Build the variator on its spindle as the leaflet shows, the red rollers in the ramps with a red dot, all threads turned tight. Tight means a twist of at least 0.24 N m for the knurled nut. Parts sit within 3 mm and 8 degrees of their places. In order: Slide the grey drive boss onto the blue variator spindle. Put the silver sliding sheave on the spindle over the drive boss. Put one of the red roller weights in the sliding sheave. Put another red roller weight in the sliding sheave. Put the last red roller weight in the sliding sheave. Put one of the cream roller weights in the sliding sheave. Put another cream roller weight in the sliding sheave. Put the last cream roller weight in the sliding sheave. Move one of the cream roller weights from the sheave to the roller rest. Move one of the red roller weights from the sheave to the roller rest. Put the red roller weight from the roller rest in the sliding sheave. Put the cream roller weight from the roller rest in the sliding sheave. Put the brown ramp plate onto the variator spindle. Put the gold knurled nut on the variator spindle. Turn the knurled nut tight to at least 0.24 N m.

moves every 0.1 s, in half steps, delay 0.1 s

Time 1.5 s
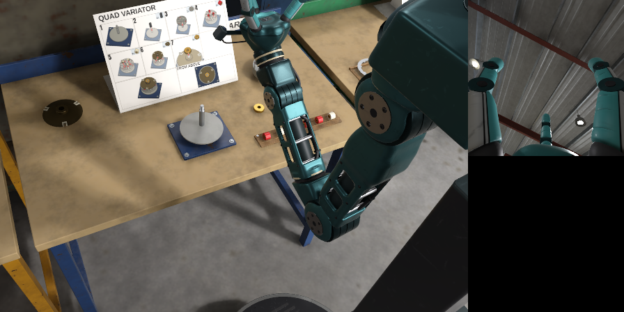C551 R523600441490402517549480415148t500416653i573542653m427542653e565689369

hold
R503508501494498502500t500505500i496498500m504498500
R504518505486494502500
R507534508476490503500i496498500m504498500
R510548512464486505500t500503500i496498500m504498500
R513564515454486508500t500503500i496498500m504498500
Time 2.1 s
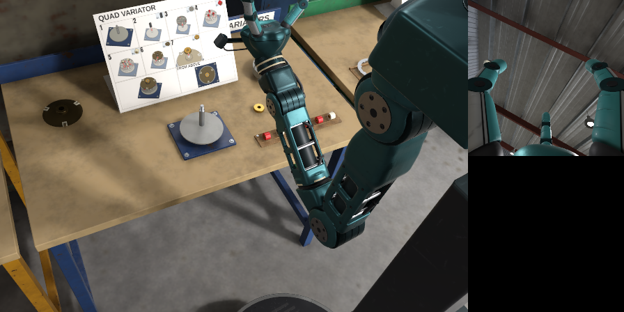C551 R525607443490406533555468423140t500421653i568539653m432539653e569689362

R516574516447488510500t500503500i496498500m504498500
R517580520443490514500t500508500i497498500m503498500
R517582522442492516500t500503500i496498500m504498500
R517586522442496516500t500507500
R519588521443500518500t500501500i496498500m504498500
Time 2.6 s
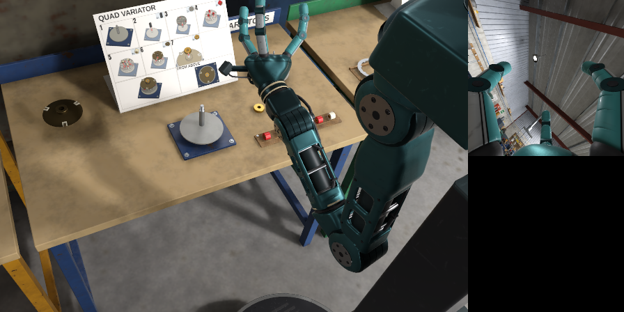C551 R529629450496433574566443452126t500429653i562536653m438536653e577688351

R519588521443504520500t500507500
R519590521441506520500t500507500i496498500m504498500
R518590517442508522500t500509500i493496500m507496500
R516590516445512524500t500499500i495497500m505497500
R515592514446514523500t500507500i485491500m515491500
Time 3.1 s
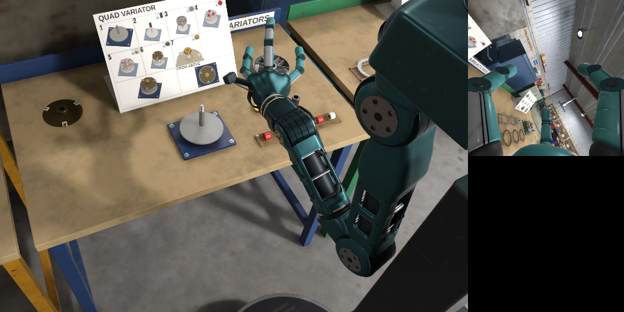C551 R535654455511479597576439478109t500438653i555532653m445532653e578688351

R514592512446516523500t500499500i498499500m502499500
R514592510446516523500t500505500i497498500m503498500
R511590509446518523500i498499500m502499500
R511588507447520525500t500506500i486492499m514492499
R508586506447522525500t500500499i499499499m501499499
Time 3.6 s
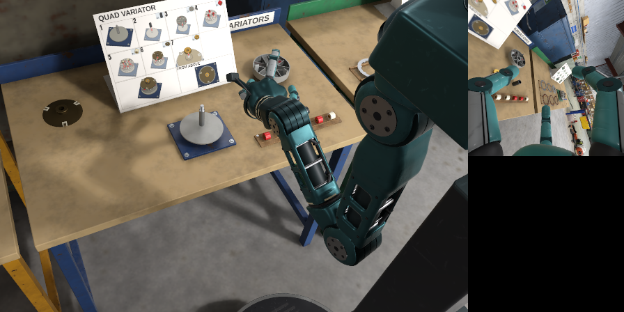C551 R538677457524525594585448492097t500441653i548528653m452528653e574689356

R509584503446522523500t500504500i498499500m502499500
R509582503446522523500t500508500i499500500m501499500
R512580505448522522500t500511500i496497500
R514576506448522522500t500510500m504498500
R516574505446520523500t500505500i496497500m504497500
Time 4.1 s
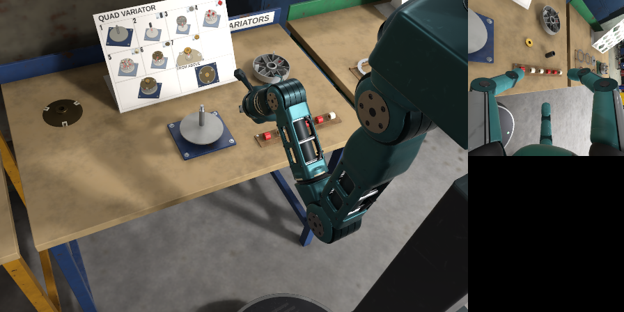C551 R541701458530569565593465495080t500452653i542524653m458524653e566689368

R518572505447520525500t500505500i496497500m504497500
R521570506450518526500t500505500i496497500m504497500
R522568504450516528500t500506500i496497500m504497500
R521562502453514529500t500506500i496497500m505497500
R519554500461512529500t500506500i495497500m505497500
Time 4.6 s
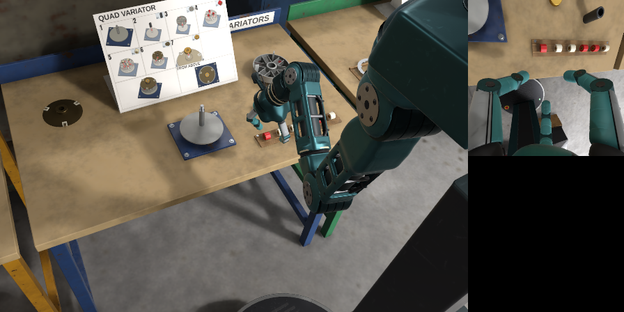C551 R546720457517596521598485491065t500460653i536521653m464521653e565687382

R515540500470508526500t500510500i492495500m508495500
R510528499481506521500t500506500i490494500m509495500
R504516499489502512500t500506500i495497500m505497500
Ri496498500m504497500
Rt500508498i493496497m507496497
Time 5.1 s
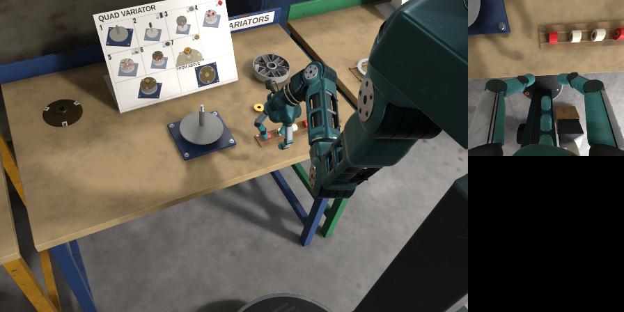C551 R548729457500600500599500487043t500471653i526515653m473515653e568685390

Rt500501500i498499500m502499500
hold
B504500496
B514500487
R501502502 B528499474
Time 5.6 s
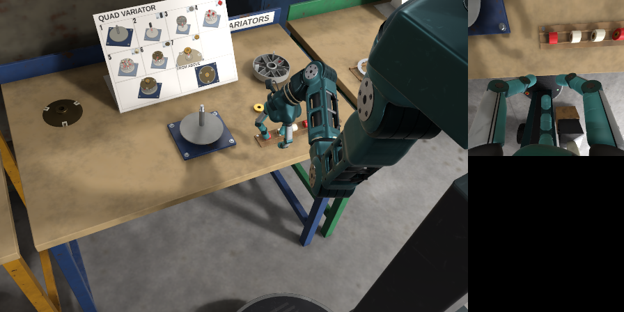C551 R548729457500600500599500487039t500472653i524514652m476514653e568685390

R498504507500502500500 B541499462
B552498452
R499504509 B559497445
B563497442
B562497444
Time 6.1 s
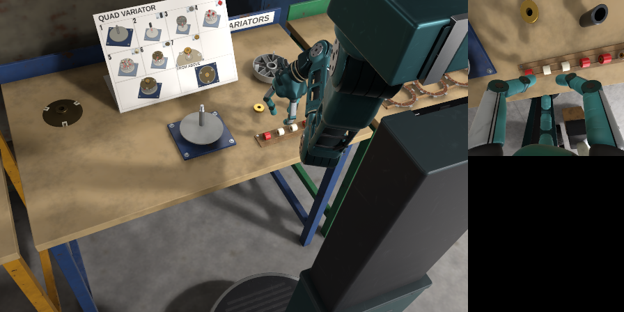C551 R557729488500600500595500468039t500472653i524514653m476514653e564685418

B558497446
B551497452
B542498462
B529499475
R500498494 B514499488
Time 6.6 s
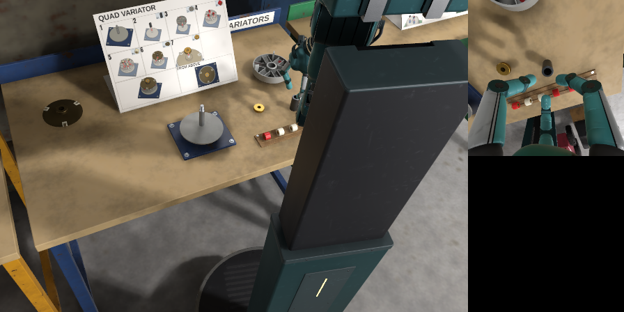C551 R570729512500600500588500453039t500472653i524514653m476514653e565685441

R498496492
hold
hold
hold
hold
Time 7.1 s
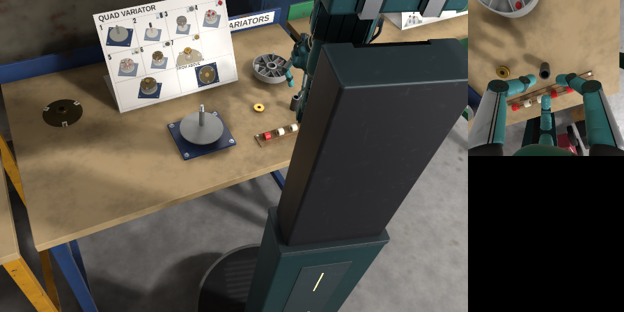C551 R570728511500600501588500453039t500472653i524514653m476514653e565685442

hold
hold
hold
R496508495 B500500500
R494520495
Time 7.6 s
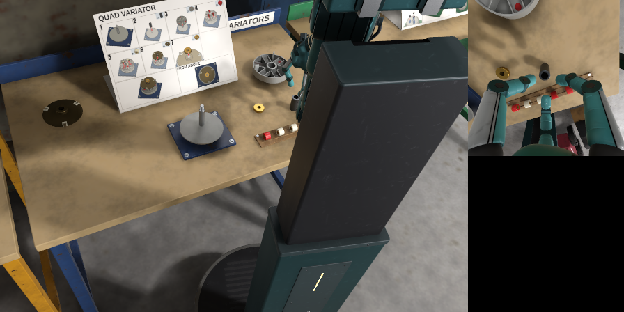C551 R570729512500600501588500453039t500472653i524514653m476514653e565685442

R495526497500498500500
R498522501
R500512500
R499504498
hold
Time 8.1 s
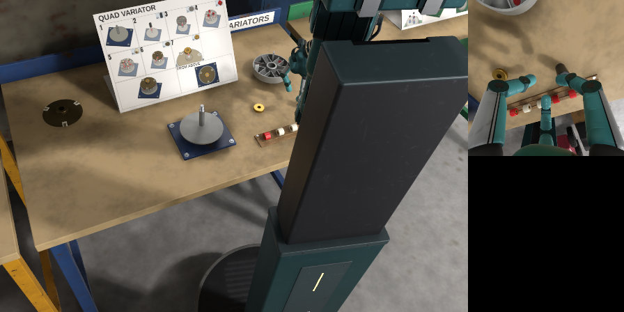C551 R569734511500600500589500454039t500472653i524514653m476514653e565686441

hold
R516500505
R537498510500498500500
R557498514
R565500513498496501500
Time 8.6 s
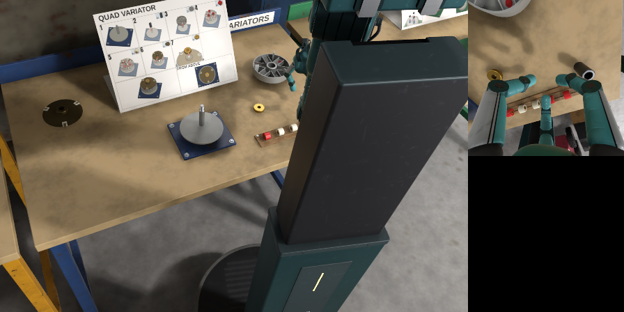C551 R576734513500600501589500454039t500472653i524514653m476514653e567684443

R558506511
R540510508
R518508505
hold
hold
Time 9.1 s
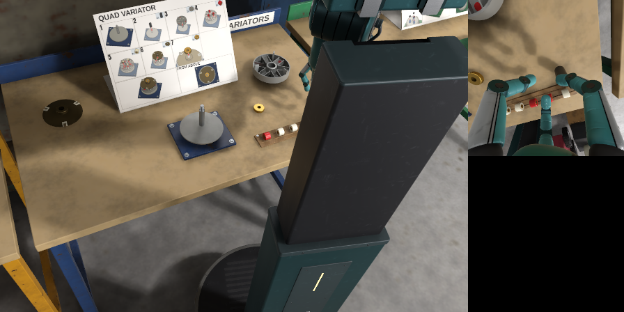C551 R585735515500600500590500455039t500472653i524514653m476514653e572682448

R499500498500498500500
hold
hold
R505490503
R513480502
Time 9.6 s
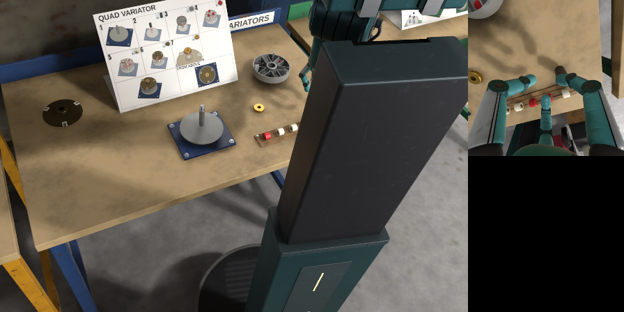C551 R585735515500600500590500456039t500472653i524514653m476514653e572682448

R529484506
R540498506
R537512505
R524518503
R511512503
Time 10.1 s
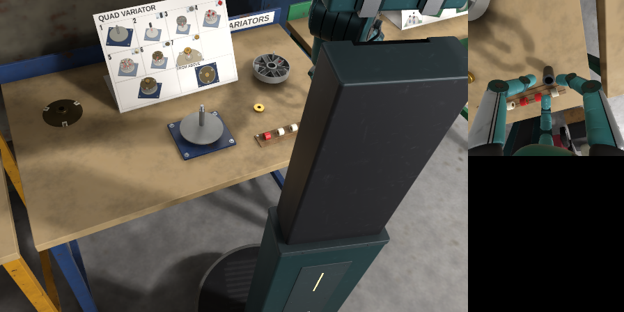C551 R593735516499600500590501456039t500472653i524514653m476514653e576680451

hold
R500500500
hold
R499502498
R499514498
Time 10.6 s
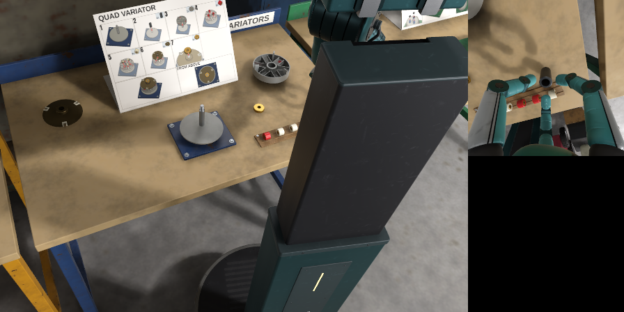C551 R593735516500600500590500456039t500472653i524514653m476514653e577680451

R499526498t500502500i498499500m502499500
R499530498t500505498i495497498m505497498
R499526498t500502500i498499500m502499500
R500516500
hold
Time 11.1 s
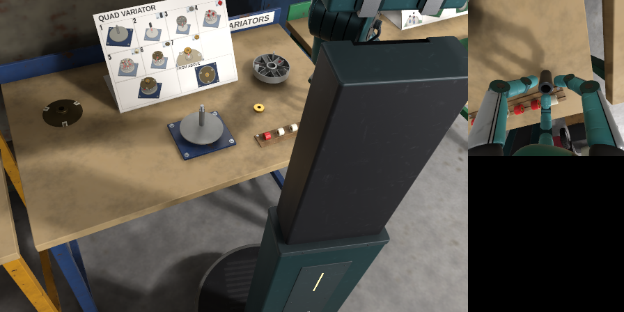C551 R593742516500600500590500456034t500475652i522512652m478513652e577680451

R500500500
hold
Rt500503500i498499500m503499500
Rt500505500i496497500m504497500
R500502500t500506500
Rt500506500i496497500m505497500
Rt500505500i496497500m505497500
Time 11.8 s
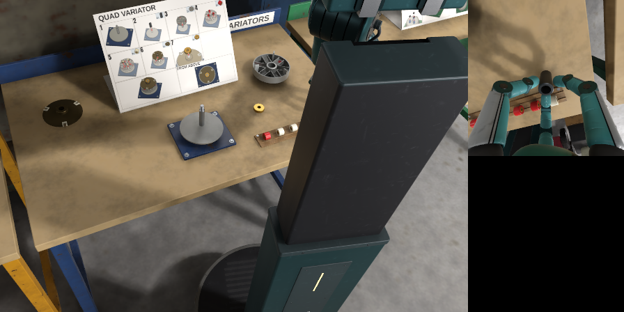C551 R593742516500600500590500456027t500478653i519511653m481511653e576680451

Rt500506497i492495496m508495496
R500498500t500512493i484491490m516491490
R498490501t500514492i482490489m517490489
R494478500t500513494i484491491m515491491
R481472493t500516492i479488487m520489487
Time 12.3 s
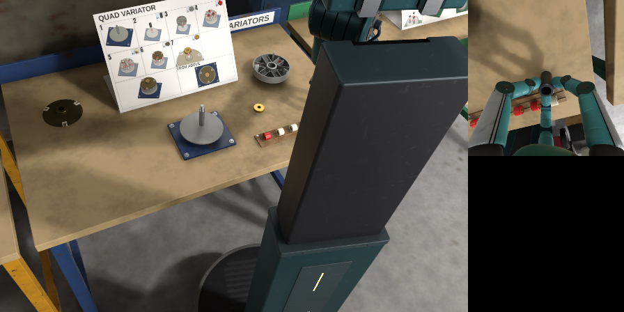C551 R593741516500600500590500456020t500482652i516509652m484509652e576680451

R464470484t500518490i477487485m522487485
R440468475t500520489i474485482m525485482
R421466468t500522487i471483479m528484480
R409466464t500523487i470483478m528484479
R405466463500498500500
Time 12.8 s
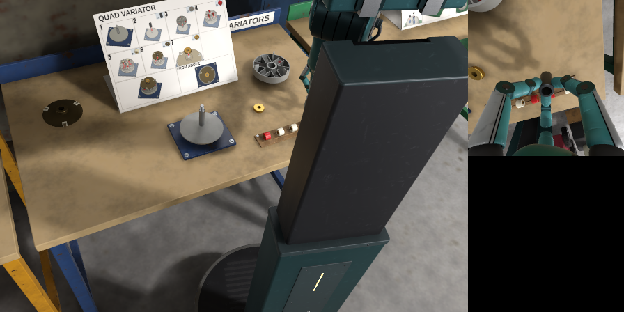C551 R579732510500600500590500456019t500483651i516509651m485509651e567685441

R402466462t500522487
R402466462
R402468462
R402468462
R401468460498498501500
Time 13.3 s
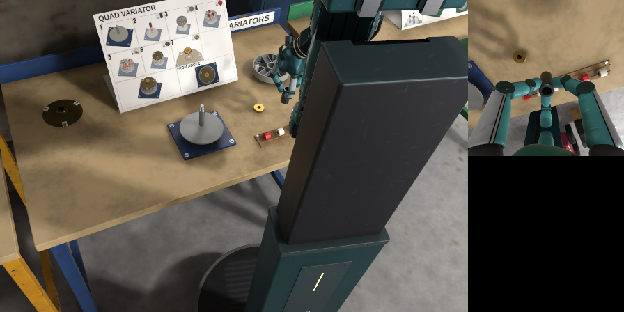C551 R553724500500600500590500457019t500483651i516509651m485509651e558688430

R401468460
R402468462
R402468462501498502500
R402466462
R402468462
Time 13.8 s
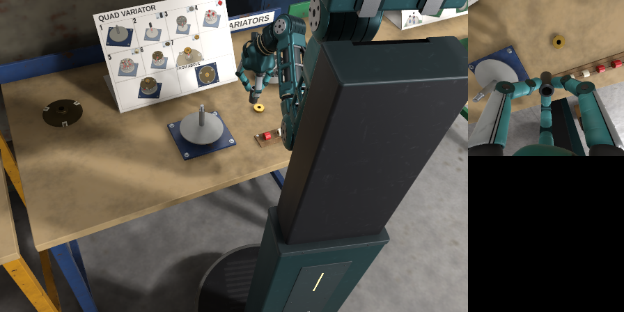C551 R529716490501600500591499458019t500483651i516509651m485509651e555689426

R400468462
R402470462
R410474465
R423480469
R443486478
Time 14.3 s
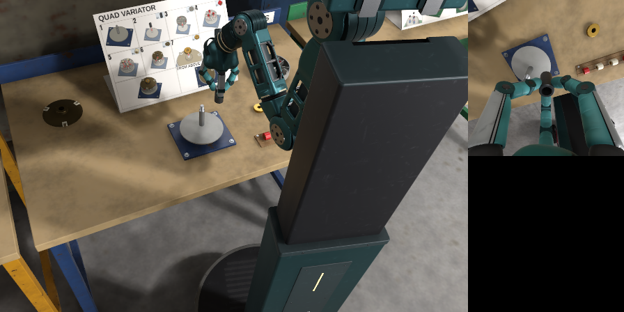C551 R504708480501600500591499459019t500483651i516509651m485509651e549688428

R462494485
R481502491500498500500
R492508496
R500508500
R502504499499500503500
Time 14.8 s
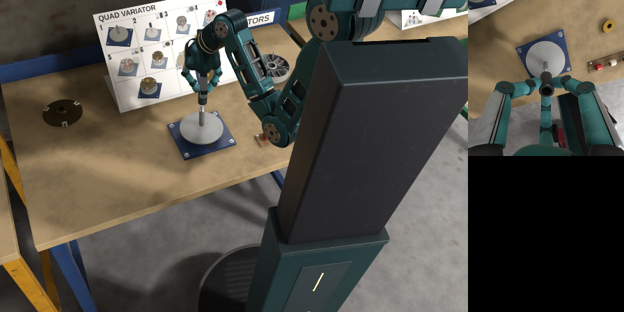C551 R494707477501600500591499459019t500483651i516509651m485509651e546688429

hold
R500498500
hold
hold
R498510501501500497500
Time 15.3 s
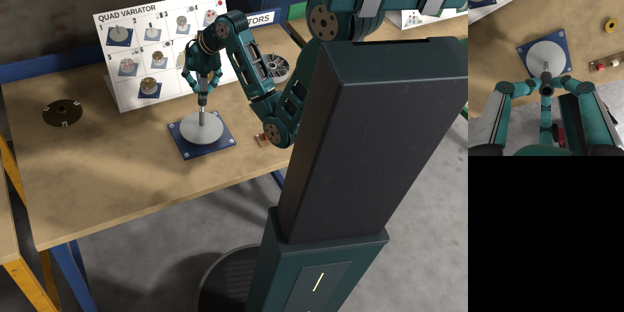C551 R494708477500600500591500459019t500483651i516509651m485509651e546688429

R498520501503500497500t500521488m529485479
R499526498
R499526498
R500528500m529485479
R500532500m529485479
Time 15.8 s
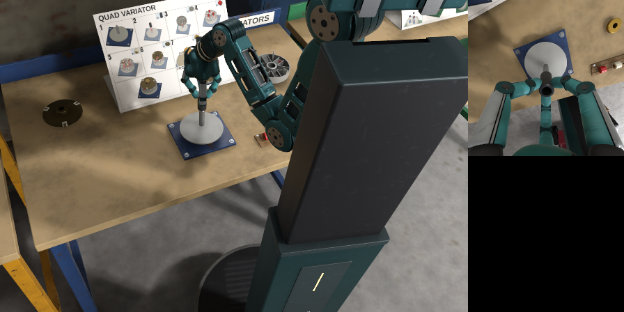C551 R494714477501600501591499459019t500483651i516509651m485509651e548688427

R500538500i470483477m529485479
R500544500m529485479
R500548500m529485479
R500546500i470483478m529485479
R500540500m529485479
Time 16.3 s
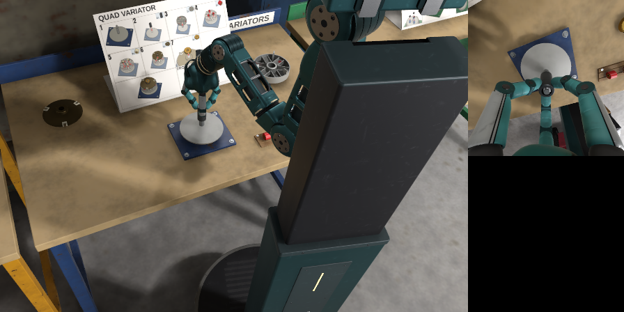C551 R494725477501600501591499459019t500483651i516509651m485509651e551689423

R500528500m529485479
R500514500m529485479
Rm529485479
Rm529485479
Rm529485479
R500500500t500516492i476487485m523488486
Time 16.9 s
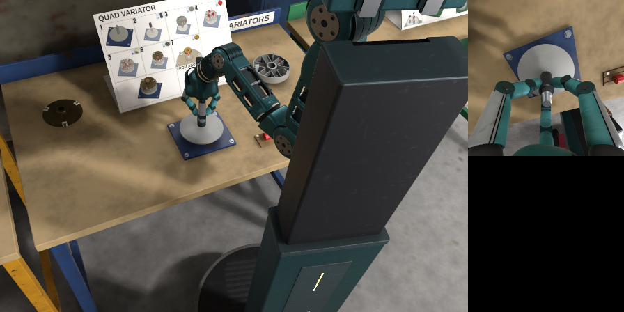C551 R494730477501600501591499459019t500483651i516509651m485509651e552689422

Rt500506498i491495496m508496496
Rt500499500i501500500m499500500
R500498500499500498500t500499500
R500496500t500501499i499499499
R500484500t500501499i499500499
R500466500t500497499i502501499m498501499
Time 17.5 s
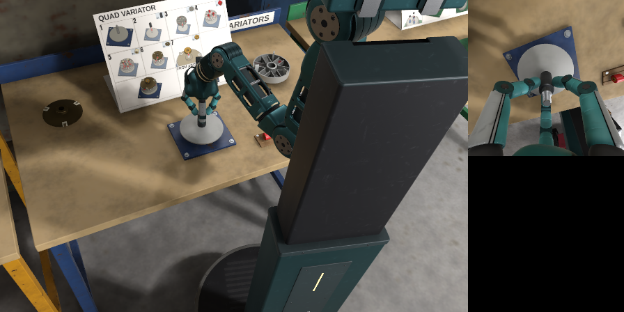C551 R494729477502600501591498459023t500481651i518510652m482510652e552689422

R501442504500504500500t500492500i506503500m494504500
R504430507500508500500t500491501i506504501m493504501
R511438515500510500500t500494501m495503501
R519454526500512500500t500498501
R529478539500514500500
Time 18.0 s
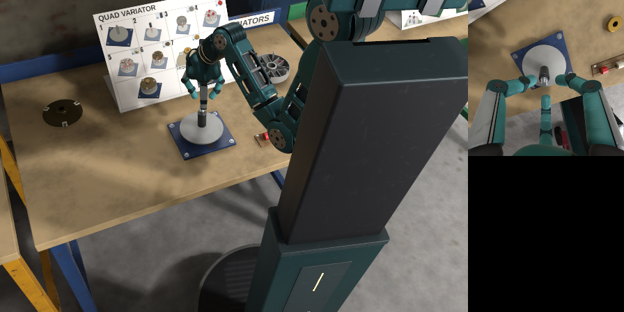C551 R496714480501600501588499453038t500472652i524514652m476514652e548688427

R539500551500516500500t500498500i502501500m498501500
R550516566500518500500
R556522579500520500500t500498500
R560522586500522500500
R562524585500524500500
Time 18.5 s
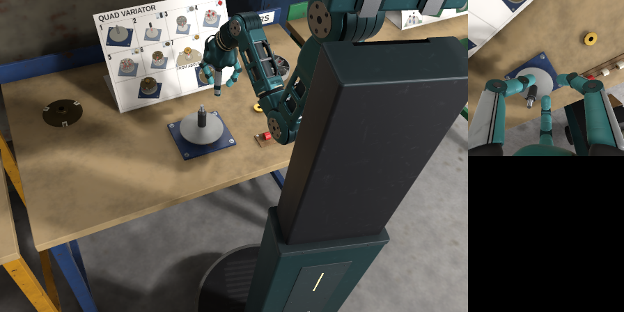C551 R509717498501600500579499439042t500470652i526515652m474515652e549687433

R563522587502524499500
R564522585502522499500
R565522587502522499500
R565524587502524499500t500497500i502501500m498501500
R563522587502524499500
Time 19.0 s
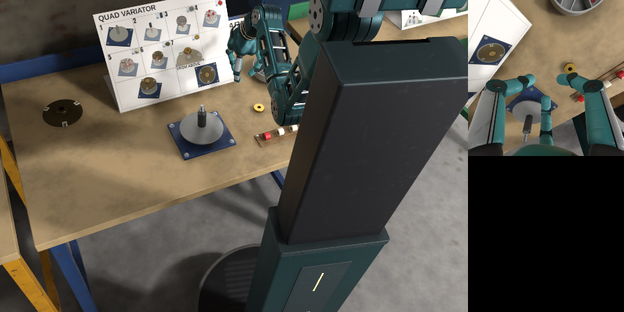C551 R525722518501600500566499425043t500470652i526515652m474515652e550685442

R563522587502524499500m498501500
R563522587502522499500
R562522585502522499500
R560522584502524499500
R559522580502522499500
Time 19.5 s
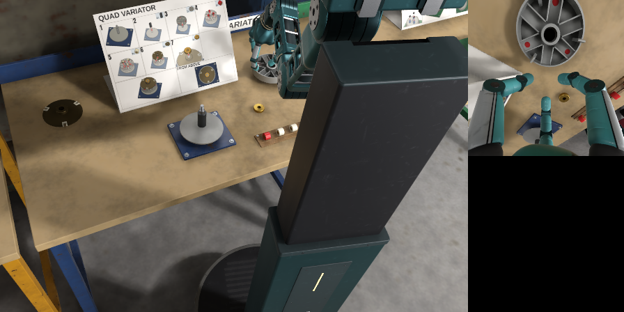C551 R543729543500600499546499411048t500467652i528516652m472516652e554676462

R549522570502518499500
R538520555502514499500
R521522533502510499500
R509522514
R501516504502502499500
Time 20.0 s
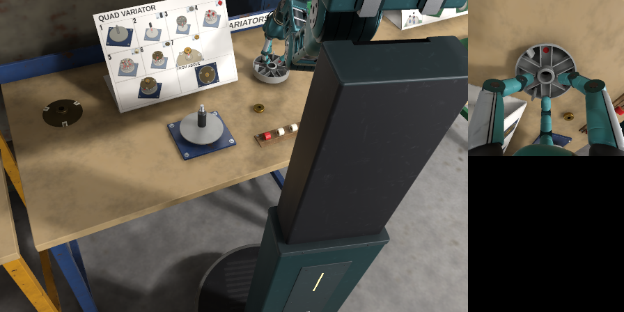C551 R552735555500600499536499407048t500467652i528516652m472516652e557667474

hold
hold
hold
R499512498
R501524497t500502500i498499500m502499500
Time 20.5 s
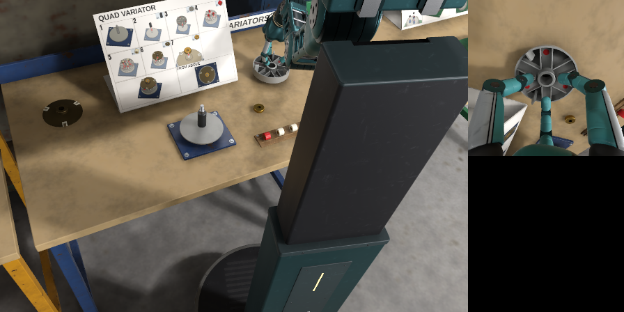C551 R552736556500600500535500406048t500467652i528516652m472516652e557667474

R501528497i496498499m504498499
R500528500t500510497i487492495m513492495
R500526500t500501500i498499500m501499500
R500522500t500508498i491495497m509495497
Rt500496502i507504503m494504503
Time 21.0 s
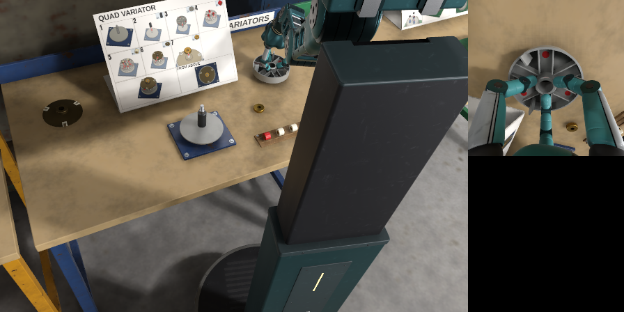C551 R552743555500600500535500406034t500473651i521512651m478513650e557665476

R499510498i506504502m495503502
Ri507504503m494503503
Ri503502501m497502501
Rt500503500i498499500m502499500
Rt500505500i494497499m506497499
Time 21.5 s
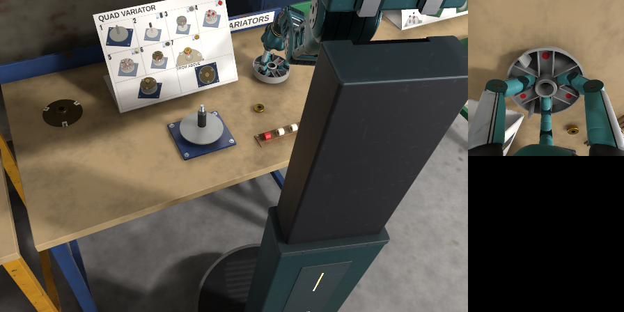C551 R552745555500600500535500406045t500470653i527516653m473516653e557666476

R500500500t500505500
Rt500505500i495497500m505497500
Rt500501500i499500500m501500500
Rt500511495i488493494m513493494
Rt500520491i476486486m525486486
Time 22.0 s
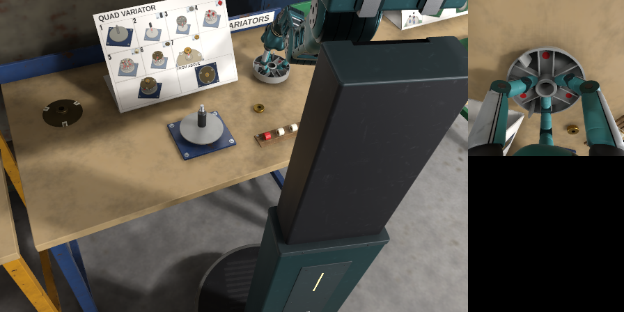C551 R552745555500600500535500406034t500475653i522513652m478513653e557665476

R500490500t500524487i471483481m530483480
R497478497500496500500t500525487i470483481m530482480
R487468485501488502500m531482480
R477462467501480502500i470483480m531482479
R462456447500470500500
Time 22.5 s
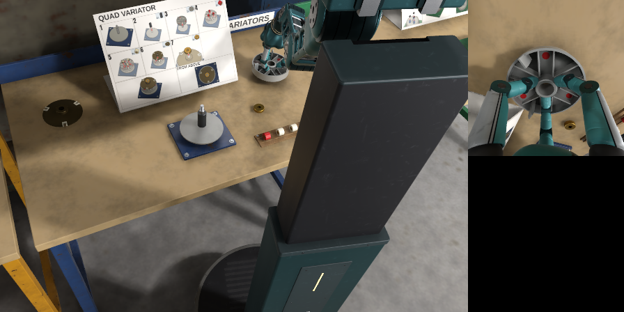C551 R549740552500600500543500410031t500477652i521512651m479512652e557670471

R452452433500460500500
R443452424500454500500
R439454419500452500500
R438456417498450501500
R438456417498450501500
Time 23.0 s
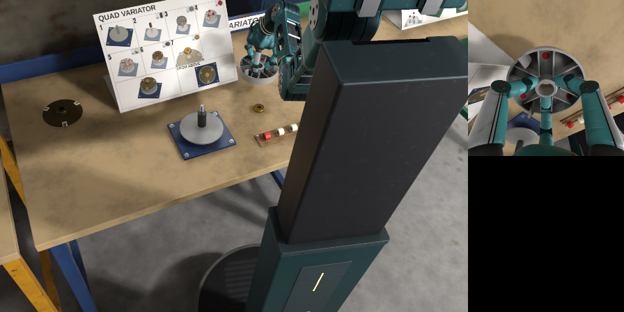C551 R535729532500600500575500434031t500477652i521512651m479512652e554680455

R436458415498450501500
R436458415498450501500
R438458415498450501500
R438458415498450501500
R438458415500450500500
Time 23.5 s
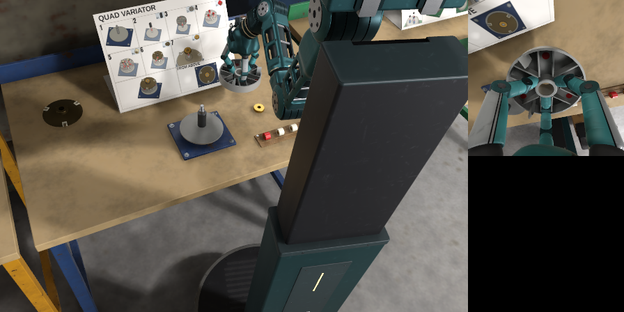C551 R520719512500600501595500469031t500477652i521512651m479512652e551684446

R436458415500450500500
R436460415501450502500
R435464413501448502500
R438468417501448502500
R442474422501452502500
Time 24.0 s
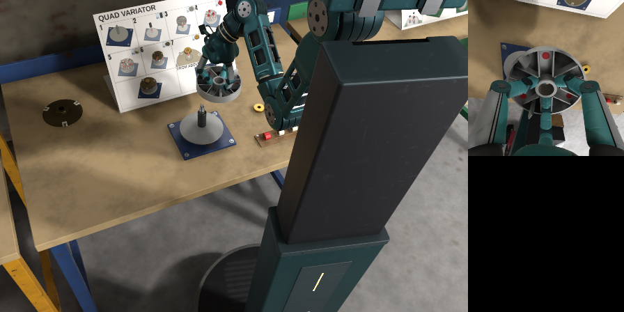C551 R504710490500600503599500514031t500477652i521512651m479512652e547686440

R452486435501458502500
R464500451500468500500
R479510473496480499500
R491514490493490498500
R497508499
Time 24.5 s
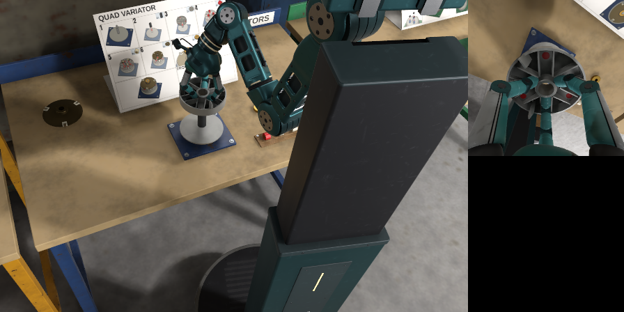C551 R494710477500600501590500543031t500477652i521512651m479512652e543686437

R500502500497500499500
hold
hold
R499506498i469484480
R499518496i469484480
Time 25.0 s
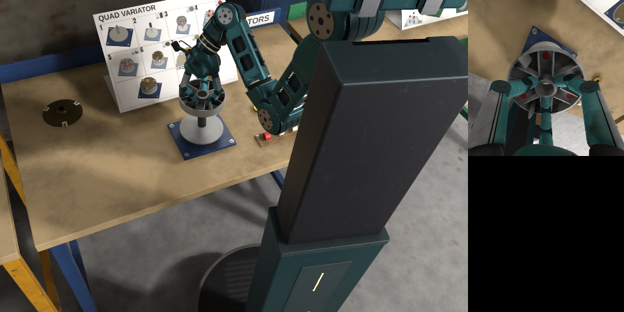C551 R494711477500600500590500543031t500477652i521512651m479512652e543686437

R501526496i469484480
R502528499i469484480
R500528500i469484480
R500528500i469484480
R500530500i469484480
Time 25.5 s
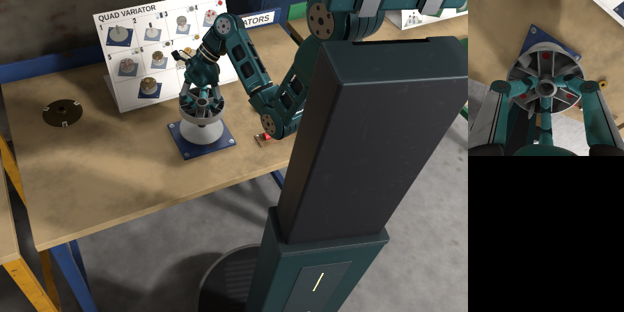C551 R494719476500600500590500543031t500477652i521512651m479512652e545687434

R502536499i469484480
R502540499i469484480m532483479
R502540499i469484480m532483479
R500534500i469484480m532483479
R499524498i469484480m532483479
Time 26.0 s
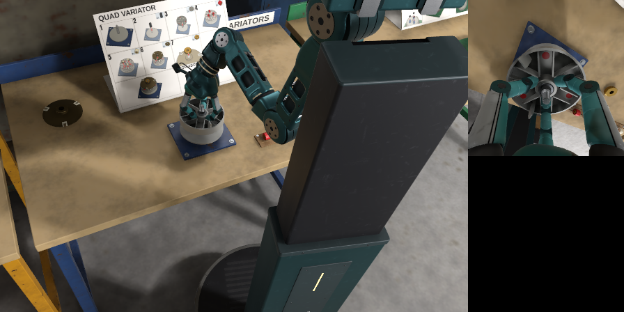C551 R494730476500600500590500543031t500477652i521512651m479512652e546688431

R499510498i469484480m532483479
Ri469484480m532483479
R502500499i469484480m532483479
Ri469484480m532483479
R502502499t500518491i476488486m525487485
Rt500506498i491496497m509495497
R500500500t500499500i501500500m500500501
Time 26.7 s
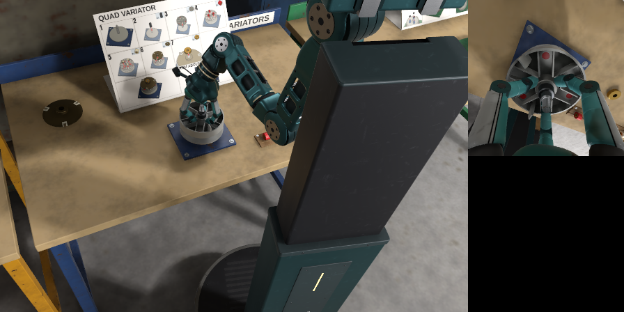C551 R494732476500600500590500543031t500477652i521512651m479512652e547688431

Rt500499500m499501500
Rt500499500i501501500m499501500
Rt500498499i501501499m498501499
Rt500497500i502501500m498501500
R502498499503500501500i503501500m498501500
R501492497506500505500i502501500
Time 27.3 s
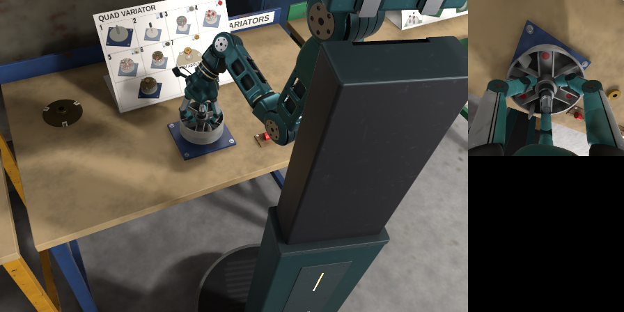C551 R494732476500600500590500543038t500473652i523514651m476514652e547688431

R501482497506500505500t500498500i502501500
R500468500506500505500t500499500
R500446500508500506500t500503499i496498499m504497498
R502428499511500507500t500501501i500500501m501500500
R503412497511500507500t500502500i497498500m504498499
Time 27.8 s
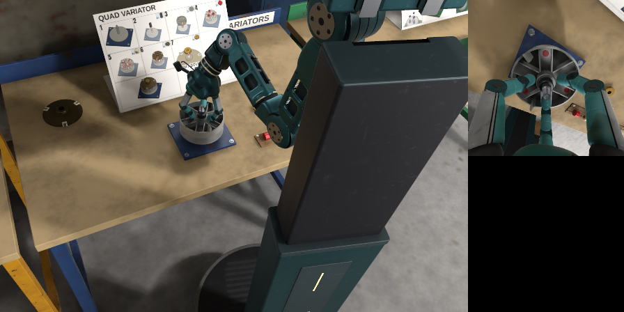C551 R494723476495600507590501543039t500472652i524514651m476514651e548688429

R505406494511500507500t500507498i491495497m510494497
R508416491508500506500t500502500i499499500m501500500
R510436491505500503500t500507498i493496497m507496498
R513464489t500497501i504502502m494503502
R516490484t500499501i502501502m497502502
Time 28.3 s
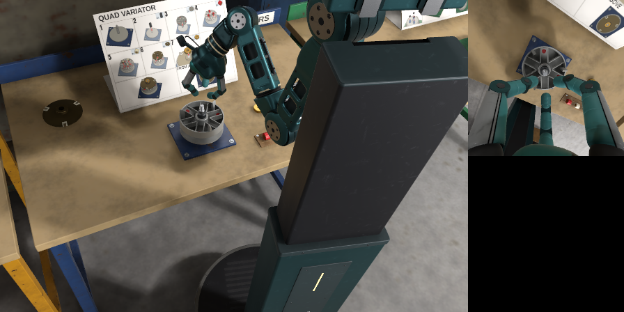C551 R496704475490598515590503543029t500476651i520511651m481511650e547688431

R524516476
R534536468497500499500
R544552459494502495500
R550562453491500492500t500501500i498499500m502499500
R552566450489500491500t500504499i494497498m505497498
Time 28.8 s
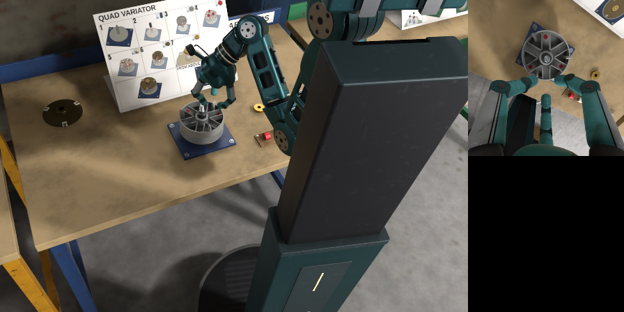C551 R503709468492599513591502542033t500475652i522513653m478513652e553689422

R550566453487500492500t500501500i499499500m501499500
R542560462490500495500t500504499i494497498m505497498
R531550471494500495500t500499501i502501501m499501501
R518534484494500495500
R506518494492500494500
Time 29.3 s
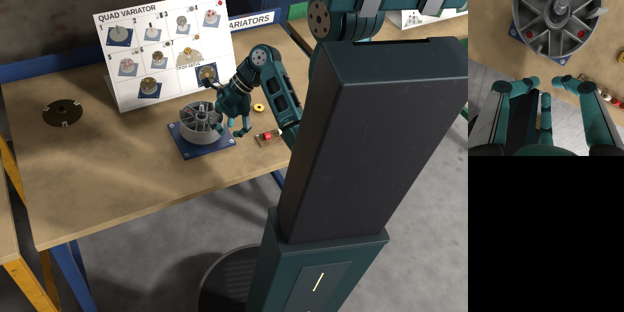C551 R515725456498600504591501542024t500479652i517510651m482510651e562689407

R500506500
hold
hold
hold
R500498500
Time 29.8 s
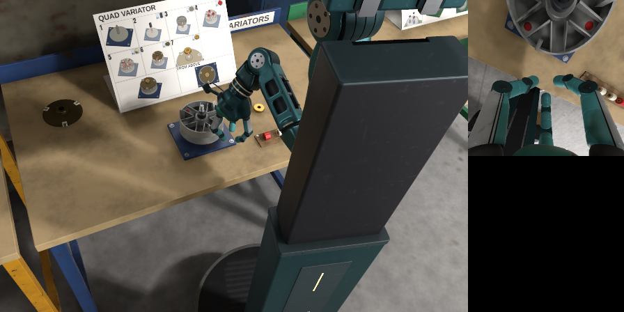C551 R516727456500600500591500542029t500477653i520512653m480511652e562689407

R500490500e500490500
R500474500e500472500
R500460500e500460500
R500454500e499456503
R500458500e500458500
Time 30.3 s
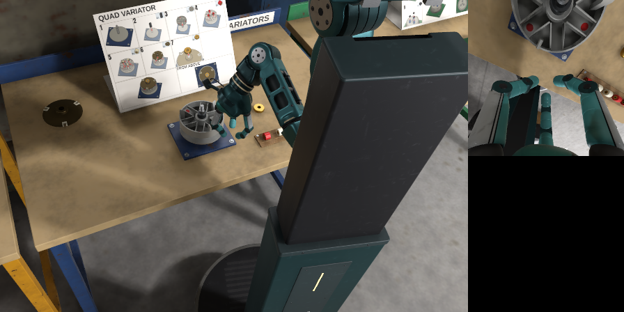C551 R516721456500600500591500542029t500477653i520512653m480511652e562682407

R500470500e500466500
hold
hold
hold
hold
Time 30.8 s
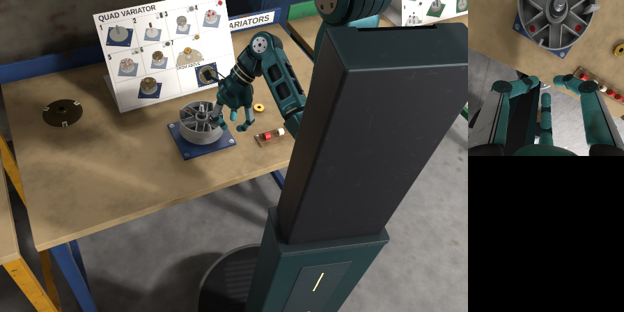C551 R516716456500600500591500542029t500477653i520512653m480511652e562678407

hold
B499500504
B497500513
B493500525
B490500536
B487499547
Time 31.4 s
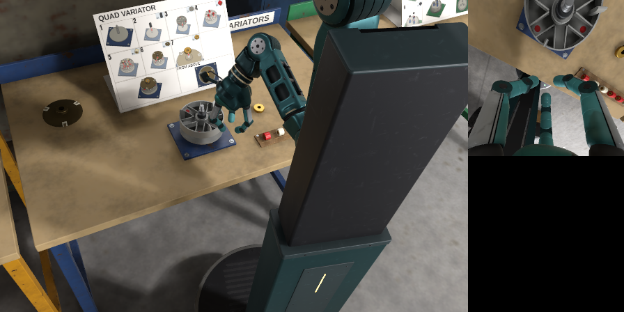C551 R514716453500600500589500546029t500477653i520512653m480511652e561678406

B485499557
B483499564
R499500498 B481499570
B480499576
B479498580
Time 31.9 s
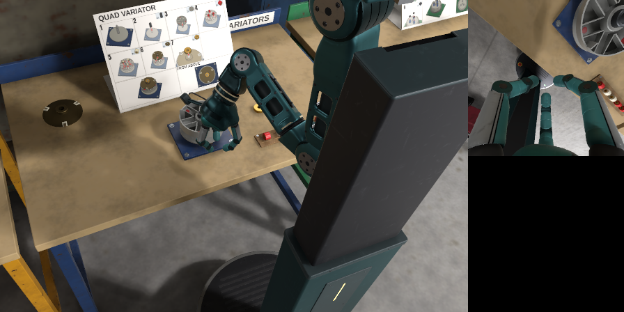C551 R505716434500600500577500563029t500477653i520512653m480511652e562678398

B479498581
B479498580
B479498576
B480498573
B482499568
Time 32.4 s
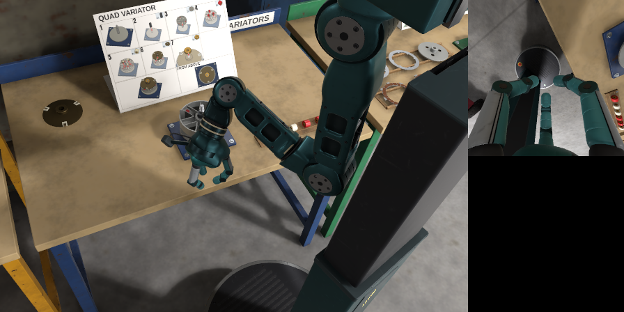C551 R500716406500600500556500583029t500477653i520512653m480511652e565678388

B484499561
B486499552
B488499542
B492499531
B495499520
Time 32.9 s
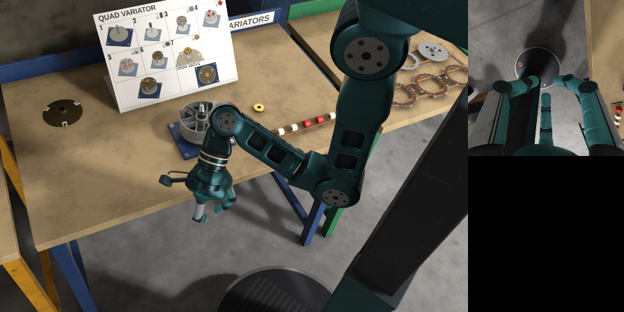C551 R503716384500600500536500593029t500477653i520512653m480511652e569678381

R499500503
R499500504
hold
hold
hold
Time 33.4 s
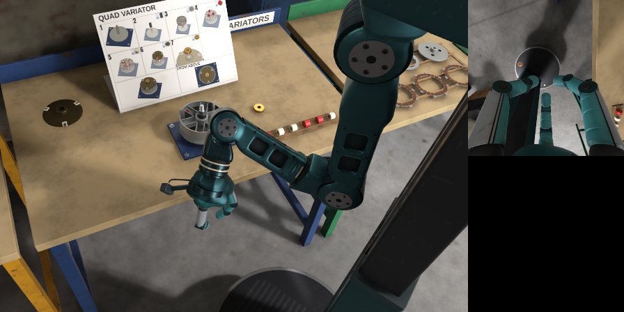C551 R503716382500600500534500594029t500477653i520512653m480511652e569678380

hold
R496488499 B500500500
R492476502
R499478509500506500500
R508486520500514500500
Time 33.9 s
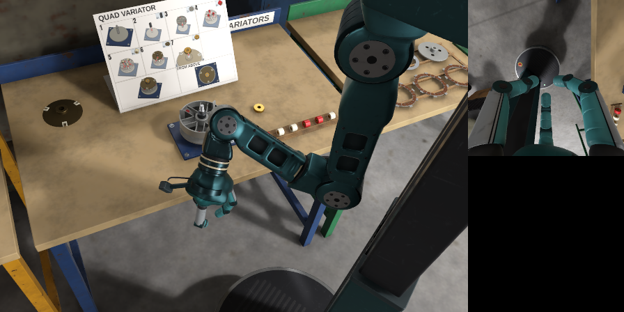C551 R502713382500600500534500594029t500477653i520512653m480511652e568678381

R521496540500524500500
R531502559500534500500
R543510579500544500500
R551514591502548499500
R558518593502550499500
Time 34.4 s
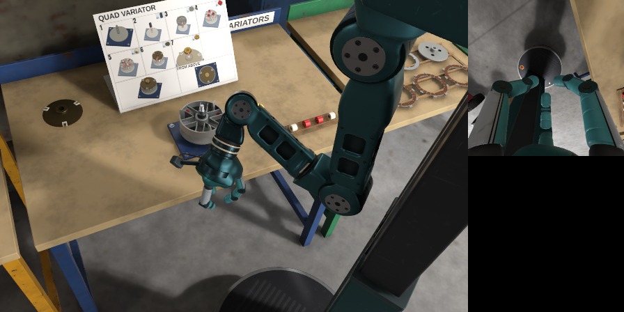C551 R508713395499600500556501583029t500477653i520512653m480511652e571677376

R564520591502548499500
R569522587501548497500
R572522584501550497500
R576522583501550497500
R578522582503552497500
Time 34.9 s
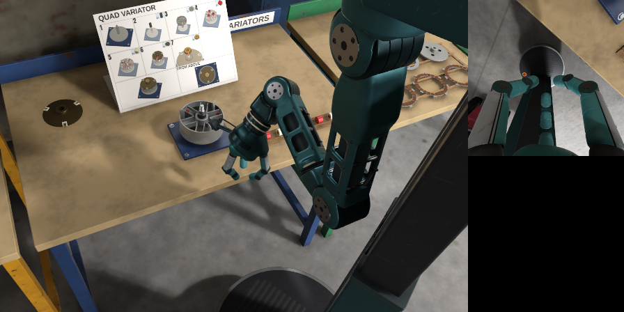C551 R525718418499600499587501550029t500477653i520512653m480511652e566677368

R576524583503552497500
R573524586501554497500
R570522589501554497500
R568522590501552497500
R568522590501552497500
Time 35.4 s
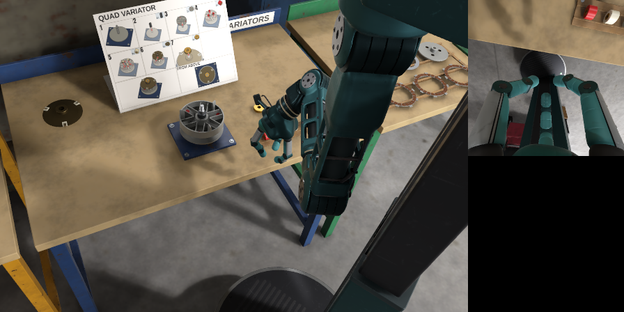C551 R547724442500600499600500500029t500477653i520512653m480511652e559678379

R567522592501552497500
R567522592502552499500
R566522590502552499500
R566522590501552497500
R565522593501552497500
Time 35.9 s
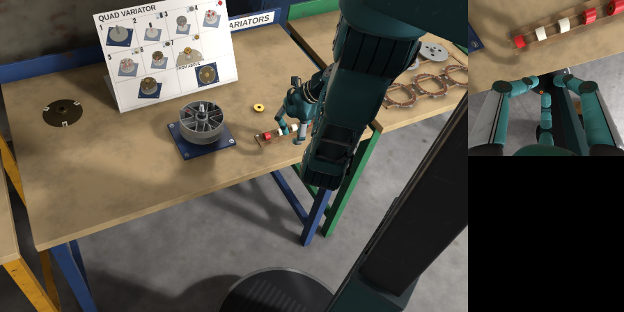C551 R564730465499600499589500454029t500477653i520512653m480511652e563677396

R565524593503554497500
R564524591504552499500
R562524585502550499500
R556522579502546499500
R546520565501538497500
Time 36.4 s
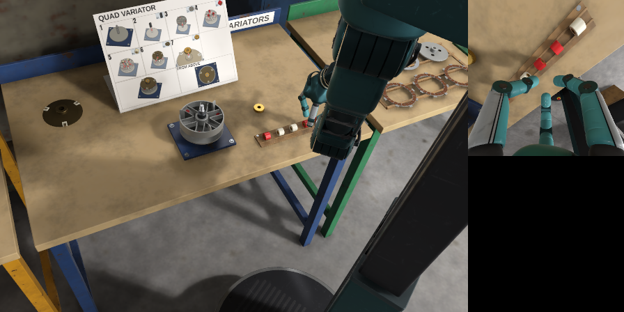C551 R580736486499600499562500422029t500477653i520512653m480511652e569673411

R532518549501528497500
R517518528501516497500
R505516511502508499500
R501510502
hold
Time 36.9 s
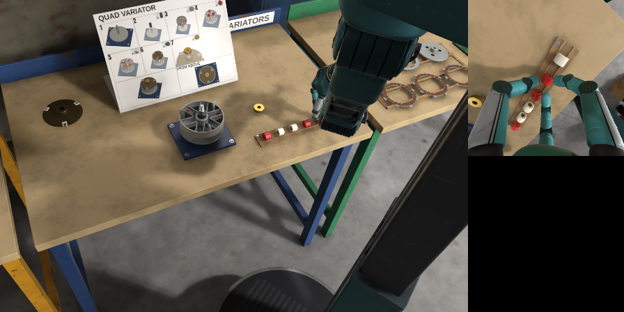C551 R587741497500600499543499410029t500477653i520512653m480511652e573668421

hold
R501510502502498499500
R501518502
R501520502502498499500
R501518502t500503500i497498500m502499500
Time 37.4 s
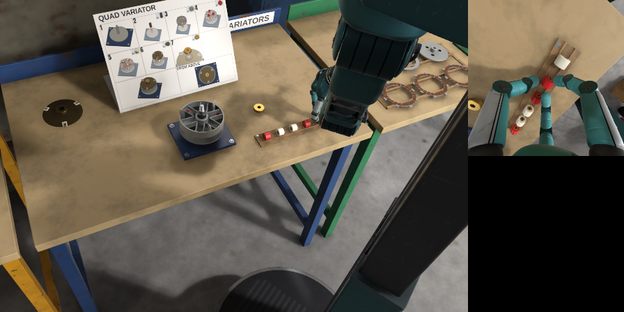C551 R587744497500600500543500410029t500477653i520512653m480511652e573668422

R500512500t500506500i495497500m504498500
R500506500
Rt500506500i495497500m504498500
Ri496498500m504497500
Rt500502499i497498499m503498499
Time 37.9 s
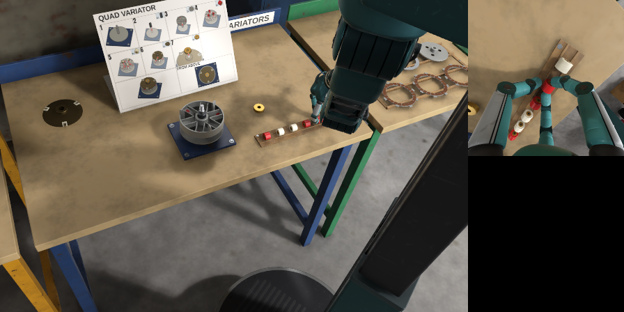C551 R588746498500600501544501410019t500484653i516509653m483510653e574667423

Rt500504497i493496496m507496496
R499498498t500501500i497498499m504498499
R499484498t500500501m504498500
R497466499500498500500t500498501i497498499m502499499
R487448500500496500500t500503498i492495496m507496496
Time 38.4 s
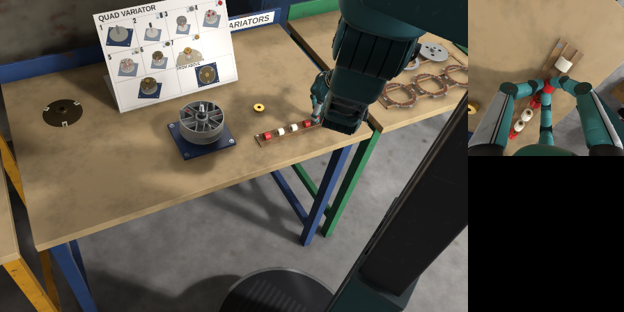C551 R588745498500600501544501410016t500486652i515509653m484509653e573668422

R474440496500494500500t500499500i497498499m504498499
R449448491498492501500t500499501i496498499m504497499
R427458489498490501500m505497499
R410464486500488500500i495497498m506497498
R401464485500486500500
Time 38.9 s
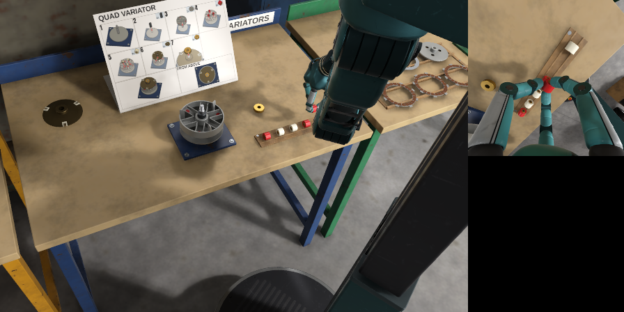C551 R575731496500600501550500414017t500485653i515509654m485509654e567672415

R397464484498486501500m506496498
R397464484498488501500i494496497m507496497
R397464484500488500500i493496497
R397464484500486500500i493496496m507496496
R397464484501486502500i492495496m508495496
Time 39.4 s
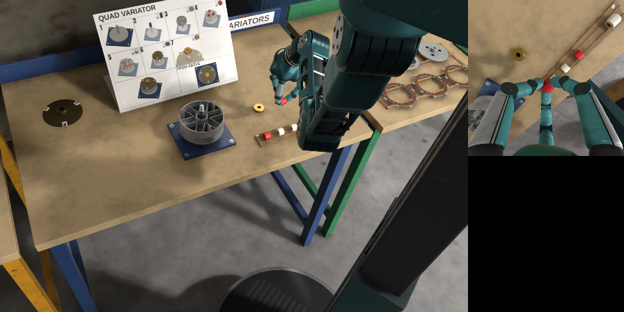C551 R548721491501600501560500420016t500485653i515509654m485509654e558673411

R397464484499486503500
R397464484498486501500i491495496
R397462484500488500500m509495496
R397464484501488502500i490494495m509495495
R397464484501486502500m510494495
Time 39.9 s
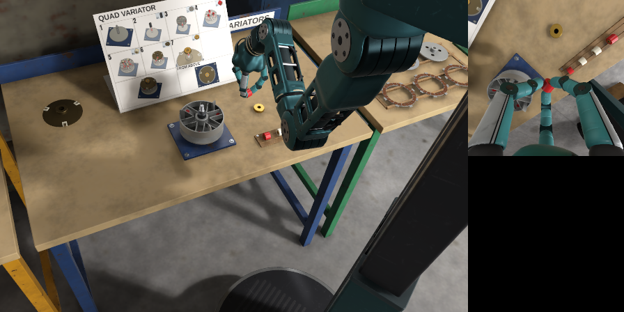C551 R520712487501600501570500428016t500485653i515509653m485508654e550672414

R398464484500486500500
R403466484498488501500i489494495m510494495
R416470486498490501500
R430476490501492502500i488493494m511494494
R447496491501492502500
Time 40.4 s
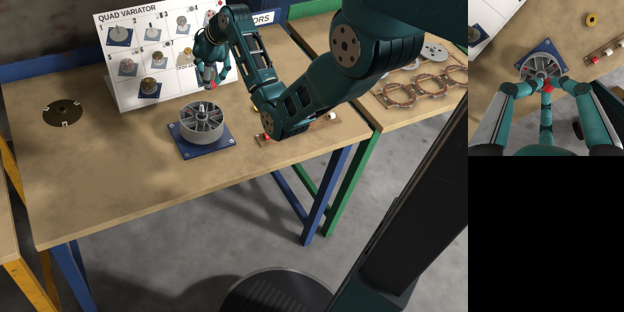C551 R497704484501600501577500436016t500485653i515509653m486508653e541669418

R462518493500492500500
R474548496500492500500i487493493m512493494
R482572497501494502500
R489584497501494502500i487492493
R495580497500494500500m513493493
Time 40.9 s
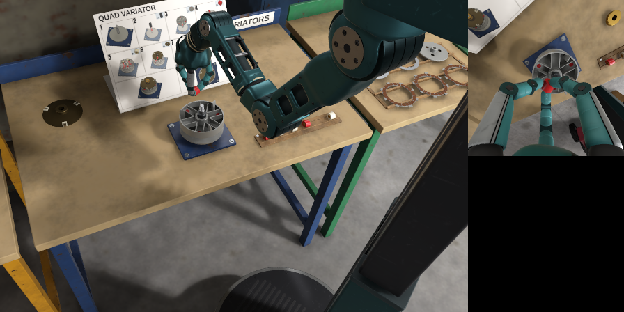C551 R487714482500600501581500441015t500485653i515508653m486508653e537668417

R499562498i486492493
R500544500501498502500i486492492m513492493
R500522500
R502508499i485491492m514492492
hold
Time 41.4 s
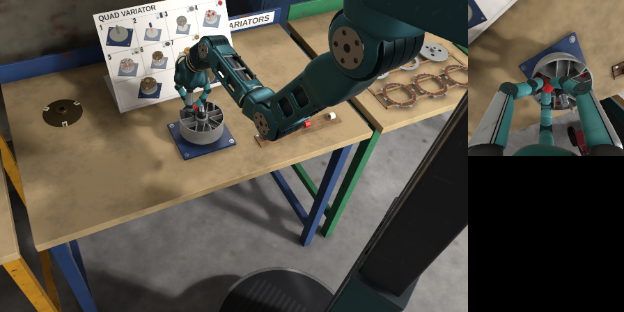C551 R487726482500600501583500444015t500485653i514508653m486508653e538669416

Ri485491492
R500500500m515491492
R500506500i484491491
R499512498t500497500i486492492m513493492
R497514499t500493500i490494492m509495492
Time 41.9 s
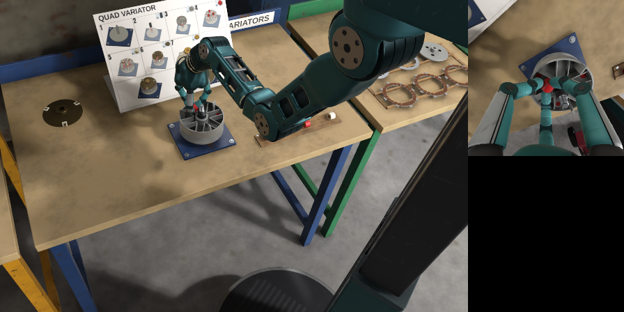C551 R487727482500600501583500444015t500485653i514508653m486508653e538669416

R499514498t500494500i491495492m508495492
R500508500i492496493m507496493
Ri493496494
Ri494497496m507496496
Rm506496497
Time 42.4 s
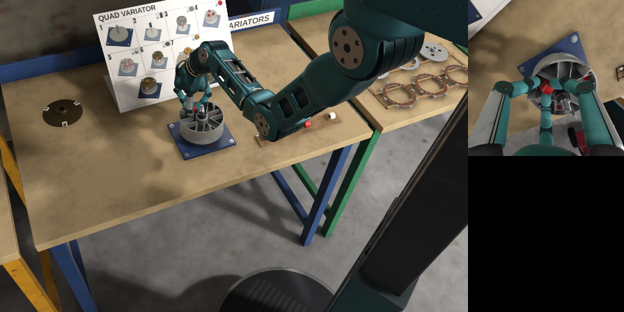C551 R487729482500600501583500444020t500479653i514508650m485509650e538669416

Ri495497498m506497498
Ri496498498m505497498
Ri497498499m505497499
Rm504498499
R500498500i498499499
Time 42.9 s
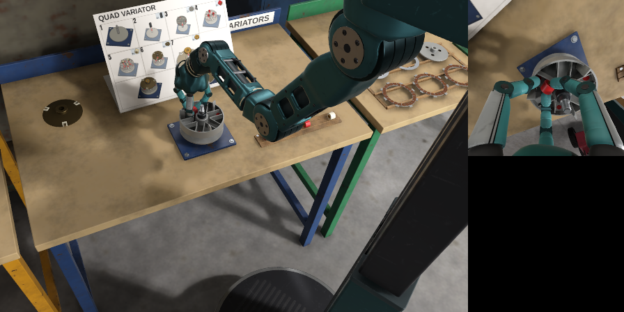C551 R487729482500600501583500444021t500479653i515509650m485509651e538669416

R500484500500498500500i498499500m503498499
R500466500i499499500m502499500
R502446499500498500500i499499500
R506434500500496500500t500498500i501500500m499501500
R517438501500494500500i502501501m498501500
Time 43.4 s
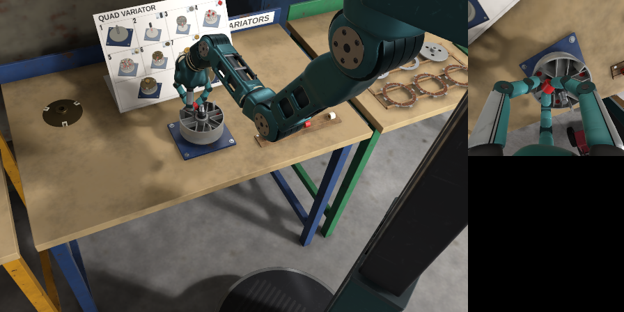C551 R487723482500600501583501445022t500479653i516509651m484509651e538669416

R528454504499492498500m498501500
R543480503497490499500i502501501m497501501
R554502506498490501500i503501501m497502501
R574518508500490500500
R589526510499488498500
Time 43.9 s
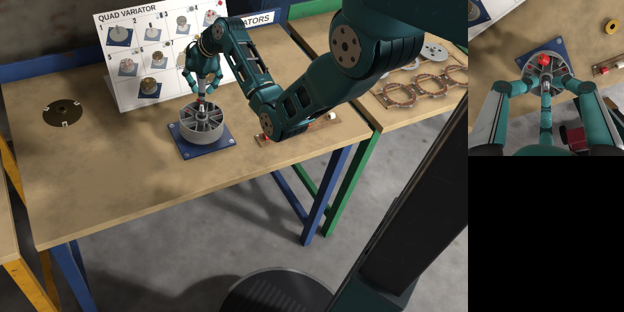C551 R497714483500600501588501452028t500477653i519511652m481511652e544670416

R597530509499486498500
R599530509500484500500
R602530510500484500500
R602530510500486500500
R601532508499486498500
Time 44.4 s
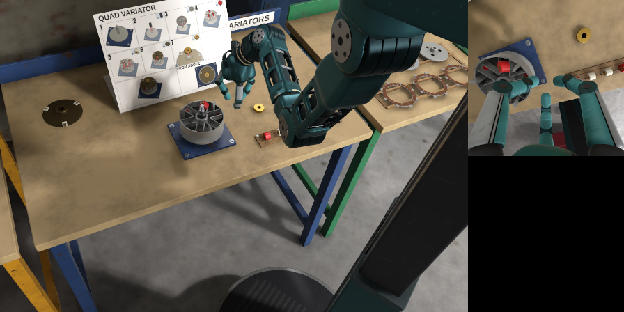C551 R524722485500600501593501464029t500477653i520511653m480511652e554672414

R599532509499484498500
R600530511500484500500
R602530512500486500500
R602530510499486498500
R602530510499484498500
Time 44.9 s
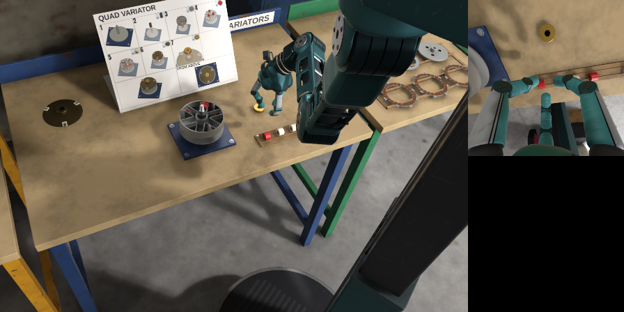C551 R548729487499600501597501476029t500477653i520511653m480511652e561671417

R599530509499484498500
R595528510499486498500
R580526508499488498500
R561524506500490500500
R537526503500494500500
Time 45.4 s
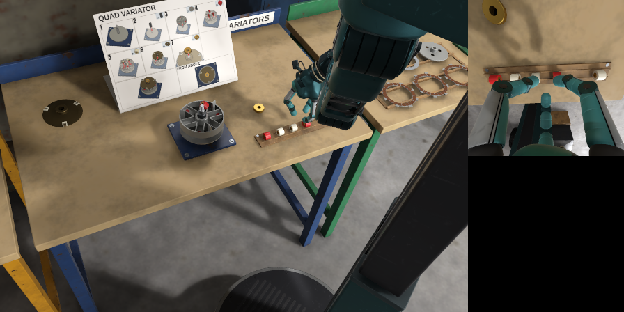C551 R573737490500600500599500489029t500477653i520511653m480511652e572666426

R518524503
R504514501
R500504500
hold
hold
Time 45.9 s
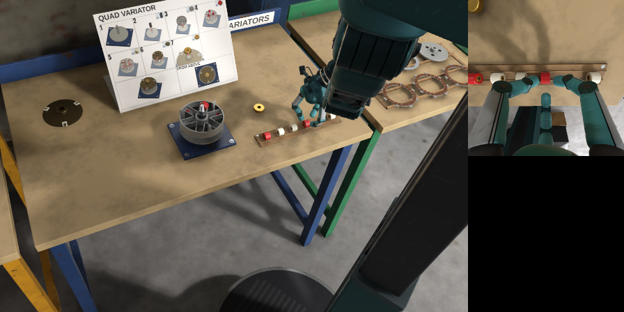C551 R578742490500600500600500491029t500477653i520511653m480511652e575663429

R497510499
R497518499
R497520499
R500518500t500503500i497498500m502499500
R500512500t500506500i495497500m504498500
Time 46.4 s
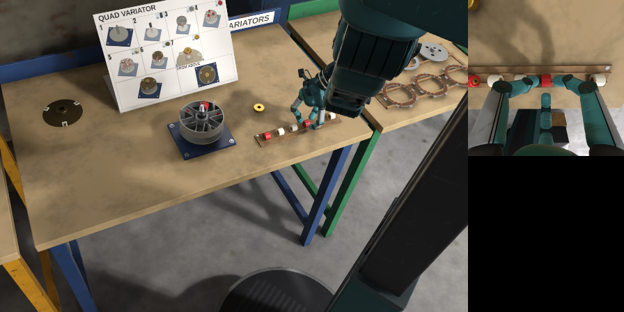C551 R577745490500600500600500491029t500477653i520511653m480511652e576662431

hold
R500502500t500506500i495497500m504498500
Rt500501500i499500500m504498500
Rt500503499i496498498m502499499
Rt500507496i491495495m506496496
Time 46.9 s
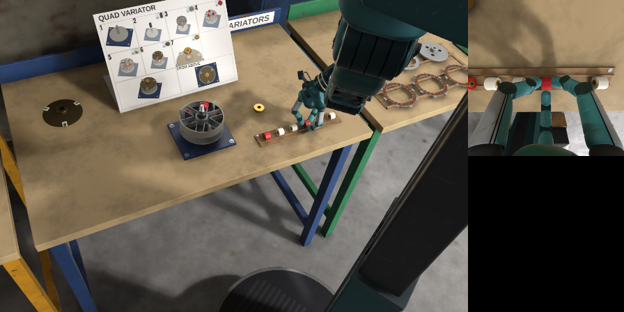C551 R577746490500600500600500491019t500482653i516509653m485509652e576661432

Rt500511495i486492493m510494494
Rt500512494i485492492m511494494
R500490500t500511495m507496496
R499474498
R493458498500502500500t500507497i490494495m502499499
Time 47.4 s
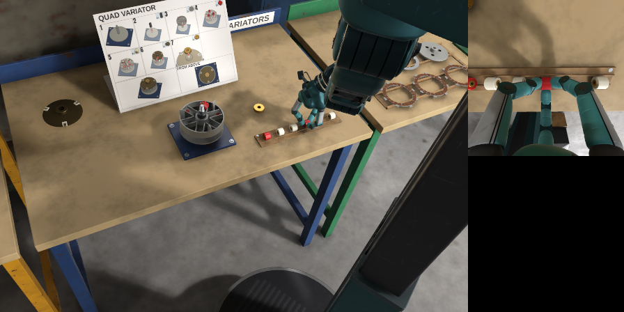C551 R577746490500600500600500491013t500484652i515509652m490506649e576662431

R482444495500504500500
R463442490500508500500
R443454484500512500500t500509496i489493494m504498498
R422464478500512500500t500510495i487492493m505497497
R408468474500514500500t500511495i486491492m506496497
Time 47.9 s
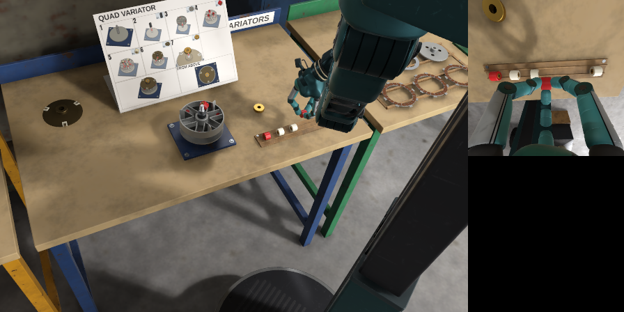C551 R568732488500600501599500485014t500483652i515509652m490506650e568670420

R402468474500516500500i486491492
R399468473500516500500i486491492
R399466473500516500500t500509496i488492494m504498498
R399466473498516501500t500508497i490493495m502499499
R399466473499516503500i491493495
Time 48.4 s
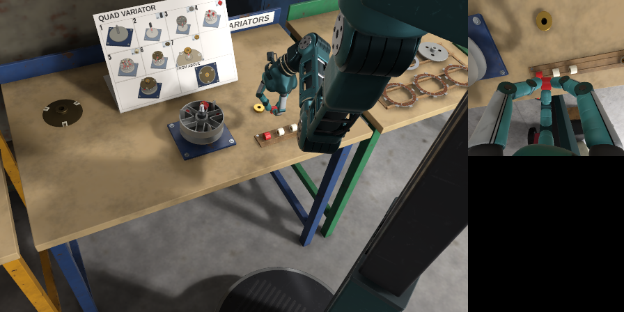C551 R545724481501600501596499472013t500484652i515509652m490506650e560674410

R399468473501516502500i490493494
R399468473501516502500i491493495
R399466473500514500500i491493495
R402466474500514500500i491493495
R404468475501514502500i491492495
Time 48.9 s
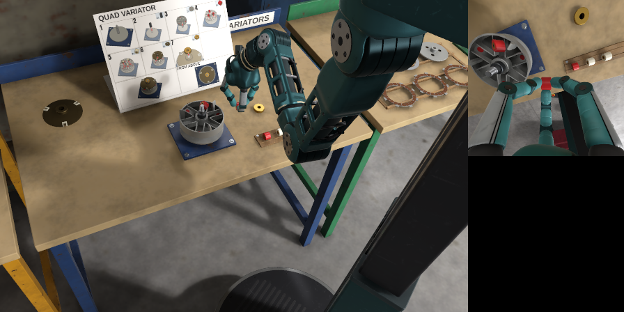C551 R515715474501600500591499458014t500483653i515509652m489506650e551675406

R416472478501514502500i491492495
R431480482501512502500i491492495
R447498485498510501500i491492495
R461524489498508501500i491492495
R474548491500508500500i491492495
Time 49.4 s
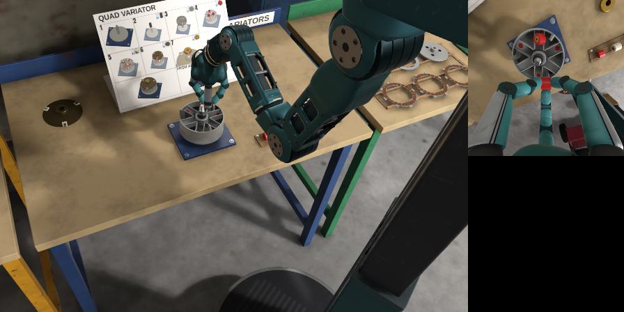C551 R498710469501600500586500449014t500483653i515509652m489506650e545674406

R486566494501508502500t500509496i490492495
R493564498t501510495i489491493m504498498
R497550499500502500500t501511494i488490492m505497497
R500532500502502499500i487489492m506497497
Ri487489492
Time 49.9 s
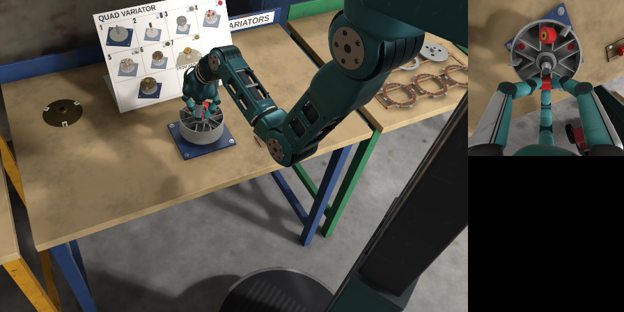C551 R493724468500600500583499444013t500484652i515509652m490506650e545674404

Ri488489493
Rt501508497i492492495m501500500
Ri492492495
R499504498i491491495
R499510498t501508496i491491495
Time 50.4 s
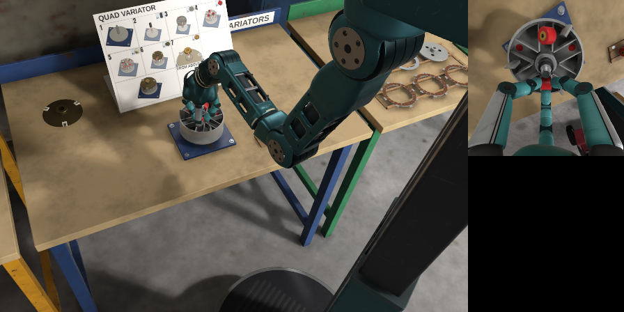C551 R494726468500600501583500444014t500483652i515509652m489506650e545675403

R499516498t500504498i495496498
R500516500t500500499i499500500m501500500
R500512500t500499500i501500500m499501500
Rt500499500i501501499m498501500
Rt500498500i502501499m497502500
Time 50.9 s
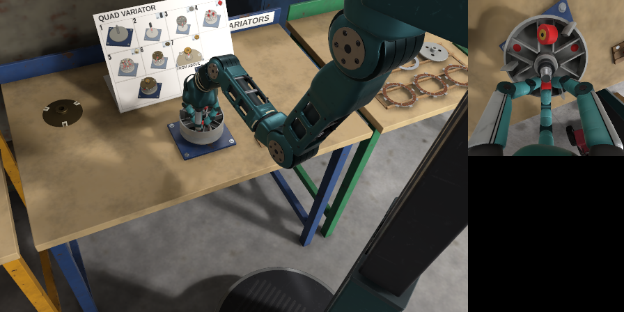C551 R493729468501600501583500444016t500482652i516509653m489506650e546675403

Rt500497500
Rt500497500i502501500
Rt500497500i501500500
hold
R500492500t500498501
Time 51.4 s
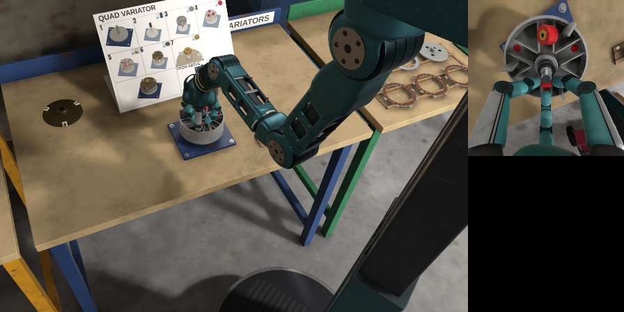C551 R493729468500600501583500444022t500479652i518510652m486508650e546675403

R500478500
R503460501500490500500m498501501
R509446501500476500500t500501499m497502501
R520446504500464500500t500499500i502501501m495503502
R536460508498454501500i502501500
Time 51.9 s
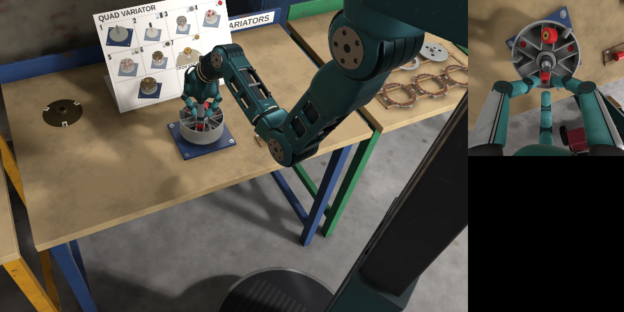C551 R495720468500600501589500453024t500478652i518510652m484509651e546675404

R549482510498446501500m496502501
R560504512500444500500
R569522512499444498500
R573532513499442498500
R574536515502442499500
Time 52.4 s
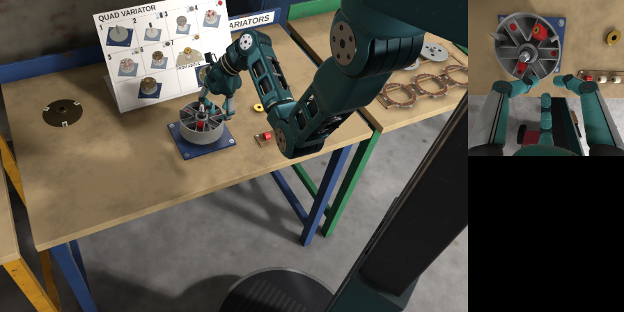C551 R510720470500600501600500501029t500477653i520512652m480512652e549674408

R574540515504442501500
R574540515508444500500
R573538513510444497500
R571538511511444496500
R569540512513444494500
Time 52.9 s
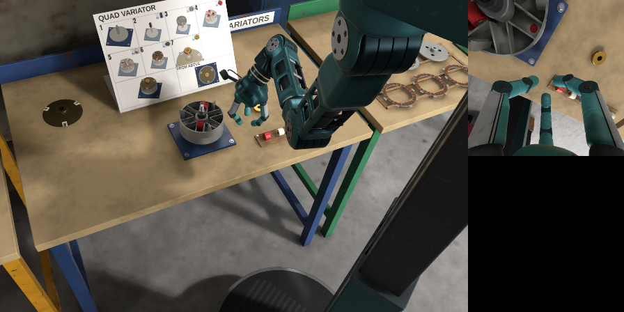C551 R529730474499600507586498551029t500477653i520512652m480512652e555673413

R562538512513450494500
R554534510508456493500
R540528508500466494500
R523522507490478495500
R510518505482488497500
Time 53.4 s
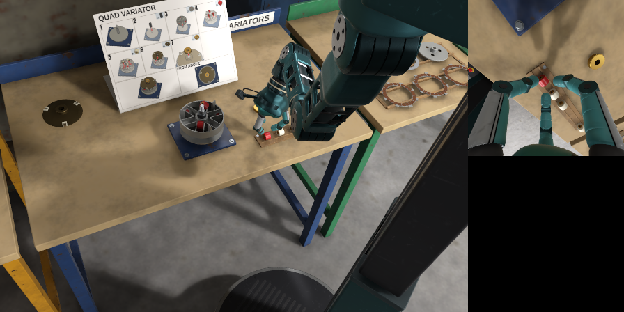C551 R543739477499599512560491580029t500477653i520512652m480512652e558671417

R503516503480496498500
R501510502485498498500
hold
hold
R499500498
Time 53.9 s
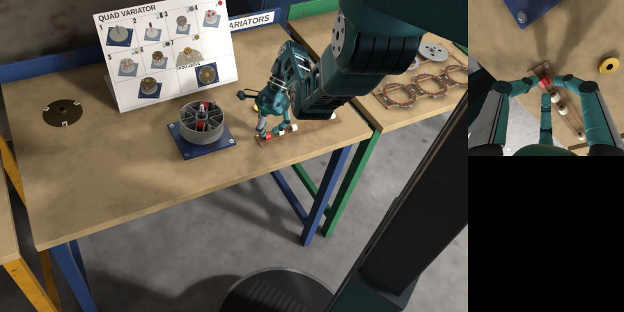C551 R544742477500600500557500582029t500477653i520512652m480512652e557666428

hold
R500504500502502499500
R498510501
R497516499
R497520499
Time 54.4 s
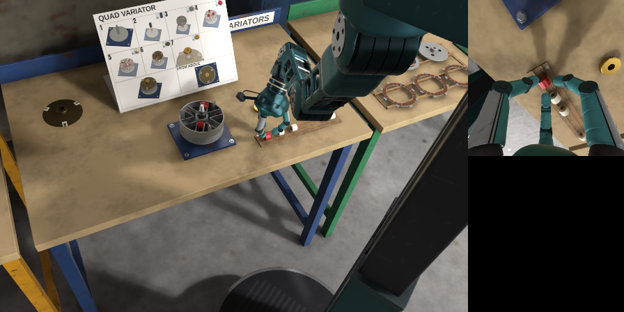C551 R544744477500600501557499582029t500477653i520512652m480512652e557666428

R499518498t500506499i496498500m504498500
R500510500
Rt500506500i496498500
R501500502t500504500i496498500m504498500
Rt500499500i496498500m499500500
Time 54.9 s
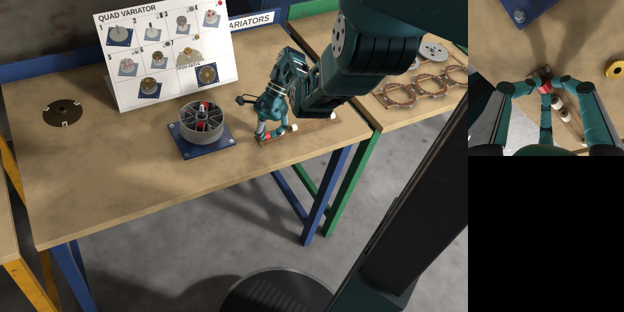C551 R544746477500600501557499582021t500482653i516509652m483510652e557665429

Rt500502499i497499499m503498499
Rt500506497i493496496m508495496
R500498500503500501500t500511495i490494493m514492493
R500492500511500501500t500511495i490494494
R499478498513506500500t500511495i493496496m513492493
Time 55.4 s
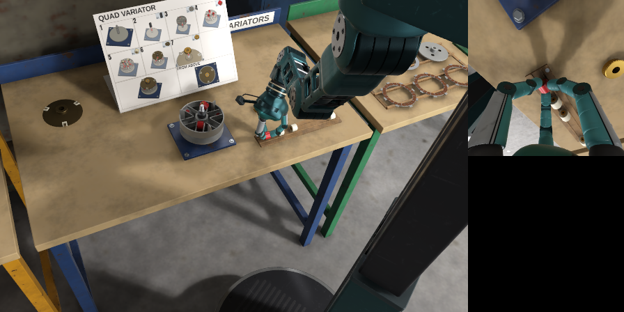C551 R544746477500600502557498582013t500484652i509505649m485509652e557665429

R496460495509516501500i496498498
R487446500505530503500t500507497i500500501m509494496
R475440501503542503500t500508497i499500500m510494495
R461444504499552504500t500509496i498499499m511493494
R453452504495556506500t500510495i496497498m512492493
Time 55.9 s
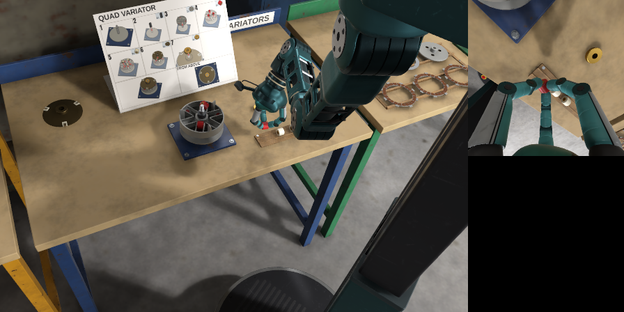C551 R539732477500600509579495561013t500484652i509505649m484509652e557671417

R445460505493558504500t500511495m513491493
R439468506493558504500m513491493
R437474505492560502500m513491493
R435478506492560502500m513491493
R433482506494558502500m513491493
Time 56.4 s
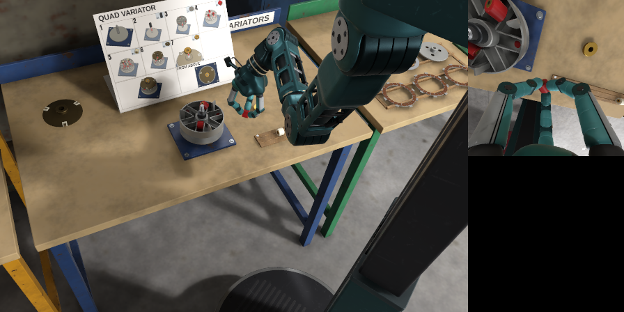C551 R523724479500600502599499512012t500484652i508505649m485509652e553672415

R433486506496558501500m513491493
R437490505498560501500m513491492
R439494505501560502500m513490492
R445500505503554501500m513490492
R455508504500546500500m512490493
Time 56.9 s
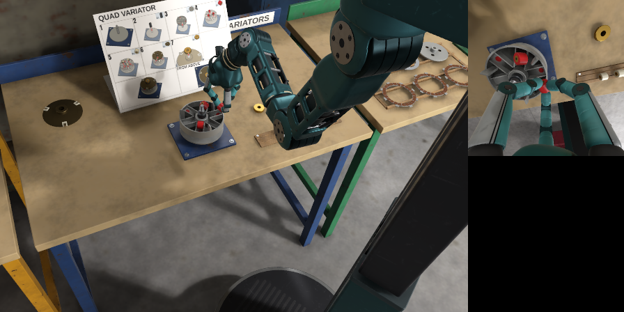C551 R508722480500600500593500464012t500484652i508505649m485509652e549672413

R470516503500534500500m512490493
R485522500501522502500m512490493
R496522499502512499500m512490493
Rt500508496i501500501m508492495
Ri501500501m508492495
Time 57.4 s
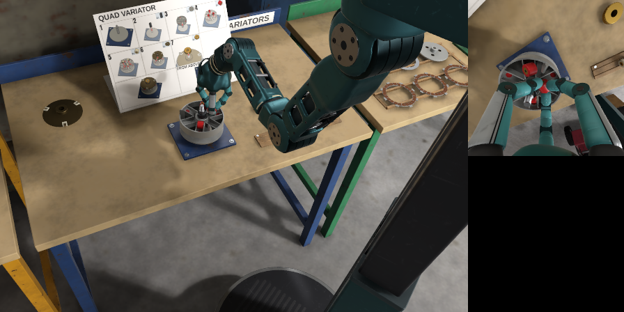C551 R502726481501600500582499443012t500484652i508505649m485509652e546672411

Ri501500501m508492495
Rm508492495
R502504499m509491495
R502510499m509491495
R502516499t500504498m504496497
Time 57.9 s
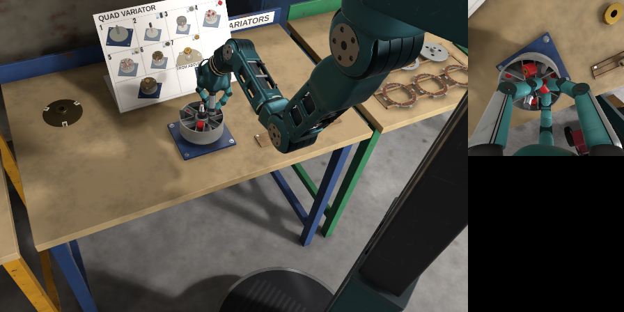C551 R502727481501600500583500444013t500484652i509505650m484509652e546672411

R500516500t500499500m501500500
R500510500i501501500m499500500
R500504500t500499500i502501500m499501500
Rt500498500i503502500m498501500
hold
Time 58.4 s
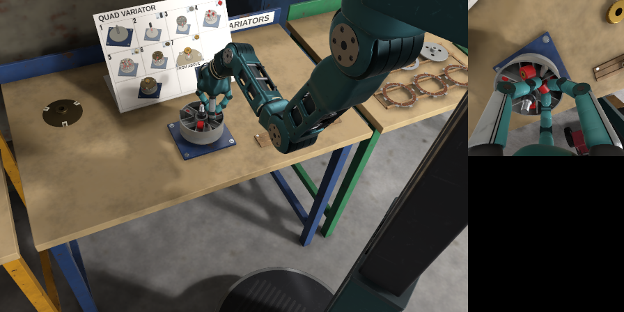C551 R503730481501600500583500444017t500482652i511506650m482510652e546672411

Rt500497500m498501500
hold
hold
R498484501t500498500
R502466499500498500500
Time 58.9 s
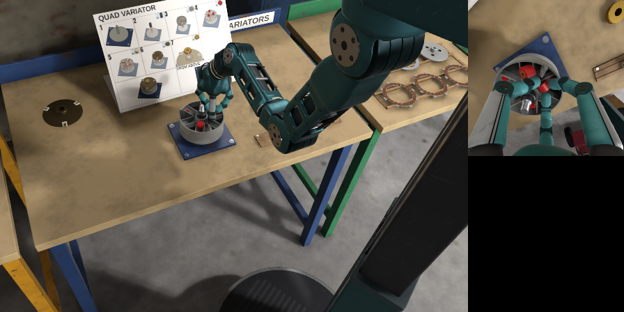C551 R503728481501600500583500444021t500479652i512507650m481511652e546672411

R515458502500494500500i503502501m501500500
R534464502498490501500t500498501i506504502m499500500
R560480504498484501500i506504502
R583500505500480500500i505503501
R599520507500478500500t500499500i503502501
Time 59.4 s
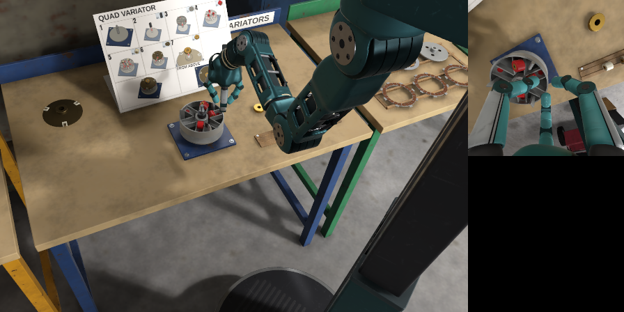C551 R512721481500600500588500452027t500477653i518510652m480511652e548673411

R605530507498476501500
R605534509498476501500
R605536509500478500500
R605536509499478498500
R605534509499478498500
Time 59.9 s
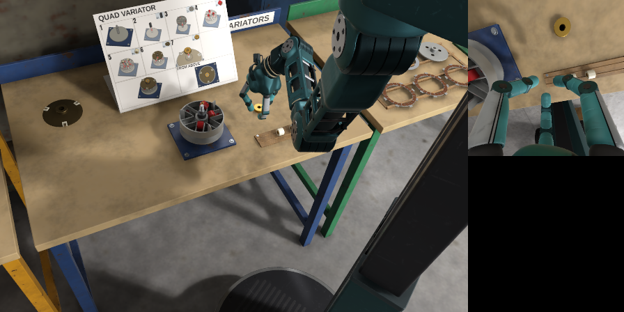C551 R542730483499600500596501473029t500477653i520511652m480511652e559673413

R603534508499478498500
R596534506500478500500
R579532505500482500500
R558528505501486497500
R535524504501492497500
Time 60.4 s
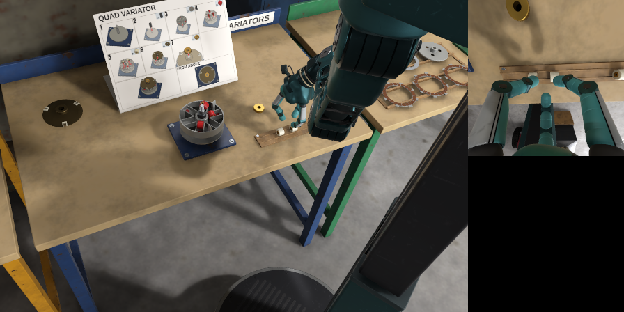C551 R565739485499600500599501490029t500477653i520511652m480511652e568670420

R515520502499496498500
R504512501
R500504500
hold
hold
R499510498
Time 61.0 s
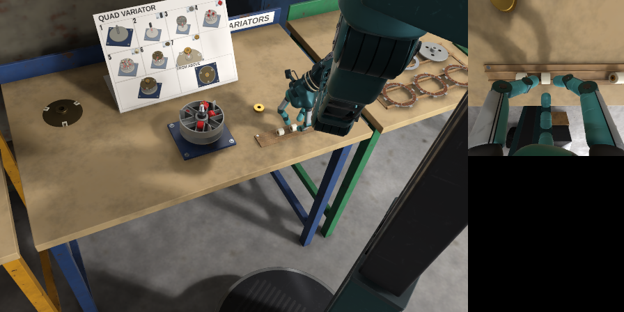C551 R567742485500600500600500492029t500477653i520511652m480511652e569669421

R497518499
R498520501
R500518500t500503500i498499500m502499500
R500512500t500505500i496498500m504498500
Rt500505500i496497500
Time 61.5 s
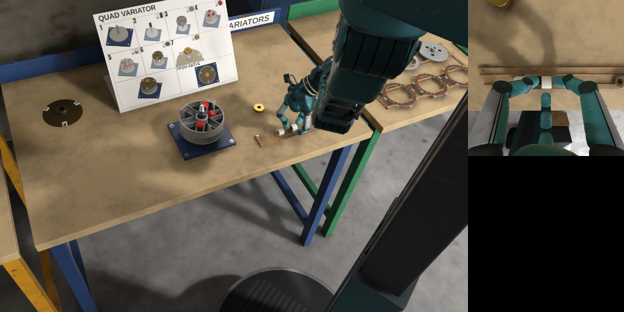C551 R567746485500600500600500492026t500479653i519511653m481511652e569668423

Rt500505500i496497500m504498500
R500500500t500505500i495497500m504497500
Rt500503498i496498498m503498498
Rt500506496i491495495m507496496
R500498500t500510494i486492491m511494493
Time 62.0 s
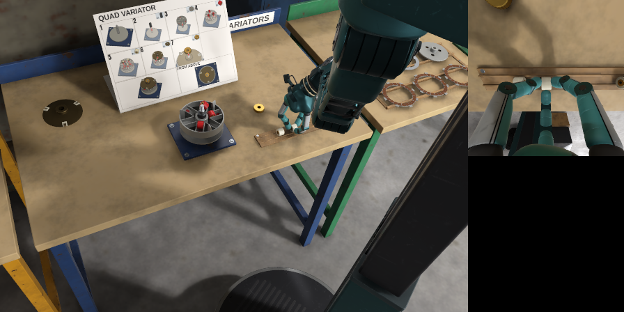C551 R567746485500600500600500492017t500483653i516509653m487508652e569668423

R499484498
R495468497500498500500t500511495i487493493
R480454496500492500500t500509497i490494495m505497498
R460446492499486498500t500507497i492495496m503498499
R434446485499482498500t500508497i491494496
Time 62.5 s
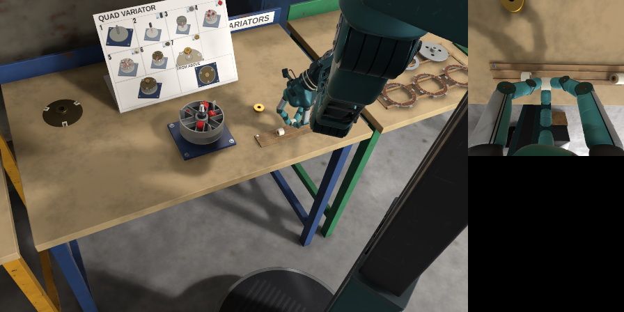C551 R562737484501600500600499497014t500483652i515508652m489506650e567670420

R416456478497480499500t500509496i489493494m505497497
R405464477497478499500t500510495i488492493m507496496
R400470477497478499500t500511495i487492493
R400474477497478499500
R400474477497478499500i488492493
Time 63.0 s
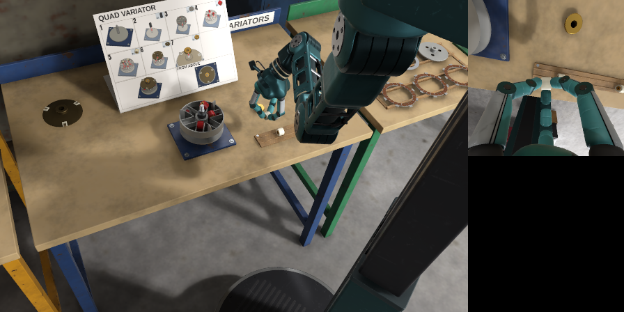C551 R538728478503600499599497517013t500483652i515508652m490506650e558672416

R400474477496478499500t500509496i490493494m505497497
R400474477496480499500t500507497i492494496m502498499
R403478478497480499500i492494496
R407484479497480499500i492494496
R423496480498480501500i491493495m504497498
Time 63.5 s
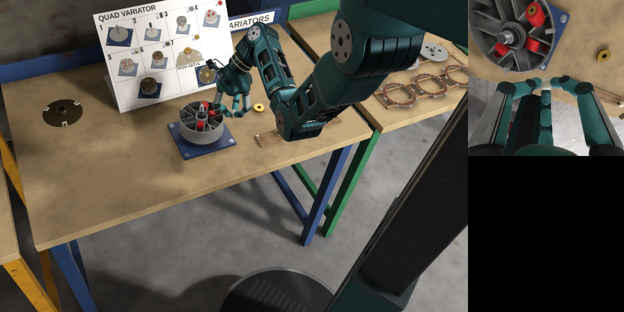C551 R512722472506600497593496535014t500483652i515509652m489506650e547670418

R443508484498484501500t500509496i490492494m505497497
R466520492498490501500t500507496i492493495m503498498
R485526498i492493495
R497518499t500507497i492493496
R500506500i492493495
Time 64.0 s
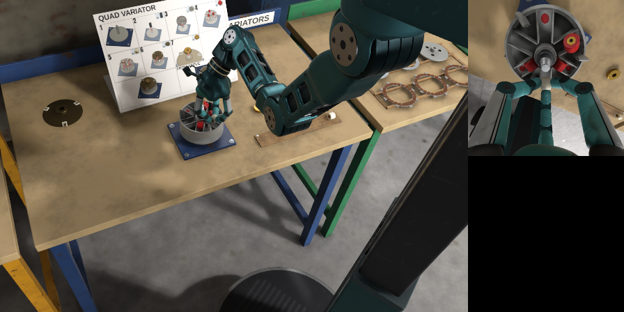C551 R504726470506600496590496543014t500483652i515509652m489506650e543669420

Ri492493495
Ri492493496
R502502499500498500500i492493496
R501506497500496500500i493493496
R499510498500496500500t500506498i494494497m502498499
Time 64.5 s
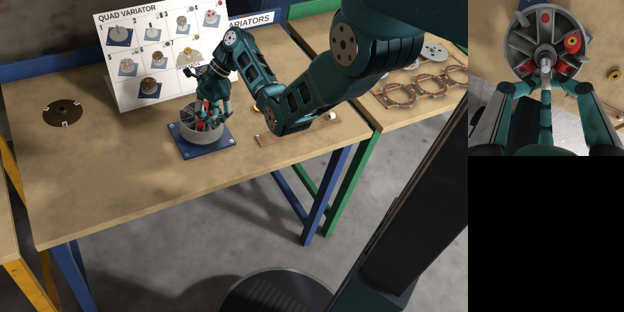C551 R504727470506600496590496544014t500483652i515509652m489506650e543669420

R499512498500496500500t500502499i498498499m501499500
R500512500t500499500i501500500m499500500
R500508500t500499500i501501500m499501500
Rt500498500i501501500m498501500
R500500500i502501500m498501500
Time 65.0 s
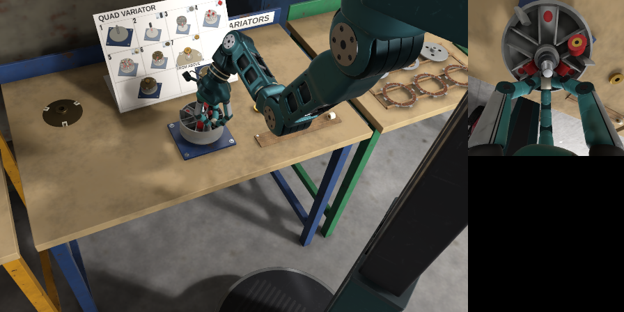C551 R504729470506600496589496546018t500481653i517510653m488507650e543668420

Rm498501500
hold
Rt500499500m497502501
Rm496502502
R500498500t500499500m496502502
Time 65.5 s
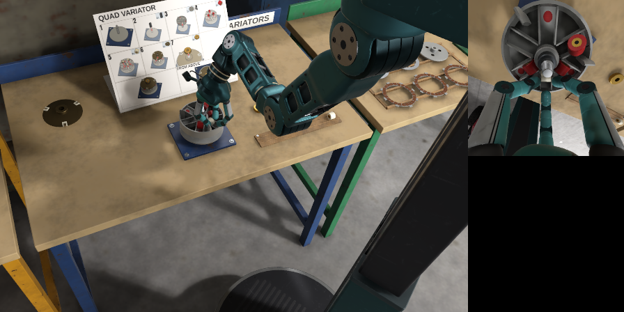C551 R504729470506600496589496545022t500480652i518510653m486508650e543668420

R500488500503500501500
R502476499505500503500m497502502
R513474502505496503500m498501501
R529480506505490503500t500498500i502501500m497502500
R552492511507484502500
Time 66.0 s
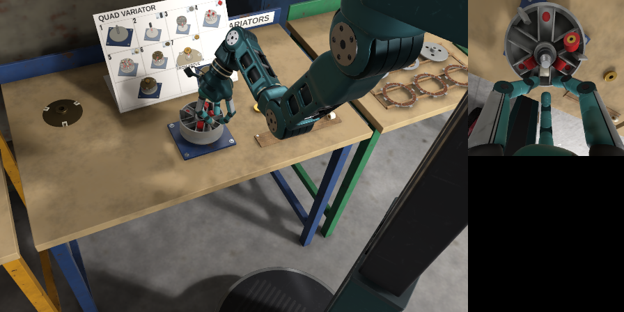C551 R505725470504600500588496547025t500479652i518510653m482510653e544669418

R572506515509480503500t500498500
R590516520516476503500
R601522523521474502500
R605524522523474499500
R605526522522474495500
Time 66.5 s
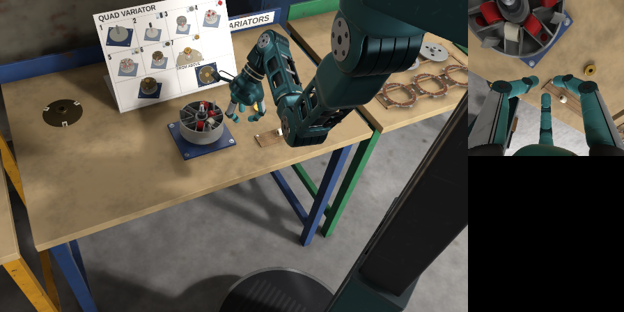C551 R530728476500599516575490565030t500477652i520511653m480512652e554673413

R601528523517474493500
R593530521512476492500
R576530520506480492500
R557532514498484492500
R535526510488488495500
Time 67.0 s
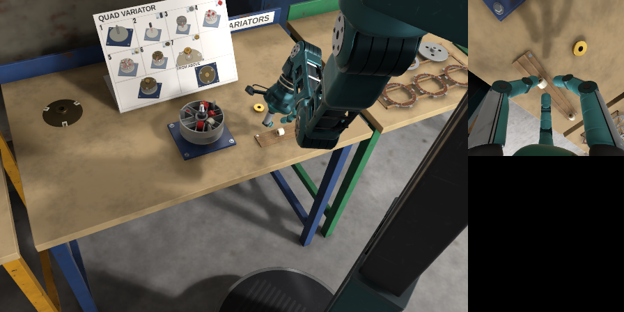C551 R551735481500597525561480576030t500477652i520511653m480512652e560673414

R518520509479494498500
R508518506475496500500
R506518505473498500500
R503514503477498501500
R501510502485500500500
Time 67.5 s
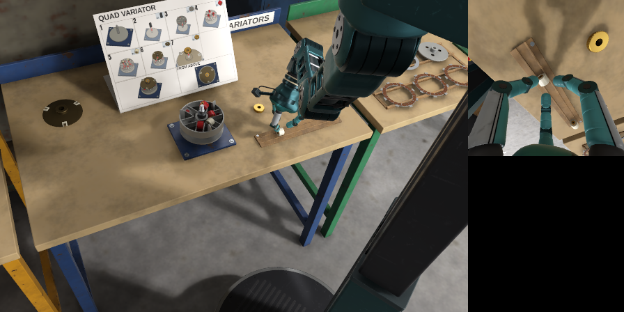C551 R555741482500600505557496582030t500477652i520511653m480512652e562665428

R497506499492500500500
hold
R499498498500500500500
hold
hold
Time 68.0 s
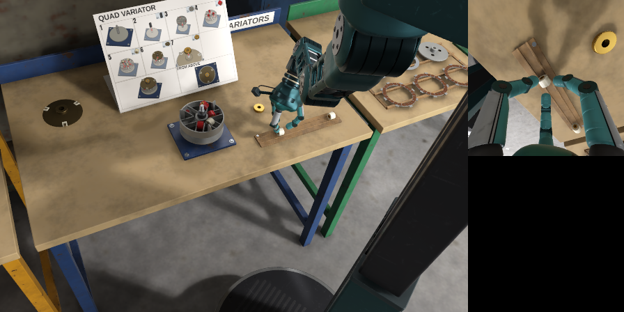C551 R555742482500600500557500582030t500477652i520511653m480512652e562661435

R500510500
R498518501
R498518501
R498516501t500503500i497498500m502499500
R500512500t500505500i495497500m504498500
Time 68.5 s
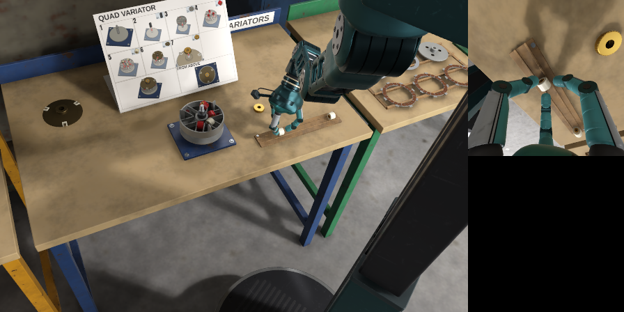C551 R555745482500600500557500582030t500477652i520511653m480512652e562660436

R500506500t500505500
Rt500505500i495497500m504498500
Rt500504500m504498500
Rt500501500i499499500m501500500
Rt500504498i495497497m506497497
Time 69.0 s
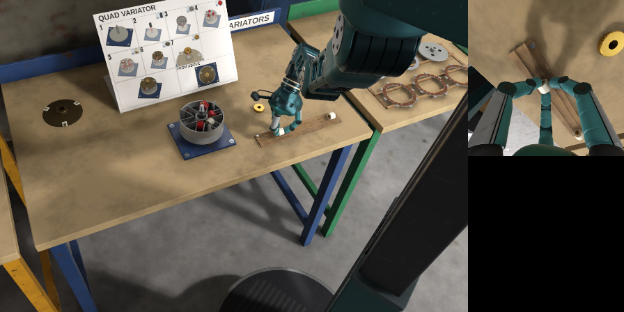C551 R555746482500600500557500582018t500483653i514508653m483510653e562659438

Rt500508496i490494494m511494494
R500496500506500498500t500511494i488493492m514492492
R500490500512500498500i491495495
R499486496519500500500t500509496i494497497m511493494
R501482496523500499500t500507497i497498499m509494496
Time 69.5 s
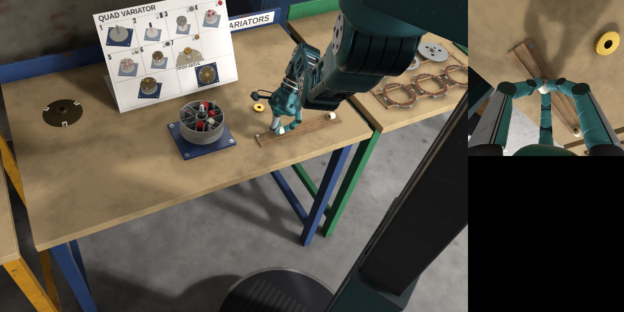C551 R555745482500600508557493582012t500484652i509505650m485509652e562665430

R501480496525502499500t500508497i496498498m510494495
R497482497523502499500t500508497m509494496
R496480499517502501500
R494474500513504500500i496498498
R484458501511508503500m509494495
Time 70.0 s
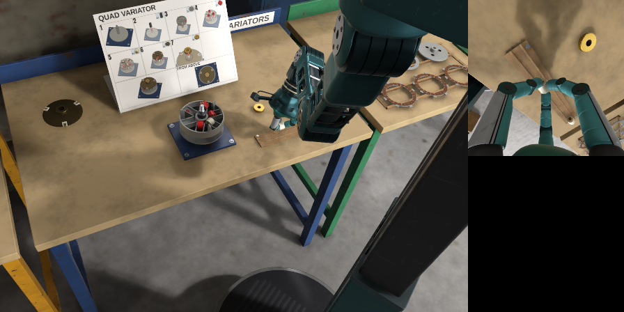C551 R554739482501597525559479578013t500484652i509505650m484509652e561672416

R467446502510510505500
R445442505507514508500
R423446507503518510500t500509496i495497498m511493495
R407456512495520510500t500508496i497498498m509493495
R402466514487520511500t500509496i495497498m510493495
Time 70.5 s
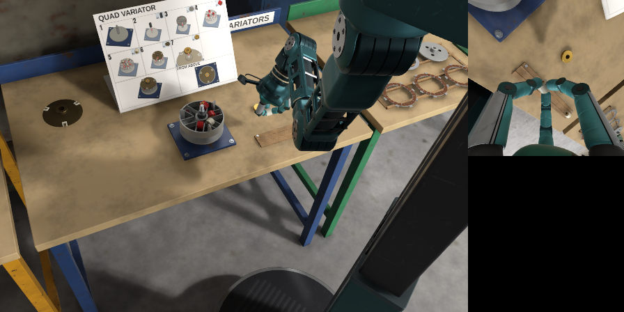C551 R541726483499595530569479569013t500484652i509505650m485509652e558673412

R398472515482520508500t500510495i494497496m512492493
R397474513478520505500t500511495i493496496m513491493
R397474513478520505500m513491493
R399476511482520503500m513491493
R404484509487520500500m513491493
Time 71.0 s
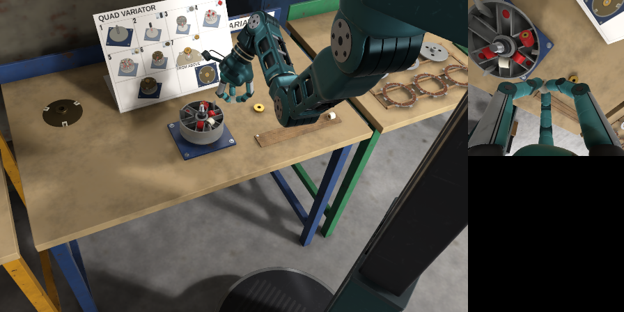C551 R514719487499599513581494558012t500484652i509505650m485509652e548667425

R413498509492520500500m513490493
R433520508496518501500m513490493
R456536506498514501500m513490493
R478542503500508500500m513490493
R492534502501504502500m513490493
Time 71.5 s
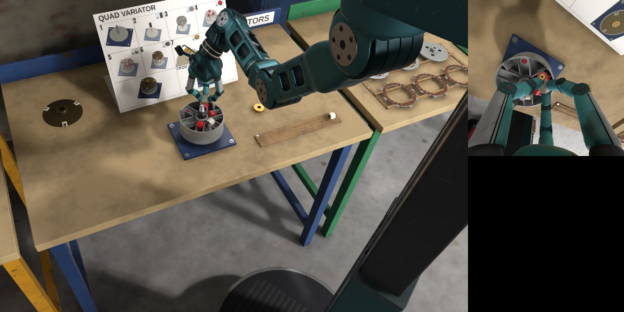C551 R495722488501600507589496544012t500484652i509505650m485509652e538660432

R499524498i494497497m512490492
R503522495i495497498m512490493
R501522496497500499500i492495496m513493494
R501520496
R503520495
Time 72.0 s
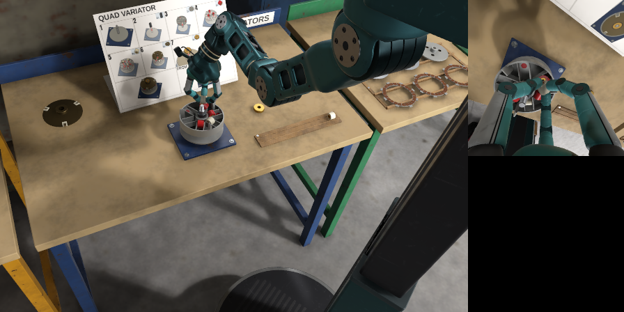C551 R495724489500600508590497543012t500484652i508505649m485509651e537659433

hold
R504528492
R503536491497496499500t500508496i494497497m510494495
R503540491497496499500t500503499i499499500m504498498
R501534496t500499500i502501501m499500500
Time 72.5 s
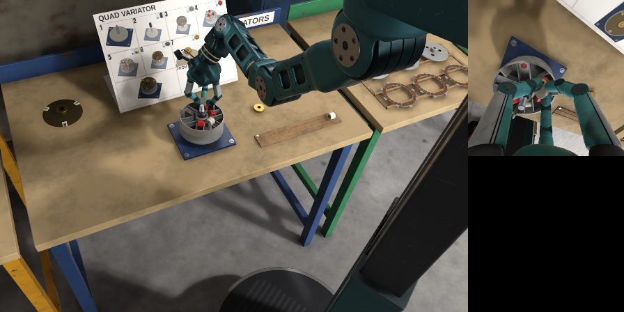C551 R495727488500600507590497544010t500484652i506503647m485509651e537659433

R503524495t500499500i504503502
Rt500498500i507504504m499501500
Rt500498500i508504505m498501500
Rt500498500i508505506
Ri509505508
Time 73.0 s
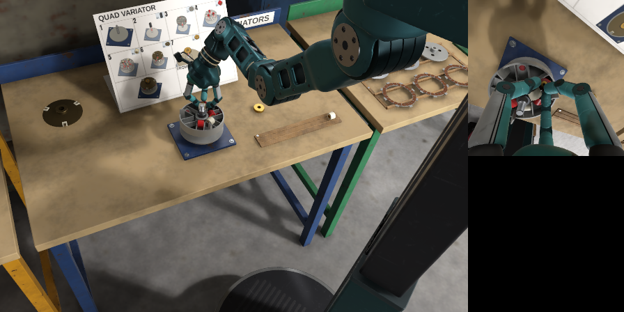C551 R495728489500600508590496544014t500481653i505503643m482510652e537659433

Ri510506509m501499500
R503514495i512507509
R503502495i513508510
R505486496497502499500i514508510
R515472502498510501500i513508508
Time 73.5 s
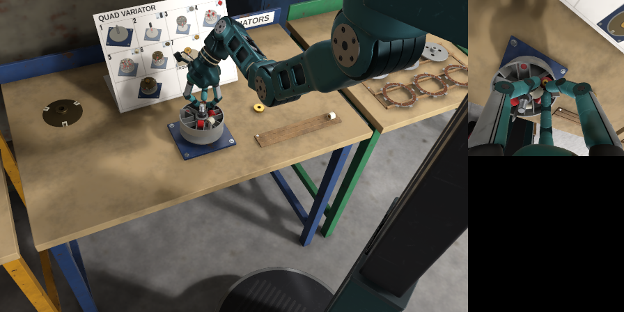C551 R495727488500600507590496544019t500480653i512507650m483510652e537659433

R531460505501520502500t500498499i504502500m499501500
R554470504499528503500t500497500m497502500
R572486509499534503500
R583502512499536503500m498501501
R588514514498538501500i501501500m499501501
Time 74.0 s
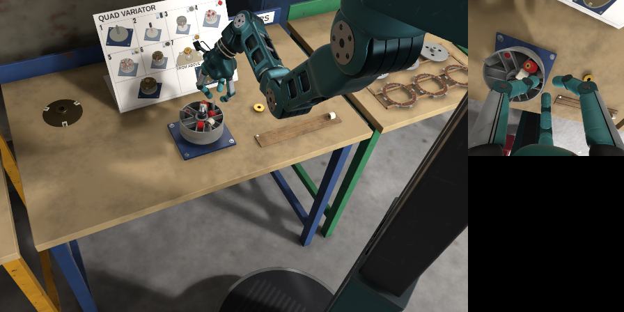C551 R507721490500600506597499523027t500477652i519511652m481511652e544664428

R590520514498538501500
R590520514498538501500
R592518511499538503500
R592518513499540503500
R592518513500540500500
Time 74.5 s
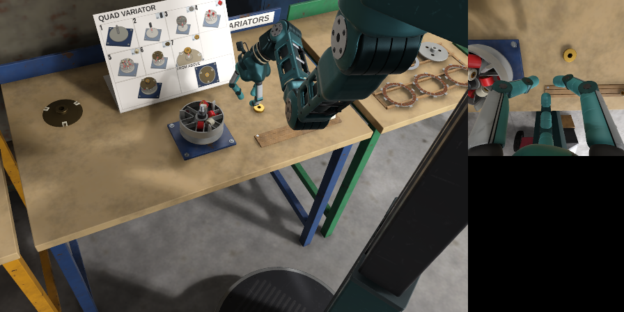C551 R534726493499600504599501484029t500477653i520511652m480512653e557669423

R592520513497538499500
R590520514498538501500
R590518514500540500500
R592520511500538500500
R592518511498538501500
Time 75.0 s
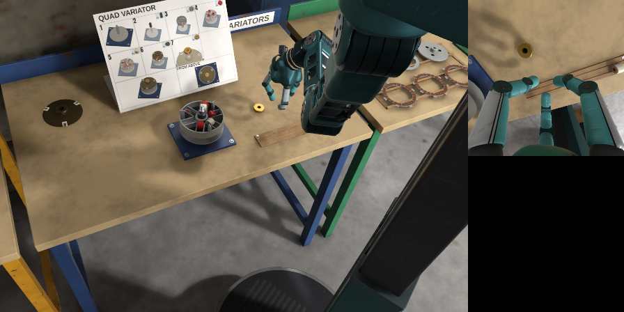C551 R556730496500600503588502453029t500477653i520511652m480512653e563669421

R590518514498538501500
R590518514499540498500
R590520514499540498500
R590518514498538501500
R588518512498536501500
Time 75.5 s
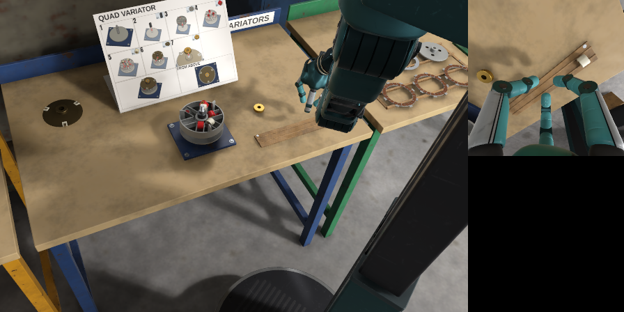C551 R582736500499600501564501423029t500477653i520511652m480512653e573666425

R581520512499534498500
R568520508499530498500
R548518506499522498500
R526518504499514498500
R513518502
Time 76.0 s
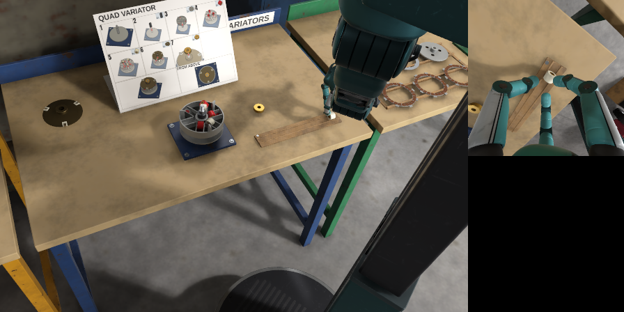C551 R598741502499600499544500410029t500477653i520511652m480512653e580662430

R504512501
hold
hold
hold
R498508501
R499516503
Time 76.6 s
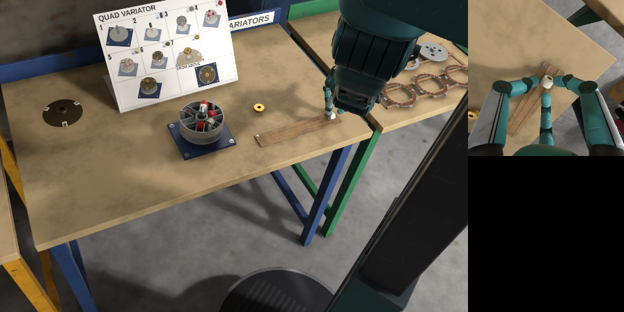C551 R598743502500600500543500410029t500477653i520511652m480512653e581660431

R499518503
R500516500t500503500i498499500m503498500
R500510500t500505500i496498500m505497500
R500504500t500505500
Rt500505500i496498500m505497500
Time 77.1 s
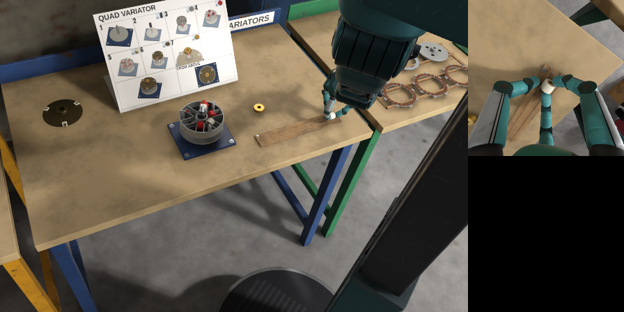C551 R598747503500600499543500410025t500480653i519511652m482510653e582658434

Rt500504500i496498500
Rt500502499i498499499m503498498
Rt500504498i493496497m507496496
R500500500t500507496i489493493m512493493
R498484501500498500500t500508495i486492492m513492492
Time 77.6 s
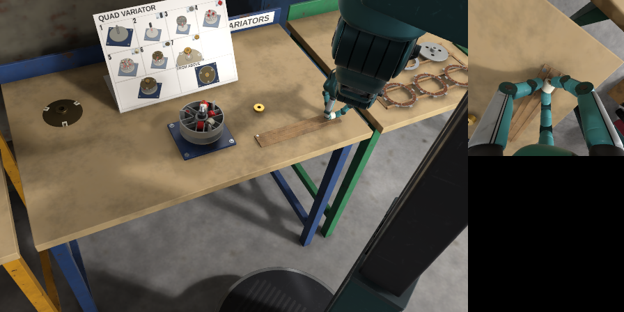C551 R598747503500600500543500410016t500486651i516509653m486508652e582658434

R494466500500496500500t500506497
R477450493501486502500
R453442485501478502500t500504498m513493493
R428448478500470500500
R408458474498464501500i487493493
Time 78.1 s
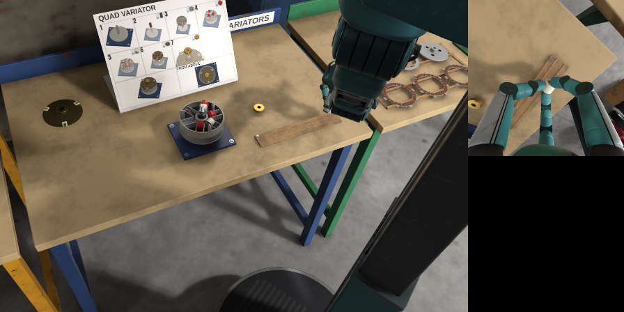C551 R592736501499600500554501416013t500489650i515509652m486508652e576666425

R399468471499462503500m513493493
R395472472499460503500i487493493m513493493
R395476472499460503500i487493493m513493493
R395474472499462503500i487493493m513493493
R394476470499462504500i487493493m513493493
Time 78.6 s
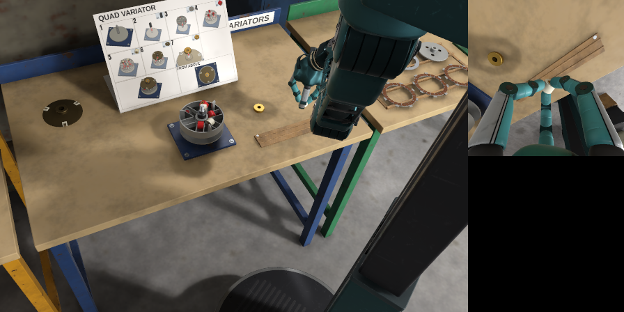C551 R568728494499600500577501437013t500489650i515509652m486508652e567670419

R395474472499462504500i487493493m513493493
R397476472499462503500i487493493
R397474472499462503500i487493493m514493492
R394476470499462504500i487493493m514493492
R395476472499464504500i487494493m514493493
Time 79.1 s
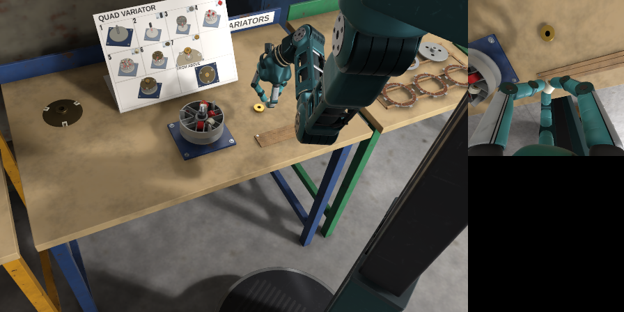C551 R537721486497600499596502470013t500489650i515509652m486508652e557672416

R397474472499464504500i486494493m514493493
R397474472499462503500t500503499i486494493m514493493
R397474472501462504500i486494493m514493492
R397476472501462504500i486494493m514493492
R397478472501462504500t500504498i486494493m514493492
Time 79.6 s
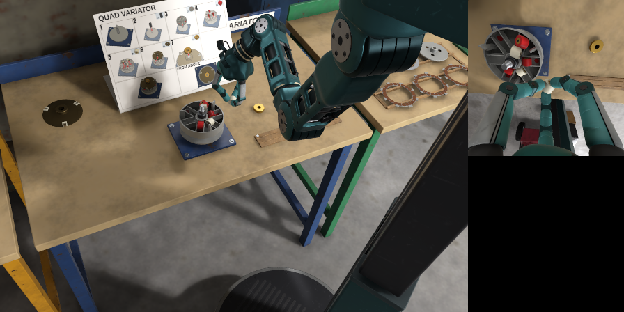C551 R509714478496600498600504504013t500488650i515509652m486508652e547670419

R399484473501462504500i486494493m514494492
R411504476499464504500i486494493m514494492
R429528480499468503500i486494493m514494492
R452550486501474502500i486494493m514494492
R470562492501478504500i486494493m514494492
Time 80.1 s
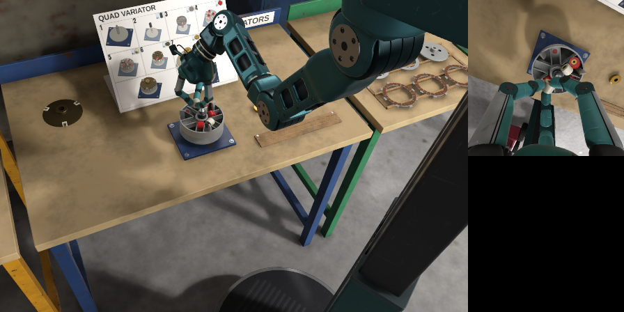C551 R488715472495600497594506534013t500488650i515509652m486508652e538666422

R488556495501486504500i486494493m514494492
R497540499501492502500t500503498i486494493m514494492
R500522500i486494493m514494493
Ri486494493m514494493
Ri486494493m514494493
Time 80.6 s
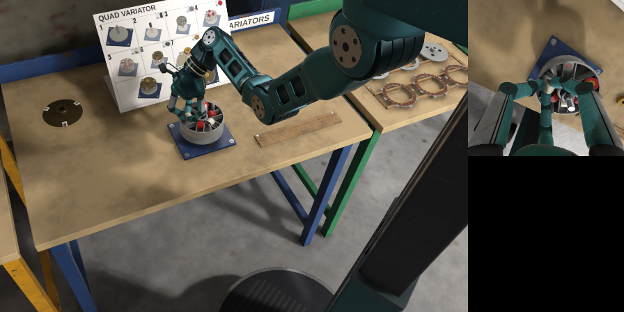C551 R484727471494600496589507545013t500488650i515509652m486508652e536664424

Ri486494493m514494493
R502502499t500503499i486495493m514494492
R502506499i486495493m515494492
R501510497t500502499i489496495m511495495
R501510497t500501499i496499498m504498498
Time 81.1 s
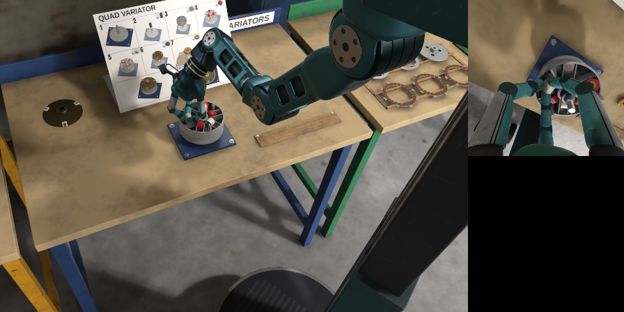C551 R484728471494600497589507545013t500488650i515509652m486508652e536664424

R500510500t500499500i501500500m499500500
R500506500m499501500
R500502500t500498500i501501500m499501500
Rt500497500i502501500m499501500
hold
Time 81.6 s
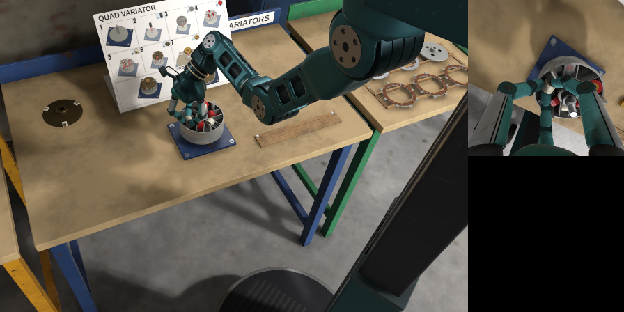C551 R484729471494600497589507545018t500486650i517510652m484509652e536664424

Rm499500499
hold
Ri499500500
hold
R500498500
R500484500
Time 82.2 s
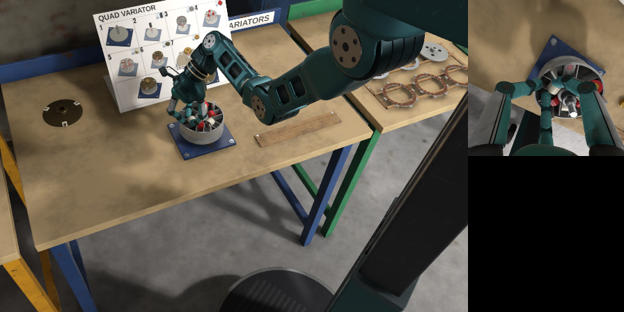C551 R484729471494600497589507545020t500485650i518510652m483510651e536664424

R500464500502500499500t500496501i502501500m498501501
R503444503510498499500t500494502m497502501
R509432508519494500500t500494502
R516438518525492500500
R524456530529492499500t500497501
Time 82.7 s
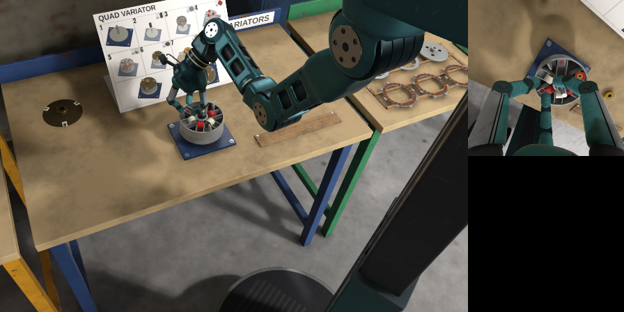C551 R486715473493599509588502548027t500479652i519511652m481511652e538667420

R532484542533492498500
R538508549534490496500
R535526544532490496500i501500500
R527536531529492497500
R516538516520496498500
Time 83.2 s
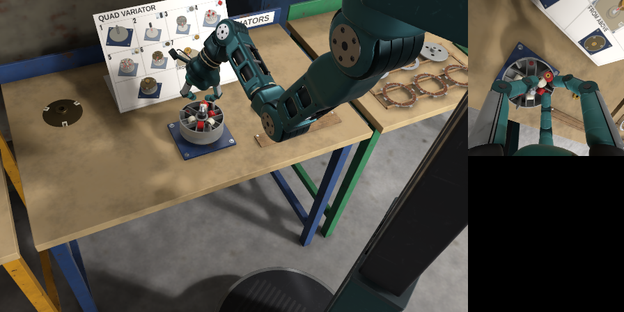C551 R494717485494593536583485553029t500477652i520511652m480511652e543670415

R506534505512498498500
R500520500
hold
hold
hold
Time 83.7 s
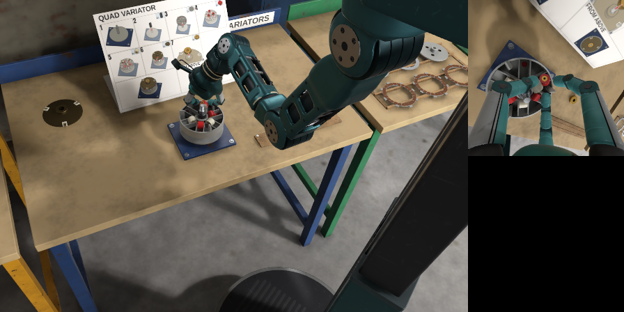C551 R495722485494591541583482553029t500477652i520512652m480511652e544671413

R501502502499502503500
R501504502496502508500
R501506504492504509500
R501510504492504509500
R501516504496504508500
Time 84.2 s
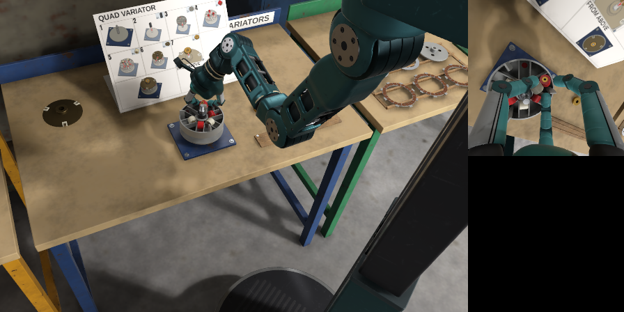C551 R495723486491592537585488552029t500477652i520512652m480511652e544671414

R500520500
hold
hold
R500500500
Rt500505500i496498500m504498500
hold
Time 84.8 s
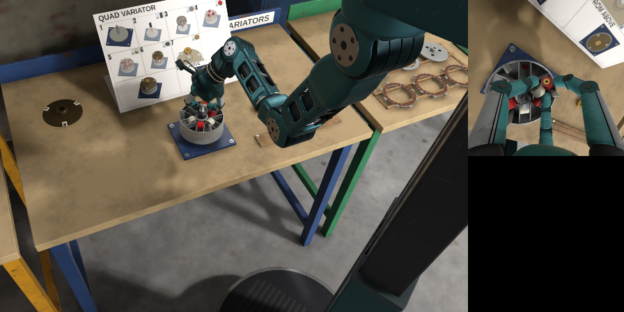C551 R495726486489592537586490551029t500477652i520512652m480511652e545671414

Rt500505500m504498500
R500500500t500505500i496498500m504498500
Ri496498500m502499500
Rt500501500i498499500
Rt500504498i496498498m507496497
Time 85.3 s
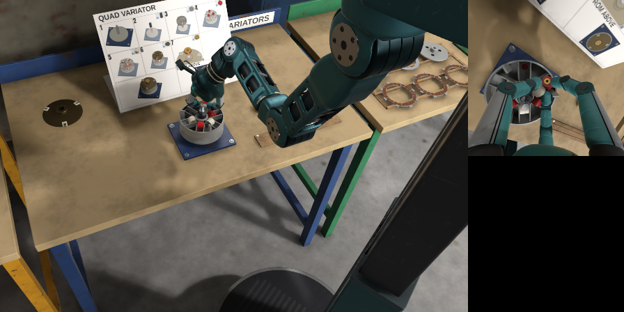C551 R495726486489592537586490551019t500483653i515509652m483510653e545671414

Rt500508496i492495495m512493494
Rt500511494i489494493m515491491
Rm514492492
R500500500t500511495i494497497m514492492
hold
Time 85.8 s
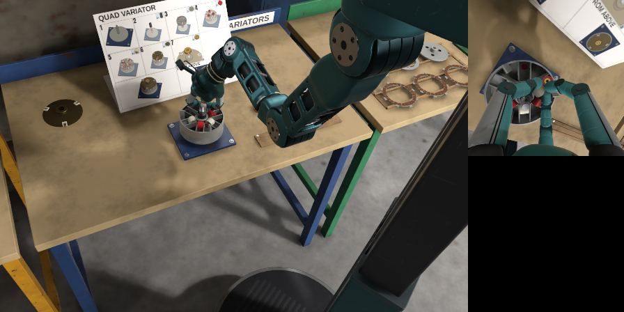C551 R495726486489592537586490551008t500484652i504502646m485509652e545671414

Ri499499500
hold
hold
R500484500
R502466499499498498500
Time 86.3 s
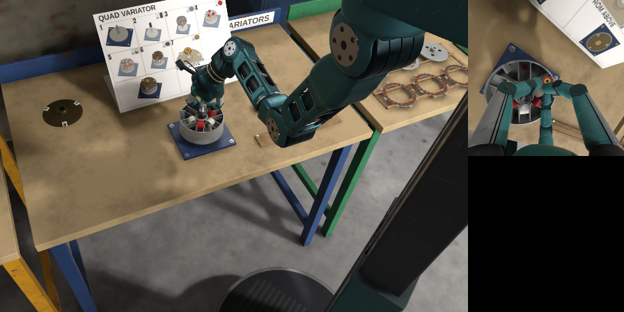C551 R495725486489592537586490551007t500484652i502501645m485508652e545671414

R514458498497494499500
R530464497497490497500
R556482493496486495500
R576500489494482494500
R593518488494480494500
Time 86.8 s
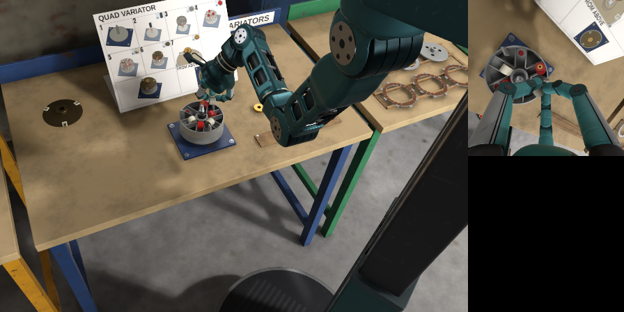C551 R504718485488593534581489558007t500484652i502501645m485508652e547671415

R599530488496480493500
R602538485496480493500
R600538485496480493500
R596544487496480493500
R588554487494480494500
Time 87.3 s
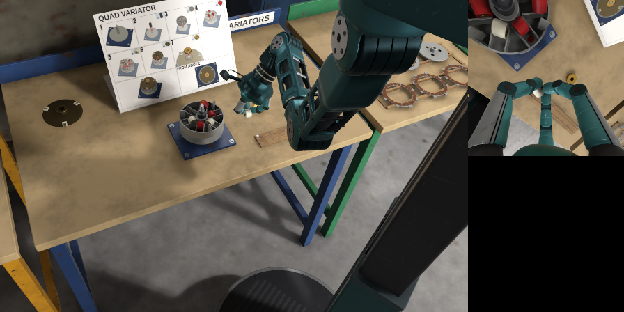C551 R530727481487595528568488573007t500484652i502501645m485508652e555673412

R568562491494482494500
R546564494496486495500
R522554497497492497500
R508540500495496497500
R503520501
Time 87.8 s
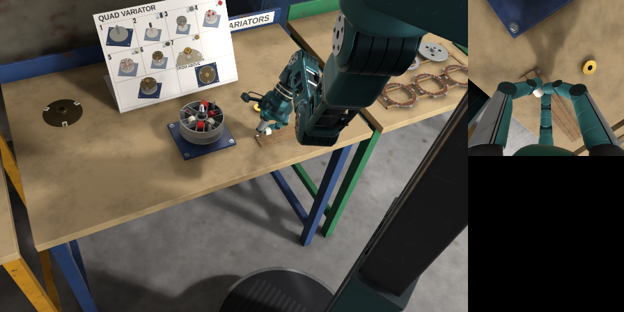C551 R543743479487597522557489581007t500484652i502501645m485508652e560672416

R500506500
hold
hold
R497504499501500497500
R497510499501500496500t500509496m510494495
R499512498503500495500t500503499m504498499
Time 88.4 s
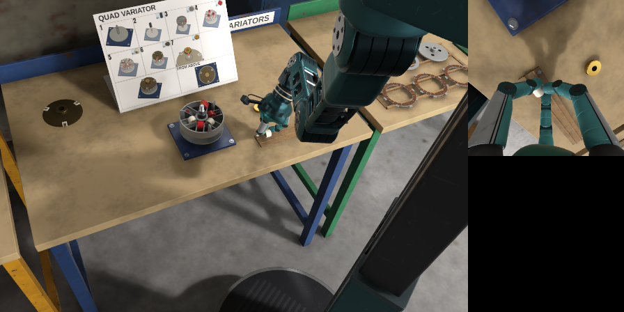C551 R543744479489597521557489582007t500484652i502501645m485508652e559672417

R499510498t500499500m499500500
R499506496501500497500t500499500i501501500
R499502498t500498499i502501500m499501499
Rt500498499i503502500m498501499
Rt500494500i508505502m495503500
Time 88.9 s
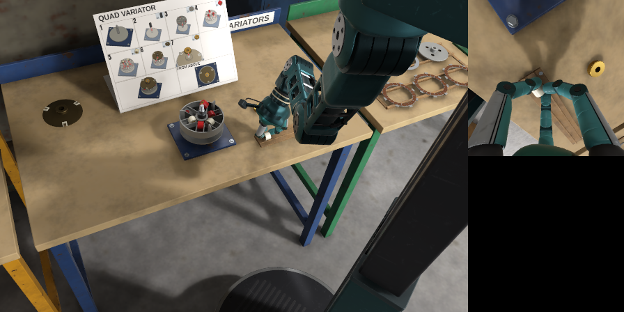C551 R543746479491597523556486581010t500482652i503502645m483510653e559672416

Rt500493500i512507504m494503500
Rt500495500i513508505m496502500
Rt500498500i511506505m499501500
hold
Ri504502502
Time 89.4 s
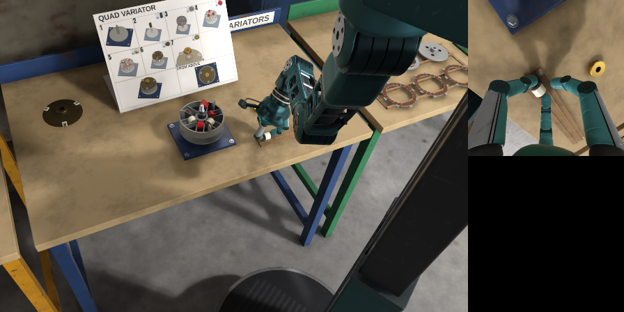C551 R543746479491597522557486581030t500475652i517510650m478513652e559672416

hold
R500498500
R500484500
R496466501499504503500
R482450503495516510500
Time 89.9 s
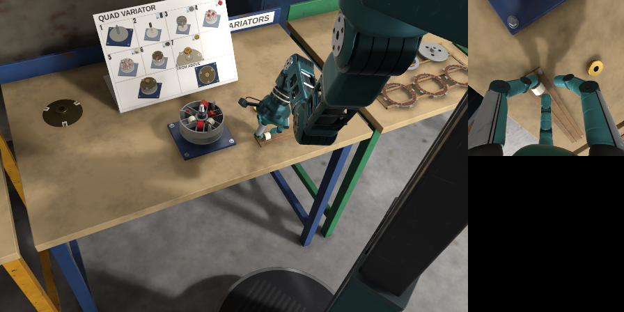C551 R543743479491597522557487581032t500475652i521512652m478512652e559672415

R463440509491528519500
R440440515489538526500
R422444518484544530500
R410450522481548533500
R407456523479548534500
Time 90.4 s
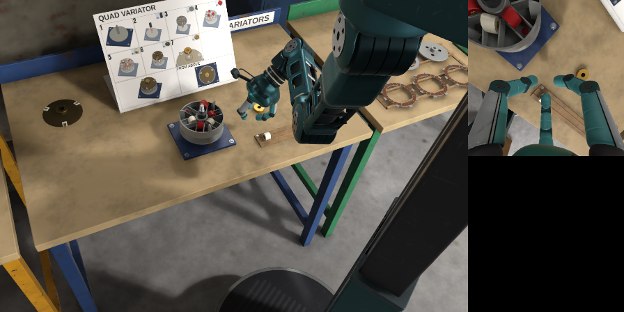C551 R528729482478596517580508560032t500475652i521512652m478512652e558672416

R404462522477548532500
R406466521476548531500
R409474522474546529500
R416482520475542529500
R432494517478536524500
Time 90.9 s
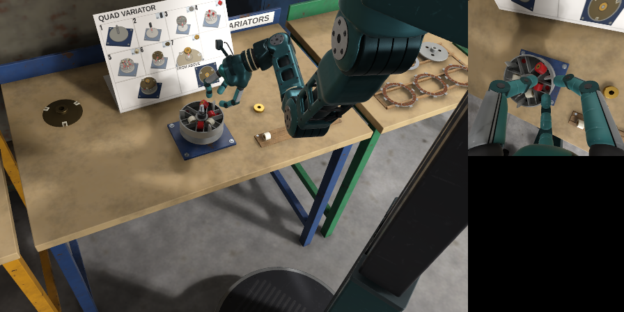C551 R501719488456589509590543513032t500475652i521512652m478512652e553670420

R451506511481530519500
R473518508489520512500
R489524504495510506500
R496516501499504503500
R498506501
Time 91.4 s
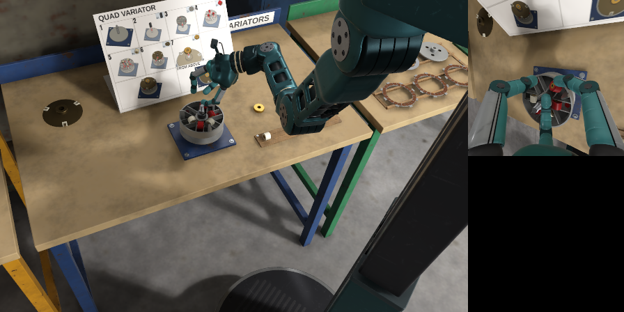C551 R494723489449586507586551494032t500475652i521512652m478512652e552669421

hold
hold
R502504499499498504500
R504508499498496507500
R504512501498496507500
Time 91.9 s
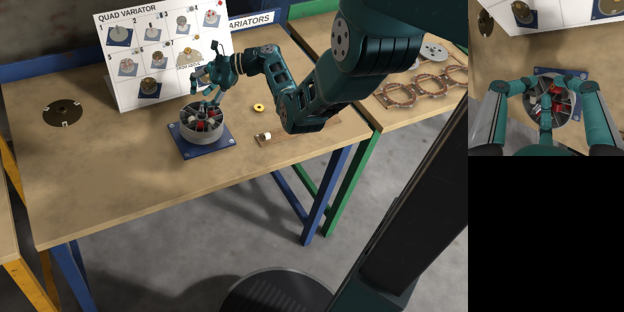C551 R494723489447585507585553495032t500475652i521512652m478512652e552669421

R502516499500498506500
R501518497
R499516498
hold
hold
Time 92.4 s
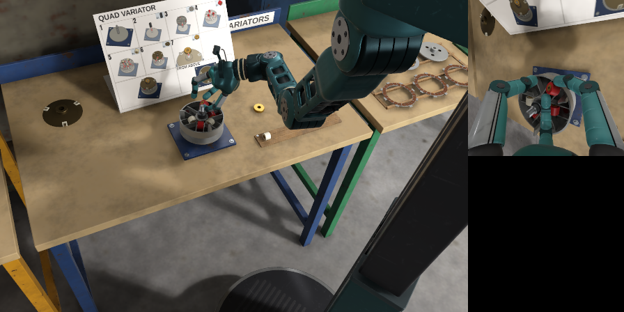C551 R494727489444583506583556496032t500475652i521512652m478512652e552668423

hold
Rt500505500i496498500m504497500
Rt500510500m508495500
Rt500504500m504498500
Rt500504500i496498500m500500499
Rt500501499i497498498m503498498
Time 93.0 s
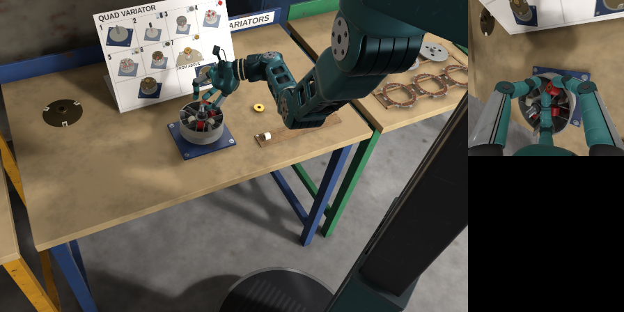C551 R494727489444583506583556496023t500482652i518511652m483510653e552668424

Rt500505498i493496497m508495497
Rt500508496i488493494m513492494
Rt500508496i486492493m514492493
hold
Rt500502499
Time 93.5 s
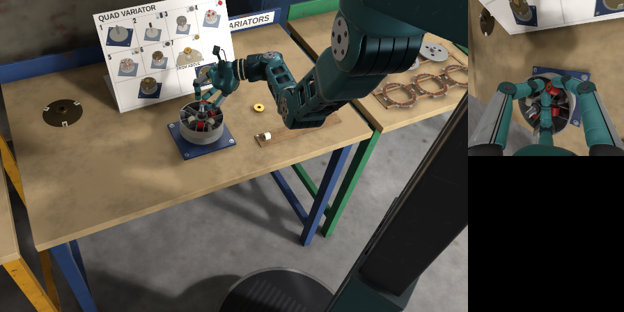C551 R494727489444583506583556496016t500489649i518510652m484509652e552668424

hold
hold
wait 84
R500494500
R500490500
R500486500
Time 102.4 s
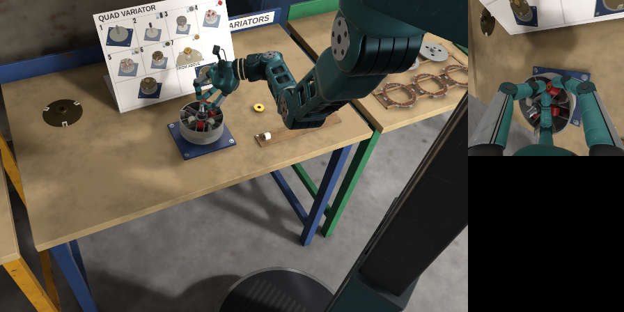C551 R494727489444583506583556496014t500491648i517510652m484509651e552668423

R500484500
R500484500
R499486498498498501500
R499490498
R500496500500500500500
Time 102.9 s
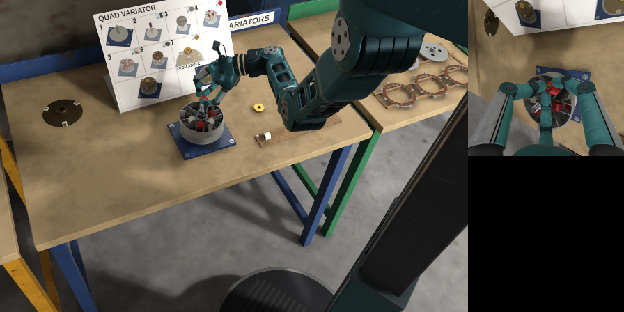C551 R494723489444583505583556496014t500491648i517510652m484509651e552668422

hold
R500500500
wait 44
R501498502
R507496515
R513494527501498497500
R530494530502494493500
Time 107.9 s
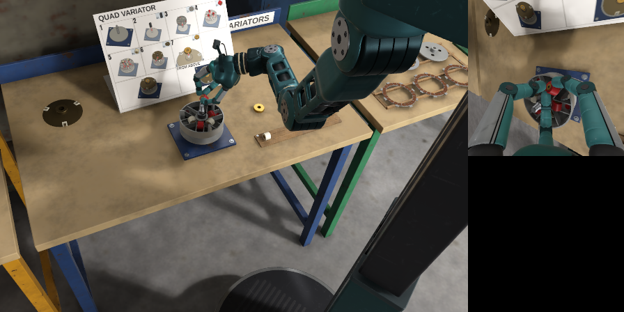C551 R494722490444583505583556496014t500491648i517510652m484509651e552668423

R548498525505490488500
R562502512507488483500
R568508497510484478500
R572512488510482478500
R569512485508482479500
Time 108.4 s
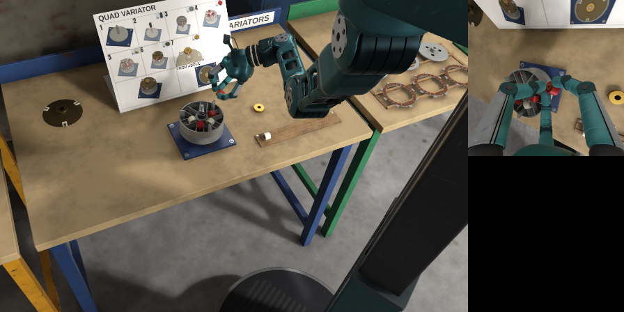C551 R509723495456590506590544509014t500491648i517510652m484509651e556666428

R567514481507482477500
R569516480505482477500
R570516482505482477500
R571514484505482477500
R568514483504480478500
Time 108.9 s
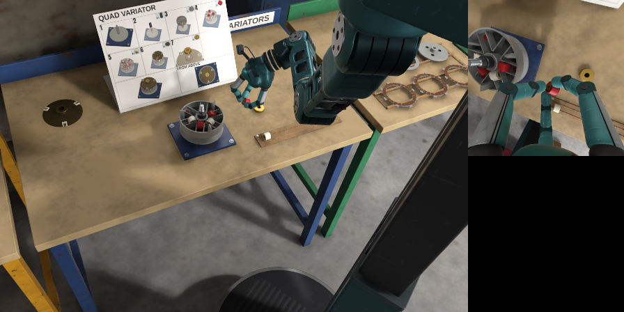C551 R528727490473596506593524526014t500491648i517510652m484509651e560667425

R567514481503480476500
R567516481501480477500
R567518481501482477500
R566522483502482479500
R564530484500482479500
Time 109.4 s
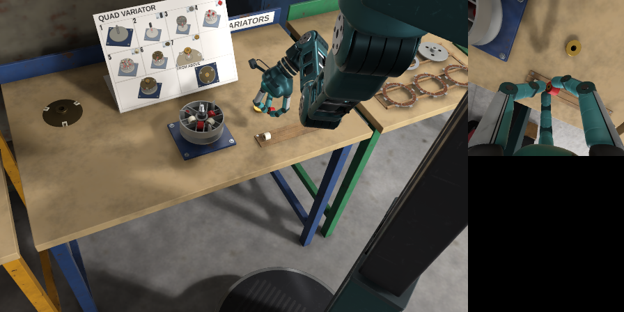C551 R545731485491599505591506541014t500491648i517510652m484509651e562668424

R556540485498484482500
R545544490500488485500
R527542494501492489500
R511534496
R504520499
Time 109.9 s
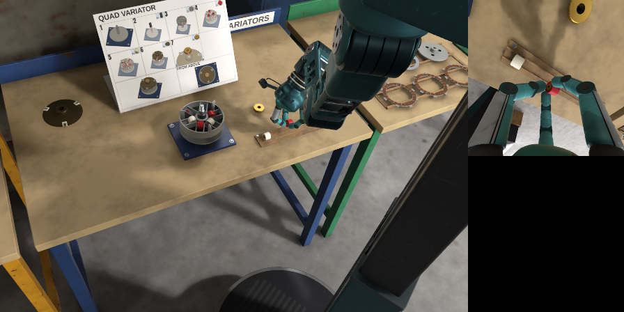C551 R559742482505600505585493553014t500491648i517510652m484509651e564667425

hold
hold
hold
hold
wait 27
R497506499499500498500
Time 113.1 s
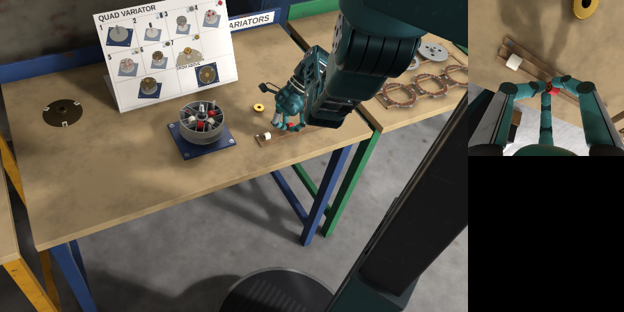C551 R559744482505600505585493553014t500491648i517510652m484509651e564667425

R498512501501500497500i487493493m512493494
R498514501501502497500t500496501i491495495m508495496
R500512500501502497500t500489503i499499498m500500499
Rt500485504i504502500m494503500
R500502500t500488504i505503501m494504501
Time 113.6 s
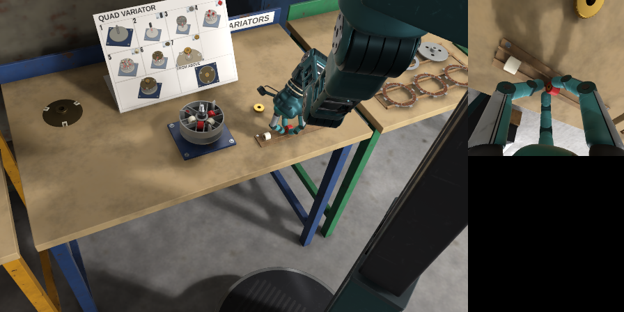C551 R559747482507600506585491552023t500482650i518510652m482510652e564667425

Rt500493502i505503501m494503501
Ri503502501m497502501
Ri501500500m499500500
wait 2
R500486500500502500500
R500474500500506500500
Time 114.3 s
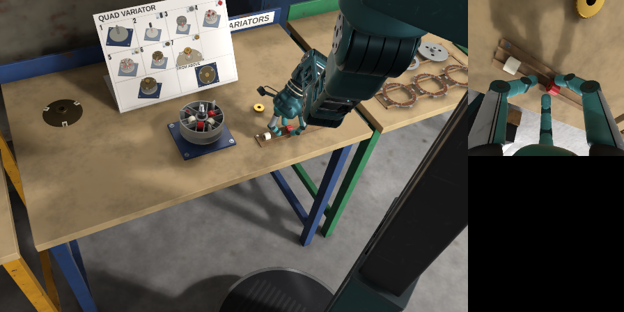C551 R559747482507600506585491552034t500475652i522513652m478513652e564667425

R500474500501516502500
R500480500503528501500t500502500i498499500m502499500
R503486501503542503500t500503499i496498499m504498499
R503494503502552506500t500502500i498499500m501499500
R504498505502558506500t500503499i496498499m503498499
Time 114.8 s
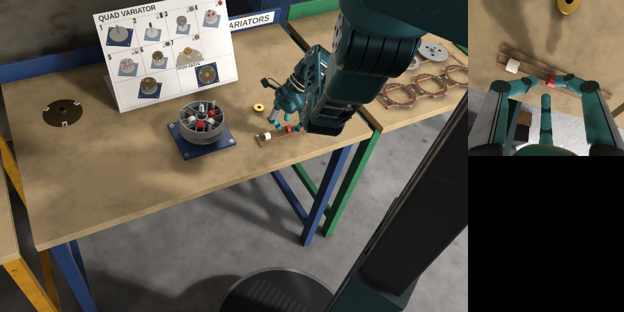C551 R559741482507600506595492529030t500477652i520512652m480512652e564670419

R504502505502560506500t500506498i492495497m508496497
R503502503502560506500t500499501i501500501m500500501
R503502503499560504500i503502501m498501501
R505502503499560504500
R506502505501560504500
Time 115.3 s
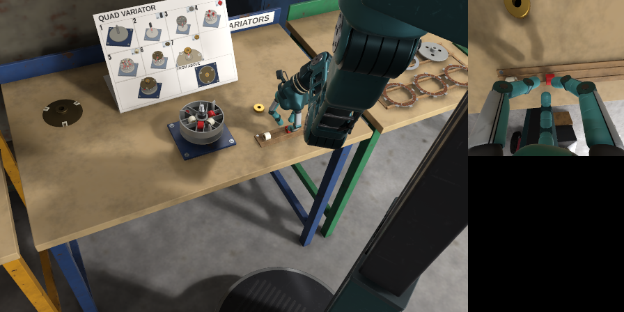C551 R560741483504600503598496480025t500478652i518510652m482510652e564673414

R504502505501560504500
R504502505501560504500
R503502503501560504500
R503502503501558502500
R503502503499554503500
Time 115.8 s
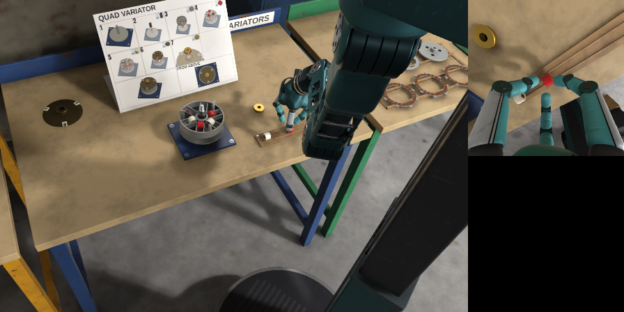C551 R561742485501600501569500428030t500477653i520512652m480511652e563675406

R501500504499546503500
R501500502499534503500
R503502501500524500500
R503502501500514500500
R500500500
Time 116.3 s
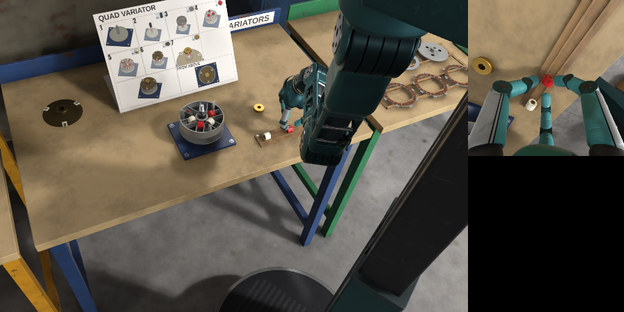C551 R562742485500600500543500410030t500477653i520512652m480512652e562676404

hold
hold
R500508500499498498500
R500518500
R500520500500498500500
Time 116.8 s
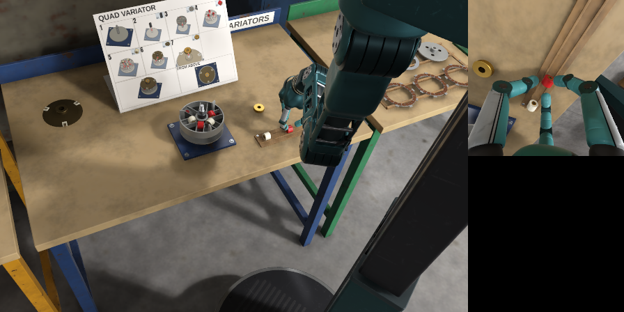C551 R562743485500600500541500409030t500477653i520512652m480512652e562676404

R500518500t500504500i498499500m502499500
R500512500t500506500i496498500m504498500
R500506500
Rt500506500i496497500m504498500
Ri496497500m504498500
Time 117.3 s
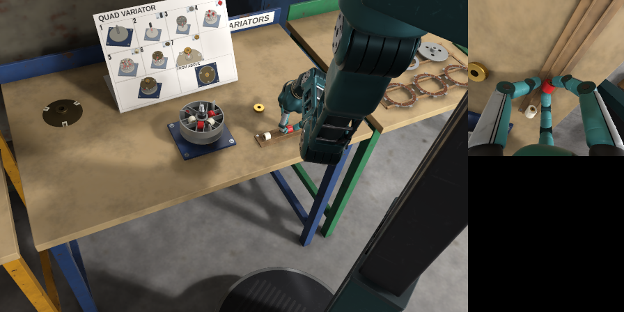C551 R562746485500600500542500409022t500482653i518510652m483510652e562675405

Rt500501500i498499500m502499500
Rt500503498i496498498m504498498
R500498500t500506496i491495495m508495495
R497488499t500509495i487493493m512493493
R494474500500498500500t500508496i487493493m513493493
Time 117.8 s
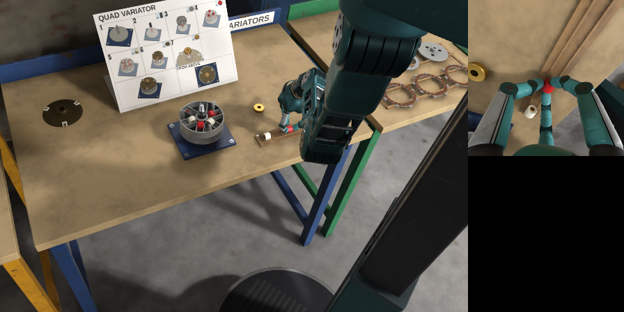C551 R562746485500600500542500409015t500487651i515509652m485509652e562675405

R477466499500494500500t500506497i487493493
R456462499501490502500
R432458498503486501500
R415456497503484501500
R405456496501482502500
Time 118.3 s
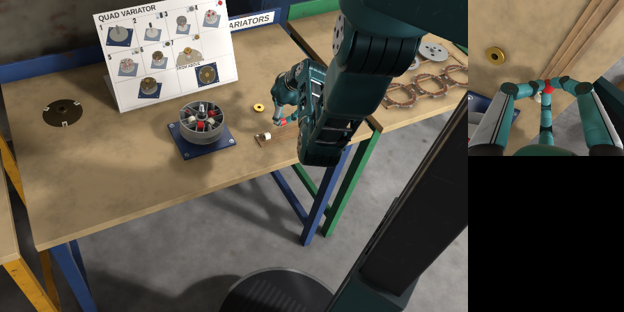C551 R553738485499600501548501412013t500489650i515509652m486508652e560676403

R400456496501482502500
R401454498501482502500i487493493
R401456498501482504500t500505498i487493493
R401456498501482504500i487493493
R400456496501482502500i487493493
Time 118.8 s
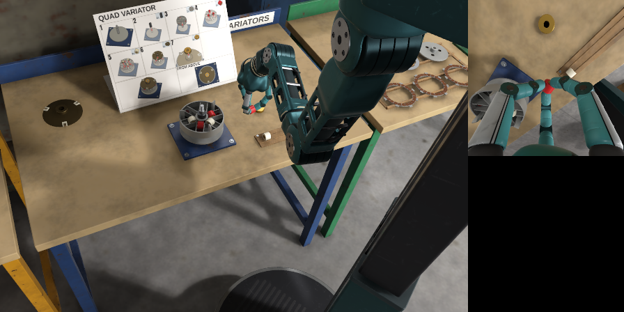C551 R525725484498600502563503422013t500489650i515508652m486508652e553675406

R401454498501482502500i487493493m513494493
R401456498501482504500i487494493m513494493
R401460498503482503500i487494493m513494493
R405468496503480501500i487494493m513494493
R417490497501482502500i487494493m513494493
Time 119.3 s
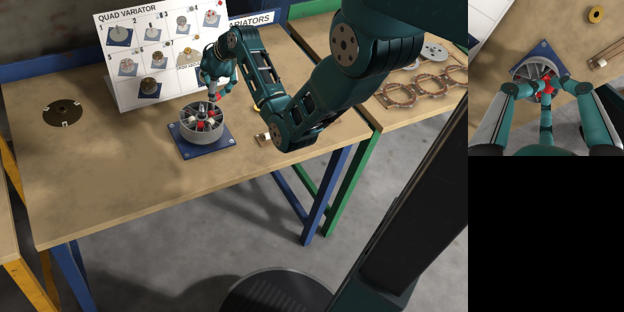C551 R498714483496600503575505434013t500489650i515508652m486508652e543671414

R434514498501484502500i487494493m513494493
R455540497501486502500i487494493m513494493
R472556498503488503500i487494493m513494493
R487554500i487494493m513494493
R496542499501496502500i487494493m513494493
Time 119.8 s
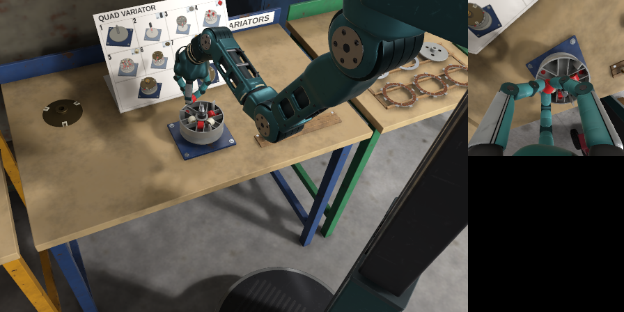C551 R485720483495600503582506444013t500489650i515508652m486508651e538669416

R500522500i487494493m513494493
Ri486494493m513494493
R500500500i486494493m513494493
Ri486494493m513495493
Ri486494493m513495493
R500506500500502500500i486495493m513495494
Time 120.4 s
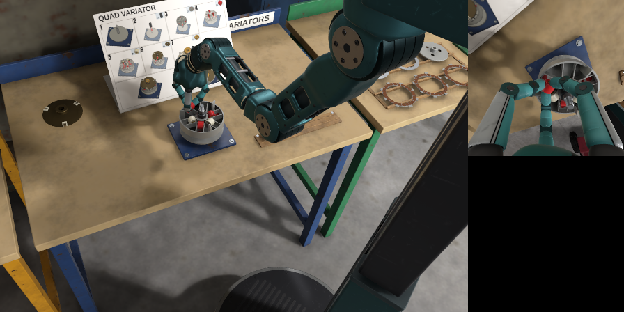C551 R484726483494600504583507445013t500489650i515508652m486508651e538669416

R499514498t500504498i490496495m510496495
R499516498500502500500t500501499i496499498m504499498
R500514500t500499500i501500500m499500500
Rt500499500
R500502500t500498500i501501500m499501500
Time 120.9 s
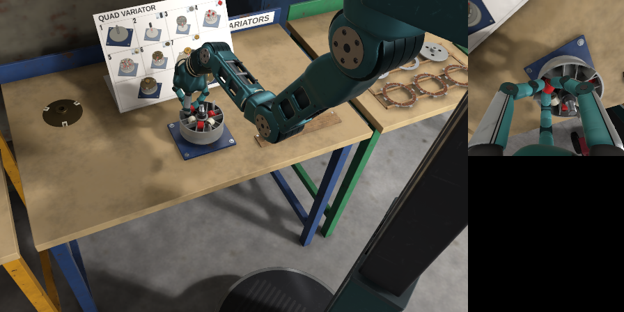C551 R484729483494600504583507444016t500488651i516509652m484509652e538669416

Rt500497500i502501500m498501500
Rt500497500
hold
Rt500495501
Rt500495501
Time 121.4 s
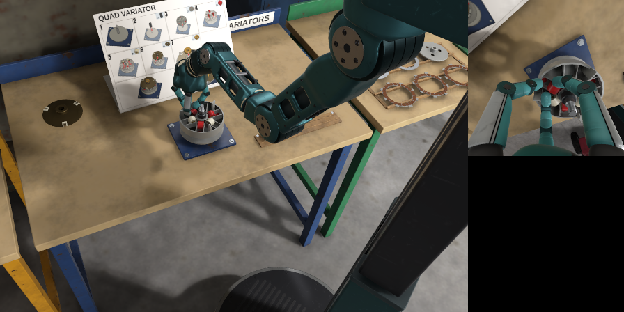C551 R484729483494600504583507444021t500484651i518510652m482510652e538669416

R500498500t500495501
R500484500t500497501
R502466499500496500500
R506448500501484497500
R515436500501472497500t500498500i502501500m498501500
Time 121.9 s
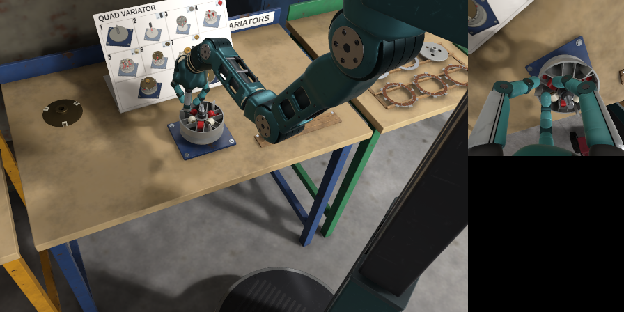C551 R485723483495600504585507448025t500479652i518510652m482510652e539669416

R530440497501460497500
R547458496501450496500
R563480495499444496500
R572500494499442496500
R581520491499440496500
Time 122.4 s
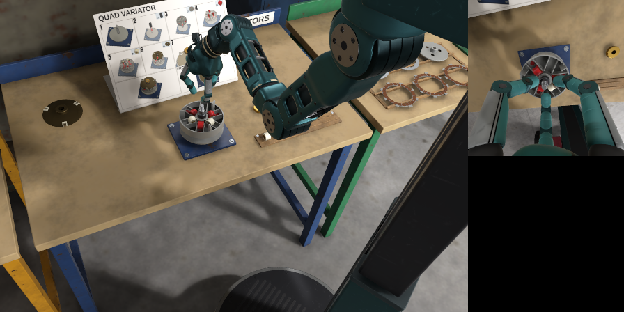C551 R496713482496600504599505485029t500477652i520511652m480511652e542669418

R585532490501440496500
R589542491503442495500
R591550490503442495500
R591554490505442496500
R589554491509442495500
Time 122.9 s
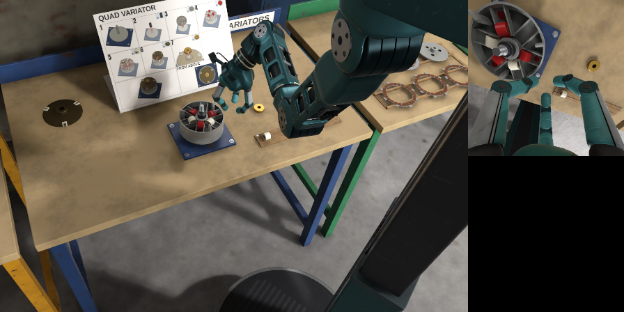C551 R522725479497600505590501543029t500477652i520511652m480511652e552670419

R587554490513444494500
R581552491512446492500
R569546493508454493500
R553538496504464492500
R533530498496476493500
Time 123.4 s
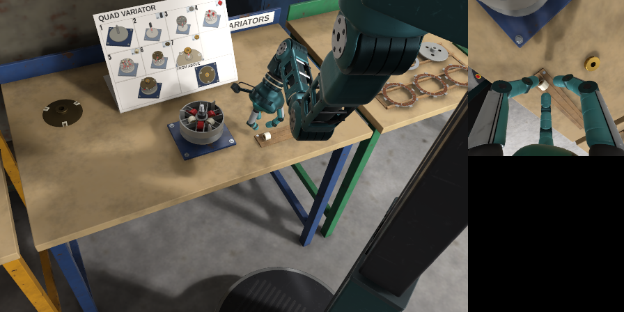C551 R541738477498599512563492577029t500477652i520511652m480511652e557671418

R519522500488484495500
R508516504484492497500
R503512503483498499500
R500506500489500499500
hold
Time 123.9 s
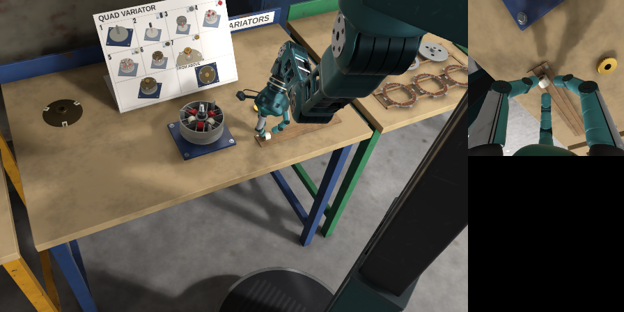C551 R544742477500600500557500582029t500477652i520511652m480511652e557666428

R499500498
hold
R498502501
R498508501
R499516498
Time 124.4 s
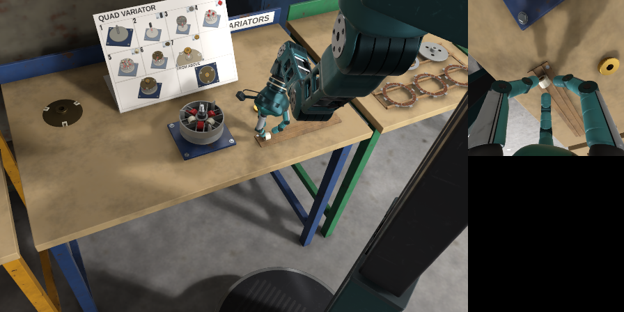C551 R544742477500600500557500582029t500477652i520511652m480511652e557666428

R499520498
R500518500t500502500i498499500m501499500
R500510500t500504500i496498500m503498500
R500504500
Rt500504500i496498500m503498500
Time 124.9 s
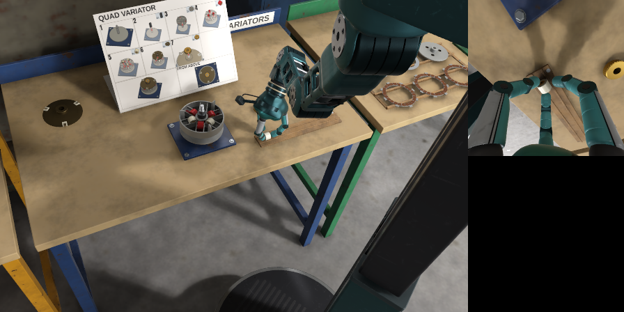C551 R544746477500600500557500582025t500480652i518510652m482510652e557665429

Rt500504500i496498500m504498500
Rt500504500i496498500
Rt500502499i497499499m503498499
Rt500505497i493496496m508496496
R500498500504500501500t500509495i489494493m513493493
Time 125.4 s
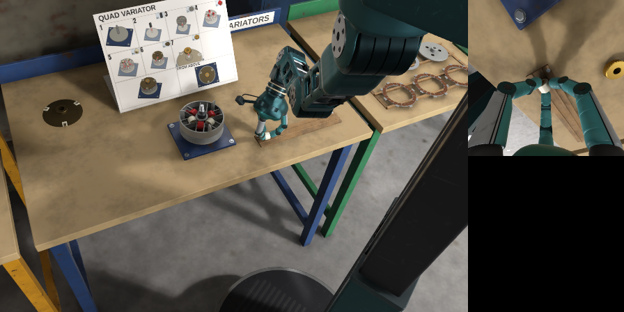C551 R544746477500600500557500582017t500483652i513507652m484509653e557665429

R500492500511500501500m513493493
R501486497517500501500t500510496m513492493
R501482496521500502500i495497498
R499482496521502502500t500507497i499499500m509495495
R497482497519502500500
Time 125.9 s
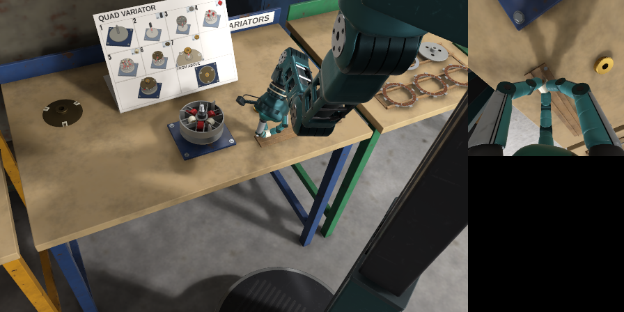C551 R544743477499599515557488581012t500483652i508505649m485509652e558671417

R496474499515504502500
R490464501511506503500m509494496
R476448505508510504500
R461438510504514505500m509494496
R438438515500518508500m509493495
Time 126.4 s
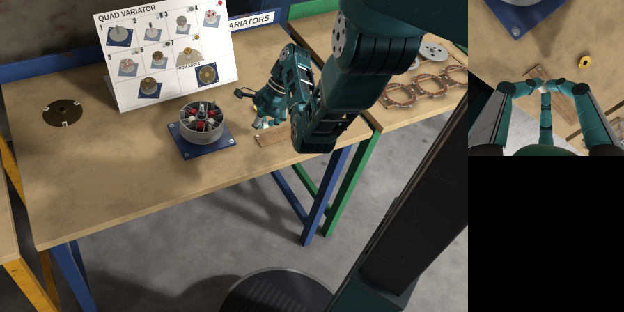C551 R540733477498597525562482576012t500483652i508505649m485509652e558674411

R418446519499522509500t500508496m509493494
R407456523492522507500m509493494
R403466524483522505500t500509496i497498499m511492494
R401470527480522504500t500510495i496497498m512491493
R403472524482524502500m512490492
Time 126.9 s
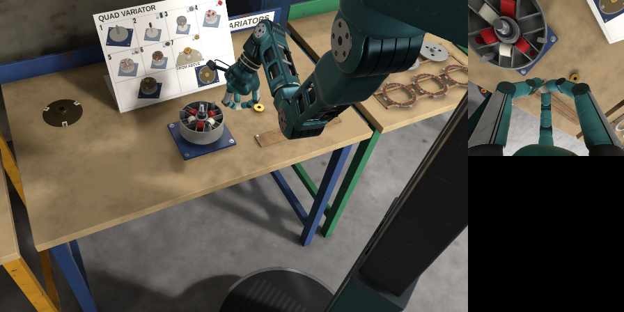C551 R517721483497598517577491563012t500483652i508505650m485509652e551670419

R409480522487524500500m512490492
R416494520492522500500m512490493
R437518513496518501500m512490493
R457534509498516501500m512490493
R481540506498510501500m512490493
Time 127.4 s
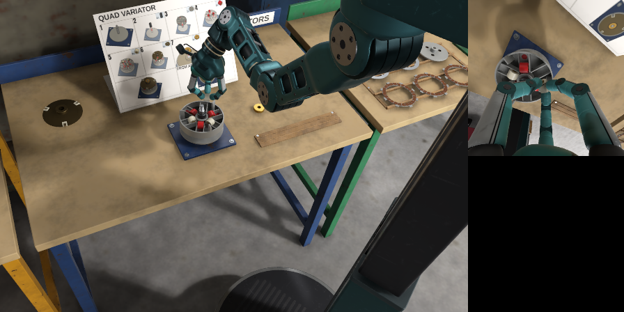C551 R496720487500600508588496548012t500484652i508505649m485508652e539661431

R493534504498504501500m512490493
R500522500m512490493
Rt500507497i501500500m508492495
Rm508492495
Rm508492495
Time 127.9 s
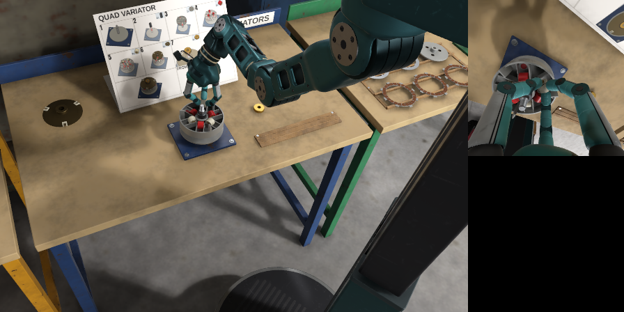C551 R495726488501600507589496545012t500483652i509505650m485509652e537659432

Rt499508496m508492495
R500506500m508491495
R500510500t500506497m506493496
R500512500t500502499m502498499
R500510500t500499500m499500500
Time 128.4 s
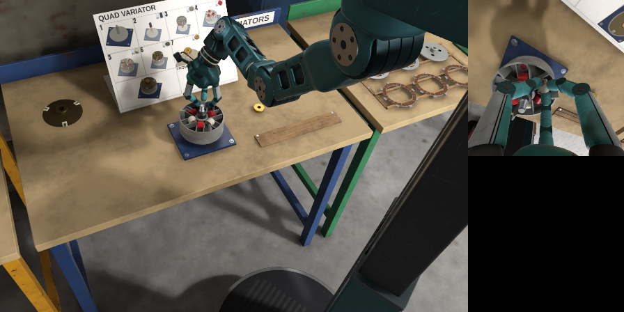C551 R495728488500600507589497545013t500483652i509505650m485509652e537659432

R500508500t500499500i501501500m499501500
Rt500498500i502501500m499501500
Rt500498500i503502500m499501500
hold
hold
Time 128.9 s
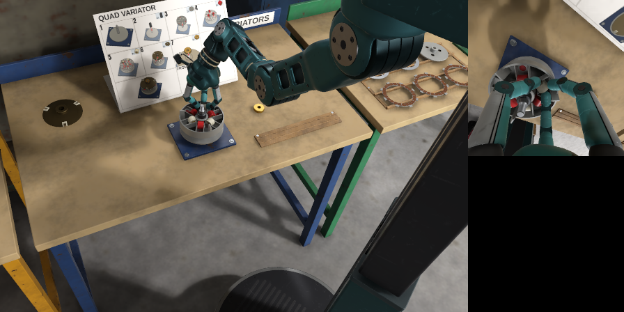C551 R495729488500600507589497545019t500480652i511507649m483510652e537659433

Ri504502501
Rt500499500i505503502
R500498500i505503502
R500488500i504502502m499500500
R500478500
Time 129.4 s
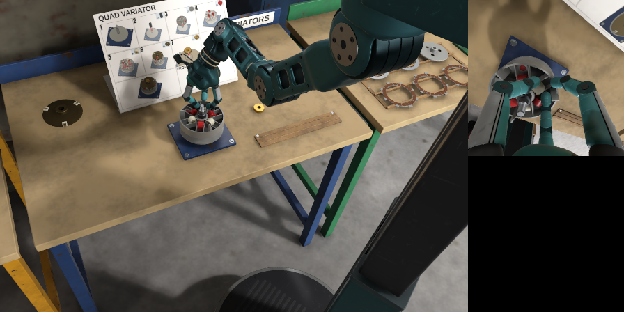C551 R495729488500600507589497545023t500479652i516509651m482510652e537659433

R494470500496500501500
R488466502492500500500
R486468502490500501500
R490476501492500500500
hold
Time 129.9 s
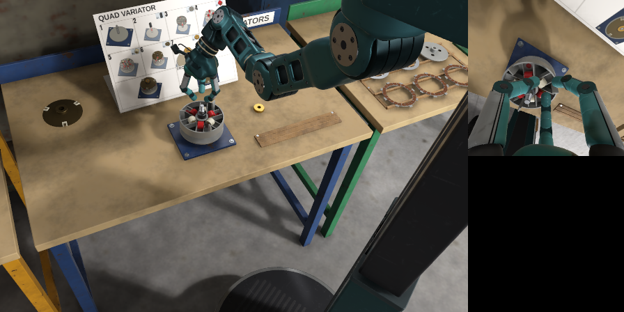C551 R492720488500600501589500545025t500479652i518510652m482510652e536656436

R497496499497500499500
hold
hold
Rt500499501i501501501
Rt500491503i509505503m492505503
Rt500474506i526515506m474515506
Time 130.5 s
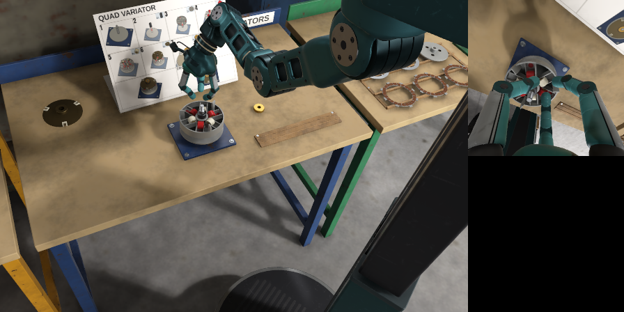C551 R492720488500600500589500545026t500478653i518511653m482511652e535656436

Rt500451503i543525503m457525503
Rt500448498i546526498m454527498
Rt500463494i533519494m467519494
Rt500482495
hold
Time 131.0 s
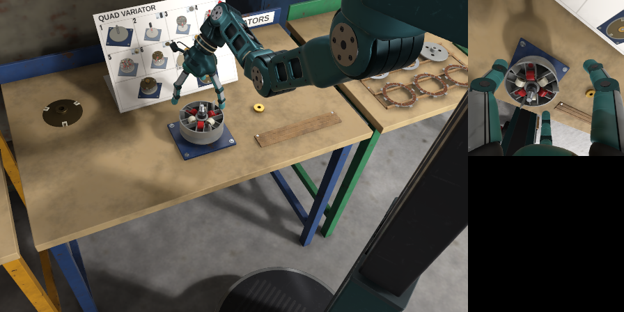C551 R492720488500600500589500545147t500418653i571541654m429541653e535656436

hold
hold
hold
R490498488500502500500t500506500i498499500m503498500
R477496474500504500500t500509500i493496500m507496500
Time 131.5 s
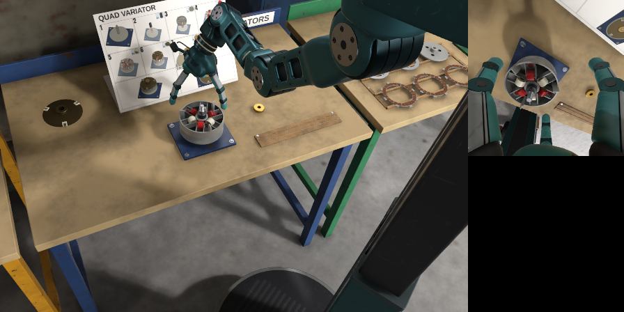C551 R492720488500600500589500545148t500416652i573542652m427542652e535656436

R463496457500508500500t500512500i490494500m511494500
R454496447500510500500t500503501i498499501m502499501
R450494440500512500500t500503501i494497502m506497502
R447492439501512502500t500498500i497498500m503498500
R447492439501512502500t500505499i492495499m508495499
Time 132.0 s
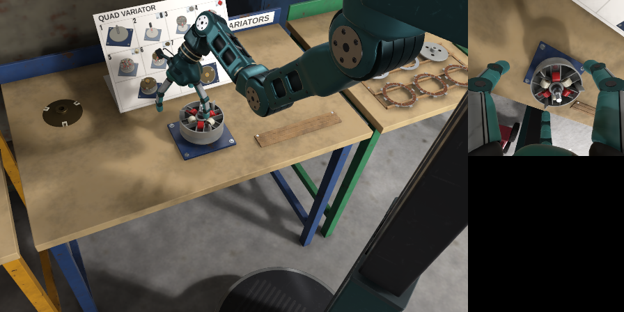C551 R481718475500600500593500537132t500426654i565537654m436537654e533661427

R447494439500512500500t500509499i494496499m507496499
R447494439500510500500t500510499i492495499m508495499
R447494439500510500500t500508500i491495500m509495500
R447494439500512500500t500506500i491495500m510494500
R447492439500512500500t500506500i490494500m510494500
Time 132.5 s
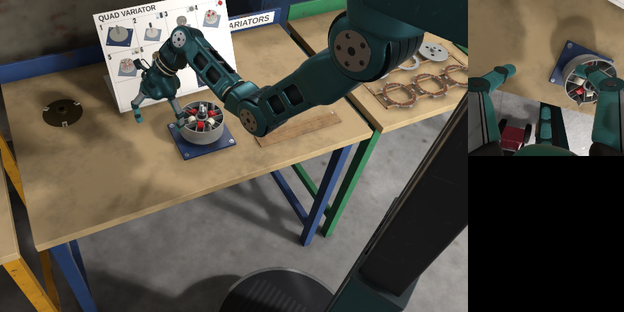C551 R467717459500600501596499527105t500437653i552530653m448530653e529666417

R448492441498512501500t500507500i490494500m510494500
R451494444499510503500t500508500i490494500m510494498
R461496456501508502500t500508500i490494495m510494493
R473496469500506500500t500508500i490494490m510494489
R487496485t500510499i490494486m510494486
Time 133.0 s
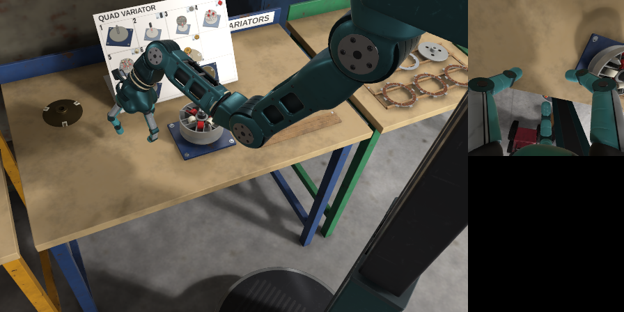C551 R455715445500600500598500518074t500448653i537521650m464521649e525667410

Rt500512493i494496490m504498493
Rt500512489i497498493m503498494
Rt500511486i498499497
Rt500508495i497498498m503498497
Rt500503503i494496497m506496497
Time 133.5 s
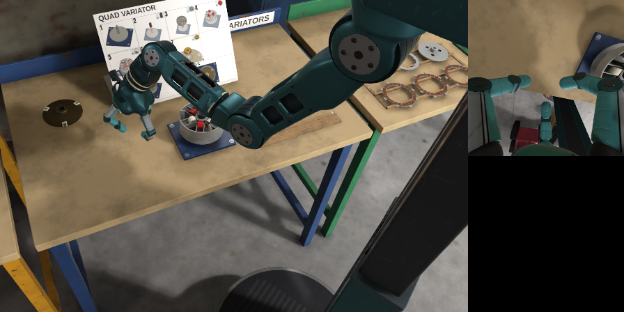C551 R454715444500600500598500517049t500466640i528516637m472516636e524666409

Rt500498502i499500500m500500501
Rt500501496i501500500m499501501 B502500500
Rt500501496i499499499m501500500 B508500500
Rt500502496i502501500m499501500 B518500500
B530500500
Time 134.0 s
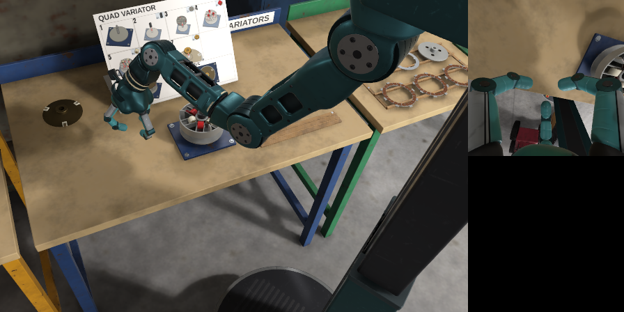C551 R452714446500600500598500517043t500468639i525515635m475515636e521666411

Rt500501498i502501501 B541500500
B550500500
B557500499
B563500499
B566500500
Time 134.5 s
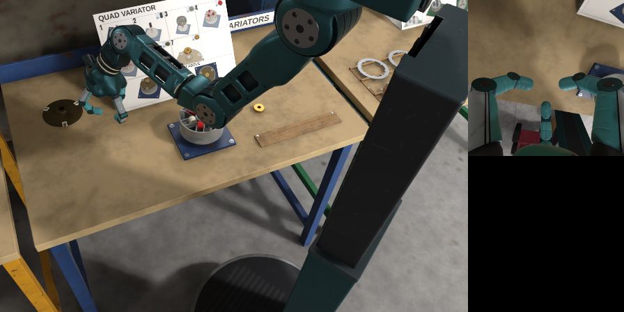C551 R429715462500600500598500517045t500469637i527516636m473515636e500666426

B568500500
B568500500
B566500500
B563500500
B557500500
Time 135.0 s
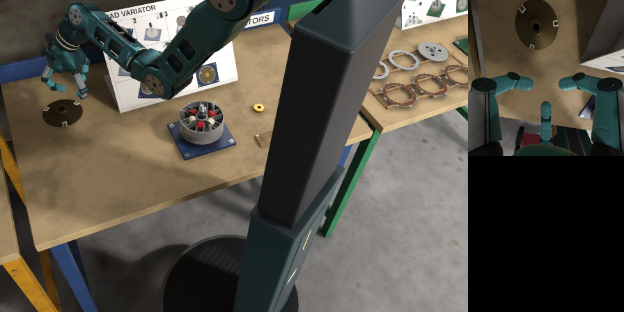C551 R400715482500600500598500517045t500469637i527516636m473515636e471666446

B548500500
R503498497 B539500500
B529500500
B518500500
hold
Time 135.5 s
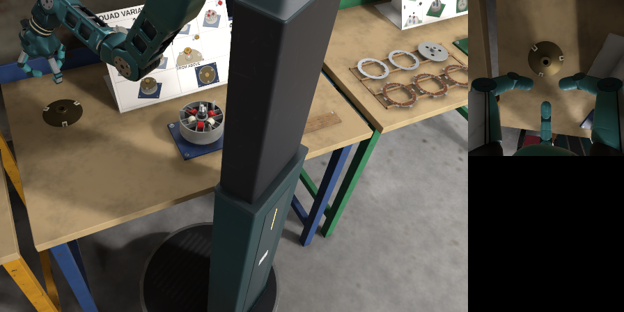C551 R385715493500600500598500517045t500469637i527516636m473515636e456666457

hold
hold
hold
hold
hold
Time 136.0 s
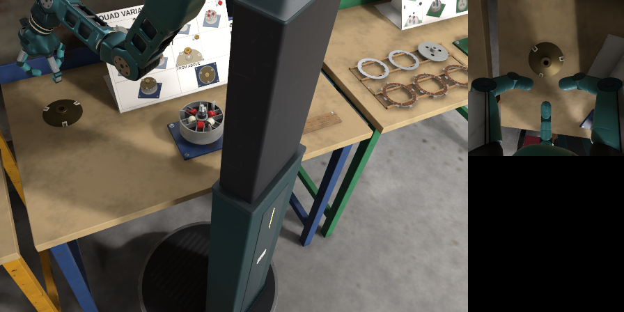C551 R385715492500600500598500517045t500469637i527516636m473515636e455666457

R497516503
R496530501
R498548501
R498562501
R498578501
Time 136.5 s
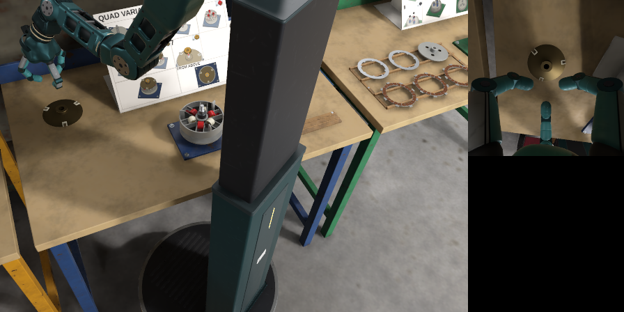C551 R384722493500600500598500517045t500469637i527516636m473515636e455666458

R497586503
R499582503
R500568500
R500550500
R500536500
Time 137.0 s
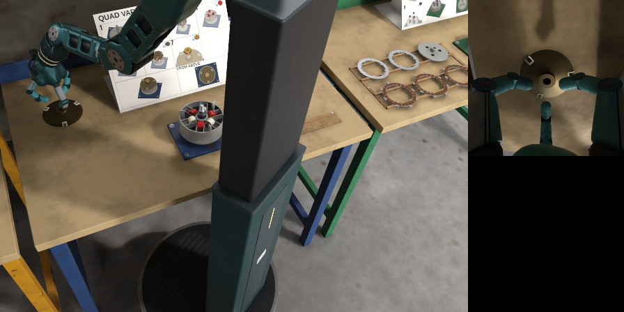C551 R384744493501600500598499517045t500469637i527516636m473515636e451663460

R500518500
hold
hold
hold
R504514499t500502500i498499500m501499500
R506528498t500503499i497498499m502499499
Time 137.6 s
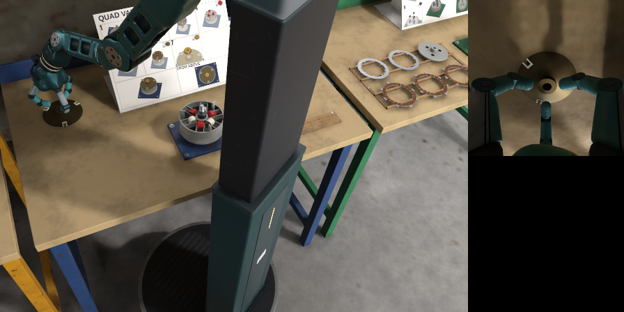C551 R384746493500600500598500517045t500469637i527516636m473515636e450663461

R504532499t500501500i498499500m501499500
R500526500
R500516500
hold
Rm500500501
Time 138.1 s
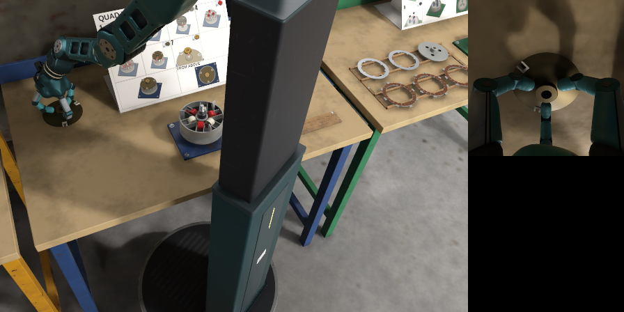C551 R384752493500600500598500517042t500471636i525514636m474515636e447660463

Ri501500501
Rt500503500i498499501m502499501
R502504499t500505500i496498501m504498501
hold
R502506499t500504500i496497500m504497500
Rt500503500i495497500m504497500
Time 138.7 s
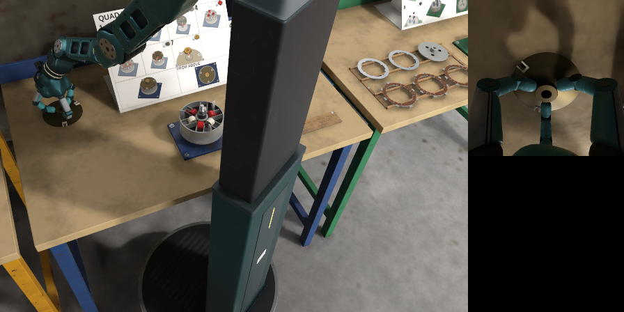C551 R385752493500600500598500517035t500475636i523513637m477513636e447659463

Rm500500501
R501506497t500498500i498499500m501500500
R501496497t500504497i493496496m508495496
R505486496t500510494i485492490m516491490
R517478493500502500500t500515491i480488484m521488485
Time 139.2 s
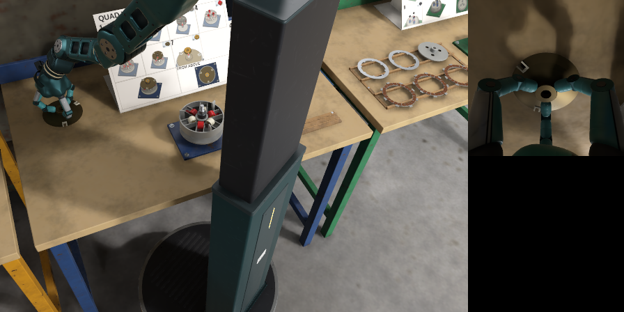C551 R385752493500600500598500517031t500476636i520511636m479512636e449662462

R534474487500504500500i481489485m519489486
R556472478500508500500
R573470473501510502500
R586472467500510500500
R591474463500510500500
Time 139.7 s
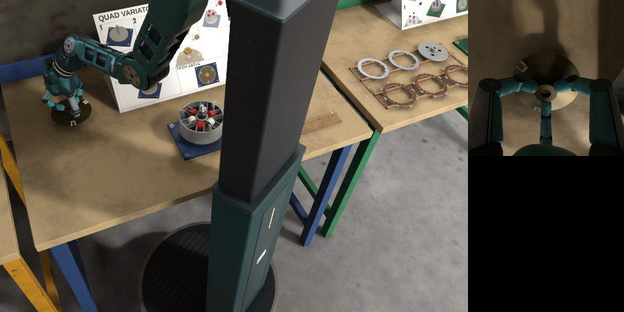C551 R398745488500600500599500512029t500477636i519511636m479512636e469674449

R593474462500510500500
R597476461499510498500
R596476466499512498500
R597474470500512500500
R598472478500512500500
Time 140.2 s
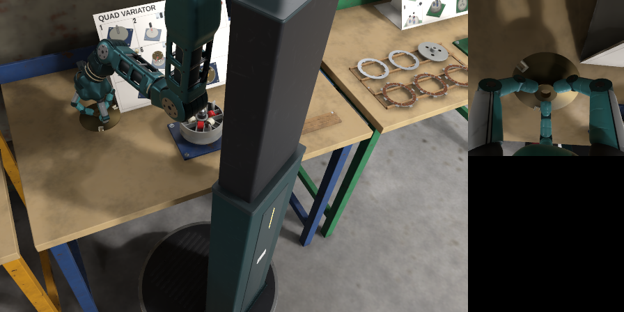C551 R423739478500600500600500502029t500477636i519511636m479512636e491678431

R598470486499514498500
R597466501499516498500
R593460517499518498500
R587456536499520498500
R576456554501522497500
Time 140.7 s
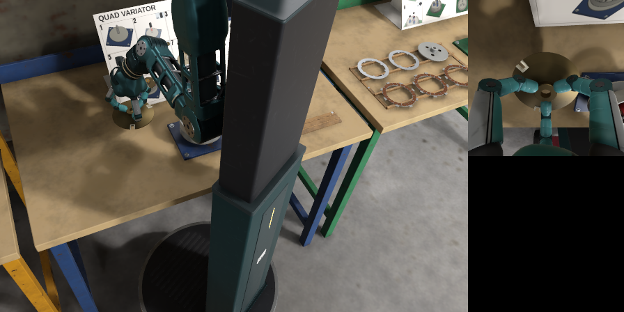C551 R447731477499600500599501489029t500477636i519511636m479512636e498677419

R563456573502522499500
R552454584500520500500
R539456592499520498500
R530458595501518497500
R520464590501516497500
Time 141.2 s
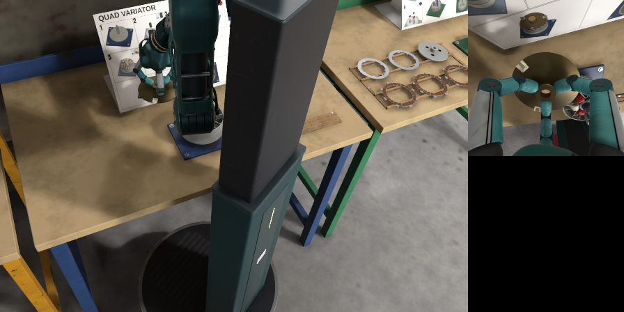C551 R463718497499600500595501468029t500477636i519511636m479512636e490678431

R513470576499514498500
R507478556500510500500
R504484539502506499500
R502490518
hold
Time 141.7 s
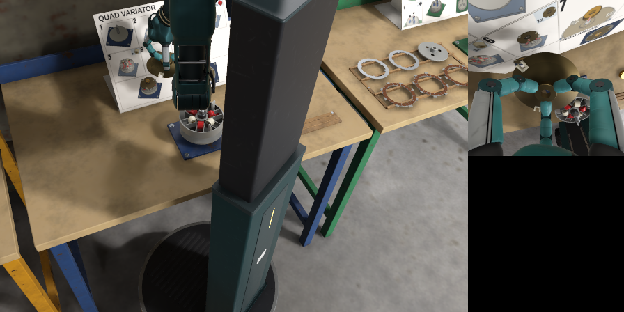C551 R466713512500600499592500460029t500477636i519511636m479512636e489677444

hold
R500498500
B495500506
B486500515
B475499528
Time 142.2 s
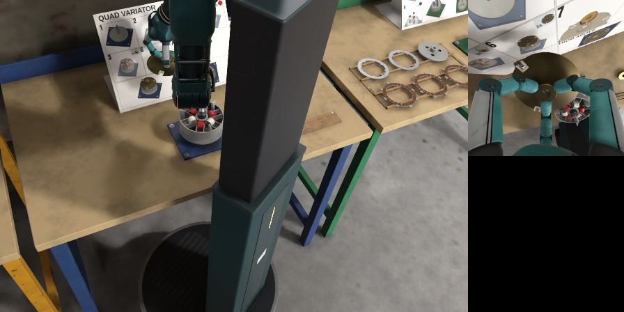C551 R466713512500600500592500461029t500477636i519511636m479512636e491677443

R505494494 B466499539
Ri482489486 B457498548
B449497556
R501498497 B442497565
B438496570
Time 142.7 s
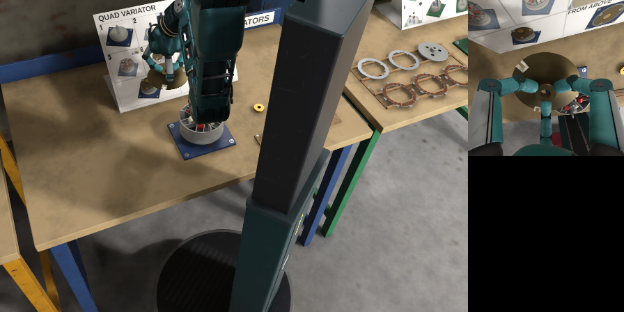C551 R469712493500600500597500477029t500477636i519511636m479512636e507677427

B433495575
B431495578
B430495577
B430495577
B432495575
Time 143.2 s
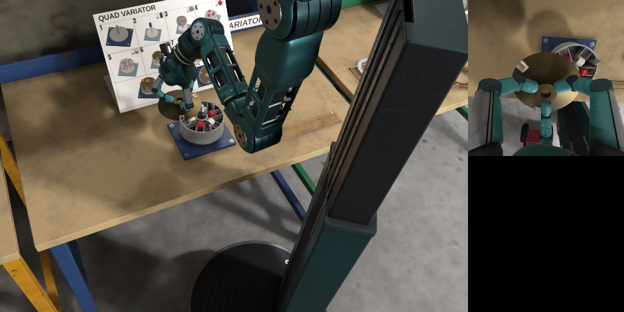C551 R483712463500600500600500505029t500477636i519511636m479512636e537677411

B436495571
B441496565
B447497557
B455497549
B464498541
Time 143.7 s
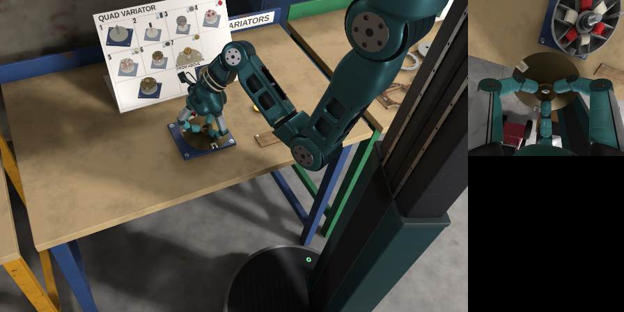C551 R500712443500600500596500527029t500477636i519511636m479512636e561677404

R496500501 B473498529
R494500502 B483499517
R494500502 B493499507
hold
hold
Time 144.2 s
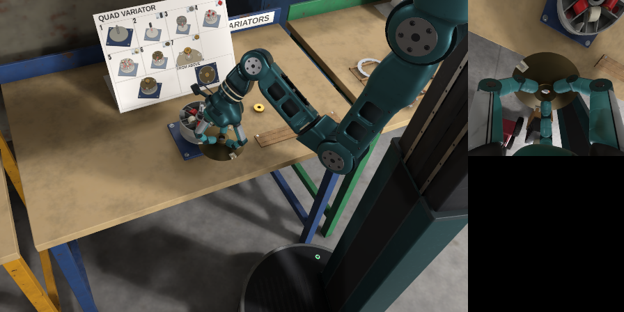C551 R509712436500600500593500536029t500477636i519511636m479512636e573677403

hold
Rt500513491i482488486
R504496501i482488486
Ri482488486
Ri482488486
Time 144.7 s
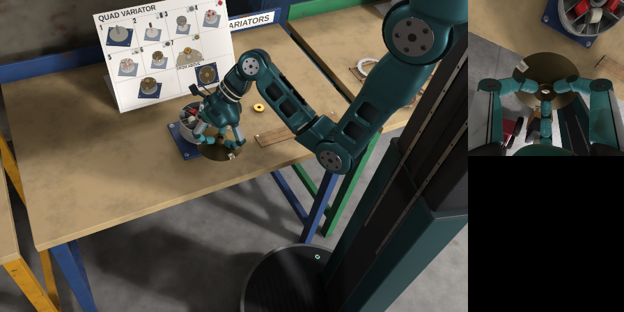C551 R508712436500600500593500536029t500477636i519511636m479512636e573677403

Ri482488486
Ri482488486
Ri482488486
R500498506i482488486 B500500500
R494500521500502500500i482488486
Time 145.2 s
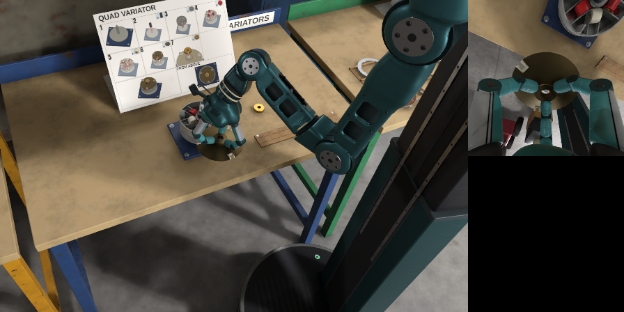C551 R508712436500600500593500536029t500477636i519511636m479512636e572677403

R487500540i482488486
R480502557500504500500i482488486
R475504573500504500500i483488486
R472506586500506500500i483488486
R470504593500506500500i483488486
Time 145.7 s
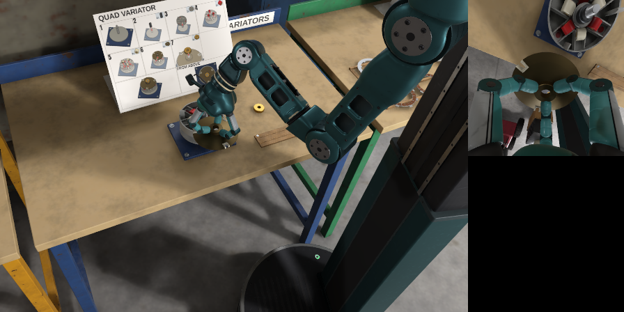C551 R503713449500600500594500534029t500477636i519511636m479512636e564674413

R470506593500506500500i482488486
R471506589503506501500i482488486
R476506577503504501500i482488486
R479506559503504501500i483488486
R486508542i483488486
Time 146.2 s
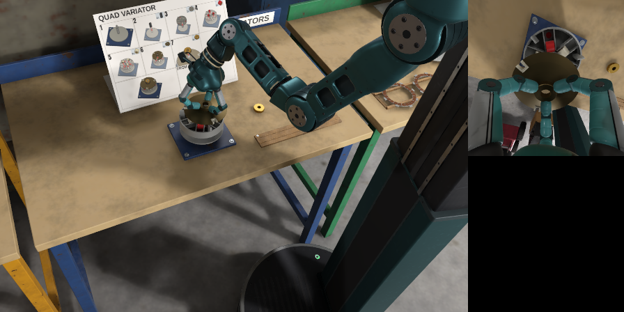C551 R496715471500600500596500529029t500477636i519511636m479512636e556668426

R491508526i483488486
R497508509i483488486
R500506500i483488486
R501504497i483488486
Ri483488486
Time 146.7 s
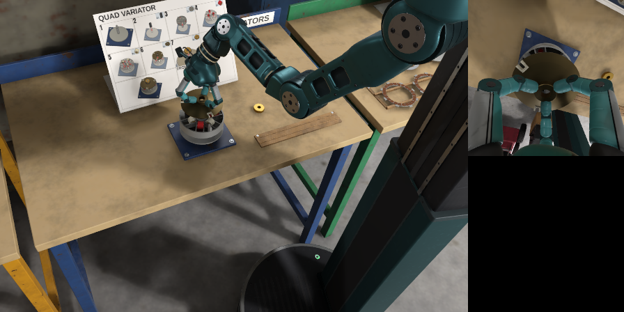C551 R494718477500600500596500528029t500477636i519511636m479512636e553665431

Ri483488486
Ri483488486
R502502499498502501500i483488486
R502508499499506503500i483488486
R502514499499506503500i483488486
R500520500i483488486
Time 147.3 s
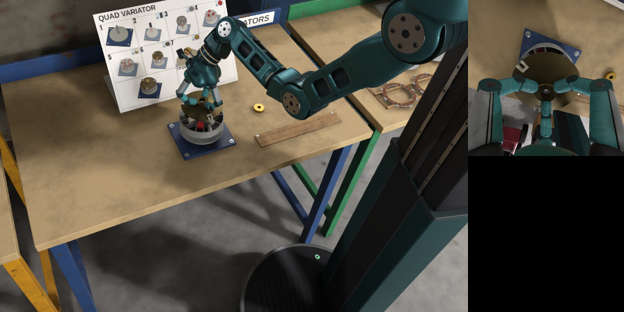C551 R494720477499600500597501525029t500477636i519511636m479512636e554665430

R500524500i483488487
R500526500i483488487
R501524497i483488486
R500522500i483488486
R500516500i483488487
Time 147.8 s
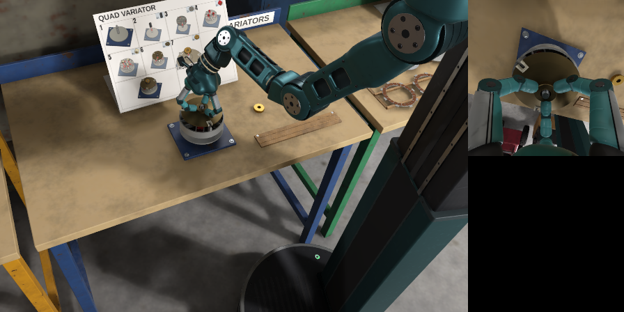C551 R494727477499600499597501525029t500477636i519511636m479512636e554665430

R500506500i483488487
Ri483488486
Ri483488486
Ri483488487
Rt500507496i491493494m510494494
Rt500499500i499500500m501500500
Ri501500500m499500500
Rt500498500i501501500m499501500
Rt500498500i502501500m498501500
Rt500497500i502501500m498501500
R500490500t500494500i506504500m494503500
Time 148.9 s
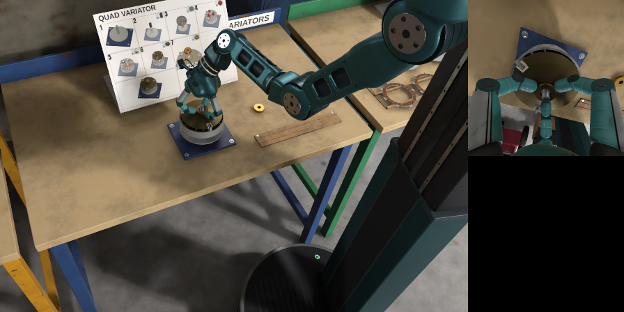C551 R494728477499600500597501525034t500475636i521512636m477513636e554665431

R500474500m496502500
R505462503500504500500
R515454508500512500500
R531462520500520500500
R548482533500526500500
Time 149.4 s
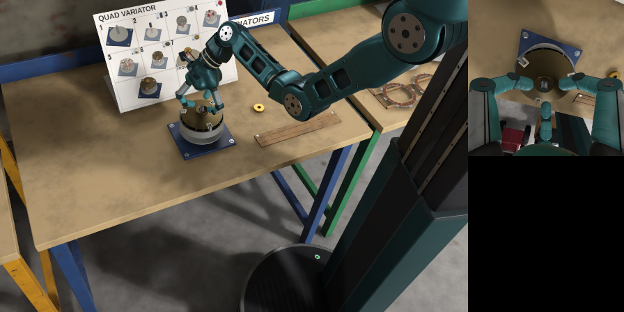C551 R496720478498600500598502520046t500469636i527516636m473516636e556666430

R564506545499530498500
R575528552499532498500
R580544555499532498500
R580554555499532498500
R577556553500530500500
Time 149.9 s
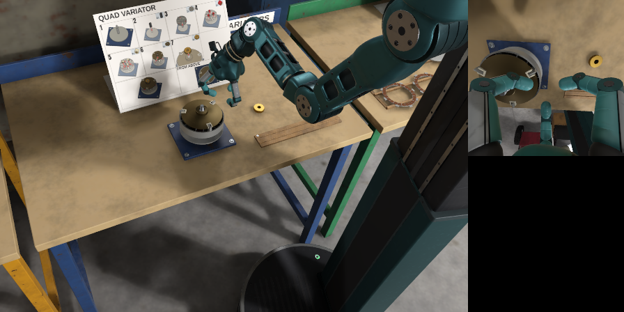C551 R514725491499600499600501492046t500469636i527516636m473516636e564668432

R577556551502528499500
R574556550502528499500
R570556549501526497500
R561552542501524497500
R546544534502520499500
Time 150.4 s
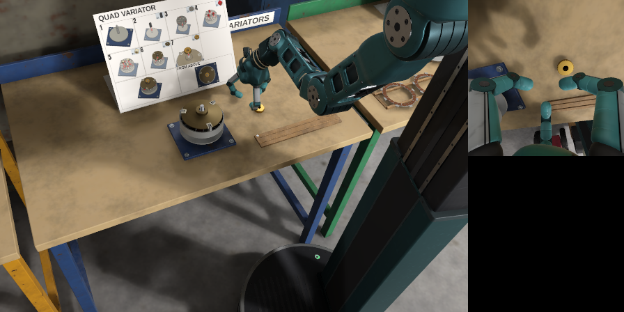C551 R534740504500600499594500467046t500469636i527516636m473516636e570666438

R530536522502512499500
R516526512502506499500
R507518502
hold
R500502500500500500500
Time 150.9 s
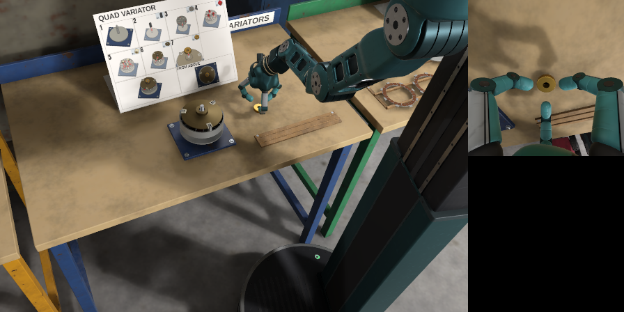C551 R540748508500600500591500459046t500469636i527516636m473516636e571663442

hold
hold
hold
R499512498i498499499m502499499
R499524498t500503500i495497498m505497498
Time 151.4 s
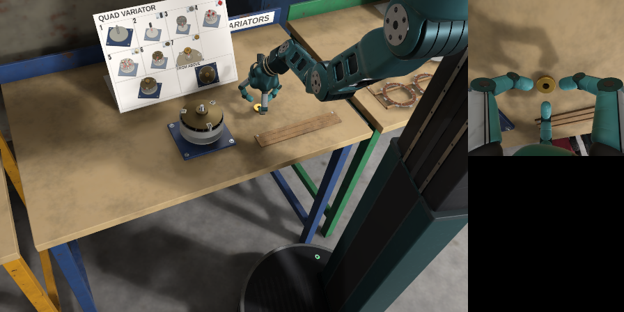C551 R540748508500600500591500459046t500469636i527516636m473516636e571663443

R499528498t500500501i499500500m501500500
R500524500t500505498i493496497m507496497
R500514500t500501500i501500501m499501501
hold
R500500500m497502502
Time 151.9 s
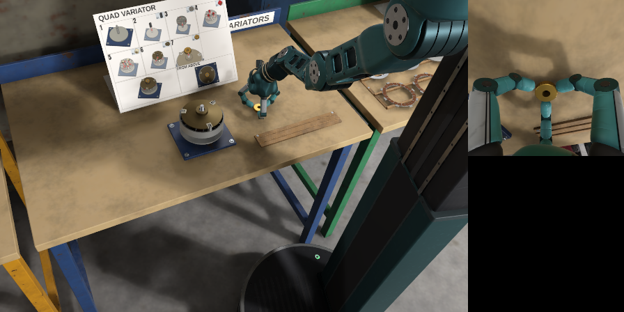C551 R540754508500600500591500459036t500472635i522513634m478513634e569659447

hold
hold
R500500500t500503500i498499500m502499500
R500502500t500506500i496498500m504498500
hold
Rt500504500i496498500m504498500
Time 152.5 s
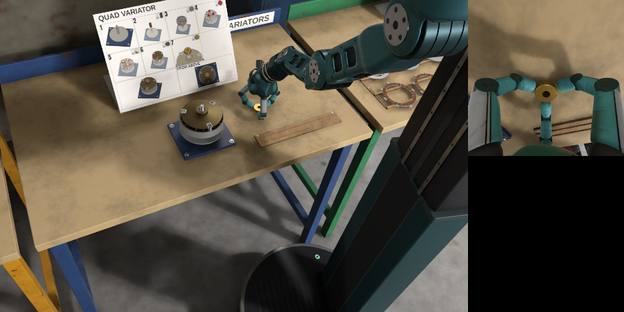C551 R540754508500600500591500459035t500475636i523513636m477513636e569659448

Rt500498500i496498500m504498500
R500498500t500503497i493496496m507496496
R500486500500498500500t500509494i486492490m514492490
R497468499500492500500t500515490i481489484m519489484
R492450494500480500500t500514492i482489486m518489486
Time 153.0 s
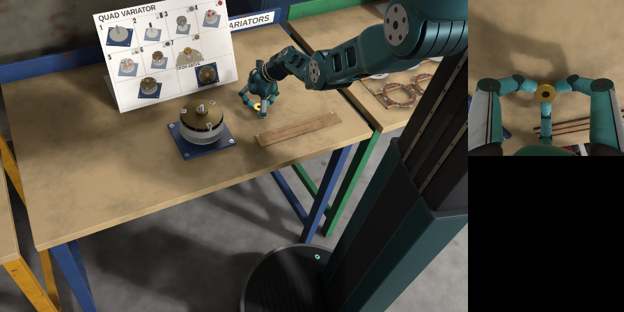C551 R540753508500600500591500459029t500476635i520511635m480511636e570660447

R483436486500466500500i483490488m517490488
R470434478500454500500
R459438471499448498500
R452444469499444498500
R447450466498442501500
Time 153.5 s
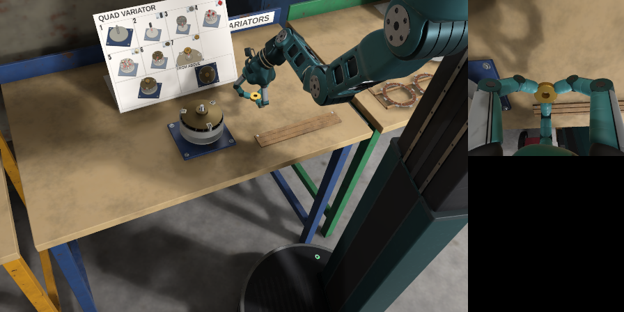C551 R533736503500600501600500495028t500477635i519511634m481511634e568664440

R444458463498442501500
R442460462498444501500t500512492i484490489m516490489
R441464460498444501500
R441466460498444501500
R441470460498444501500
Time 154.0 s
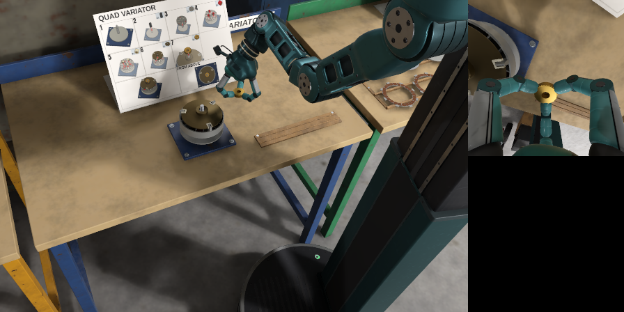C551 R518725493500600500589500546028t500477635i519511634m481511634e560661442

R441470460500442500500t500512493i484490490m516490490
R441472460500442500500
R443476459497444499500
R446480462498446501500i485490489m515490489
R449486466500448500500i485490489m515490489
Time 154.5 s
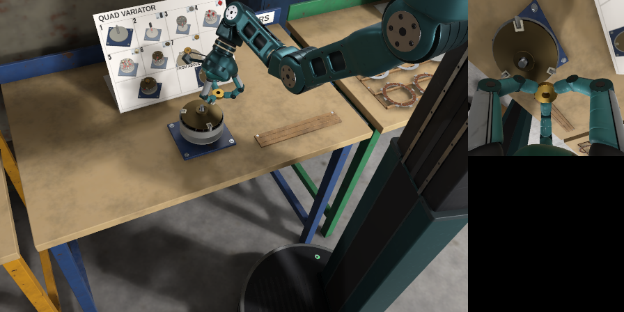C551 R503718482500600500554500584028t500477635i519511635m481511635e548655443

R459494471500456500500t500511493i486490490m515490490
R470504478500464500500i486490490m514490490
R482514489498476501500i486490490m514490490
R492518496498486501500i486490490m514490490
R497512499i486490490m514490490
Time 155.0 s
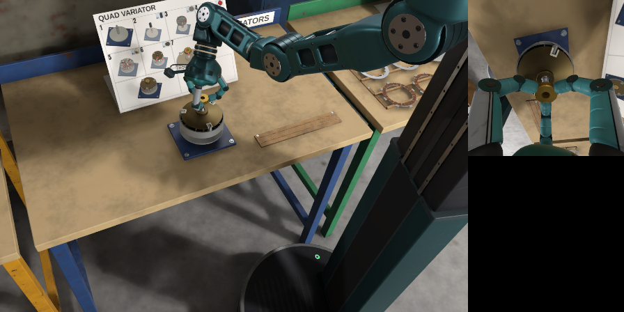C551 R494719477500600500523500597028t500477635i519511635m481511635e540648445

Ri486490490m514490490
Ri486490490m514490490
Ri486490490m514490490
R502500499t500511494i486490491m514490491
R502508499i487490491m514490491
R502514499i487490490m514490490
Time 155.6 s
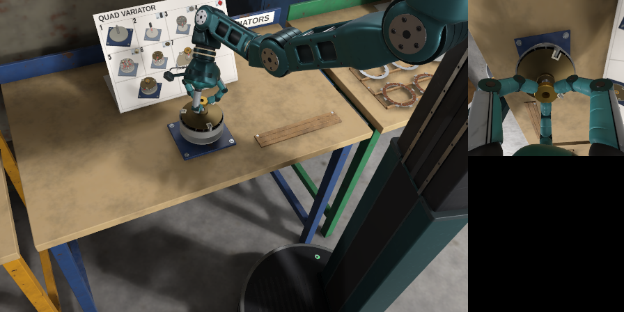C551 R494721477500600500522500598028t500477635i519511635m481511635e540648445

R502518499i487490490m514490490
R500516500502504499500i487490491m513490491
R500510500502524499500t500510494i487490491m513490491
R500504500500548500500i487490491m513490491
R500502500500574500500i487490491m513489490
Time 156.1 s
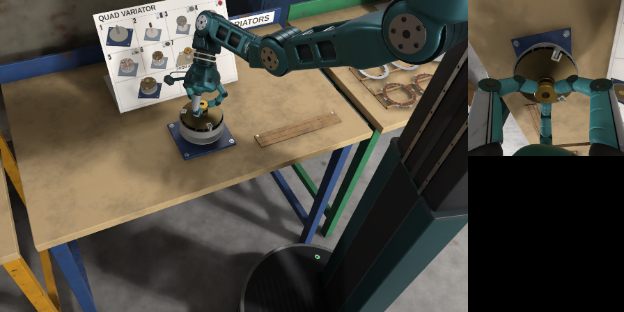C551 R494724477500600500533500594028t500477635i519511635m481511635e542651444

R500502500500590500500t500511494i486489490m514489490
R500502500500598500500i486489490m514489490
R500502500500600500500i486489490m514489490
R500502500501602502500i486489490m514489489
R500502500503602501500i487489490m514489489
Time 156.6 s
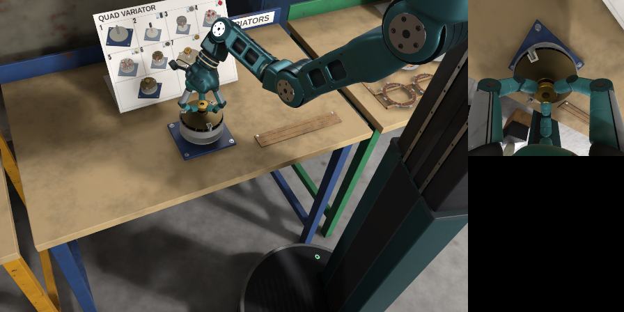C551 R494724477501600499588499548028t500477635i519511635m481511635e551662434

R500502500502600499500i487489490m514489489
R500502500500598500500i487489490m514489490
R500502500501584502500i486489490m514489490
R500502500502564499500i486489490m514489490
R498502501502536499500i486489490m514489490
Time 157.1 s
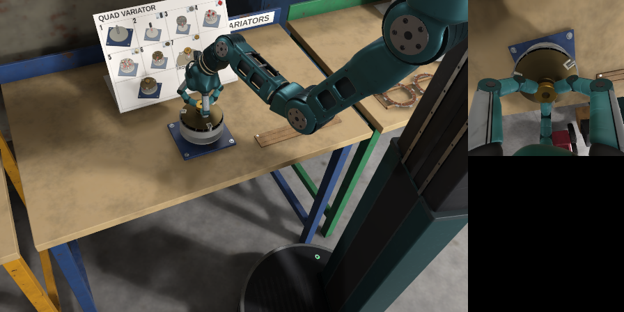C551 R494724477500600499593500464028t500477635i519511635m481511635e556669423

Ri487489490m514489490
R498502501500502500500i487489490m514489490
Ri487489490m514489490
Rt500508496i490491493m511491493
Rt500503499i496497498m504497498
R500500500t500499500i500500501m500500501
Rt500499500i501500500m499500500
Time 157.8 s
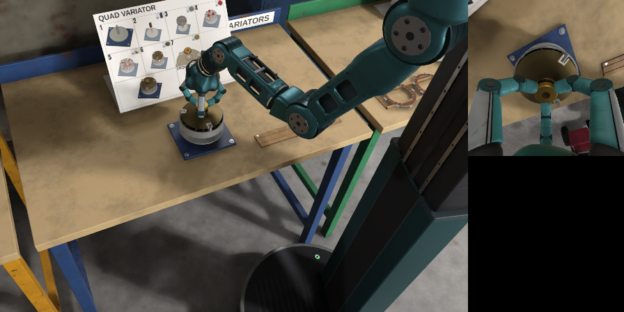C551 R494724477500600500586500449028t500477635i520511635m481511635e556670421

R501502502499496498500t500498500i501501500m499501500
R499502503499470498500t500498499i501501499m499501499
R500502500500440500500t500494500i505503500m495503500
R500500500498410501500t500493501i507504500m493504500
R501498502498390501500t500495502i506503501
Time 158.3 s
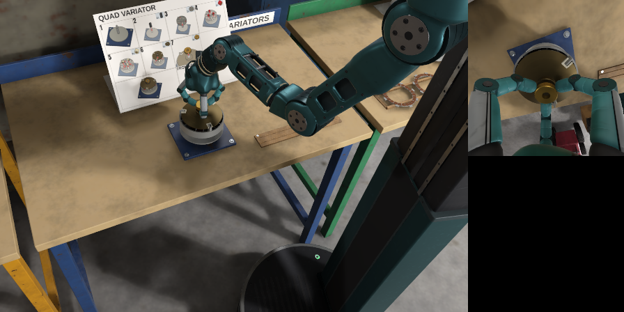C551 R494725477501600500595499469035t500473635i522513635m478513635e556669423

R499498503500380500500t500498501i503502501m497502501
R498500501500378500500
R498498501498378501500
R498498501498380501500
R500498500498390501500
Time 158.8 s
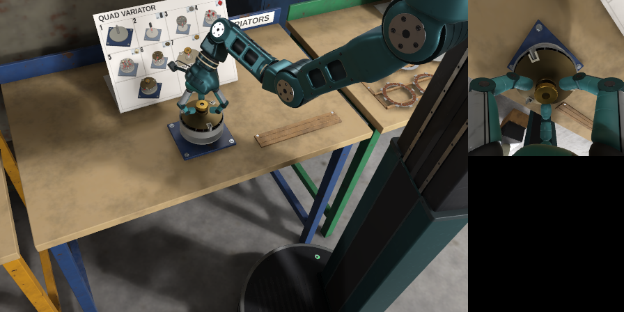C551 R494725477500600501566499575047t500468636i528516636m472516636e545655440

R500498500500402500500
R500498500504402501500
R499498498509390503500
R501498497512382505500
R501498496511380503500
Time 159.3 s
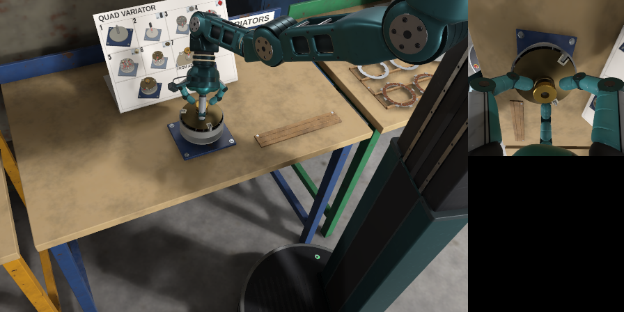C551 R494724477497600504486496599047t500468636i528516636m472516637e535641447

R501500496510380497500
R499500498506378494500
R498498501503378489500
R498500501500378485500
R496500501498384486500
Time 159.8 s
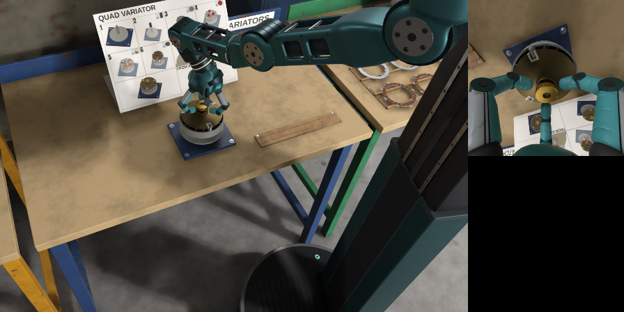C551 R494724477495600503402495520047t500468636i528516636m472516637e527641439

R498500501498392492500
R500500500499398496500
R501502497502394499500
R501500497503386501500t500501500i498499500m502499500
R501500497501380502500i498499499m502499499
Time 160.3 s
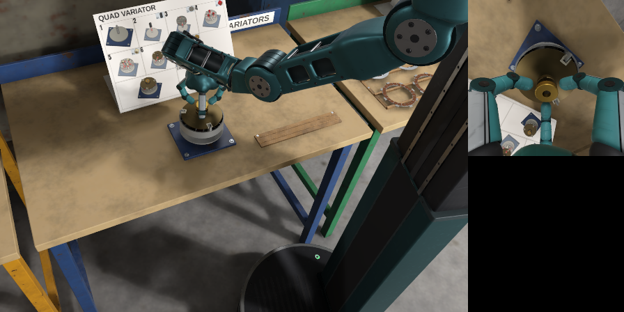C551 R494724477500600499423499437047t500468636i528516636m472516637e534655429

R502500499500380500500t500505498i492495496m508495496
R503500501502396499500t500503500i497498500m503498500
R501500502503418501500t500505501i497498501m503498501
R500502500501452502500t500504501i498499502m502499502
R500502500501486502500i497498501m503498501
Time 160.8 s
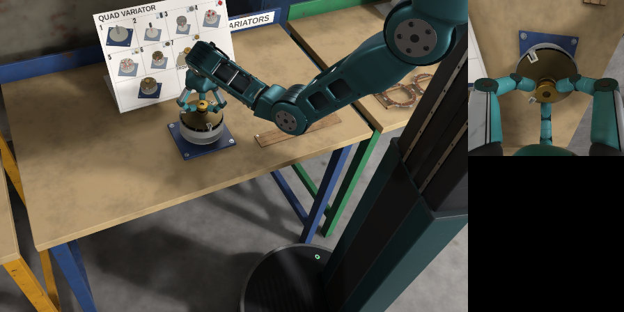C551 R494724477500600500509500400037t500473636i523513635m477513636e549667420

R500500500500524500500t500503500i496498500m504498500
R499500498500556500500t500503500i501500500m499500500
R497502499500588500500t500501499i497498498m504498498
R498502501500610500500t500507496i489493493m512493493
R500500500500620500500t500512492i481489487m519489487
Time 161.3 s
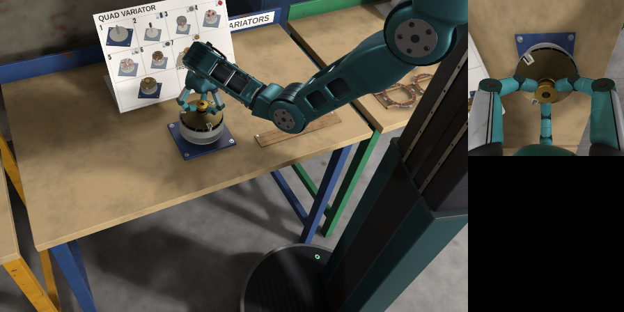C551 R494724477499600500469500405031t500476636i521512636m479512636e542663423

R500498500500620500500t500514491i480488485m519489486
R500498500500612500500i481489486
R500496500500602500500t500512493i482490488m516490488
R500496500499600503500t500511493i484490489m515491489
R500496500501608510500t500510494i484491490m515492490
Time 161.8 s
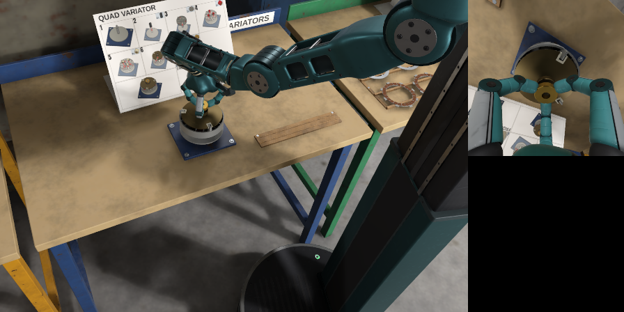C551 R494725477499600501403499475027t500478635i519511635m481511635e528644436

R502496499504618513500i485491490m514492490
R502496499502622512500i486491490
R500498500497622509500t500509495m514492491
R500498500494620506500i486491490
R500498500490620503500
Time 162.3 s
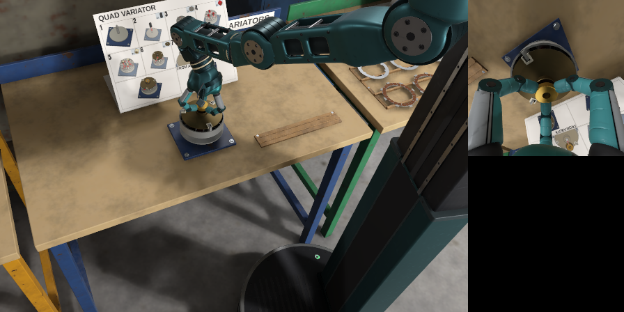C551 R494725477494600507433491573028t500478635i520511636m481511636e531640445

R498498501487622498500
R498498501486618496500t500508496m513492491
R498498501491606499500i487492491
R498498501496598499500m512493491
R498498501500602500500t500508495i488492492m512493492
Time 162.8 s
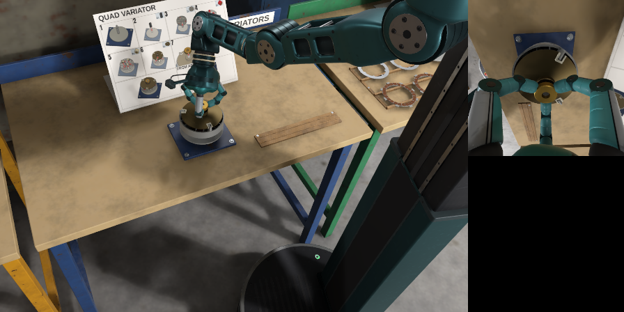C551 R494725477500600500529499596028t500477636i519511636m481511636e542650444

R498498501500612500500i488492492
R500498500501620502500i489492492m512493492
R500498500501622502500i489492492
R500498500502622499500i489492492
R500498500502620499500t500507496i490493493m510494493
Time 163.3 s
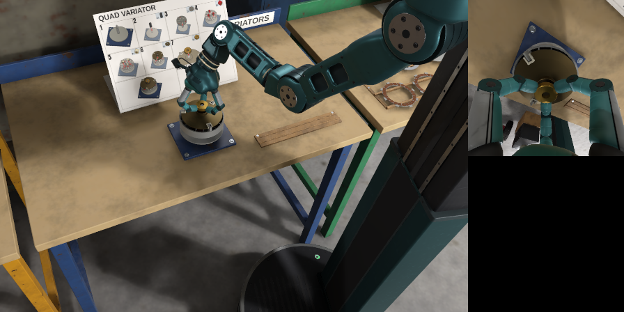C551 R494725477501600499594499534028t500477636i519511636m481511636e552664432

R498498501503606501500t500503498i495497497m505497497
R498498501501588502500t500499500i499500500m501500500
R498498501501556502500i501500500m499500500
R499498503503524501500t500498500i501501500m499501500
Rt500498500i501501499m499501499
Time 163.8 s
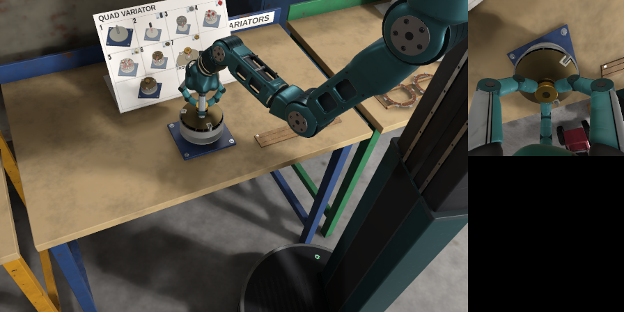C551 R494724477500600500586500449032t500476636i521512637m479512637e556670421

Rt500496500i503502499m498501499
Rt500493500i506503500m494503499
Rm494504499
Rm495503500
R501500497497494499500m499501500
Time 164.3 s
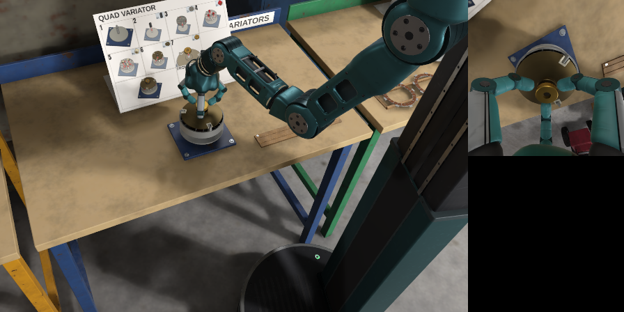C551 R494724477500600500586501449045t500469636i526515636m473516636e556670421

R501502497497470499500
R502502499500442500500
R502502499500410500500
R500498500500390500500
R499498503500380500500
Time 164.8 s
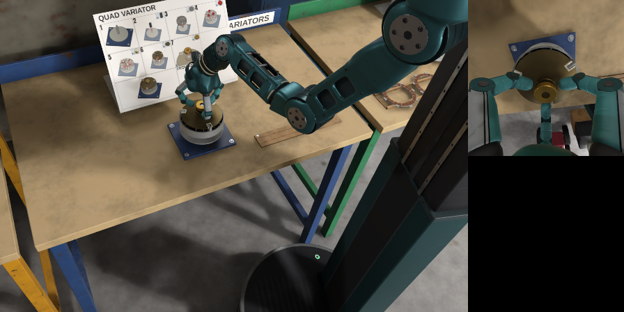C551 R494725476501600500600499497047t500468636i527516636m472516636e555667428

R499500503498378501500
R498500501498378501500
R500498500498380501500
R500498500500392500500
R500498500500404500500
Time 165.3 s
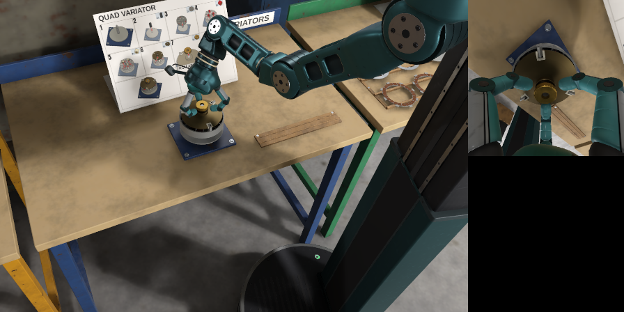C551 R494725477500600501558499582047t500468636i527516636m472516636e546656440

R499498498502408499500
R499496498509396503500
R501498497512384505500
R501500496511380503500
R499498498510380499500
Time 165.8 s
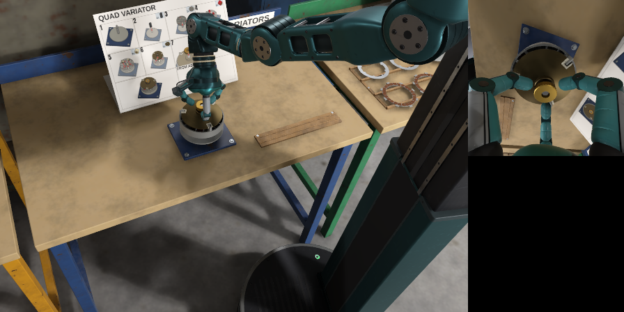C551 R494725477495600505468494594047t500468636i527516636m472516636e533641447

R501500497508378493500
R500500500505378490500
R498500501500380485500
R498500501496382487500
R498500501497392490500
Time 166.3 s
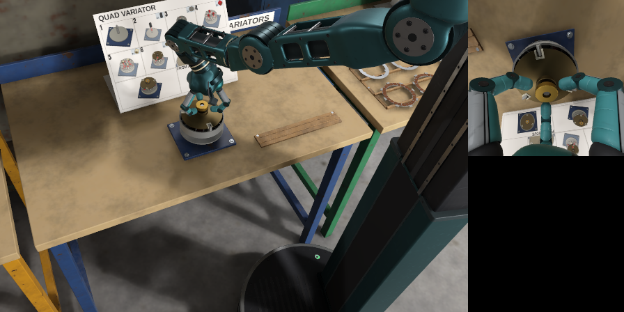C551 R494724477495600503401495514047t500468636i527516636m472516636e527641439

R499502498501402496500
R499502498502398499500
R501502497502388499500
R501500497502382499500
R502500499500378500500
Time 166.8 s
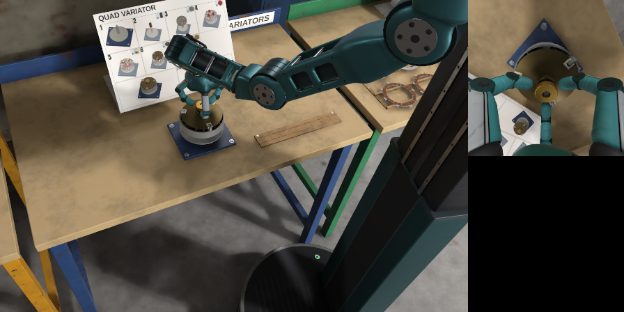C551 R494724477500600500442499418047t500468636i527516636m472516636e540661424

R502500499500378500500t500500501i499500500
R503502501501378502500t500505499i494496497m506496497
R500500500501392502500t500502500i498499500m502499500
R501500502501412502500t500507501i496498501m506497501
R499500503501442502500t500504501i497499502m502499502
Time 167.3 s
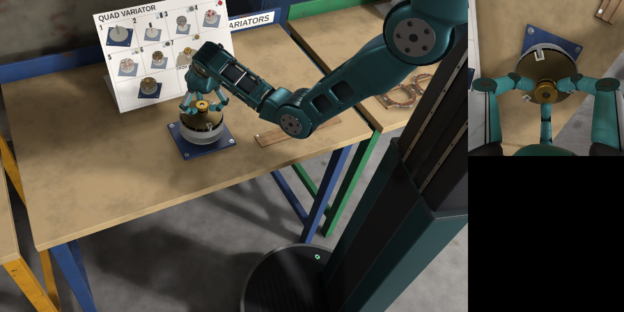C551 R494724477501600500542500409040t500471636i524514635m475514635e553669419

R500500500501474502500t500504501m503498501
R501502497500512500500t500503500i496497500m504498500
R501502497498546501500t500503500i496498500m504497500
R500500500498578501500t500504500i499500500m500500499
R500502500500604500500t500503497i494497496m505497496
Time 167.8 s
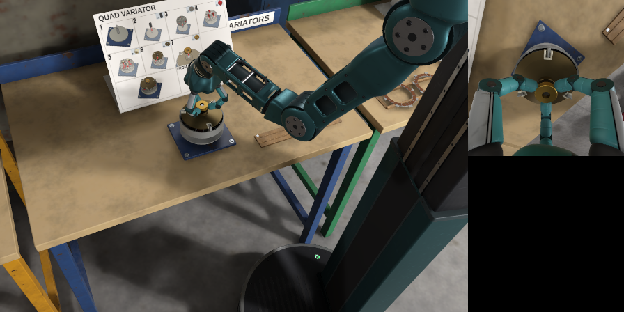C551 R494724477500600499538500408031t500476637i520512637m479512637e552669420

R498502501499618498500t500509493i487492490m514492490
R497500499500622500500t500513490i480489484m520488485
R498498501502624499500t500513492i481489486m519489487
R498498501501622497500
R498496501500614500500t500512493i483490488m517490488
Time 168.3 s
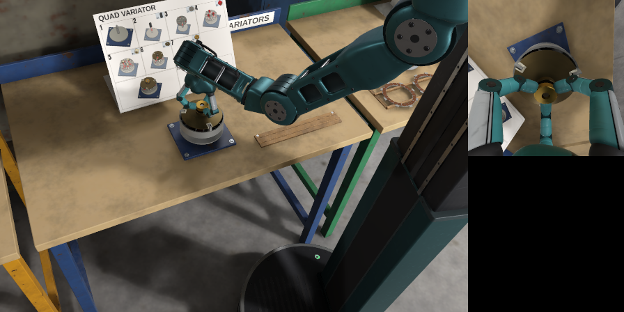C551 R494725476499600500437500422027t500478635i519511635m481511635e536657427

R499496503500602500500t500511493i483490489m517490489
R499496503499596503500t500511494i484491490m516491490
R500496500500602508500t500510494m515491490
R500496500504614513500i485491490m515491490
R500498500502622514500t500509494m515492490
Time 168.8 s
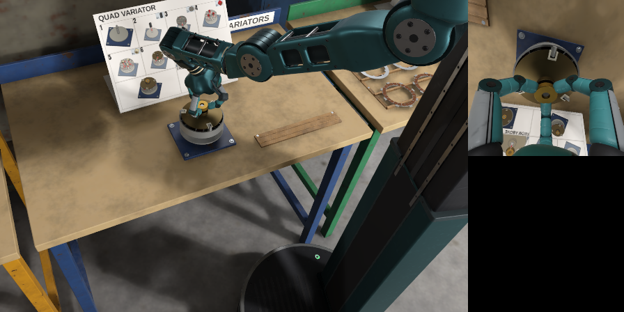C551 R494725477497600503400497506028t500478635i519511635m480511636e527641439

R500498500498624513500t500509495i486492491m514492490
R500498500495622510500t500508496
R500498500491622505500
R501498502488622502500
R499498503485622498500
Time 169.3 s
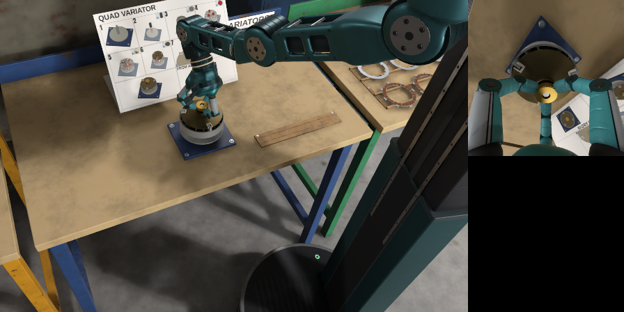C551 R494725477496600507451492587028t500478635i519511636m480511636e531640445

R499498503489612499500
R501498502494598502500
R500498500499592503500
R500498500499602503500m513492491
R500498500501616504500i487492491
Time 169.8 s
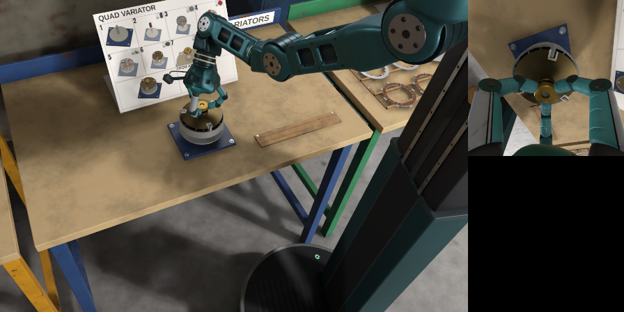C551 R494725477502600501544499590028t500477636i519511636m481511635e542651443

R500498500501622504500
R500498500501624504500m513493492
R500498500503624503500
R500498500503618503500t500506497i491494495m509495495
R498498501503602503500t500502499i497498499m503498499
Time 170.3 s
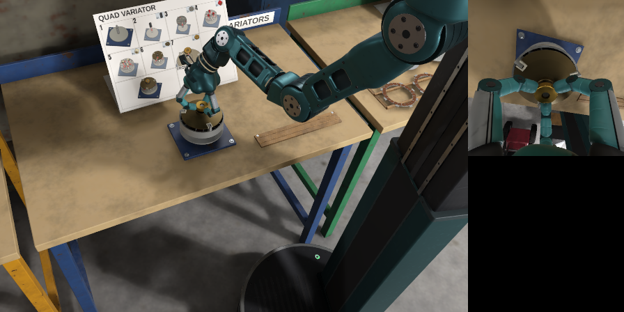C551 R494725477502600499600498493028t500477636i519511636m481511636e555668425

R498496501503578503500t500499500i501500500m499500500
R498498501503542503500t500499500
R498498501503514501500t500498499i501501499m499501499
Rt500498499i501501499m499501499
R498500501500500500500t500493500i506503500m495503500
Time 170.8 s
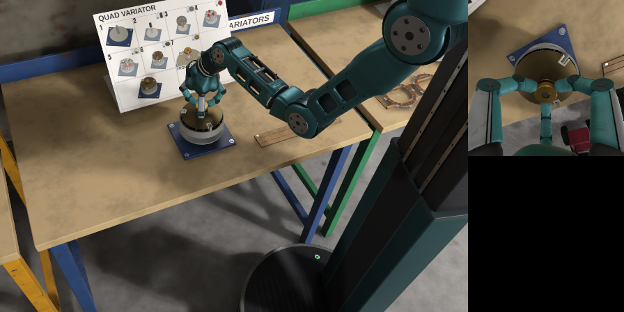C551 R494725477500600500586500449032t500475636i521512636m478512636e556670421

Ri508504500m493504500
Ri506503500m495503500
R502500499500492500500
R502500499500468500500
R502500499500438500500
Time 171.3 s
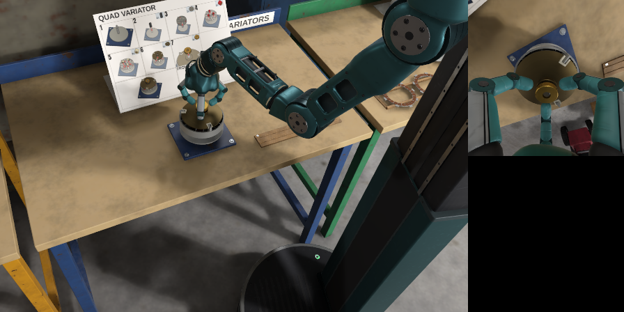C551 R494725477500600500587500451047t500468636i528516636m472516636e556670422

R500500500499408498500m500500501
R499498503500388500500
R499498503498380501500
R499500503498378501500
R498500501498378501500
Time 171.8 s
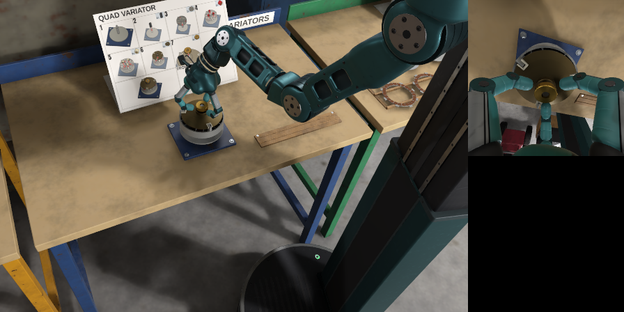C551 R494725477501600500591499541047t500468636i528516636m472516637e550662434

R500498500498382501500
R500496500500396500500
R500498500500410500500
R499500498502414499500
R499498498508400504500
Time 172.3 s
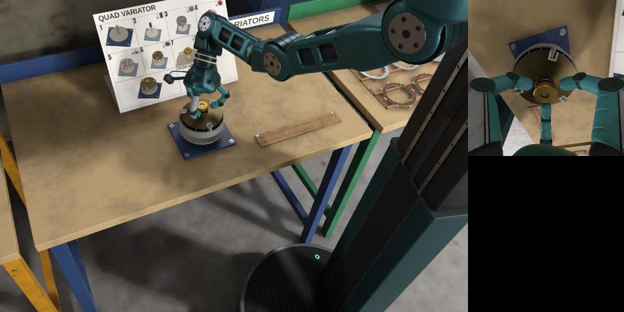C551 R494725477500600501518499598047t500468636i528516636m472516637e537643447

R501498497513386507500
R501500497513380502500
R501500497512380498500
R499498498506380494500
R499500498503378491500
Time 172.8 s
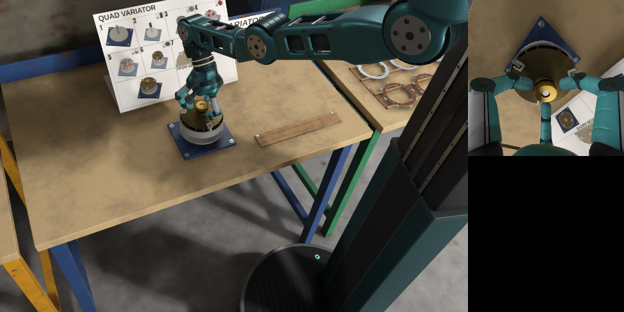C551 R494725477493600506425490565047t500468636i528516636m472516637e529640443

R498500501500378487500
R500502500498382486500
R497500499498394488500
R499500498500406494500
R499500498501406497500
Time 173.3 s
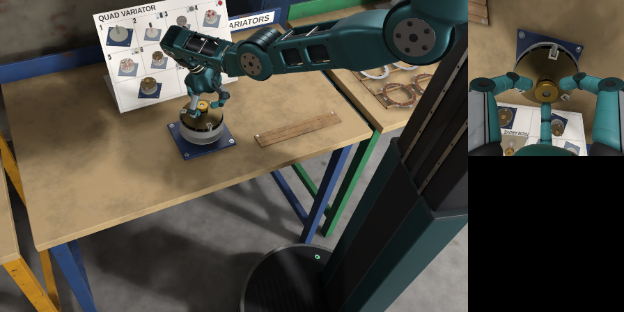C551 R494725477499600500405499468047t500468636i528516636m472516637e530649433

R502502499500394500500
R502502499500384500500
R502500499501380502500
R501500497501378502500t500503501i497498501m503498500
R502500499501378502500t500503500i495497499m504497498
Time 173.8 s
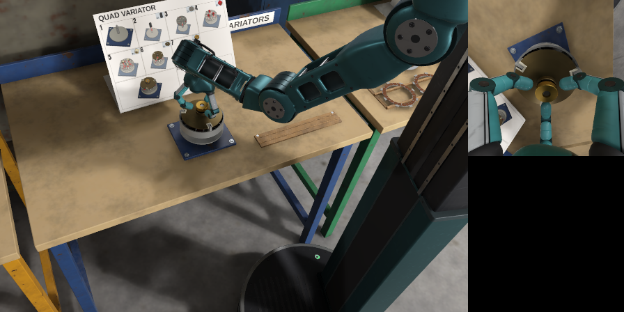C551 R494725477500600499466499406047t500468636i528516636m472516637e542663423

R500500500501386502500t500500501i499500500m501499499
R501500502501406502500t500504500i496498500m504497500
R501502502501432502500t500505500i496498501
R501502502501464502500
R500500500501500502500t500504500i496498500m504498500
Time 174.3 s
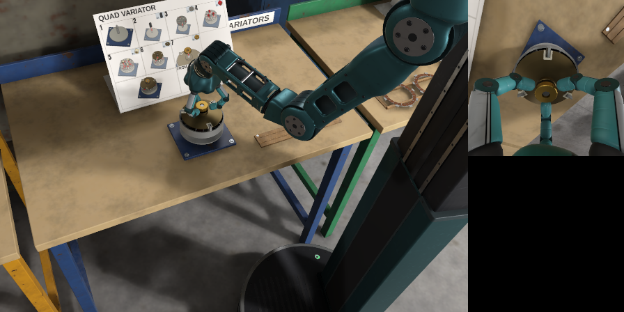C551 R494725477500600500554500416037t500473637i523514636m477513636e554670419

R499500498500536500500t500503500i496498500m501500500
R499502498500570500500t500503500i499500500
R499502498498598501500t500501499i496498498m504498498
R499502498500614500500t500507495i488493492m513493492
R498502501499622498500t500512491i481489485m519489486
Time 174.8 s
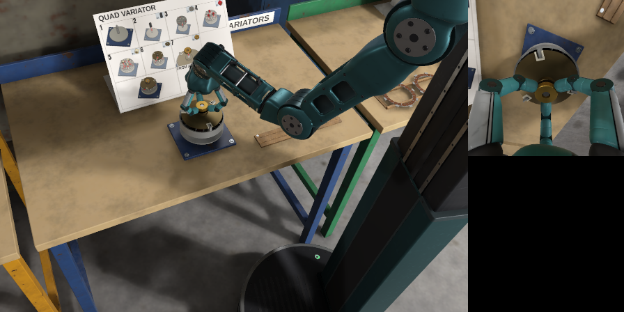C551 R494725477499600499516500401031t500477637i521512637m478512637e550668420

R498500501499624498500t500514491i480489485m520489486
R498498501499622498500t500512493i482489487m518490488
R498496501499616498500
R498496501500604500500i483490488m516490489
R498496501500592500500t500511494i483490489
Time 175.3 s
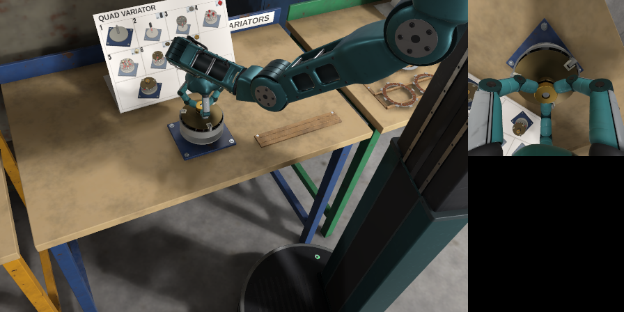C551 R494725477499600500415499448028t500478635i519511635m481511635e531651431

R500496500501592504500t500510494i484491489m515491490
R500496500503606510500
R500496500502618514500i485491490m515491490
R500498500500622513500t500509495m514492491
R500498500495622510500i486491490
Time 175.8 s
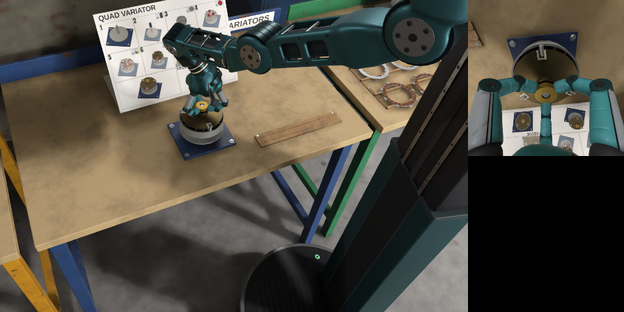C551 R494725477495600505404493528028t500478635i519511635m481511636e527641440

R500496500492622507500m515491490
R500498500489622504500
R499498503487624500500
R499498503487618498500
R499498503491608499500
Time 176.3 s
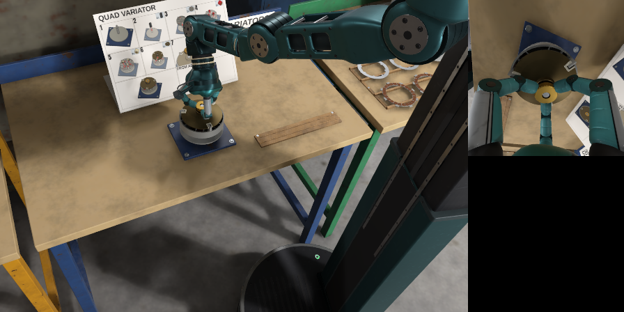C551 R494725477499600504493496600028t500478635i519511636m481511636e536642447

R498498501494598502500t500508496m513492491
R501498502499604503500i486492491
R501498502501614502500i487492491
R500498500501622502500m513492491
R500498500501622502500
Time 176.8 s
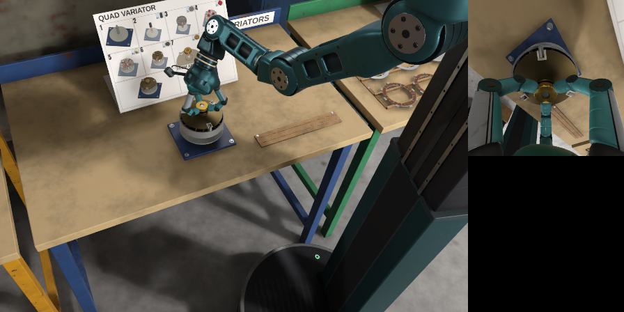C551 R494725477502600500572499569028t500477636i519511636m481511636e547658438

R500498500501622502500
R500498500503620501500t500507496i489493493m511493493
R500498500503606501500t500503498i495497497m505497497
R498498501501586502500t500499500i500500501m501500500
R498498501501552502500t500499500i501500500m499500500
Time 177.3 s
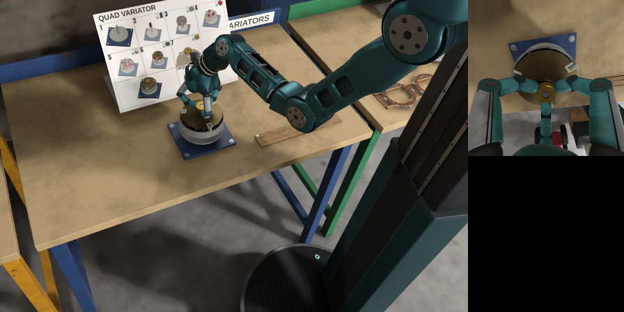C551 R494725477500600500593500463029t500477636i519511636m480512636e556670422

Rt500498500i501501500m499500500
Rt500498500i501501499m499501499
Rt500495500i504502499m497502499
Rt500494500i506504499m494503499
Ri506503500m494504499
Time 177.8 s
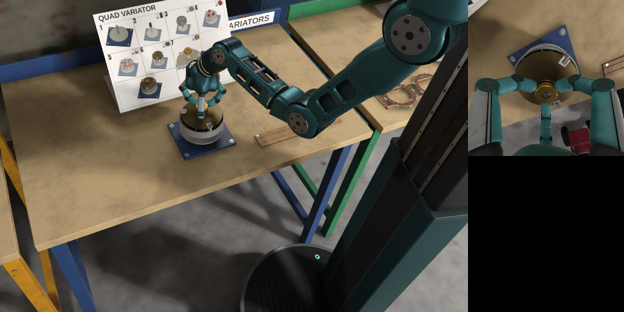C551 R494725477499600500586500449037t500473636i523513636m476514636e556670421

Rm496502500
R503502497t500499501m499501501
Rt500499501
hold
hold
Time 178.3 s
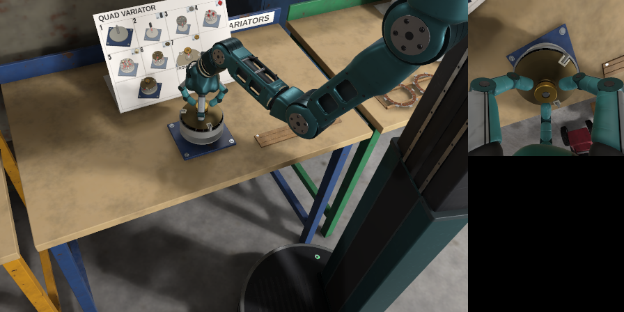C551 R494725477500600500586500449047t500469636i527516636m472516637e557670421

R500500500500472500500
R500500500499438498500
R500500500499410498500
R500500500500390500500
R501498502499380503500
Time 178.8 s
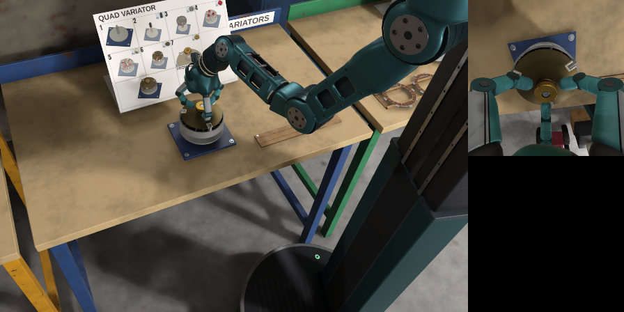C551 R494726476501600500600499496047t500468637i527516636m472516637e555667427

R499498503498378501500
R499498503498378501500
R498500501500380500500
R500498500500384500500
R499498498502390499500
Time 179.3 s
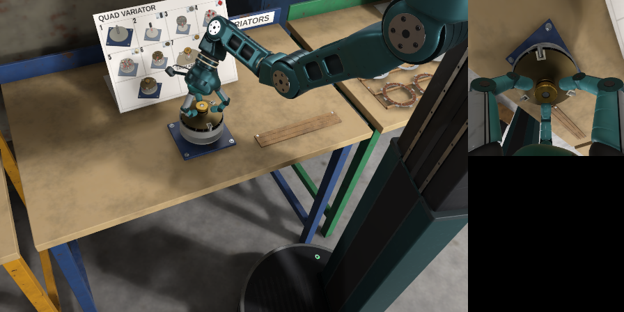C551 R494726477500600501558499582047t500468637i527516636m472516637e546656440

R499498498505390503500
R501498497512382505500
R501498497514378504500
R501500496513378500500
R499498498509380495500
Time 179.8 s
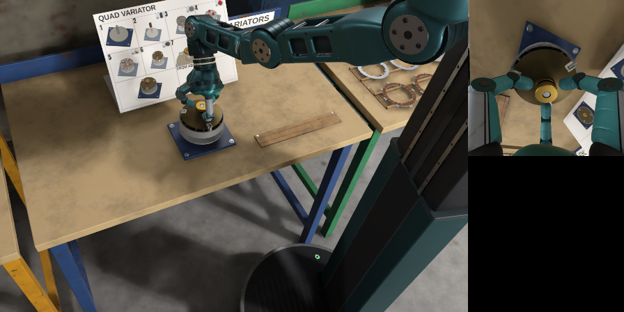C551 R494725477494600506458492590047t500468637i527516636m472516637e533642445

R499500498506380492500
R498500501500378487500
R498502501497378484500
R496500501498384488500
R498502501500396494500
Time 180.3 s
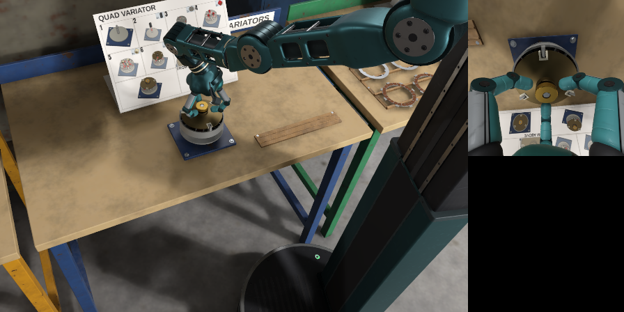C551 R494725476498600500400498492047t500468637i527516636m472516637e528644436

R501502497501398497500
R502500499502390499500
R501500497502382499500
R502500499500380500500
R502502499500378500500t500503500i498499501m503498500
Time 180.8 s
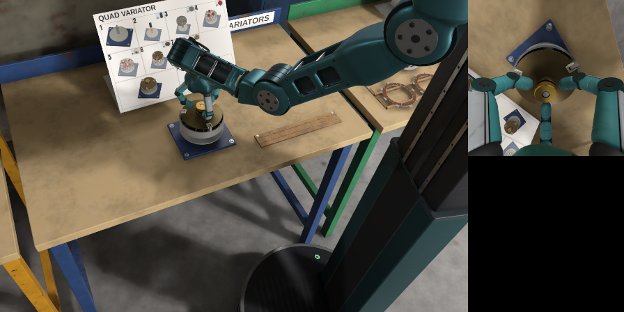C551 R494725476500600499444499417047t500468637i527516636m472516637e539660425

R502502499501378502500t500502499i496498498m504498498
R500500500501384502500t500499500i499500500m501500500
R501500502501402502500t500503500i496498500m504498500
R499500503501428504500t500506500i497498501
R500500500501462502500t500506500m504498500
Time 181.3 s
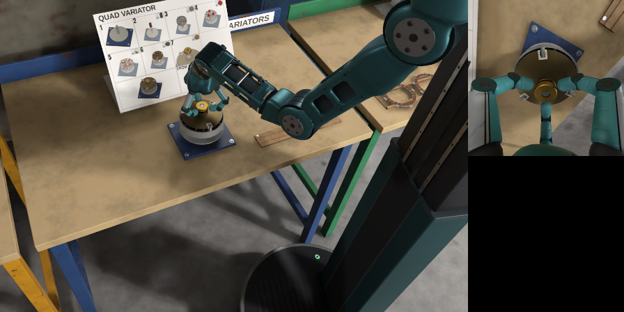C551 R494725476501600500549499413040t500471636i524514636m475514636e554670419

R500500500500496500500t500504500i496498500m504497500
R499502498498534501500t500503500i496498500m504498500
R499502498498566501500i496498500m504498500
R501502497500596500500t500502498i495497497m505497497
R499502498500614500500t500508494i488493491m512493491
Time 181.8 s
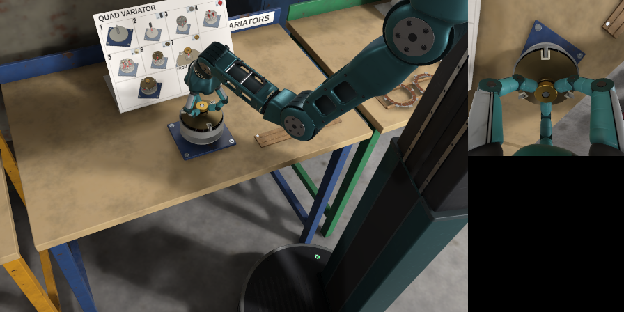C551 R494725476500600499537499407031t500476637i521512637m479512637e552669419

R500502500499622498500t500514491i481489485m519489485
R500500500499622498500
R500498500501622497500i483490488
R500496500502622499500t500512493m517490488
R500496500501616502500i484490489
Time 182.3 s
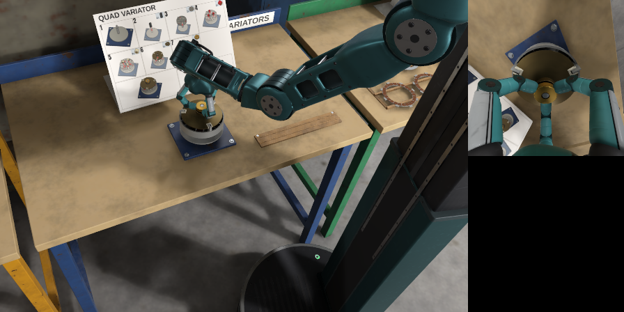C551 R494726476499600500435499424028t500477635i519511635m481511635e537659426

R500498500501612504500
R502496499502616508500t500511494i485491490m516490489
R502496499504620513500
R502498499502622514500t500510494m516490489
R504498499497622511500i486491490m515490488
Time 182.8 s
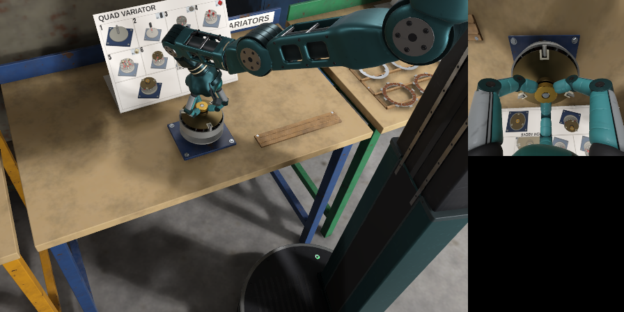C551 R494726477494600506405493530028t500477635i519511635m481511636e529641441

R501498497494620508500t500509495
R501498497490620503500
R502498499487622500500
R500498500487622498500
R500498500491616497500t500509496m515491490
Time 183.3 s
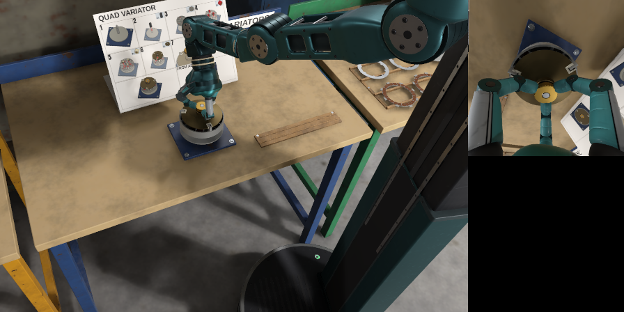C551 R494726477498600504485496599028t500477635i519511636m481511635e535642447

R500498500494610500500i486491490m514491490
R500498500498610501500t500509495i487492490m514491490
R499498498501616502500i487492491m513491490
R499498498503622501500
R499498498503622501500
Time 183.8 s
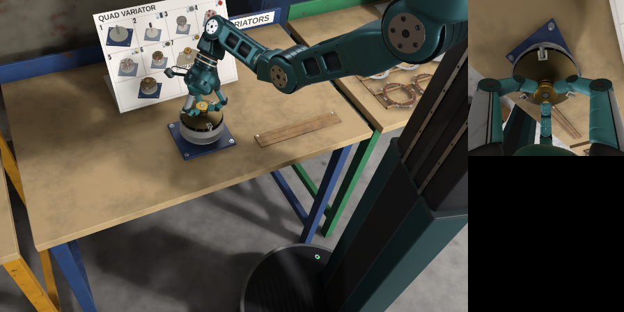C551 R494726477501600499578500563028t500477635i519511635m481511635e550661435

R499498498503622501500t500508495i488492492m513492491
R499498498503622501500t500507496i489493493m512492492
R499498498504608501500t500503498i495496497m506496497
R499498498504588501500t500499500i499500500m500500501
R498498501504556501500i501500500m499500500
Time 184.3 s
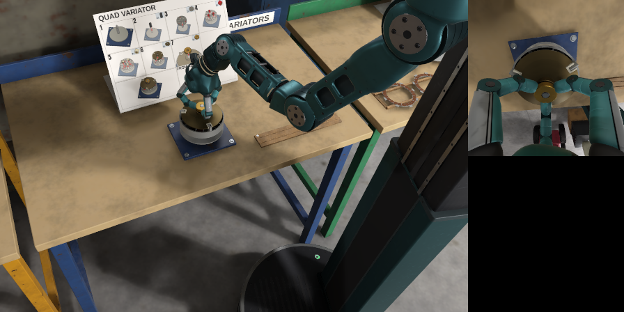C551 R494726476500600498596499472029t500476635i519511635m481511636e556669424

R498498501504524501500t500499500i501500500m499501500
Rt500498500i501501499m498501499
R500500500502500499500t500496500i502501499m497502499
Rt500493500i506504499m493504499
Rt500495500i507504500m494503500
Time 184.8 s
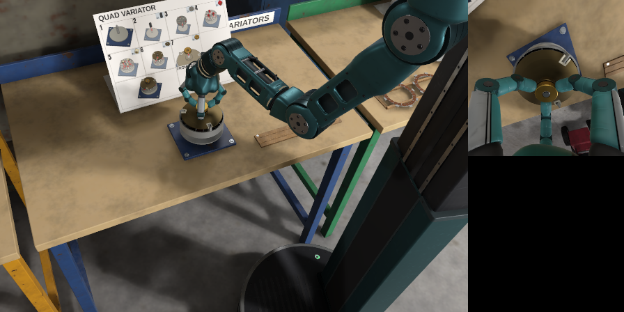C551 R494726476499600499586500449036t500473636i523513636m478513636e557670421

Rt500497501i505503501
R501500502500494500500i502501501
R500500500499472498500i500500501
R502500499499446498500
R503500501500418500500
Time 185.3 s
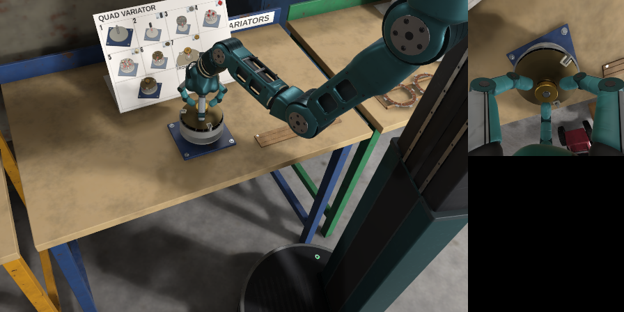C551 R494726476500600499590500456047t500468637i528516636m473516636e556670422

R501500502500400500500
R499498503501394502500
R499500503499394503500
R498500501498392501500
R498498501500392500500
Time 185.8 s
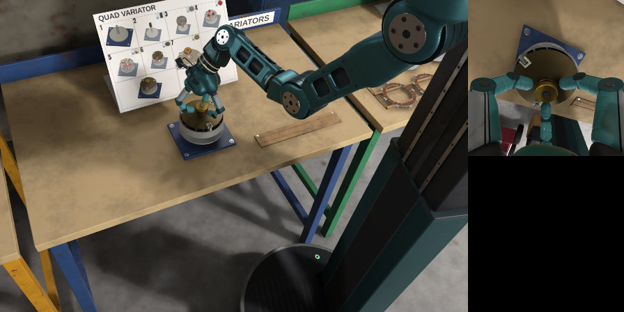C551 R494726476500600500587500549047t500468637i528516637m473516636e550661435

R500498500500394500500
R500500500500394500500
R500498500504392501500
R499498498508392504500
R501498497512392505500
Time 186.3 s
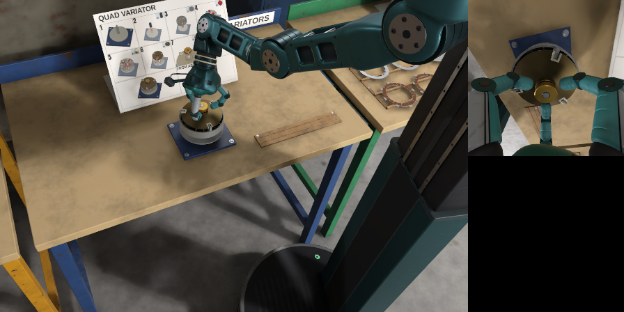C551 R494726477499600502518498598047t500468637i528516637m473516636e539647446

R501498497511394503500
R501500497511394501500
R497498499510394497500
R499500498506394494500
R498500501503394491500t500502500i497498500m502499501
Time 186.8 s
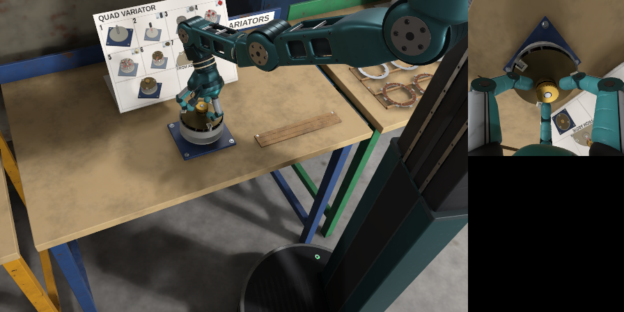C551 R494726477492599507428490569047t500468637i528516637m473516636e531642443

R498500501500394487500t500502499i497498498m503498499
R497500499498396486500t500506497i491495495m509495496
R499500498496412489500t500503500i496498500m503498500
R500500500498434492500t500508501i493496502m506496502
R500500500499464496500t500507501m498501502
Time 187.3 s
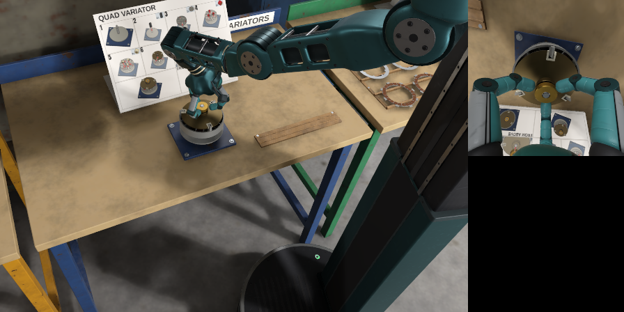C551 R494726477499600500402499479035t500473635i522512635m478513635e528645435

R502500499502492499500t500504497i494497496m507496496
R500502500503524503500t500507494i488493490m514492490
R500502500504552505500t500508493i486492488m515491489
R500500500503578510500t500507496i489494492m513493492
R502498499504592511500
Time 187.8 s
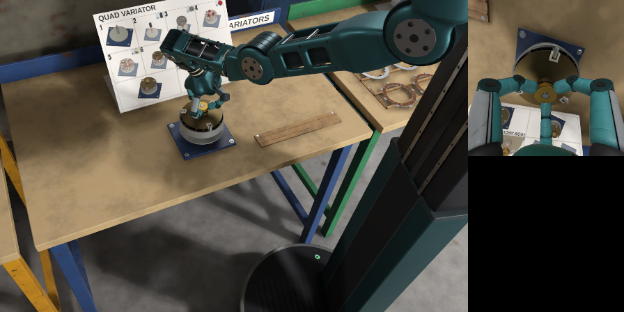C551 R494726476498600502401498487028t500477634i519511634m480512635e527644436

R502496499502598512500
R502498499499600511500t500508496i487493492m514492490
R502498499496600508500t500509495i485492490m517490488
R502498499494600506500t500510495i484491488m518490487
R502498499490600503500
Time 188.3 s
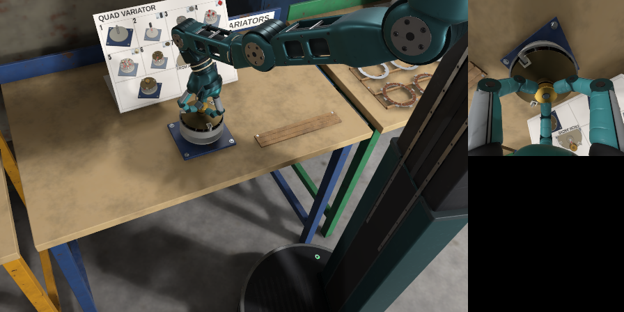C551 R494726477494599508433490574028t500478633i519511635m480511635e531641444

R502496499488600502500i483491487
R502496499487600498500
R500498500488598495500
R500498500492590496500
R502498499496582501500
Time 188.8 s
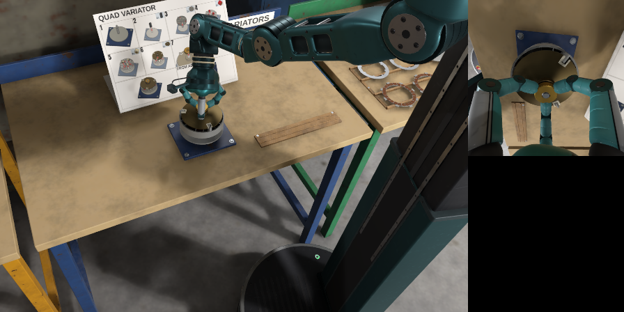C551 R494726477500600502508498600028t500478634i519511634m481511635e536643447

R501498497501578502500
R499498498501578502500
R499498498501578502500
R499498498503580501500
R499498498503580501500
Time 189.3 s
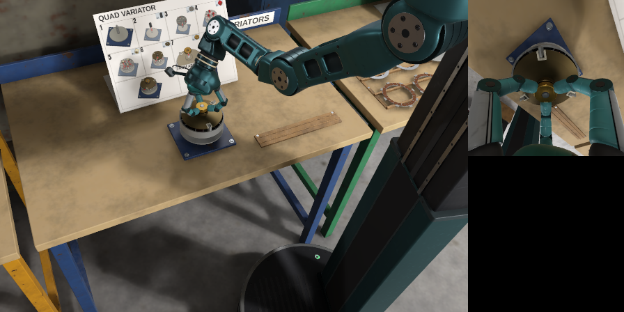C551 R494726477501600499575500566028t500477635i519511634m481511634e549660437

R497498499503580501500t500512492i484491488m516491488
R497498499503580501500
R497498499503580501500
R499498498502580499500
R496498501504580499500
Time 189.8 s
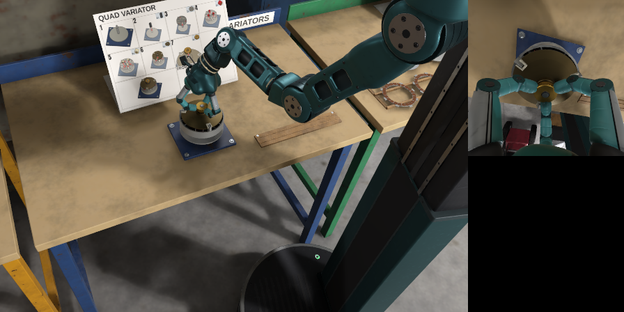C551 R495726476500600498600500502028t500476635i519511634m482510634e555668426

R496498501502580499500
R498496501503572501500
R498496501503546501500
Ri484490490m514492490
hold
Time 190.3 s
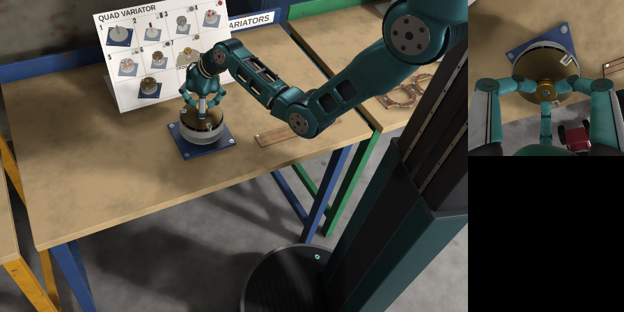C551 R494726476500600499587500450028t500476635i520511634m483510634e557670421

R499496503502502499500
hold
R499498503
Rt500509495i489493493m511494493
R499496503t500503499i496498498m504498498
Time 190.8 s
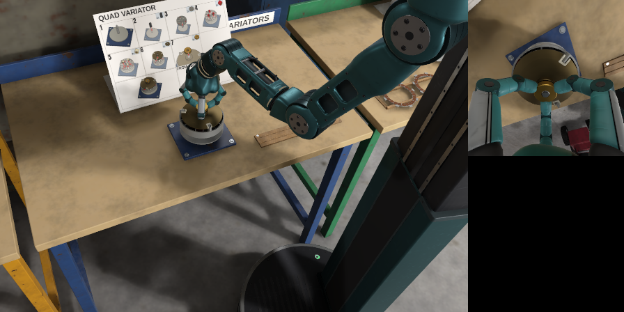C551 R494726476500600499586500449028t500476635i519511634m482510634e557670421

Rt500499500i500500501m500500501
Rt500499500i501500500m499500500
R498498501500496500500t500498499i501501499m499500499
R500500500500476500500t500497499i501501499m499501499
R500500500500452500500t500494500i505503499m494503499
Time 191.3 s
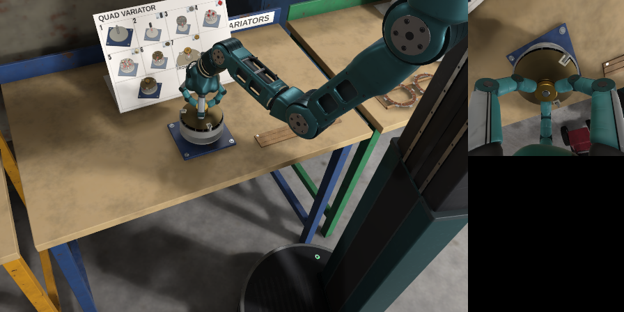C551 R494725476500600500587500450032t500474635i521512635m480512636e556670421

R501500502500430500500t500495501i506504500m492504500
R501502502499416498500i506503501m493504501
R501502502500408500500i503502502m497502502
R500500500500406500500t500501501i498499501m502499501
R500500500500408500500t500501501i497498500m503498500
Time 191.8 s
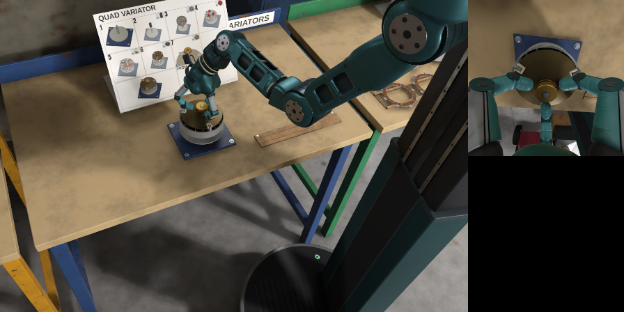C551 R494726476501600500599499511047t500469635i528516636m472516636e554667428

R500500500498412501500t500505499i491495496m508495496
R500500500498424501500t500504500i497498500m503498500
R500498500498442501500t500508500i494496501m507496501
R500498500500468500500t500508501i502501502m505497502
R500498500500496500500t500504498i493496497m507496497
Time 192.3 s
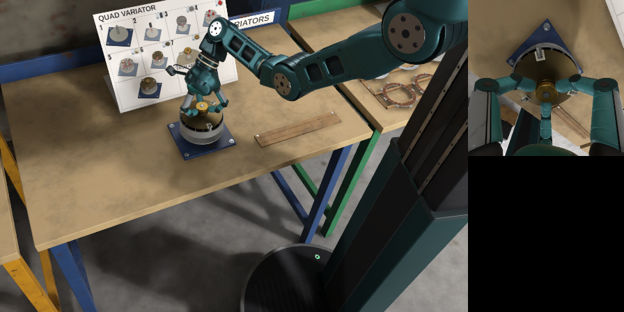C551 R494726476500600500567500574034t500474636i522513635m478512635e547658439

R500500500500528500500t500507494i486492490m512493490
R500502500500554500500t500511491i481489486m517490485
R500500500500564500500t500509494i485491490m514492489
R499498498500566500500t500511493i484491489m516491488
R498498501502566499500t500512493i483490488
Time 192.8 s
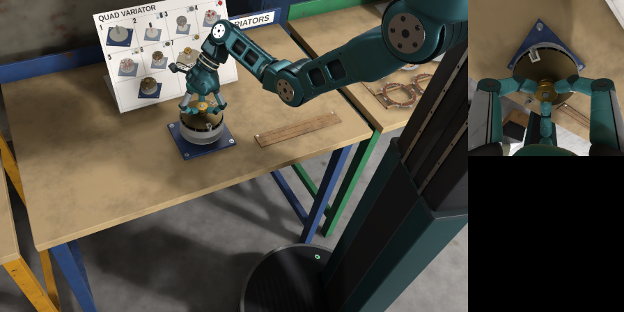C551 R495726476500600499584500554028t500477635i520512634m482510634e551662435

R498498501500566500500
R497498499500566500500
R499498498502568499500
R498498501502568499500
R498498501500566500500
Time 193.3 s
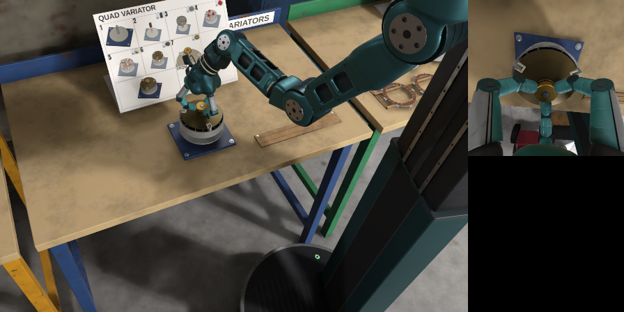C551 R494726476500600500600500493028t500477635i519511634m481511634e556668425

R500498500500566500500
R500498500502562499500
R500498500502540499500
hold
hold
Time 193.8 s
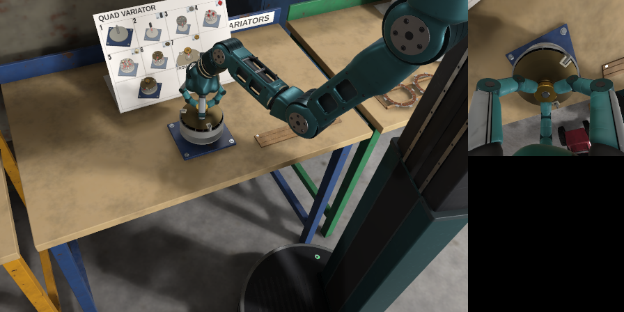C551 R494726476500600500587500450028t500477635i519511634m481511634e557670421

R498498501500502500500t500511493i485491490m516491489
R500496500t500505497i492495496m508495496
Rt500499500i499500500m501500500
Rt500499500i501500500m499500500
R500498500500498500500t500498499m499501499
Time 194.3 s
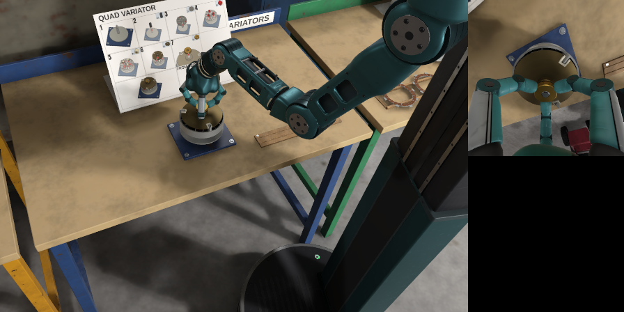C551 R494725476500600500586500449030t500475635i520512635m480512635e557670421

R500500500499476498500t500498499i501501499m499501499
R500500500499448498500t500497500i502501499m498501499
R500500500500422500500t500494501i506503500m494503501
R500500500500406500500i507504501
R500500500500398500500t500497501i505503501
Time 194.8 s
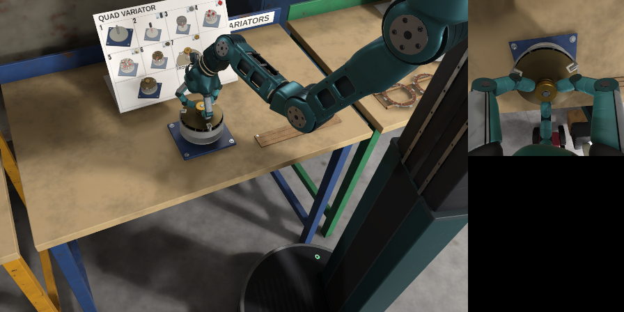C551 R494725476500600500599500489040t500470635i524514635m476514635e556669424

R500500500498396501500t500499501i502501501m498501501
R501500502498396501500
R499500503500396500500i500500501
R498500501500396500500
R500500500500396500500
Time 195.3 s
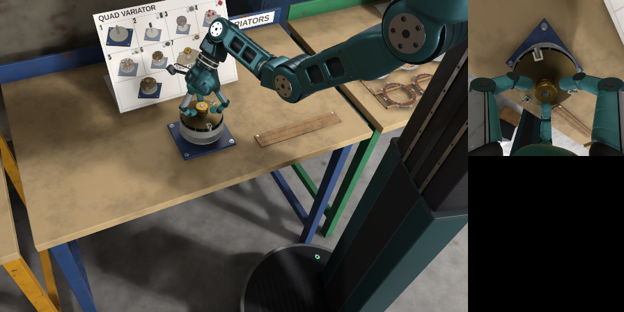C551 R494726477500600501566499575046t500468636i528516636m473516636e548659437

R500498500503396501500
R499498498505396503500t500502500i498499500m502499500
R499498498509396503500t500501500i497498499m503499499
R501498497512398505500t500505498i492495496m508495496
R501500496511412503500t500503500i497498500m503498500
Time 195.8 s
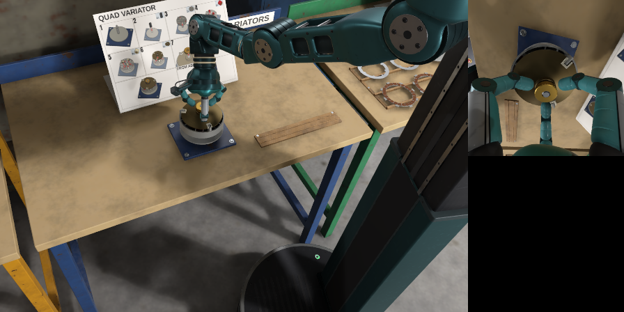C551 R494725477495600506469493595041t500470636i525514635m476514635e534643446

R501500497508432500500t500508500i494496501m506496501
R500498500504462499500t500511501i502501502m507496502
R500500500499490498500t500503498i494497497m505497497
R499502498497520499500t500506494i486492490m512493490
R497502499496542501500t500510490i479488484m518490484
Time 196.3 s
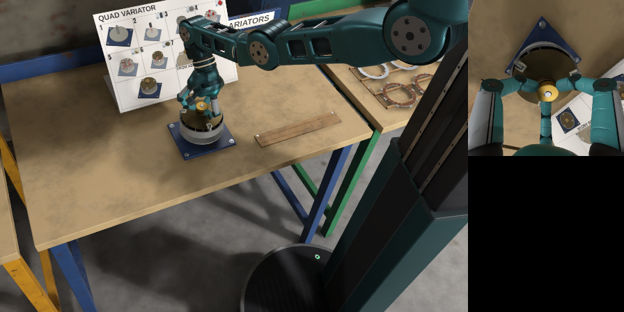C551 R494725477493600507442490581031t500477636i522513636m480512636e532642444

R497500499494562500500t500509494i483490489m515492489
R499498498491576499500i484491489m517491488
R501498497488584495500t500510495
R502498499487586493500
R502500499492584494500t500510494m517490487
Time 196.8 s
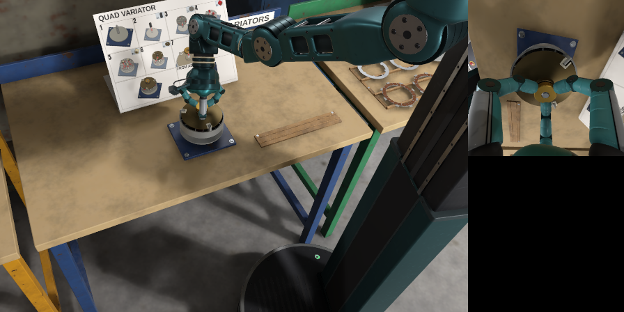C551 R494726477499600503499497600029t500477635i519511634m480512635e535642447

R502500499497582499500
R501498497501580502500
R501498497501580502500
R501500496498580501500
R501498496500580500500
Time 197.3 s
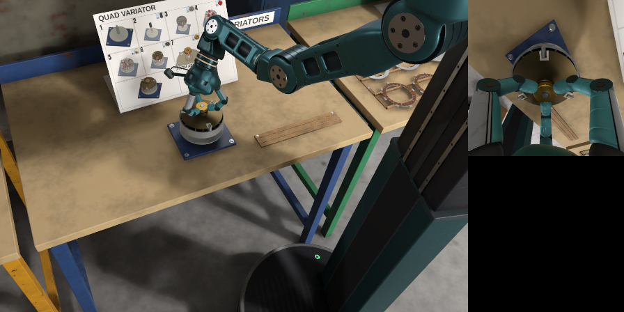C551 R494726477500600500570500572028t500477634i519511634m481511635e547658439

R501498496500580500500
R499498498500582500500
R499498496500580500500
R499498498503580501500
R499498498501580502500
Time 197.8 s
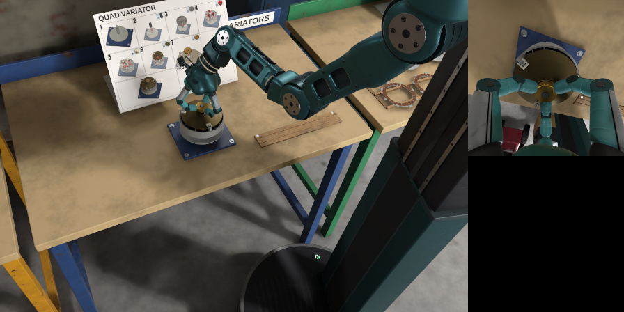C551 R495726476501600499599499510028t500476634i519511634m481511634e555667428

R497498499501580502500t500511493i485491490m515490488
R496496501502580499500t500512493i486491490m514491489
R496496501502574499500i486491491m514490489
R496496501502548499500i486491491m514490489
Ri486491491m513490489
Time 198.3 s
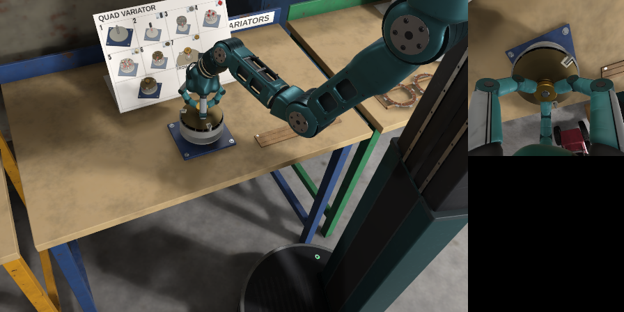C551 R494726476500600499588500453028t500476634i520511634m482510634e557670422

Ri485490490m513491489
R499496504i485490490m512491490
Rt500509495i488492492m510493492
Rt500503499i495497498m504497498
Rt500499500i500500501m501500500
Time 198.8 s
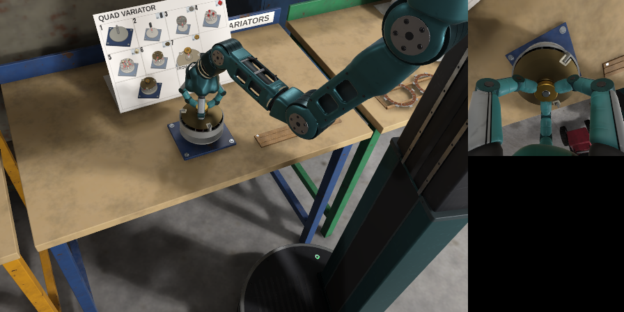C551 R494726476500600500587500450029t500476635i520512635m482510634e556670421

R501496502500502500500t500499500i501500500m499500500
R501498502t500498499i501501499m499500499
Rt500498499i502501499m499501499
Rt500494500i505503500m495503499
Rt500495501i506503501m493504500
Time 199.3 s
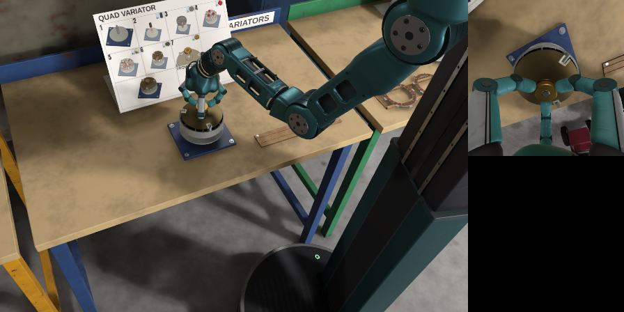C551 R494725476500600500586500449034t500473634i522513635m479512635e556670421

Rt500496502i504502501m493504501
Ri502501501
R500500500m498501501
Rm500500501
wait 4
R500498500
hold
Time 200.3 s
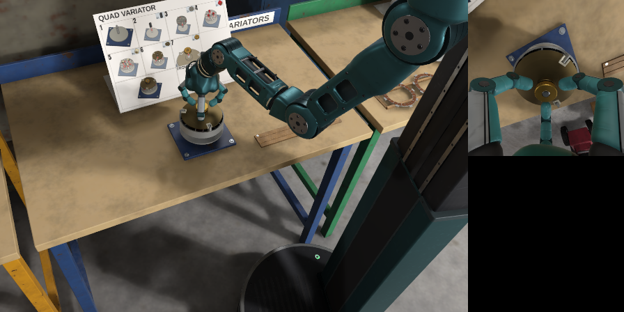C551 R494725476500600500586500449047t500468636i527516636m473516636e556670421

hold
hold
R500484500500498500500t500497503i503502503m497501503
R502468499500496500500i503502504m497502504
R506448494500494500500t500495507i505503507m495503507
R516436484500492500500t500499502i502501503m498501503
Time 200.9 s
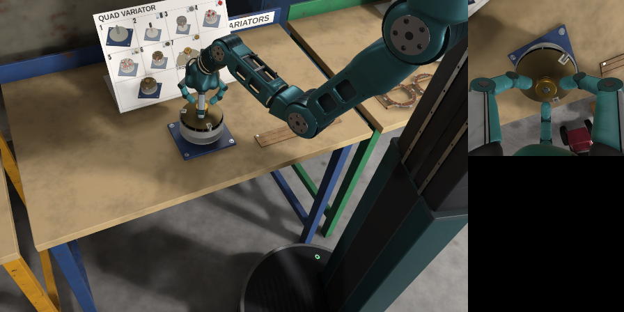C551 R494722477500600500587500450051t500466639i529517638m471517639e556670421

R531428471500490500500t500496506i505503507m496502507
R544428461498490501500t500498503i501500501m500500501
R546434458497490499500t500495507i505503508m495503508
R539444465499490498500t500499502i500500501m500500501
R528460475t500496506i505503507m495503507
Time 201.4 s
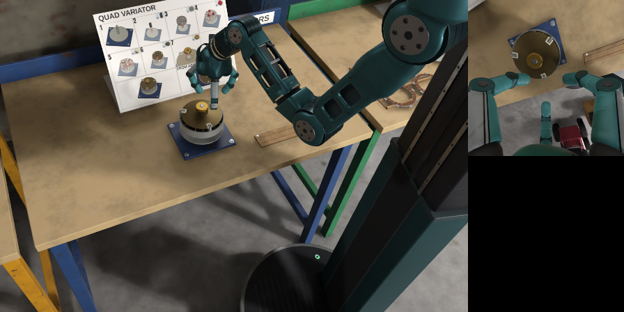C551 R504703468499600500591501459064t500460647i535520647m465520648e562673417

R519474481497496499500t500495504i504502504m496502504
R510486491t500494504
Rm498501501
hold
hold
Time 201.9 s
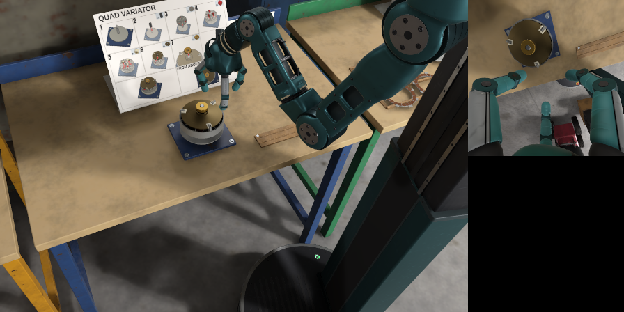C551 R507698465500600500592500461075t500454652i540523652m460523652e562673417

hold
hold
hold
hold
hold
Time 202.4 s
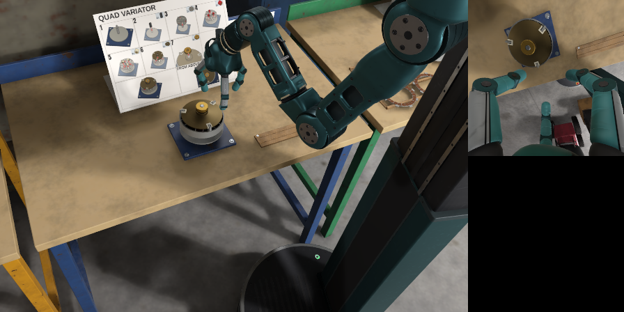C551 R507698465500600499592500461075t500454652i540523652m460523652e562673417

hold
hold
hold
hold
hold
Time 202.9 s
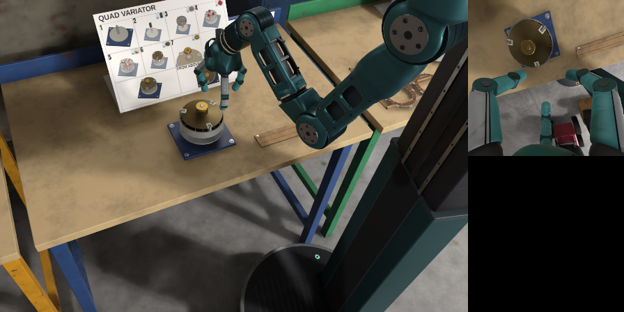C551 R507698465500600499592500461075t500454652i540523652m460523652e562673417

done
